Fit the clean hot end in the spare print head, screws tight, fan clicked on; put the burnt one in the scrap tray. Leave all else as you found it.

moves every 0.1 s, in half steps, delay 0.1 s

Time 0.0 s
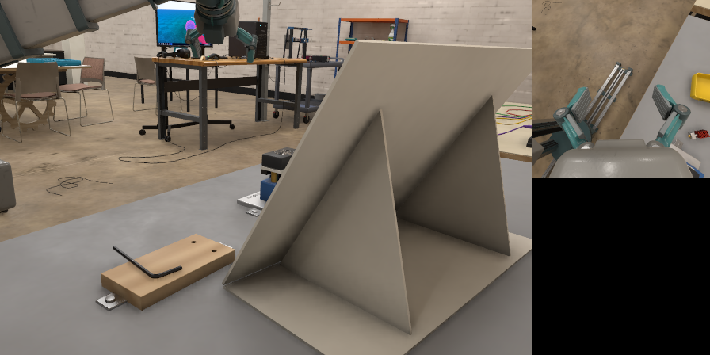C517 R479507480504564577599505491096e454480434

hold
R506506491491486480500
R514512478479464448500
R520518465467442421500
R523522459461428410500
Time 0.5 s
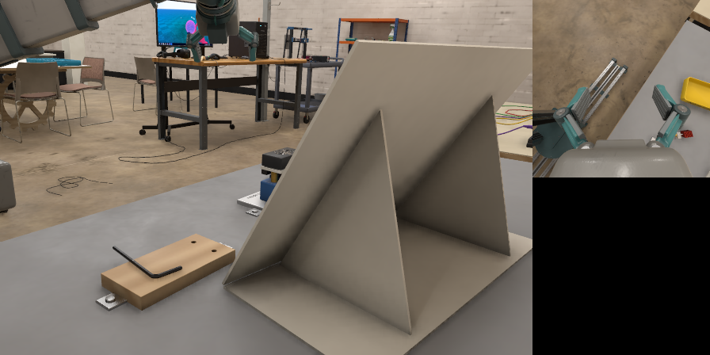C517 R480508478506568573599489502096e454479434

R526524458455420409500
R526524458452416413500
R526522458450414416500
R526522456447412422500
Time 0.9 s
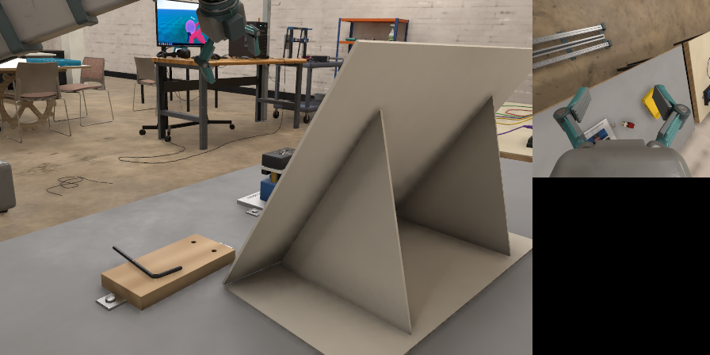C517 R484512471514579559570449551096e453477434

R526522456444408427500
R526522456441406433500
R524522457438402438500
R524520457437402444500
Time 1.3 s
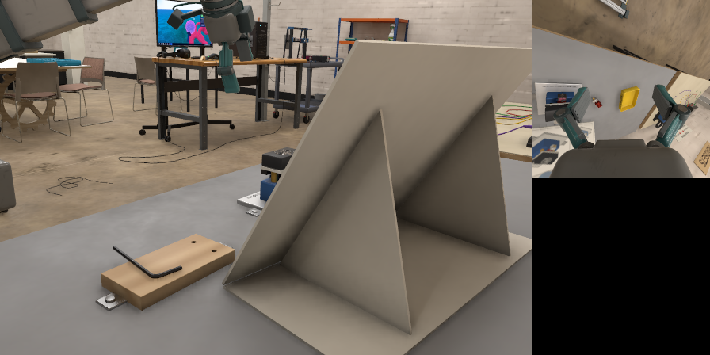C517 R489516464523588542510455589096e453475436

R524520457434400450500
R524518457431398455500
R524518455429396463500
R524518453426396469500
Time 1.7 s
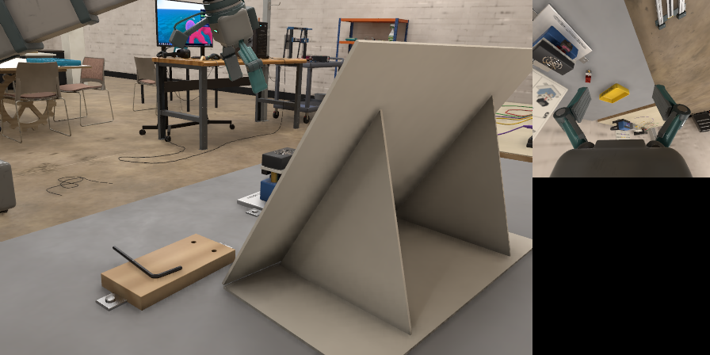C517 R492519458530592526456490589096e453476439

R527518452425396475500
R527518452424396481500
R525516451423396487500
R525514451420398494500
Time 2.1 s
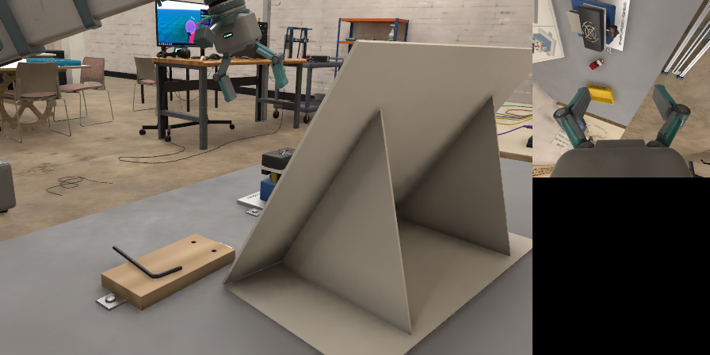C517 R497522449536593503412533535096e453478442

R525514451419398500500
R524514453418400506500
R522514455417400512500
R522514457416402518500
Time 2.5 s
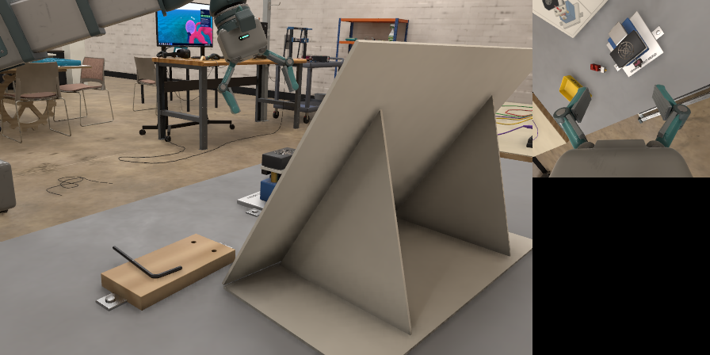C517 R501525442540590485410536474096e455481445

R525524460428418518500
R531540459449444515500
R528540466470470509500
R518528477487486506500
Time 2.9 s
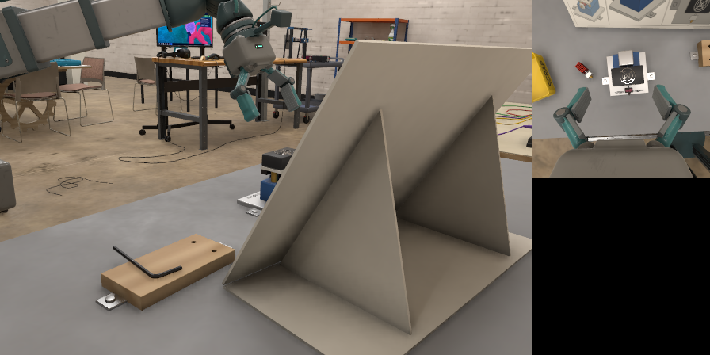C517 R506529434544584468436504423096e457487447

hold
hold
hold
R500506498500500500490
R507530485
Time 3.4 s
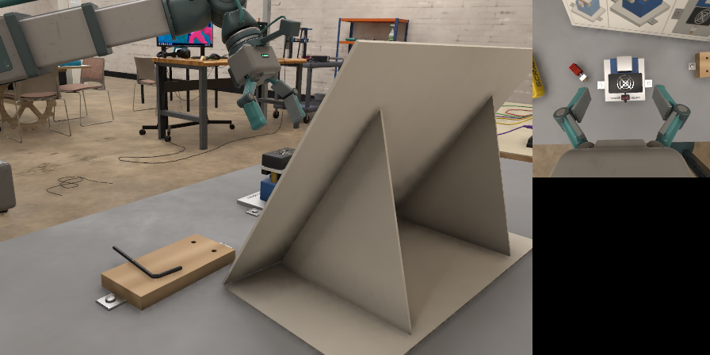C517 R507532432543584466439500421096e459491446

R511558471
R511568473
R507558483
R501538496
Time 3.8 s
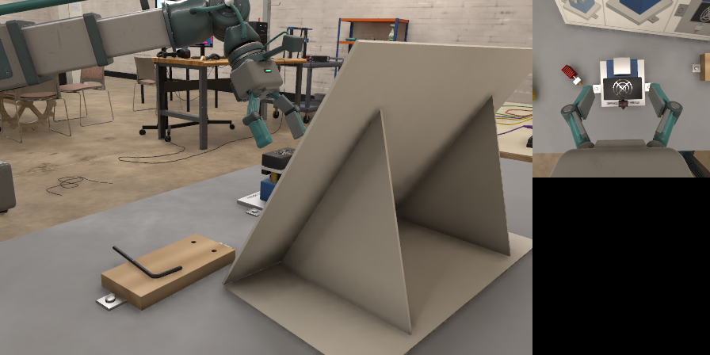C517 R509539429543584466439500421086e460497443

R500520500
hold
R500502500
R500500500500500500470
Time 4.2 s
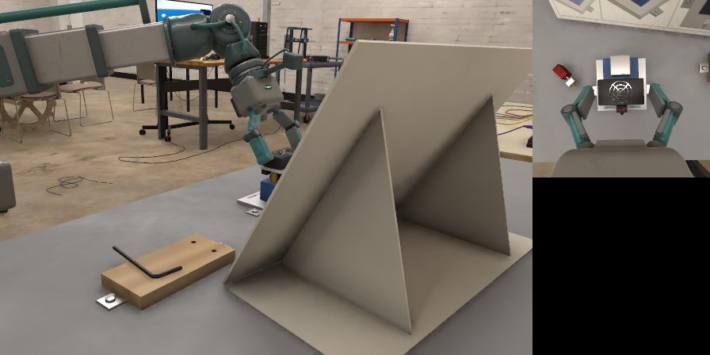C517 R509544428543584466439500421086e460501443

hold
hold
hold
hold
hold
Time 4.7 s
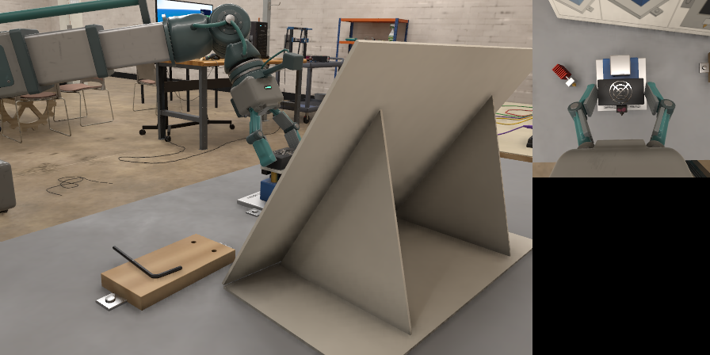C517 R509544428544584466439500421070e460501443

hold
hold
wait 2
R500488498
R494474499
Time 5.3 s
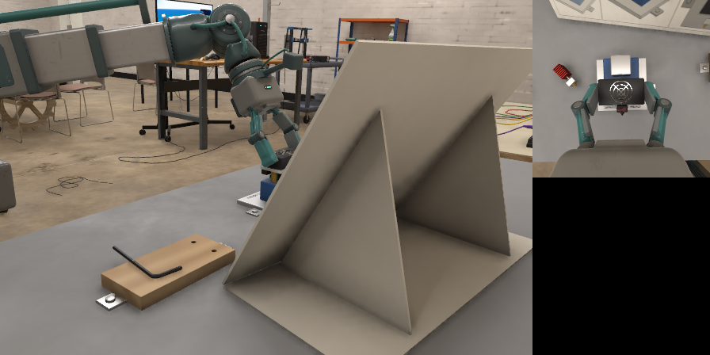C517 R509544428544584466439500421069e460501443

R471458503
R439456510
R406468516
R383488518
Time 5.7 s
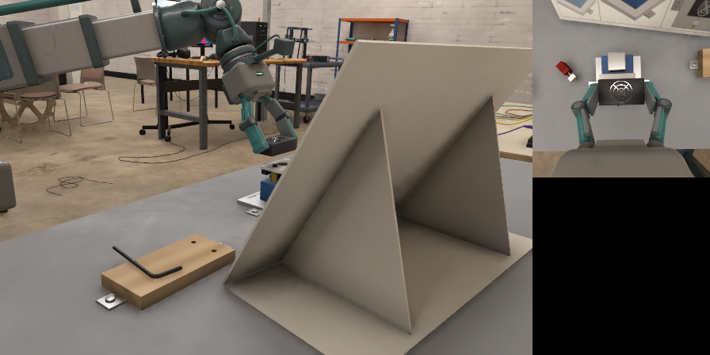C517 R505539429543584466439500421069e457496443

R389514517
R410538515
R443560510
R471578505
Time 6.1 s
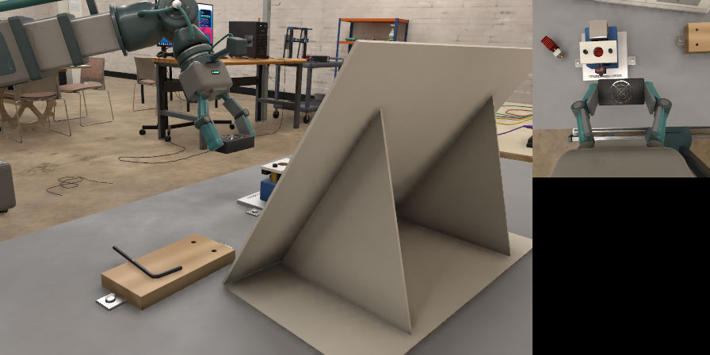C517 R487539432544583466439500421069e439498445

R487590502
R496592501
R498574500
R500552500
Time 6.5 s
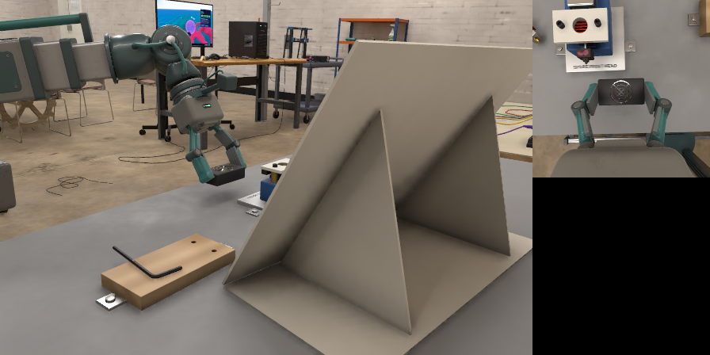C517 R483555432543583466439500421069e435509445

R500528500
hold
hold
hold
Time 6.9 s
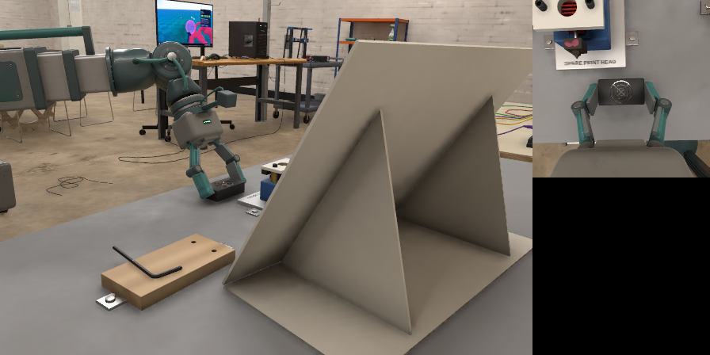C517 R484560432543584466439500421069e435514445

hold
R500500500500500500515
hold
hold
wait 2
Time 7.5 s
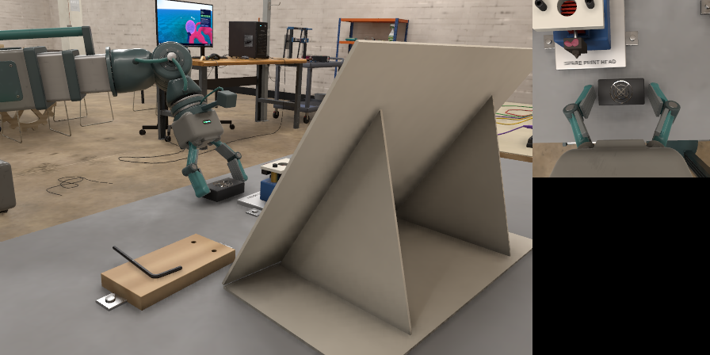C517 R484560432543584466439500421085e435515445

hold
R500488500
R500468500
R500454500511520494500
R500450500529552485500
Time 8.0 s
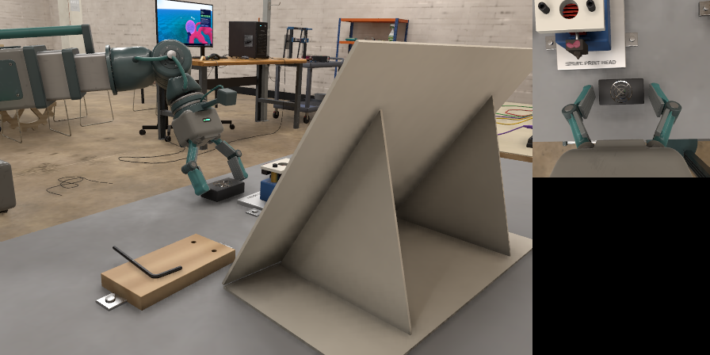C517 R483558432543584466439500421084e435513445

R500456500547582478460
R500460500555600473460
R500462502556606471460
R500462500555610473460
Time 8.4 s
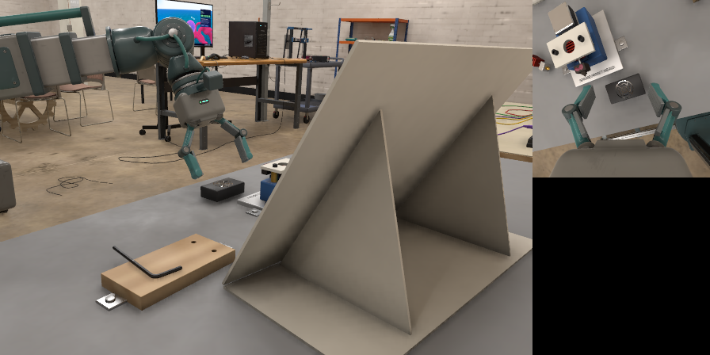C517 R483550432540586469416522451083e437506444

R500464500553612475460
R504464499553612477460
R508468501550614478469
R514472500548614478500
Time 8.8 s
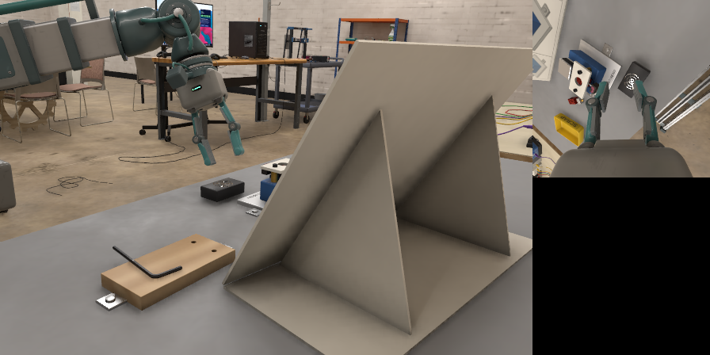C517 R483544432535590473410540519033e440499442

R518476501546616480500
R520480499546616482500
R522484500544618483500
R524488500543618485500
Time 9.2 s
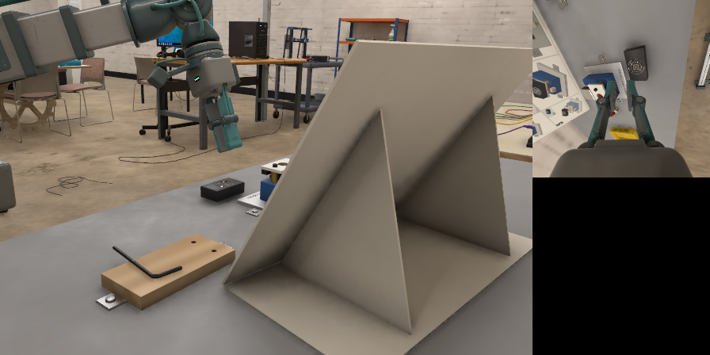C517 R486540432529593477449535579017e446493440

R526490500539620486500
R528492501539620486500
R531494499537622488500
R534496502534622490500
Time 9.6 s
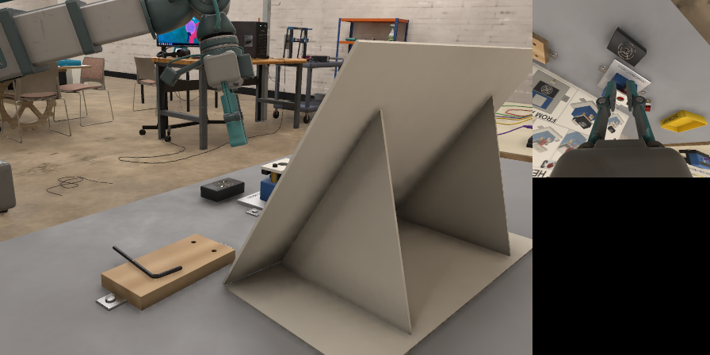C517 R490538432522596482514515598017e454490438

R536498500532622493500
R538498501529622495500
R539498499527622495500
R538498501527624497500
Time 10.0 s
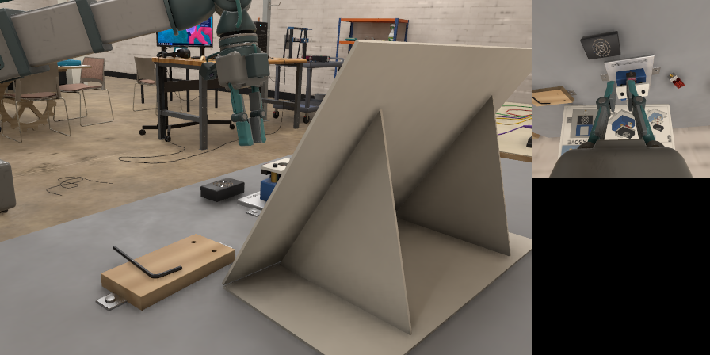C517 R495537433517598486569498572017e463488436

R538500501525624498500
R538500501522624500500
R536500500520626501500
R535500500518626501500
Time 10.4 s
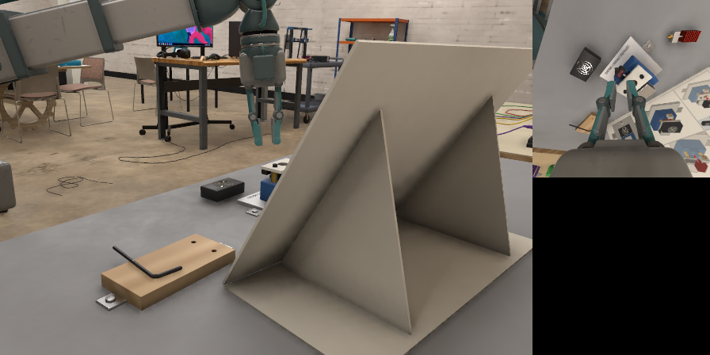C517 R502537433511599491599490509017e473487434

R533500500515626505500
R530502501513626504500
R530510501511614506500
R530524501509592506500
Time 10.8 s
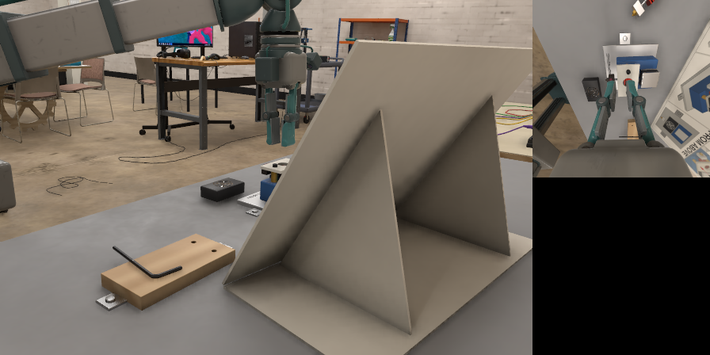C517 R508537433504600497574495433017e482486432

R526528500505562505500
R516522499504534503500
hold
hold
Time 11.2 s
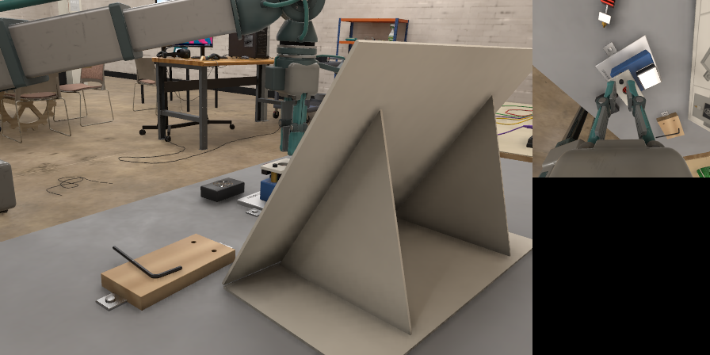C517 R512541433500600500541500409017e488489431

hold
hold
R500508500
R502516500
R502518500
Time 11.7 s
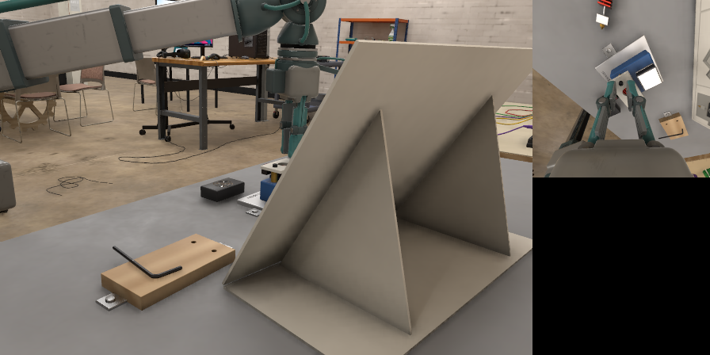C517 R513541433500600500538500407017e488490430

R500512500
hold
hold
R500500500500500500483
hold
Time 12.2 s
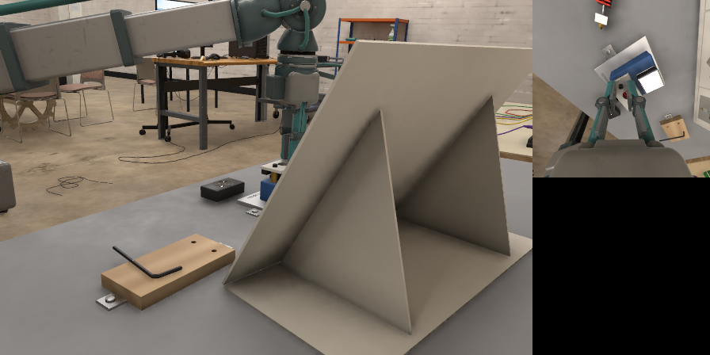C517 R513544433500600500538500408017e488492431

hold
hold
hold
hold
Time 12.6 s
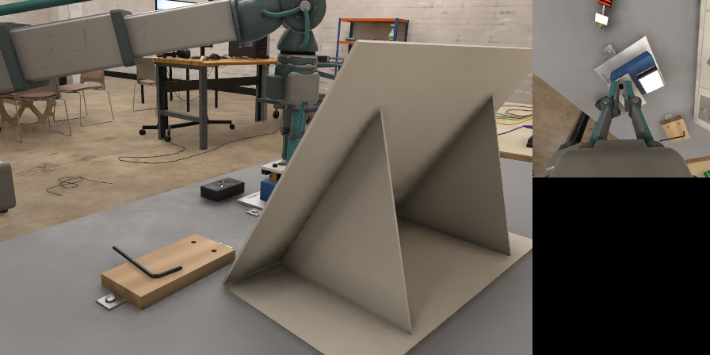C517 R513544433500600500538500408007e488492431

R500500500500476500500
R500500500500432500500
R500500500500390500500
R500500500500366500500
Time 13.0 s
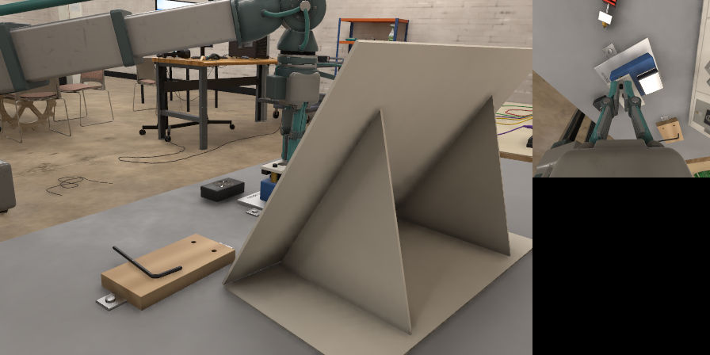C517 R513544433500600500549500413006e488492431

R500500500500358500500
R500500500500356500500
R500500500500356500500
R500500500500356500500
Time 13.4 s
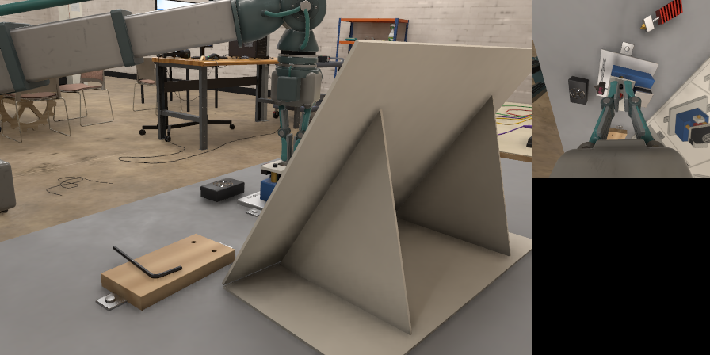C517 R513544433500600500596500473006e488492431

R500500500500356500500
R500500500500356500500
R500500500500356500500
R500500500500356500500
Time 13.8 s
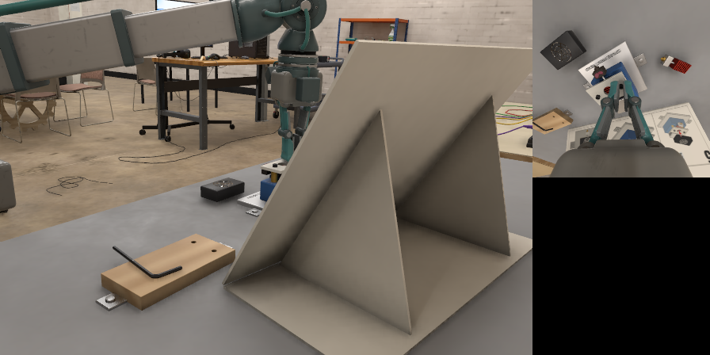C517 R513544433500600500585500553006e489492431

R498500500500356500500
R498500500500356500500
R498500500500356500500
R498500500500356500500
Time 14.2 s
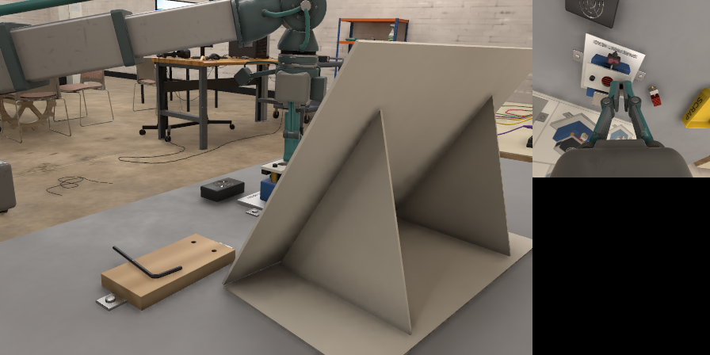C517 R513544433500600500519500598006e488492431

R498500500500356500500
R498500500500356500500
R498500500500356500500
R498500500500356500500
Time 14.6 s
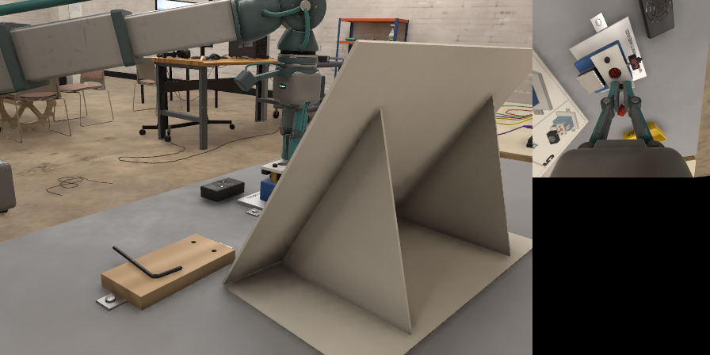C517 R513544433500600500440500580006e488492431

R498500498498356500500
R498500498498356500500
R500500498498356500500
R500500498500356500500
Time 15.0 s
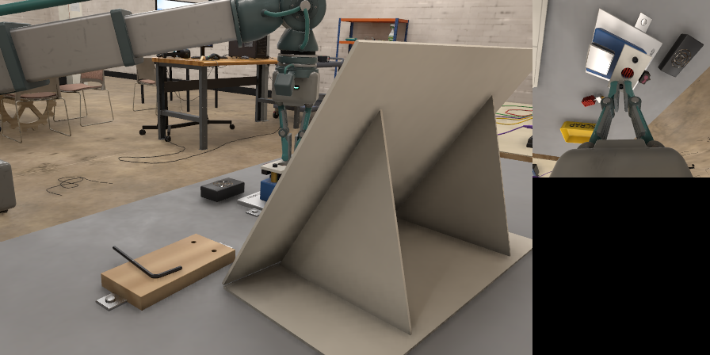C517 R513544433500600500401500510006e488492431

R500500498500368500500
R500500498500390500500
R500500498500418500500
R500500498500446500500
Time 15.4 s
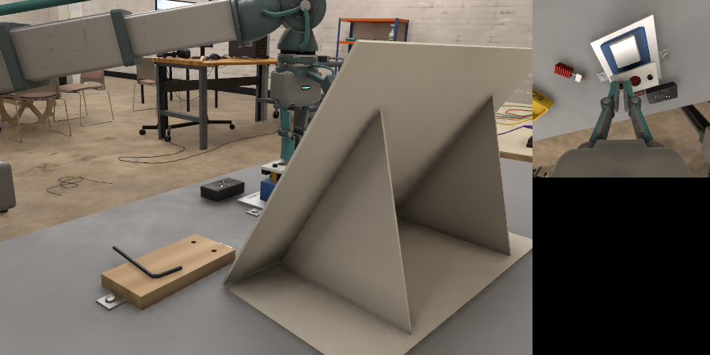C517 R513544433500600500421500439006e488492431

R500500498500468500510
R500500498500486500507
hold
R500500500
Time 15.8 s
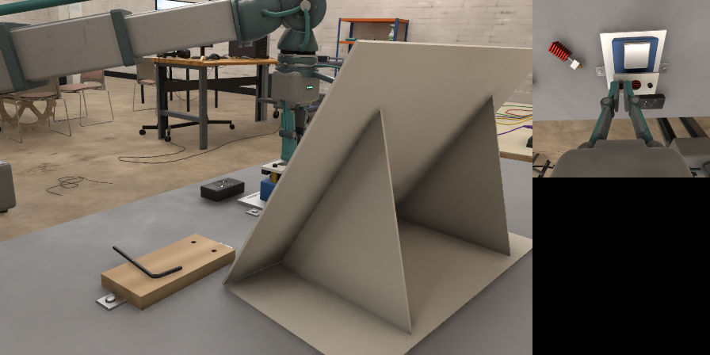C517 R513544433500600500439500421009e488492431

R500500502500524500500
R500500502500568500500
R500500500500608500500
R500500500500630500500
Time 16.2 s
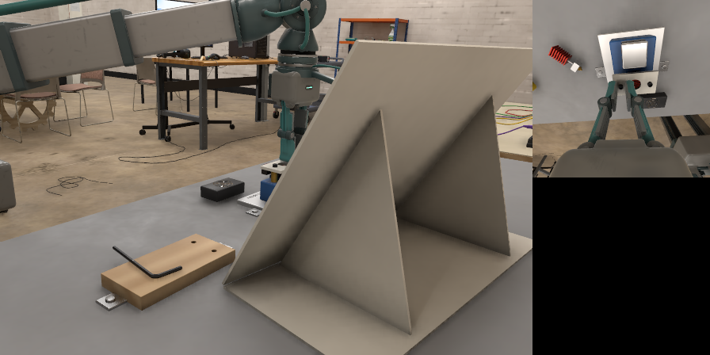C517 R513544433500600500430500429014e488492431

R500500500500636500500
R500500500500640500500
R500500500500640500500
R500500500500640500500
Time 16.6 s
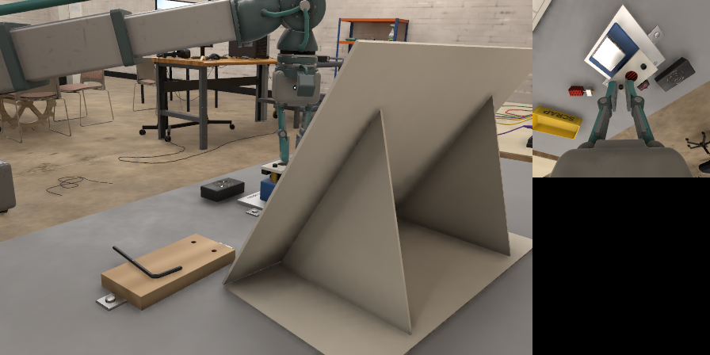C517 R513544433500600500401500487013e488492431

R500500500500640500500
R500500500500640502500
R500500500500640502500
R500500500500640500500
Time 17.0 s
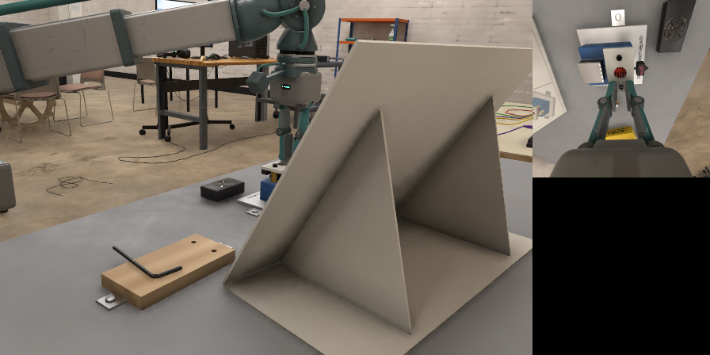C517 R513544433500600500429500570013e488492431

R500500500500640500500
R500500500500640500500
R500500500500640500500
R500502500500640500500
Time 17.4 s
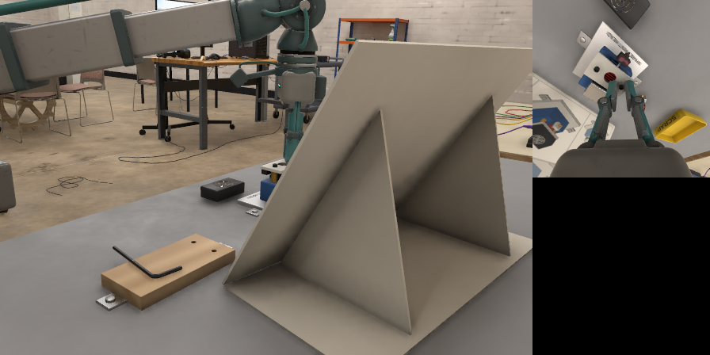C517 R513544433500600500501500600013e488492431

R500500500500640500500
R500500500500640500500
R500500500500642500500
R500500500500642500500
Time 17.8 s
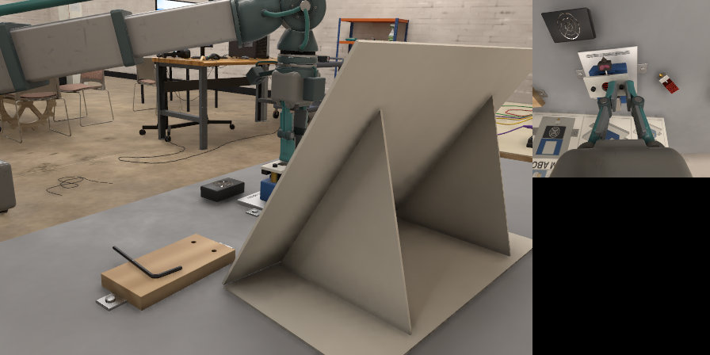C517 R513544433500600500573500569013e488492431

R500500500500640500500
R500500500500640500500
R500500500500640500500
R500500500500640500500
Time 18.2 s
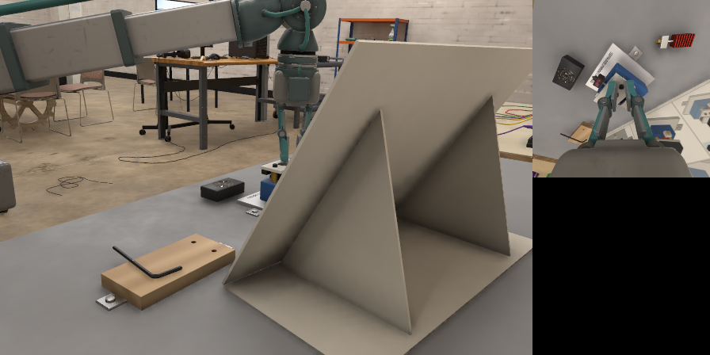C517 R513544433500600500600500505013e488492431

R500500500500640500500
R500500500500640500500
R500500500500616500500
R500500500500574500500
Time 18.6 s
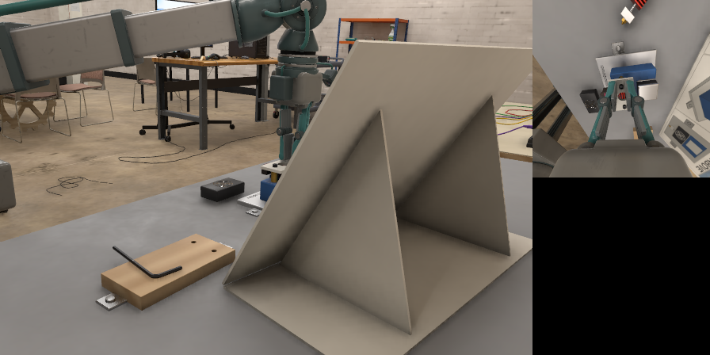C517 R513544433500600500566500424013e488492431

hold
hold
hold
hold
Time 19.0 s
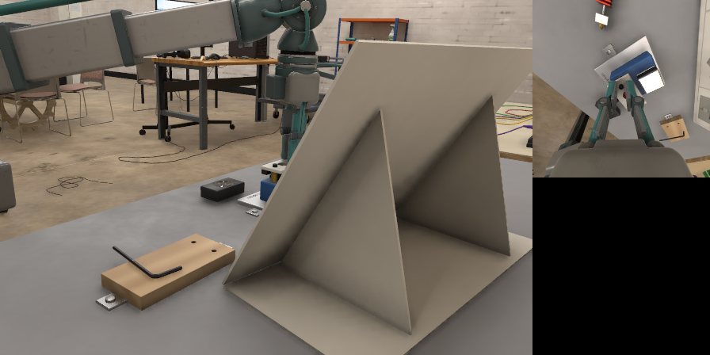C517 R513544433500600500538500407013e488492431

R500500500500500500487
hold
hold
hold
hold
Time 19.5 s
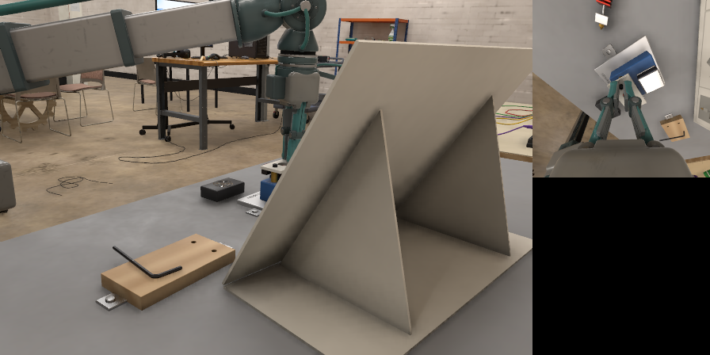C517 R513544433500600500538500407007e488492431

hold
R500500500500492500500
R500500500500454500500
R500500500500410500500
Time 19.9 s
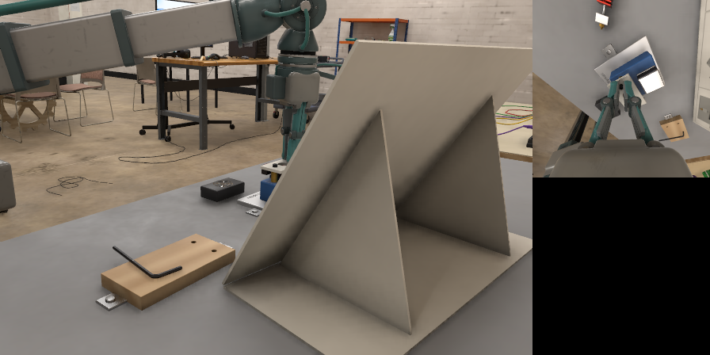C517 R513544433500600500539500408006e488492431

R500500500500376500500
R500500500500360500500
R500500500500356500500
R500500500500356500500
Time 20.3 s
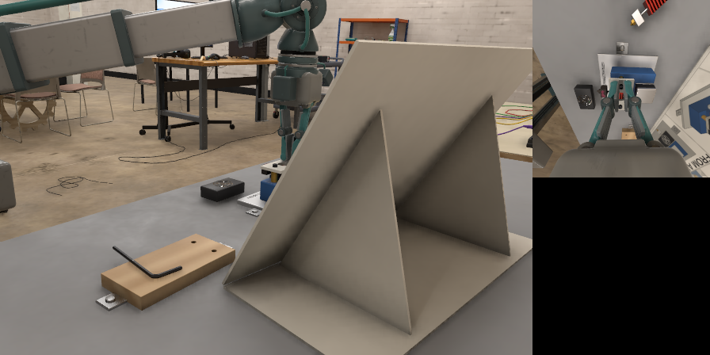C517 R513544433500600500589500454006e488492431

R500500500500356500500
R500500500500356500500
R500500500500356500500
R500500500500356500500
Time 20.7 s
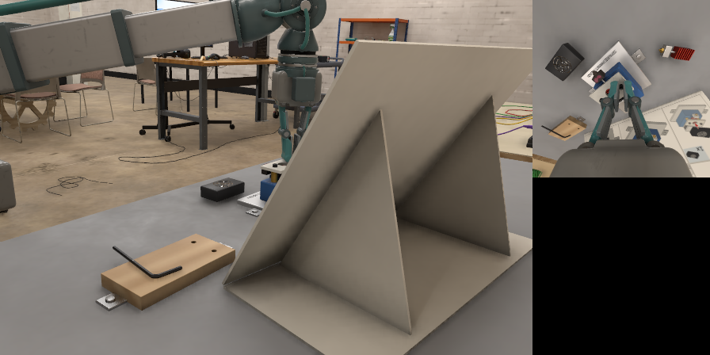C517 R513544433500600500594500534006e488492431

R500500500500356500500
R500500500500356500500
R500500500500356500500
R498500500500356500500
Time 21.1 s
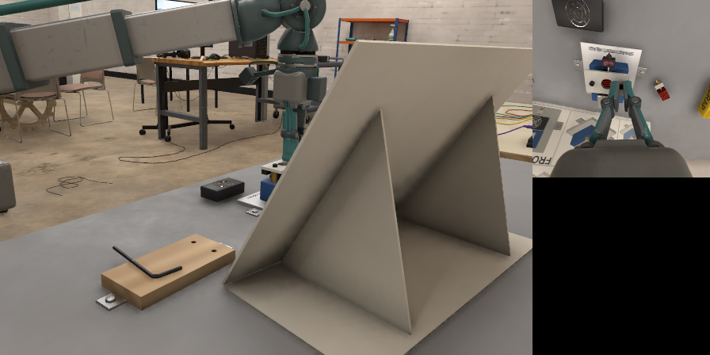C517 R513544433500600500538500592006e488492431

R498500500500356500500
R498500500500356500500
R498500500500356502500
R498500500500356502500
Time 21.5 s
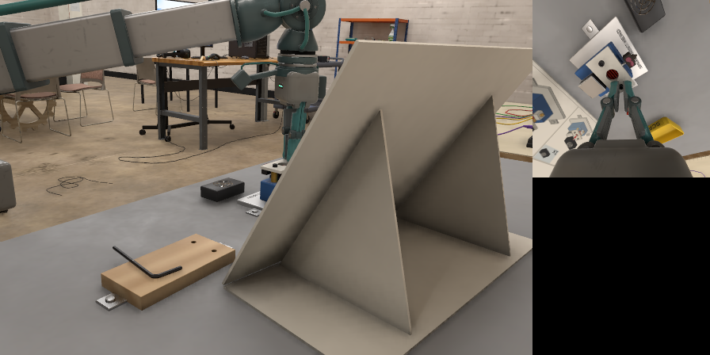C517 R513544433500600500458500591006e488492431

R498500500498356500500
R498500500500356500500
R498500498500356500500
R500500498500356500500
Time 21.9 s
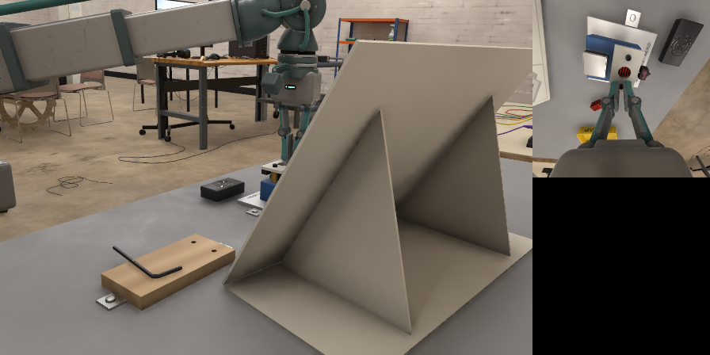C517 R513544433500600500405500530006e488492431

R500500498500356500500
R500500498500360500500
R500500498498378500500
R500500498498404500500
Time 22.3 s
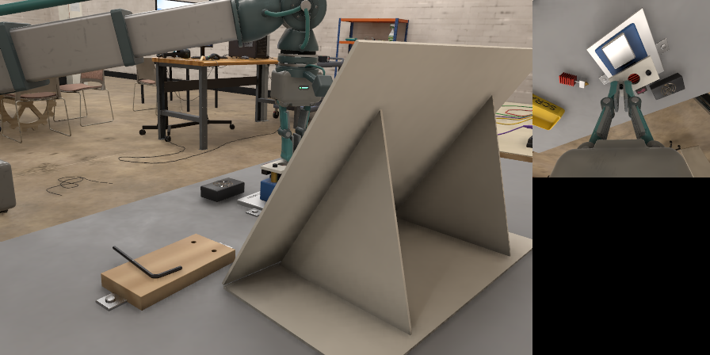C517 R513544433500600500413500452006e488492431

R500500498498434500500
R500500498500458500510
R500500498500478500507
hold
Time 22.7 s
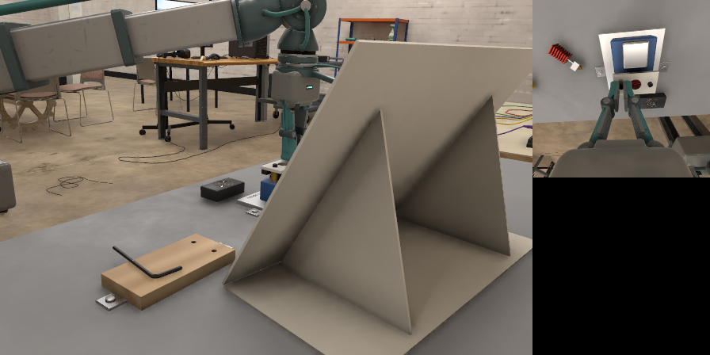C517 R513544433500600500436500423006e488492431

hold
R500500502500508500500
R500500502500544500500
R500500500500588500500
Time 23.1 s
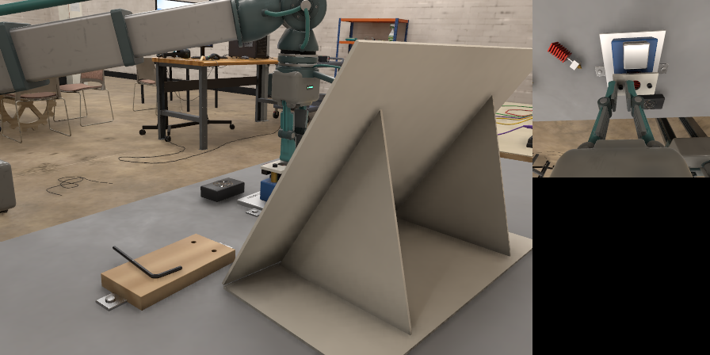C517 R513544433500600500438500421013e488492431

R500500500500622500500
R500500500500636500500
R500500500500638500500
R500500500500640500500
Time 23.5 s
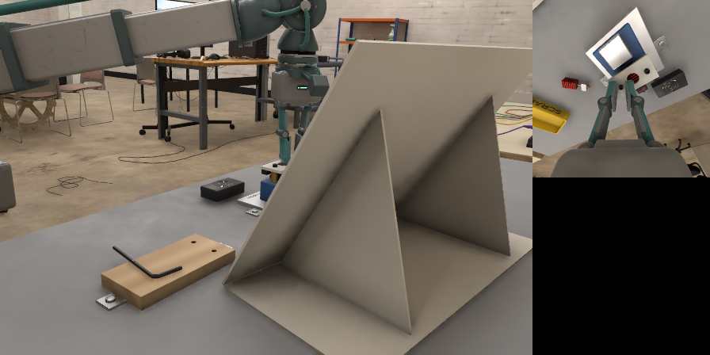C517 R513544433500600500403500477013e488492431

R500500500500640500500
R500500500500640500500
R500500500500640500500
R500500500500640500500
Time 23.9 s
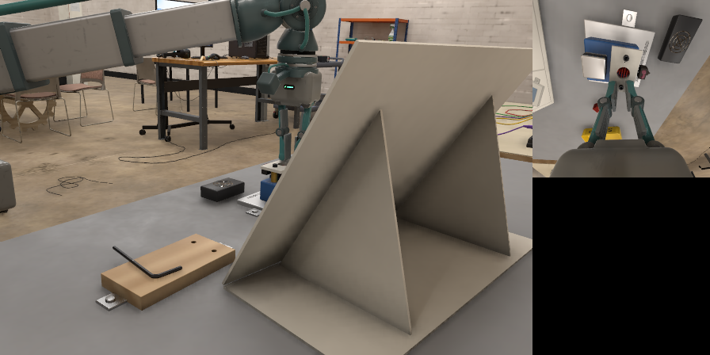C517 R513544433500600500416500554013e488492431

R500500500500640500500
R500500500500640500500
R500500500500640500500
R500502500500640500500
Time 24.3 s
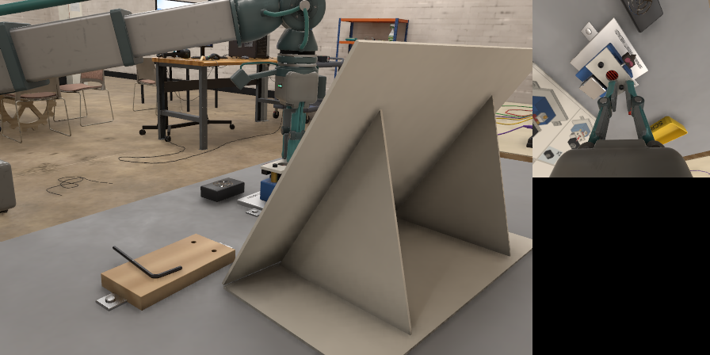C517 R513544433500600500481500598013e488492431

R500502500500640500500
R500500500500640500500
R500500500500640500500
R500500500500640500500
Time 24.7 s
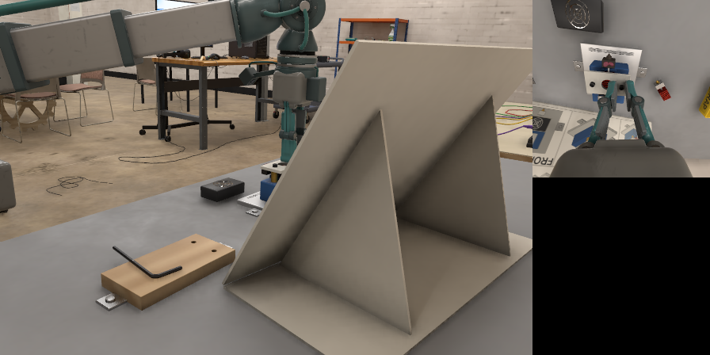C517 R513544433500600500557500582013e488492431

R500500500500640500500
R500500500500640500500
R500500500500642500500
R500500500500642500500
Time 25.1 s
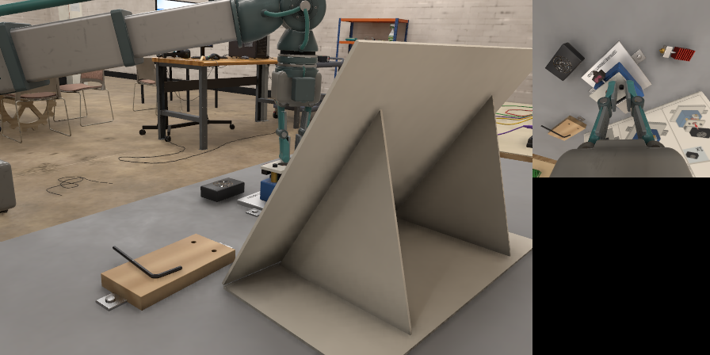C517 R513544433500600500597500525013e488492431

R500500500500640500500
R500500500500640500500
R500500500500640498500
R500500500500634498500
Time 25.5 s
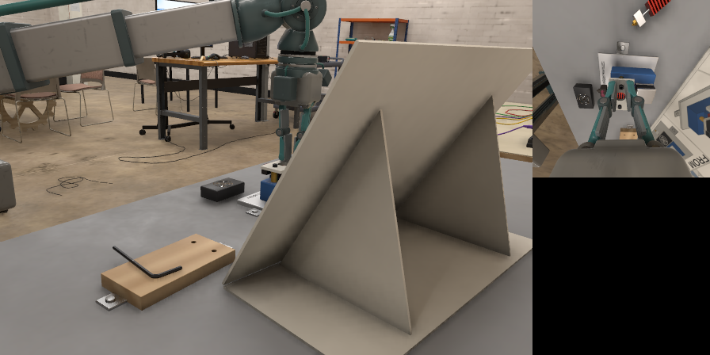C517 R513544433500600500579500439013e488492431

R500500500500596500500
R500500500500552500500
hold
hold
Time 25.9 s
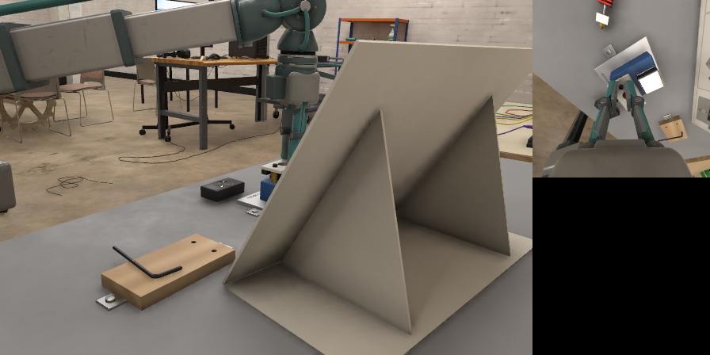C517 R513544433500600500539500408013e488492431

hold
hold
R500500500500500500487
hold
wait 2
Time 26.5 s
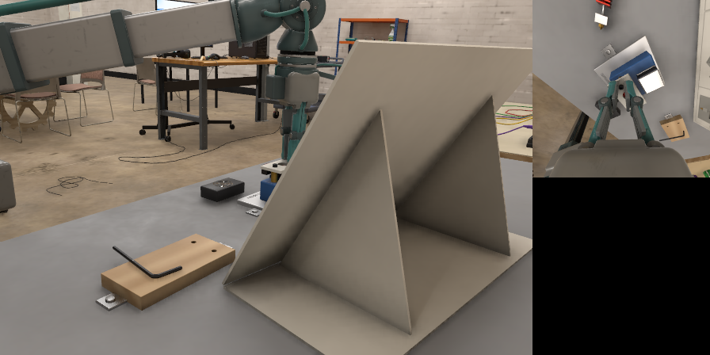C517 R513544433500600500538500407008e488492431

hold
hold
R500500500500474500500
R500500500500430500500
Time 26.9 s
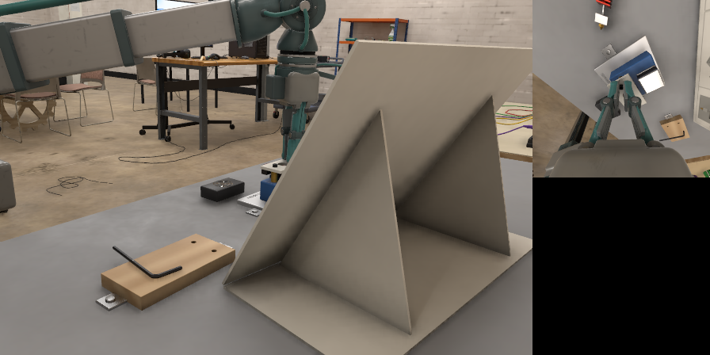C517 R513544433500600500538500408006e488492431

R500500500500390500500
R500500500500368500500
R500500500500360500500
R500500500500356500500
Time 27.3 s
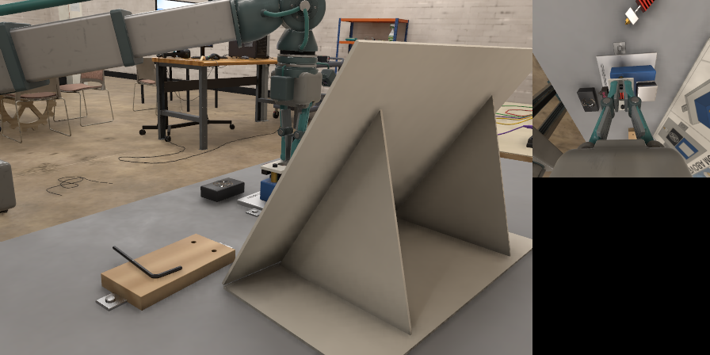C517 R513544433500600500584500445006e488492431

R500500500500356500500
R500500500500356500500
R500500500500356500500
R500500500500356500500
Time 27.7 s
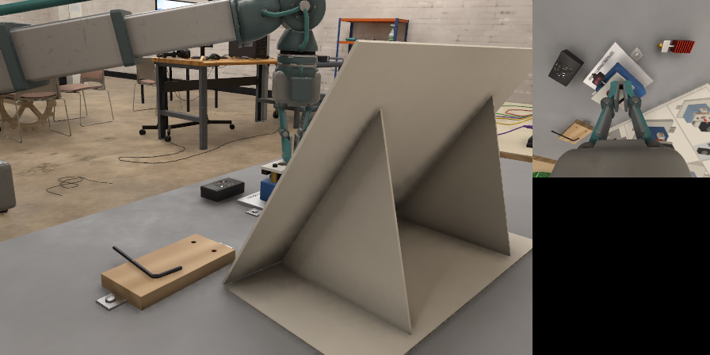C517 R513544433500600500597500524006e488492431

R500500500500356500500
R500500500500356500500
R500500500500356500500
R498500500498356500500
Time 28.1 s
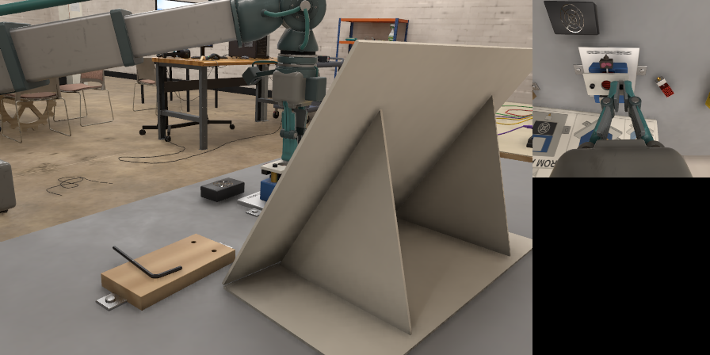C517 R513544433500600500548499588006e488492431

R498500500498356500500
R498500500498356500500
R498500500500356502500
R498500500500356502500
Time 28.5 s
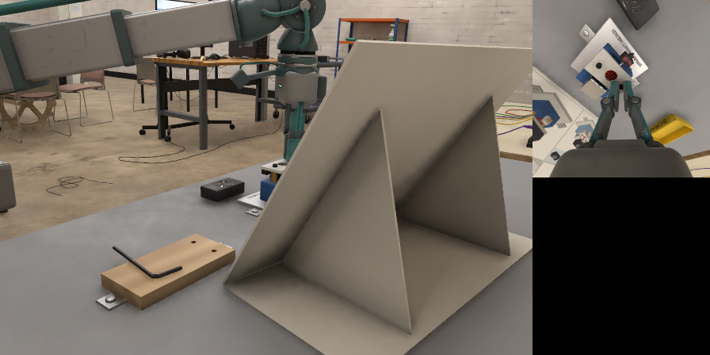C517 R513544433500600500468500595006e488492431

R498500500500356500500
R498500500500356500500
R498500498500354500500
R498500498500354500500
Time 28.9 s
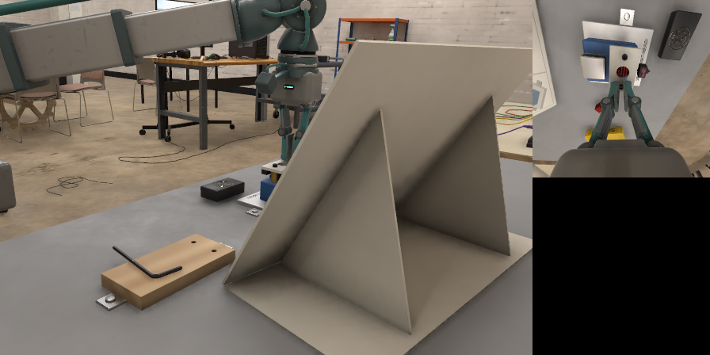C517 R513544433500600500408500540006e488492431

R500500498500356500500
R500500498498356500500
R500500498498368500500
R500500498500390500500
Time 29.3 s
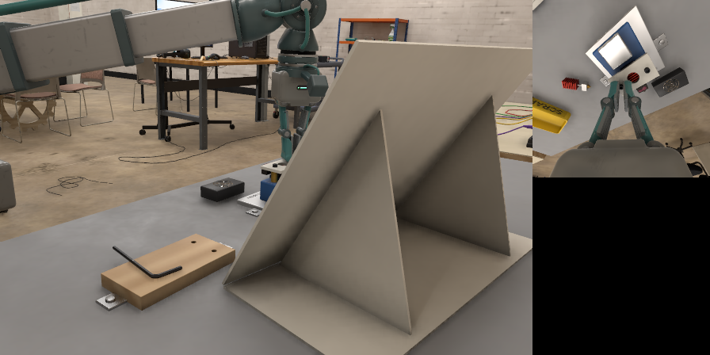C517 R513544433500600500405500469006e489492431

R500500498500420500500
R500500498500448500500
R500500498500470500510
R500500498500486500507
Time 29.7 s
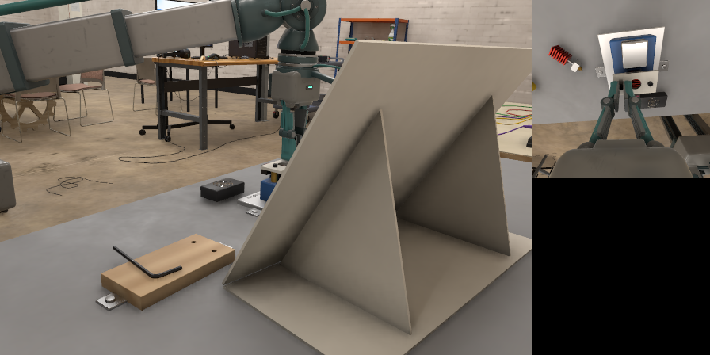C517 R513544433500600500434500425006e489492431

hold
hold
R500500502500524500500
R500500502500566500500
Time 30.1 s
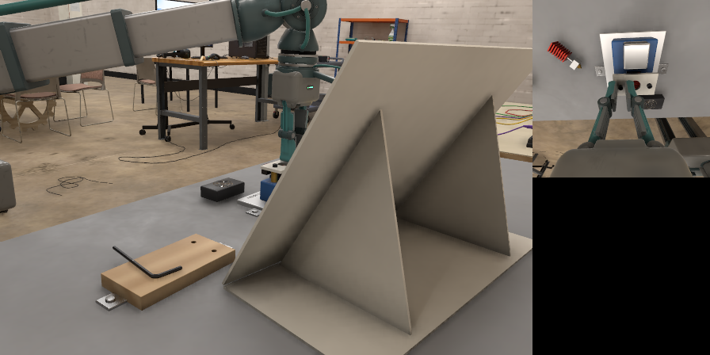C517 R513544433500600500439500421014e489492431

R500500500500606500500
R500500500500630500500
R500500500500638500500
R500500500500640500500
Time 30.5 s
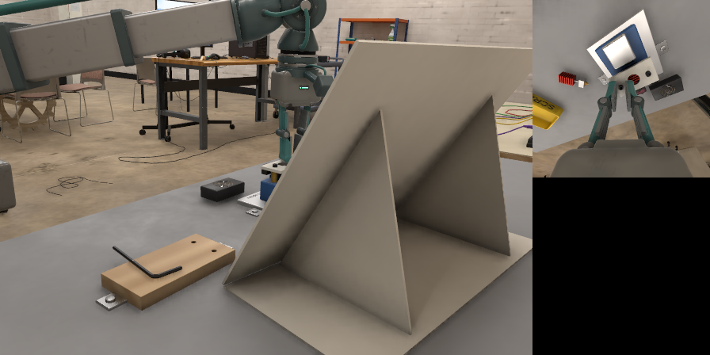C517 R513544433500600500405500467013e488492431

R500500500498640500500
R500500500500640500500
R500500500500640500500
R500500500500640500500
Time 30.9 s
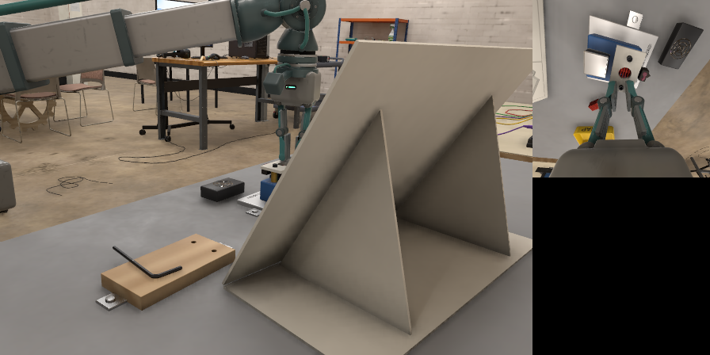C517 R513544433500600500411500546013e488492431

R500500500500640500500
R500500500500640500500
R500500500500640500500
R500500500500640500500
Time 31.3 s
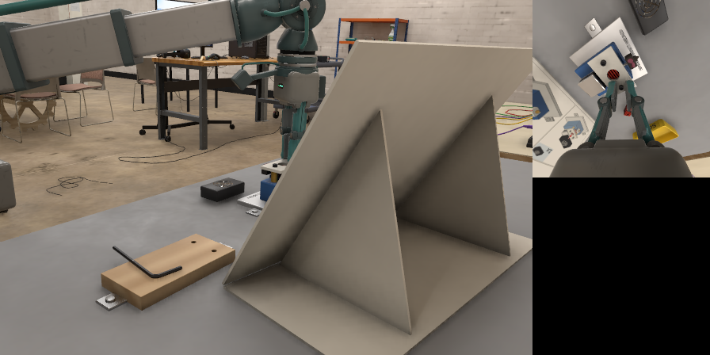C517 R513544433500600500471500596013e488492431

R500500500500640500500
R500500500500640500500
R500500500500640500500
R500500500500640500500
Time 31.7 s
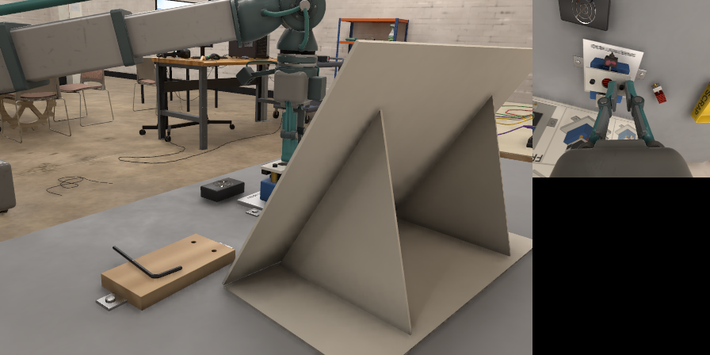C517 R513544433500600500549500587013e488492431

R500500500500642500500
R500500500500642500500
R500500500500640500500
R500500500500640500500
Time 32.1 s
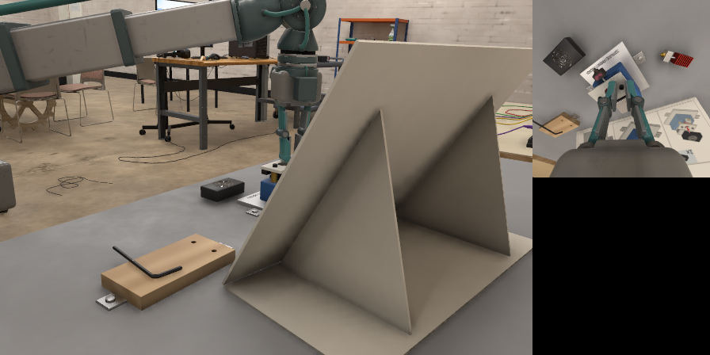C517 R513544433500600500597500525013e488492431

R500500500500640500500
R500500500500640500500
R500500500500640498500
R500500500500640498500
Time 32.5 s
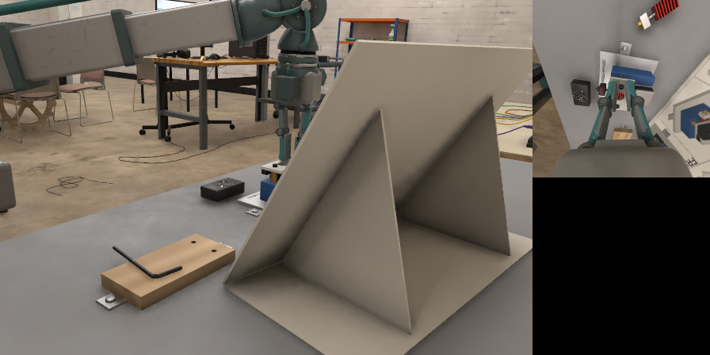C517 R513544433500600500590500456013e489492431

R500500500500616500500
R500500500500574500500
hold
hold
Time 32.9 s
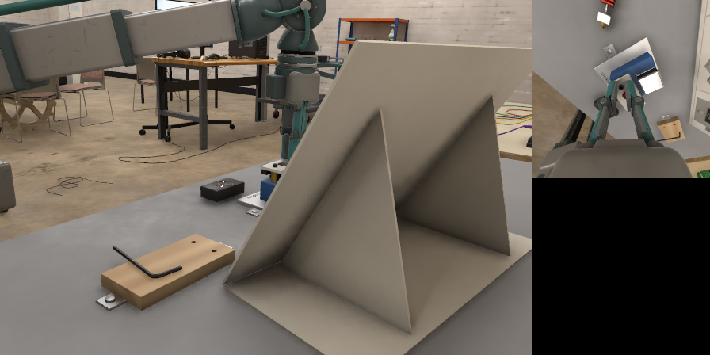C517 R513544433500600500542500409013e488492431

hold
hold
R500500500500500500487
hold
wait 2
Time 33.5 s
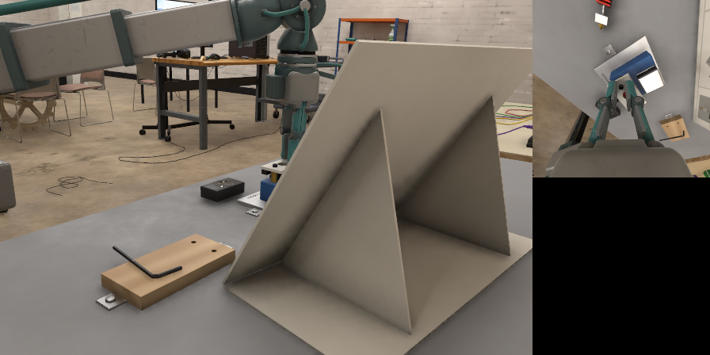C517 R513544433500600500538500407013e488492431

hold
hold
R500500500500492500500
R500500500500454500500
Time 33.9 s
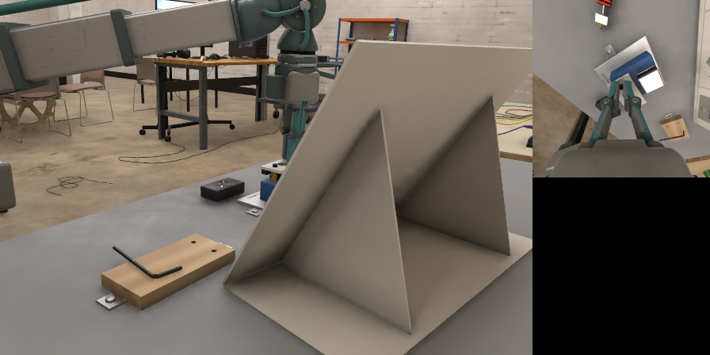C517 R513544433500600500538500408006e488492431

R500500500500410500500
R500500500500376500500
R500500500500362500500
R500500500500356500500
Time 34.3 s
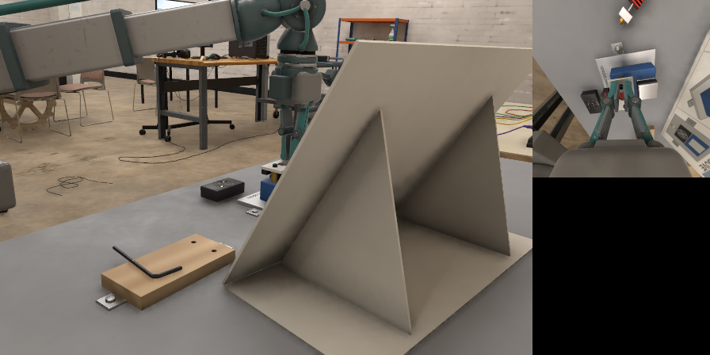C517 R513544433500600500577500437006e488492431

R500500500500356500500
R500500500500356500500
R500500500500356500500
R500500500500356500500
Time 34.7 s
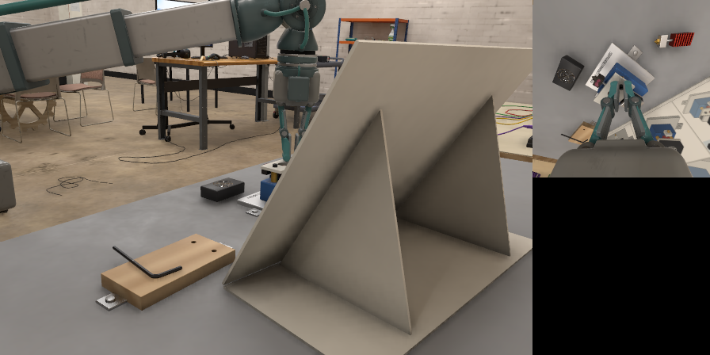C517 R513544433500600500599500514006e488492431

R500500500500356500500
R500500500500356500500
R500500500500356502500
R500500500500356502500
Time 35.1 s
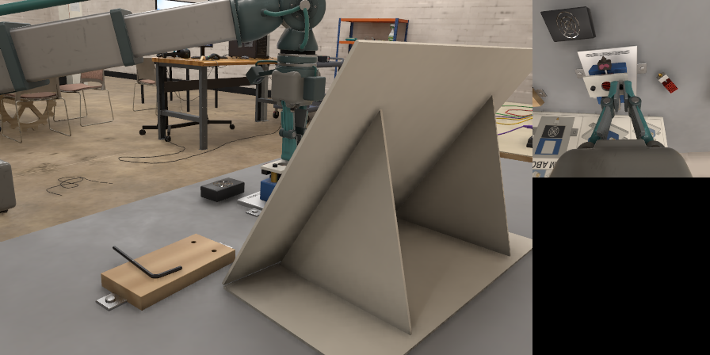C517 R513544433500600500557500582006e488492431

R498500500500356500500
R498500500500356500500
R498500500500356500500
R498500500500356500500
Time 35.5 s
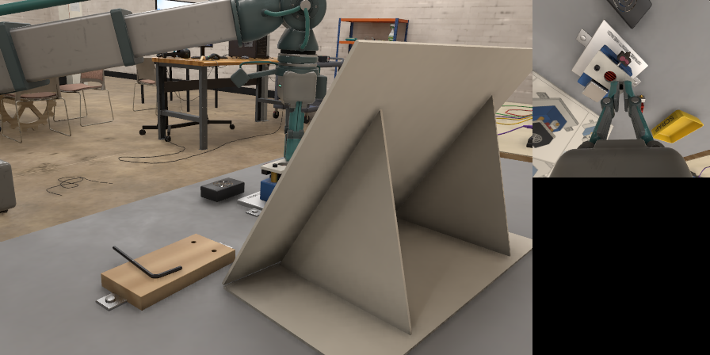C517 R513544433500600500478500597006e488492431

R498500500500356500500
R498500500500354500500
R498500500498354500500
R498500500498356500500
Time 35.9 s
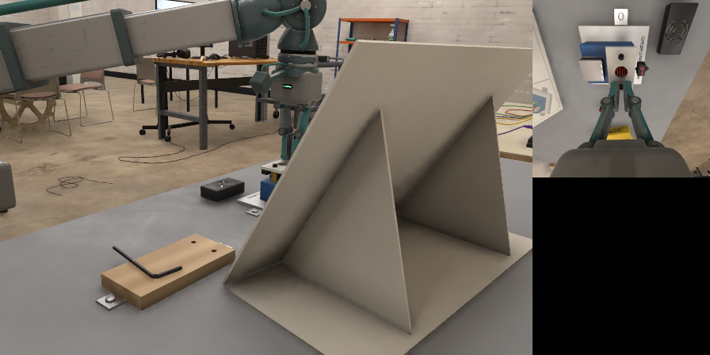C517 R513544433500600501413500549006e488492431

R500500498498356500500
R500500498500356500500
R500500498500360500500
R500500498500380500500
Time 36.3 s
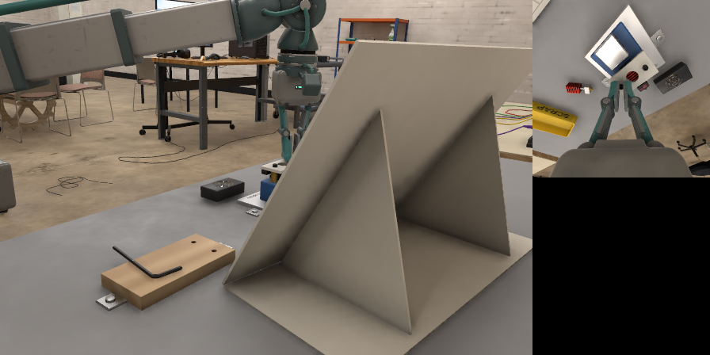C517 R513544433500600500402500479006e488492431

R500500498500404500500
R500500498500434500500
R500500498500458500510
R500500498500478500507
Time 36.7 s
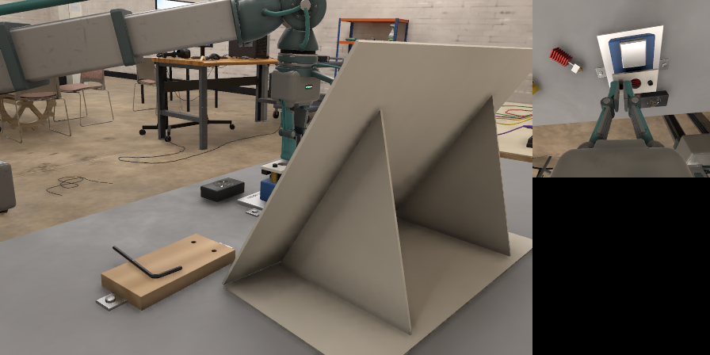C517 R513544433500600500434500425006e488492431

hold
R500502500
R500502502500508500500
R500500502498544500500
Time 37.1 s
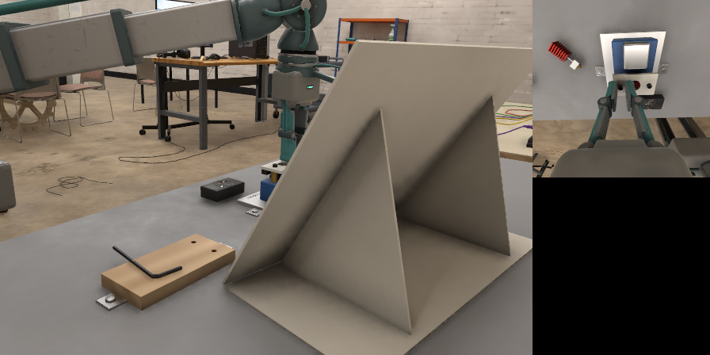C517 R513544433500600500439500421014e488492430

R500500500500588500500
R500500500500622500500
R500500500500636500500
R500500500500640500500
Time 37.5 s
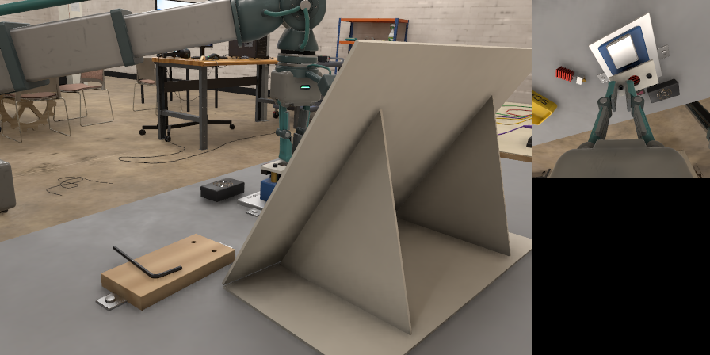C517 R513544433500600500409500458013e488492431

R500500500500640500500
R500500500500640500500
R500500500500640500500
R500500500500640500500
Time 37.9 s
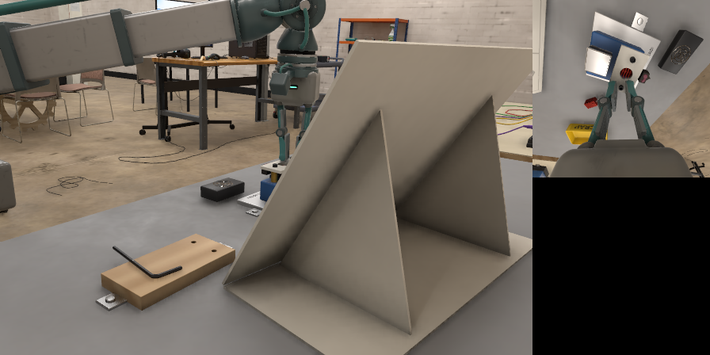C517 R513544433500600500407500537013e488492431

R500500500500640500500
R500500500500640500500
R500500500500640500500
R500500500500640500500
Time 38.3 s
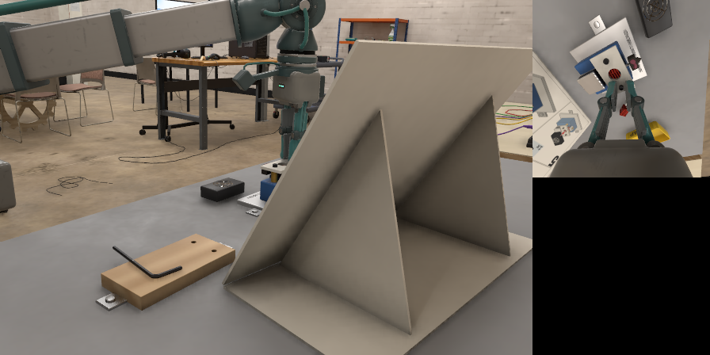C517 R513544433500600500453500588013e488492431

R500500500500640500500
R500500500500640500500
R500500500500640500500
R500500500500640500500
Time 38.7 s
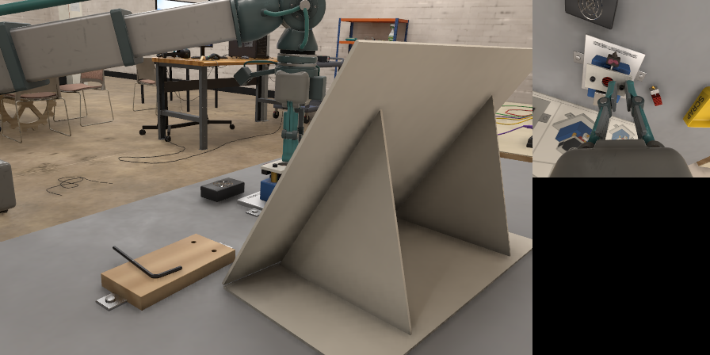C517 R513544433500600500540500592013e488492431

R500500500500640500500
R500500500500640500500
R500500500500640500500
R500500500500640500500
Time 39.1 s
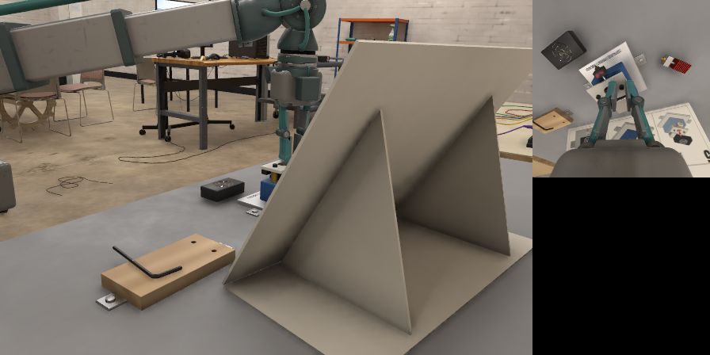C517 R513544433500600500594500535013e488492431

R500500500500640500500
R500500500500640498500
R500500500500640498500
R500500500500640500500
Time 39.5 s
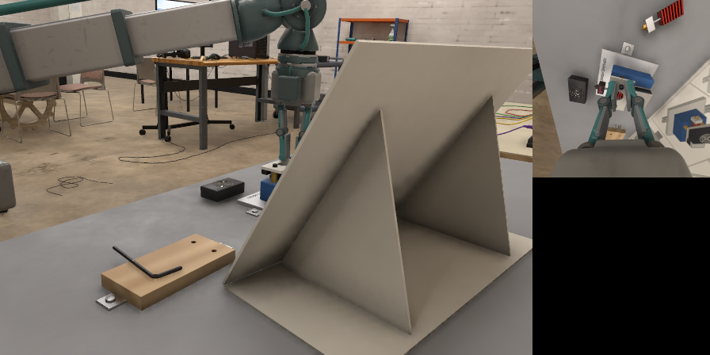C517 R513544433500600500590500456013e488492431

R500500500500634500500
R500500500500596500500
R500500500500554500500
hold
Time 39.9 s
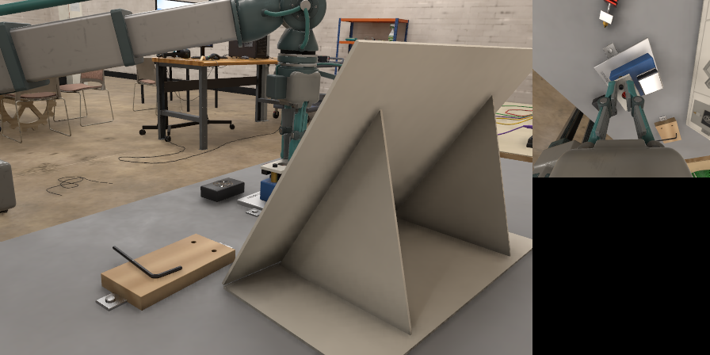C517 R513544433500600500542500409013e488492431

hold
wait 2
R500500500500498500487
hold
hold
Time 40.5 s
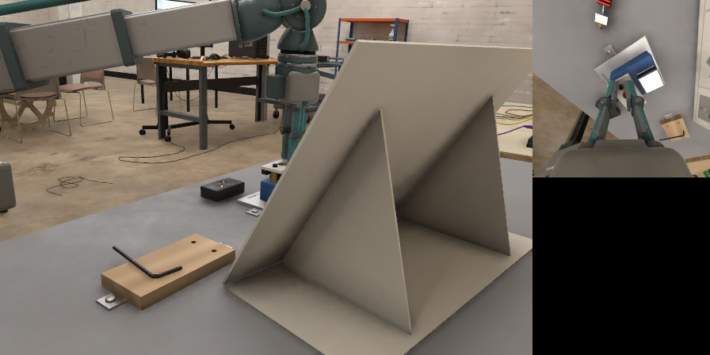C517 R513544433500600500538500408013e488492431

hold
hold
hold
R500500500500476500500
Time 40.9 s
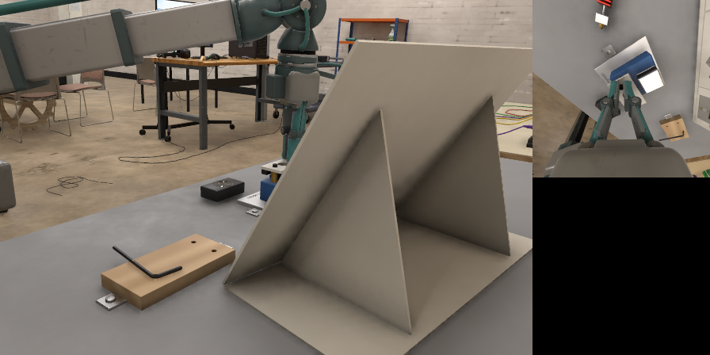C517 R513544433500600500538500408007e488492431

R500500500500434500500
R500500500500394500500
R500500500500372500500
R500500500500364500500
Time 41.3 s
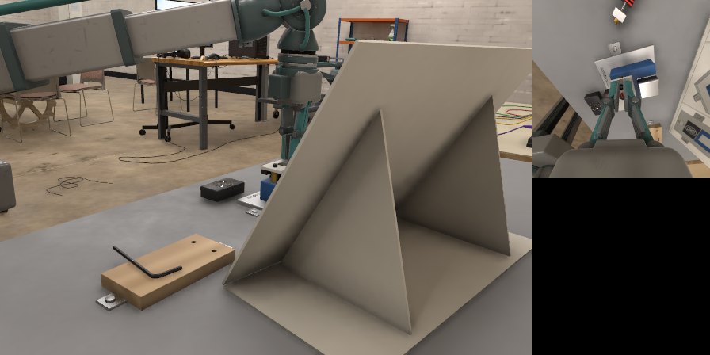C517 R513544433500600500570500429006e488492431

R500500500500360500500
R500500500500360500500
R500500500500360500500
R500500500500360500500
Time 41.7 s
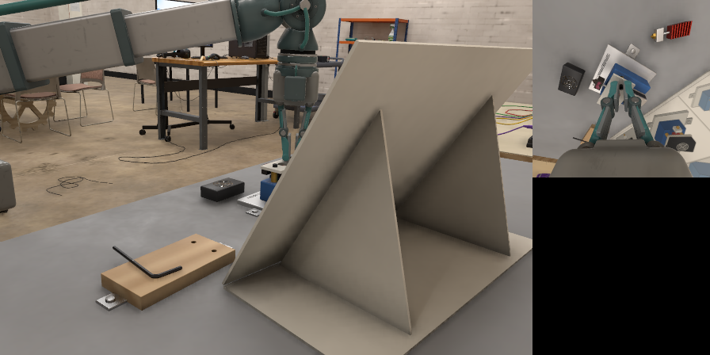C517 R513544433500600500600500500006e488492431

R500500500500360500500
R500500500500360500500
R500500500500360500500
R500500500500360500500
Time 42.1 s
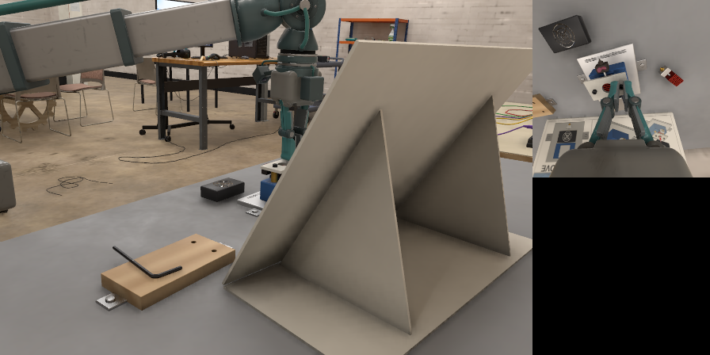C517 R513544433500600500576500565006e488492431

R500500500500360502500
R500500500500360502500
R498500500500360500500
R498500500500360500500
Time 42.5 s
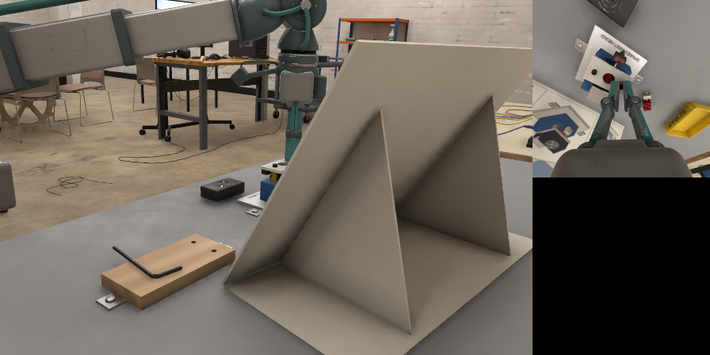C517 R513544433500600500506500600006e488492431

R498500500500360500500
R498500500500360500500
R498500500500360500500
R500500500500362500500
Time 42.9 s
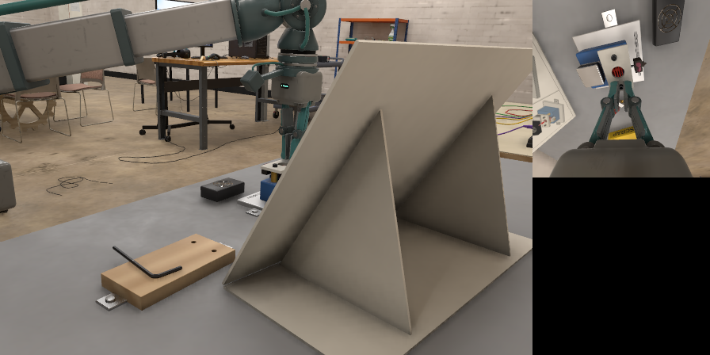C517 R513543433500600500432500574006e488492431

R500500500498362500500
R500500500498360500500
R500498498500358500500
R500496498500358500500
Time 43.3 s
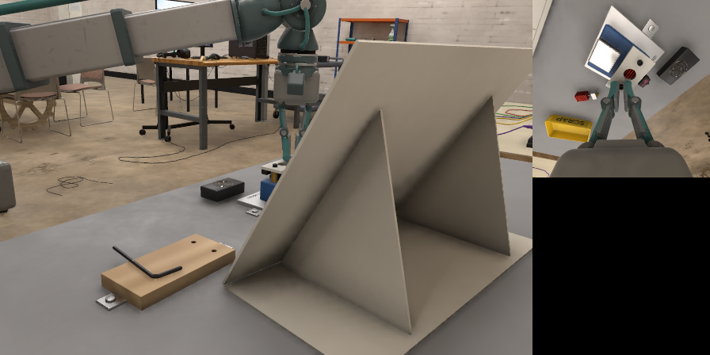C517 R513543433500600500400500493006e488492431

R500496500500358500500
R500496500500382500500
R500498500500424500500
hold
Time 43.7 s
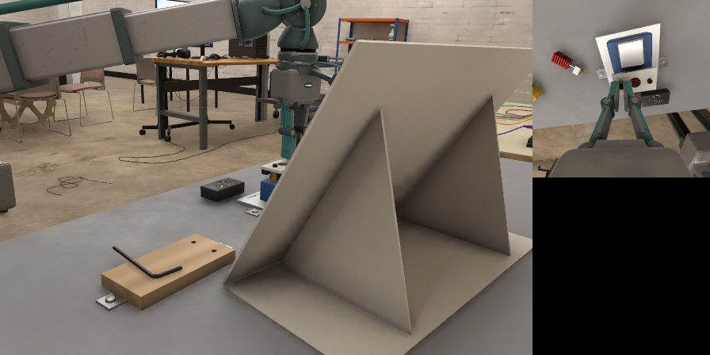C517 R513543433500600500432500426006e488491431

hold
hold
hold
R500492500
R499482496500508500500
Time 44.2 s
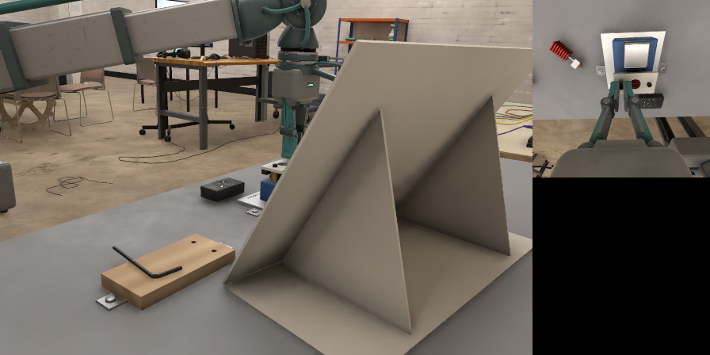C517 R513543433500600500439500421006e488491431

R491466480500542500500
R481458458500582500500
R471464432500612500500
R462478414500624500500
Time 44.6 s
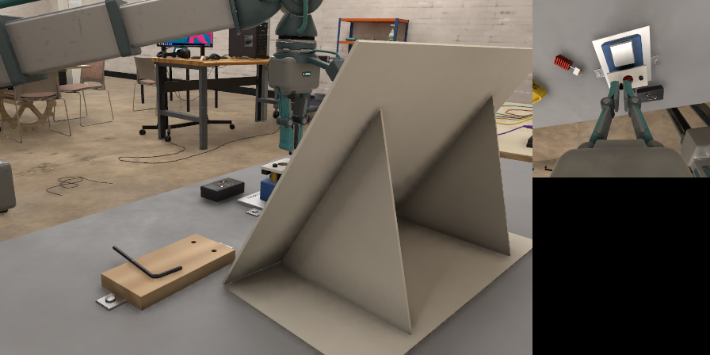C517 R511537429500600500420500440006e487487428

R458496401500628500500
R455506397500630500500
R453514394500630500500
R453520394500630502500
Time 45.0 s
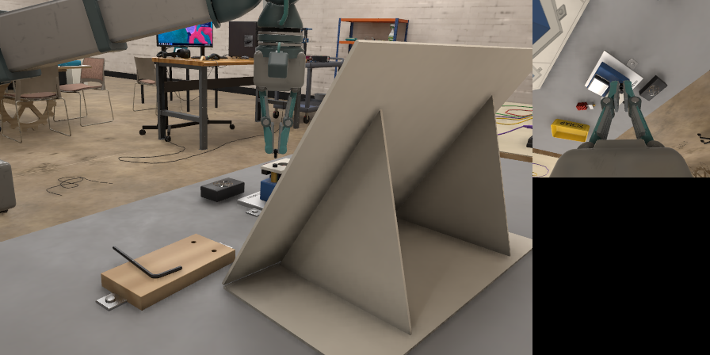C517 R504536413500600501400500510006e481486415

R455528397500630502500
R455534397498630502500
R455536397498630502500
R455536397498630500500
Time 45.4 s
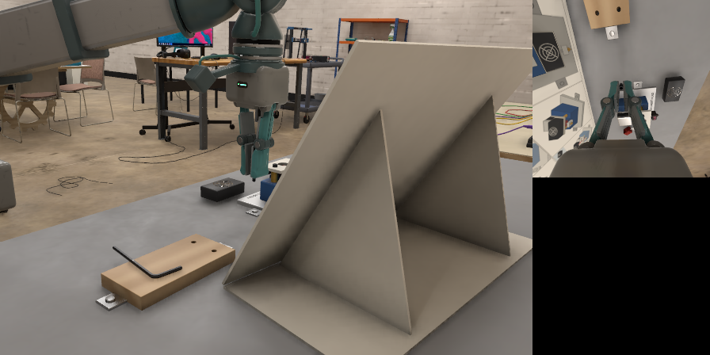C517 R497541395500600500434500575006e474489400

R457536399500630500500
R458538405500626500500
R463550419500604500500
R472556436498578500500
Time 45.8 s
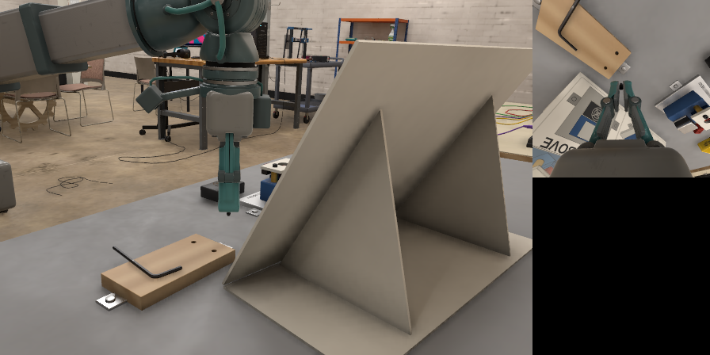C517 R490547379500600501501499600006e467495386

R484546463498546500500
R493526483
hold
hold
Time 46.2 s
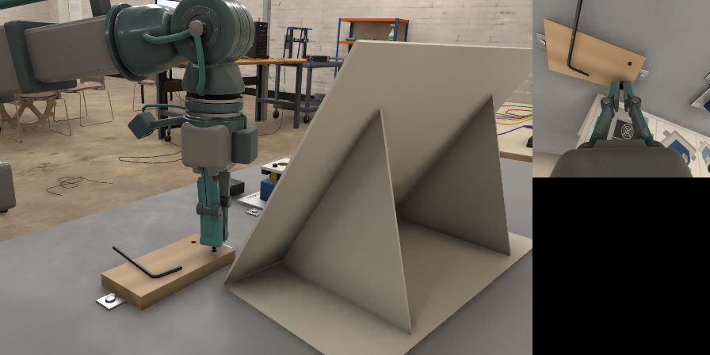C517 R487554372500600500528500596006e463501379

hold
R500502502
R499504504
R499506504
R500508502
R500512500
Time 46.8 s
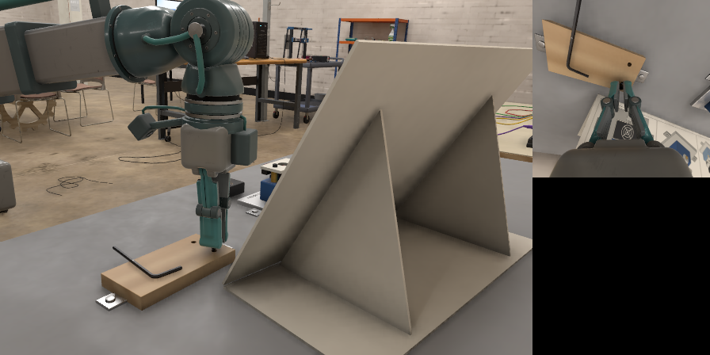C517 R487555373500600500528500596006e463502380

R500514500
R500512500
hold
hold
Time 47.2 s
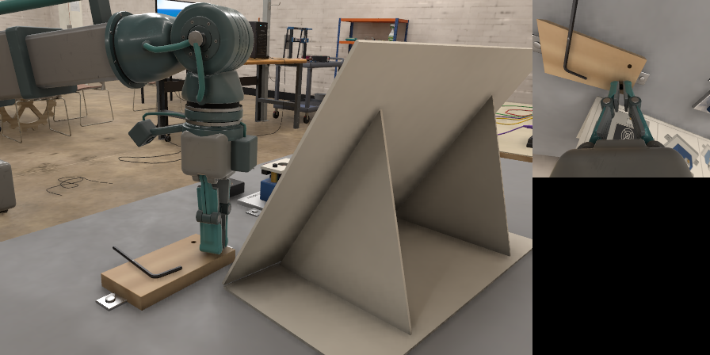C517 R487557373500600500528500596006e463504380

hold
R500500500500500500510
R500500500500500500509
hold
hold
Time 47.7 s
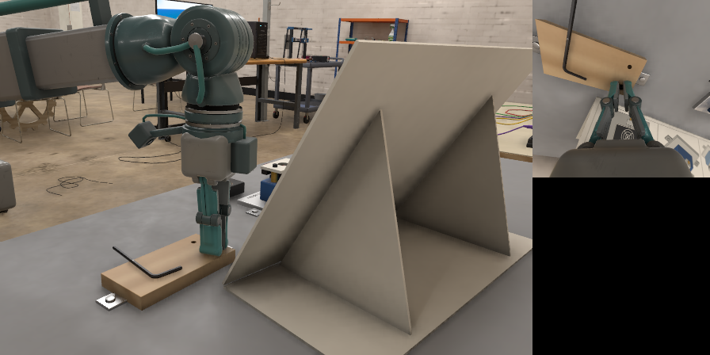C517 R487557373500600500528500596011e463504380

R500498500
R500488500
R500474502500506500500
R505458517500538500500
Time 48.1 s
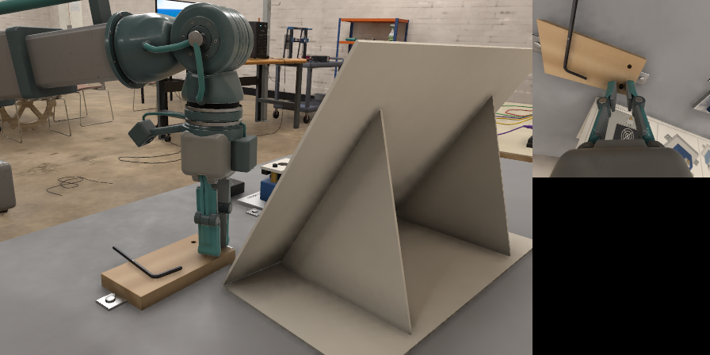C517 R487556373500600500528500596016e463503380

R512446535500572500500
R521448554500600500500
R525458565502612500500
R530466574502616500500
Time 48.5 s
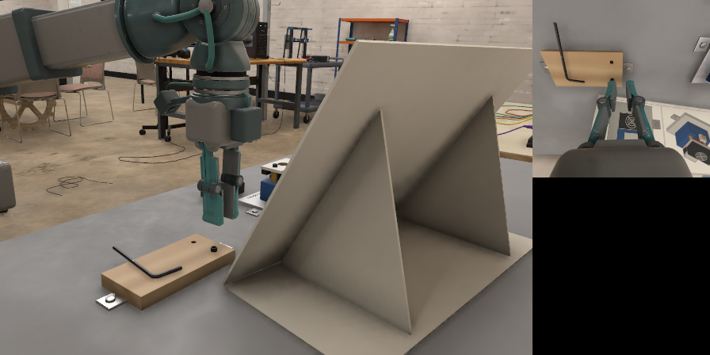C517 R489548379500600500563500578016e464497384

R530470582502616500500
R532470587500616500500
R532470587500616500500
R534472585500616500500
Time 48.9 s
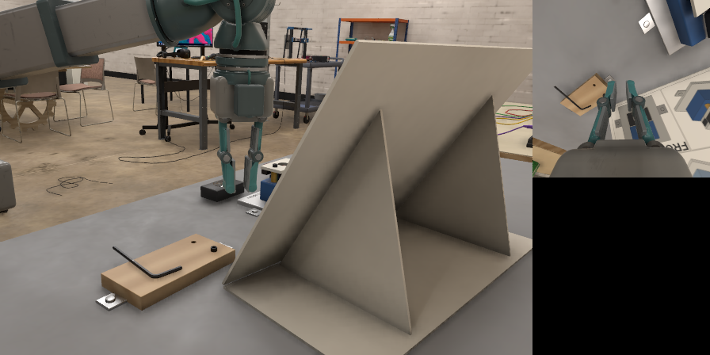C517 R494543392500600500598500522016e469492394

R532474585500616500500
R534478587500616500500
R533482589500616500500
R533488589502616498500
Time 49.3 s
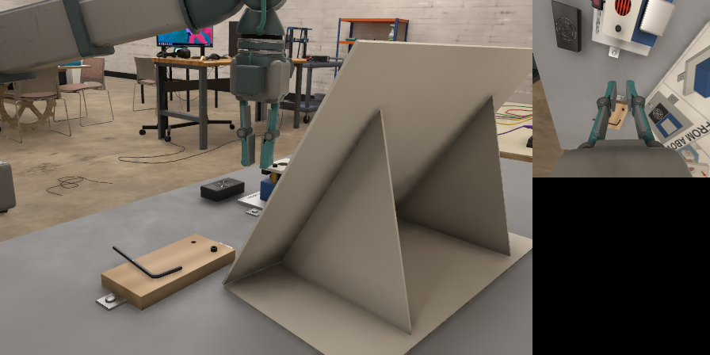C517 R499538407500600499590500457015e474488407

R532496585502612498500
R526512572500594498500
R521528556500570500500
R512528535500542500500
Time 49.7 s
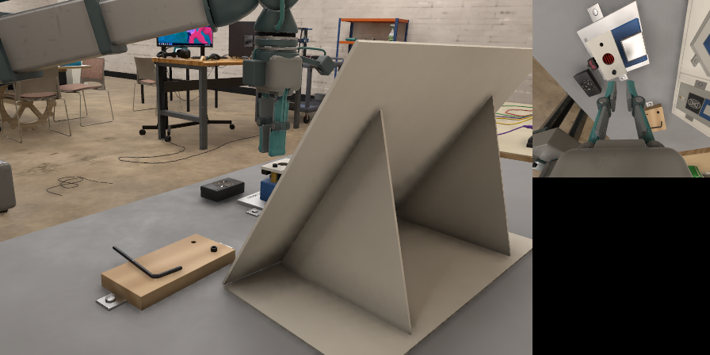C517 R504538420500600500550500413016e479487419

R507516517
hold
hold
hold
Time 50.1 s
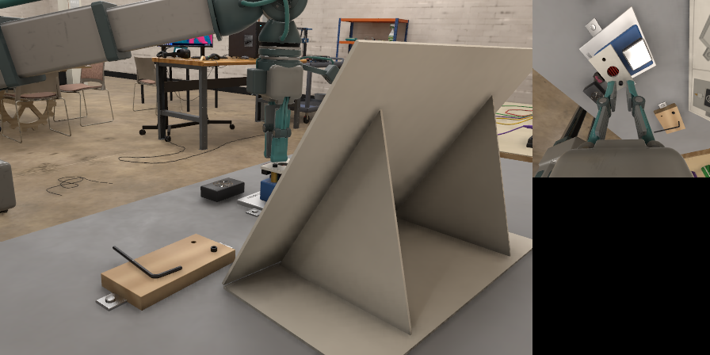C517 R505541423500600500538500407016e481490423

R500510500
R500518500
R500520500
hold
hold
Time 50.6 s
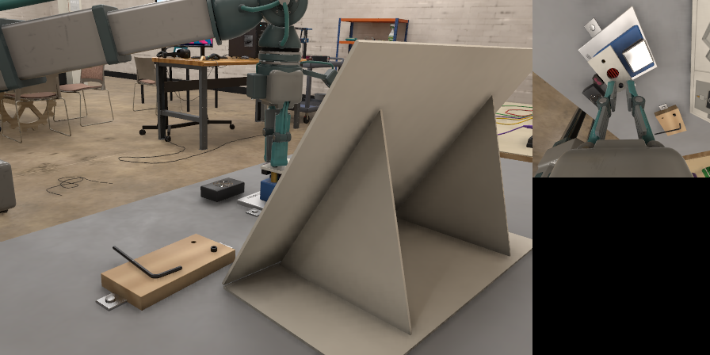C517 R505543423500600500538500408016e481492423

hold
R500500502500500500485
hold
hold
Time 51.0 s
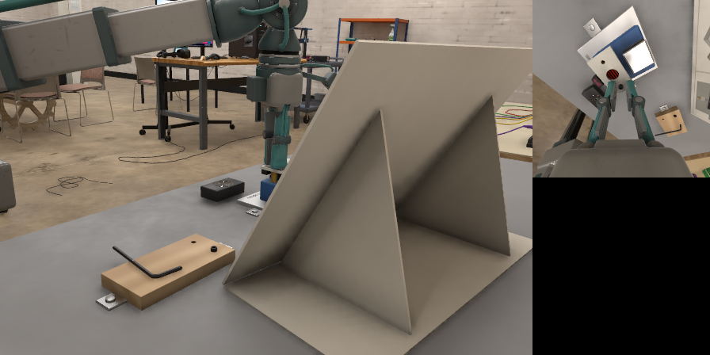C517 R505544423500600500538500408016e481492423

hold
hold
hold
R500500500500476500500
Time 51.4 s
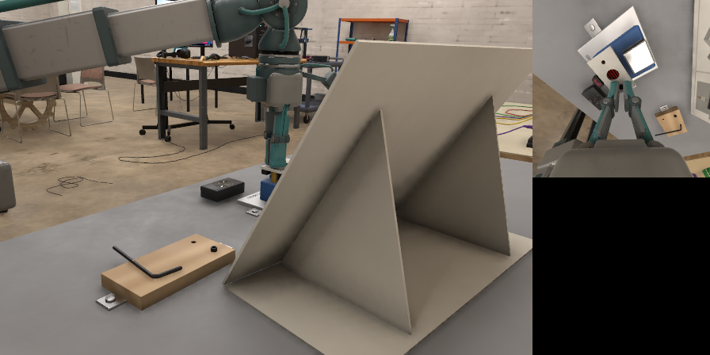C517 R505544424500600500538500408006e481492423

R500500500500432500500
R500500500500390500500
R500500500500366500500
R500500500500358500500
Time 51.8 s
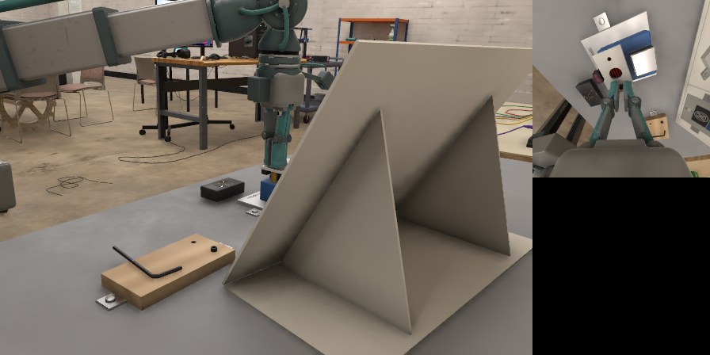C517 R505544424500600500564500423006e481492423

R500500500500356500500
R500500500500356500500
R500500500500356500500
R500500500500356502500
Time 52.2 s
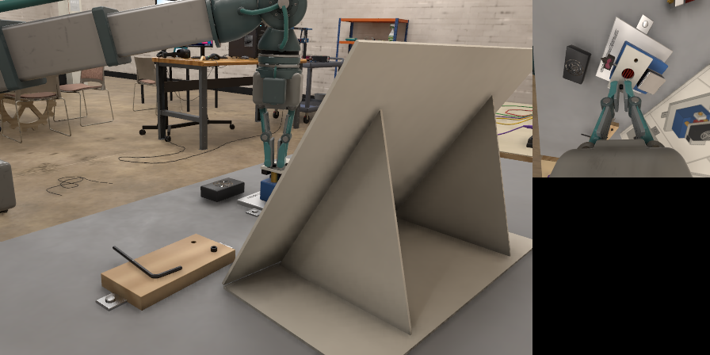C517 R505544424500600500600500494006e481492423

R500500500500356502500
R500500500500356500500
R500500500500356500500
R500500500500356500500
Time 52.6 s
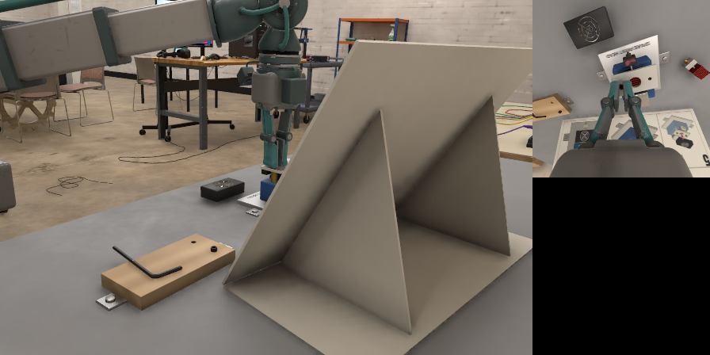C517 R505544424500600500572500569006e481492423

R500500500500356500500
R500500500500356500500
R500500500500356500500
R500500500500356500500
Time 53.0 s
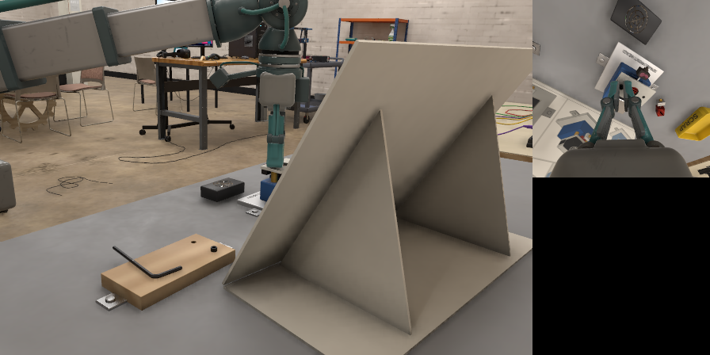C517 R505544424500600500498500600006e481492423

R500500500500356500500
R500500500500356500500
R500500500500356500500
R500500500500356500500
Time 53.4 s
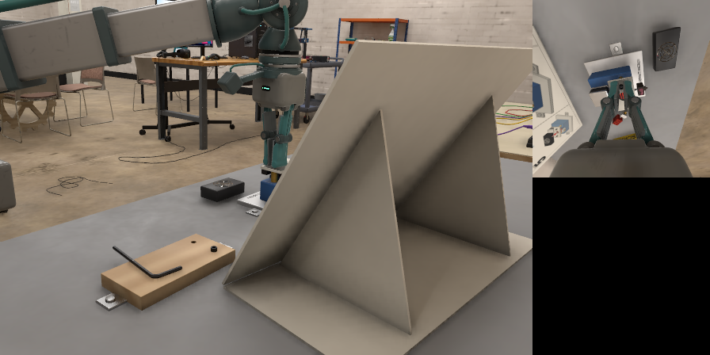C517 R505544423500600500432500574006e481492423

R500500500500356500500
R500500500500356500500
R500500500500356500500
R500500500500368500500
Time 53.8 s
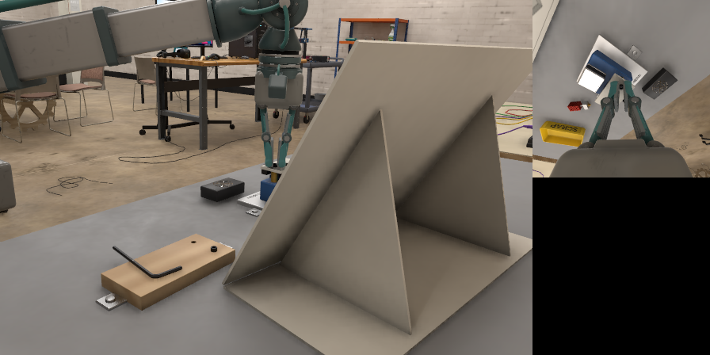C517 R505544423500600500401500490006e481492423

R500500500500390500500
R500500500500420500500
R500500500500446500500
R500500500500468500510
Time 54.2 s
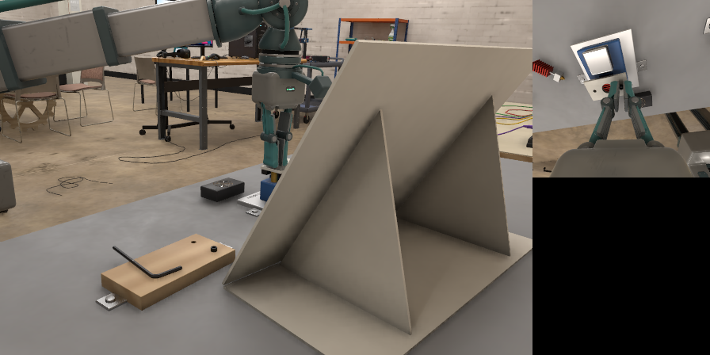C517 R505544424500600500428500430006e481492423

R500500500500486500507
hold
hold
R500500500500524500500
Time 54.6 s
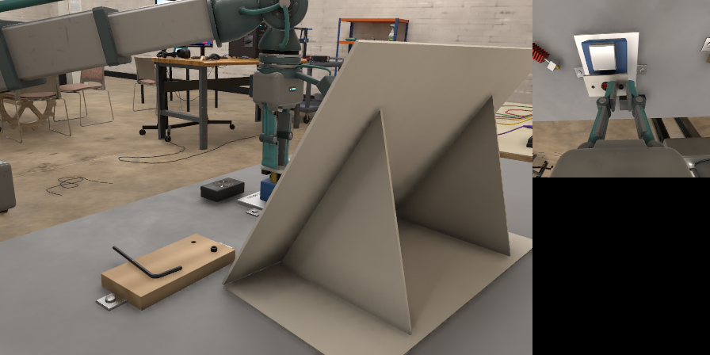C517 R505544423500600500439500421015e481492423

R500500500500566500500
R500500500500606500500
R500500500500630500500
R500500500500638500500
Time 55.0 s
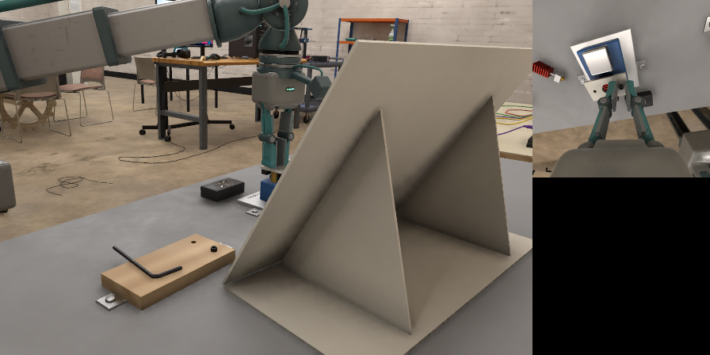C517 R505544423500600500419500442013e481492423

R500500500500640500500
R500500500500640500500
R500500500500640500500
R500500500500640500500
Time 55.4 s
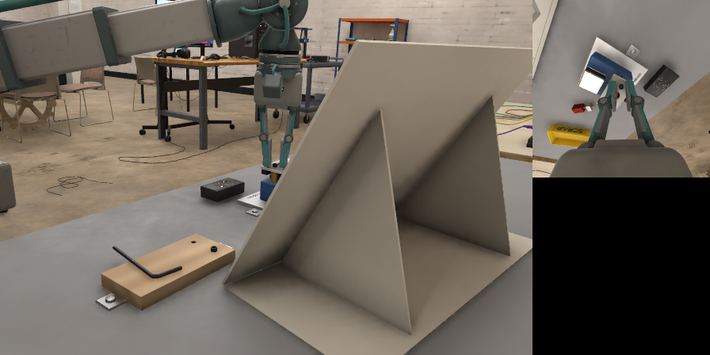C517 R505544423500600500402500517013e481492423

R500500500500640500500
R500500500500640500500
R500500500500640500500
R500502500500640500500
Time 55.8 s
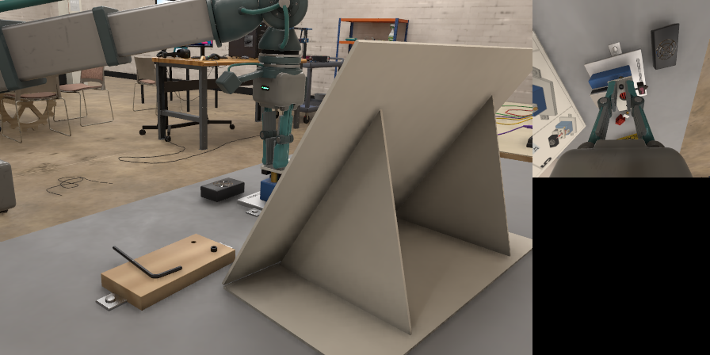C517 R505544423500600500444500583013e481492423

R500502500500640500500
R500500500500640500500
R500500500500640500500
R500500500500640500500
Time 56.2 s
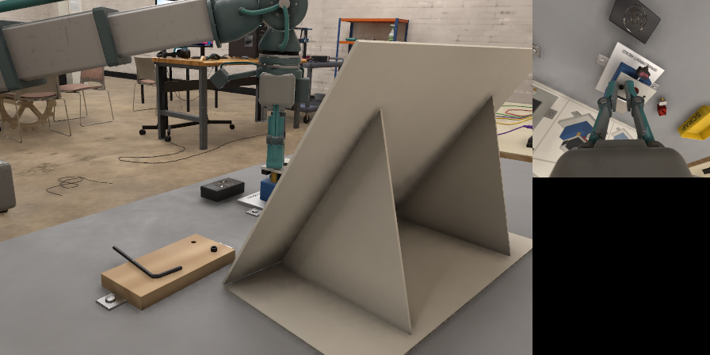C517 R505544423500600500521500598013e481492423

R500500500500640500500
R500500500500640500500
R500500500500640500500
R500500500500642500500
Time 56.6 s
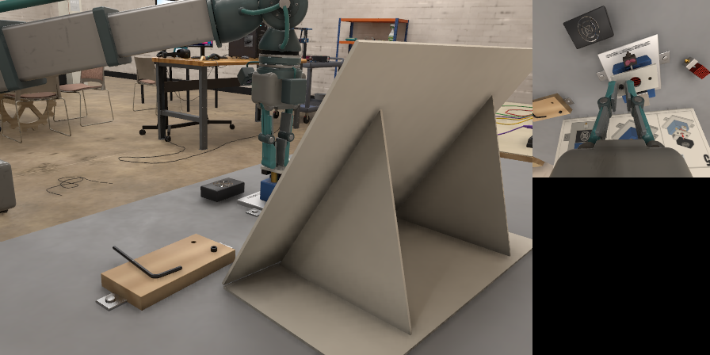C517 R505544423500600500585500553013e481492423

R500500500500642500500
R500500500500640500500
R500500500500640500500
R500500500500640500500
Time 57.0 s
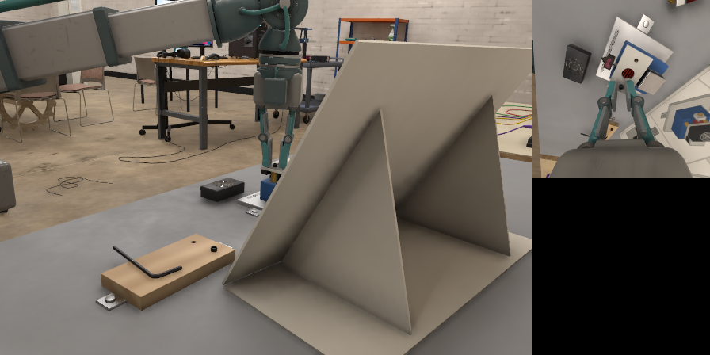C517 R505544423500600500597500475013e481492423

R500500500500640500500
R500500500500616500500
R500500500500574500500
hold
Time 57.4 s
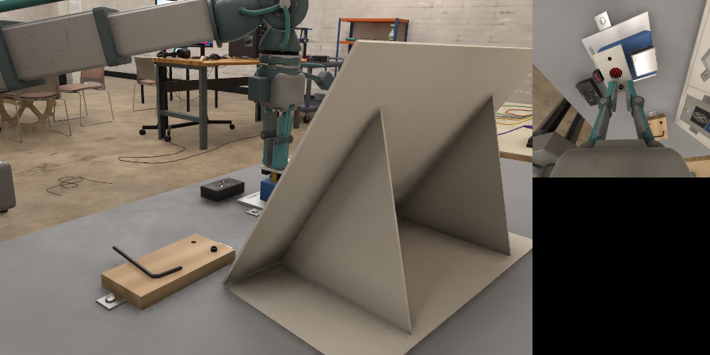C517 R505544423500600500551500414013e481492423

hold
hold
hold
R500500500500500500487
hold
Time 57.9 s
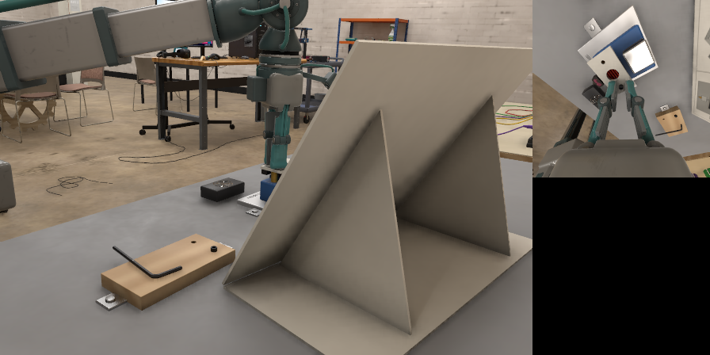C517 R505544423500600500538500407013e481492422

hold
hold
hold
hold
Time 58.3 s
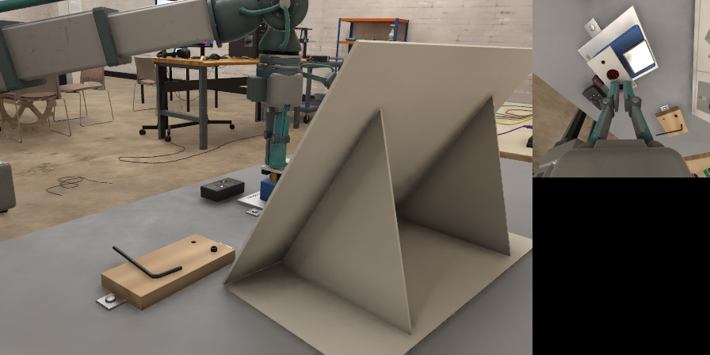C517 R505544424500600500537500407007e481492422

R500500500500492500500
R500500500500454500500
R500500500500410498500
R500500500500374498500
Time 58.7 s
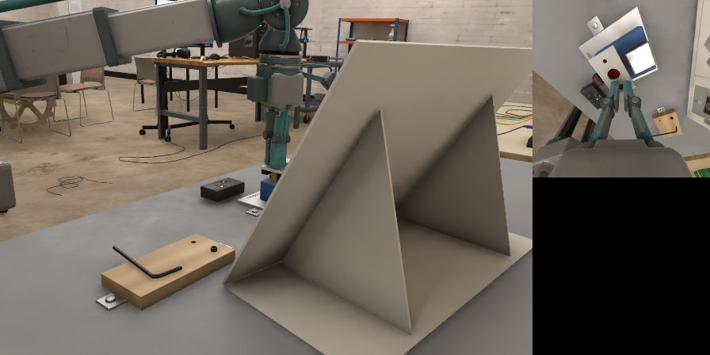C517 R505544424500600500549500413006e481492422

R500500500500360500500
R500500500500356500500
R500500500500356500500
R500500500500356500500
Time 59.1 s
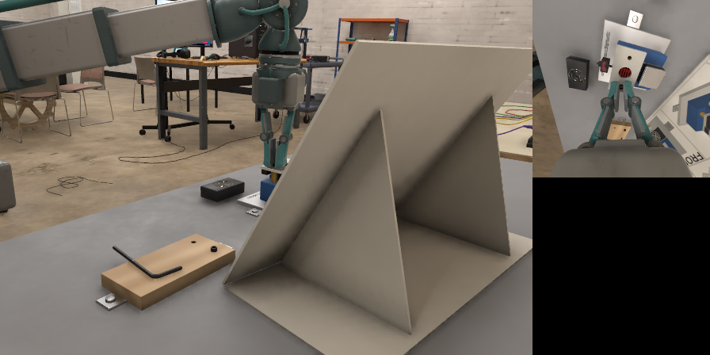C517 R505544424500600500596500473006e481492423

R500500500500356500500
R500500500500356500500
R500500500500356500500
R500500500500356500500
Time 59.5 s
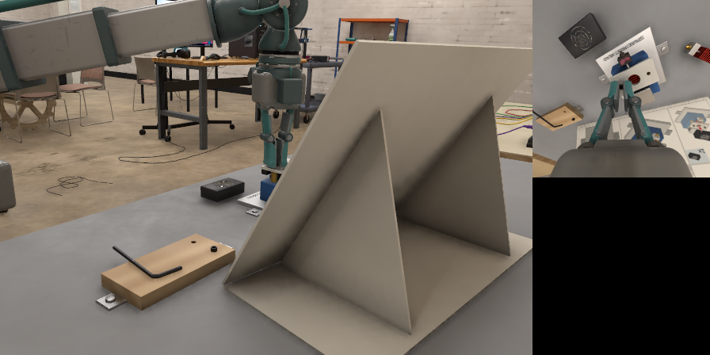C517 R505544424500600500585500553006e481492423

R500500500500356500500
R500500500500356500500
R500500500500356500500
R500500500500356500500
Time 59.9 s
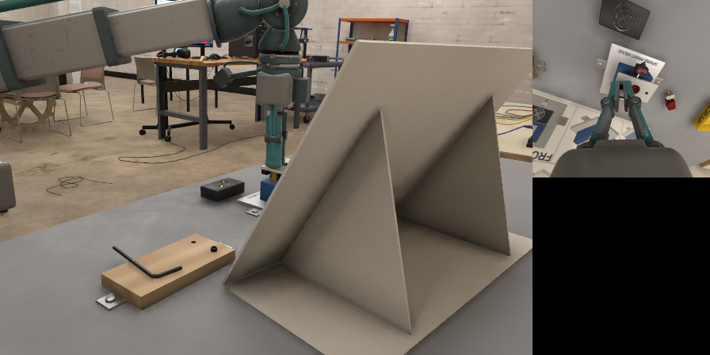C517 R505544424500600500519500598006e481492423

R500500500500356500500
R500500500500356500500
R500500500500356500500
R500500500500356500500
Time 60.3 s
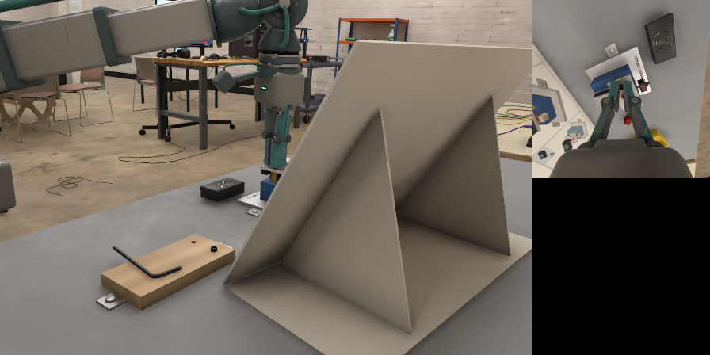C517 R505544424500600500440500580006e481492423

R500500500500356500500
R500500500500356500500
R500500500500356500500
R500500500500356500500
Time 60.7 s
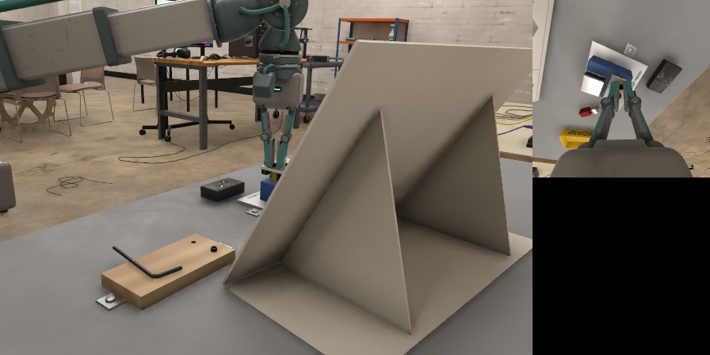C517 R505544424500600500402500521006e481492423

R500500500500360500500
R500500500500378500500
R500500500500404500500
R500500500500434500500
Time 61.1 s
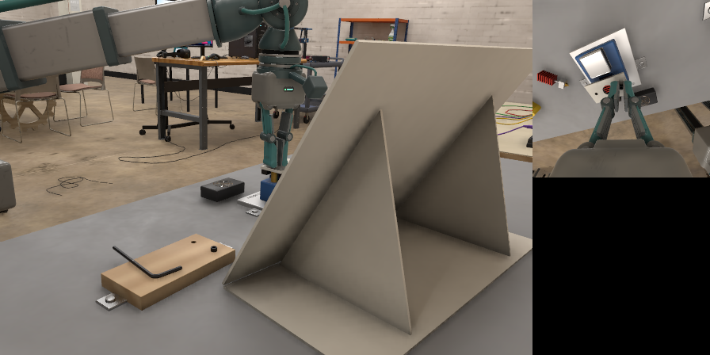C517 R505544424500600500417500445006e481492423

R500500500500458500510
R500500500500478500507
hold
hold
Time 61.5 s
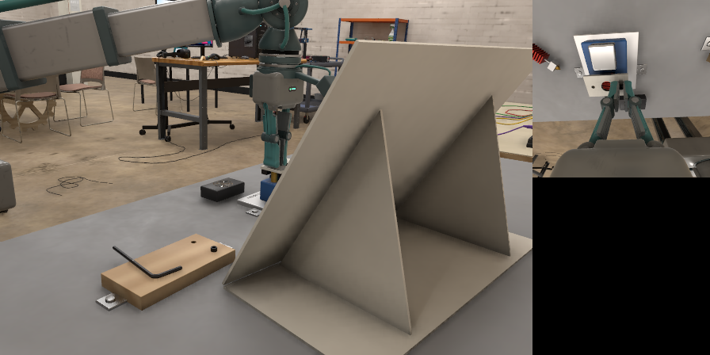C517 R505544424500600500438500421009e481492423

R500500500500508500500
R500500500500544500500
R500500500500588500500
R500500500500622500500
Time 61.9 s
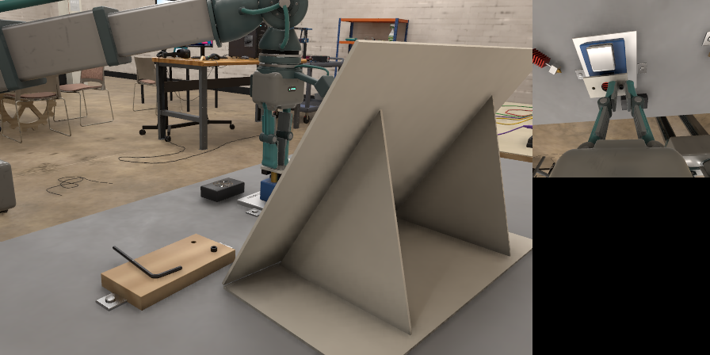C517 R505544424500600500429500429014e481492423

R500500500500636500500
R500500500500638500500
R500500500500640500500
R500500500500640500500
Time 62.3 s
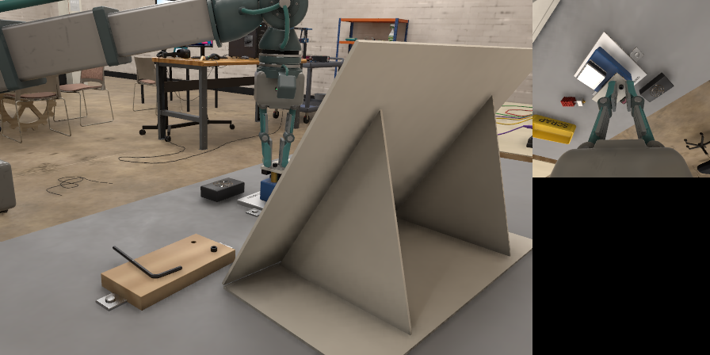C517 R505544424500600500400500497013e481492423

R500500500500640500500
R500500500500640500500
R500500500500640500500
R500500500500640500500
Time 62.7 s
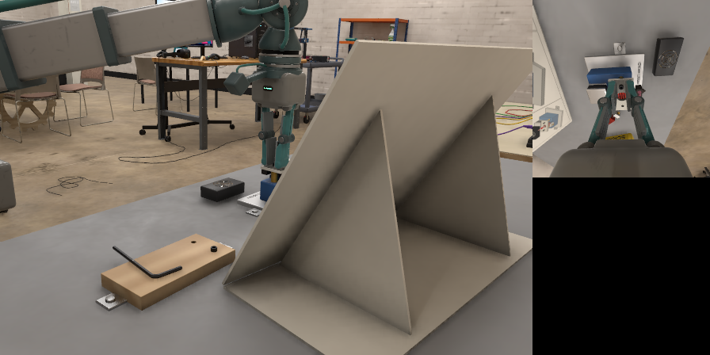C517 R505544424500600500429500570013e481492423

R500500500500640500500
R500500500500640500500
R500500500500640500500
R500502500500640500500
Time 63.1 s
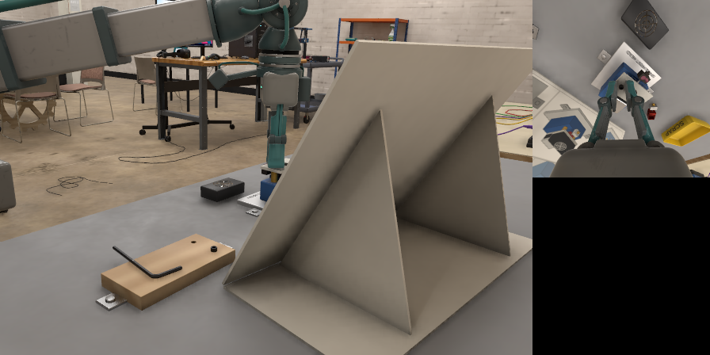C517 R505544424500600500501500600013e481492423

R500502500500640500500
R500500500500640500500
R500500500500640500500
R500500500500640500500
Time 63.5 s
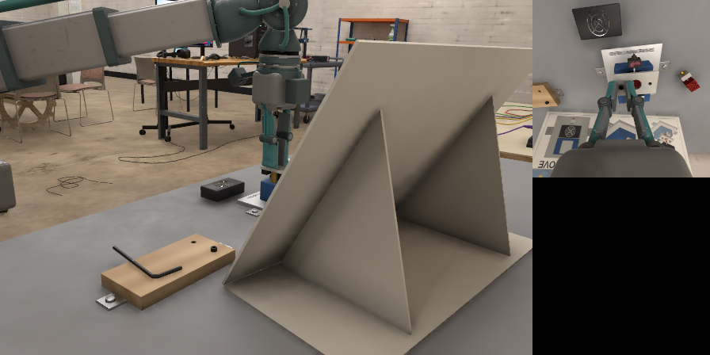C517 R505544424500600500566500575013e481492423

R500500500500640500500
R500500500500642500500
R500500500500642500500
R500500500500640500500
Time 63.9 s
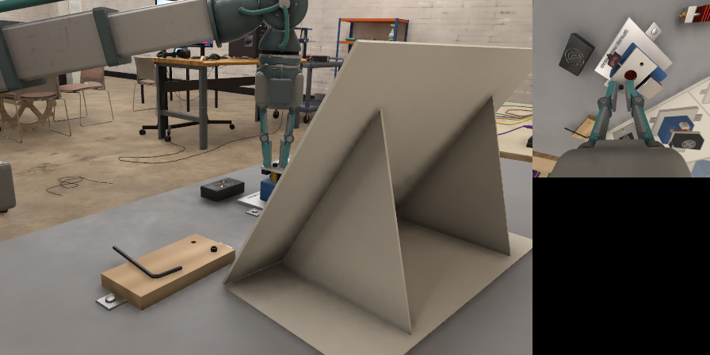C517 R505544424500600500600500495013e481492423

R500500500500640500500
R500500500500640500500
R500500500500634500500
R500500500500596500500
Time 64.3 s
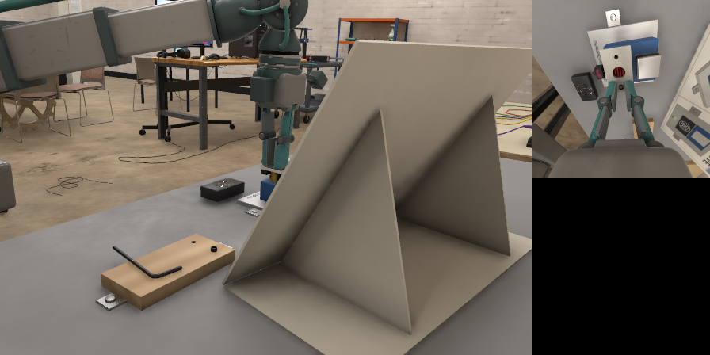C517 R505544424500600500565500424013e481492423

hold
hold
hold
hold
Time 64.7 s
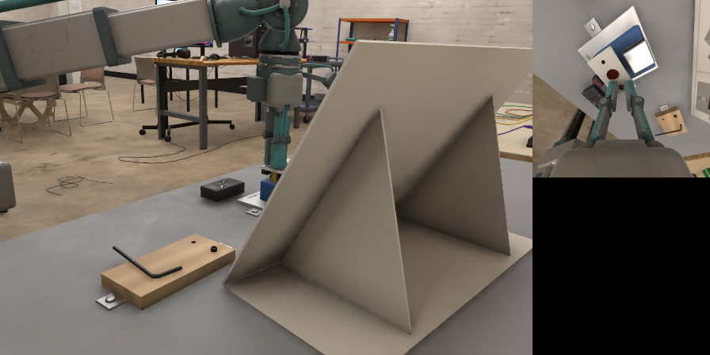C517 R505544424500600500538500408013e481492423

hold
R500500500500500500487
hold
hold
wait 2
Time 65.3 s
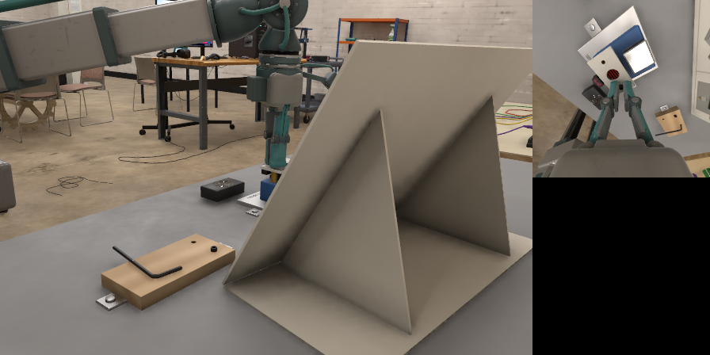C517 R505544424500600500538500407007e481492423

hold
R500500500500476500500
R500500500500432500500
R500500500500390500500
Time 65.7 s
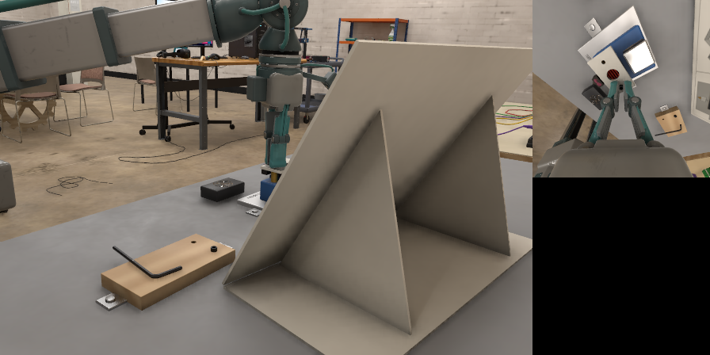C517 R505544424500600500540500408006e481492423

R500500500500366500500
R500500500500358500500
R500500500500356500500
R500500500500356500500
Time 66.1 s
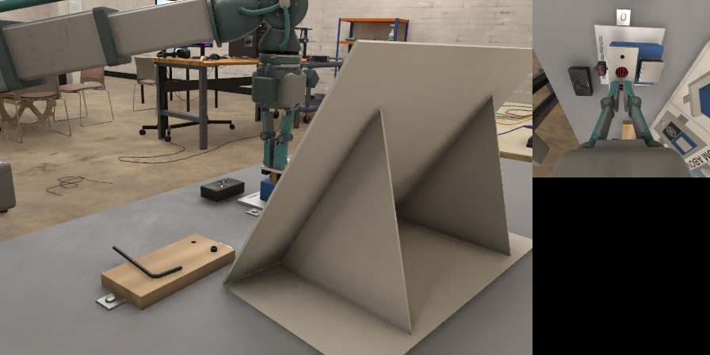C517 R505544424500600500589500454006e481492423

R500500500500356500500
R500500500500356500500
R500500500500356500500
R500500500500356500500
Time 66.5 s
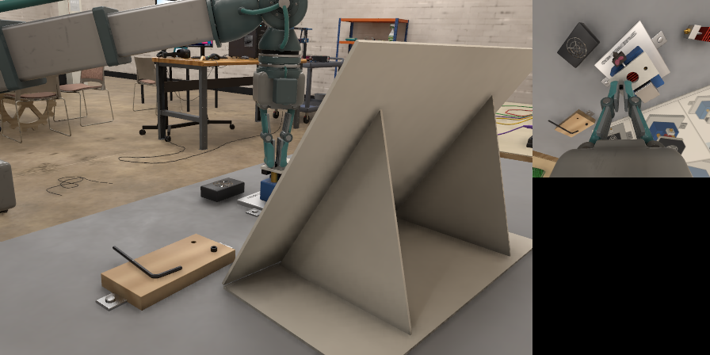C517 R505544424500600500594500534006e481492423

R500500500500356500500
R500500500500356500500
R500500500500356500500
R500500500500356500500
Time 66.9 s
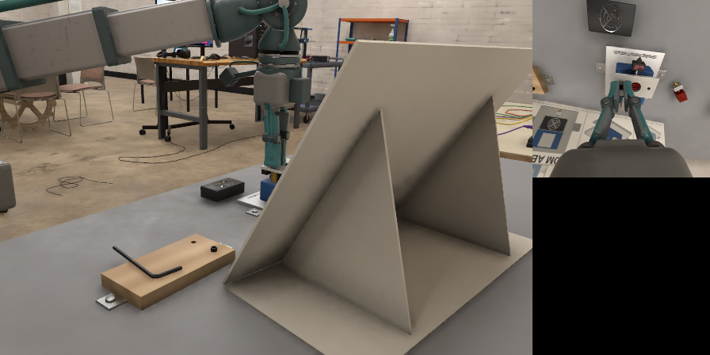C517 R505544424500600500539500592006e481492423

R500500500500356500500
R500500500500356500500
R500500500500356500500
R500500500500356500500
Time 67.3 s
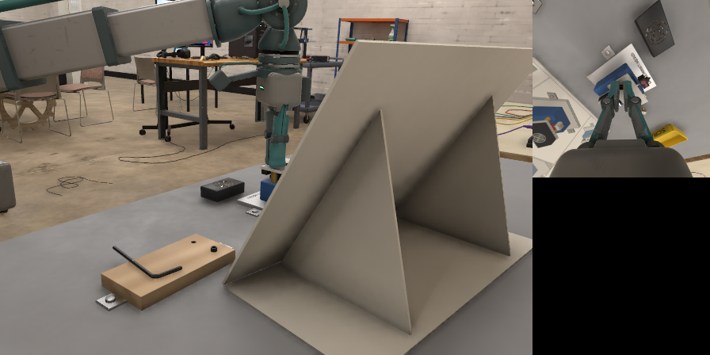C517 R505544424500600500468500595006e481492422

R500500500500356500500
R500500500500356500500
R500500500500356500500
R500500500500356500500
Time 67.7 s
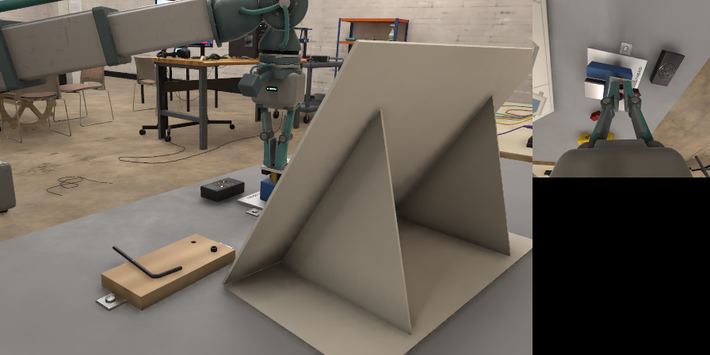C517 R505544423500600500405500531006e481492422

R500500500500356500500
R500500500500368500500
R500500500500390498500
R500500500500418498500
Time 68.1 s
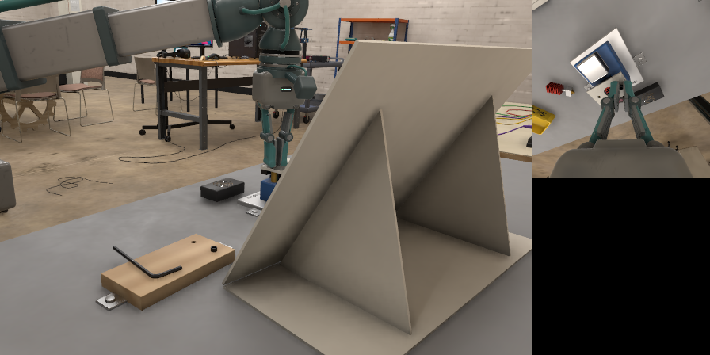C517 R505544424500600500412500452006e481492423

R500500500500446500500
R500500500500470500510
R500500500500486500507
hold
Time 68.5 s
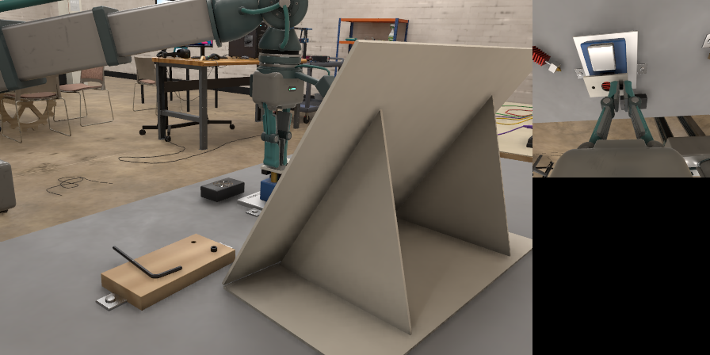C517 R505544424500600500437500422007e481492423

hold
R500500500500524500500
R500500500500566500500
R500500500500608500500
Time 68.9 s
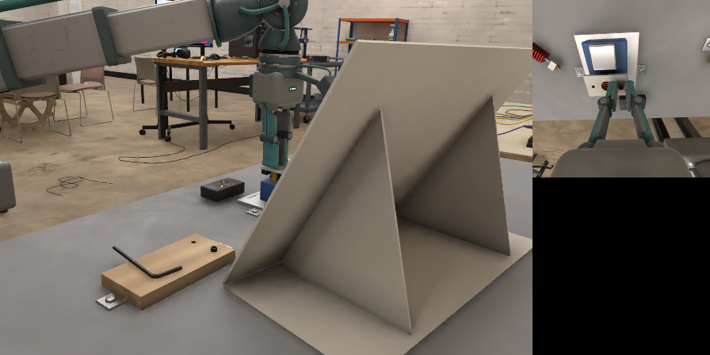C517 R505544424500600500437500422014e481492422

R500500500500630500500
R500500500500638500500
R500500500500640500500
R500500500500640500500
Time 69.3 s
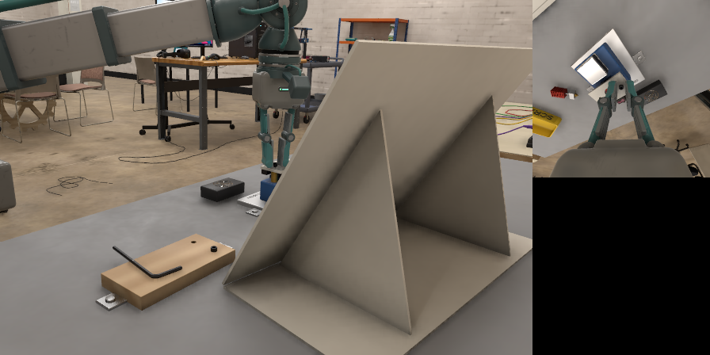C517 R505544423500600500403500477013e481492422

R500500500500640500500
R500500500500640500500
R500500500500640500500
R500500500500640500500
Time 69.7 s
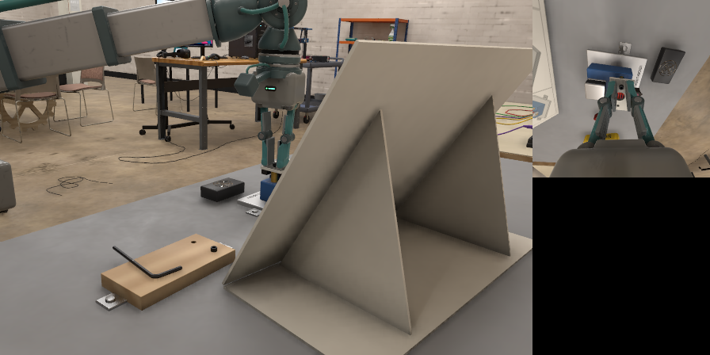C517 R505544423500600500411500546013e481492423

R500500500500640500500
R500500500500640500500
R500500500500640500500
R500500500502640500500
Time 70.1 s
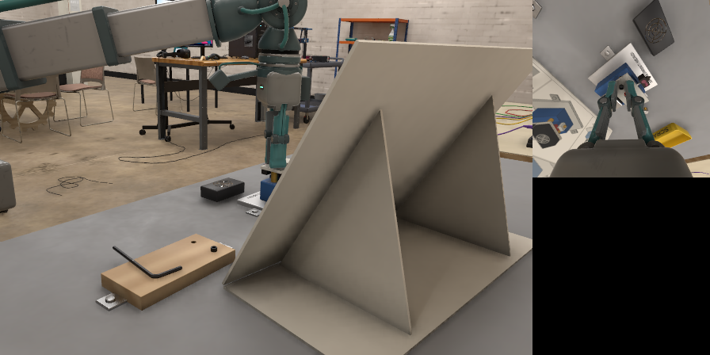C517 R505544423500600500481500598013e481492423

R500500500502640500500
R500500500500640500500
R500500500500640500500
R500500500500640500500
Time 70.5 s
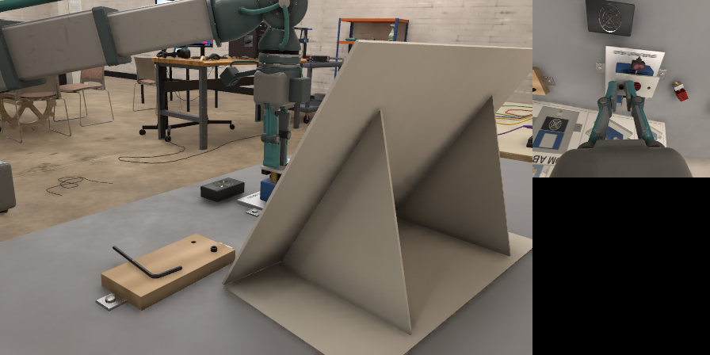C517 R505544423500600500558500582013e481492423

R500500500500642500500
R500500500500642500500
R500500500500640500500
R500500500500640500500
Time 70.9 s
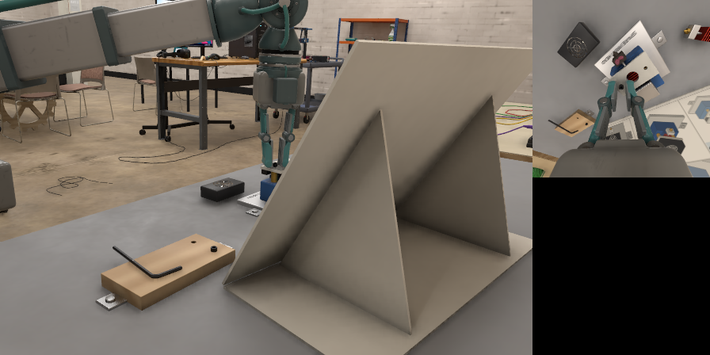C517 R505544423500600500599500514013e481492423

R500500500500640500500
R500500500500640500500
R500500500500640500500
R500500500500616500500
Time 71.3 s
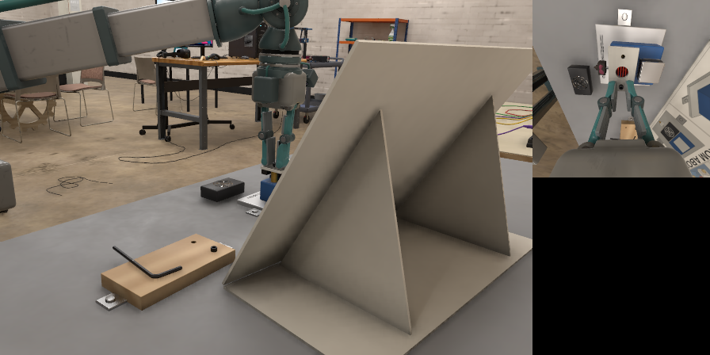C517 R505544423500600500585500447013e481492423

R500500500500574500500
hold
hold
hold
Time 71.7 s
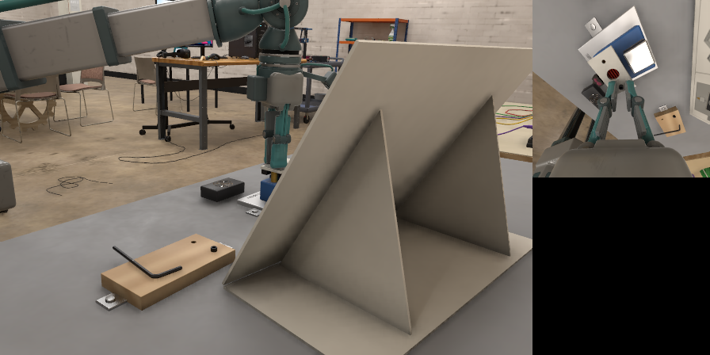C517 R505544423500600500538500408013e481492423

hold
R500500500500500500487
hold
hold
hold
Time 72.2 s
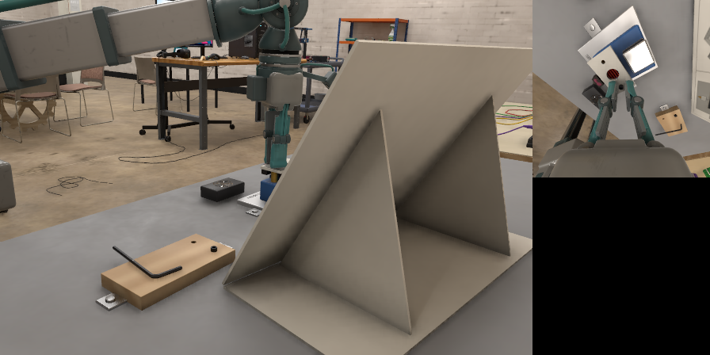C517 R505544423500600500538500407012e481492423

hold
hold
R500500500500492500500
R500500500500454500500
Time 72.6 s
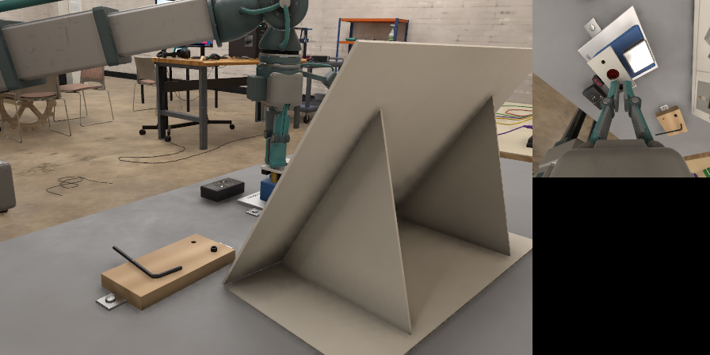C517 R505544424500600500538500407006e481492423

R500500500500410500500
R500500500500376500500
R500500500500362500500
R500500500500356500500
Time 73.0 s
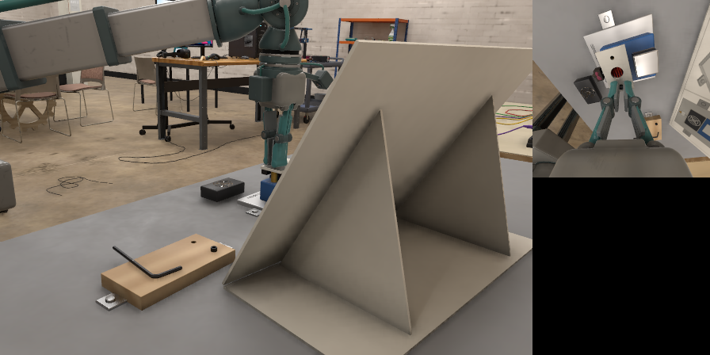C517 R505544424500600500571500429006e481492423

R500500500500356500500
R500500500500356500500
R500500500500356500500
R500500500500356500500
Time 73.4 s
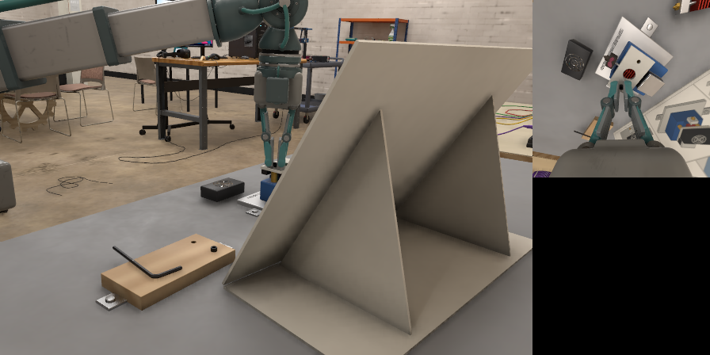C517 R505544424500600500600500503006e481492423

R500500500500356500500
R500500500500356500500
R500500500500356500500
R500500500500356500500
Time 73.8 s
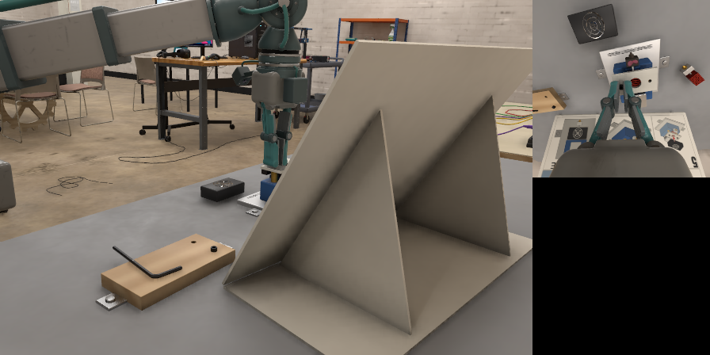C517 R505544424500600500565500576006e481492423

R500500500500356500500
R500500500500356500500
R500500500500356500500
R500500500500354500500
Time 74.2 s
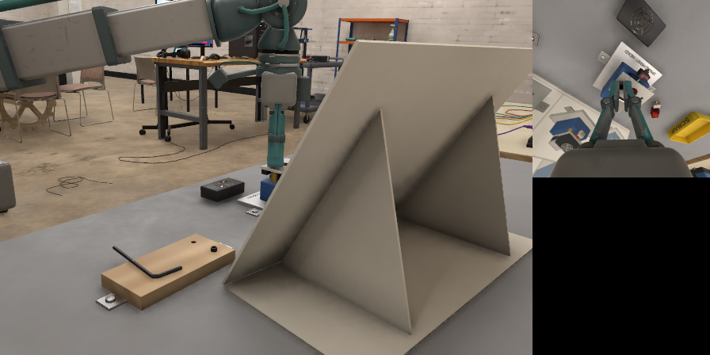C517 R505543424500600500488500599006e481492423

R500500500500354500500
R500500500500356500500
R500500500498356500500
R500500500498356500500
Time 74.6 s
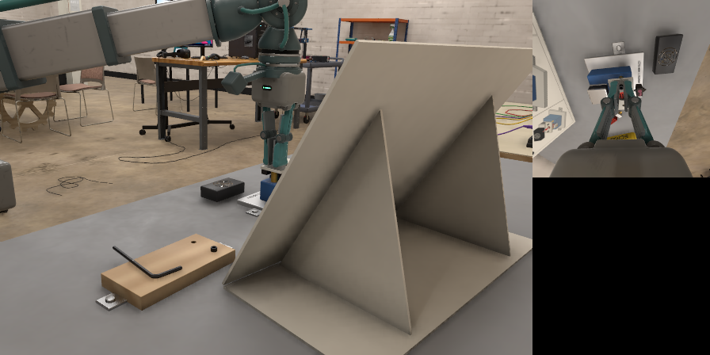C517 R505543424500600500419500558006e481492422

R500500500498356500500
R500500500500356500500
R500500500500360500500
R500500500500378500500
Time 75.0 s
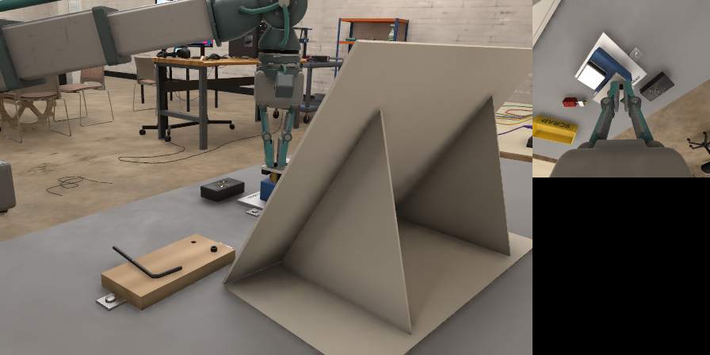C517 R505543424500600500402500480006e481492423

R500500500500404500500
R500500500500434500500
R500500500500458500510
R500500500500478500507
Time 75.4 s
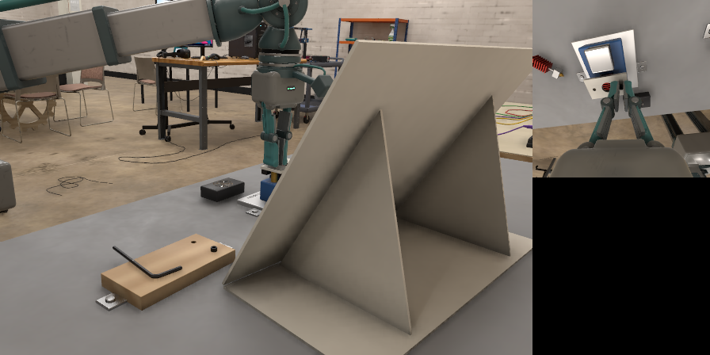C517 R505543424500600500428500430006e481492423

hold
hold
R500502500500508500500
R500500500500544500500
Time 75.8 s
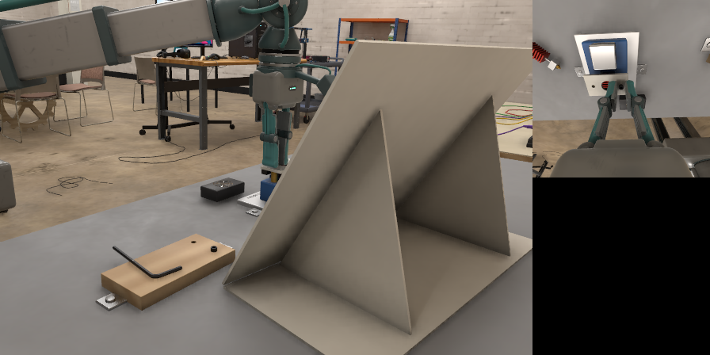C517 R505543424500600500439500421014e481492423

R500500500500588500500
R500500500500622500500
R500500500500636500500
R500500500500638500500
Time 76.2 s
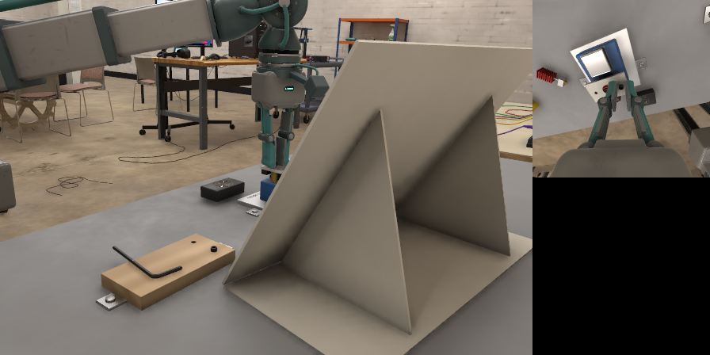C517 R505543424500600500419500442013e481492423

R500500500500640500500
R500500500500640500500
R500500500500640500500
R500500500500640500500
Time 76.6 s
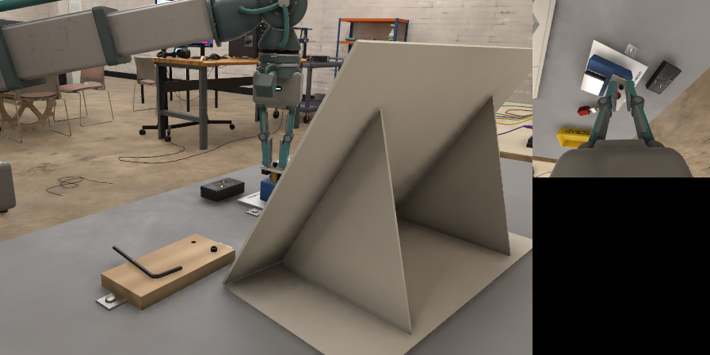C517 R505543424500600500404500527013e481492423

R500500500500640500500
R500500500500640500500
R500500500500640500500
R500500500500640500500
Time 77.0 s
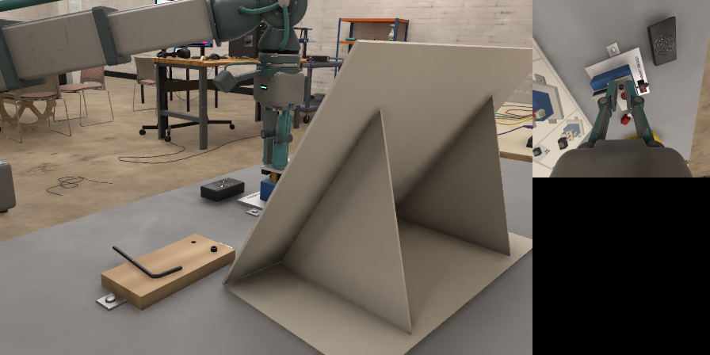C517 R505543423500600500444500583013e481492423

R500500500500640500500
R500500500500640500500
R500500500500640500500
R500500500500640500500
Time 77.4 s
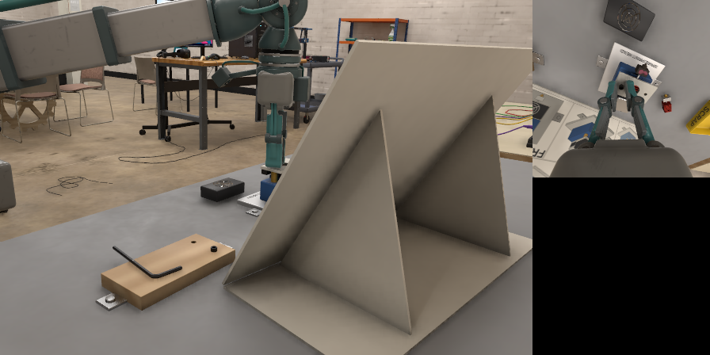C517 R505543423500600500531500595013e481492423

R500500500500640500500
R500500500500642500500
R500500500500642498500
R500500500500640498500
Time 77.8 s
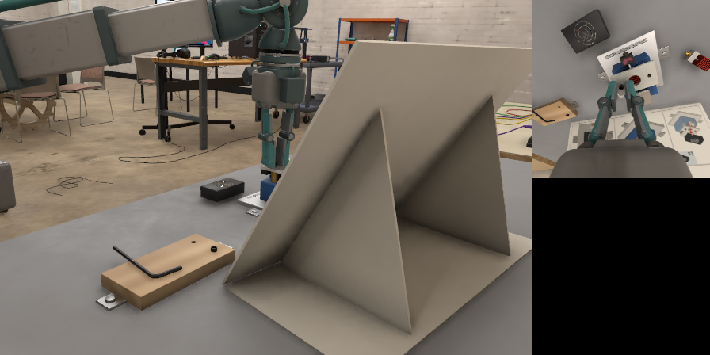C517 R505543424500600500590501544013e481492423

R500500500500640498500
R500500500500640500500
R500500500500640500500
R500500500500640500500
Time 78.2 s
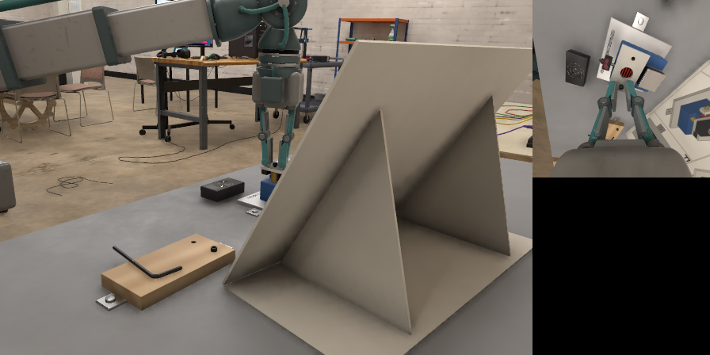C517 R505543424500600500594500465013e481492423

R500500500500632500500
R500500500500596500500
hold
hold
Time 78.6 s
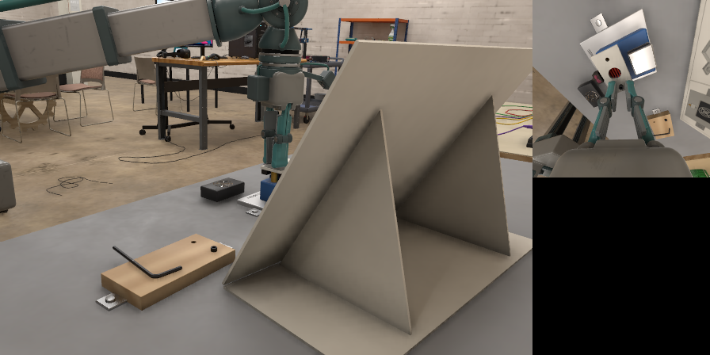C517 R505543423500600500545500411013e481492423

R500500500500504500500
hold
hold
R500500500500500500487
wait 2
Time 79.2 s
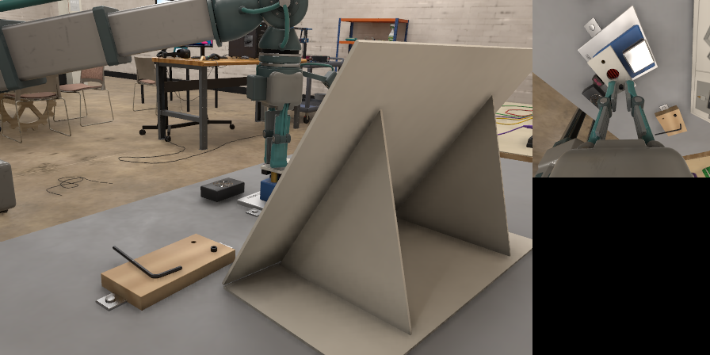C517 R505543423500600500538500407013e481492423

hold
hold
hold
hold
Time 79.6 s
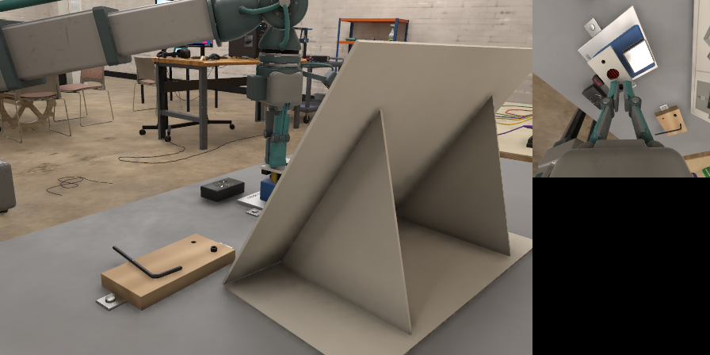C517 R505543424500600500538500407007e481492423

hold
R500500500500476500500
R500500500500434500500
R500500500500394500500
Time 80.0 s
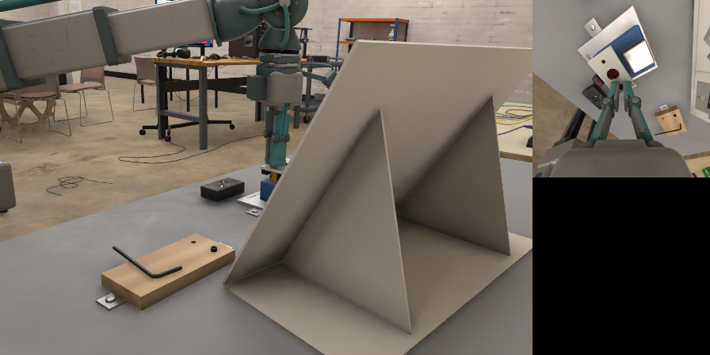C517 R505543424500600500540500408006e481492423

R500500500500370500500
R500500500500362500500
R500500500500360500500
R500500500500360500500
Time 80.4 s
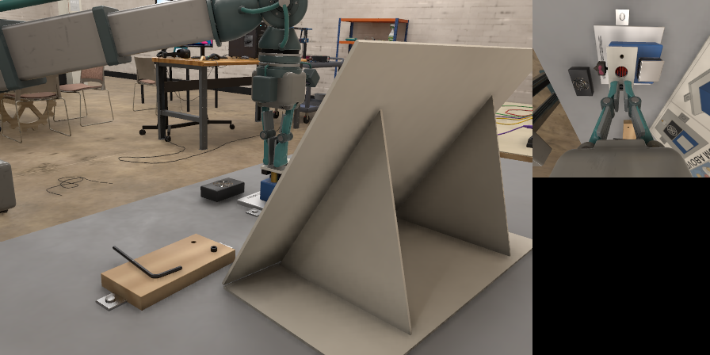C517 R505543424500600500588500452006e481492423

R500500500500362500500
R500500500500362500500
R500500500500360500500
R500500500500360500500
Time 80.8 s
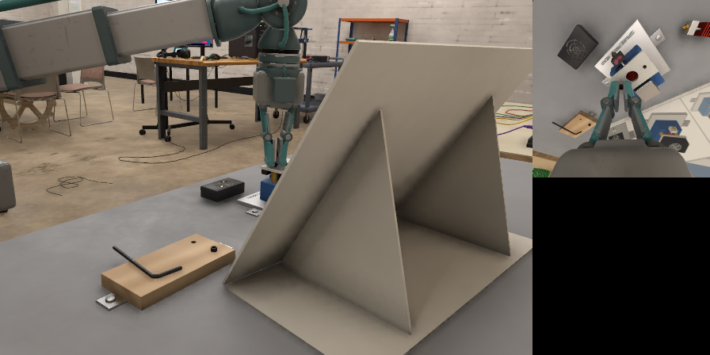C517 R505543424500600500596500529006e481492423

R500500500500360502500
R500500500500360502500
R500500500500360500500
R500500500500360500500
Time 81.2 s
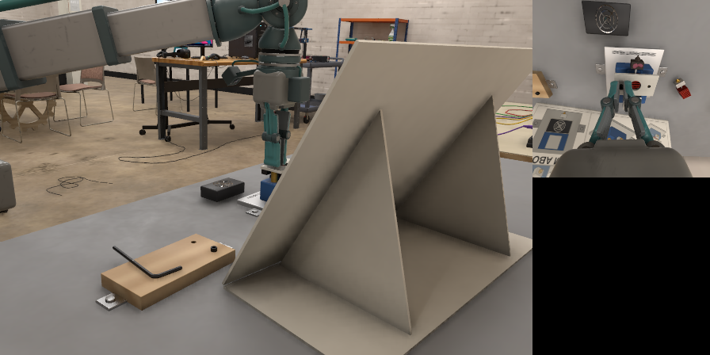C517 R505543424500600500545500589006e481492423

R500500500500360500500
R500500500500360500500
R500500500500360500500
R500500500500360500500
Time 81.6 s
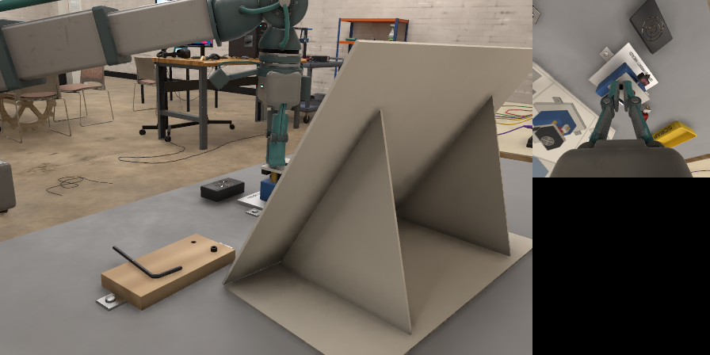C517 R505543424500600500467500594006e481492423

R500500500500360500500
R500500500500360500500
R500500500500360500500
R500500500500360500500
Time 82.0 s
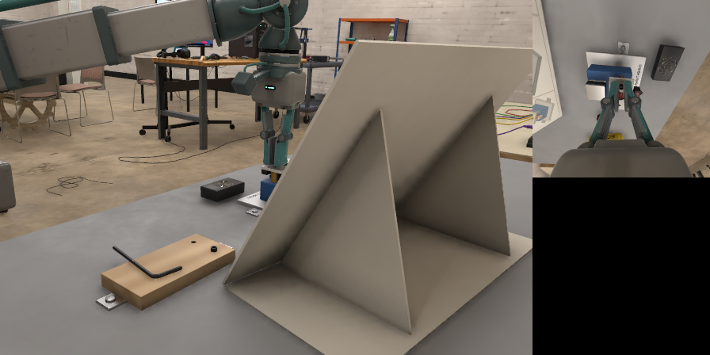C517 R505543424500600500409500542006e481492423

R500498500500360500500
R500498500500358500500
R500496500500358500500
R500498500500382498500
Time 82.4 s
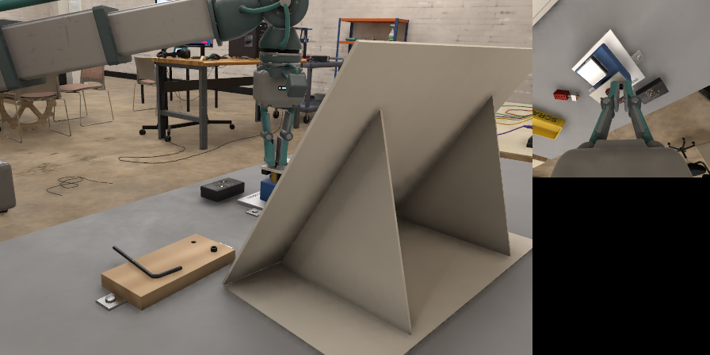C517 R505543424500600500404500473006e481492423

R500498500500426498500
R500500500500466500500
hold
hold
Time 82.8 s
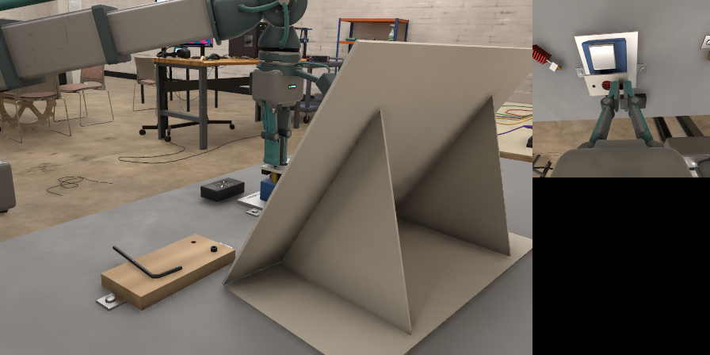C517 R505543424500600500437500422006e481491423

hold
R500492500
R498480498
R487464480500504500500
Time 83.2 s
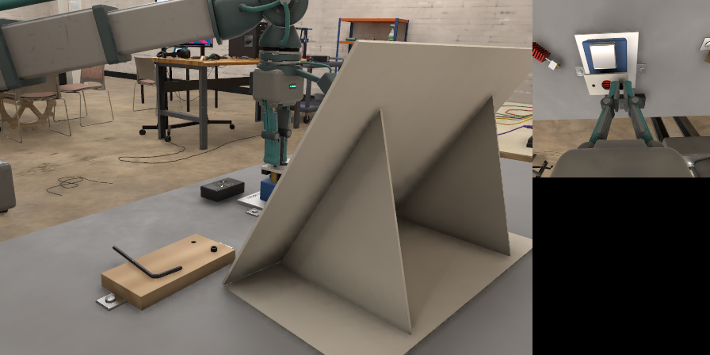C517 R505543424500600500439500421006e481491423

R475456457500508500500
R458472426500512500500
R445496405500514500500
R439522394500514500500
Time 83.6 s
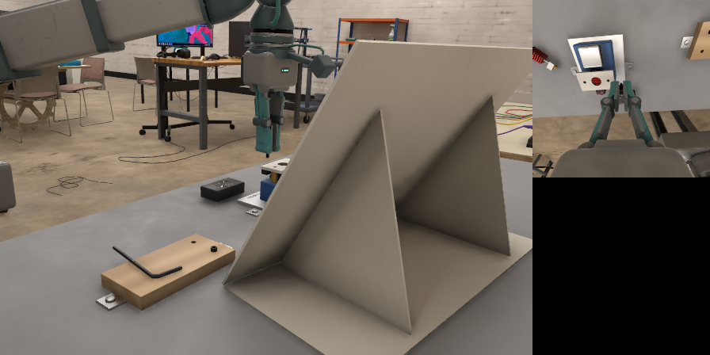C517 R501537416500600500435500424006e478486418

R438534392500514500500
R438538392500514500500
R438540392498514500500
R437540394498514500500
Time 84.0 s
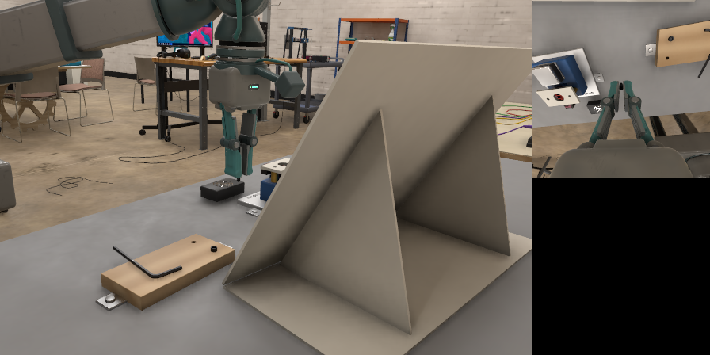C517 R491542398500600501429501429006e468490402

R440542398498512500500
R452552417500510500500
R464558437500508500500
R478546464
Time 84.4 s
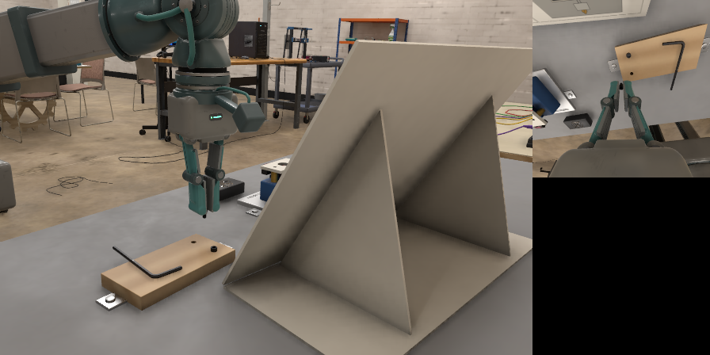C517 R482550382500600501425501434006e458497388

hold
R497508495
hold
hold
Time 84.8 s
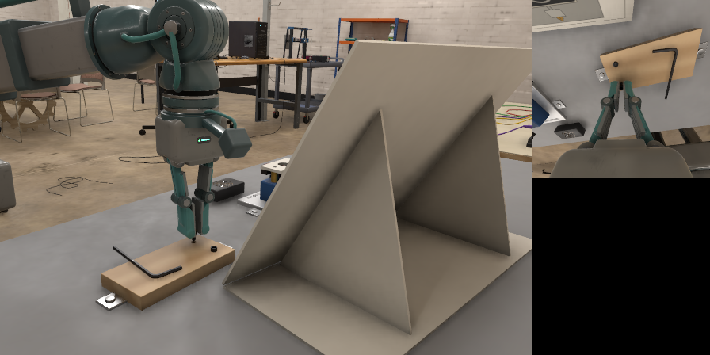C517 R480554378500600500424500436006e456502384

R500502500
R498504498
R498506498
R500508498
R500512500
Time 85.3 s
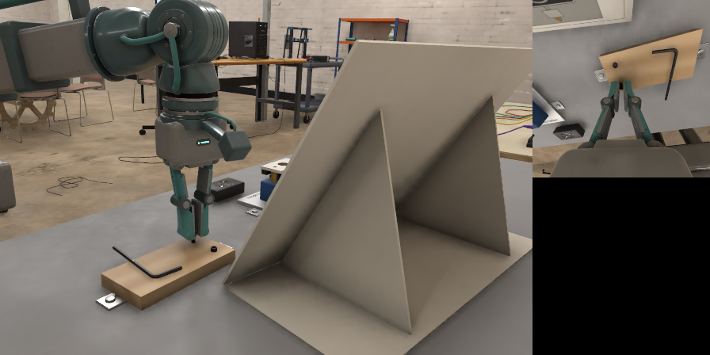C517 R479555378500600500423500436006e456502384

R500514500
R500512500
hold
hold
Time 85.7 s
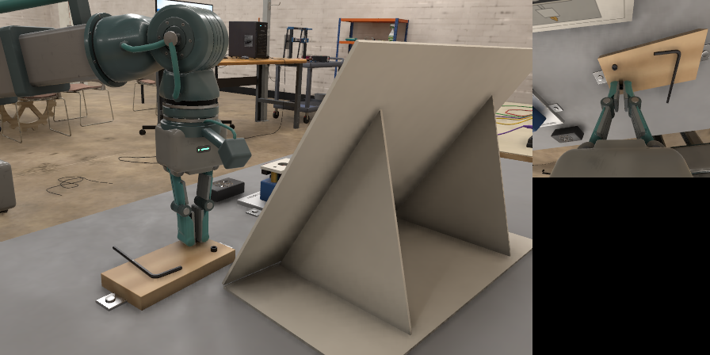C517 R479557378500600500424500436006e455504384

hold
R500500500500500500510
R500500500500500500509
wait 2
R500498500
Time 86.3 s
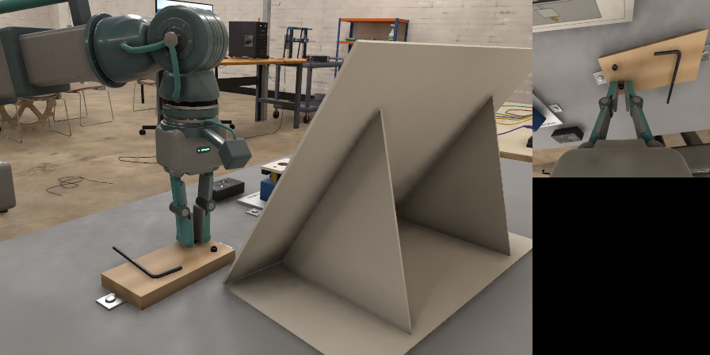C517 R480557378500600500424500436015e456504384

R500488500
R501474504498498500500
R514454523491496492500
R530438548485492483540
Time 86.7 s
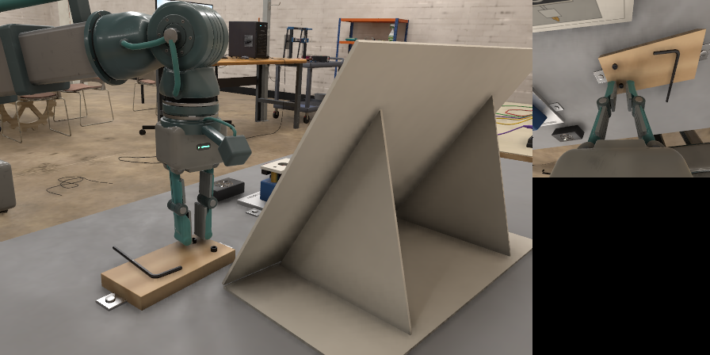C517 R480556378500600500424500436015e456503384

R548438577480490474540
R557446595477488472540
R565454607477486472540
R568456611474486473540
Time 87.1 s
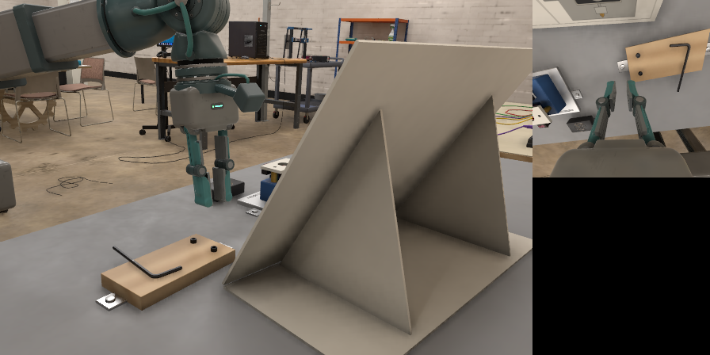C517 R486546389512599490427502432022e455495398

R570460614474486473540
R569468616474488473539
R569478616474488473500
R567490615474488473500
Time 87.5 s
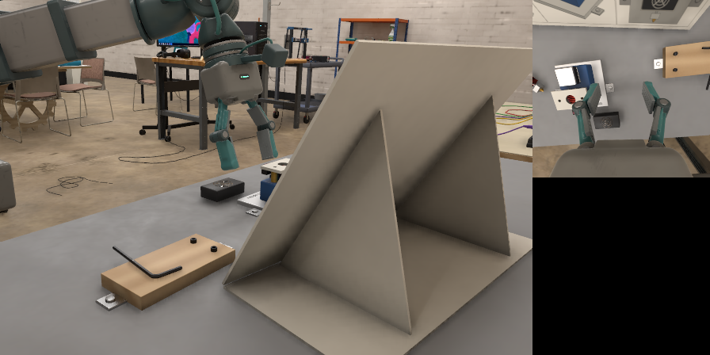C517 R496539405526594479432502426068e457492420

R560508602477490478500
R548522583481492482500
R532520552488494488500
R516512527
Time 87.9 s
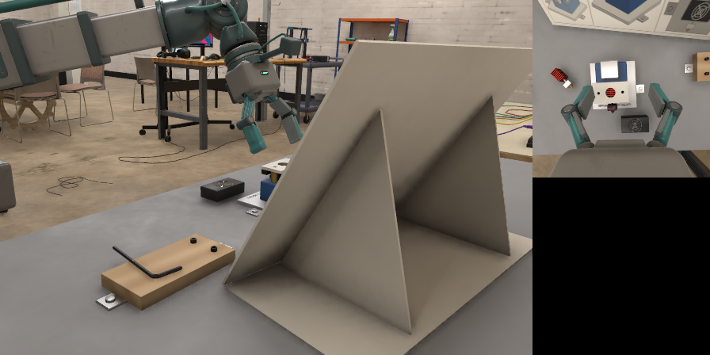C517 R506538423540586468437500422086e460496439

hold
hold
R500502500
hold
hold
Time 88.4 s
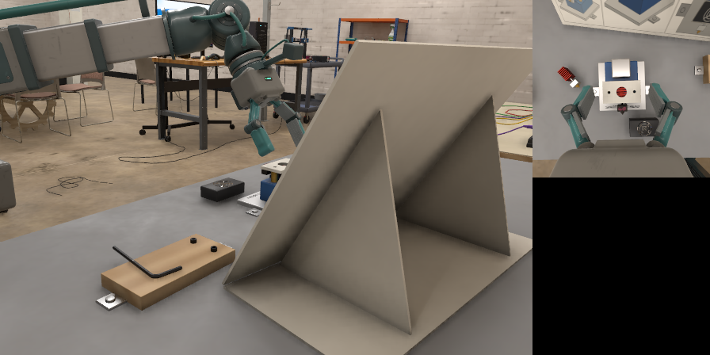C517 R509540428545583466439500421086e460498443

R500516500
R500532500
R500534500
R500522500
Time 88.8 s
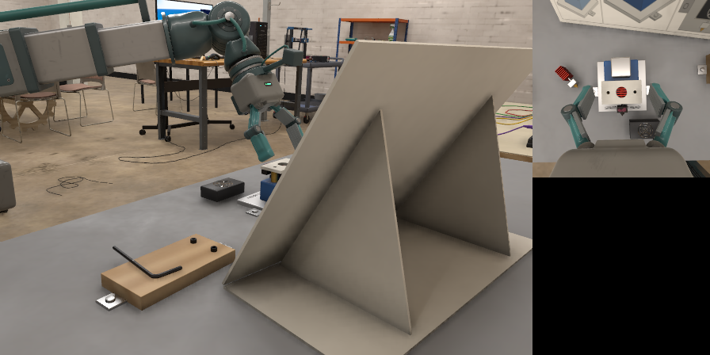C517 R509543428545583466439500421086e460500443

R500508500
hold
R500502500500500500472
hold
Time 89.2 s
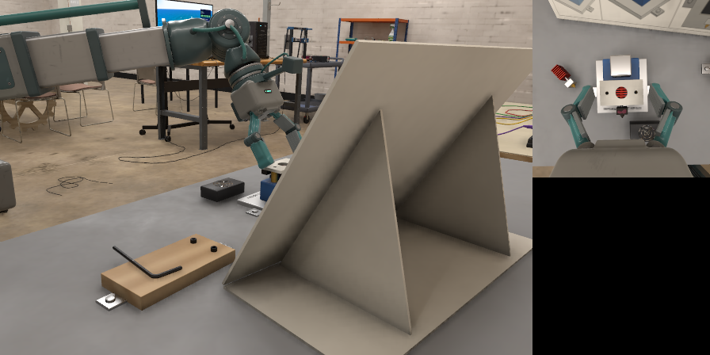C517 R509545428545583466439500421086e460502443

hold
hold
hold
hold
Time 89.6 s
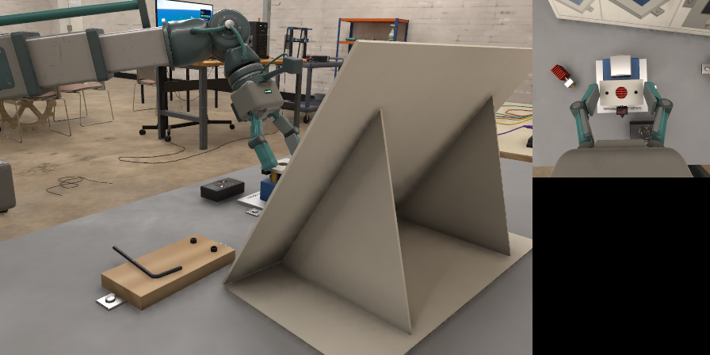C517 R509545428545583466439500421071e460503443

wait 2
R500492500
R497482506
R489464527
R478454555
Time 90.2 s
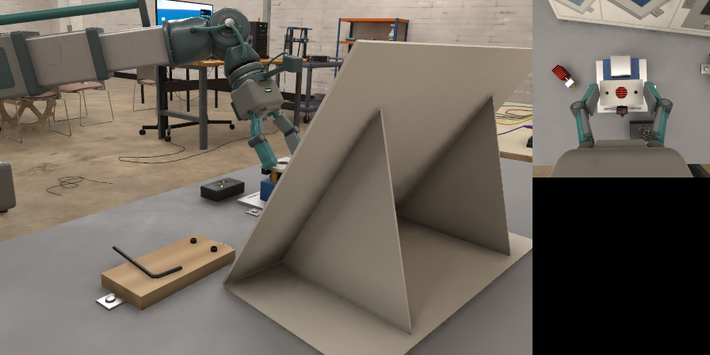C517 R509545428545583466439500421071e460502443

R465462585
R456482604
R456510600
R465536583
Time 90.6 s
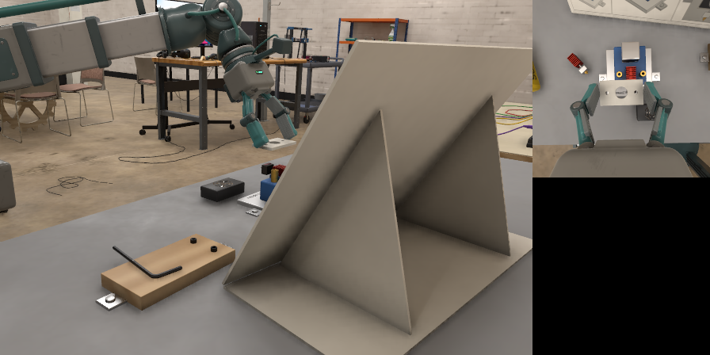C517 R504538440545583465439500421071e455497453

R477562553
R487578530
R494592513
R499592506502500500500
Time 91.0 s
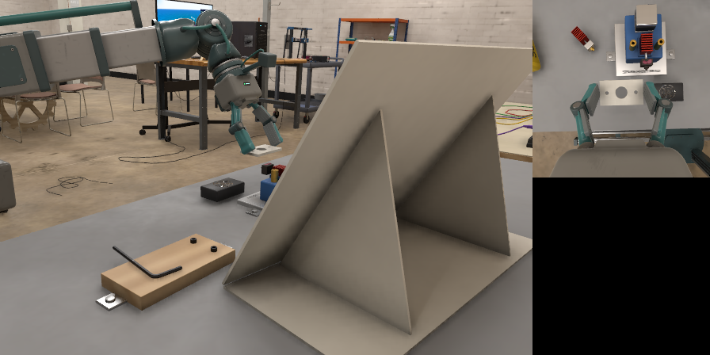C517 R500545450545582465439500421071e451504462

R500576502
R500552500
R500528498
hold
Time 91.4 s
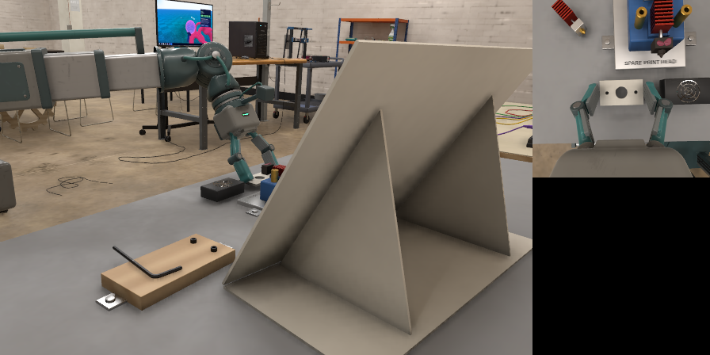C517 R499559452545583466439500421071e451515462

R500504500
hold
hold
R500502500500500500513
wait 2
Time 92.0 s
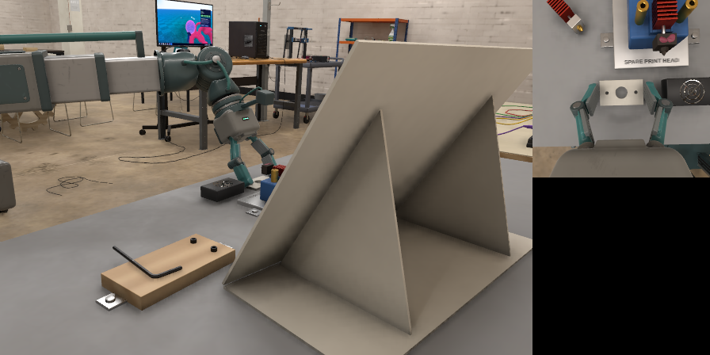C517 R499561451544583466439500421071e451516462

R500502500
hold
hold
R500494500
R500482500
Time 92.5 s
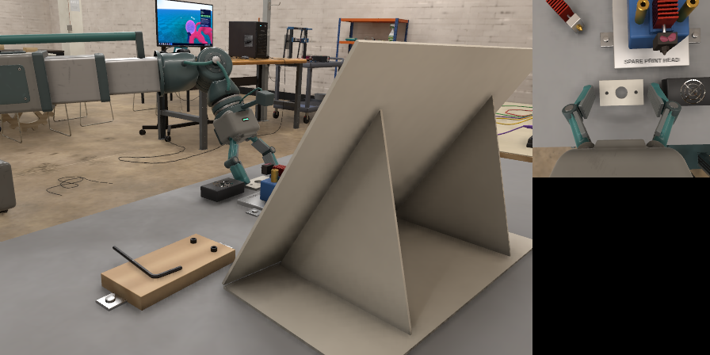C517 R499561451544583466439500421084e451516462

R500454500
R500418500498500498500
R501392494498500498460
R503388482496500497460
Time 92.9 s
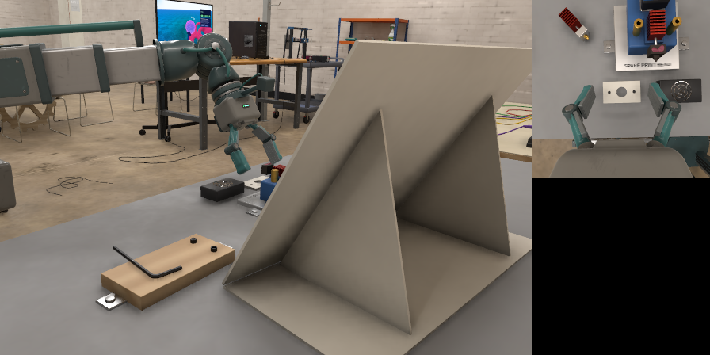C517 R499553451545582465439500421084e451511462

R508408457496500497460
R515438425497500495500
R518474410
R518508410497500495500
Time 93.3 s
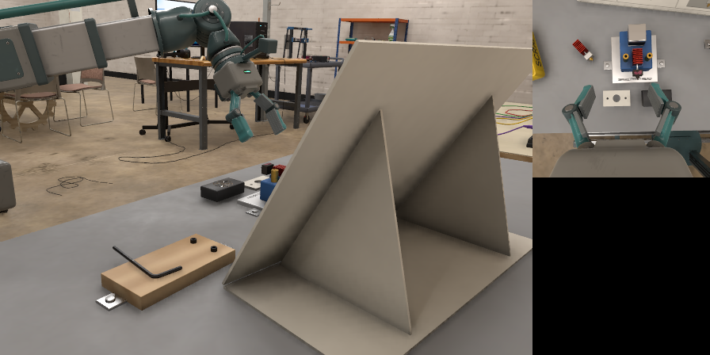C517 R501538444546581464439500421084e451498458

R512524433496500497460
R506522463498500498462
hold
hold
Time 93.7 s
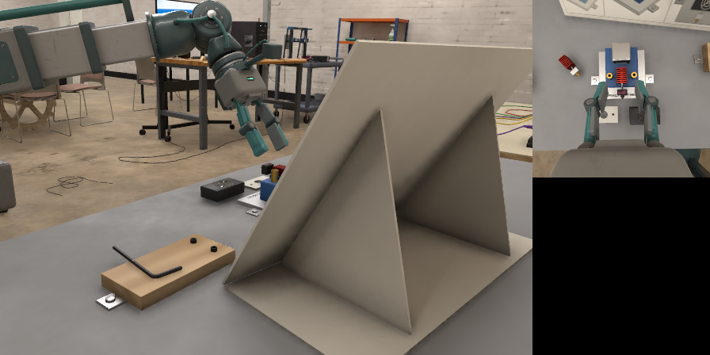C517 R503541433548580464439500421037e452500448

hold
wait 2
R500518500
R500534500
R500542500
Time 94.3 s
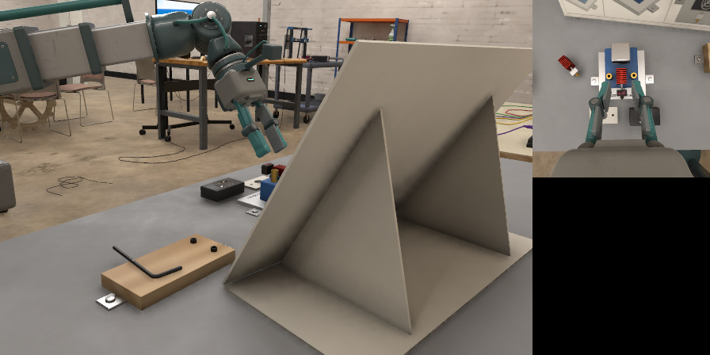C517 R503541433548580464439500421034e452501448

R500536500
R500524500
R500514500
hold
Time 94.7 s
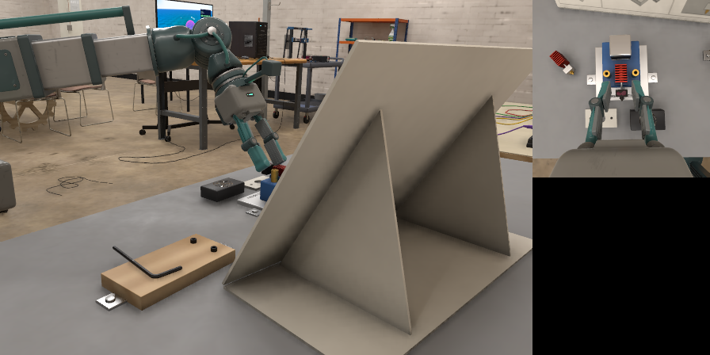C517 R503548433548580464439500421034e452506448

hold
R500500500500502500475
hold
hold
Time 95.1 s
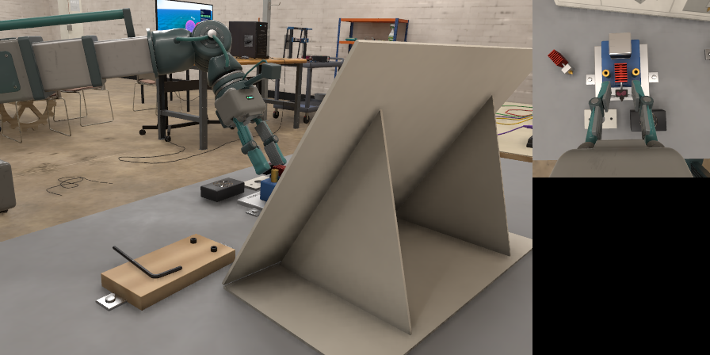C517 R503548433548580463439500421034e452506448

hold
hold
hold
hold
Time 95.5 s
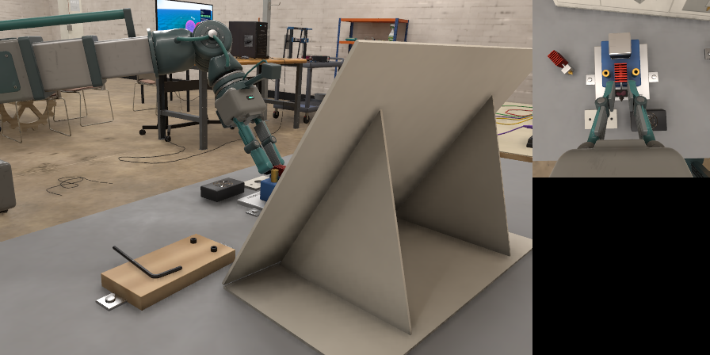C517 R503548433548580463438500421019e452506448

hold
R500488500
R502470502
R510444510500496500500
R525426523500494500500
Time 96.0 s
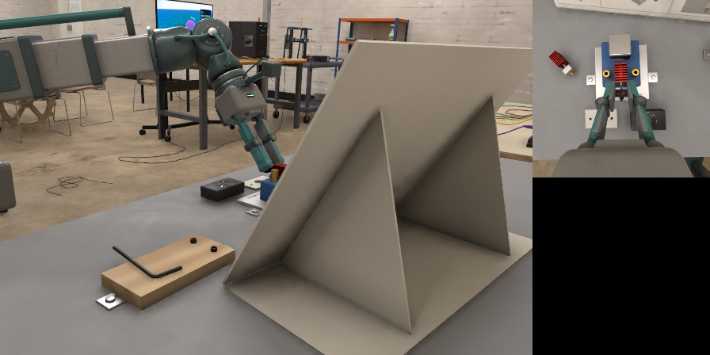C517 R503547433548580463438500421019e452505448

R547438543500492502500
R568460563500492502500
R586488578500492500500
R595502585500492500500
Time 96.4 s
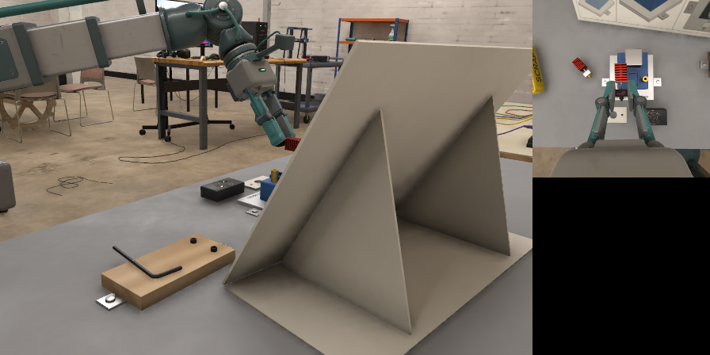C517 R509537439548580465441500419019e458496452

R598512588500492498500
R598516590500492500500
R598522590500492500500
R598526590500492500500
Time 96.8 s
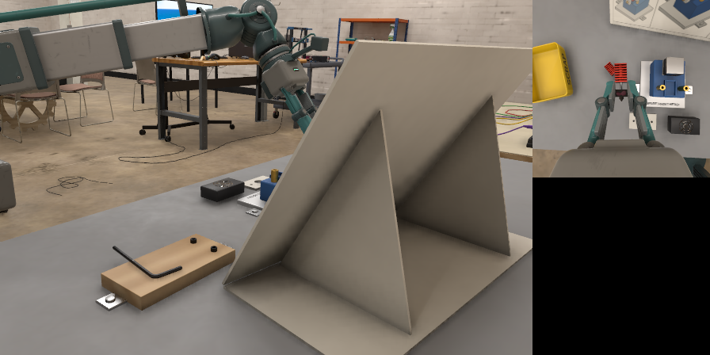C517 R525538453550580467445500417019e474497464

R598526590500492498500
R598526588500492498500
R598526590500490498500
R598526590500490500500
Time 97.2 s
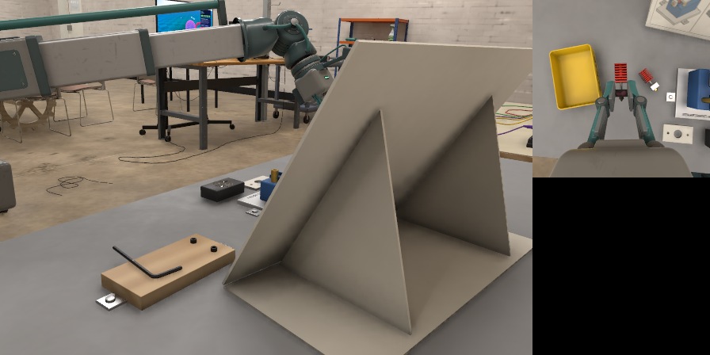C517 R541542468551580469449500414019e489500477

R593530583500492500500
R582534575502494500500
R556526552
hold
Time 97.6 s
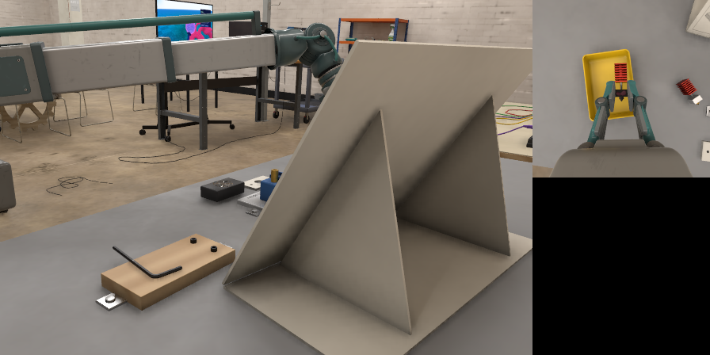C517 R557547483553580471453499412019e504504489

R507504507500498500500
hold
hold
hold
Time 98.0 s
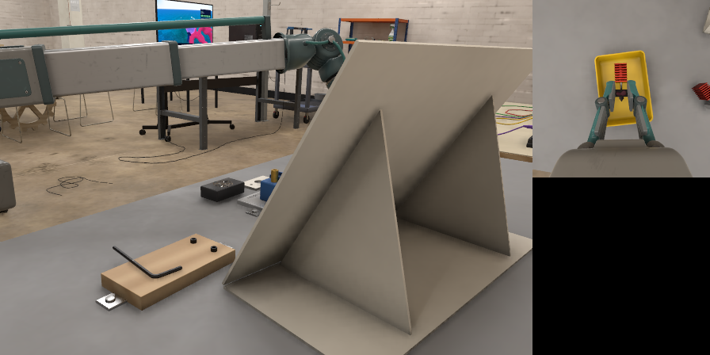C517 R561549486553580472454500411019e508506492

R496526497
R492550497
R492560497
R494546499
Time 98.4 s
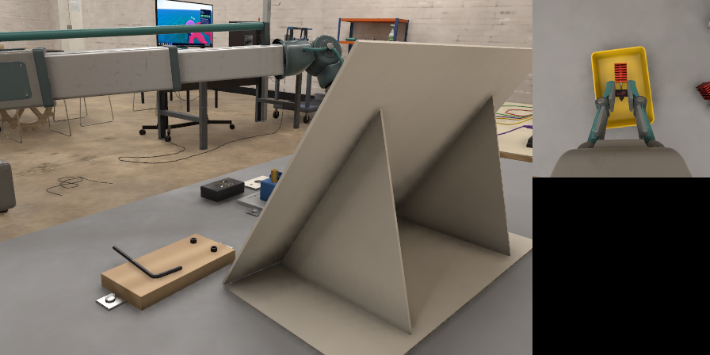C517 R560554486553580472454500411019e507509492

R496526499
hold
hold
hold
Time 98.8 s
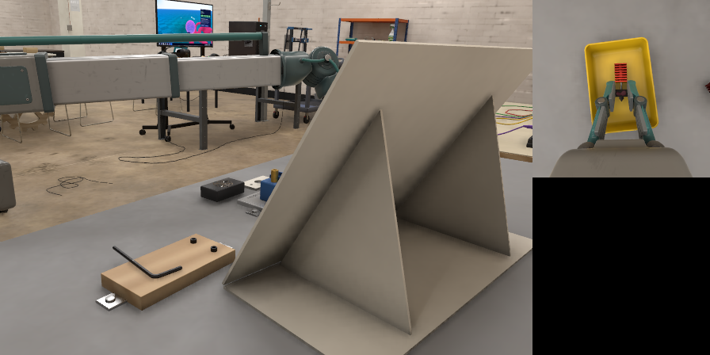C517 R559558486553580472454500411019e506514492

R500502500500500500513
hold
hold
hold
hold
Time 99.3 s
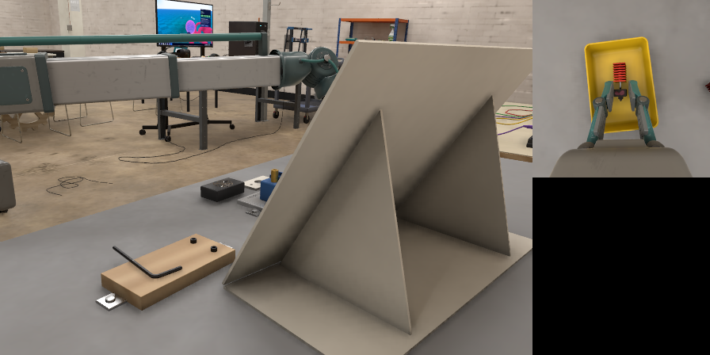C517 R559558486554580472454500411030e506514492

hold
R500484500
R500456500
R492436488500494502500
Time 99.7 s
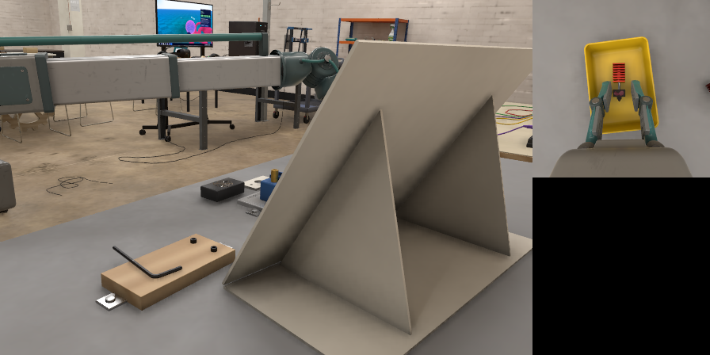C517 R559558486553580472454500411032e506514492

R477436468502484502500
R460454440501474504500
R445478419502468502500
R435494408502466502500
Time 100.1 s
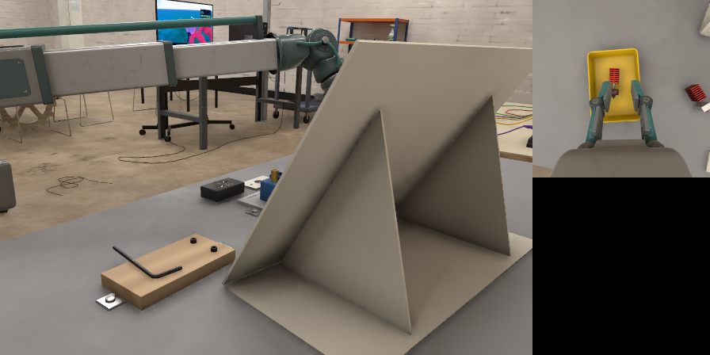C517 R556548481554581476460500408032e503505485

R430504399502466502500
R429506396500466502500
R427508394500466500500
R430514401500468500500
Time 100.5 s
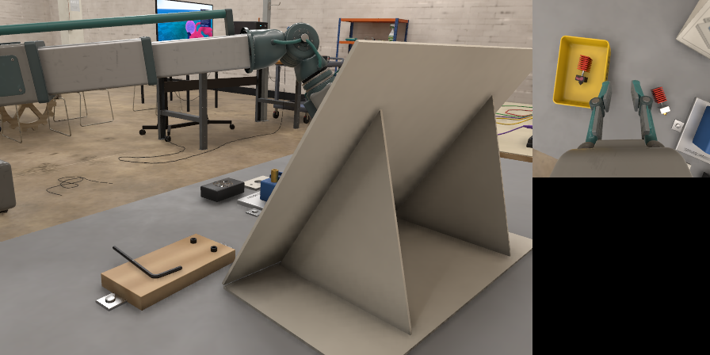C517 R545548465557582488479500402032e490504465

R438522410500472498500
R455524433500478500500
R474516461
hold
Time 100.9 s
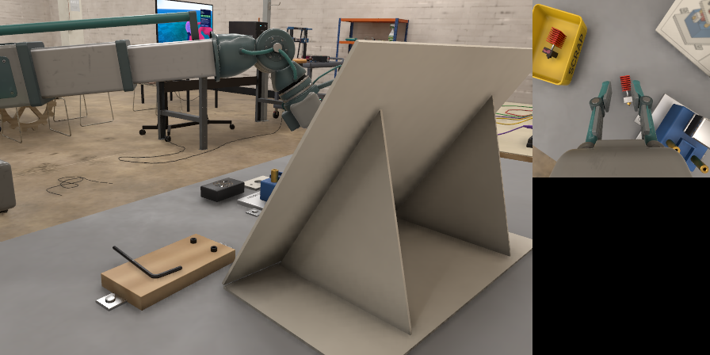C517 R535551450558581498496500400032e477507446

hold
hold
R496504501
R491508503
R491508503
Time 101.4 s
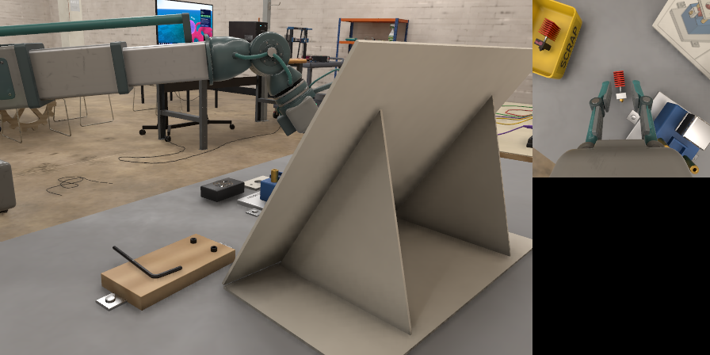C517 R534552448558581499498500400032e476508444

hold
hold
hold
R498516500
R498528502
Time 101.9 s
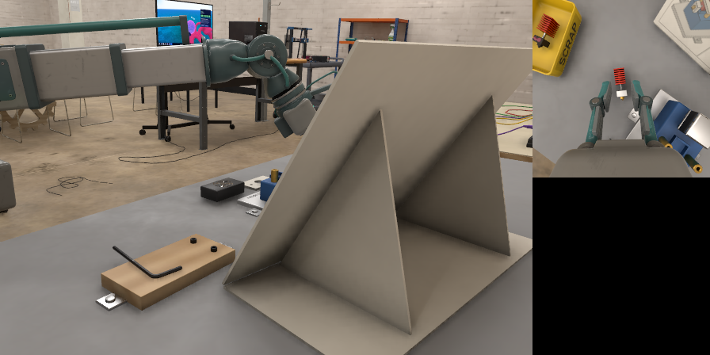C517 R532553448558581499498500400032e475509444

R498536502
R500534500
R500524500
hold
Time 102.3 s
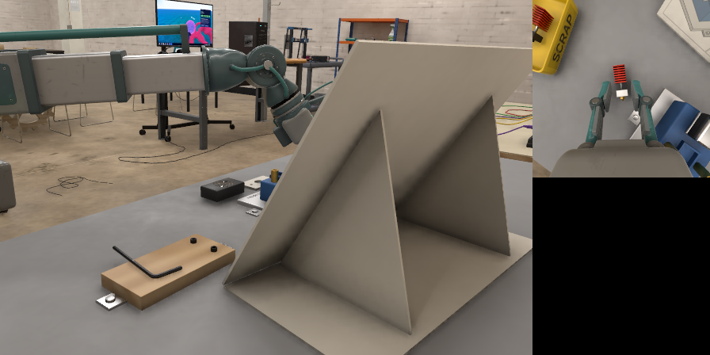C517 R532558448558581499498500400032e475513444

hold
hold
R500502500500498500477
hold
hold
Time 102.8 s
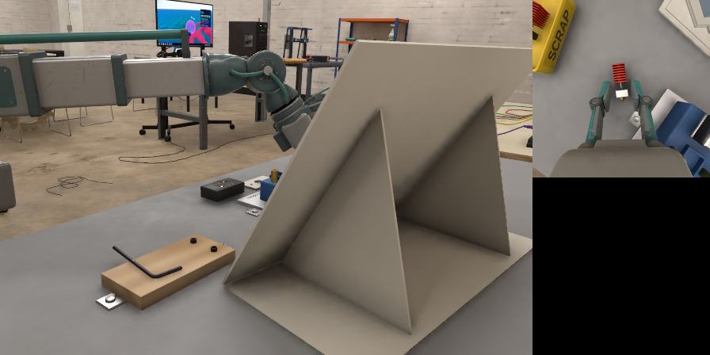C517 R532559448558581499498500400032e475514444

hold
hold
hold
hold
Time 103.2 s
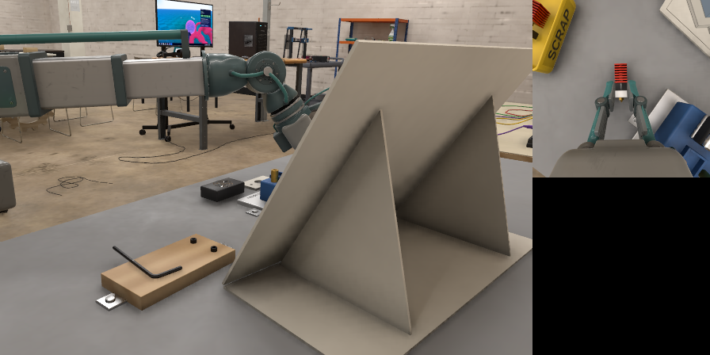C517 R532559448558581499499500400019e475515444

hold
R500488500
R498472500500504500500
R491438494500516502500
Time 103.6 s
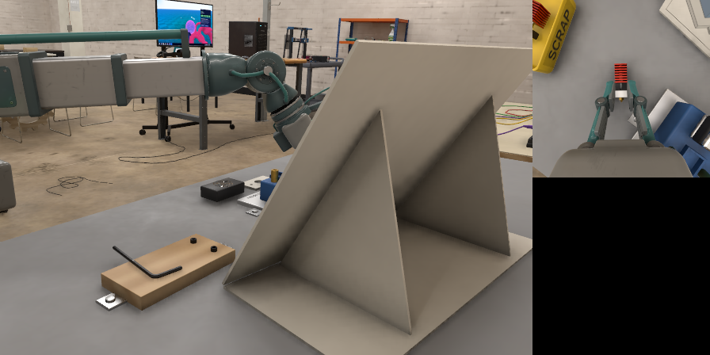C517 R532558448558581499499500400019e475514444

R482410489502532502500
R465394480501542504500
R450400473500548502500
R433422464498550502500
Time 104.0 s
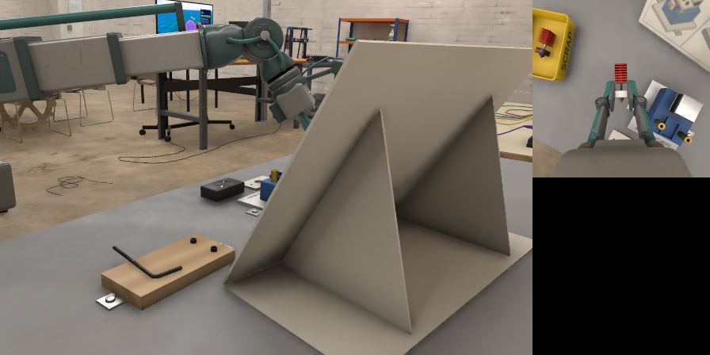C517 R529544446556582490482501402019e473503446

R418450457498550500500
R405474451498550500500
R399492448498548498500
R409512454498540498500
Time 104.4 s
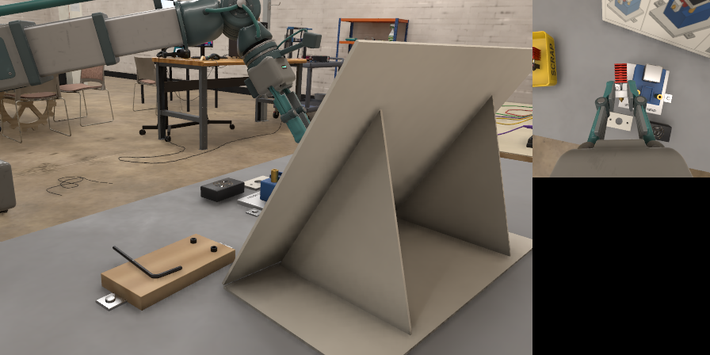C517 R515536439551582474455500411019e464494448

R428532461498532498500
R455554476498520498500
R478566488
R492554497
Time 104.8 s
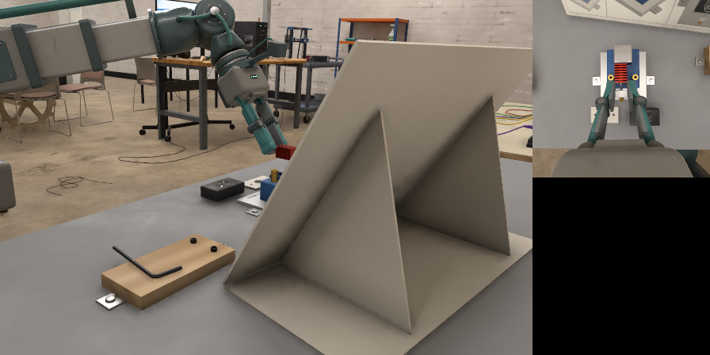C517 R504540433547581466441500420019e454499447

hold
hold
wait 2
R500502500
R500506502
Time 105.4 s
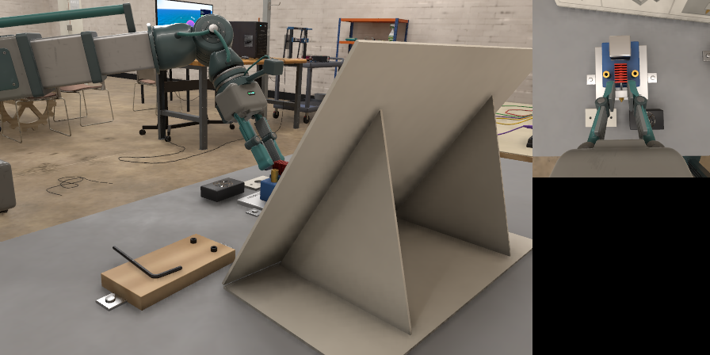C517 R503547433547581465439500420019e453504447

R500508502
R500508500
R500510500
R500510500
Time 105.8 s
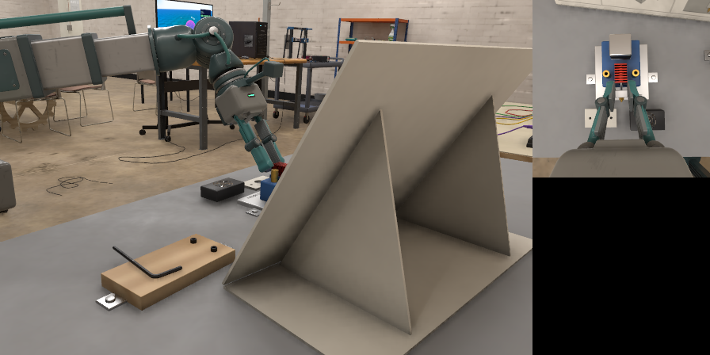C517 R503548433547581465439500420019e453505447

R500508500
hold
hold
R500504500500500502513
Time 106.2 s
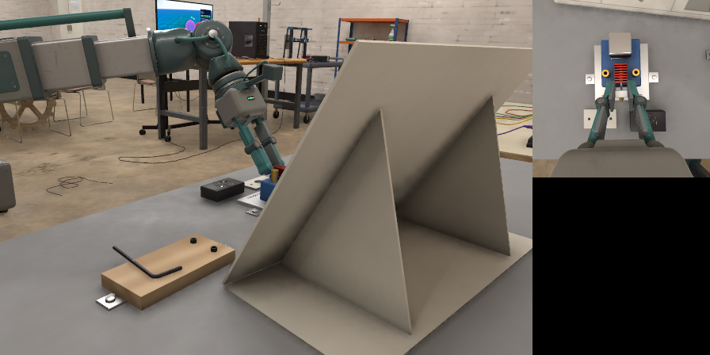C517 R503549433547581465440500420019e452506447

hold
hold
hold
hold
R500498500
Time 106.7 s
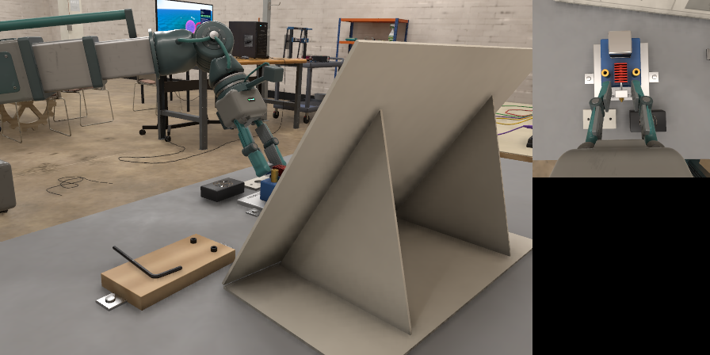C517 R503549433546581464440500420032e453507447

R500486500
R500464500
R498444510
R495434528502500500500
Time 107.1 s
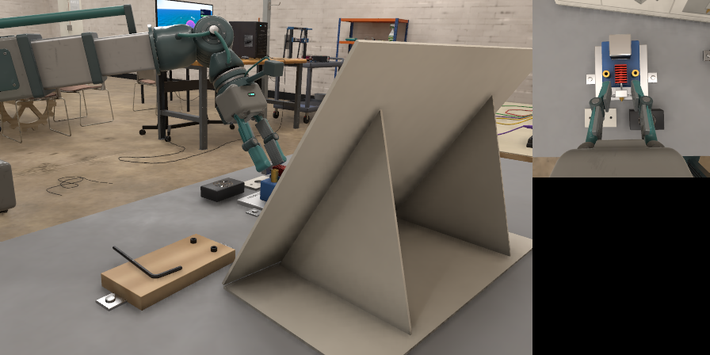C517 R503546433546581465440500420032e453505447

R490444555502502502540
R484468578504502503540
R483496586502502502540
R485524577502502502540
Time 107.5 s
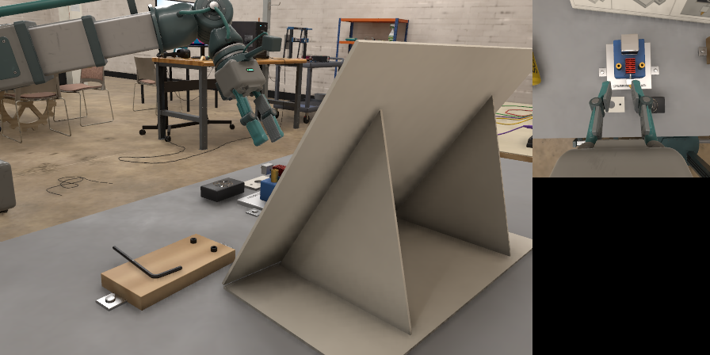C517 R501538442545582465439500421035e452497453

R488546555502500502540
R494562534502500502535
R497572516
R499580506
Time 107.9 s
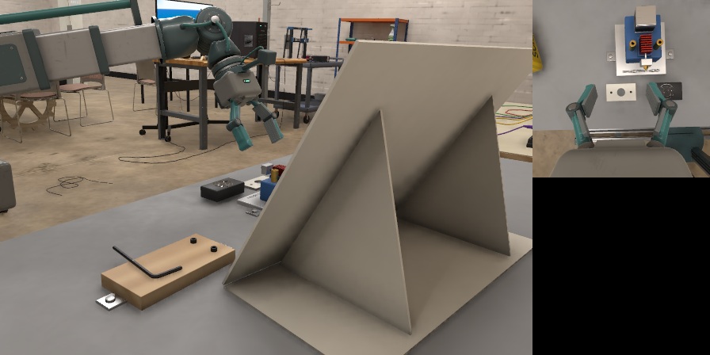C517 R499544451544583465439500421079e451501462

R500568502
R500544500
hold
hold
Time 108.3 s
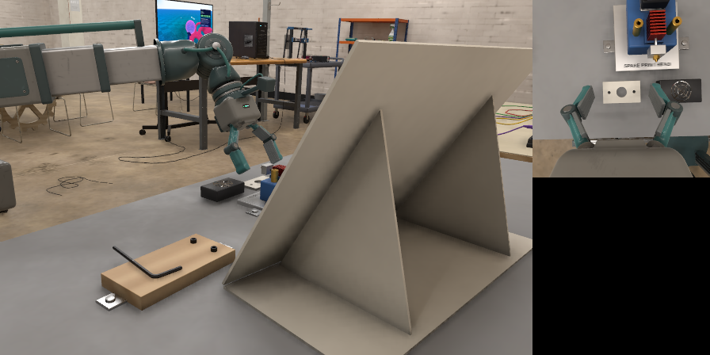C517 R499555451544583465439500421086e451511462

hold
R500518500
R500534500
R500538500
R500526502
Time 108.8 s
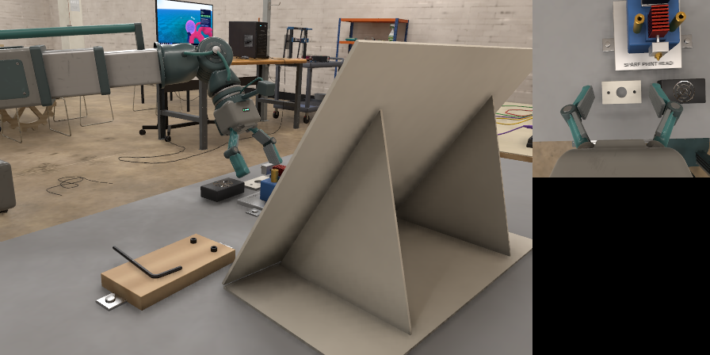C517 R499558451544583466439500421086e451513462

hold
hold
hold
R500500500500500500472
hold
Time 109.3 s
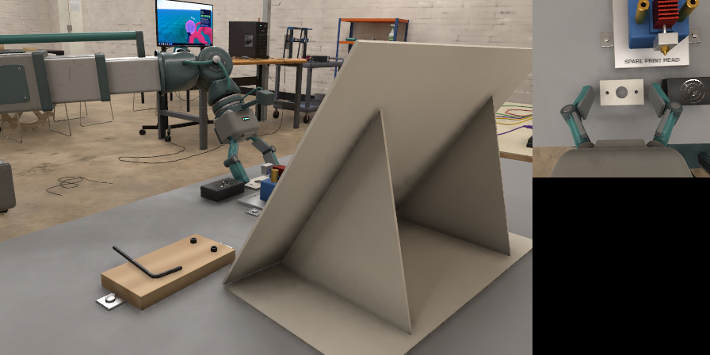C517 R499561452544583466439500421086e451516462

hold
hold
hold
hold
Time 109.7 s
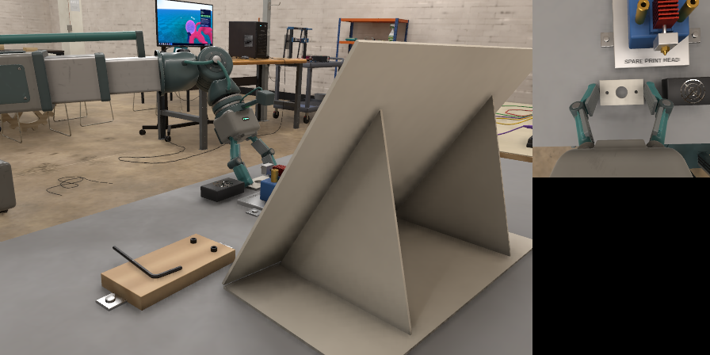C517 R499561452544583466439500421071e451516462

hold
hold
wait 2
R500490498
R500472498
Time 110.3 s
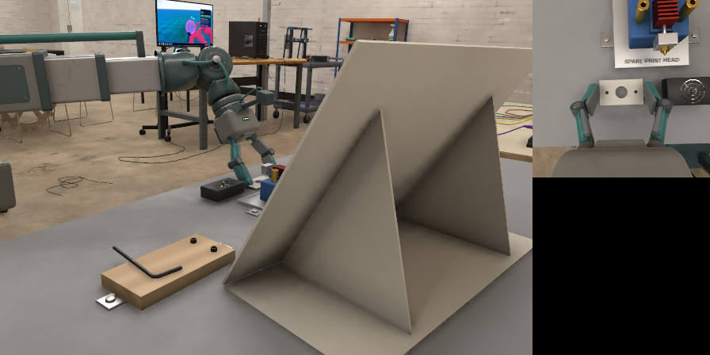C517 R499561452544583466439500421071e451516462

R500436500
R500406498
R506394487
R513402470
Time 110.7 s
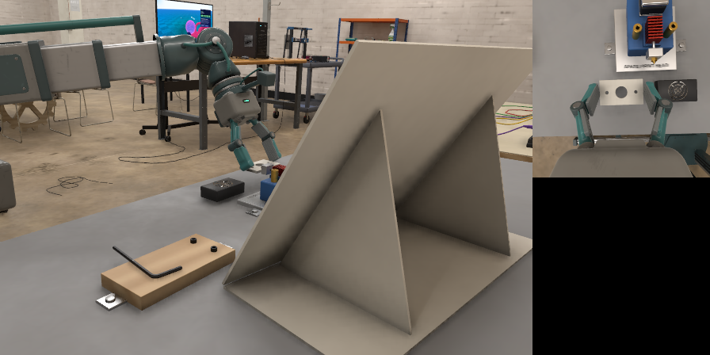C517 R499550451544583466439500421071e451509462

R524428443
R534456421
R539482403
R542500400
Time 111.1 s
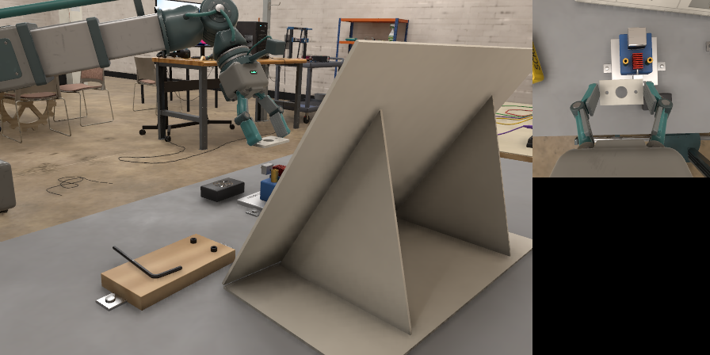C517 R503539442544583466439500421071e454497456

R532526418
R524544443
R511540469
R504524487
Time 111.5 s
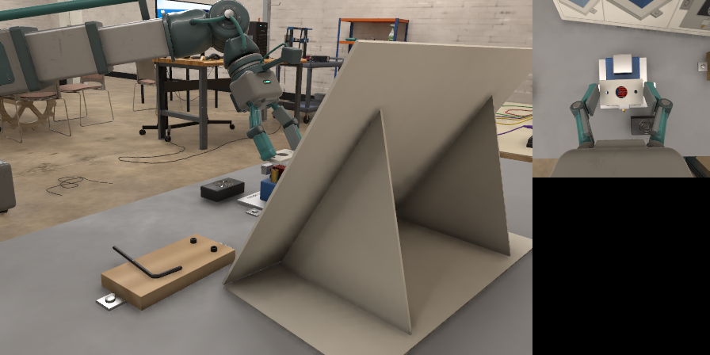C517 R509543429544583466439500421071e460499444

hold
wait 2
R500504502
R500506502
hold
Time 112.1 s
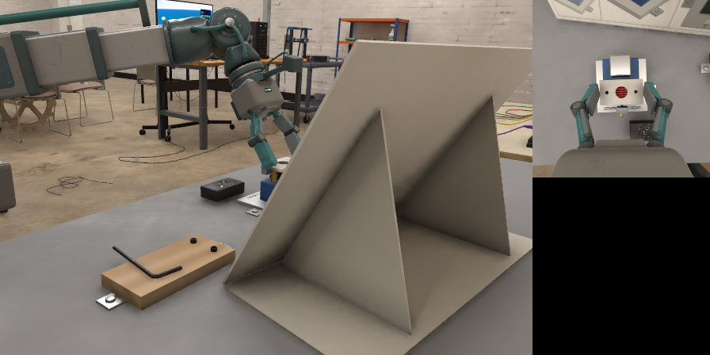C517 R509545428544583466439500421071e460502443

R500504500
hold
hold
R500502500500500500513
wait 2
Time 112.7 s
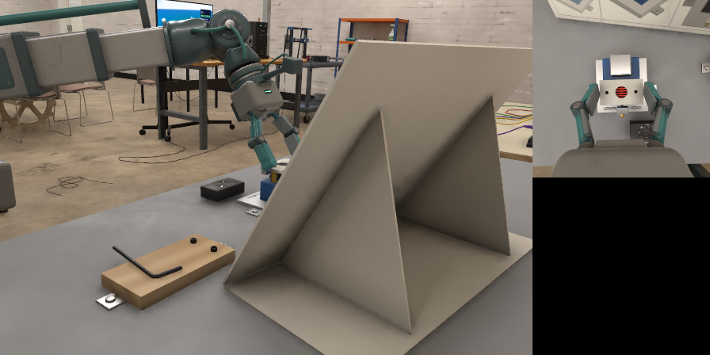C517 R509546428544583466439500421071e460503443

hold
hold
hold
R500494500
R500482500
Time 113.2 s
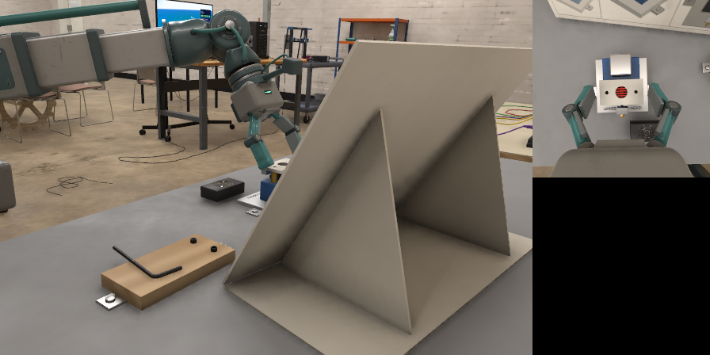C517 R509546428544583466439500421084e460503443

R492466486506502503500
R480452466514508511500
R462454437523512518460
R447472410528514523460
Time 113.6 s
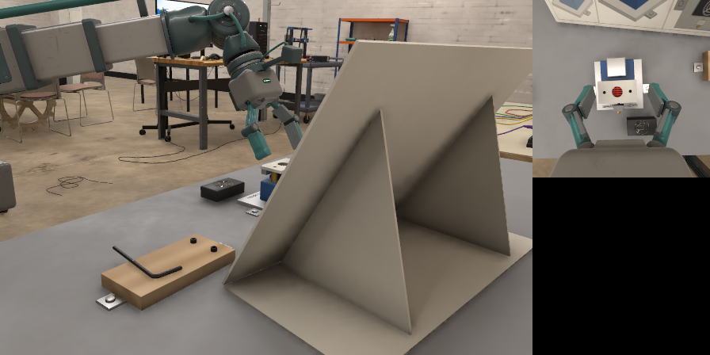C517 R507540425541586468437501423084e460498441

R436496391530516526460
R429514382528516525460
R427526382528518527460
R429536382526516527460
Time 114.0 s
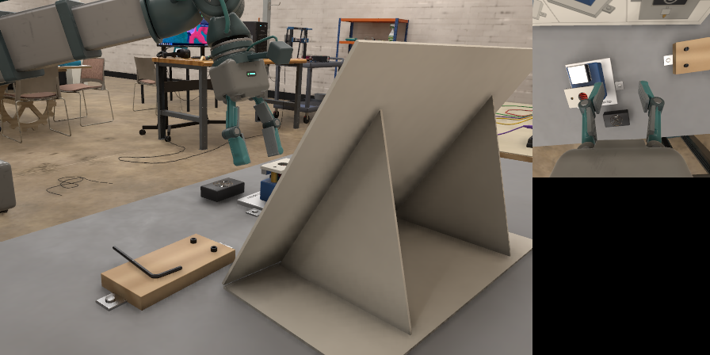C517 R497539408526595481430504429049e459492421

R431542384525518529500
R431546384525518529500
R437550396522516526500
R448560414517512521500
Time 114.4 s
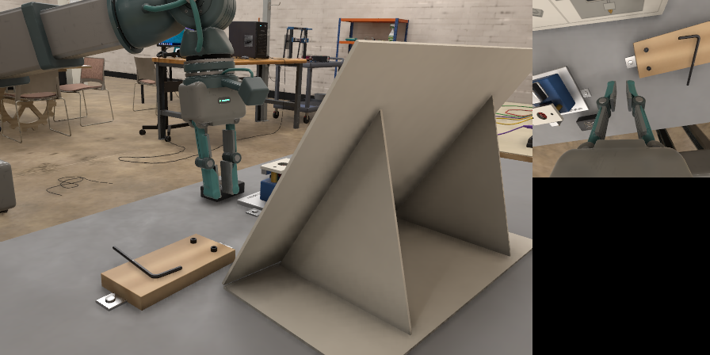C517 R485546388509599494422503437016e457495399

R464556441512508514500
R481536468
R492516486501502504500
hold
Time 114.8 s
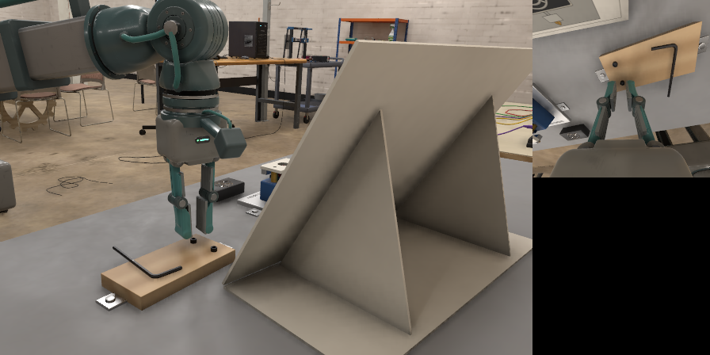C517 R480554378501600500419501441016e455501385

R500500500
hold
hold
hold
R500508500
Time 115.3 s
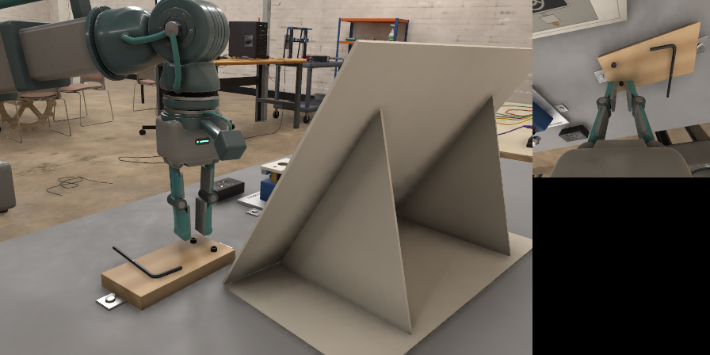C517 R479554378500600500419500441016e456502385

R500516500
R500518500
R500512500
hold
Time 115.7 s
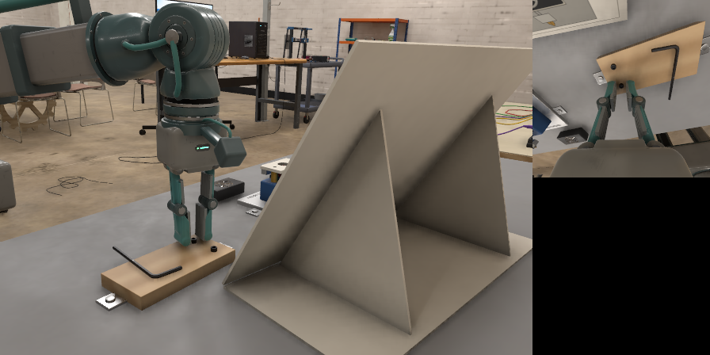C517 R479557378500600500419500441016e456503385

hold
R500502500500500500484
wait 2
R500500500
hold
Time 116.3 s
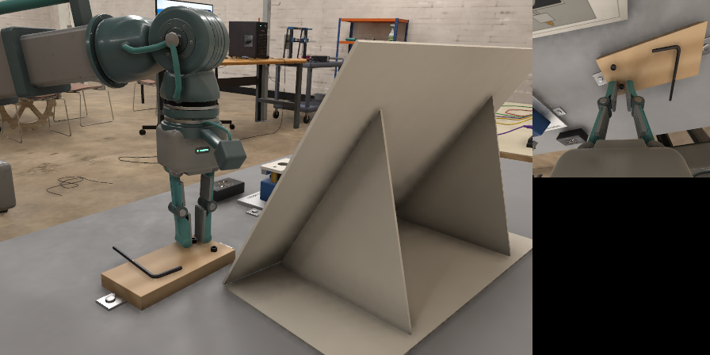C517 R479557378500600500419500441010e456504385

hold
hold
hold
R500488500
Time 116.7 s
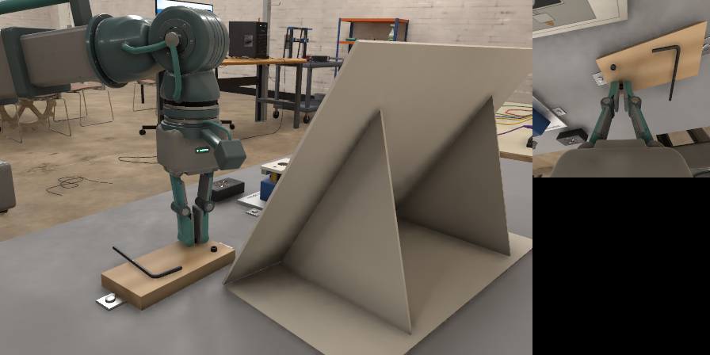C517 R479557378500600500419500441006e456504385

R501474504
R514452523500498500500
R529436546500496500500
R545436571500492500500
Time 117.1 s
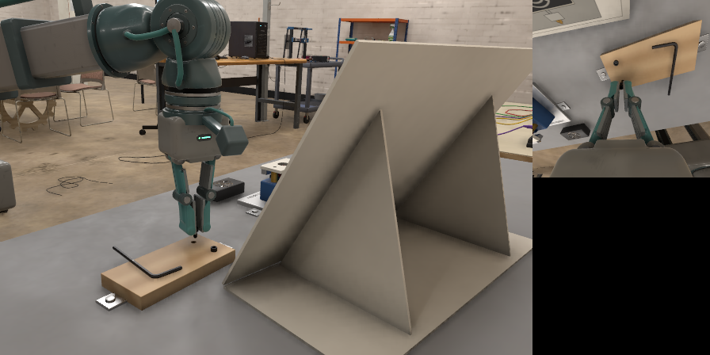C517 R480552380500600500420500440006e456501386

R555444591500492500500
R561452602502490500500
R567456607502492500500
R568460609502492500500
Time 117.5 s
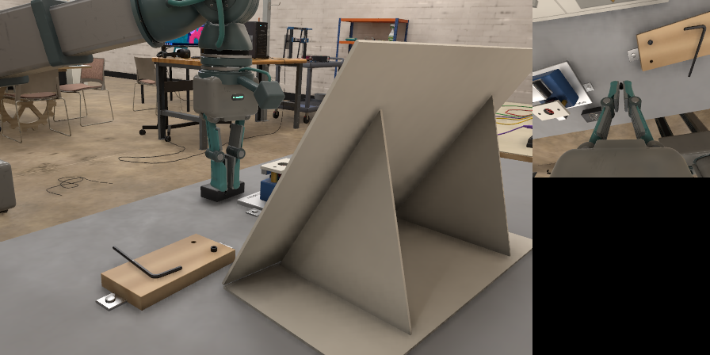C517 R488544393500600499422500437006e464492397

R568464611500492500500
R568472613500492500500
R568478613500490500500
R568488611502492498500
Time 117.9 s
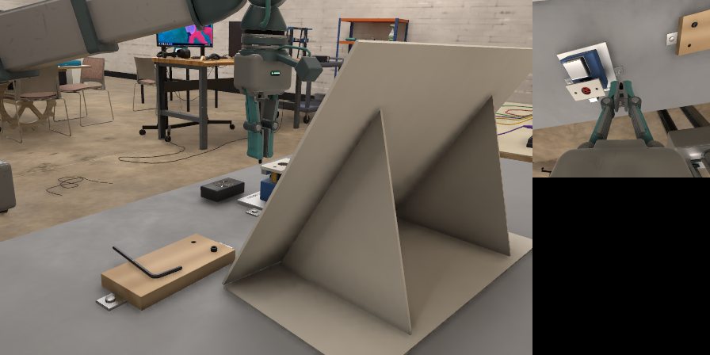C517 R501537413500600499426499433006e475487412

R565500605502492498500
R554522586502494498500
R538540561
R520538534500498500500
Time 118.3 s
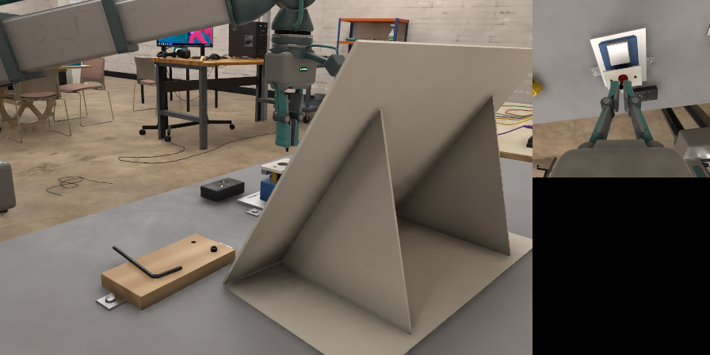C517 R511538430500600500429500430006e486486427

R509522516500498500500
hold
hold
hold
R498502500
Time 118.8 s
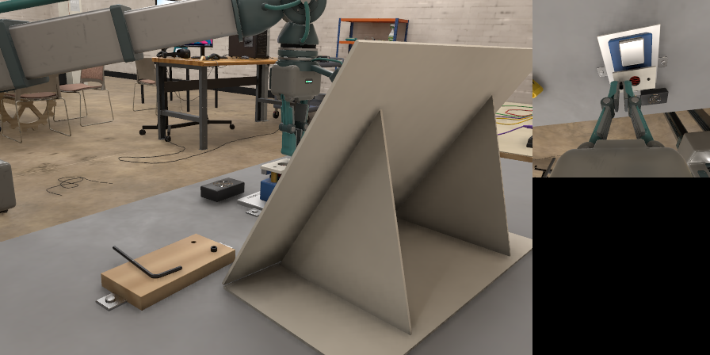C517 R513541433500600500429500429006e488490431

R498504500
R500506500
R500506500
R500508500
R500510500
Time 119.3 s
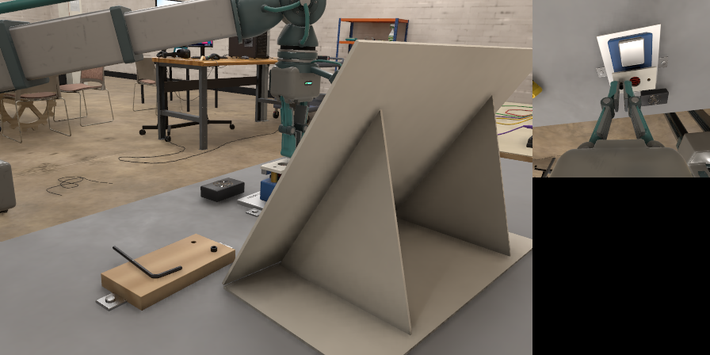C517 R513542433500600500429500429006e488491431

hold
hold
R500502500
hold
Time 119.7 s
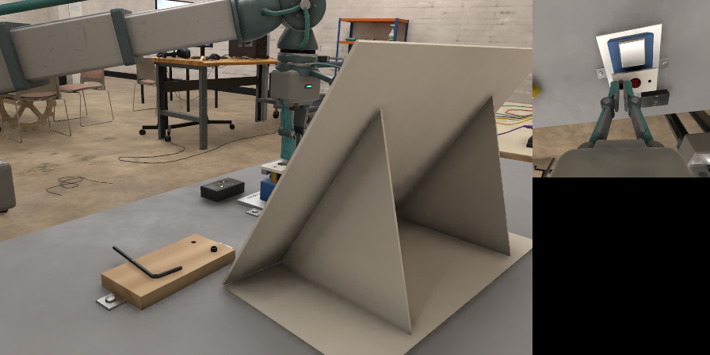C517 R513543433500600500429500429006e488492431

hold
R500502500500546500500
R500502500500592500500
R500502500500630500500
R500502500500642500500
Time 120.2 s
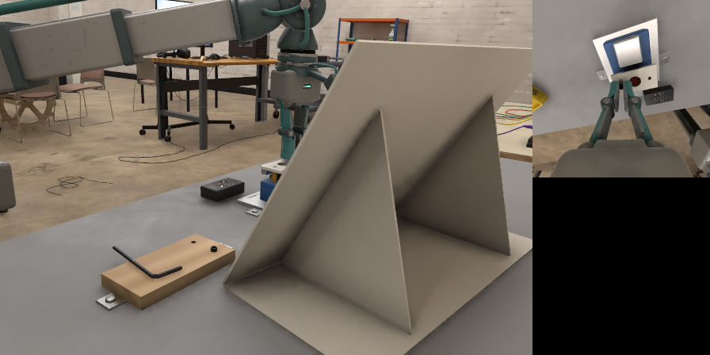C517 R513543433500600500417500445006e488492431

R500502500500644500500
R500502500500644500500
R500502500500644500500
R498502500500646500500
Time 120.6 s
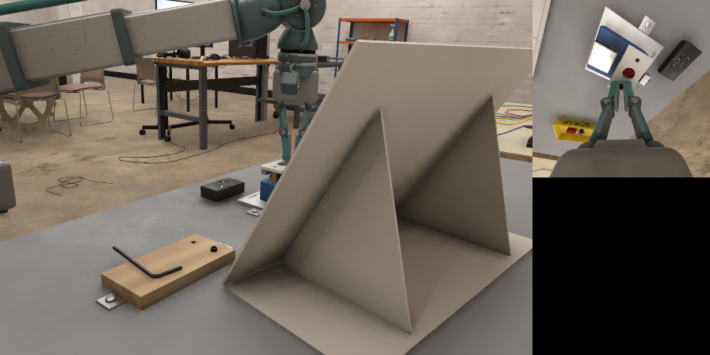C517 R513543433500600500401500512006e488492431

R498502500500646500500
R498502500500644500500
R498502500500644500500
R498502500502644500500
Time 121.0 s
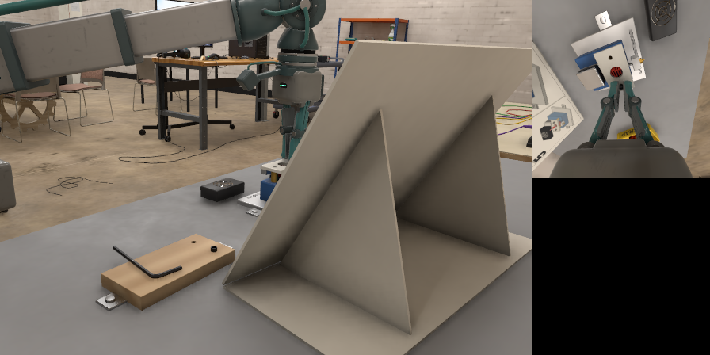C517 R513543433500600500451501587006e488492431

R498502500502644500500
R498502500502644500500
R498502502500644502500
R498502502500644502500
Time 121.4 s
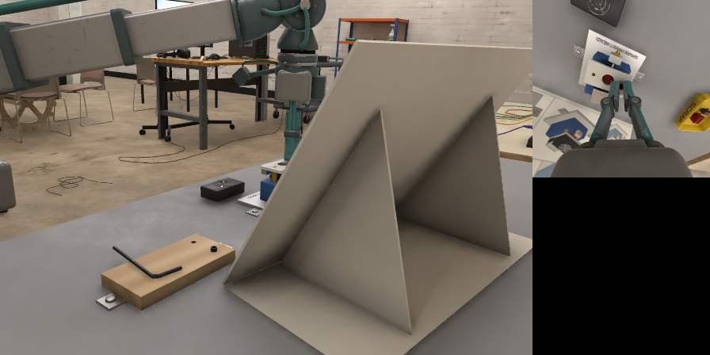C517 R513543433501600500530500595006e488492431

R498502502500644500500
R498502502502644500500
R498502502502646500500
R500502502502646500500
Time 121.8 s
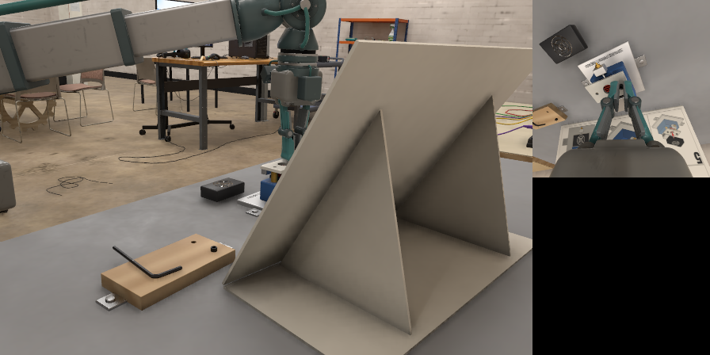C517 R513543433500600499591500542006e488492431

R500502502500644500500
R500502502500644500500
R500502502500644500500
R500502502500640500500
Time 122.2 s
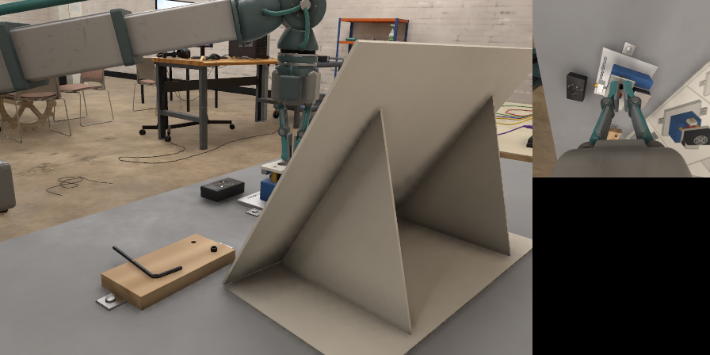C517 R513543433500600500592500461006e488492431

R500502502500622500500
R500502502500596500500
R500502502500566500500
R500502502500542500510
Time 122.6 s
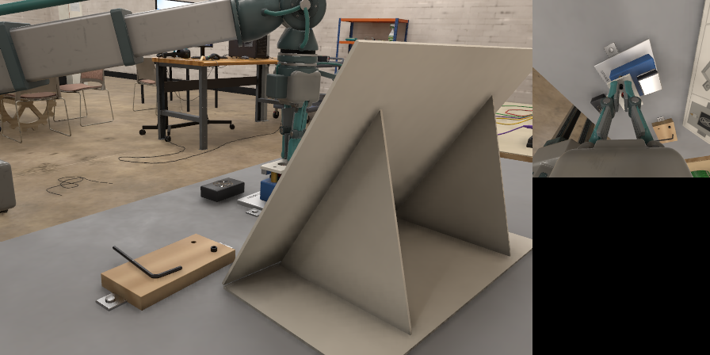C517 R513543433500600500549500413006e488492431

R500502502500522500507
hold
hold
R500500500500492500500
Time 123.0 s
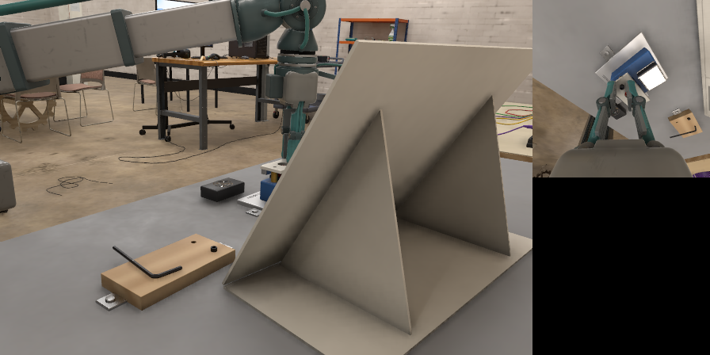C517 R513544433500600500526500403015e488492431

R500500500500454500500
R502500500500412500500
R500500500500378500500
R500500500500366500500
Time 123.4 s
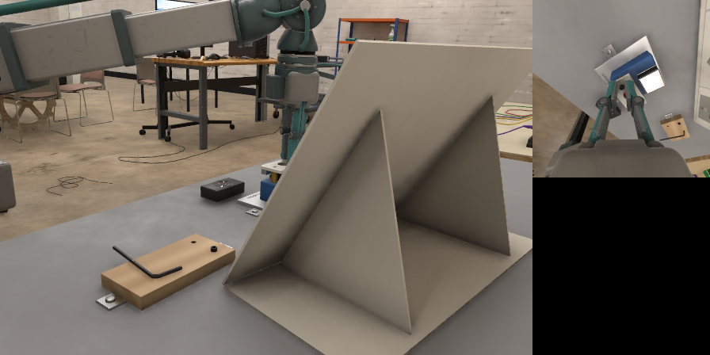C517 R513544433500600500545500411013e488492431

R500500498500362500500
R500500498500360500500
R500500498500360500500
R500500500500360500500
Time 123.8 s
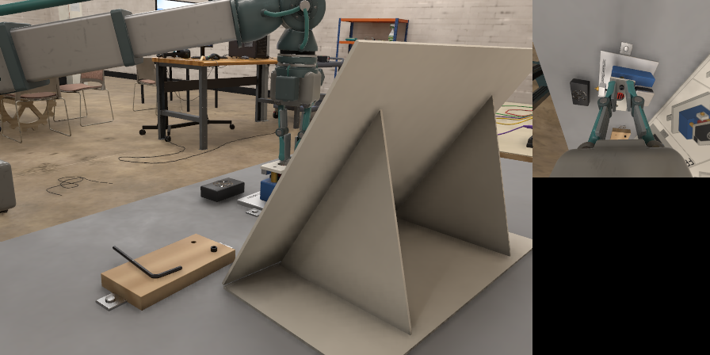C517 R513544433500600500595500468013e488492431

R500500500500360500500
R500500500500360500500
R500500500500360500500
R500500500500360502500
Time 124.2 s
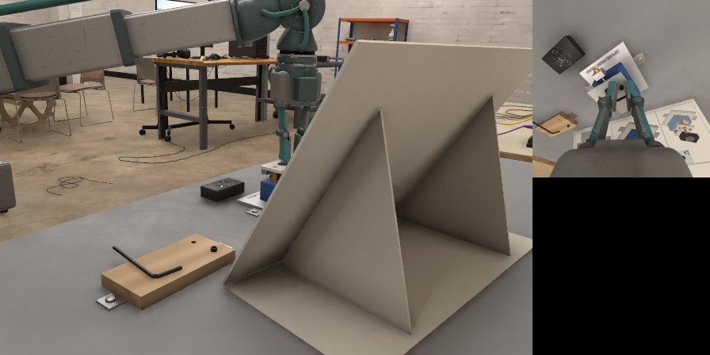C517 R513544433500600500593500537013e488492431

R500500500500358502500
R500500500500358500500
R500500500500360500500
R500498500500360500500
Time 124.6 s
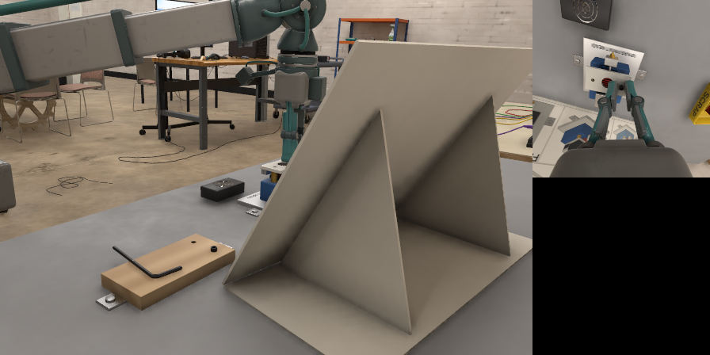C517 R513544433500600500528500596013e488492431

R502498500500360500500
R500500500500360500500
R500500500500360500500
R500500500500360500500
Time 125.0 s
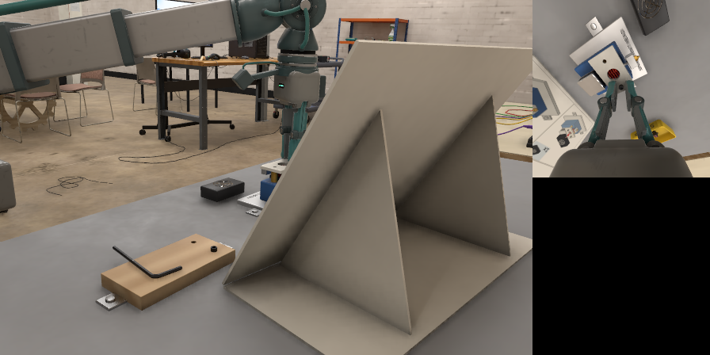C517 R513544433500600500450500587013e488492431

R500500500500360500500
R500500500500360500500
R500500500500360500500
R500500500500360500500
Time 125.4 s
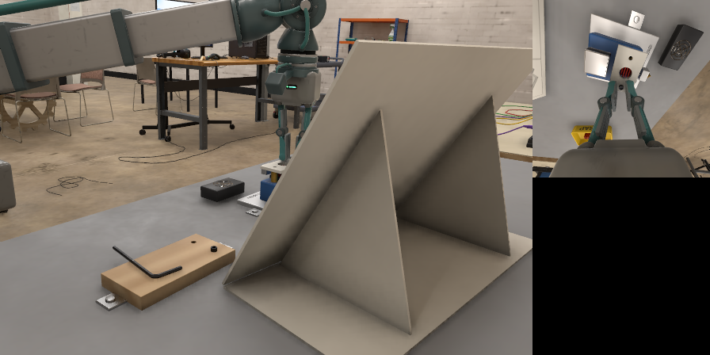C517 R513544433500600500403500524013e488492431

R500500500500360500500
R500500500500366500500
R500500500500404500500
R500500500500448500500
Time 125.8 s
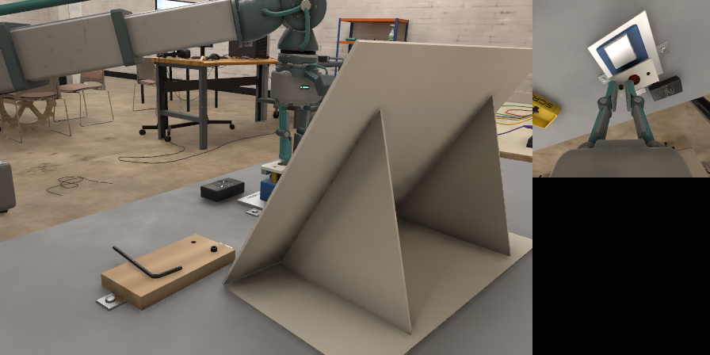C517 R513544433500600500415500447013e488492431

hold
hold
hold
hold
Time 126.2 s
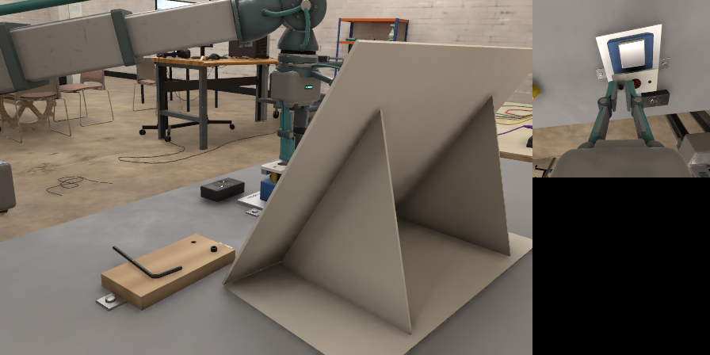C517 R513544433500600500429500429013e488492431

R500500500500500500487
hold
hold
hold
hold
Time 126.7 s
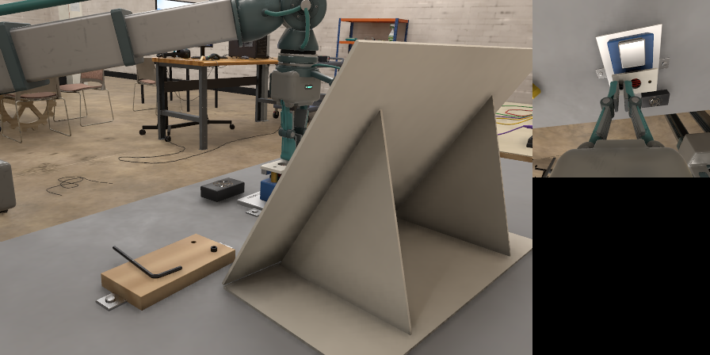C517 R513544433500600500429500429007e489492431

hold
R500500500500524500500
R500500500500568500500
R500500500500610500500
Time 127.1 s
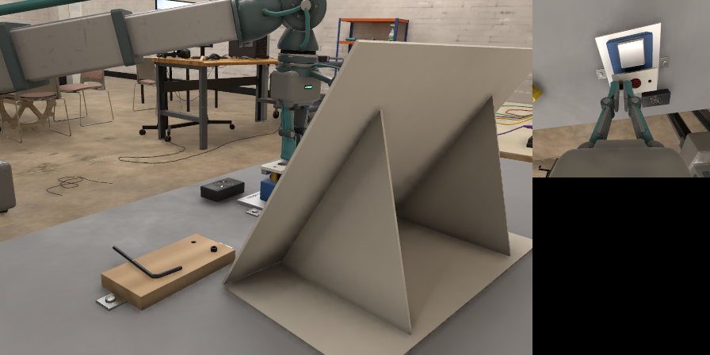C517 R513544433500600500428500431006e488492431

R500500500500634500500
R500500500500642500500
R500500500500644500500
R500500500500644500500
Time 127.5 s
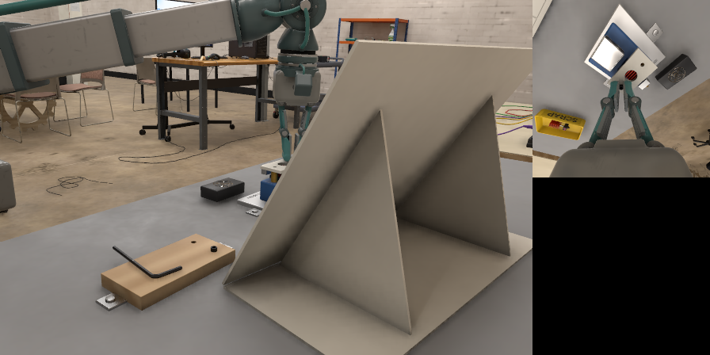C517 R513544433500600500400500502006e488492431

R500500500500644500500
R500500500500644500500
R500500500500644500500
R500500500500644500500
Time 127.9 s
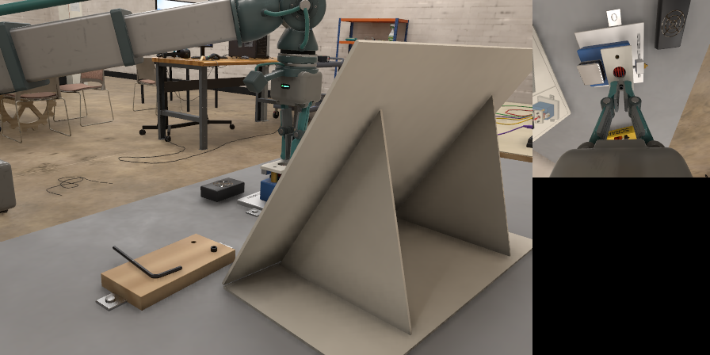C517 R513544433500600500434500575006e488492431

R500500500500644500500
R500500500500644500500
R500500500500644500500
R500500500500644500500
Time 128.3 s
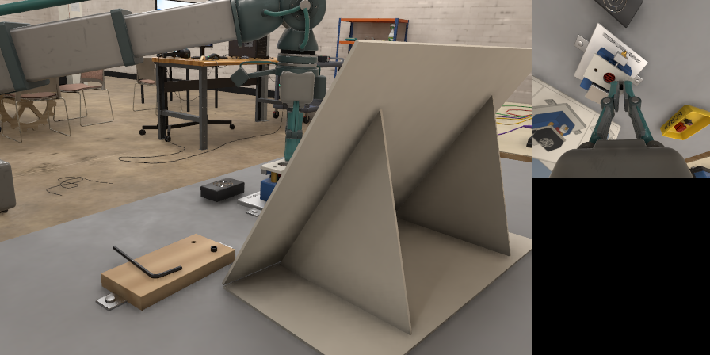C517 R513544433500600500510500599006e488492431

R500500500500644500500
R500500500502644500500
R500500500502644500500
R500500500500644500500
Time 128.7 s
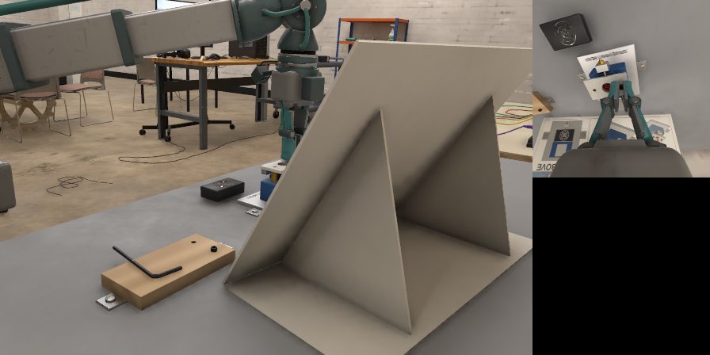C517 R513544433500600500580500560006e488492431

R500500500500644500500
R500500500500644500500
R500500500500644500500
R500500500500644500500
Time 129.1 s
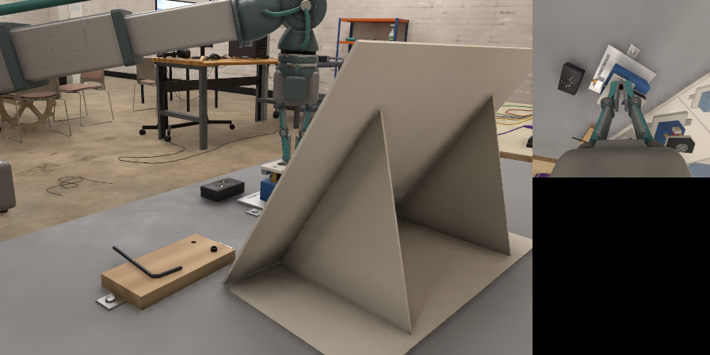C517 R513544433500600500598500481006e489492431

R500500500500644500500
R500500500500632500500
R500500500500610500500
R500500500500582500500
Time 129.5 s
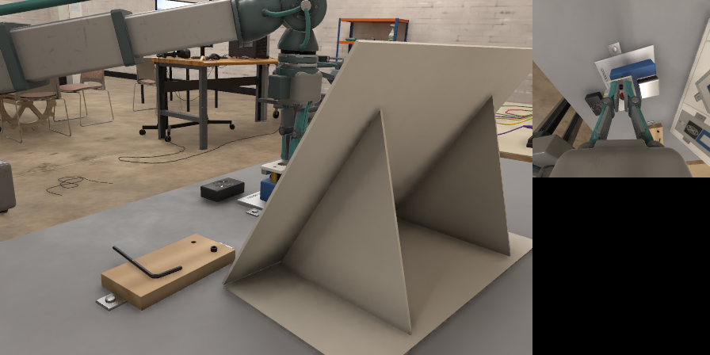C517 R513544433500600500555500417006e489492431

R500500500500554500500
R500500500500532500510
R500500500500514500506
hold
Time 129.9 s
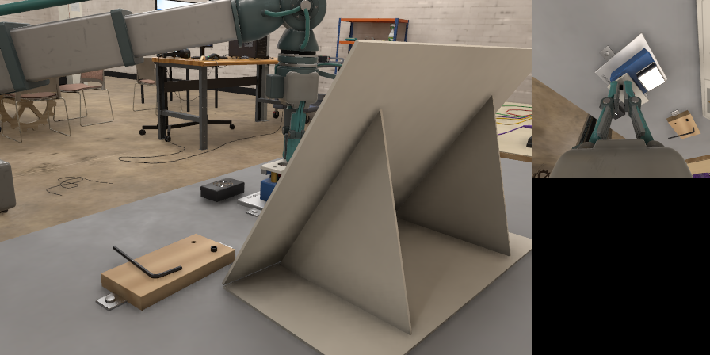C517 R513544433500600500527500404006e488492431

R500502500
hold
hold
R500500500500476500500
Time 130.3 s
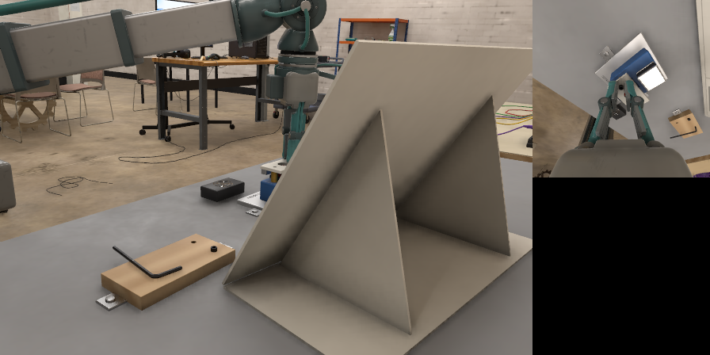C517 R513544433500600500526500403013e488492431

R500500500500434500500
R500500500500392500500
R500500500500370500500
R500500500500362500500
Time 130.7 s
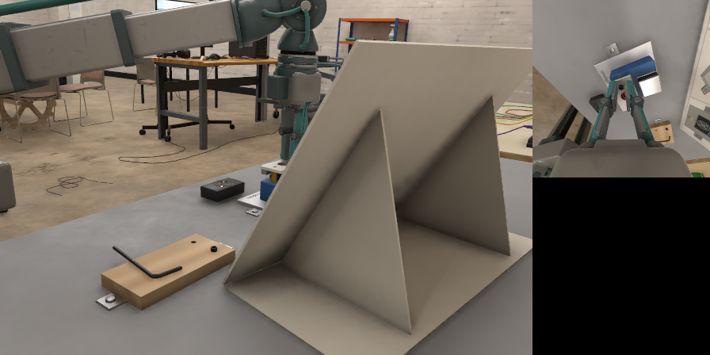C517 R513544433500600500553500415012e488492431

R500500500500360500500
R500500500500360500500
R500500500500360500500
R500500500500360500500
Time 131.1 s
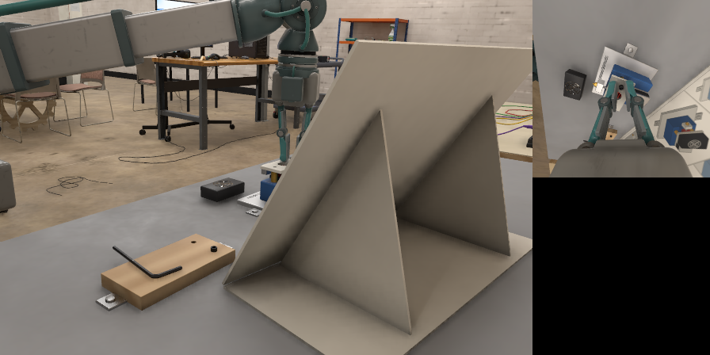C517 R513544433500600500599500488012e489492431

R500500500500360500500
R500500500500360500500
R500500500500360500500
R500500500500360500500
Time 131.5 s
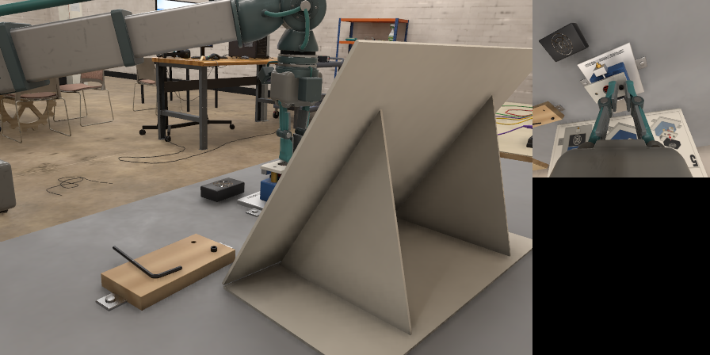C517 R513544433500600500583500555012e488492431

R500500500500360500500
R500500500500360500500
R500500500500360500500
R500500500500360500500
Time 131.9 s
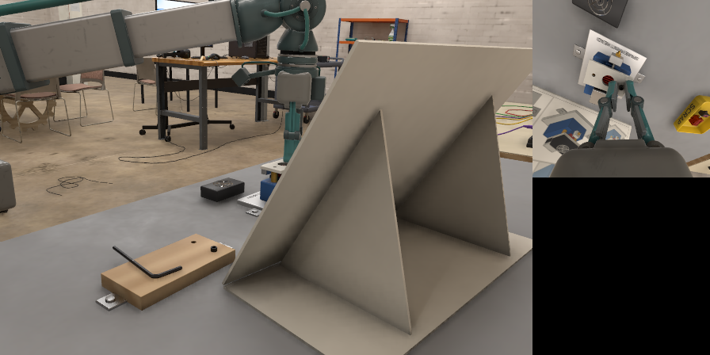C517 R513544433500600500518500598012e488492431

R500500500500360500500
R500500500500360500500
R500500500500360500500
R500500500500360500500
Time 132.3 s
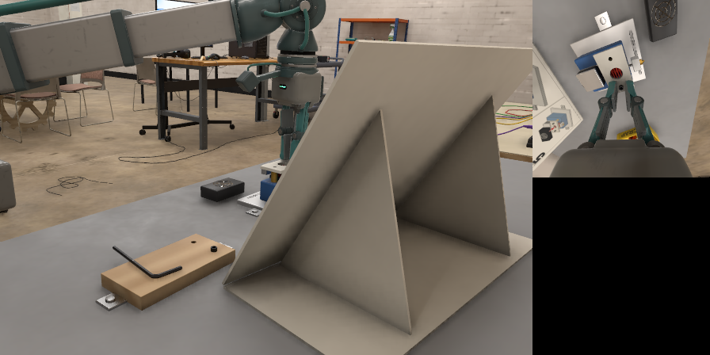C517 R513544433500600500442500581012e488492431

R500500500500360500500
R500500500500358500500
R500500500500358500500
R500500500500360500500
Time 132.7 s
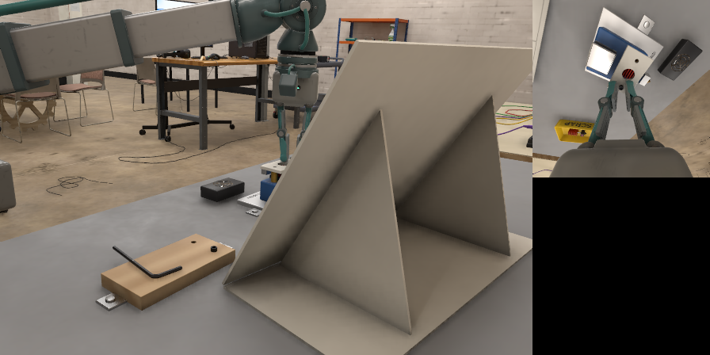C517 R513544433500600500400500504012e488492431

R500500500500360500500
R500500500500384500500
R500500500500426500500
hold
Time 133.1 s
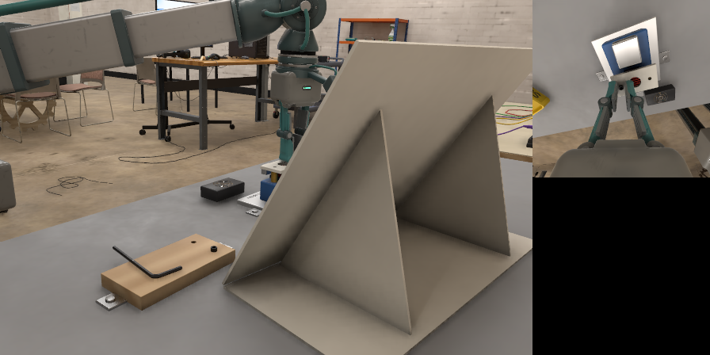C517 R513544433500600500424500435012e488492431

hold
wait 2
R500500500500500500488
hold
hold
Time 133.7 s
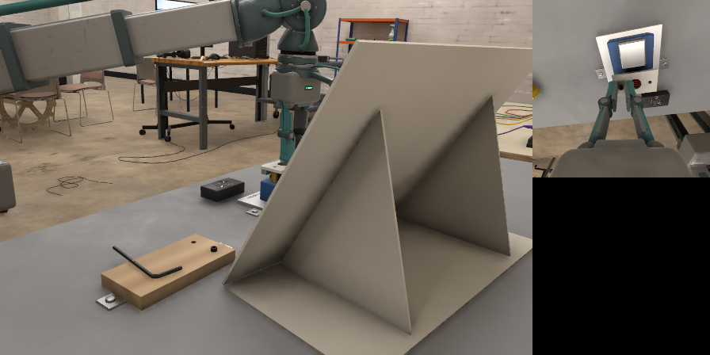C517 R513544433500600500430500429012e488492431

hold
hold
hold
R500500500500508500500
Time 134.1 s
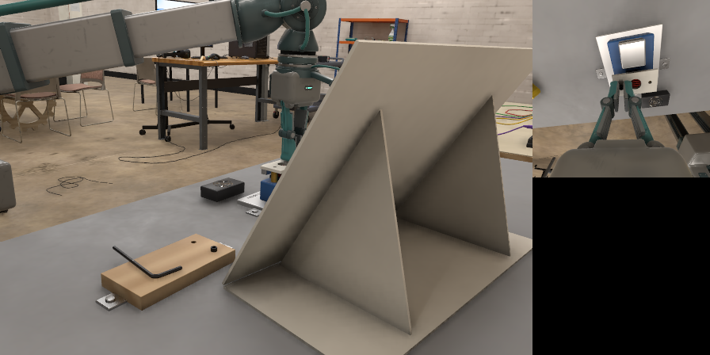C517 R513544433500600500430500429007e488492431

R500500500500546500500
R500500500500590500500
R500500500500624500500
R500500500500640500500
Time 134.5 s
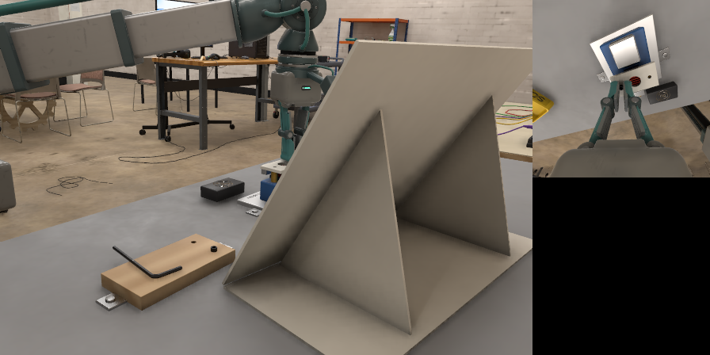C517 R513544433500600500416500445006e488492431

R500500500500644500500
R500500500500644500500
R500500500500644500500
R500500500500644500500
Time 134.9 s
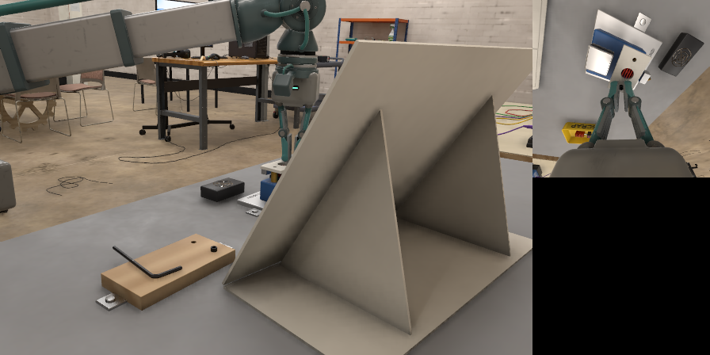C517 R513544433500600500405500532006e488492431

R500500500500644500500
R500500500500644502500
R500500500500644500500
R500500500500644500500
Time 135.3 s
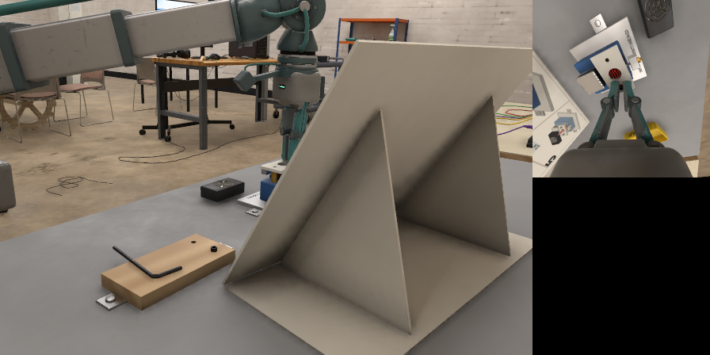C517 R513544433500600500460500592006e488492431

R500500500500644500500
R500500500500644500500
R500500500500644500500
R500500500500644500500
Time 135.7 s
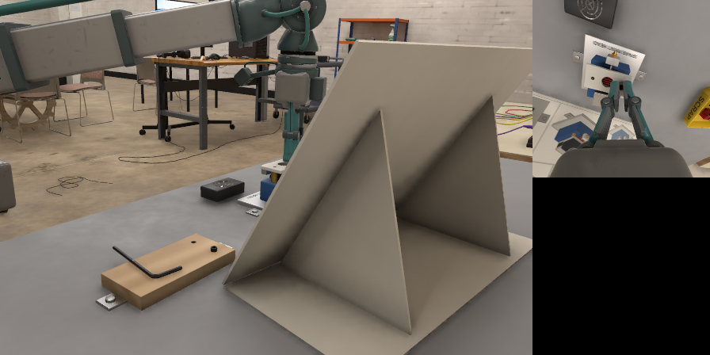C517 R513544433500600500531500595006e488492431

R500500500500644500500
R500500500500644500500
R500500500500644500500
R500500500500644500500
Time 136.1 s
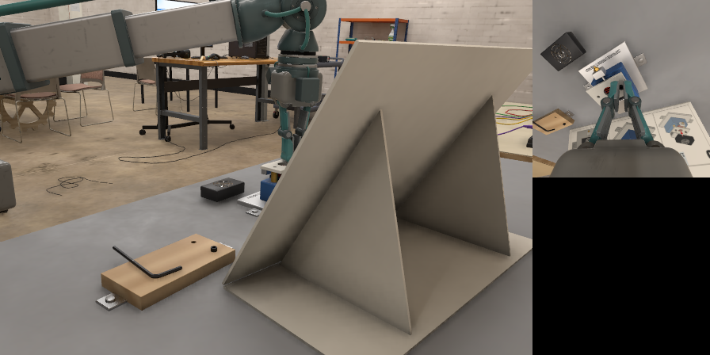C517 R513544433500600500595500532006e489492431

R500500500500644498500
R500500500500644498500
R500500500500644500500
R500500500500642500500
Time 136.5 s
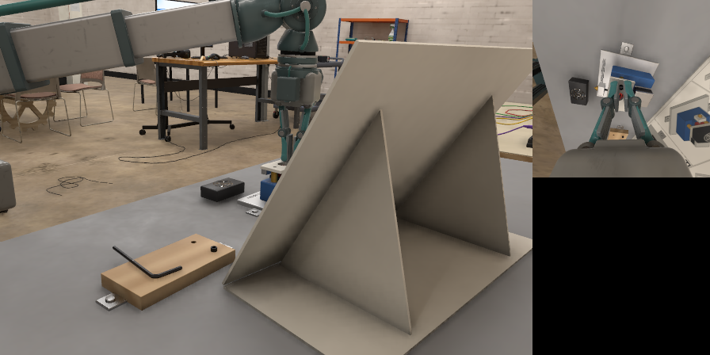C517 R513544433500600500588500452006e488492431

R500500500500622500500
R500500500500596500500
R500500500500566500500
R500500500500542500510
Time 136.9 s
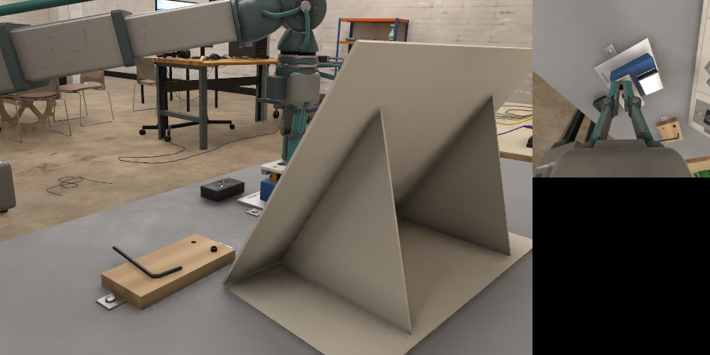C517 R513544433500600500539500408006e488492431

R500500500500522500507
hold
hold
hold
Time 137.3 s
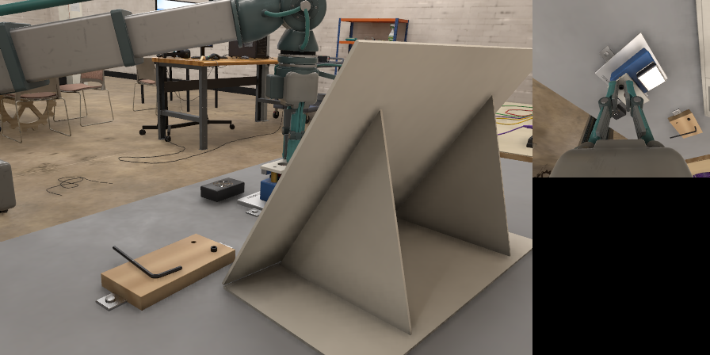C517 R513544433500600500526500403014e488492431

hold
R500500500500492500500
R500500500500456500500
R500500500500412500500
R500500500500378500500
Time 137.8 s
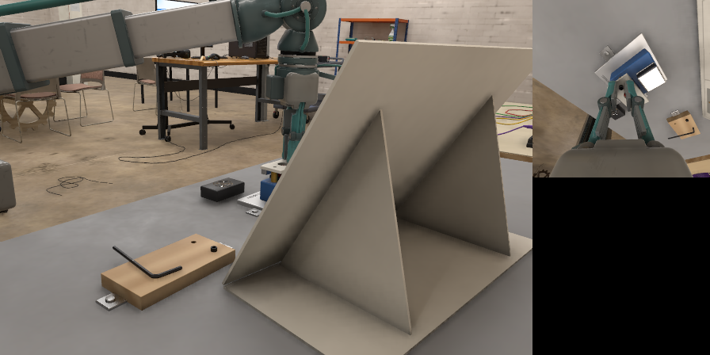C517 R513544433500600500532500405014e488492431

R500500500500364500500
R500500500500362500500
R500500500500360500500
R500500500500360500500
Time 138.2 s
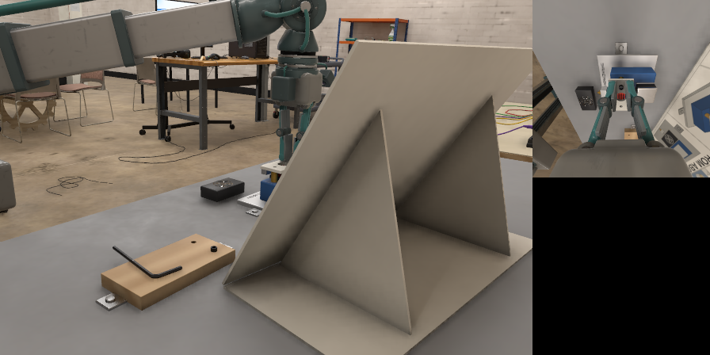C517 R513544433500600500587500450013e488492431

R500500500500360500500
R500500500500360500500
R500498500500360500500
R500498500500360500500
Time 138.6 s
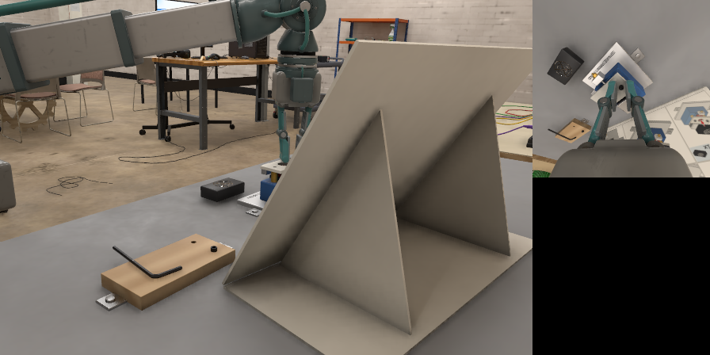C517 R513544433500600500596500528013e488492431

R500500500500360500500
R500500500500360500500
R500500500500360500500
R500500500500360500500
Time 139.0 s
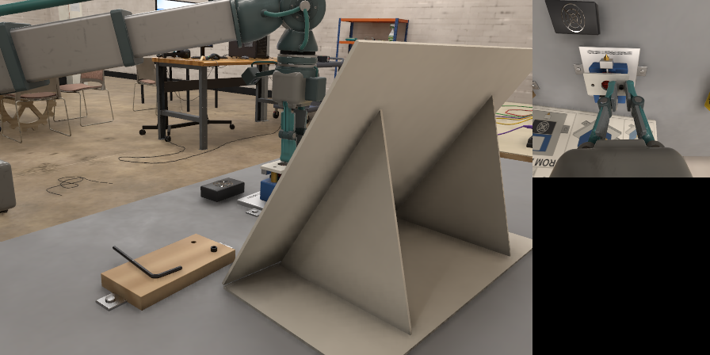C517 R513544433500600500555500583013e488492431

R500500500500360500500
R500500500500360500500
R500500500500360500500
R500500500500360500500
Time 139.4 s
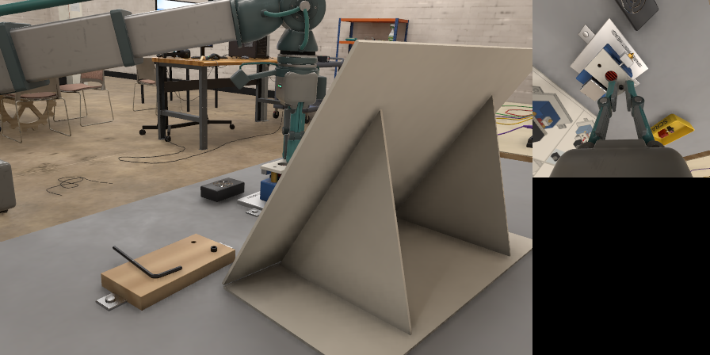C517 R513544433500600500469500595013e488492431

R500500500500358500500
R500500500500358500500
R500500500500360500500
R500500500500360500500
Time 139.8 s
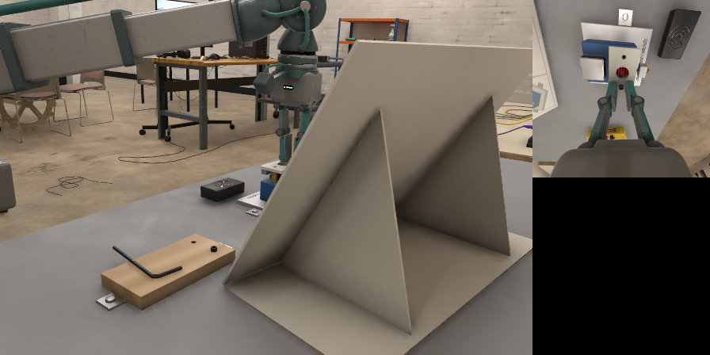C517 R513544433500600500414500552013e488492431

R500500500500360500500
R500500500500360500500
R500500500500368500500
R500500500500404500500
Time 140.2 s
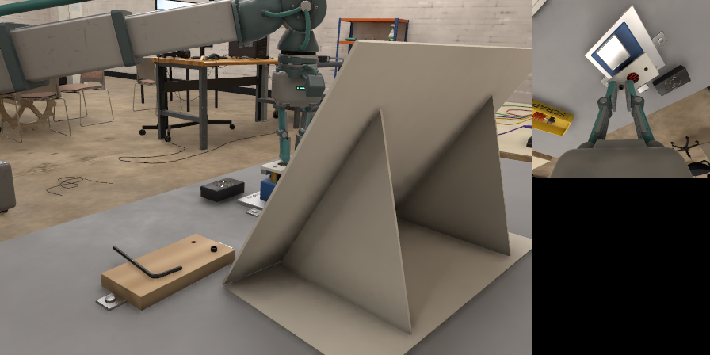C517 R513544433500600500403500474013e489492431

hold
hold
R500500500500496498500
hold
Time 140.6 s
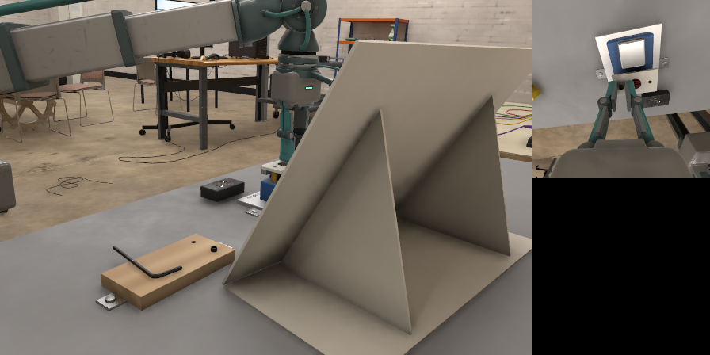C517 R513544433499600500429500429013e489492431

hold
R500500500500500500500
R500500500500500500487
hold
hold
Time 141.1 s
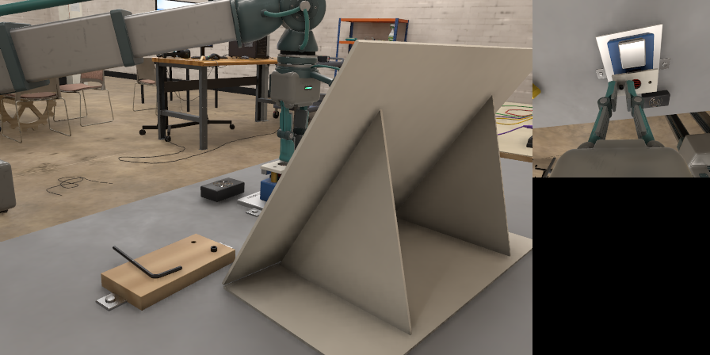C517 R513544433500600500429500429013e488492431

hold
hold
hold
R500500500500524500500
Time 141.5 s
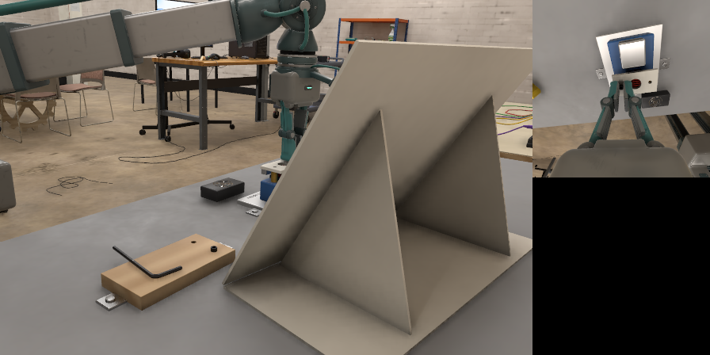C517 R513544433500600500429500429007e488492431

R500500500500568500500
R500500500500610500500
R500500500500634500500
R500500500500642500500
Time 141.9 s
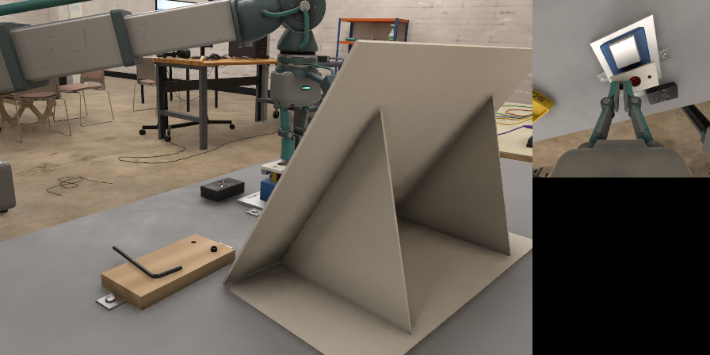C517 R513544433500600500416500445006e488492431

R500500500500644500500
R500500500500644500500
R500500500500644500500
R500500500500644500500
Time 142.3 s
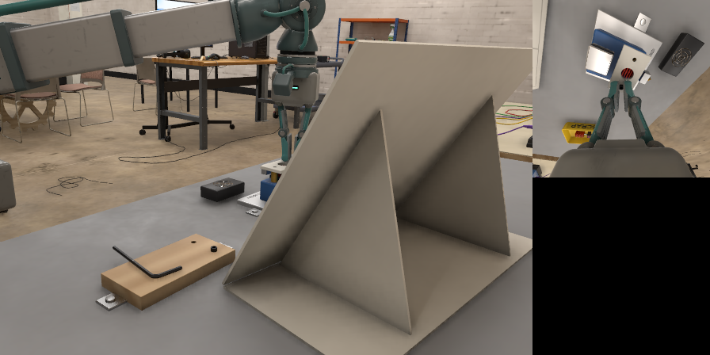C517 R513544433500600500403500523006e488492431

R500500500502644500500
R500500500502644500500
R500500500502644500500
R500500500500644500500
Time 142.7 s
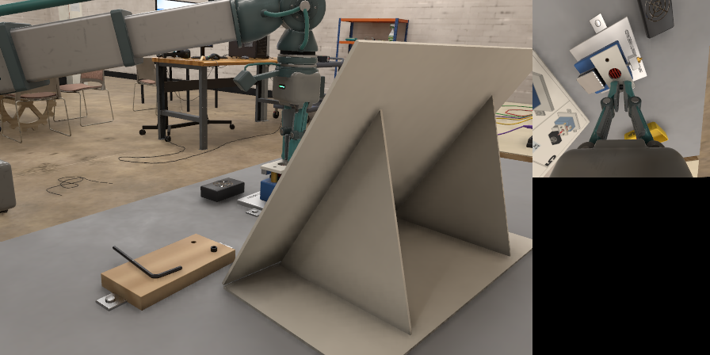C517 R513544433500600500460500592006e488492431

R500500500500644500500
R500500500500644500500
R500500500500644500500
R500500500500644500500
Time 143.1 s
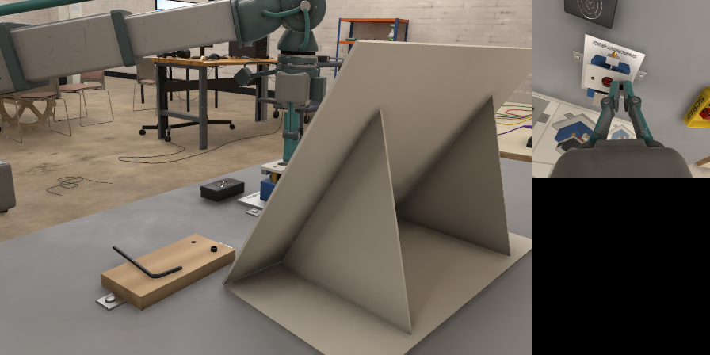C517 R513544433500600500540500592006e488492431

R500500500500644500500
R500500500502644500500
R500500500500644500500
R500500500500644500500
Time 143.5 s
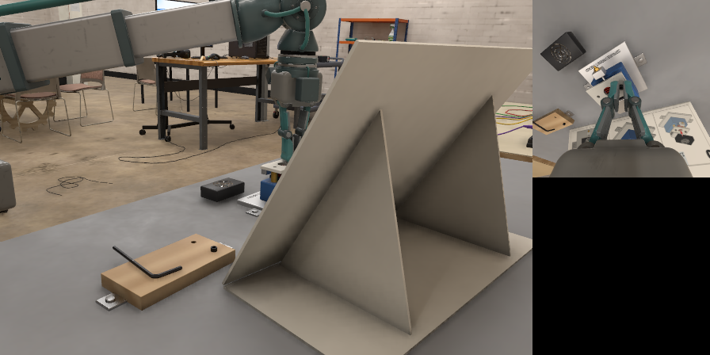C517 R513544433500600500595500533006e488492431

R500500500500644500500
R500500500500644500500
R500500500500644500500
R500500500500632500500
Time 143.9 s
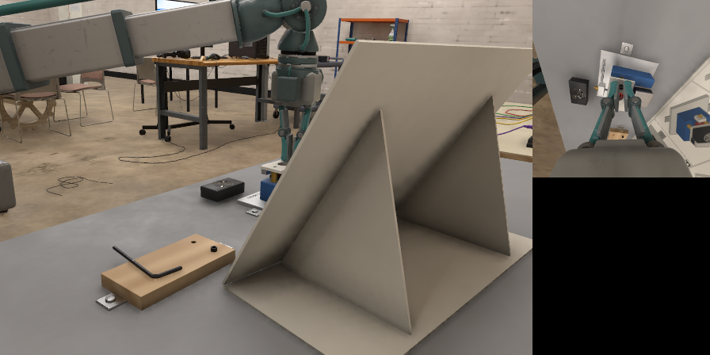C517 R513544433500600500592500462006e489492431

R500500500500610500500
R500500500500582500500
R500500500500554500500
R500500500500532500510
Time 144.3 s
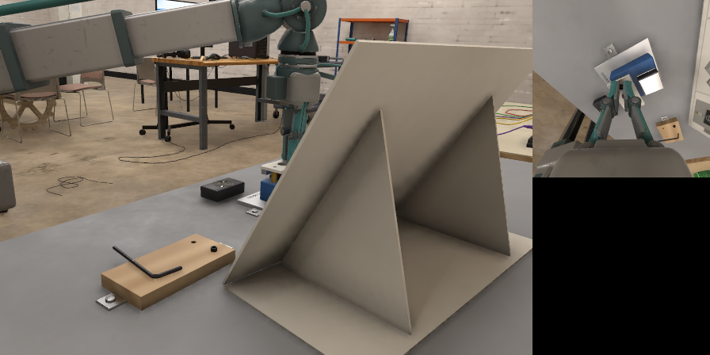C517 R513544433500600500539500408006e489492431

R500500500500514500507
hold
hold
R500500500500476500500
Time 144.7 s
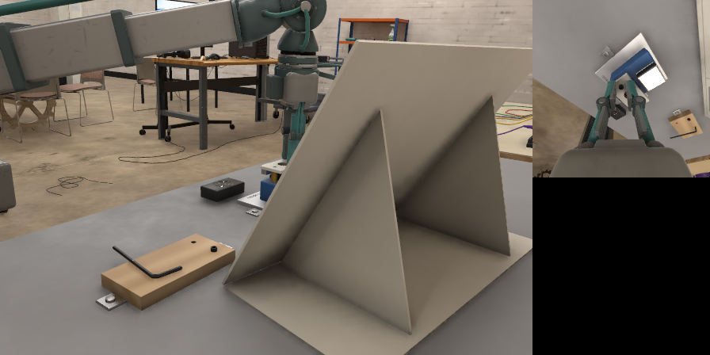C517 R513544433500600500526500403015e488492431

R500500500500434500500
R500500500500394500500
R500500500500370500500
R500500500500362500500
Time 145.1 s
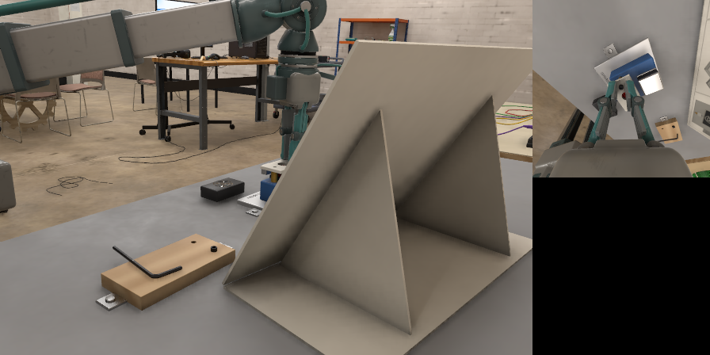C517 R513544433500600500553500415013e489492431

R500500500500360500500
R500500500500360500500
R500500500500360500500
R500500500500360500500
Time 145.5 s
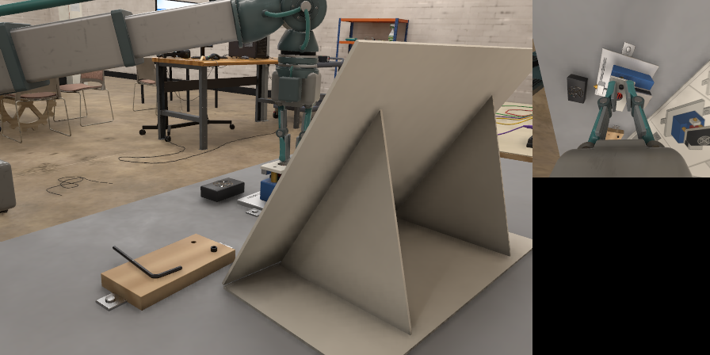C517 R513544433500600500595500468013e489492431

R500500500500360500500
R500500500500360500500
R500500500500360500500
R500500500500360500500
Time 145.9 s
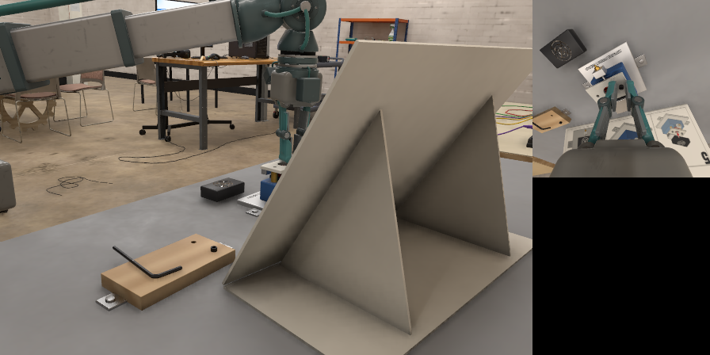C517 R513544433500600500584500555013e488492431

R500500500500360500500
R500500500500360500500
R500500500500358500500
R500500500500358500500
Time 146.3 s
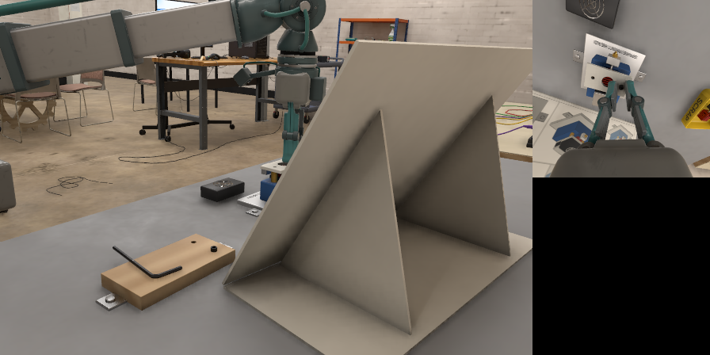C517 R513544433500600500518500598013e488492431

R500500500500360500500
R500500500500360500500
R500498500500360500500
R500498500500360500500
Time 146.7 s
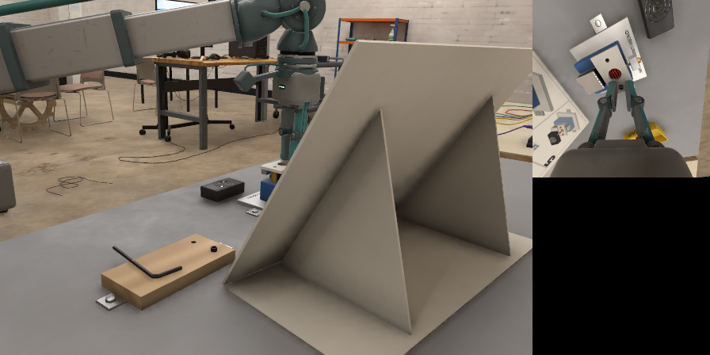C517 R513544433500600500442500581013e488492431

R500500500500360500500
R500500500500360500500
R500500500500360500500
R500500500500360500500
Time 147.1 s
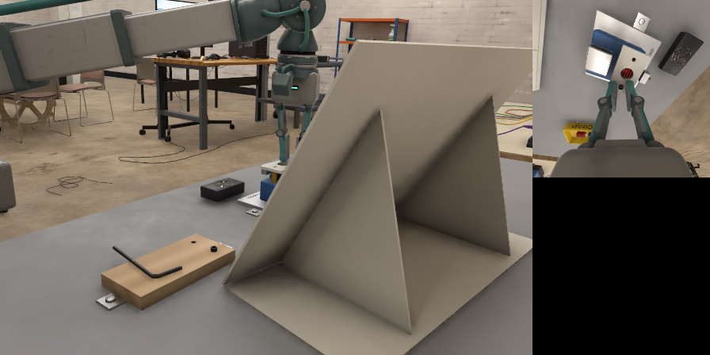C517 R513544433500600500401500514013e488492431

R500500500500360500500
R500500500500384500500
R500500500500426500500
hold
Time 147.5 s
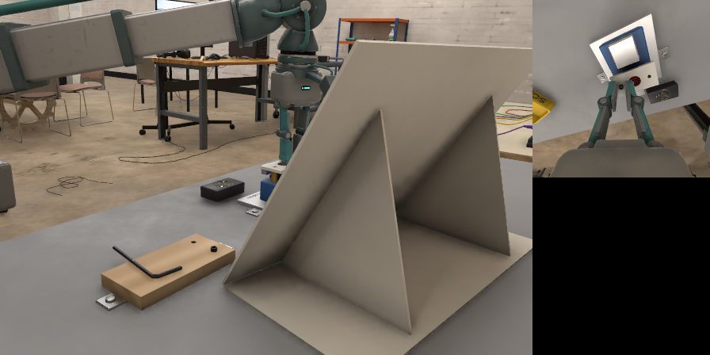C517 R513544433500600500420500440013e488492431

hold
hold
hold
R500500500500500500487
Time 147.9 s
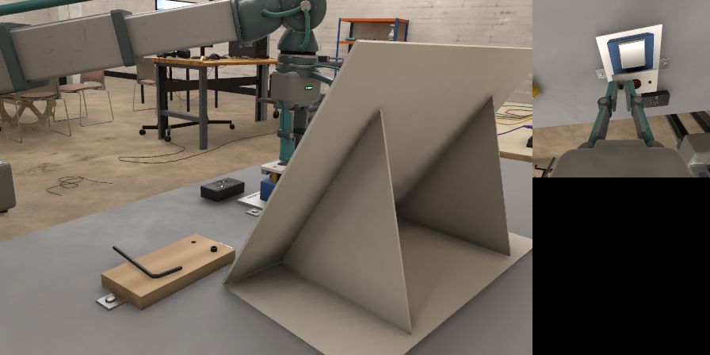C517 R513544433500600500429500429013e488492431

hold
hold
hold
hold
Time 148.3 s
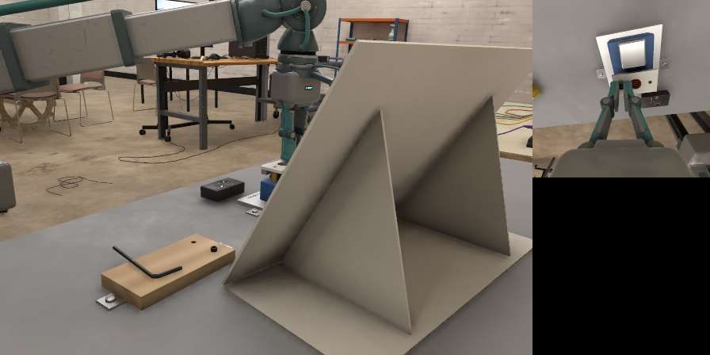C517 R513544433500600500430500429007e488492431

hold
R500500500500508500500
R500500500500546500500
R500500500500590500500
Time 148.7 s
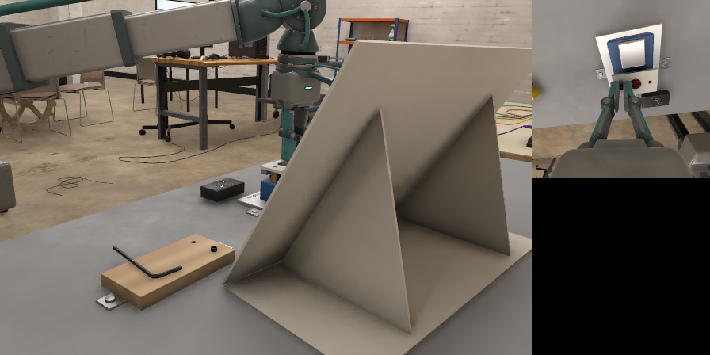C517 R513544433500600500428500431006e488492431

R500500500500624500500
R500500500500640500500
R500500500500644500500
R500500500500644500500
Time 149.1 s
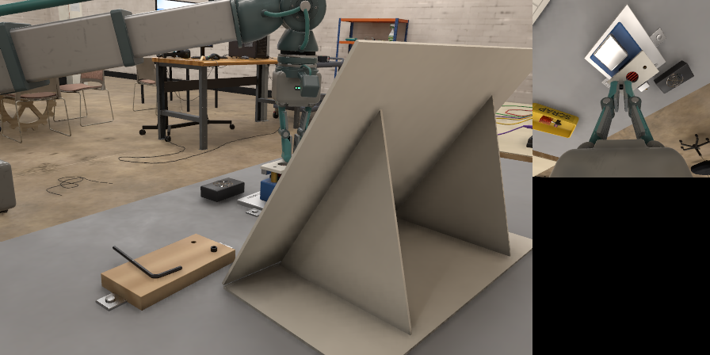C517 R513544433500600500400500492006e488492431

R500500500500644500500
R500500500500644500500
R500500500500644500500
R500500500500644500500
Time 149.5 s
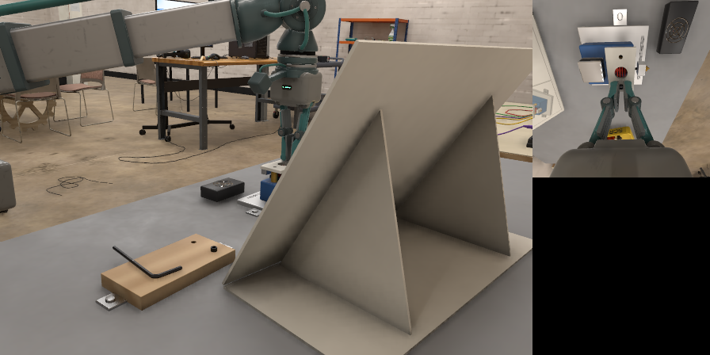C517 R513544433500600500420500560006e488492431

R500500500500644500500
R500500500500644500500
R500500500500644500500
R500500500500644500500
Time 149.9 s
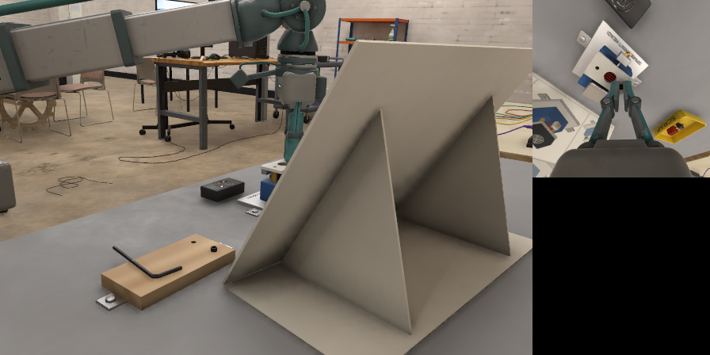C517 R513544433500600500490500599006e488492431

R500500500500646500500
R500500500502646500500
R500500500500644500500
R500500500500644500500
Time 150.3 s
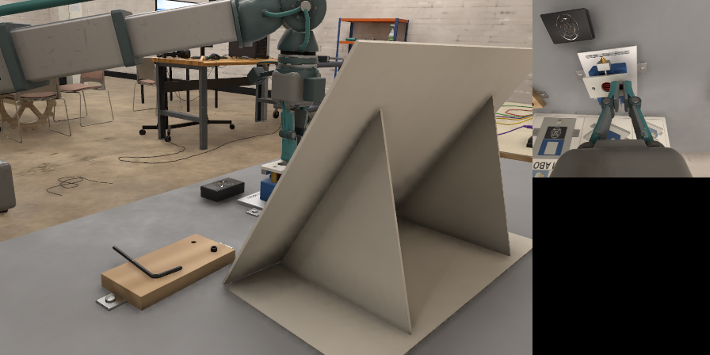C517 R513544433500600500574500567006e488492431

R500500500500644500500
R500500500500644500500
R500500500500644500500
R500500500500644500500
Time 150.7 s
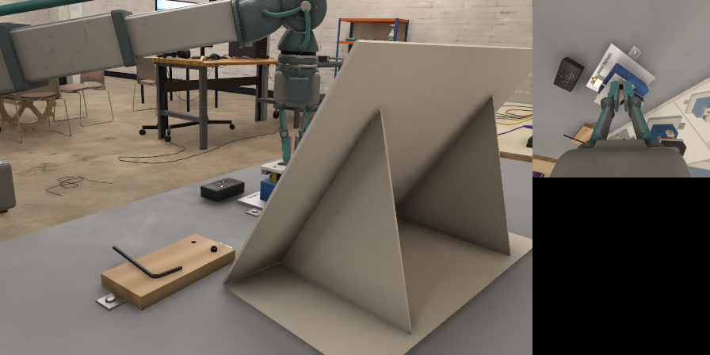C517 R513544433500600500600500491006e489492431

R500500500500646500500
R500500500500638500500
R500500500500600500500
hold
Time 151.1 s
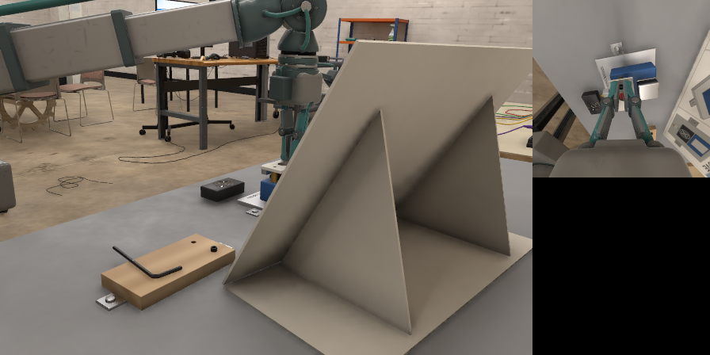C517 R513544433500600500563500422006e489492431

hold
hold
hold
hold
R500500500500502500510
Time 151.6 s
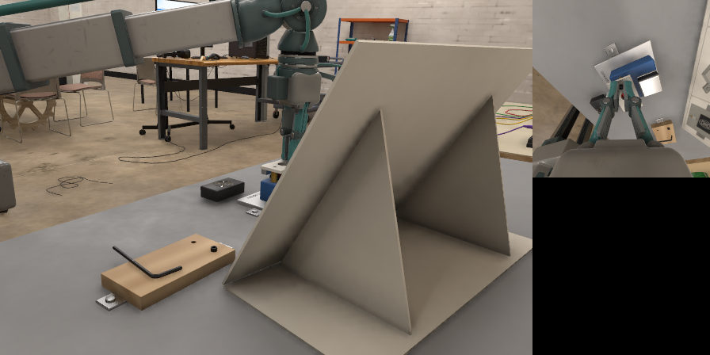C517 R513544433500600500551500414007e489492431

hold
hold
hold
hold
hold
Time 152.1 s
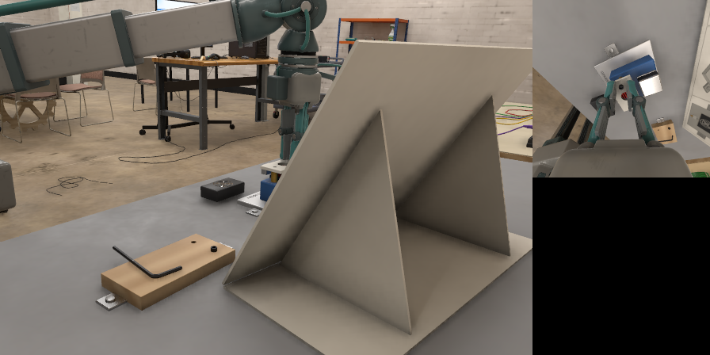C517 R513544433500600500550500413017e489492431

R500494500
R500482500
R494470487500478500500
R482458462500438500500
R469464432500402500500
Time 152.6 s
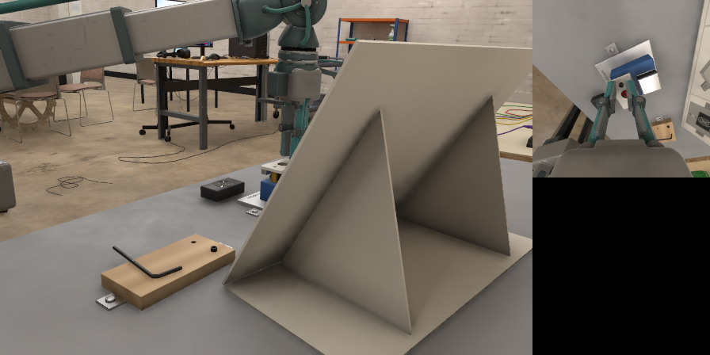C517 R513542433500600500552500414017e488490430

R459478408500382500500
R452494390500374500500
R449506384500372500500
R448514379500372500500
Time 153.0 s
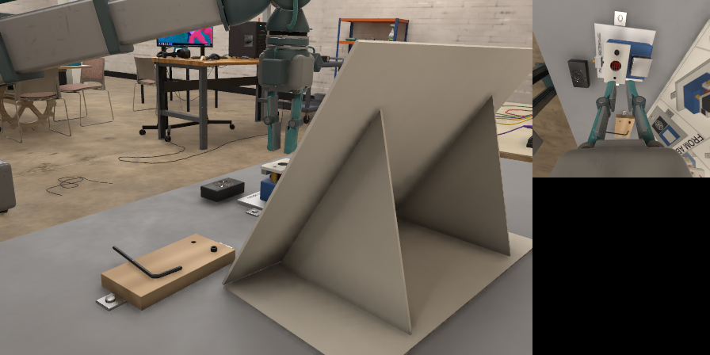C517 R507537419500600500591500459017e483486419

R447522381500372500500
R447530381498372500500
R447536383498372500500
R449540384498372500500
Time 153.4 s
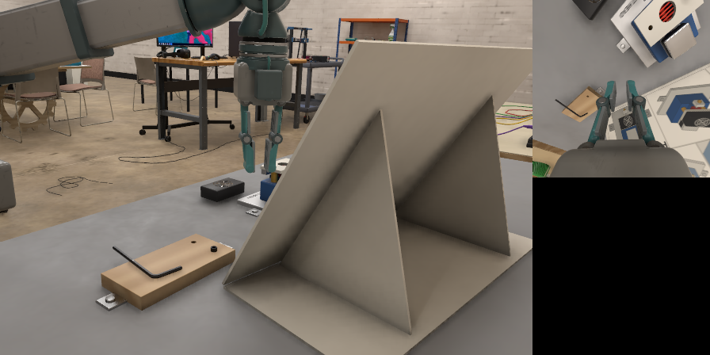C517 R498540399500600501595500531017e474489402

R451542386500372500500
R455550397500384500500
R462558414500406500500
R474554441498436500500
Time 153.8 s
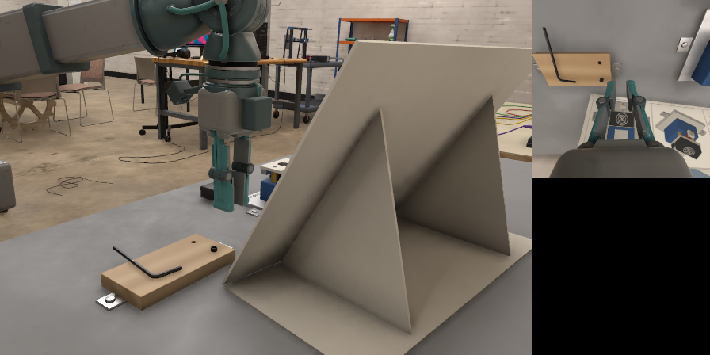C517 R490547380500600501551499586017e466496386

R485536469498466500500
R494516489
hold
hold
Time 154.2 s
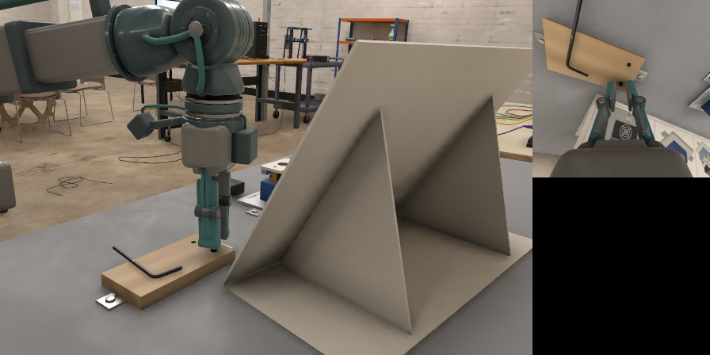C517 R487554373500600500526499597017e463502380

hold
R500508500
R500516498
R500518498
hold
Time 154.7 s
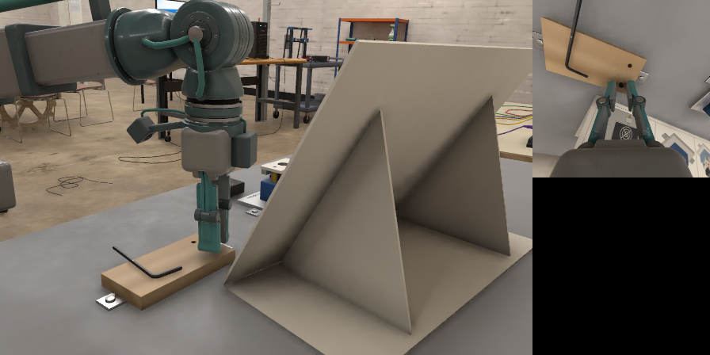C517 R487556373500600500525500597017e463502380

hold
hold
R500500500500498500483
hold
hold
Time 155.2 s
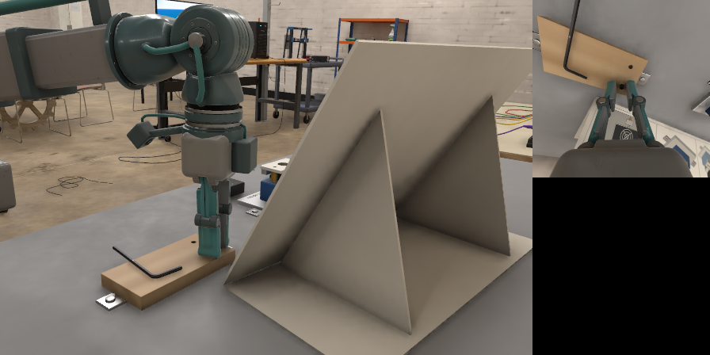C517 R487557373500600500525500597017e463504379

hold
hold
hold
hold
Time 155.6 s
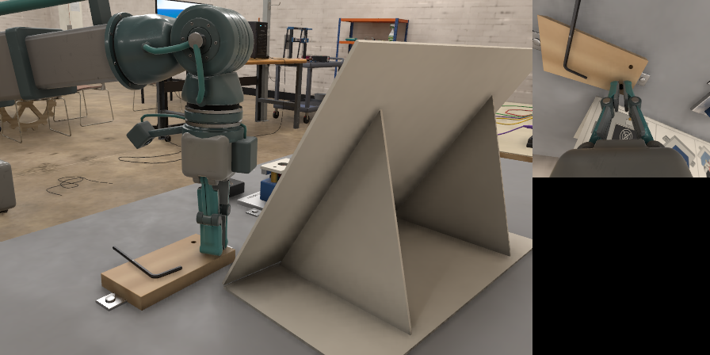C517 R487557373500600500524500597007e463504379

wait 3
R500490500
R502476502500494500500
R505456517500462500500
R512444535500424500500
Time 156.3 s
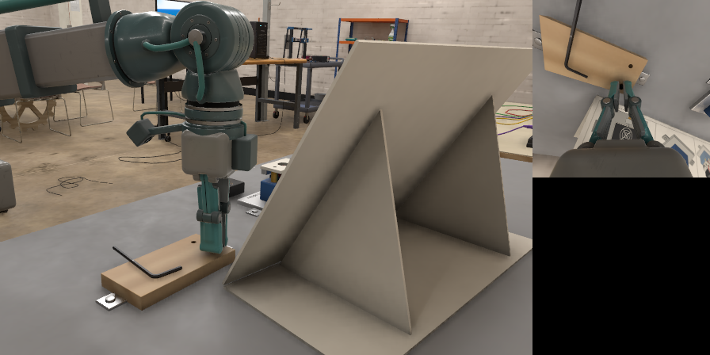C517 R487556373500600500524500597006e463502379

R521446554500394500500
R525456567500382500500
R529466578500380500500
R532470585500380500500
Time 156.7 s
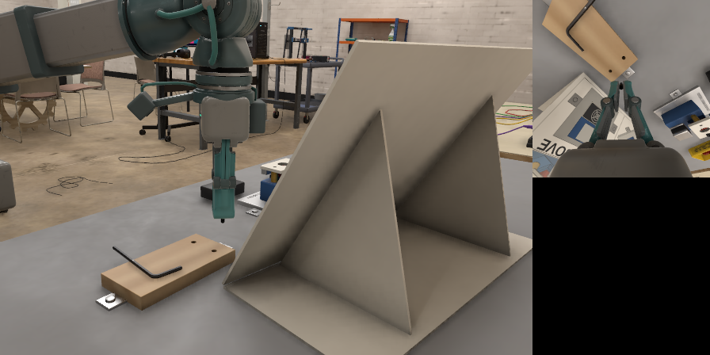C517 R489547380500600500474500597006e466495386

R533470589500378500500
R533470589500378500500
R533470589500378500500
R533470589500378500500
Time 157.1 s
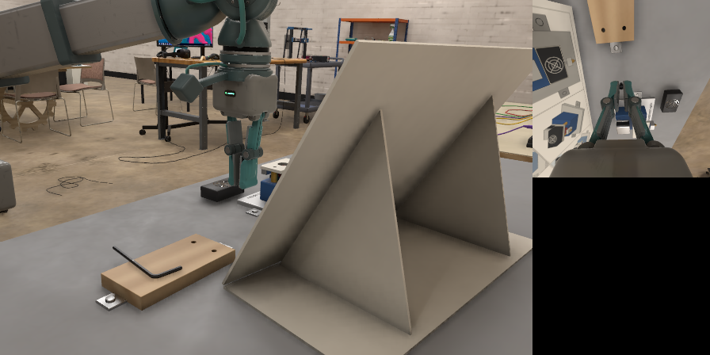C517 R495542394500600500418500557006e471491398

R532474587500378500500
R530478584502378500500
R532484587502378500500
R533494589502384500500
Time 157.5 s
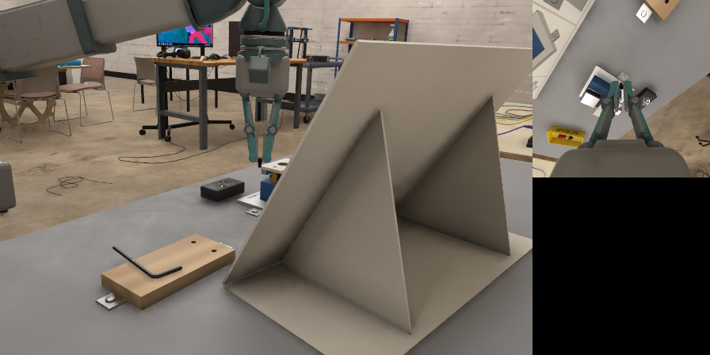C517 R500537409500600499400500491006e476487410

R529516576500406500500
R521536556500436500500
R511536530500464500500
hold
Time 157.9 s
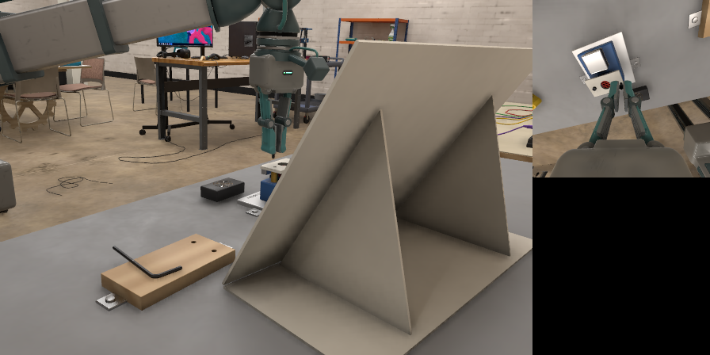C517 R505539422500600500422500438006e481488421

hold
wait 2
R500502500
R502504502
R502506502
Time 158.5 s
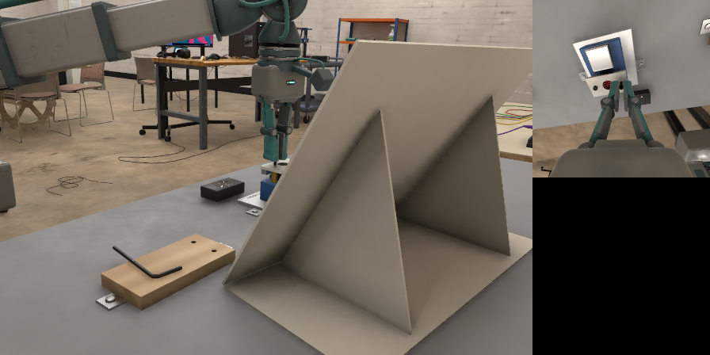C517 R505541424500600500426500433006e481490423

R500508500
R500508500
R500510498
R500508500
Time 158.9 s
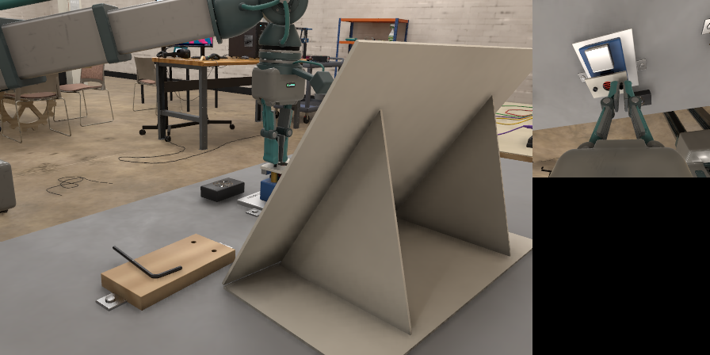C517 R505542424500600500426500433006e481491423

hold
hold
R500502500500546500500
R500502500500592500500
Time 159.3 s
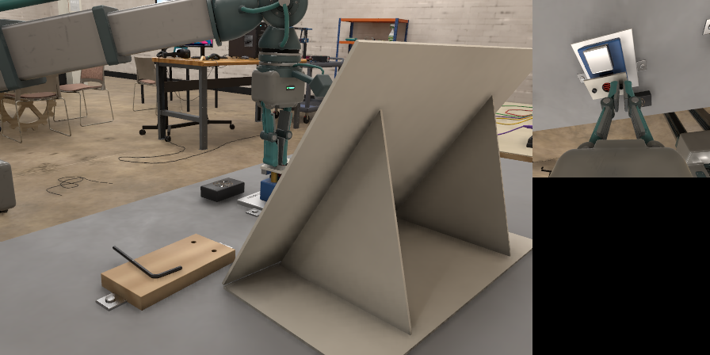C517 R505543424500600500426500433006e481492423

R500502500500630500500
R500502500500640500500
R500502500500644500500
R500502500500644500500
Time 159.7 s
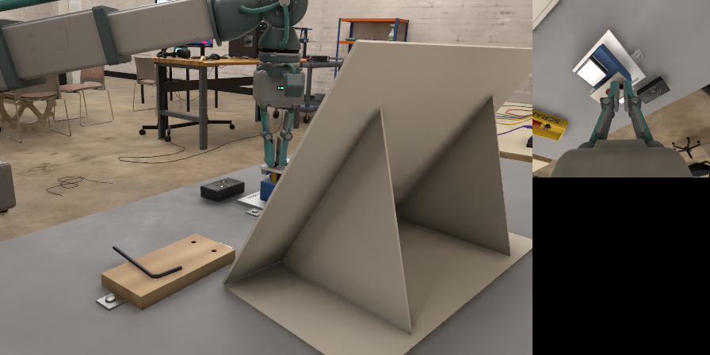C517 R505543424500600500403500477006e481492423

R500502500500644500500
R500502500500644500500
R500502500500644500500
R500502500500644500500
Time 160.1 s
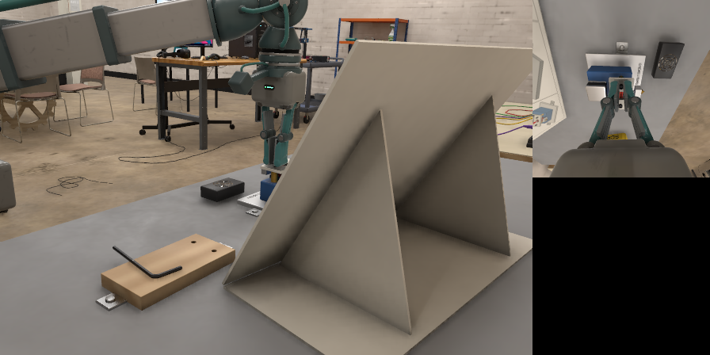C517 R505543424500600500423500564006e481492423

R500502500500644500500
R498502500500644500500
R498502502500644500500
R498502502500644500500
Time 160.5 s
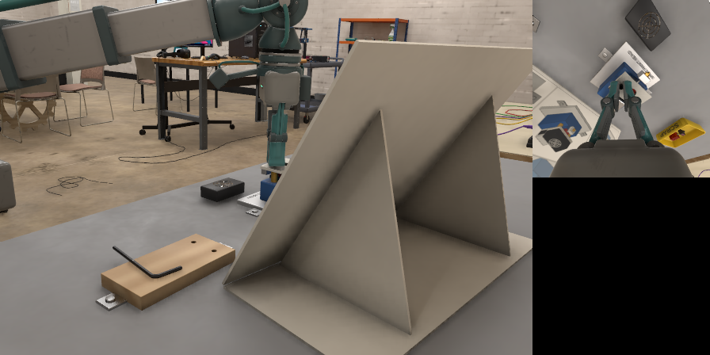C517 R506543424500600500495500600006e481492423

R498502502500644500500
R500502502500644500500
R500502502502644500500
R500502502502644500500
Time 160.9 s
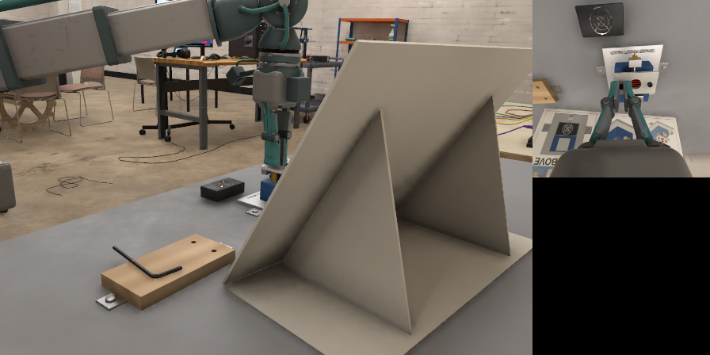C517 R505543423500600499570500571006e481492423

R500502502502644500500
R500502502500644500500
R500502502500644500500
R500502502500644500500
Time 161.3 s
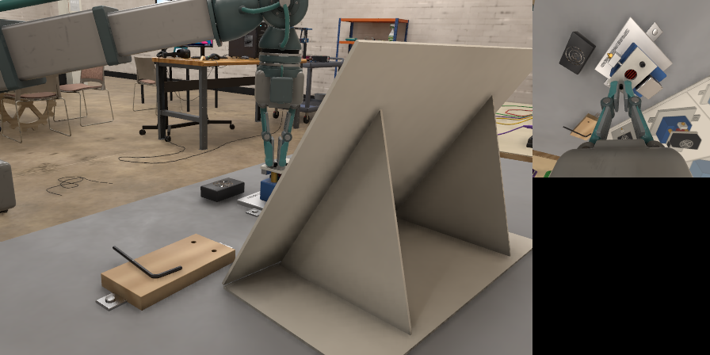C517 R505543423500600500600500497006e481492423

R500502502500644500500
R500502502500640498500
R500502502500622500500
R500502502500596500500
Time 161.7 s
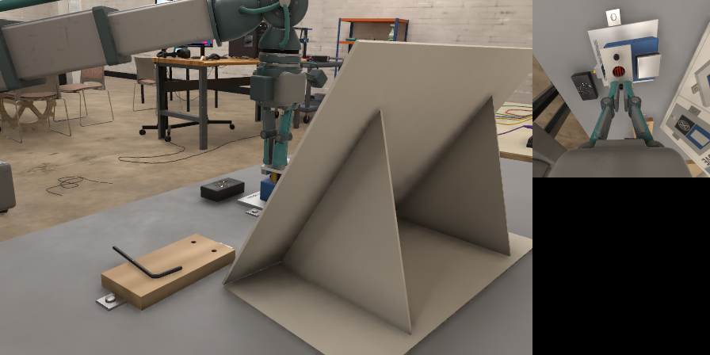C517 R505543423500600500573500431006e481492423

R500502502500566500500
R500502502500542500510
R500502502500522500507
hold
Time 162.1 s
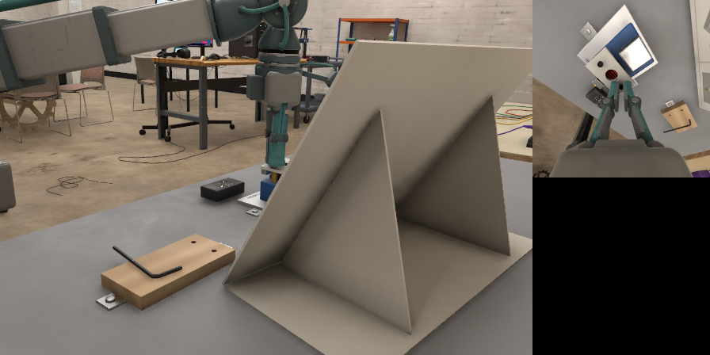C517 R505543424500600500525500403006e481492423

hold
R500500500500492500500
R500500500500454500500
R500500500500412500500
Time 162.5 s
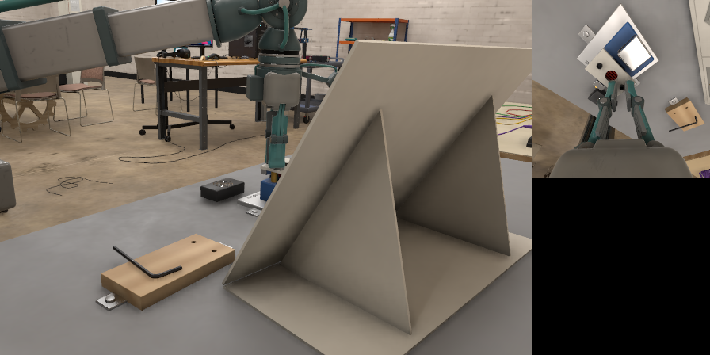C517 R505544424500600500521500402014e481492423

R500500500500378500500
R500500500500366500500
R500500500500362500500
R500500500500360500500
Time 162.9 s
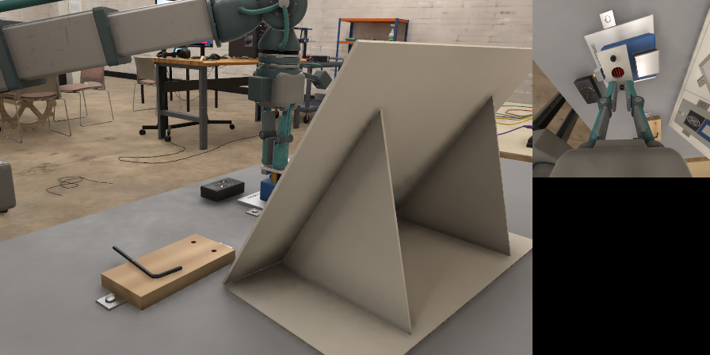C517 R505544424500600500572500430013e481492423

R500500498500360500500
R500500498500360500500
R500500500500360500500
R500500500500360500500
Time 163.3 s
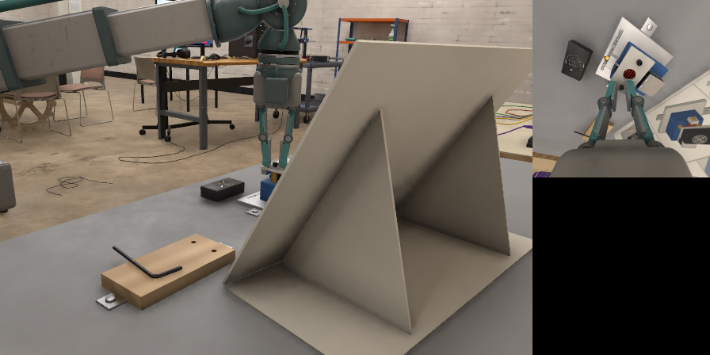C517 R505544424500600500600500503013e481492423

R500500500500360500500
R500500500500360500500
R500500500500360502500
R500500500500358502500
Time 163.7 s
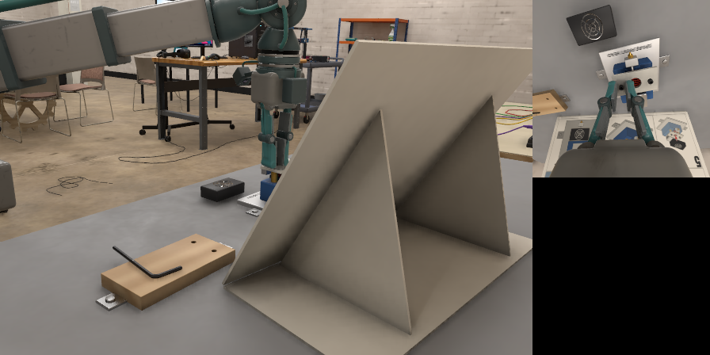C517 R505544424500600500567500574013e481492423

R500500500500358500500
R500500500500360500500
R500500500500360500500
R500500500500360500500
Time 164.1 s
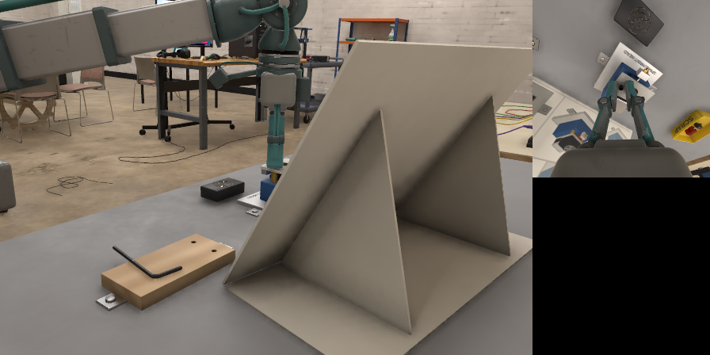C517 R505544424500600500493500600013e481492423

R502500500500360500500
R500500500500360500500
R500500500500360500500
R500500500500360500500
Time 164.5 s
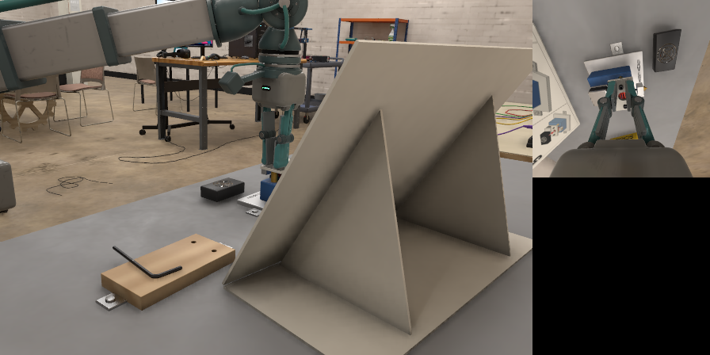C517 R505544424500600500430500571013e481492423

R500500500500360500500
R500500500500360500500
R500500500500360500500
R500500500500366500500
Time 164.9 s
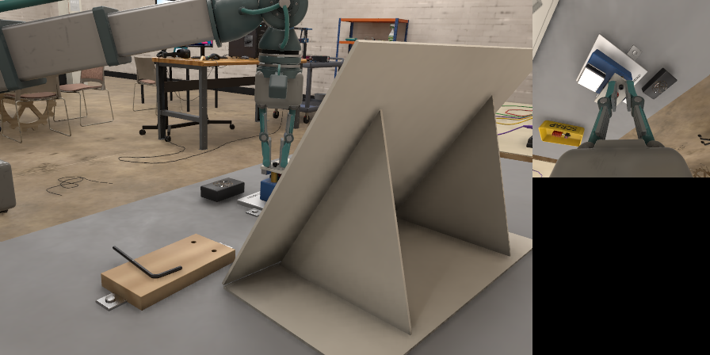C517 R505544424500600500401500489013e481492423

R500500500500404500500
R500500500500448500500
hold
hold
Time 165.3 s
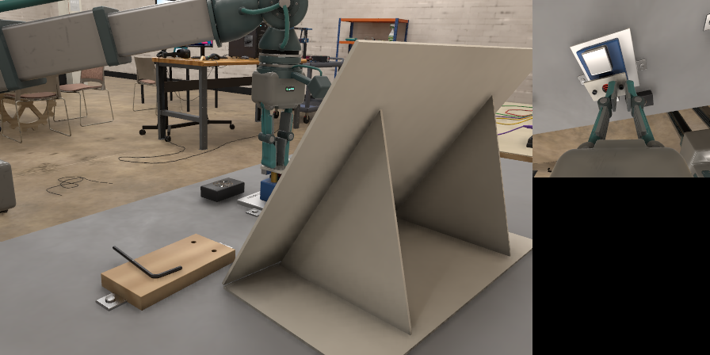C517 R505544424500600500425500434013e481492423

hold
hold
R500500500500500500487
hold
hold
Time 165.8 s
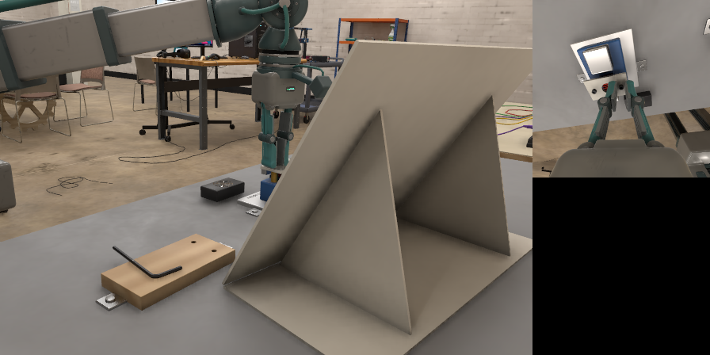C517 R505544424500600500426500433013e481492423

hold
hold
hold
R500500500500524500500
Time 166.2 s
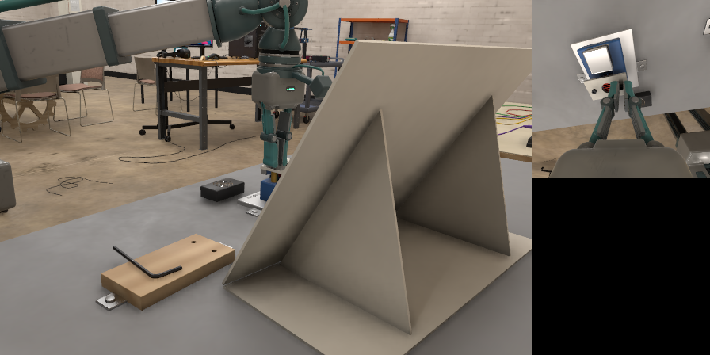C517 R505544424500600500426500433006e481492423

R500500500500568500500
R500500500500610500500
R500500500500634500500
R500500500500642500500
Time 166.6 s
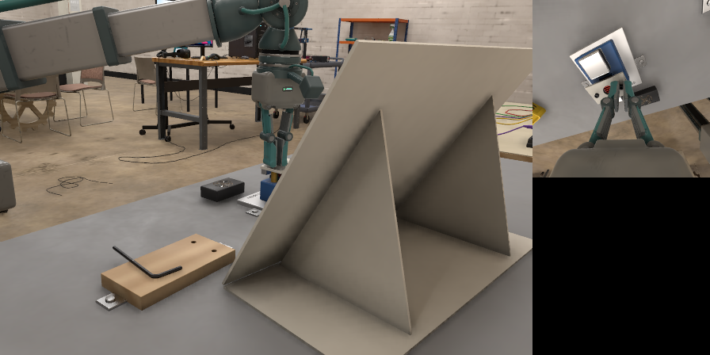C517 R505544424500600500409500458006e481492423

R500500500500644500500
R500500500500644500500
R500500500500644500500
R500500500500644500500
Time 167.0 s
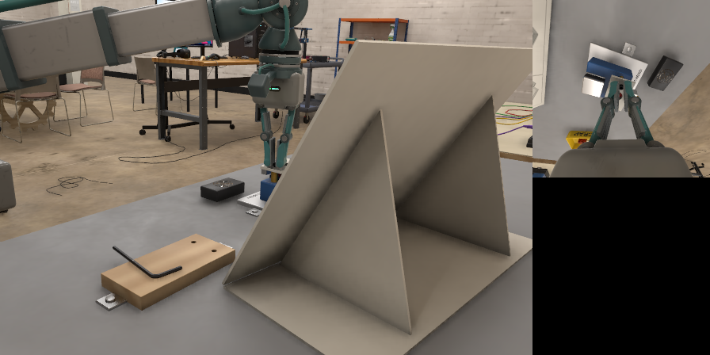C517 R505544424500600500407500537006e481492423

R500500500500644500500
R498500500500644500500
R498500500500644500500
R498500500500644500500
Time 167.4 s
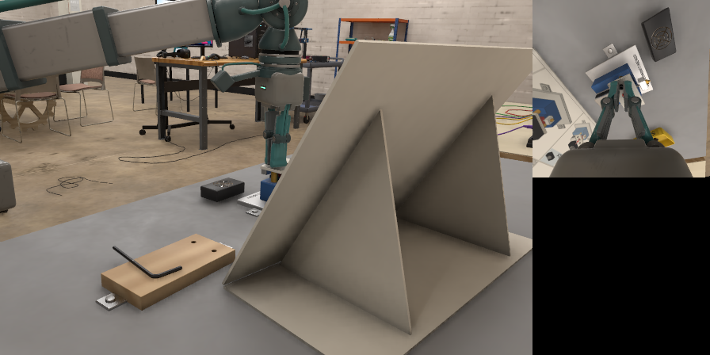C517 R505544424500600500465500594006e481492423

R498500500500644500500
R498500500500644500500
R500500500500644500500
R500500500500644500500
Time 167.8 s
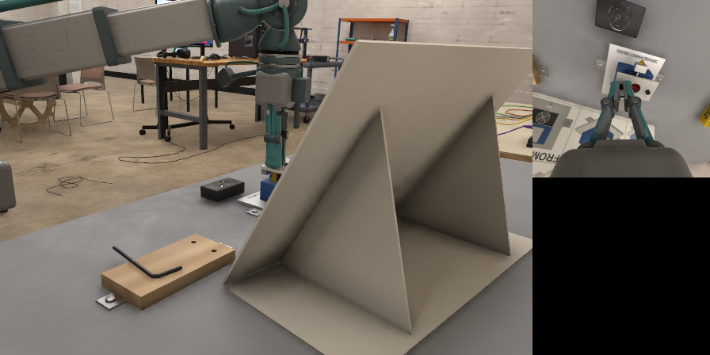C517 R505544423500600500545500589006e481492423

R500500500502644500500
R500500502502644500500
R500500502500644500500
R500500502500644500500
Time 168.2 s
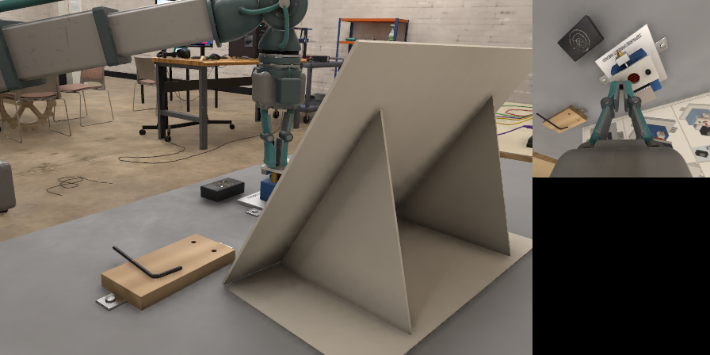C517 R505544423500600500596500528006e481492423

R500500500500644500500
R500500500500644500500
R500500500500644500500
R500500500500632500500
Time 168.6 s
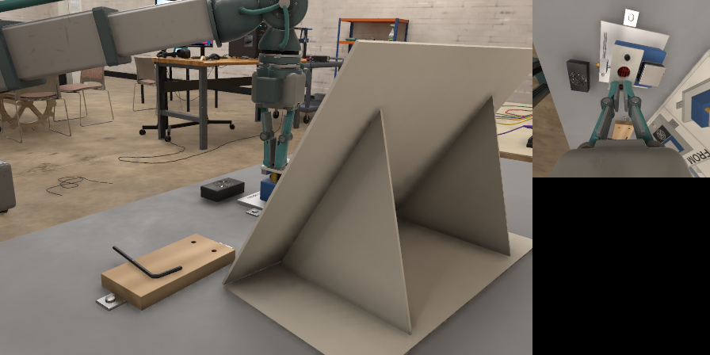C517 R505544423500600500585500448006e481492423

R500500500500610500500
R500500500500582500500
R500500500500554500500
R500500500500532500510
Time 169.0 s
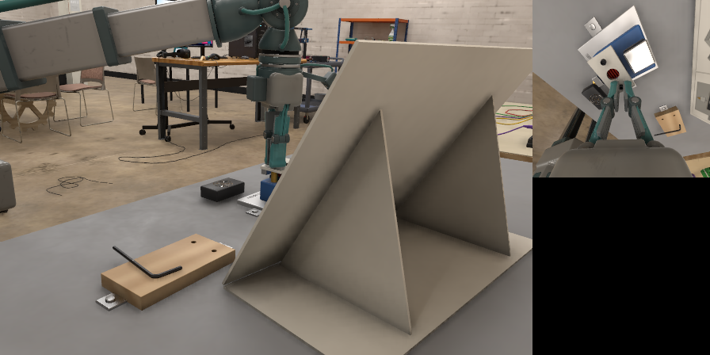C517 R505544423500600500534500406006e481492423

R500500500500514500506
hold
hold
hold
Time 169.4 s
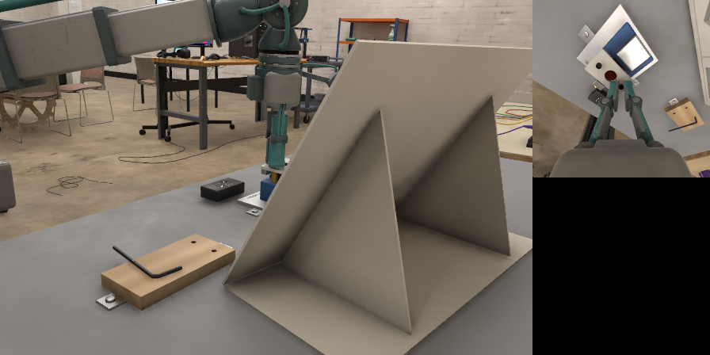C517 R505544424500600500521500402012e481492423

hold
R500500500500476500500
R500500500500434500500
R500500500500394500500
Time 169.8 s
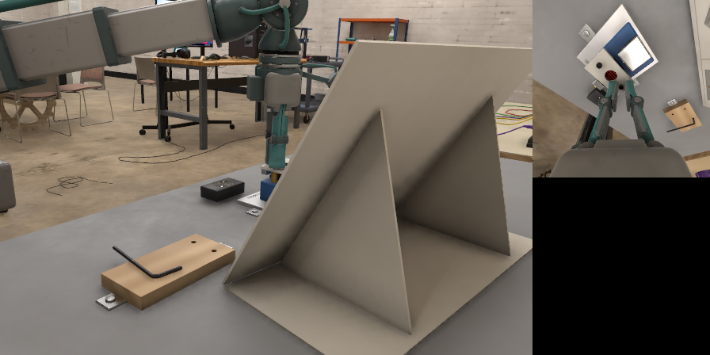C517 R505544423500600500527500404013e481492423

R500500500500370500500
R500500500500362500500
R500500500500360500500
R500500500500360500500
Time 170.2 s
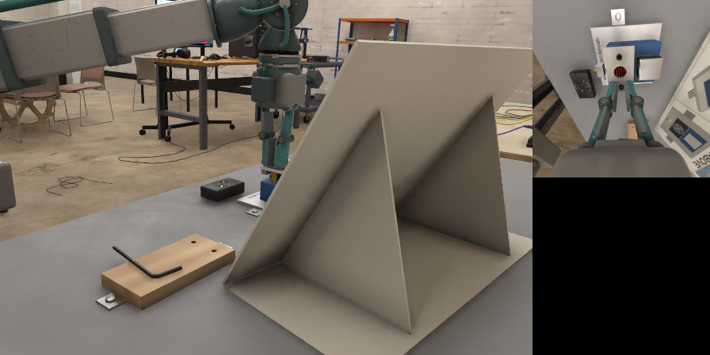C517 R505544423500600500584500446012e481492423

R500500500500360500500
R500500500500360500500
R500500500500360500500
R500500500500360500500
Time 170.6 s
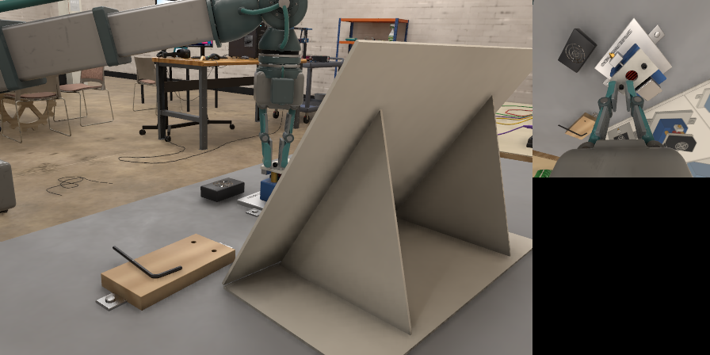C517 R505544423500600500597500523012e481492423

R500500500500360500500
R500500500500360500500
R500500500500358500500
R500500500500358500500
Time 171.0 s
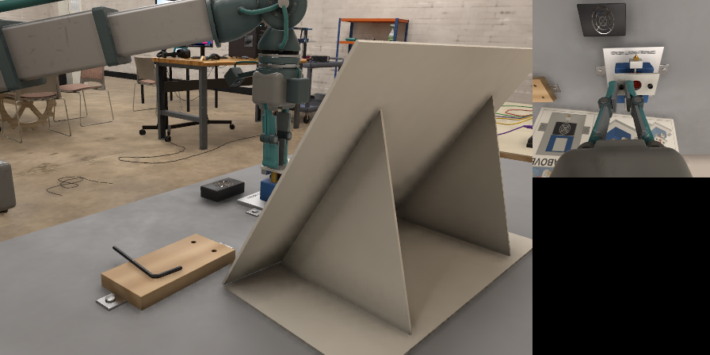C517 R505544423500600500551500586012e481492423

R500500500500360500500
R500500500500360500500
R500500500500360502500
R500500500500360500500
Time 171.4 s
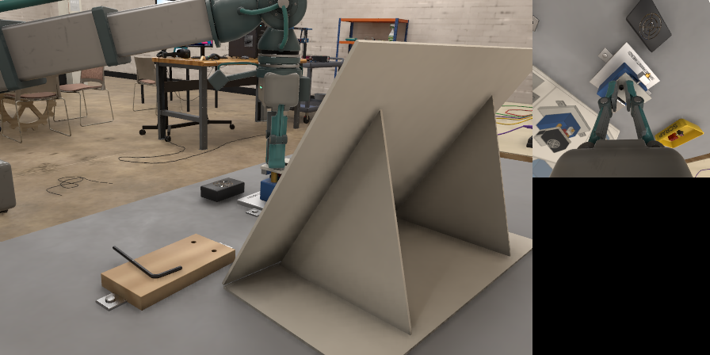C517 R505544423500600500473500596012e481492423

R500500500500360500500
R500500500500360500500
R500500500500360500500
R500500500500360500500
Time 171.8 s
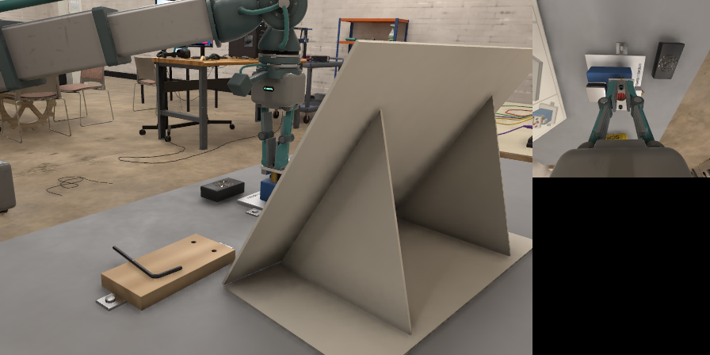C517 R505544423500600500412500547012e481492422

R500500500500360500500
R500500500500360500500
R500500500500360500500
R500500500500384500500
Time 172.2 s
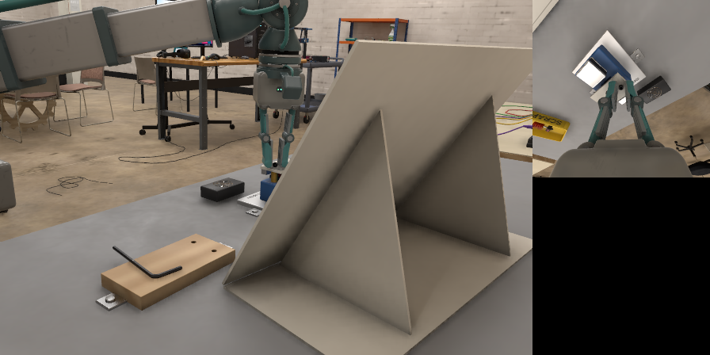C517 R505544423500600500405500470012e481492422

R500500500500426500500
hold
hold
hold
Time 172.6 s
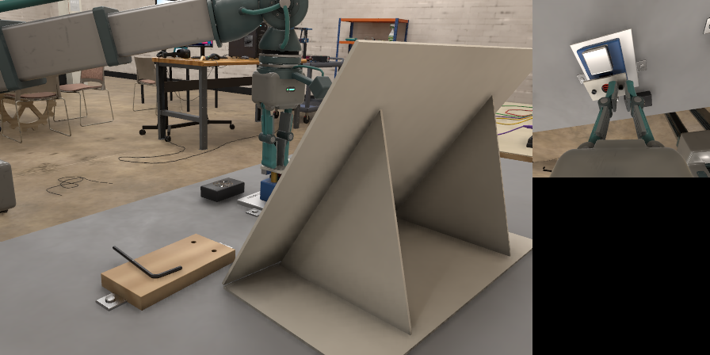C517 R505544423500600500426500433012e481492423

hold
R500500500500500498488
hold
hold
hold
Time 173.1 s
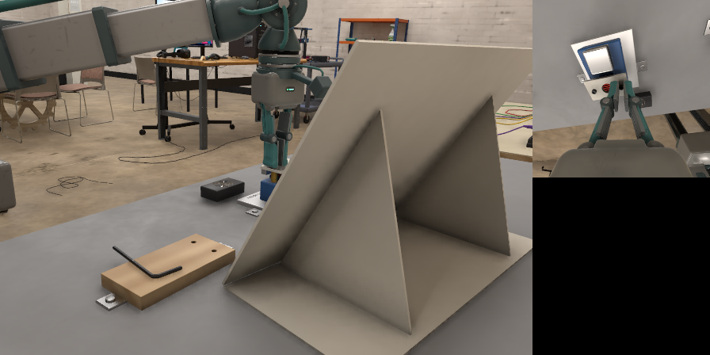C517 R505544424500600500426500433007e481492423

hold
hold
R500500500500508502500
R500500500500546502500
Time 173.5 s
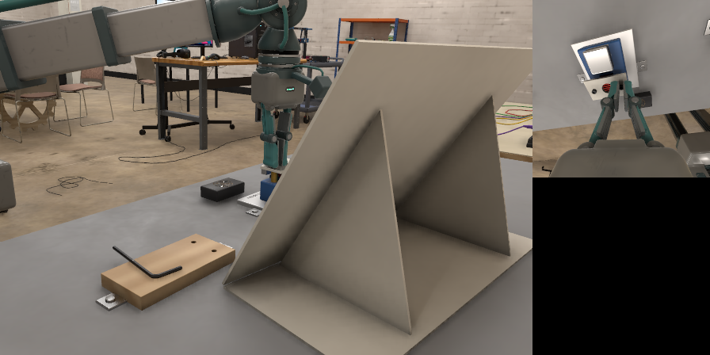C517 R505544424500600500426501433006e481492422

R500500500500590500500
R500500500500624500500
R500500500500638500500
R500500500500644500500
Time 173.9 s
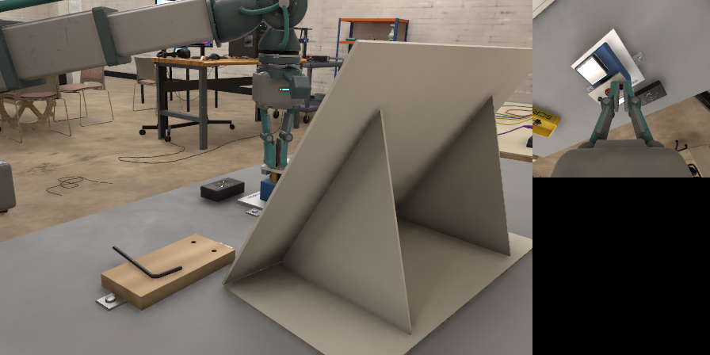C517 R505544424500600500403500476006e481492423

R500500500500644500500
R500500500500644500500
R500500500500644500500
R500500500500644500500
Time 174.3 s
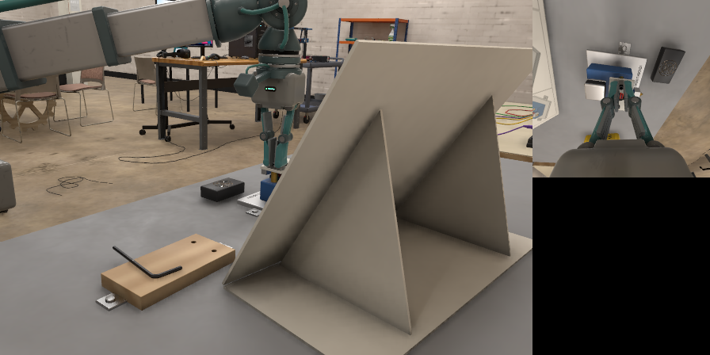C517 R505544424500600500417500555006e481492423

R500500500500644500500
R500500500500644500500
R500500500500644500500
R500500500500644500500
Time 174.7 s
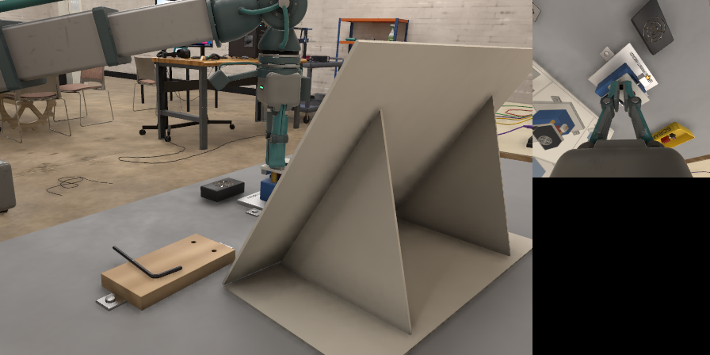C517 R505544424500600500484500599006e481492423

R500500500500644500500
R500500500500644500500
R500500500500644500500
R500500500500644500500
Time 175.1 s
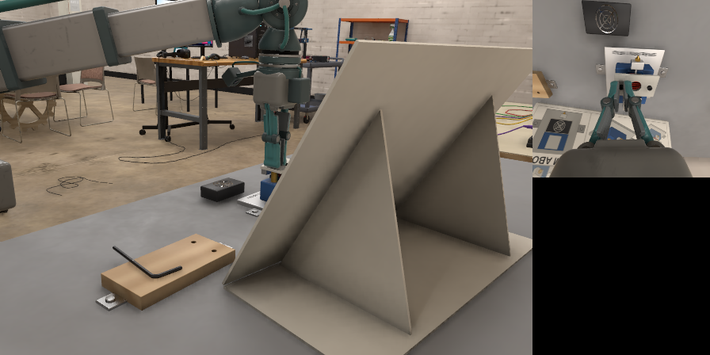C517 R505544424500600500562500578006e481492423

R500500500500644500500
R500500500500644500500
R500500500500644498500
R500500500500644498500
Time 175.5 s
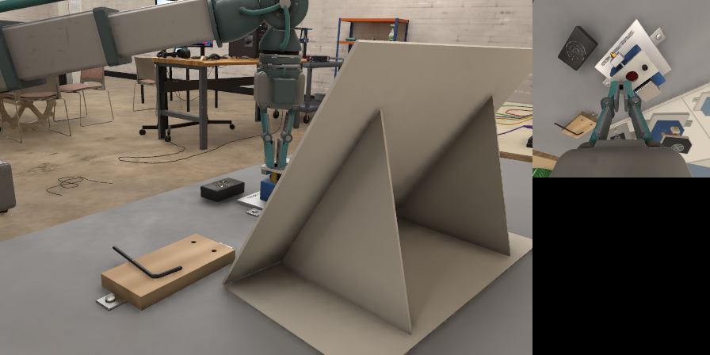C517 R505544424500600500600500507006e481492423

R500500500500644498500
R500500500500644500500
R500500500500642500500
R500500500500622500500
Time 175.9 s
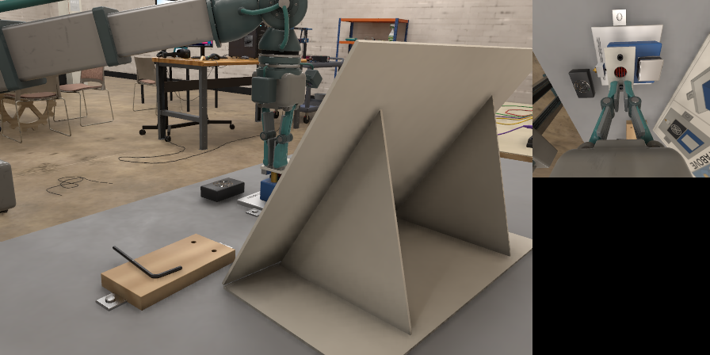C517 R505544424500600500573500432006e481492423

R500500500500598500500
R500500500500566500500
R500500500500542500510
R500500500500522500507
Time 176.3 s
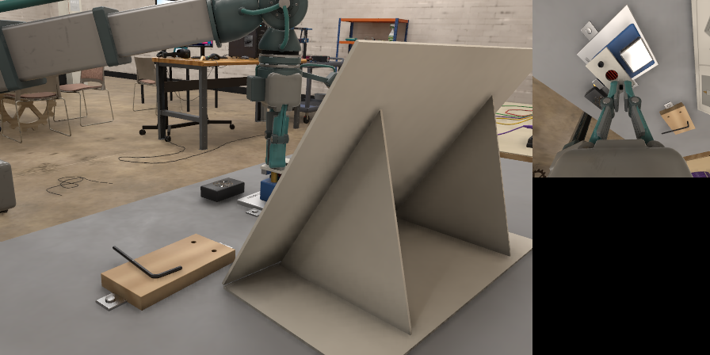C517 R505544424500600500527500404006e481492423

hold
hold
R500500500500492500500
R500500500500454500500
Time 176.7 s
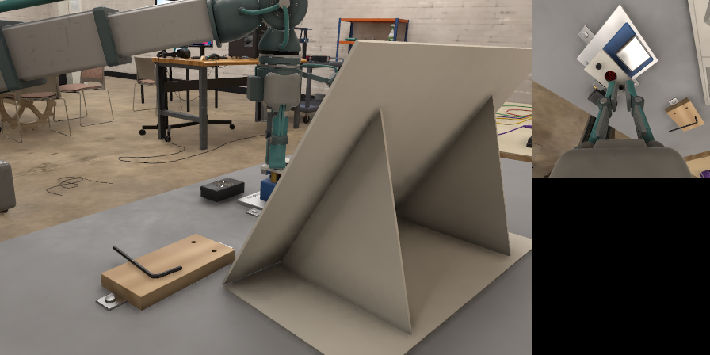C517 R505544424500600500521500402014e481492423

R500500500500412500500
R500500500500378500500
R500500500500364500500
R500500500500360500500
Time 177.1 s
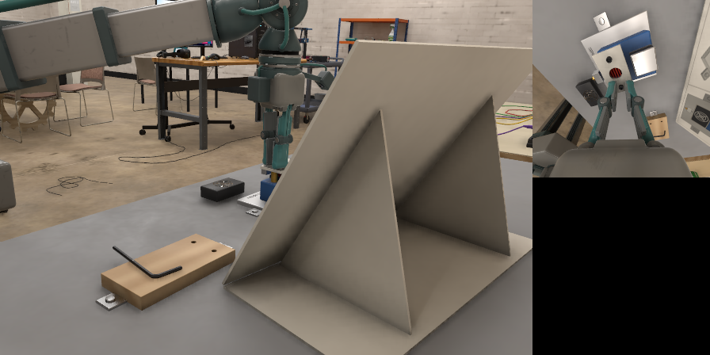C517 R505544424500600500556500417013e481492423

R500500500500360500500
R500500500500360500500
R500500500500360500500
R500500500500360500500
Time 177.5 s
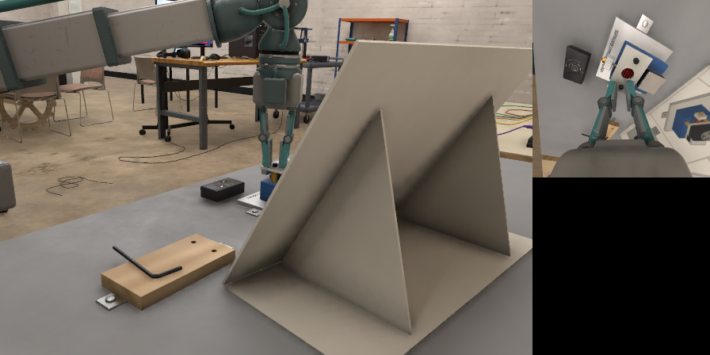C517 R505544424500600500600500493013e481492423

R500500500500360500500
R500500500500360500500
R500500500500360500500
R500500500500360500500
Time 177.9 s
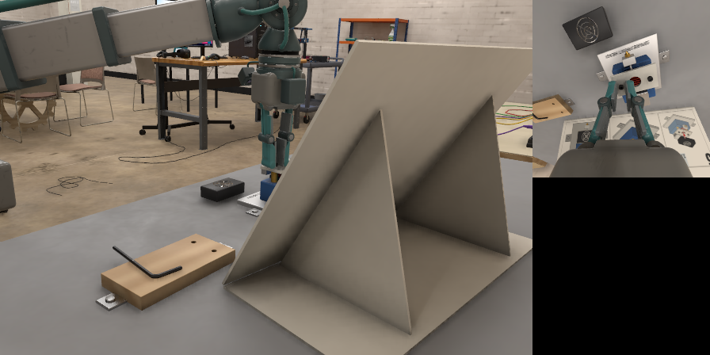C517 R505544424500600500574500567013e481492423

R500500500500360500500
R500500500500360500500
R500500500500360500500
R500500500500360500500
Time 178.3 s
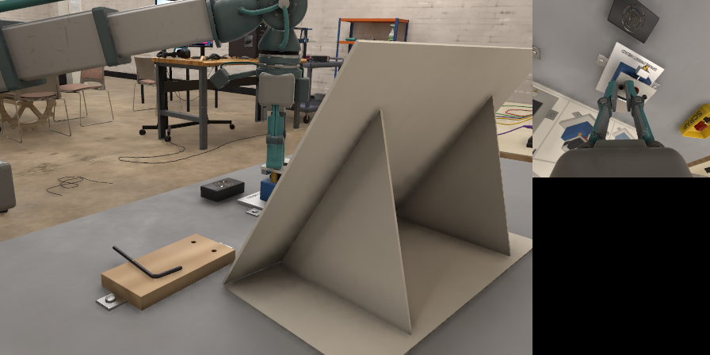C517 R505544424500600500503500600013e481492422

R500500500500360500500
R500500500498360500500
R500500500498360500500
R500500500500360500500
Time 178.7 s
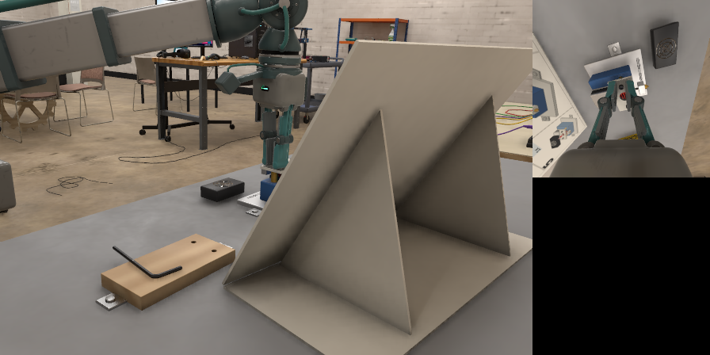C517 R505544424500600500430500572013e481492422

R500500500500360500500
R500500500500360500500
R500500500500360500500
R500500500500360500500
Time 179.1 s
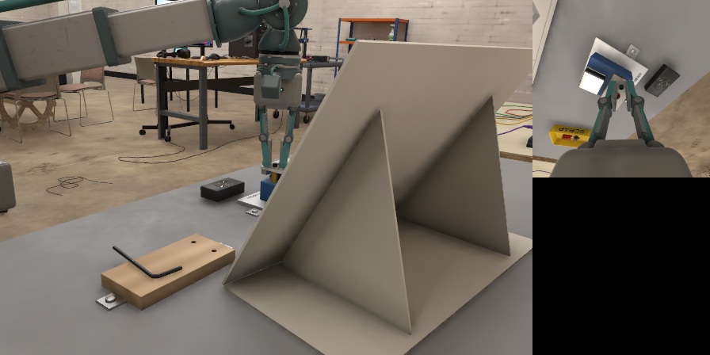C517 R505544424500600500400500499013e481492423

R500500500500366500500
R500500500500404500500
R500500500500446500500
hold
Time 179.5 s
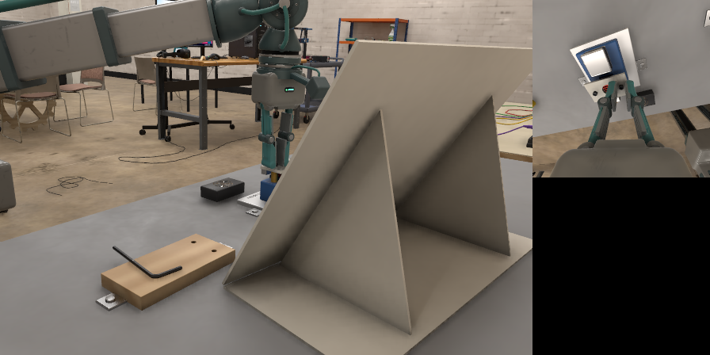C517 R505544424500600500423500436013e481492423

hold
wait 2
R500500500500502500487
hold
hold
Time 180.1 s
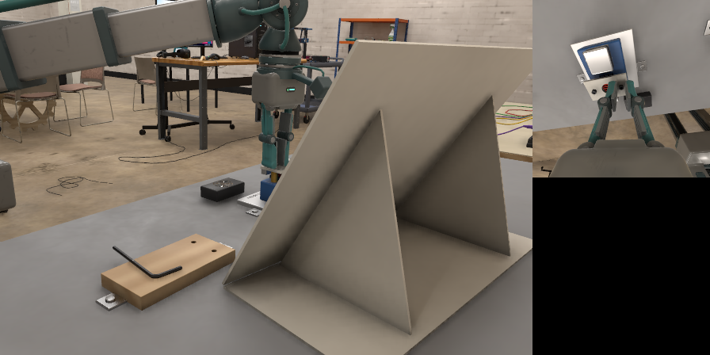C517 R505544424500600500426500433013e481492423

hold
hold
hold
R500500500500524500500
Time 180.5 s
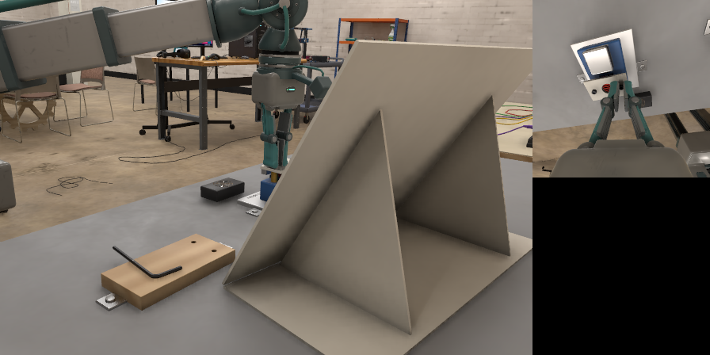C517 R505544424500600500426500433007e481492423

R500500500500568500500
R500500500500610500500
R500500500500634500500
R500500500500642500500
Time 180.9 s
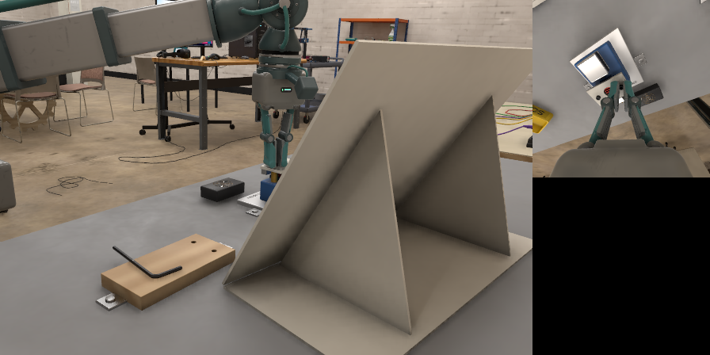C517 R505544423500600500409500458006e481492422

R500500500500642500500
R500500500500644500500
R500500500500644500500
R500500500500644500500
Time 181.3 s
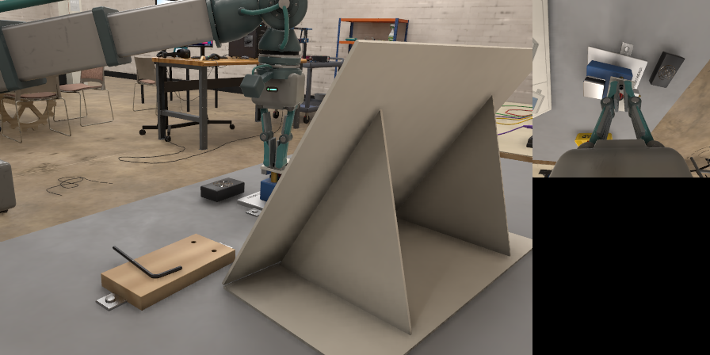C517 R505544423500600500412500547006e481492422

R500500500500644500500
R500500500500644500500
R500500500500644500500
R500500500500644500500
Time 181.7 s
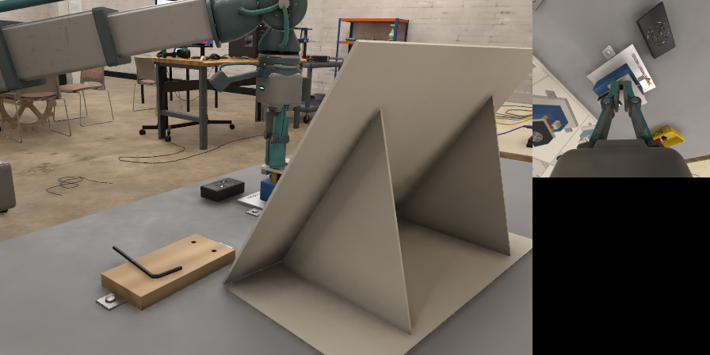C517 R505544424500600500474500597006e481492423

R500500500500644500500
R500500500500644500500
R500500500500644500500
R500500500500644500500
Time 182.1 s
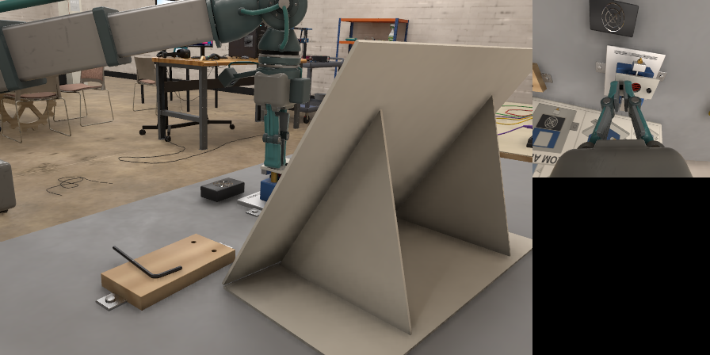C517 R505544424500600500545500589006e481492423

R500500500500644500500
R500500500500644500500
R500500500500644500500
R500500500500644500500
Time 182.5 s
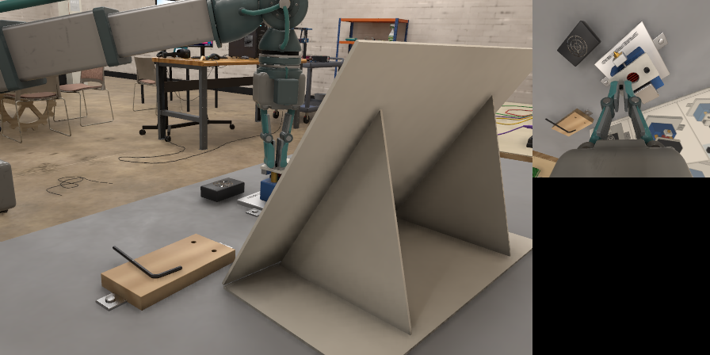C517 R505544424500600500598500518006e481492423

R500500500500644500500
R500500500500644500500
R500500500500644500500
R500500500500632500500
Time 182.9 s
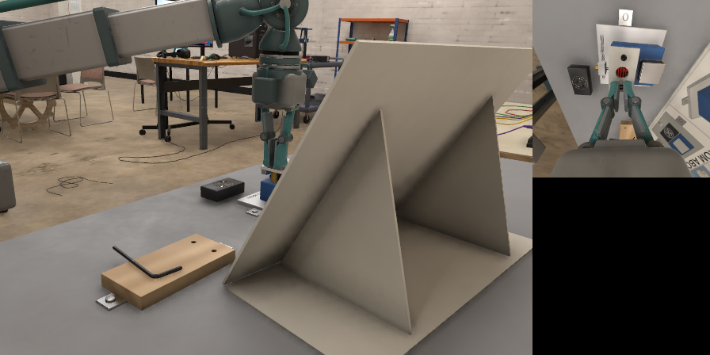C517 R505544424500600500580500439006e481492423

R500500500500610500500
R500500500500582500500
R500500500500554500500
R500500500500532500510
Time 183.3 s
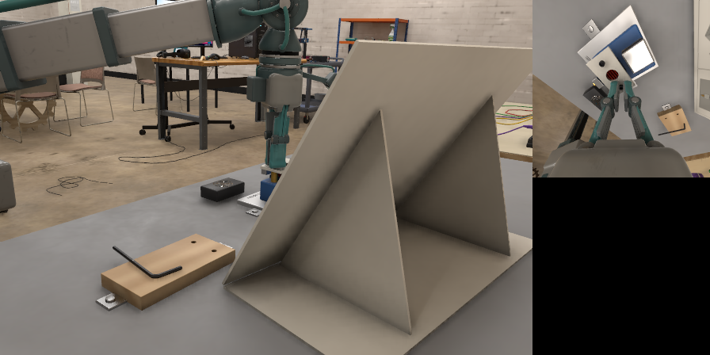C517 R505544424500600500534500406006e481492422

R500500500500514500507
hold
hold
R500500500498476500500
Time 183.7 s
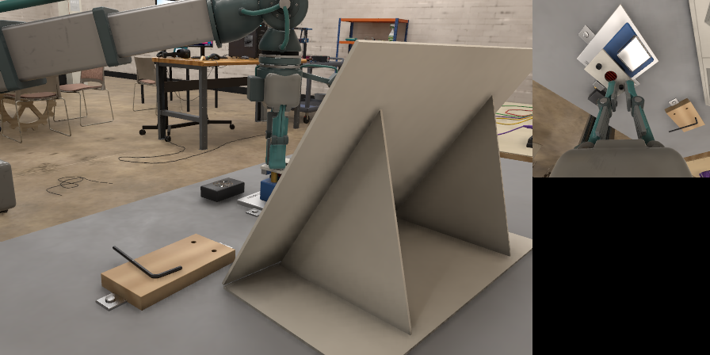C517 R505544424500600500521500402014e481492422

R500500500500434500500
R500500500500392500500
R500500500500370500500
R500500500500362500500
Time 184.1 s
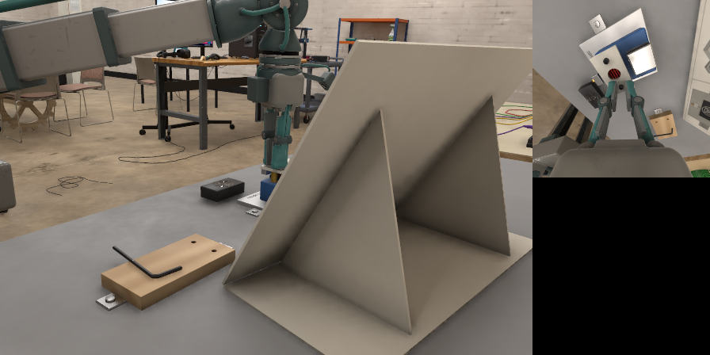C517 R505544424500600500556500417013e481492423

R500500500500360500500
R500500500500360500500
R500500500500360500500
R500500500500360500500
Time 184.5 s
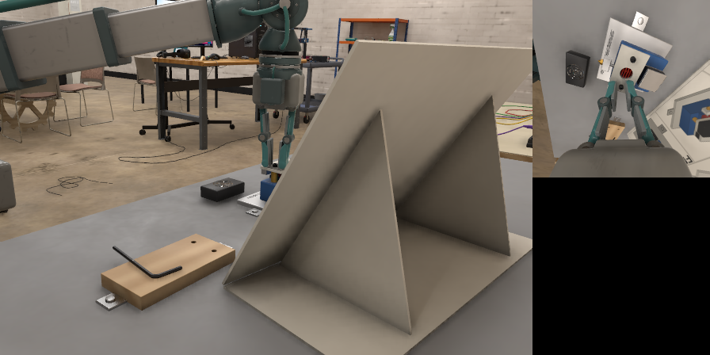C517 R505544424500600500596500473013e481492423

R500500500500360500500
R500500500500360500500
R500500500500360500500
R500500500500360500500
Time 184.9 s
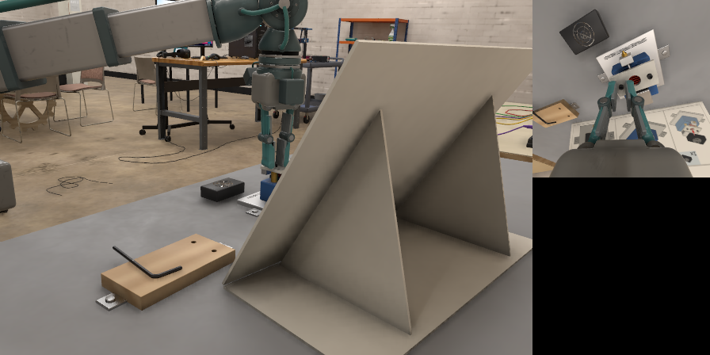C517 R505544424500600500581500559013e481492423

R500500500500360500500
R500500500500360500500
R500500500500360500500
R500500500500360500500
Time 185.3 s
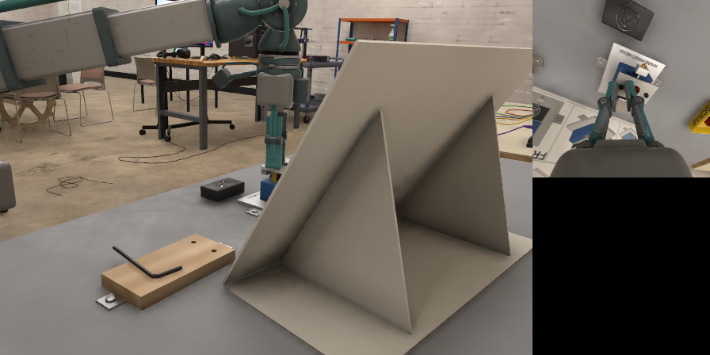C517 R505544424500600500513500599013e481492423

R500500500500360500500
R500500500500360500500
R500500500500360500500
R500498500500360500500
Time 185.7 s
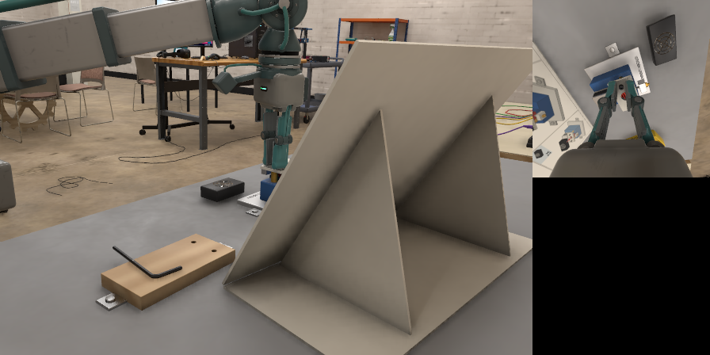C517 R505544424500600500438500578013e481492422

R500498500500360500500
R500500500500358500500
R500500500500358500500
R500500500500360500500
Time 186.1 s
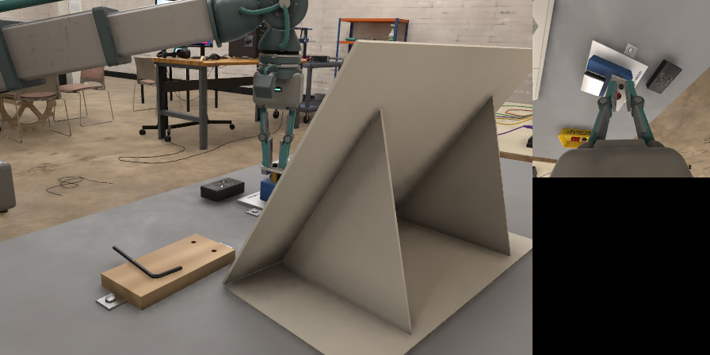C517 R505544424500600500400500509013e481492422

R500500500500360500500
R500500500500384500500
R500500500500426500500
hold
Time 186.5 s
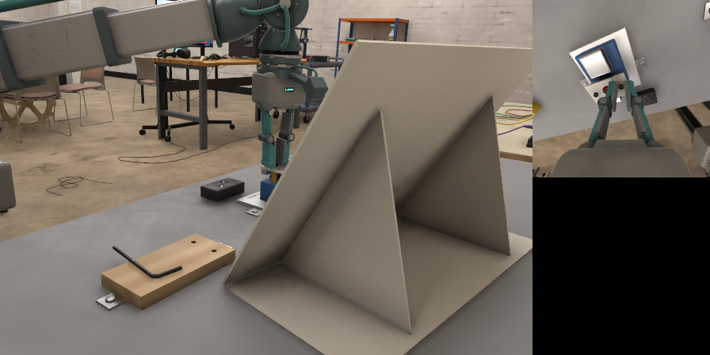C517 R505544424500600500421500439013e481492422

hold
hold
hold
R500500500500500498487
hold
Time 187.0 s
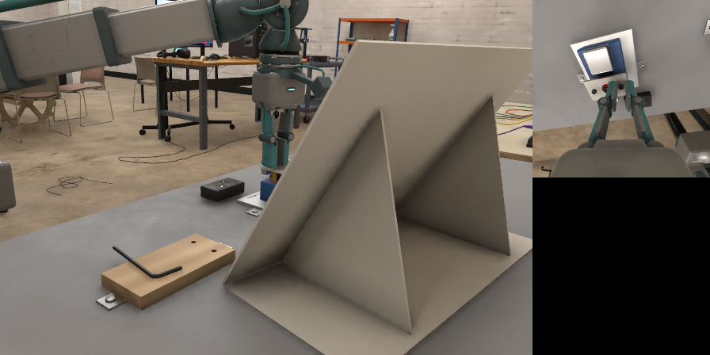C517 R505544424500600500426500433013e481492423

hold
hold
hold
hold
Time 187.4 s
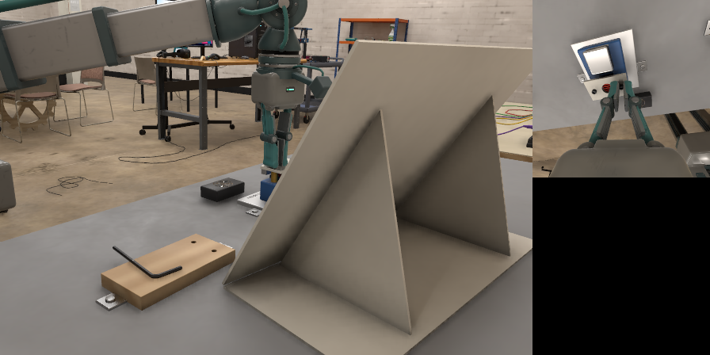C517 R505544423500600500426500433007e481492422

R500500502500508500500
R500500502500546500500
R500500502500590500500
R500500500500624500500
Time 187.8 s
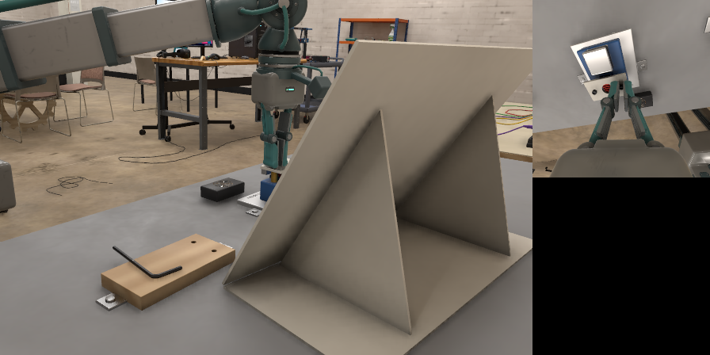C517 R505544423500600500424500435006e481492423

R500500500500640500500
R500500500500644500500
R500500500500644500500
R500500502500644500500
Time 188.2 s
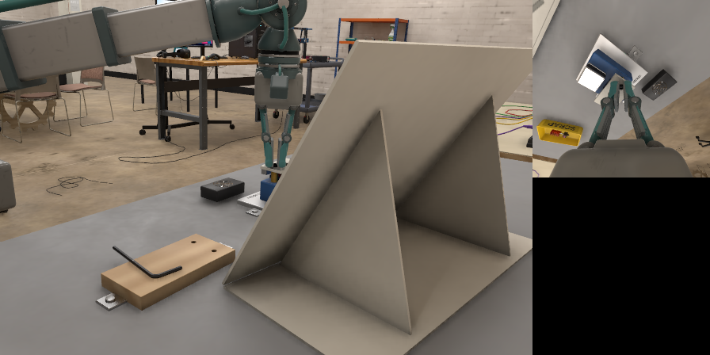C517 R505544423500600500400500507006e481492423

R500500502502644500500
R500500500502644500500
R500500500502644500500
R500500500500644500500
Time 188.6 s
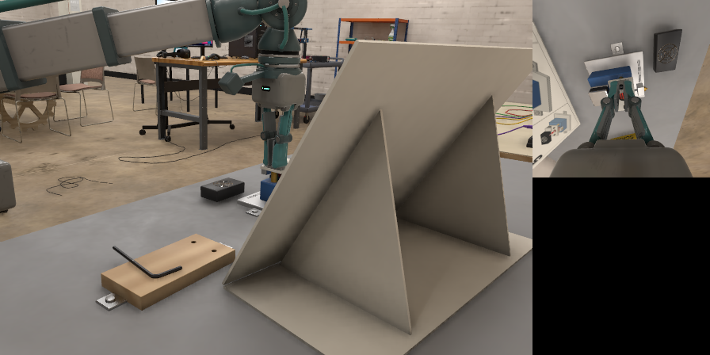C517 R505544424500600500438500578006e481492423

R500500500500644500500
R500500500500644500500
R500500500500646500500
R500500500500646500500
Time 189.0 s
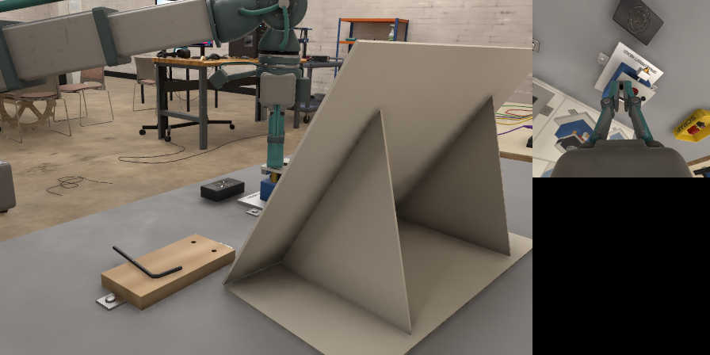C517 R505544424500600500515500599006e481492423

R500500500500644500500
R500500500500644500500
R500500500500644500500
R500500500500644500500
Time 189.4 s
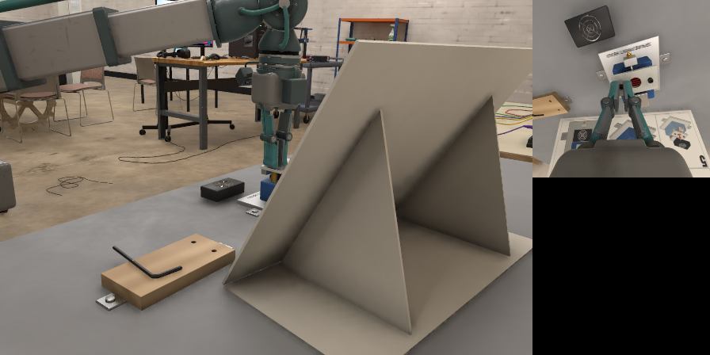C517 R505544424500600500583500555006e481492423

R500500500500644500500
R500500500500644500500
R500500500500644500500
R500500500500646500500
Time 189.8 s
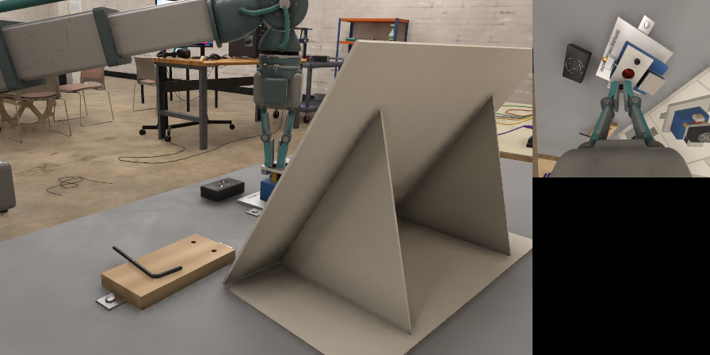C517 R505544424500600500597500476006e481492423

R500500500500638500500
R500500500500600500500
hold
hold
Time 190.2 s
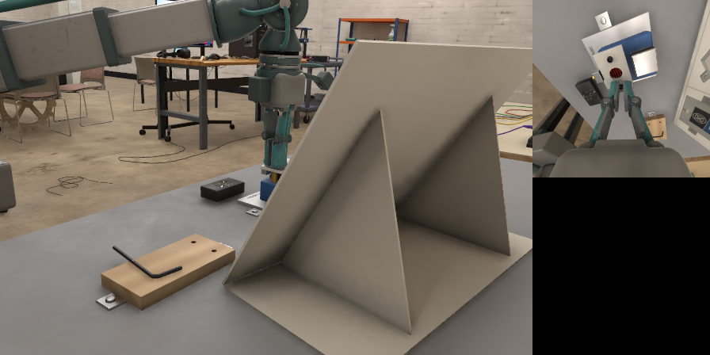C517 R505544424500600500559500419007e481492423

hold
hold
R500500500500502500500
hold
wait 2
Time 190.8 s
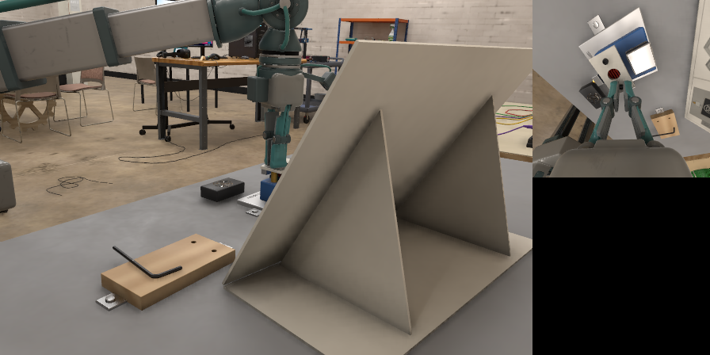C517 R505544424500600500546500411007e481492423

R500500500500500500510
hold
hold
hold
hold
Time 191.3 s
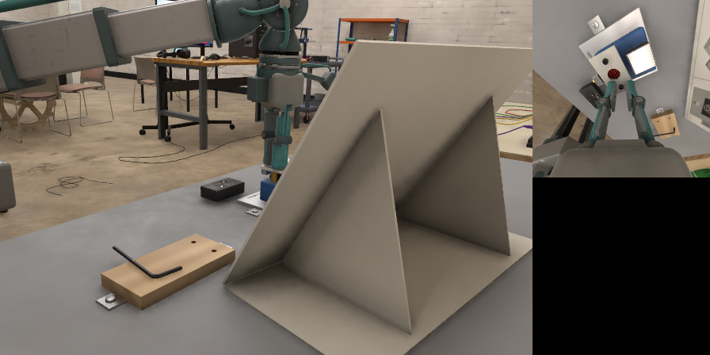C517 R505544424500600500546500411016e481492423

hold
R500494500
R500482500
R495470495500478498500
R490462488503438494500
R480464476506402491500
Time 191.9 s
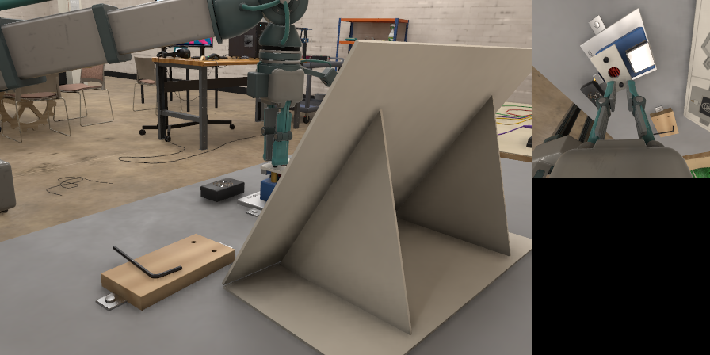C517 R505542423500600500548500412017e481490422

R473476467506380487500
R465490457505374485500
R458502450503372484500
R455506443499372482500
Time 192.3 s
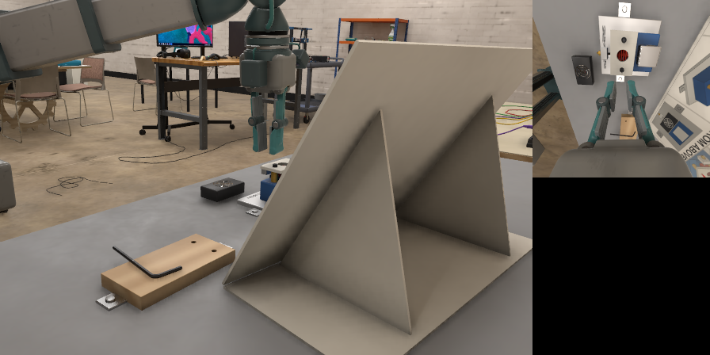C517 R501537419505600505589498455017e474487416

R455508443497370481500
R455510445496370479500
R456512448494372477500
R456512448492372474500
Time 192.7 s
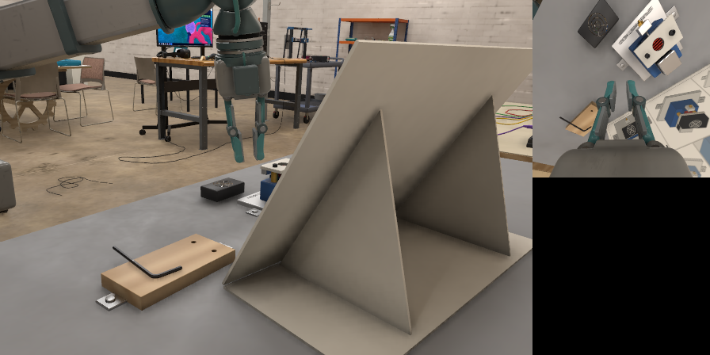C517 R494538409510599510595487527017e464488406

R457512446490374474500
R455514445489374472500
R455514445487374471500
R455514445485374469500
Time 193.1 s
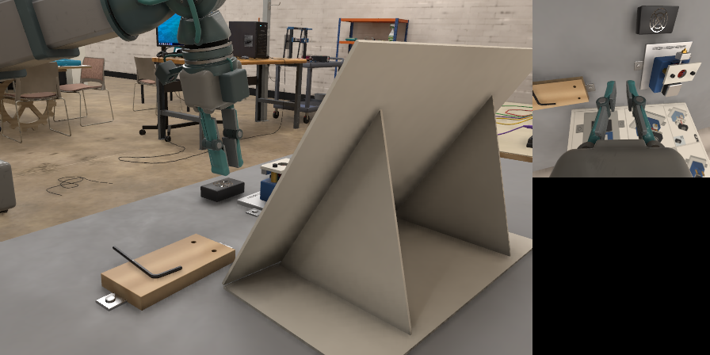C517 R488540402515598515558479579017e454491396

R455514445483374467500
R455514445482376464500
R455514443480376462500
R455514445478378462500
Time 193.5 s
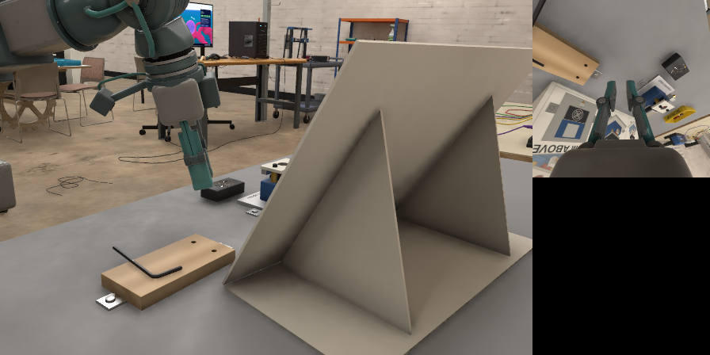C517 R479543391521595521479484596017e444495386

R455514445476378461500
R455514445475380459500
R455514445473380457500
R457514446471380454500
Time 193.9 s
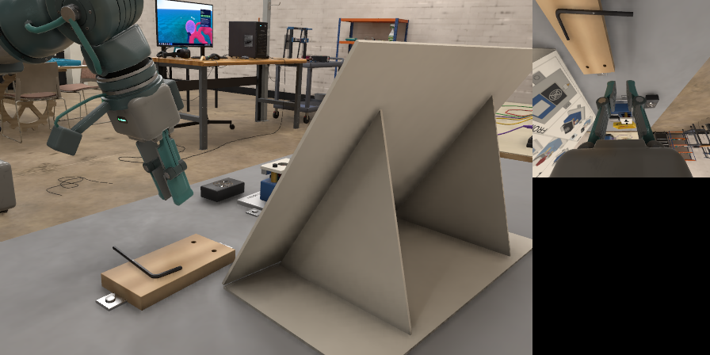C517 R472545382526593526420506560017e434498376

R457514446470382452500
R457514446468382452500
R458514448466384449500
R462522453467396454500
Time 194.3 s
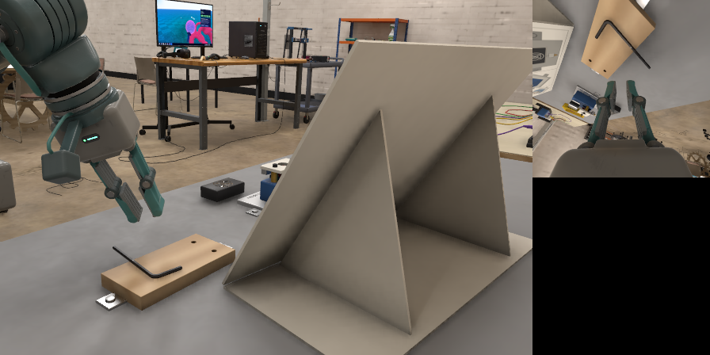C517 R464547373532590531407535494017e425502367

R466536460472416461500
R475538469480442474500
R485528483488468486500
hold
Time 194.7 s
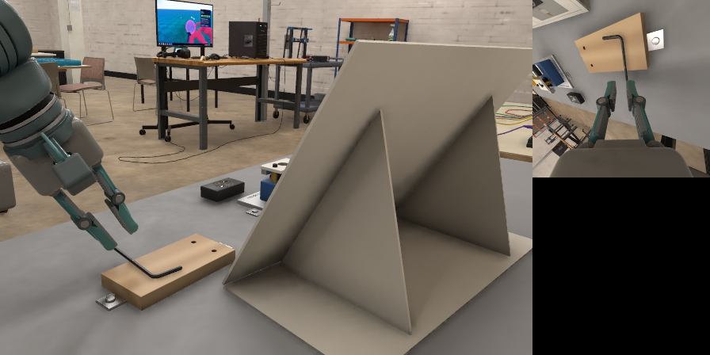C517 R459552366536587535433550444017e418507360

hold
R500500498500500500500
hold
R500502500500500500496
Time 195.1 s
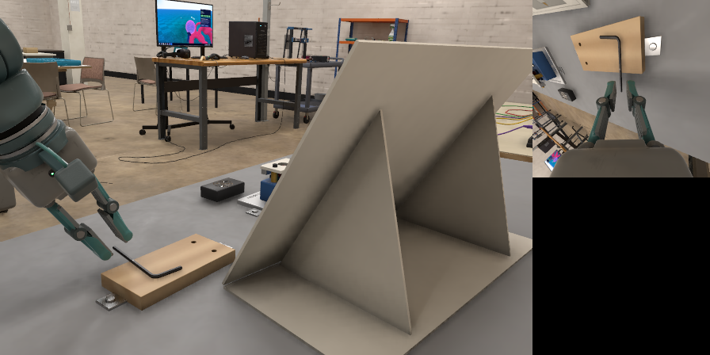C517 R458554365536587535438550439017e417508359

R505510505
R508520510
R512526512
R510524510
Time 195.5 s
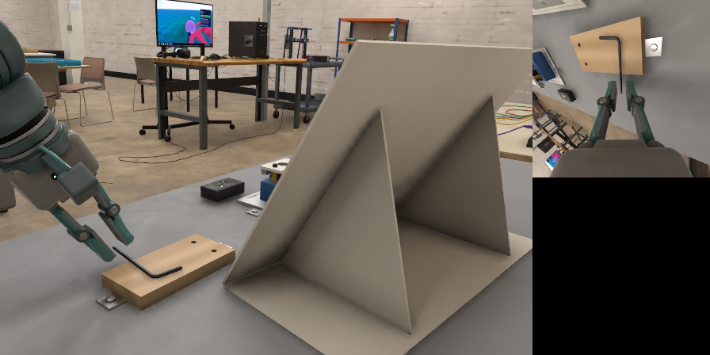C517 R458555365536587535438550439013e418509360

R507516507
R504510503
R502504502
hold
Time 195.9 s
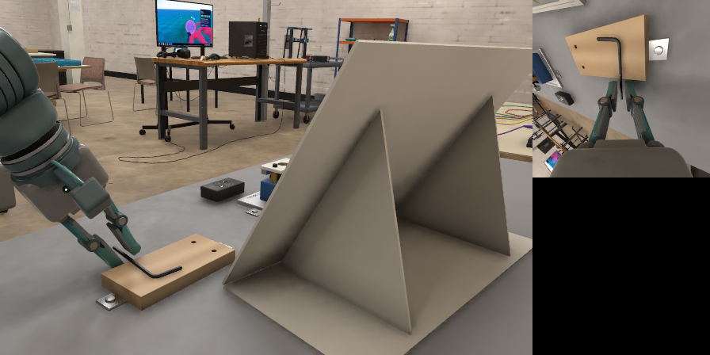C517 R460558367536587535438550439013e419512361

hold
R500500500500500500487
hold
hold
hold
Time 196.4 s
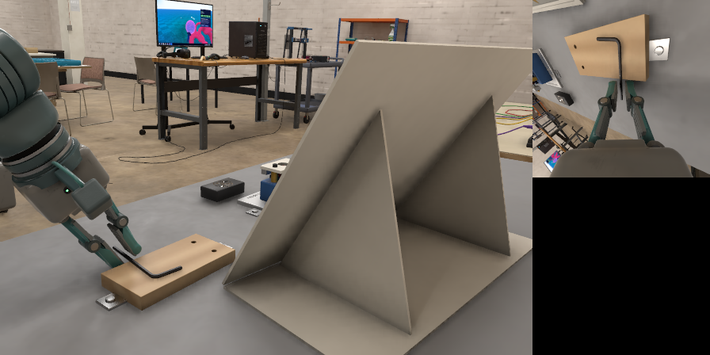C517 R460558367536587535438550439013e419512361

hold
hold
hold
hold
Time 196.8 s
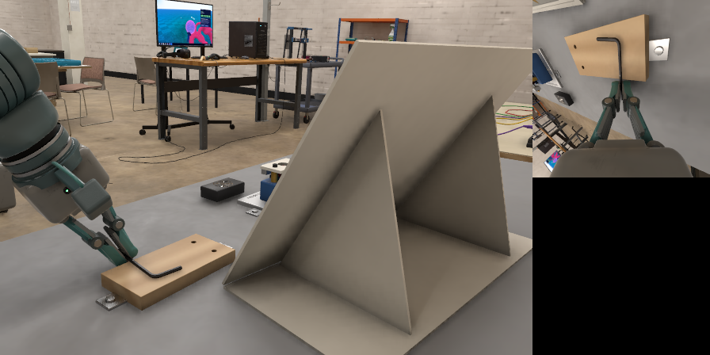C517 R460558367536587535438550439003e419512361

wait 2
R500486500
R500468500504506503500
R500428502520526512500
R503398505536550525500
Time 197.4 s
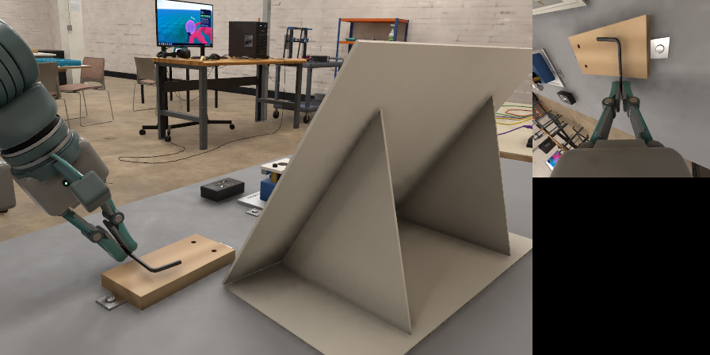C517 R460555367536587535437550441003e419510361

R518384515551568535500
R537394533556574542500
R564418554559574545500
R583438571559574549500
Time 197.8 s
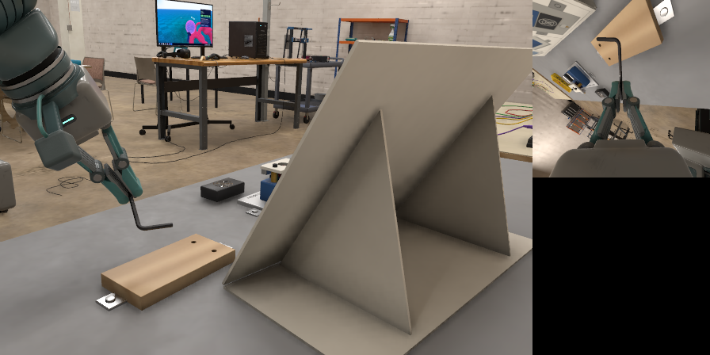C517 R463538370534583545413545482003e422498358

R597454584558572551500
R604460589556570554500
R606464591555570558500
R608464592555568560500
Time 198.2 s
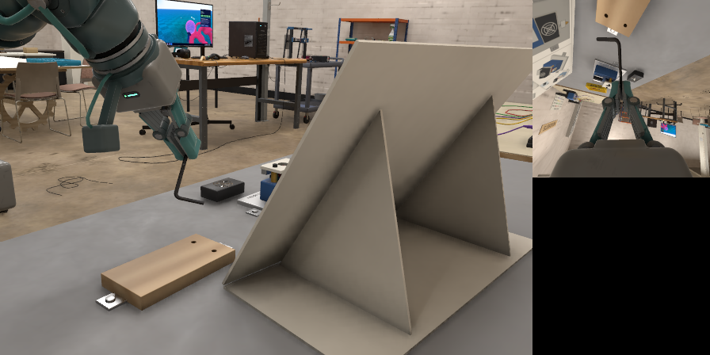C517 R479530384532576557406515531003e437493362

R608466592554566562500
R608468592554564564500
R608476592553562568500
R610482592552558572500
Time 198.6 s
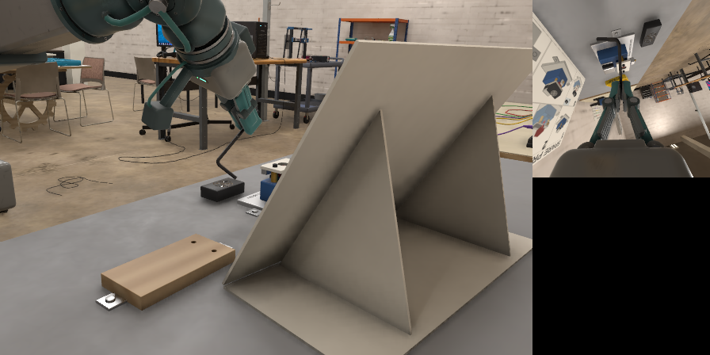C517 R497524399529568568427470562003e456491368

R610490592550556574500
R610494592550554576500
R608502592549552578500
R603508587546548577500
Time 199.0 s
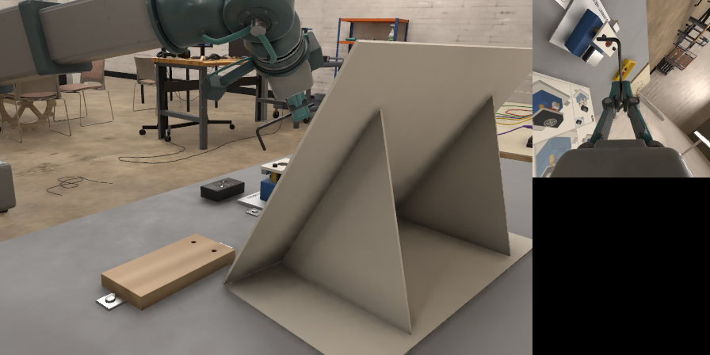C517 R515522415525559577471429564003e475493376

R581526569536536561500
R559546549525524543500
R532568526512514522500
R514580511
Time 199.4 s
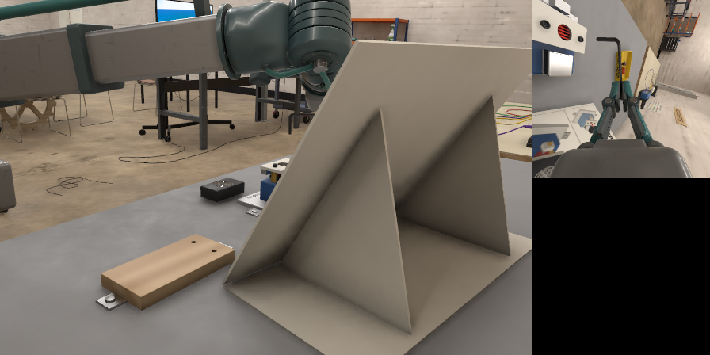C517 R528527426522551583509414550003e491500383

R504564503
hold
hold
hold
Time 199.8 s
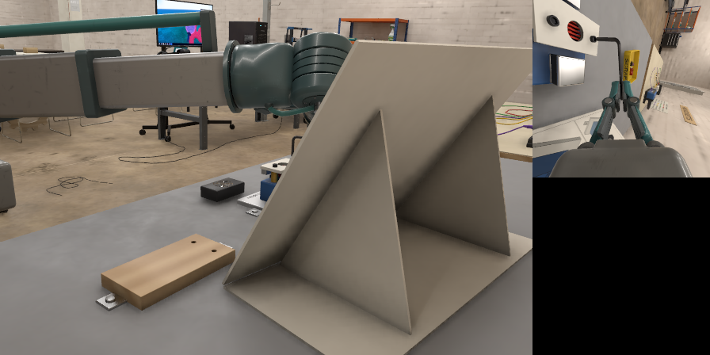C517 R529536427523550584512413548003e492510384

hold
R500504502
R502506502
R502510502
R500508500
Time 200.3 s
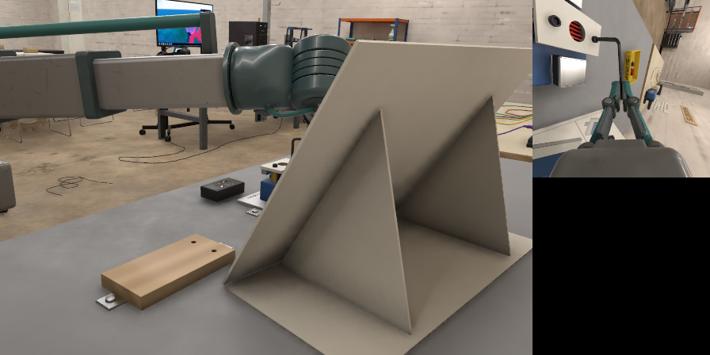C517 R529537427522550583512414549003e492510384

R497508495500506500500
R495506491500514500500
R494506489498518498500
R494504489498520498500
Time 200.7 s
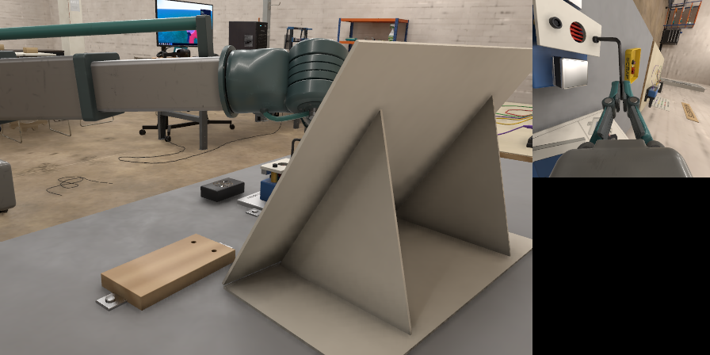C517 R529538426526550583515413547003e491511384

hold
R499504496
hold
hold
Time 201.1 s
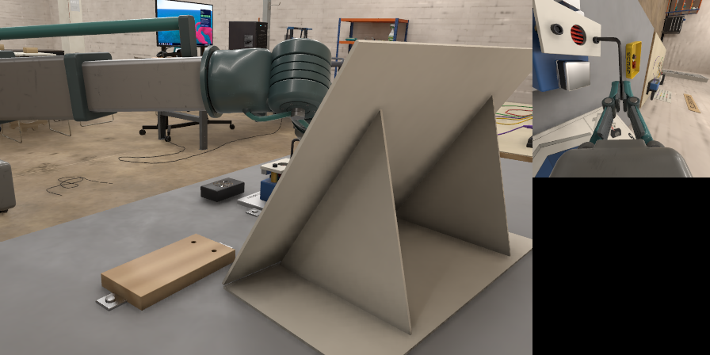C517 R528538425532549581519413546003e486512384

R500498500
R502494500
R505492507498488498500
R506494513498476500500
R506496513500476500500
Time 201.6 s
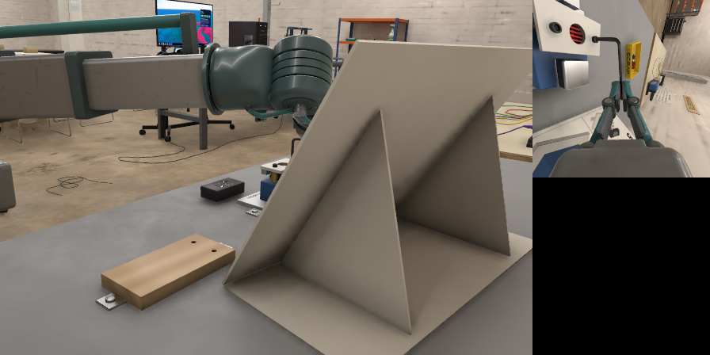C517 R528537426530550581516413547003e486511384

hold
hold
R500500500
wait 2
R500504498
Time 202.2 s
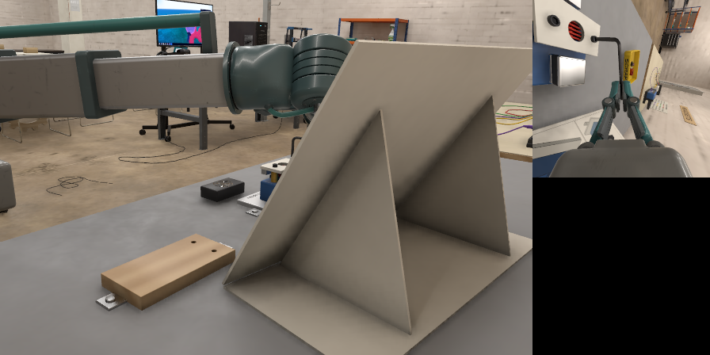C517 R529537427522550584512413548003e492510384

R500506498
R500508498
R500508500
R498506498500506500500
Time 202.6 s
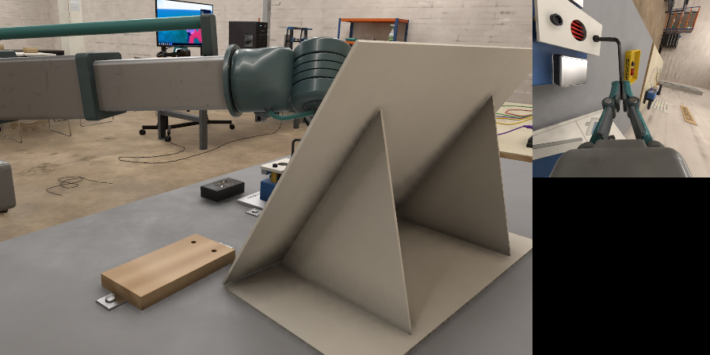C517 R529537427522550584512413548003e492511384

R497506493498514500500
R496502489500520500500
R494500489500520500500
R495500491500514500500
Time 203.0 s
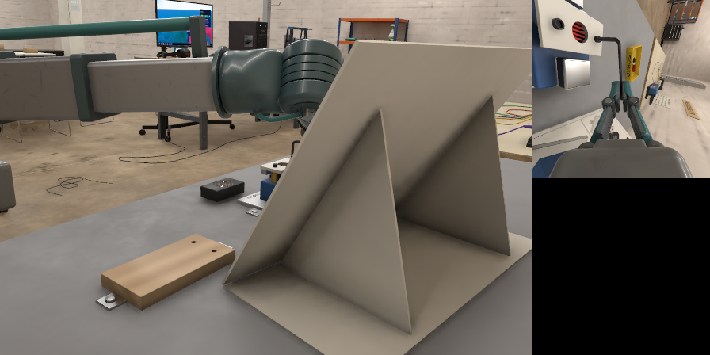C517 R529538426529550582516413547003e489512384

hold
hold
hold
R495500491500516500500
R491500484500530500500
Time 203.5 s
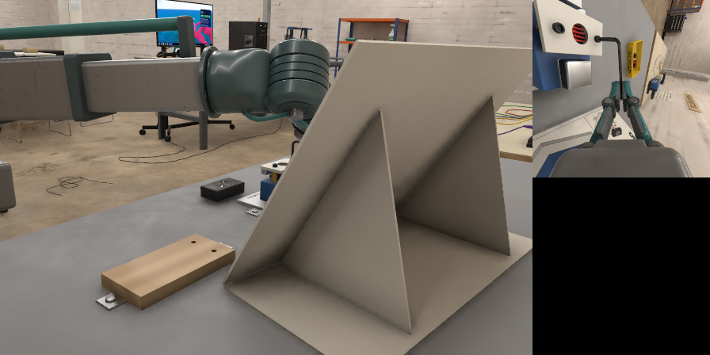C517 R528538425533550580518413546003e485512384

R484500477498544500500
R482500477498548500500
R480502476500548500500
R477502478500548500500
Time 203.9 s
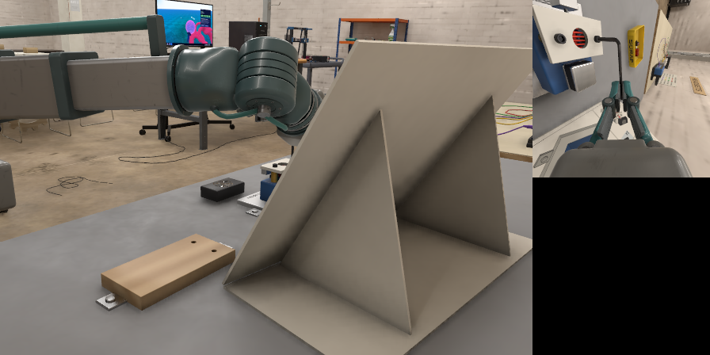C517 R526538422548550572527413542003e475512386

R475502479500548500500
R475502481500550502500
R473502481500548502500
R471502483502548502500
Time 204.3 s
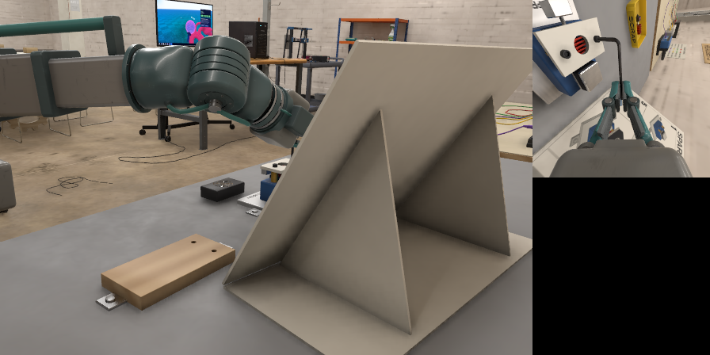C517 R523538419567550556537413533003e461512392

R470502485502548502500
R469502489502548502500
R467502490502548502500
R467502492502550502500
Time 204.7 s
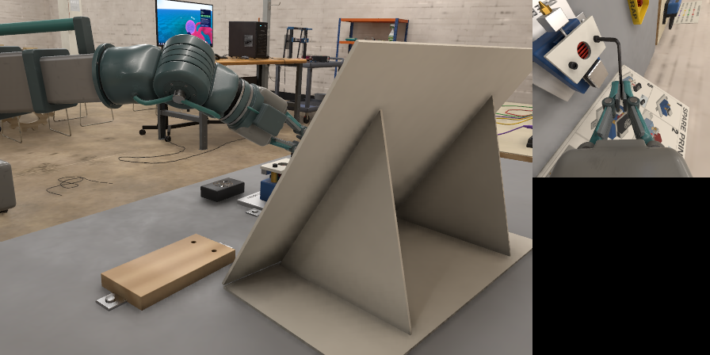C517 R519538417579550535545413521003e449512400

R466502494502550502500
R466502496502548502500
R466502498502548502500
R465502500502548502500
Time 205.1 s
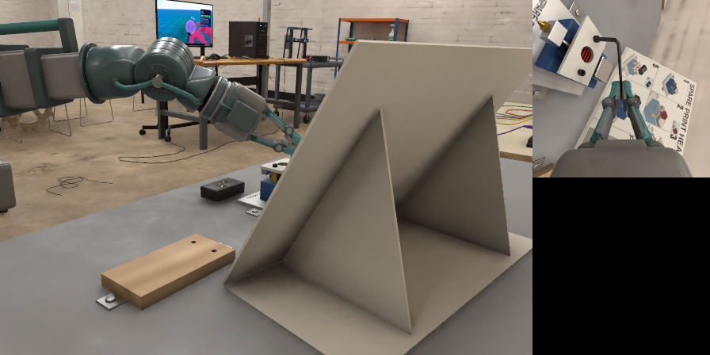C517 R514538416586550511549413508003e440513411

R465502504504548503500
R464502506504548503500
R464502508504548501500
R464502510504550501500
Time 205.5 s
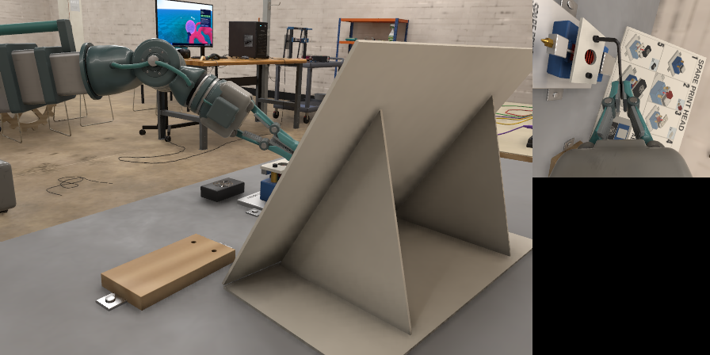C517 R510538416586549490549413497003e436513422

R465502512504550501500
R465502514504550501500
R466502519504550501500
R468500519504548501500
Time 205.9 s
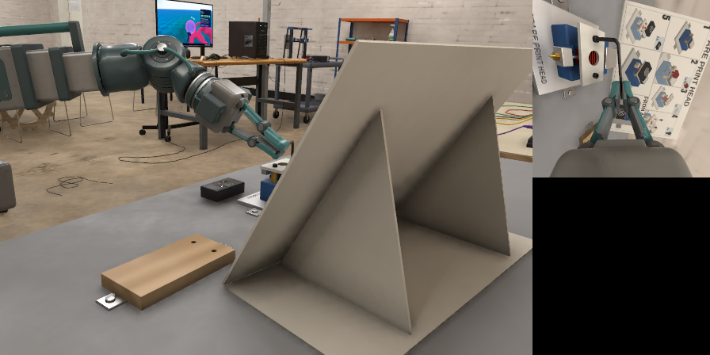C517 R505538417580549466546413483003e435513434

R475500516504534501500
hold
hold
hold
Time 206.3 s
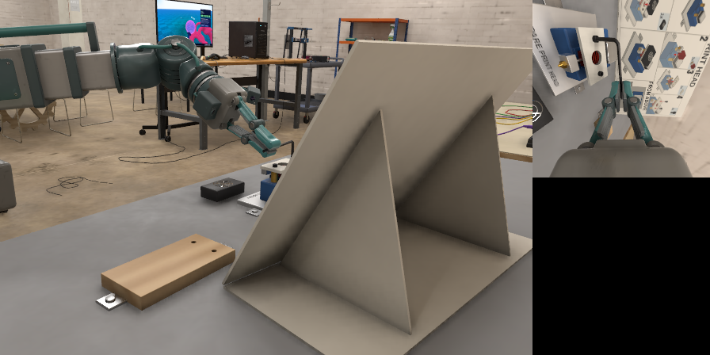C517 R502538419570549448541413473003e438513443

hold
R498502498504488501500
R505502493504474501500
R514502490504462501500
R518502487502460500500
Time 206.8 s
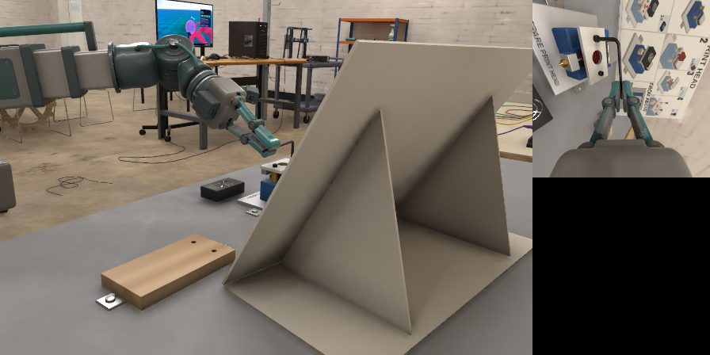C517 R502538419572550452542413474003e437512441

R514498492500470500500
R509494495
R502488498
R500484500500498500500
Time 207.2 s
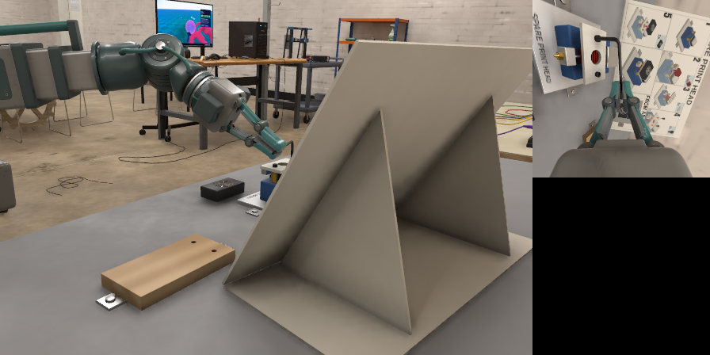C517 R504538417580550467547414481003e434512433

R500488500
hold
hold
hold
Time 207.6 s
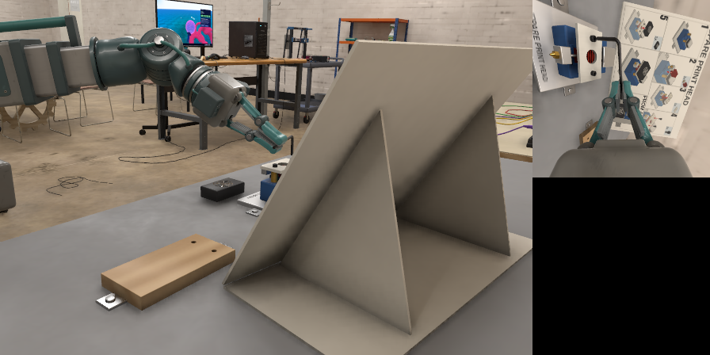C517 R504536417580550467547414482003e434511432

R509500493501476506500
R518500489500452510500
R527500484502430513500
R529498483503424509500
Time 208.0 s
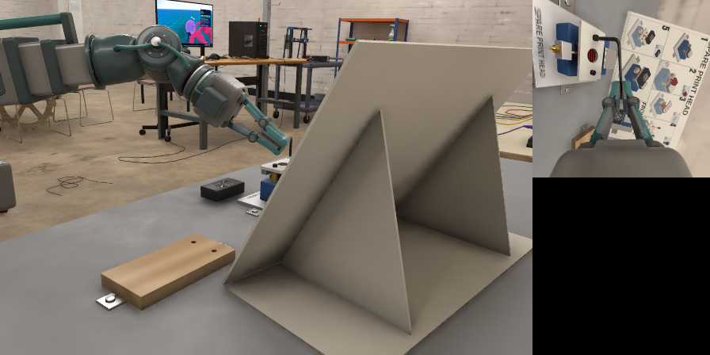C517 R506536416582554480553416489003e435510428

R529496483501420504500
R530494481502418500500
R530494481503416496500
R532494481503412492500
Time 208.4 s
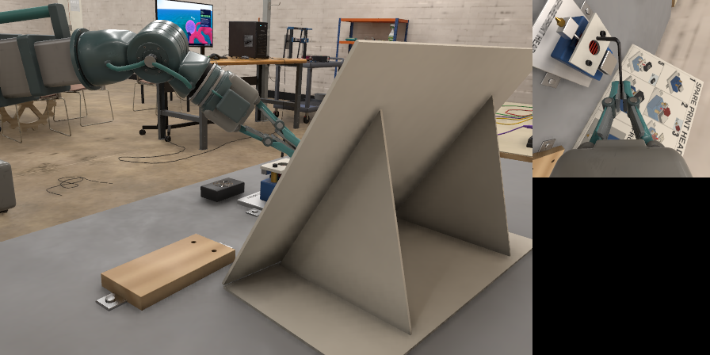C517 R511536413580557517555418513003e439508409

R529496483504416489500
R525502486504428487500
R516506489504448489500
R509506493503470492500
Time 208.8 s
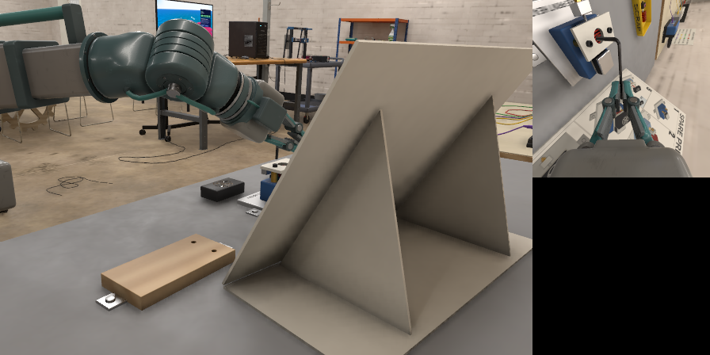C517 R516536411568552553540414533003e452509388

hold
hold
hold
R500504500
R498506500
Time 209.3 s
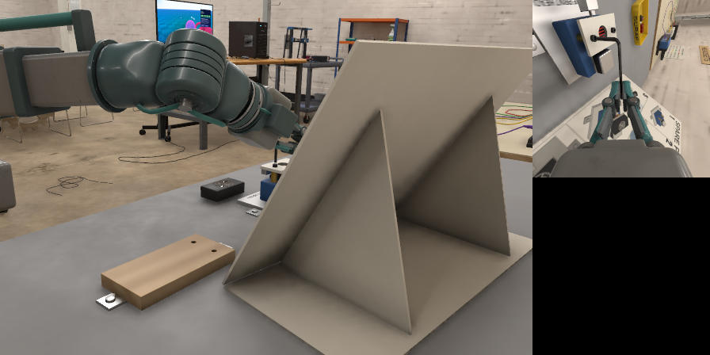C517 R516537410564549559534413536003e456511383

R498508500
R498510500
R496508497500506500500
R495506495500512500500
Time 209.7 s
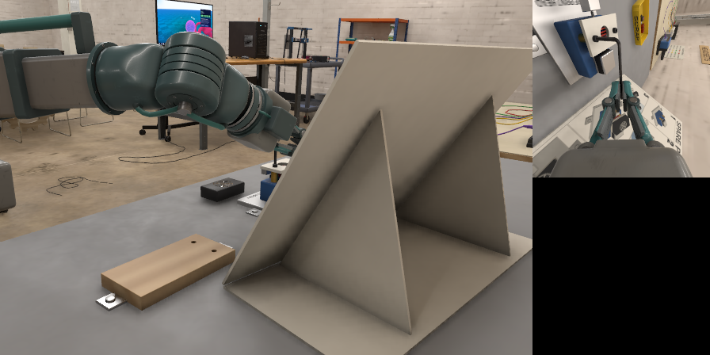C517 R516537410564549559534413535003e456512383

R491504494498518500500
R491504494498520500500
R492504497
R496504499498508500500
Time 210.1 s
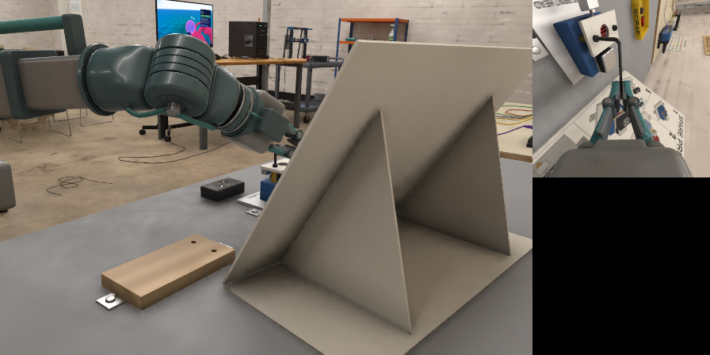C517 R515538409569549554537413531003e452512385

R498504500
hold
hold
R500498502
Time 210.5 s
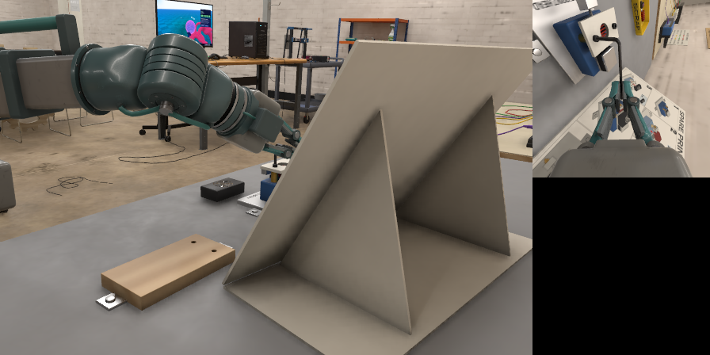C517 R515538408570549552538413530003e450512386

R502494502496498501500
R507494505498486500500
R513494508500476500500
R513496506500476500500
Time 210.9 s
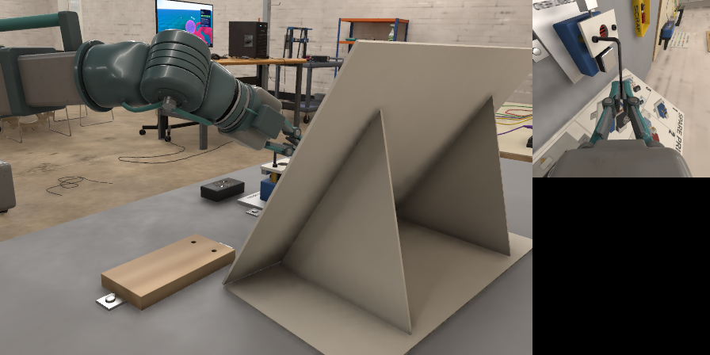C517 R515537409568550553537413533003e451511386

hold
hold
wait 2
R500504502
R500506502
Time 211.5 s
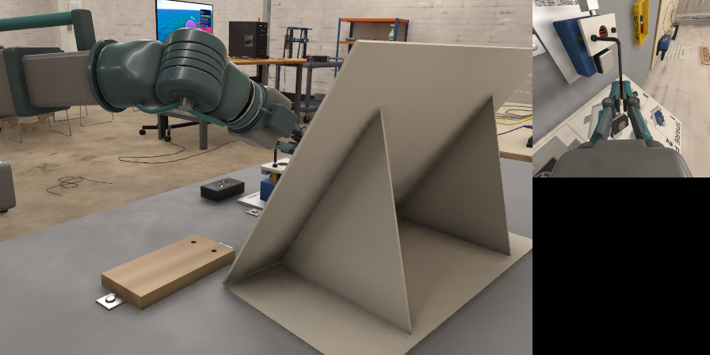C517 R516537410564550559535413536003e456511383

R500508502
R500510500
R496508497500506500500
R493506495500514500500
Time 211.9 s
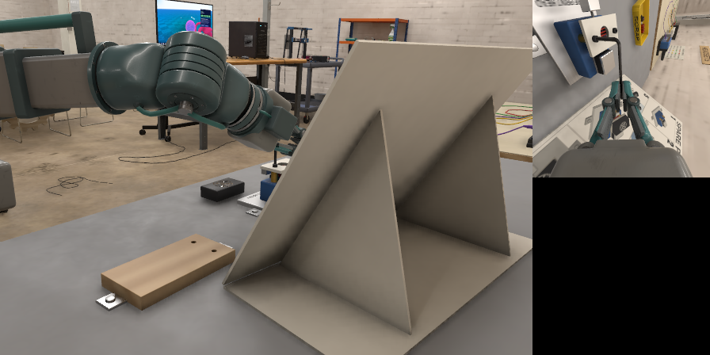C517 R516537410564549559535413535003e456512383

R491506494498520500500
R489504494498520500500
R492504497498514500500
hold
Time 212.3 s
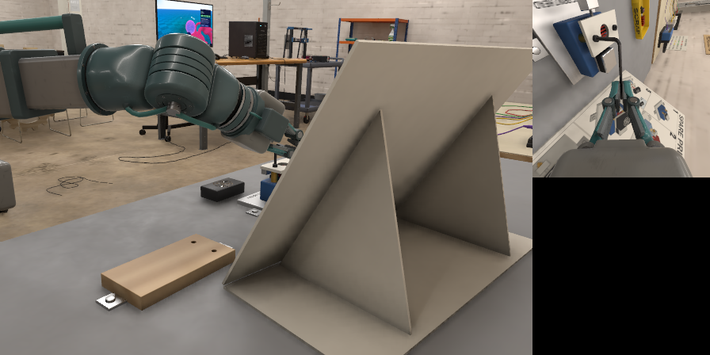C517 R515538409569549554538413531003e452512385

hold
hold
R500498502
R502494502498498500500
R507494505498486500500
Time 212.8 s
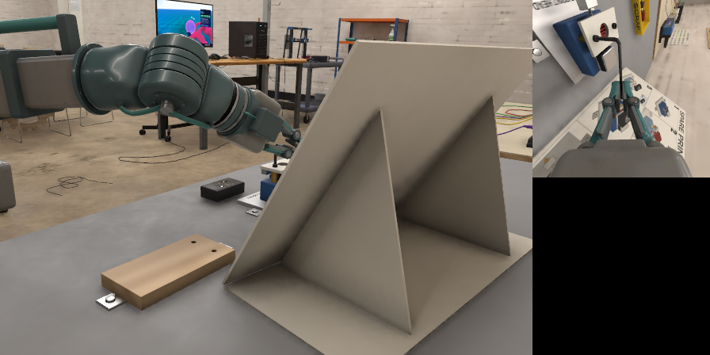C517 R515538409570549551539413530003e451512386

R511494508498476500500
R511496506500476500500
R507498505
hold
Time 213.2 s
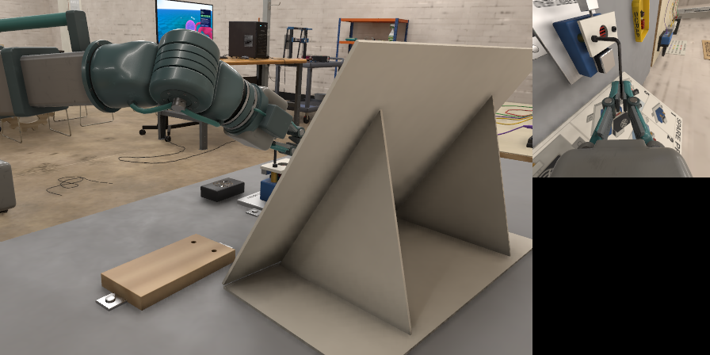C517 R516537410566550556536413534003e455511384

hold
R500500500
hold
R502502500
R502504500
R504508501
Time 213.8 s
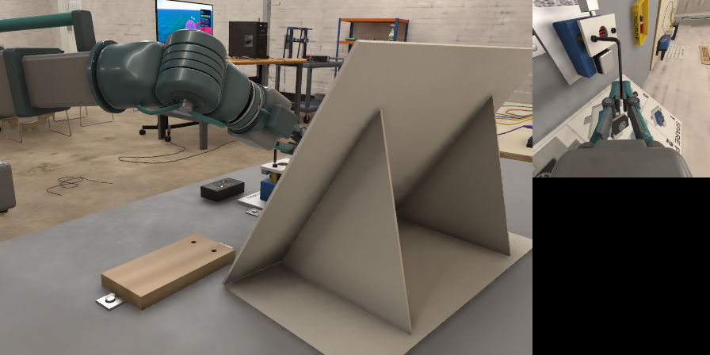C517 R516537410564549559534413535003e456511383

R502510500
R500508500500504500500
R494508497498510500500
R493506495498516500500
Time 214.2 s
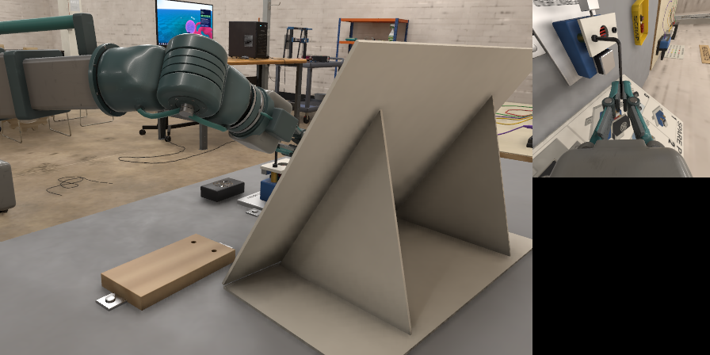C517 R517538410564549559535413534003e457512383

R489506492498520500500
R491504494496518499500
hold
hold
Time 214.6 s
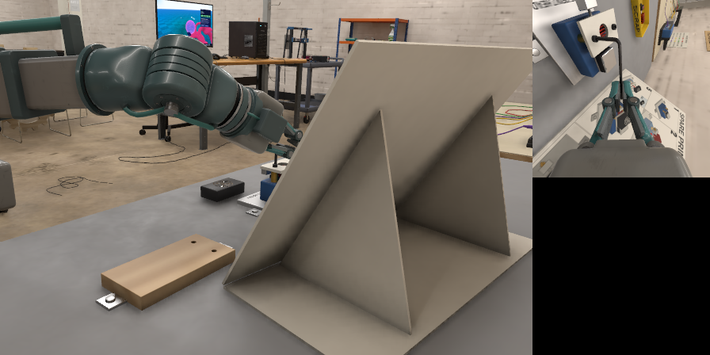C517 R515538409570549552538413530003e452512385

hold
R500504498498500500500
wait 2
R500500500
R502496500496498499500
R507494505498486500500
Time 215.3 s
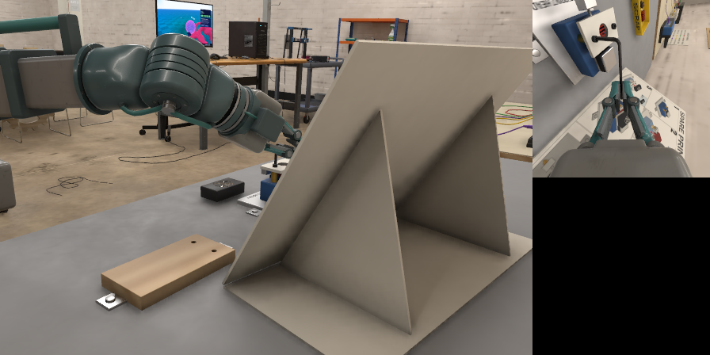C517 R515538409570549551539413530003e451512386

R513494508498476500500
R511496506500476500500
R508498503
hold
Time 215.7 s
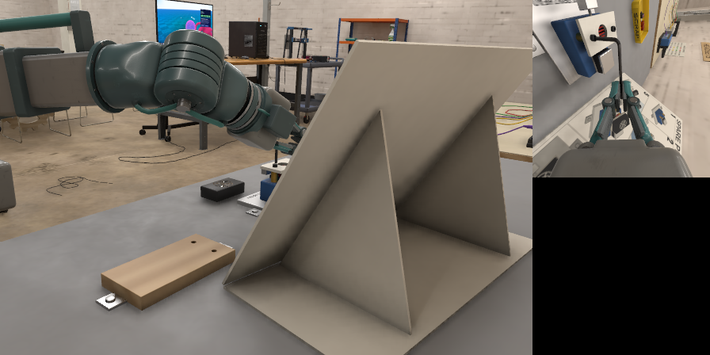C517 R517537410564550558535413535003e455511384

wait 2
R500502502
R500506502
R500508502
R500510500
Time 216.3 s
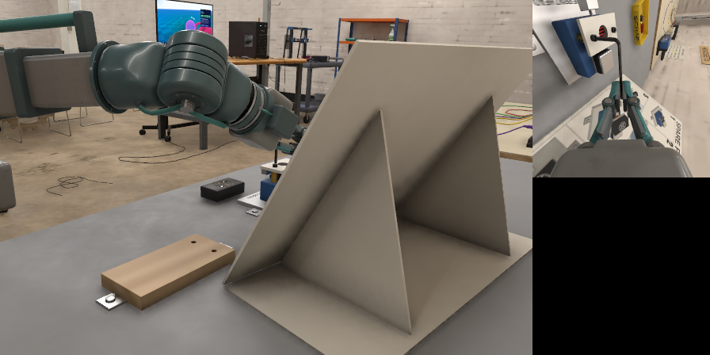C517 R517537410564550559534413536003e457511383

R496508497500506500500
R493506495498514500500
R491506494498520500500
R491504494496520499500
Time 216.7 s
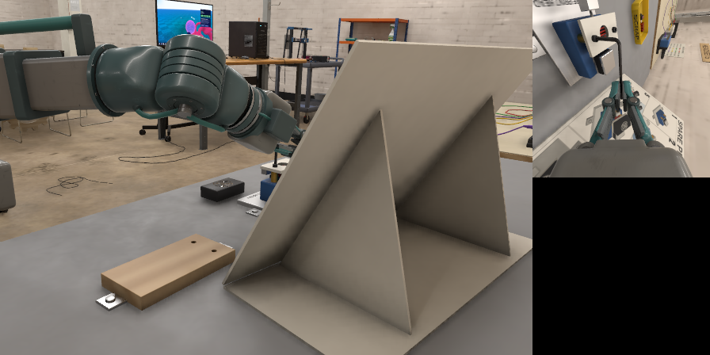C517 R516538410565549558536413533003e455512383

R493504495
hold
hold
hold
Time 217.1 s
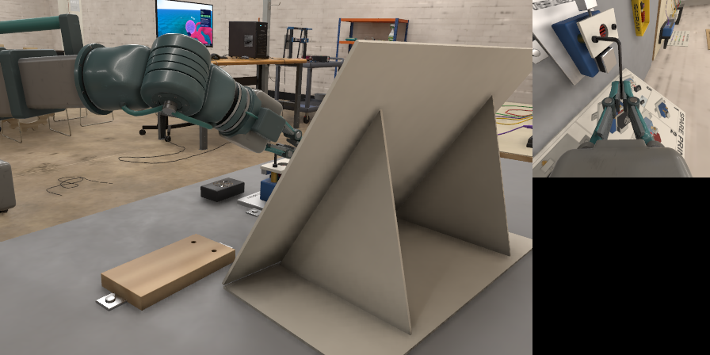C517 R515538409570549552538413530003e451512386

R500500500
R502496500
R508494503498488500500
R513494508498476500500
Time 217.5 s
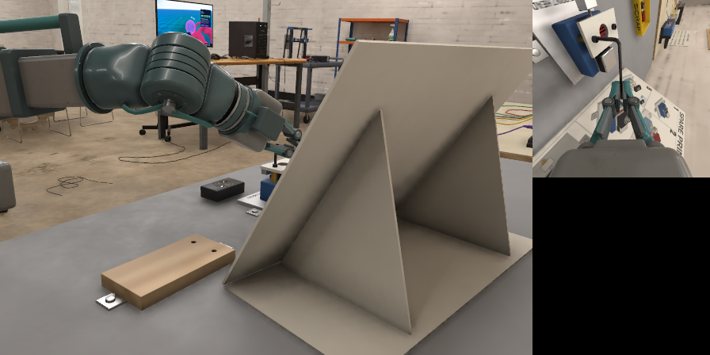C517 R515537409570550552538413531003e451512386

R513496506500476500500
hold
hold
hold
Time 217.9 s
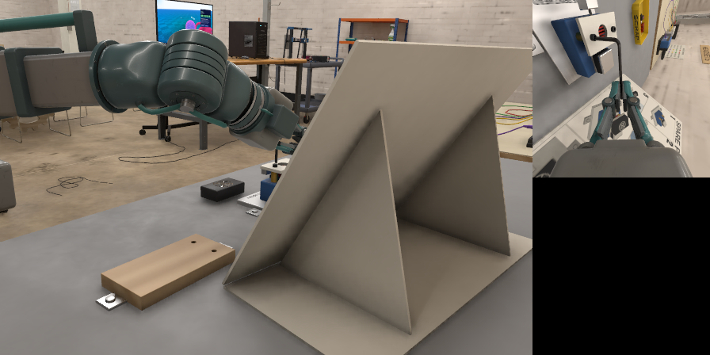C517 R517537410564550559534413536003e456511383

hold
R500502502
R500506502
R500508502
R498510500
R496508497500506500500
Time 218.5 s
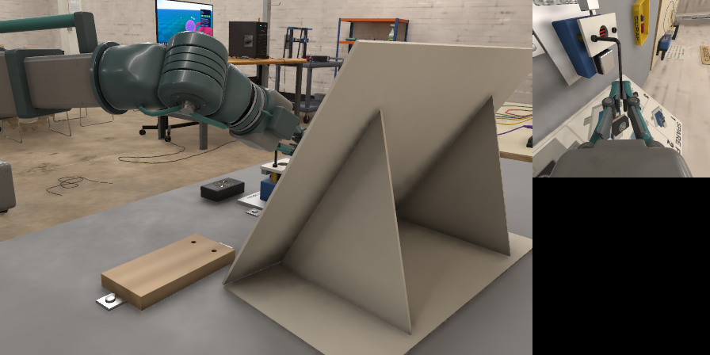C517 R517537410564549559534413536003e457512383

R493506495498514500500
R491506494498518500500
R489504494496520499500
R493504495
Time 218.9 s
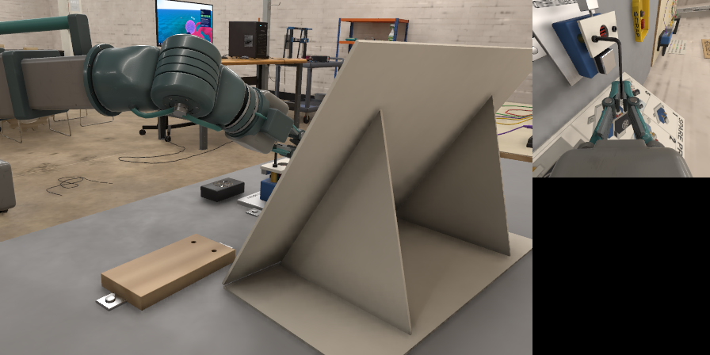C517 R516538410567549556537413532003e454512384

hold
hold
hold
R500500498
R502496500498498500500
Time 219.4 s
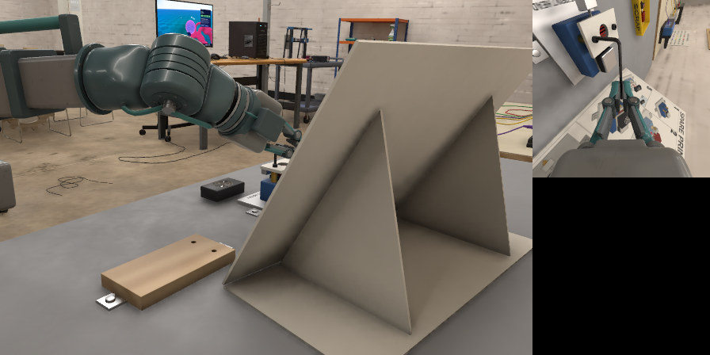C517 R515538409570549552539413530003e451512386

R508494503498488500500
R513494508498476500500
R511496508500476500500
hold
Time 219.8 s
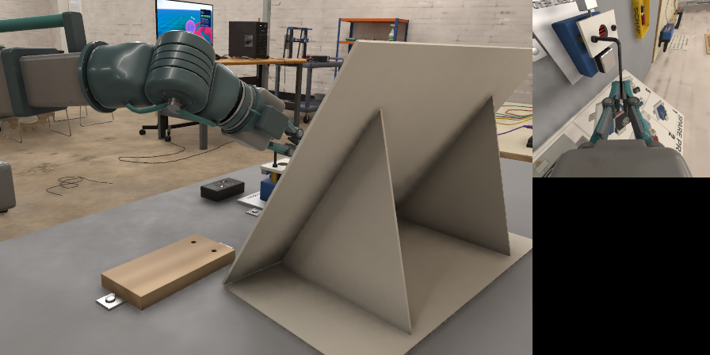C517 R516537410567550555537413534003e454511385

hold
hold
hold
R507500505500488500500
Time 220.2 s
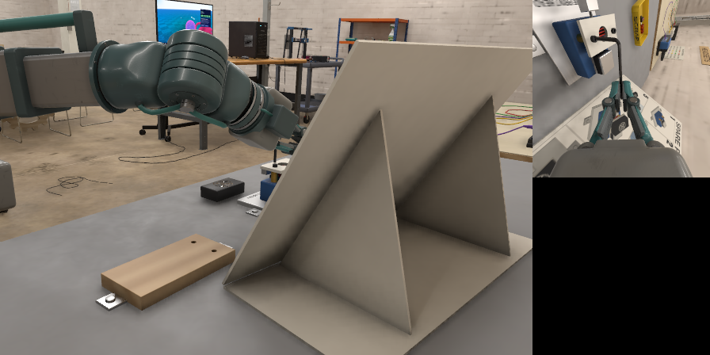C517 R517537410563550559534413536003e457511383

R512500510500476500500
R518500515500466500500
R517500517500462500500
R515500519500460500500
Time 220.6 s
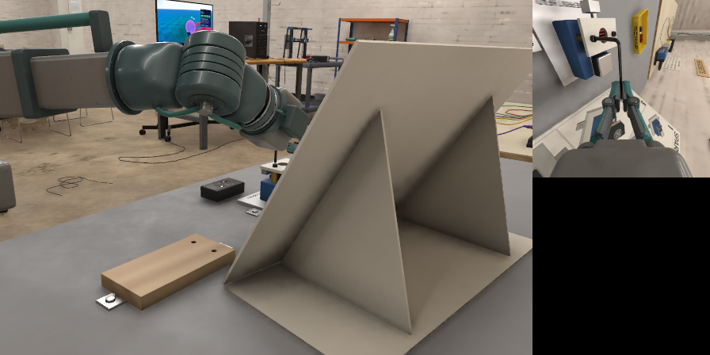C517 R519537412555550567529413540003e462511381

R515500519500460500500
R513500520500460500500
R511500520500462500500
R508500514500472500500
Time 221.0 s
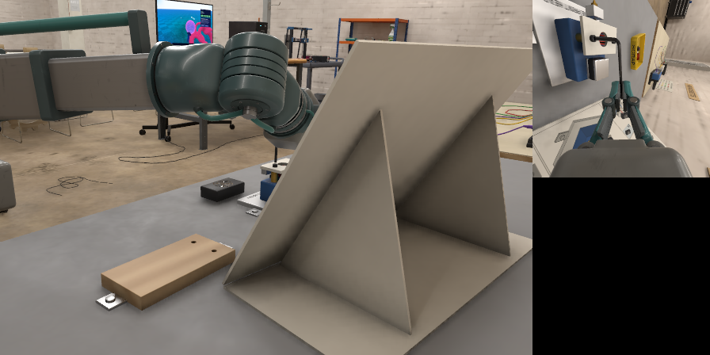C517 R521537415539550578519413546003e473511378

R505500507
hold
hold
hold
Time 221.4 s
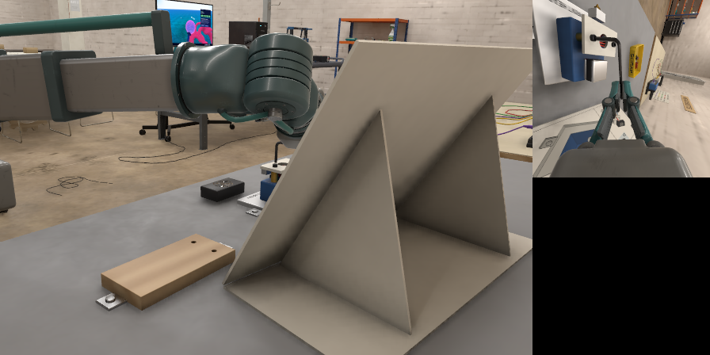C517 R522537417531550581515413547003e480511377

R498502500
R498506500
R498508500
R500510500500502500500
R499508496500508500500
R497506493500514500500
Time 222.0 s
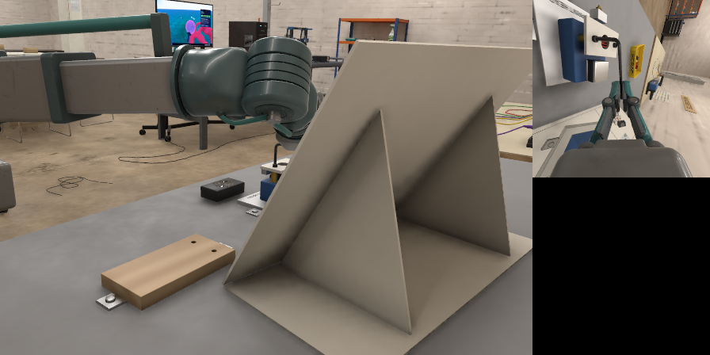C517 R521538417531549581515413547003e480512377

R495504491498518500500
R493502491498520498500
hold
R497500495500508500500
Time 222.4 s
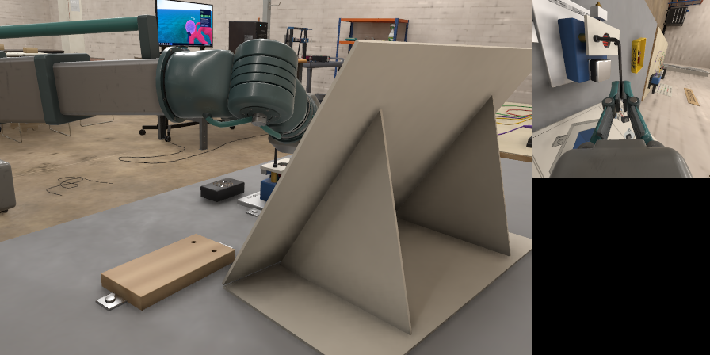C517 R521538415538550578520413546003e475512377

hold
hold
hold
R495500493500516500500
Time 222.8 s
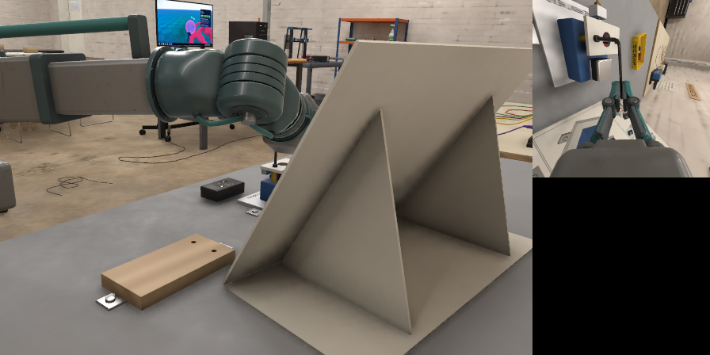C517 R521538415541550577521413545003e473512378

R488500486500530500500
R483500479500544500500
R481502479500548500500
R479502478500550500500
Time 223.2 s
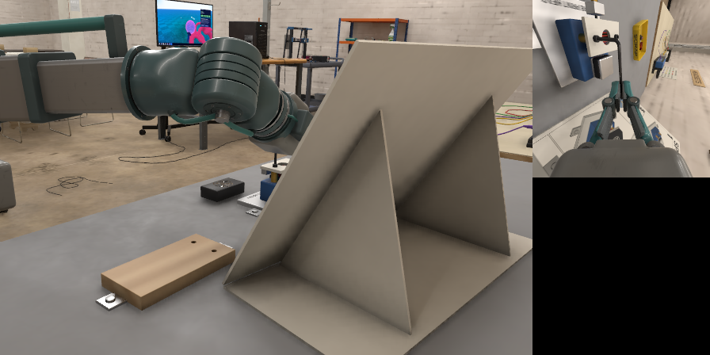C517 R519538412553549569528413541003e466512379

R477502480500550500500
R475502481500550502500
R473502481500550502500
R472502483502548502500
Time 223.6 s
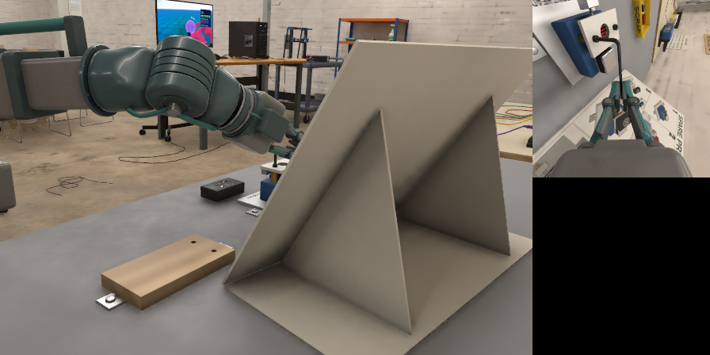C517 R515538409571549551538413532003e453513386

R470502485502548502500
R469502489502548502500
R467502490502550502500
R467502492502550502500
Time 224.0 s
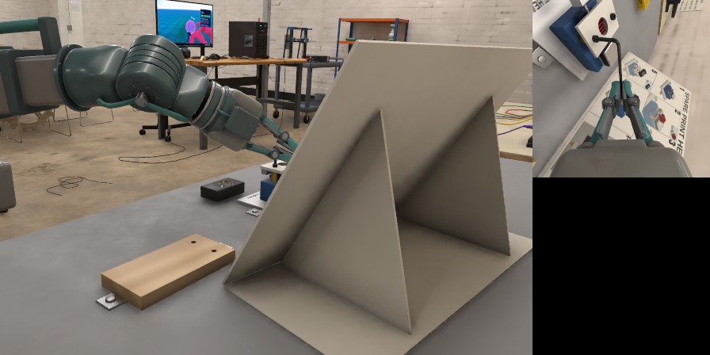C517 R512538407581549532544413521003e441513394

R466502494502548502500
R466502496502548502500
R466502498502548502500
R465502500504548503500
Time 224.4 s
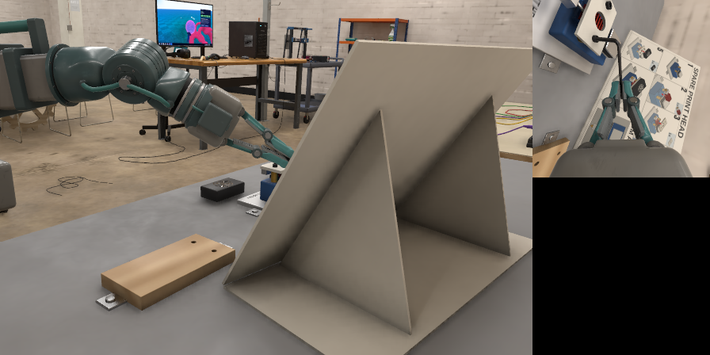C517 R506538406587549505549413507003e433513405

R465502504504548503500
R464502506504548503500
R464502508504550501500
R466502510504550501500
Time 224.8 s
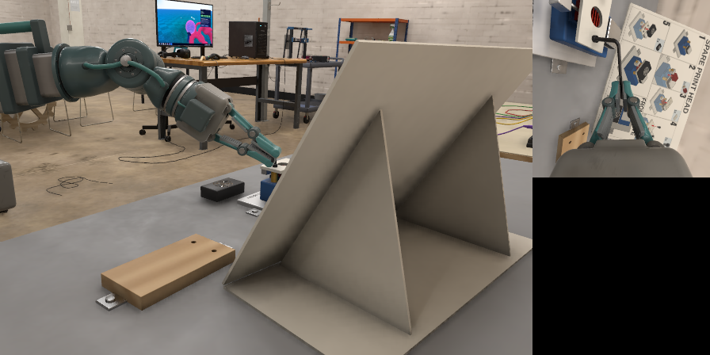C517 R502538407585549481549413493003e429513416

R465502512504548501500
R467502515504548501500
R467502517504550501500
R468502521504550501500
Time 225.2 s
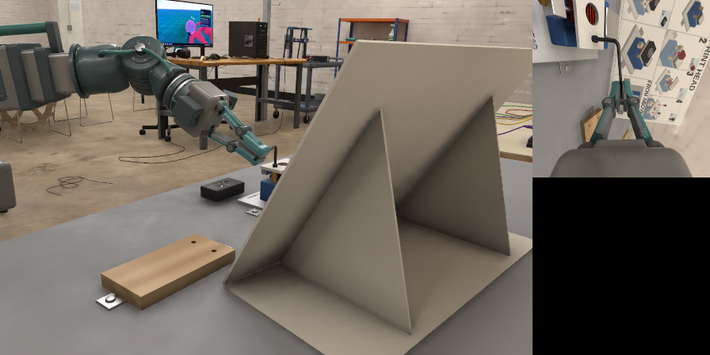C517 R497538408577548458544413481003e429513428

R470502521504548501500
R477500518504536499500
hold
hold
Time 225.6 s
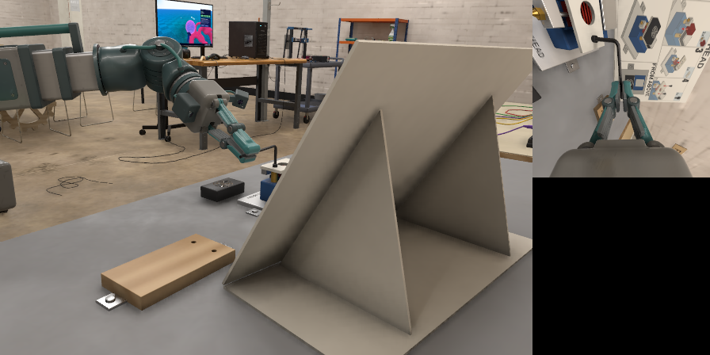C517 R494538410565548441538412471003e432513438

hold
hold
R498502500506488501500
R505502495506474501500
R512502490504464501500
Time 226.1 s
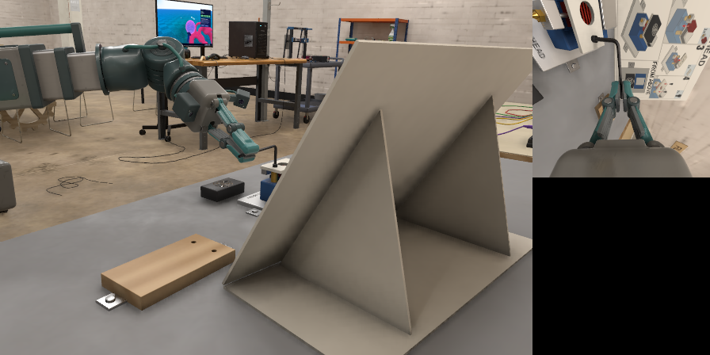C517 R494538411564548441539413470003e433513439

R516502489502462500500
R514498492500472500500
R507496495
R504490499
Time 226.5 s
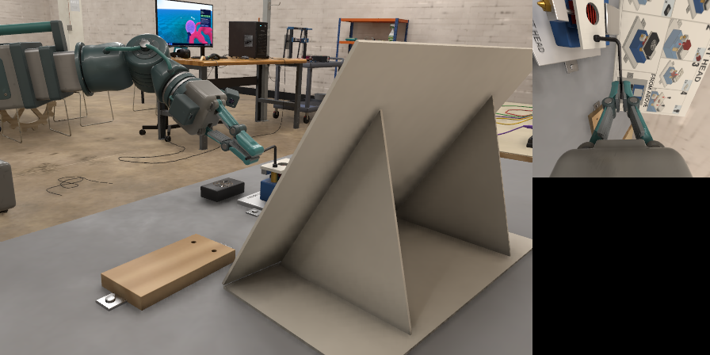C517 R496538409574550456544413477003e429513431

R500484500
R500486500
hold
hold
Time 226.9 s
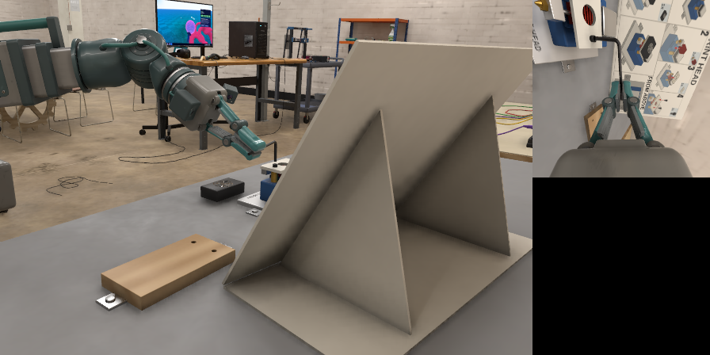C517 R496537409575550457545413478003e429511430

hold
R500480500480476519500
R500460502459454538500
R500444502442434551500
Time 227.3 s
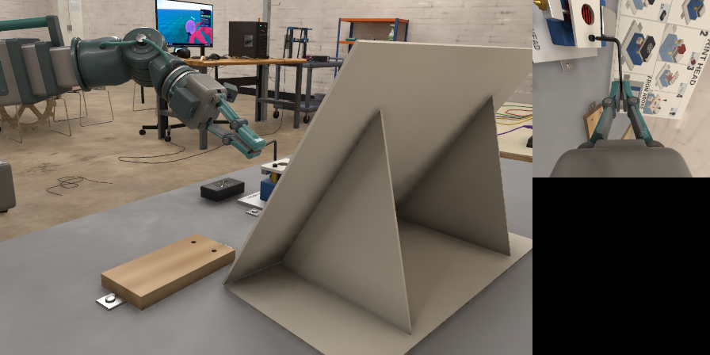C517 R496536409575550458547414481003e429510429

R500442500438426554500
R492450490436420552500
R478462474437416550500
R466476462437412546500
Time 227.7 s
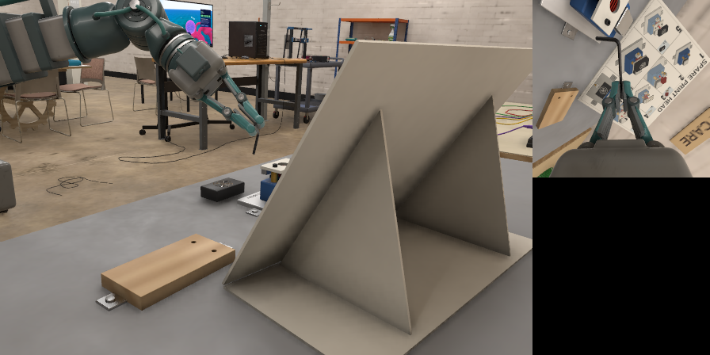C517 R496526408573560469568433531003e430498424

R463492457436408544500
R463504457436404540500
R463514457437400536500
R461516455440398532500
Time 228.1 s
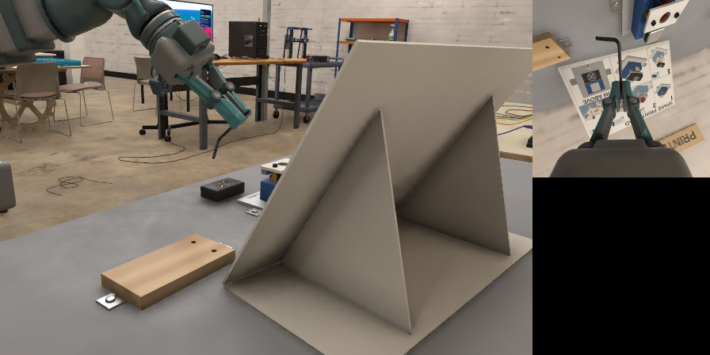C517 R490524402569570483551470581003e427492413

R458516450440394528500
R456518448441390524500
R455518445444386521500
R455520445446384517500
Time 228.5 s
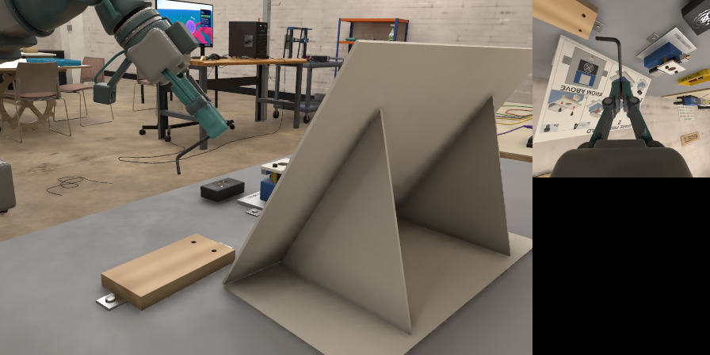C517 R483527394563578497496507600003e425491400

R455520445449382512500
R452520447452380506500
R452518447455378500500
R452518447458378497500
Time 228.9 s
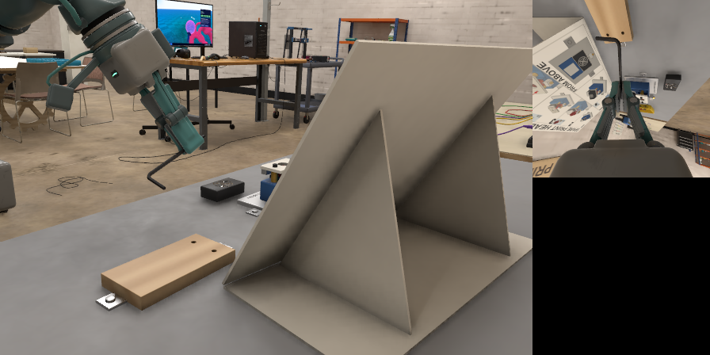C517 R476530385553584512435531570003e423491386

R455518445461376491500
R455518445464376488500
R456520448469376482500
R458526452473380481500
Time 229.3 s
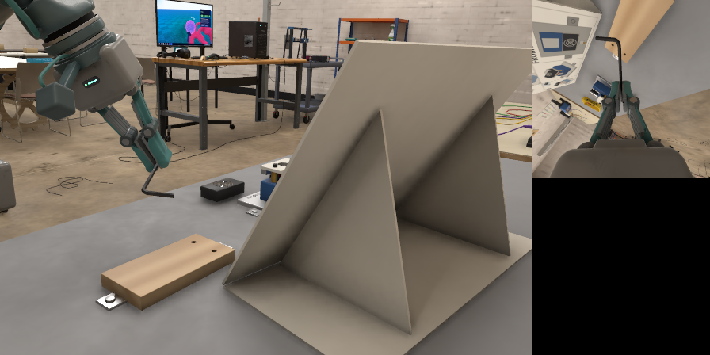C517 R468533376542587527410543503003e423491371

R464536459479396480500
R471548467485420483500
R479564478492452488500
R488578486
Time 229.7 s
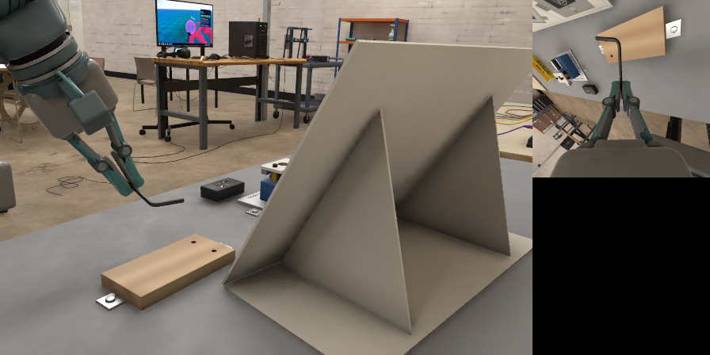C517 R462537369532587538428548450003e423496360

R493588493
R498588498
R500570500
R500548500
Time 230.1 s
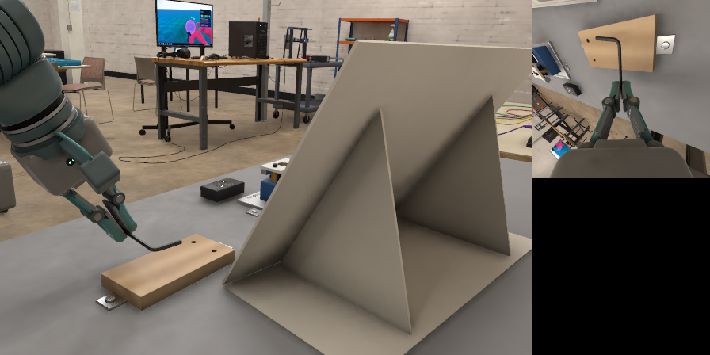C517 R460550367530586541438550439003e423507357

R500524500
hold
hold
R500500500500500502510
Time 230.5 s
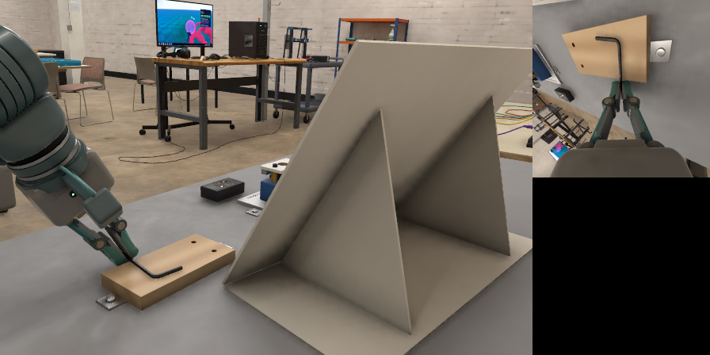C517 R460558367530587540438550439003e422512358

R500500500500500502507
hold
hold
hold
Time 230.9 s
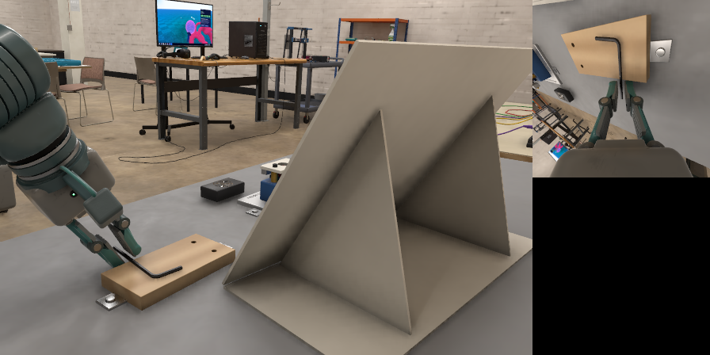C517 R460558367529587540438549439013e423512358

R497492495
R493482491
R499464506492500497500
R511450532481500493540
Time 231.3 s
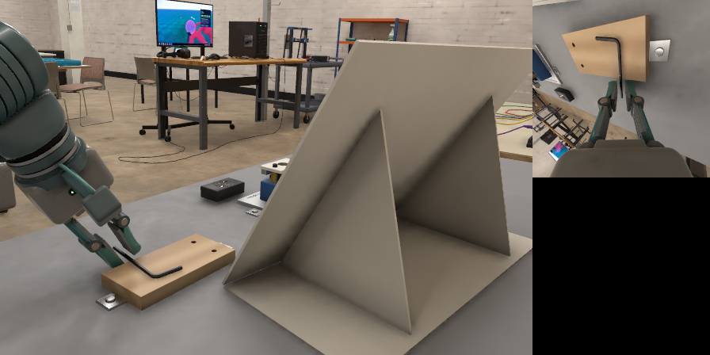C517 R460557366529587540438549439013e422511357

R523446567469502491540
R533454593463502490540
R540464608463504490540
R545470615461502489540
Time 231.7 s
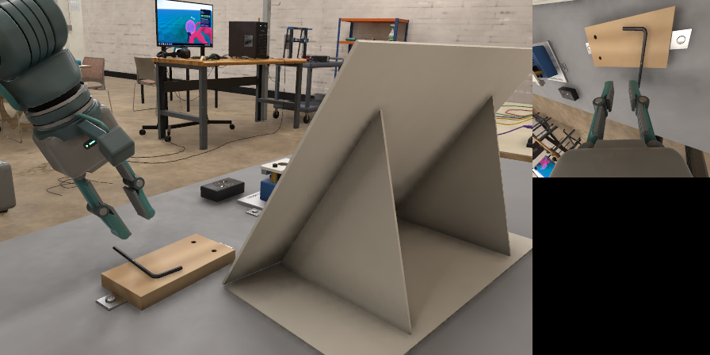C517 R462549375533590527439543433031e422503370

R545472617461502491540
R544472619461502491528
R544472619463502492500
R544472619463502492500
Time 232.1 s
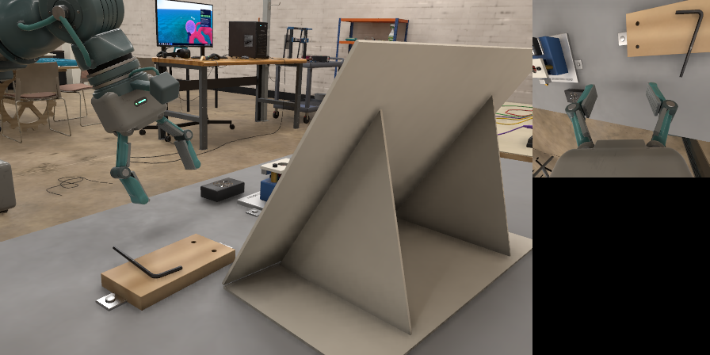C517 R470544394538592506440529426086e425498396

R545472617463502494500
R543474615461502493500
R543480615460502495500
R543490617462504495500
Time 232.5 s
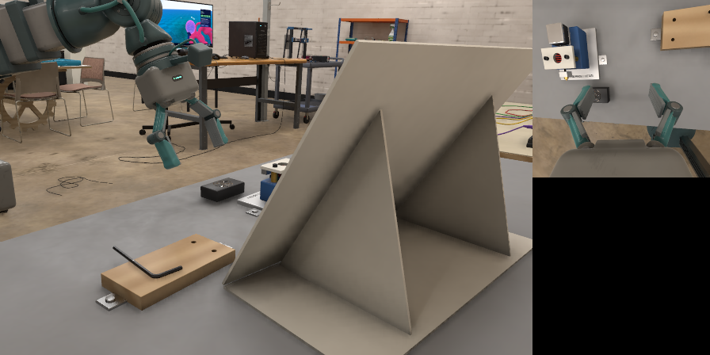C517 R477540414542590485440514422086e429496421

R536512600470502497500
R525538569480502497500
R512562535
R504580513
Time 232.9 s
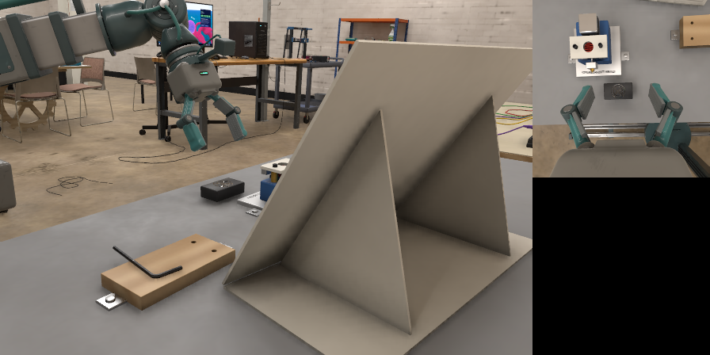C517 R483540429543585468439502421086e435499443

R501570504
R500544502
hold
hold
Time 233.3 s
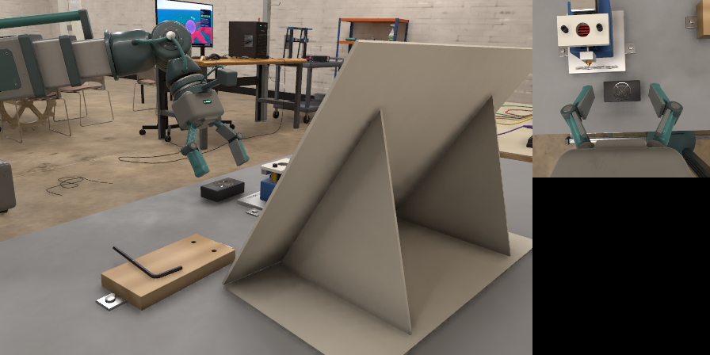C517 R484552432544583466438500421086e435508445

hold
R498518500
R498534500
R498542502
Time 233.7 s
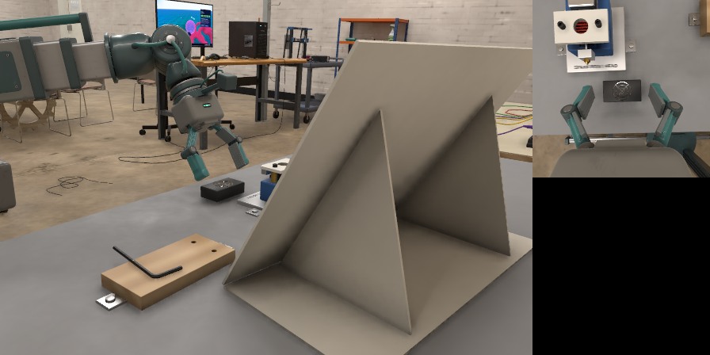C517 R484554432544583466439500421086e435509445

R500536502
R500524502
R500514500
hold
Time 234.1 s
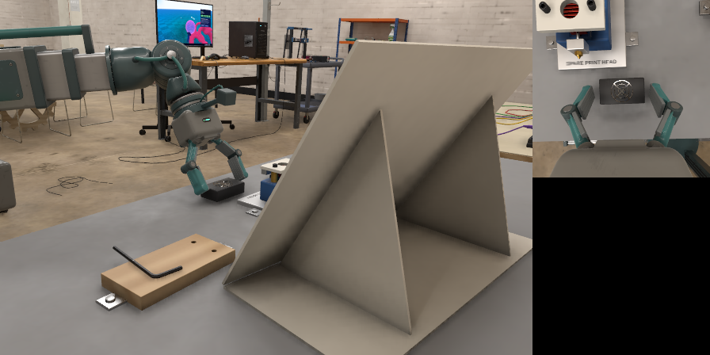C517 R483559432544583466439500421086e435514445

hold
hold
R500500500500500500470
hold
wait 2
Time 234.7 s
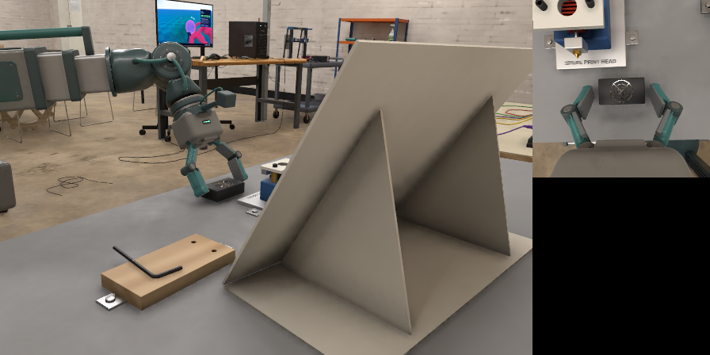C517 R483560432544583466439500421085e435515445

hold
hold
hold
hold
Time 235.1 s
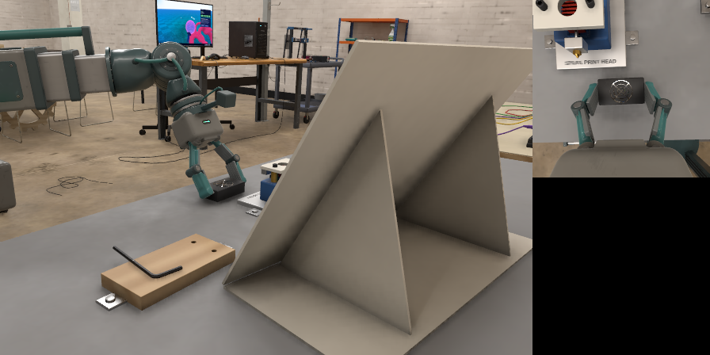C517 R483560432544583466439500421069e435515445

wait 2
R500488500
R500472500
R500438500
R502408500
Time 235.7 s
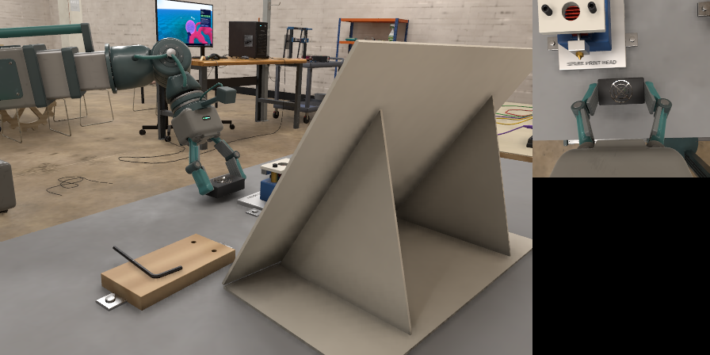C517 R483557432544583466439500421069e435513445

R514396498
R529402495
R557428490
R582452486
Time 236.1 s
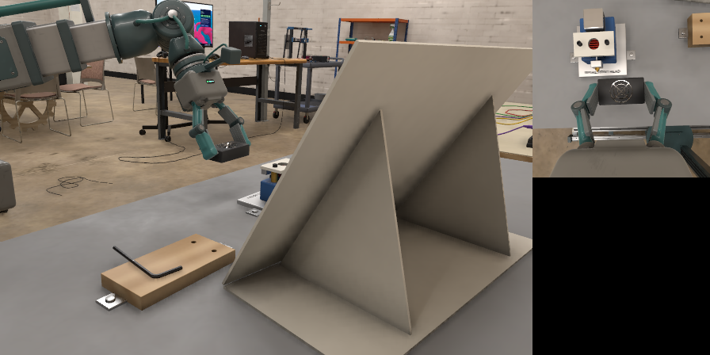C517 R486541432544584467439500421069e437501445

R600478483
R606496484
R592518485
R569536490
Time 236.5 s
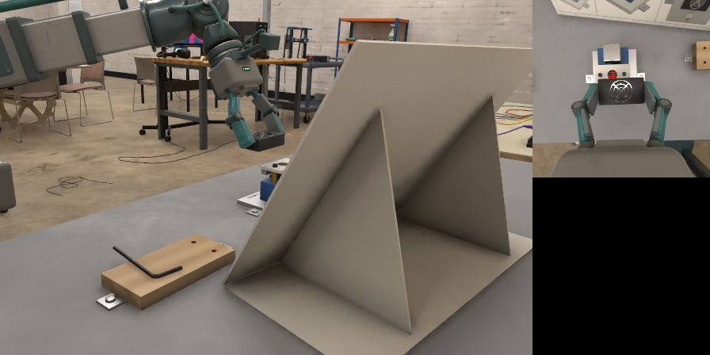C517 R500537430543584466439500421069e451495444

R540534493
hold
hold
hold
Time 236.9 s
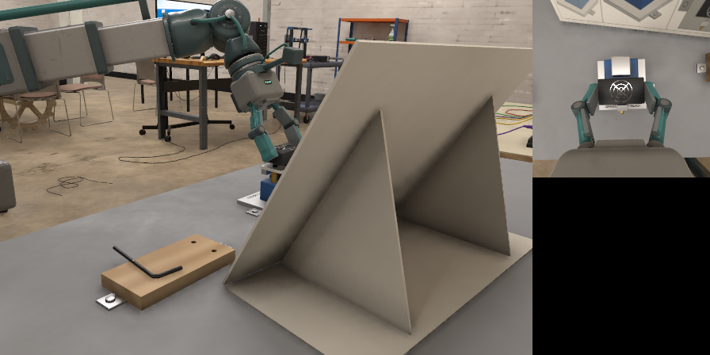C517 R509542428544583466439500421069e460499443

R500504502
R500506502
R500510502
R500510500
R500512498
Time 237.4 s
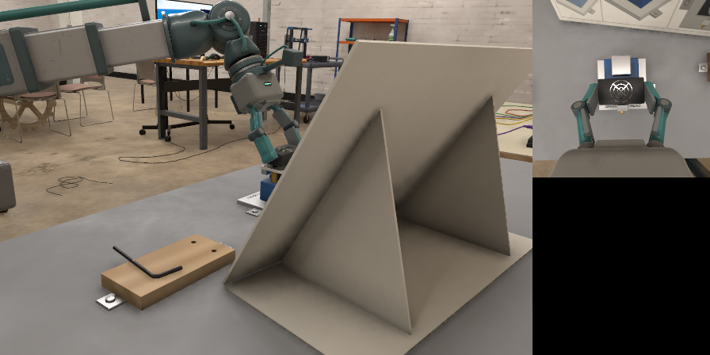C517 R509543429544583466439500421069e460500443

R502514498
R502518498
R505524497
hold
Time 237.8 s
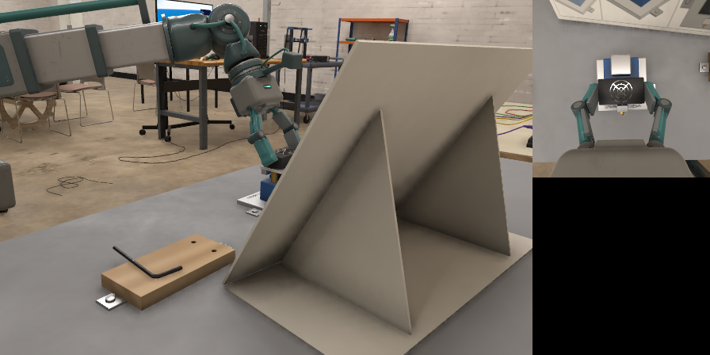C517 R509544429544583466439500421069e460501443

R505524497502500502500
hold
hold
R502510498
R502498500
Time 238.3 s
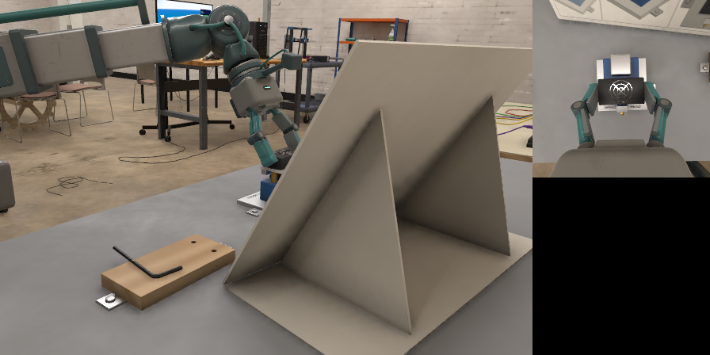C517 R509544428544583466439500421070e460501443

R500496502
hold
hold
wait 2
R500498500500500502521
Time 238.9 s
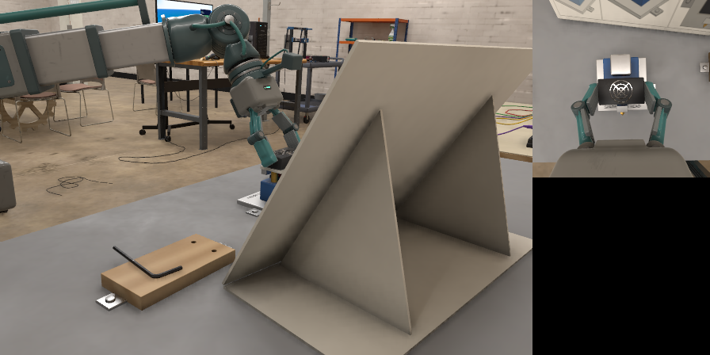C517 R509544428544583466439500421069e460501443

hold
hold
hold
R500502500
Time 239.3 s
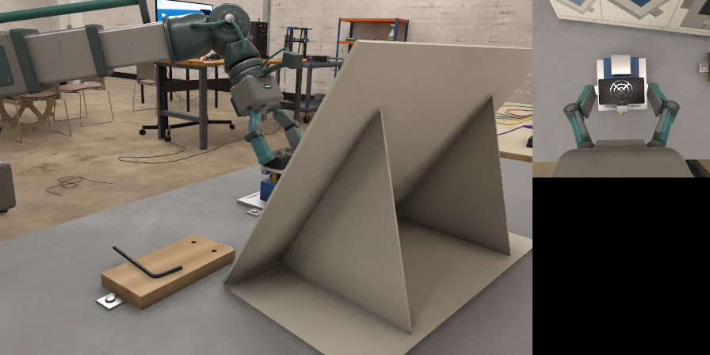C517 R509544429544583466439500421088e460501443

hold
R498494502
R491458507
R481414515
R465384526
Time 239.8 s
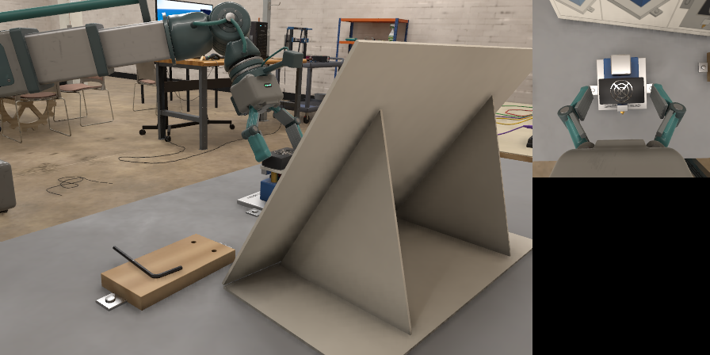C517 R509542429543584466439499421090e460499443

R453374537
R446376541
R446382541
R460416530
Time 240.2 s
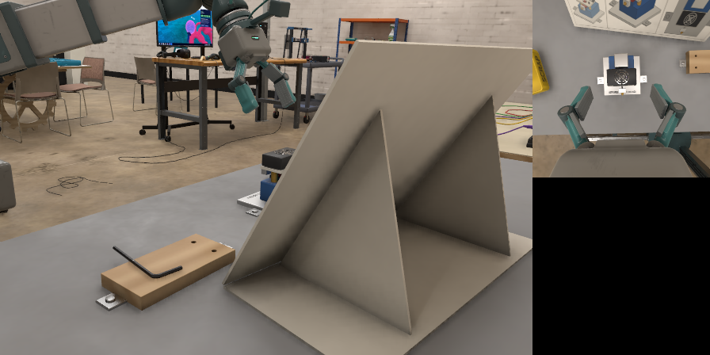C517 R503525433543584466439500421090e454483447

hold
hold
R500498500
hold
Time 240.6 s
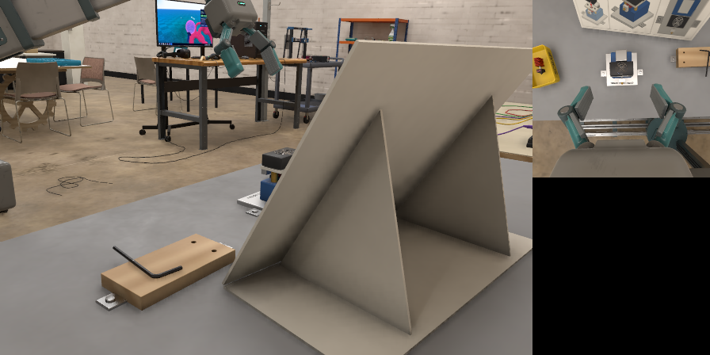C517 R497512438543584466439500421090e450474451

hold
hold
hold
hold
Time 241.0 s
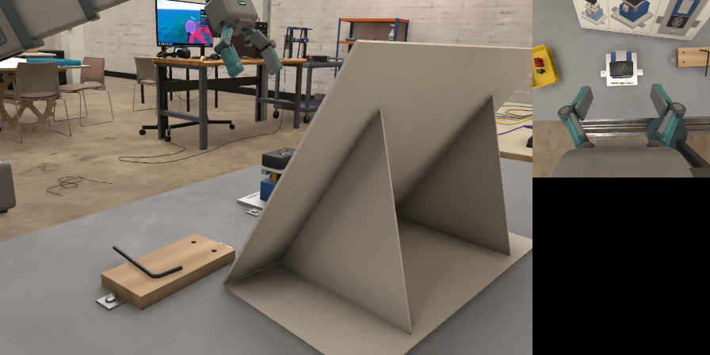C517 R497512438543584466439499421090e450474451

hold
hold
hold
hold
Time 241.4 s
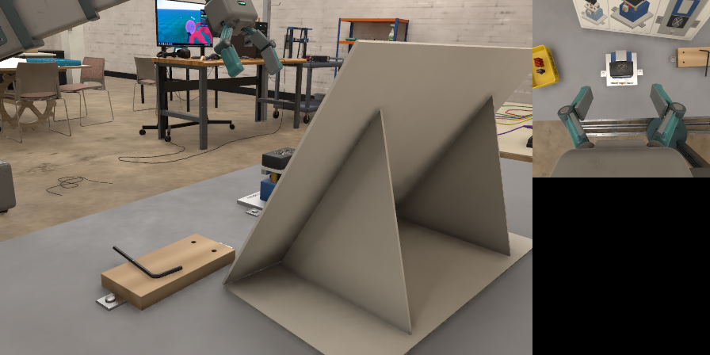C517 R497512438543584466439499421090e450474451

done
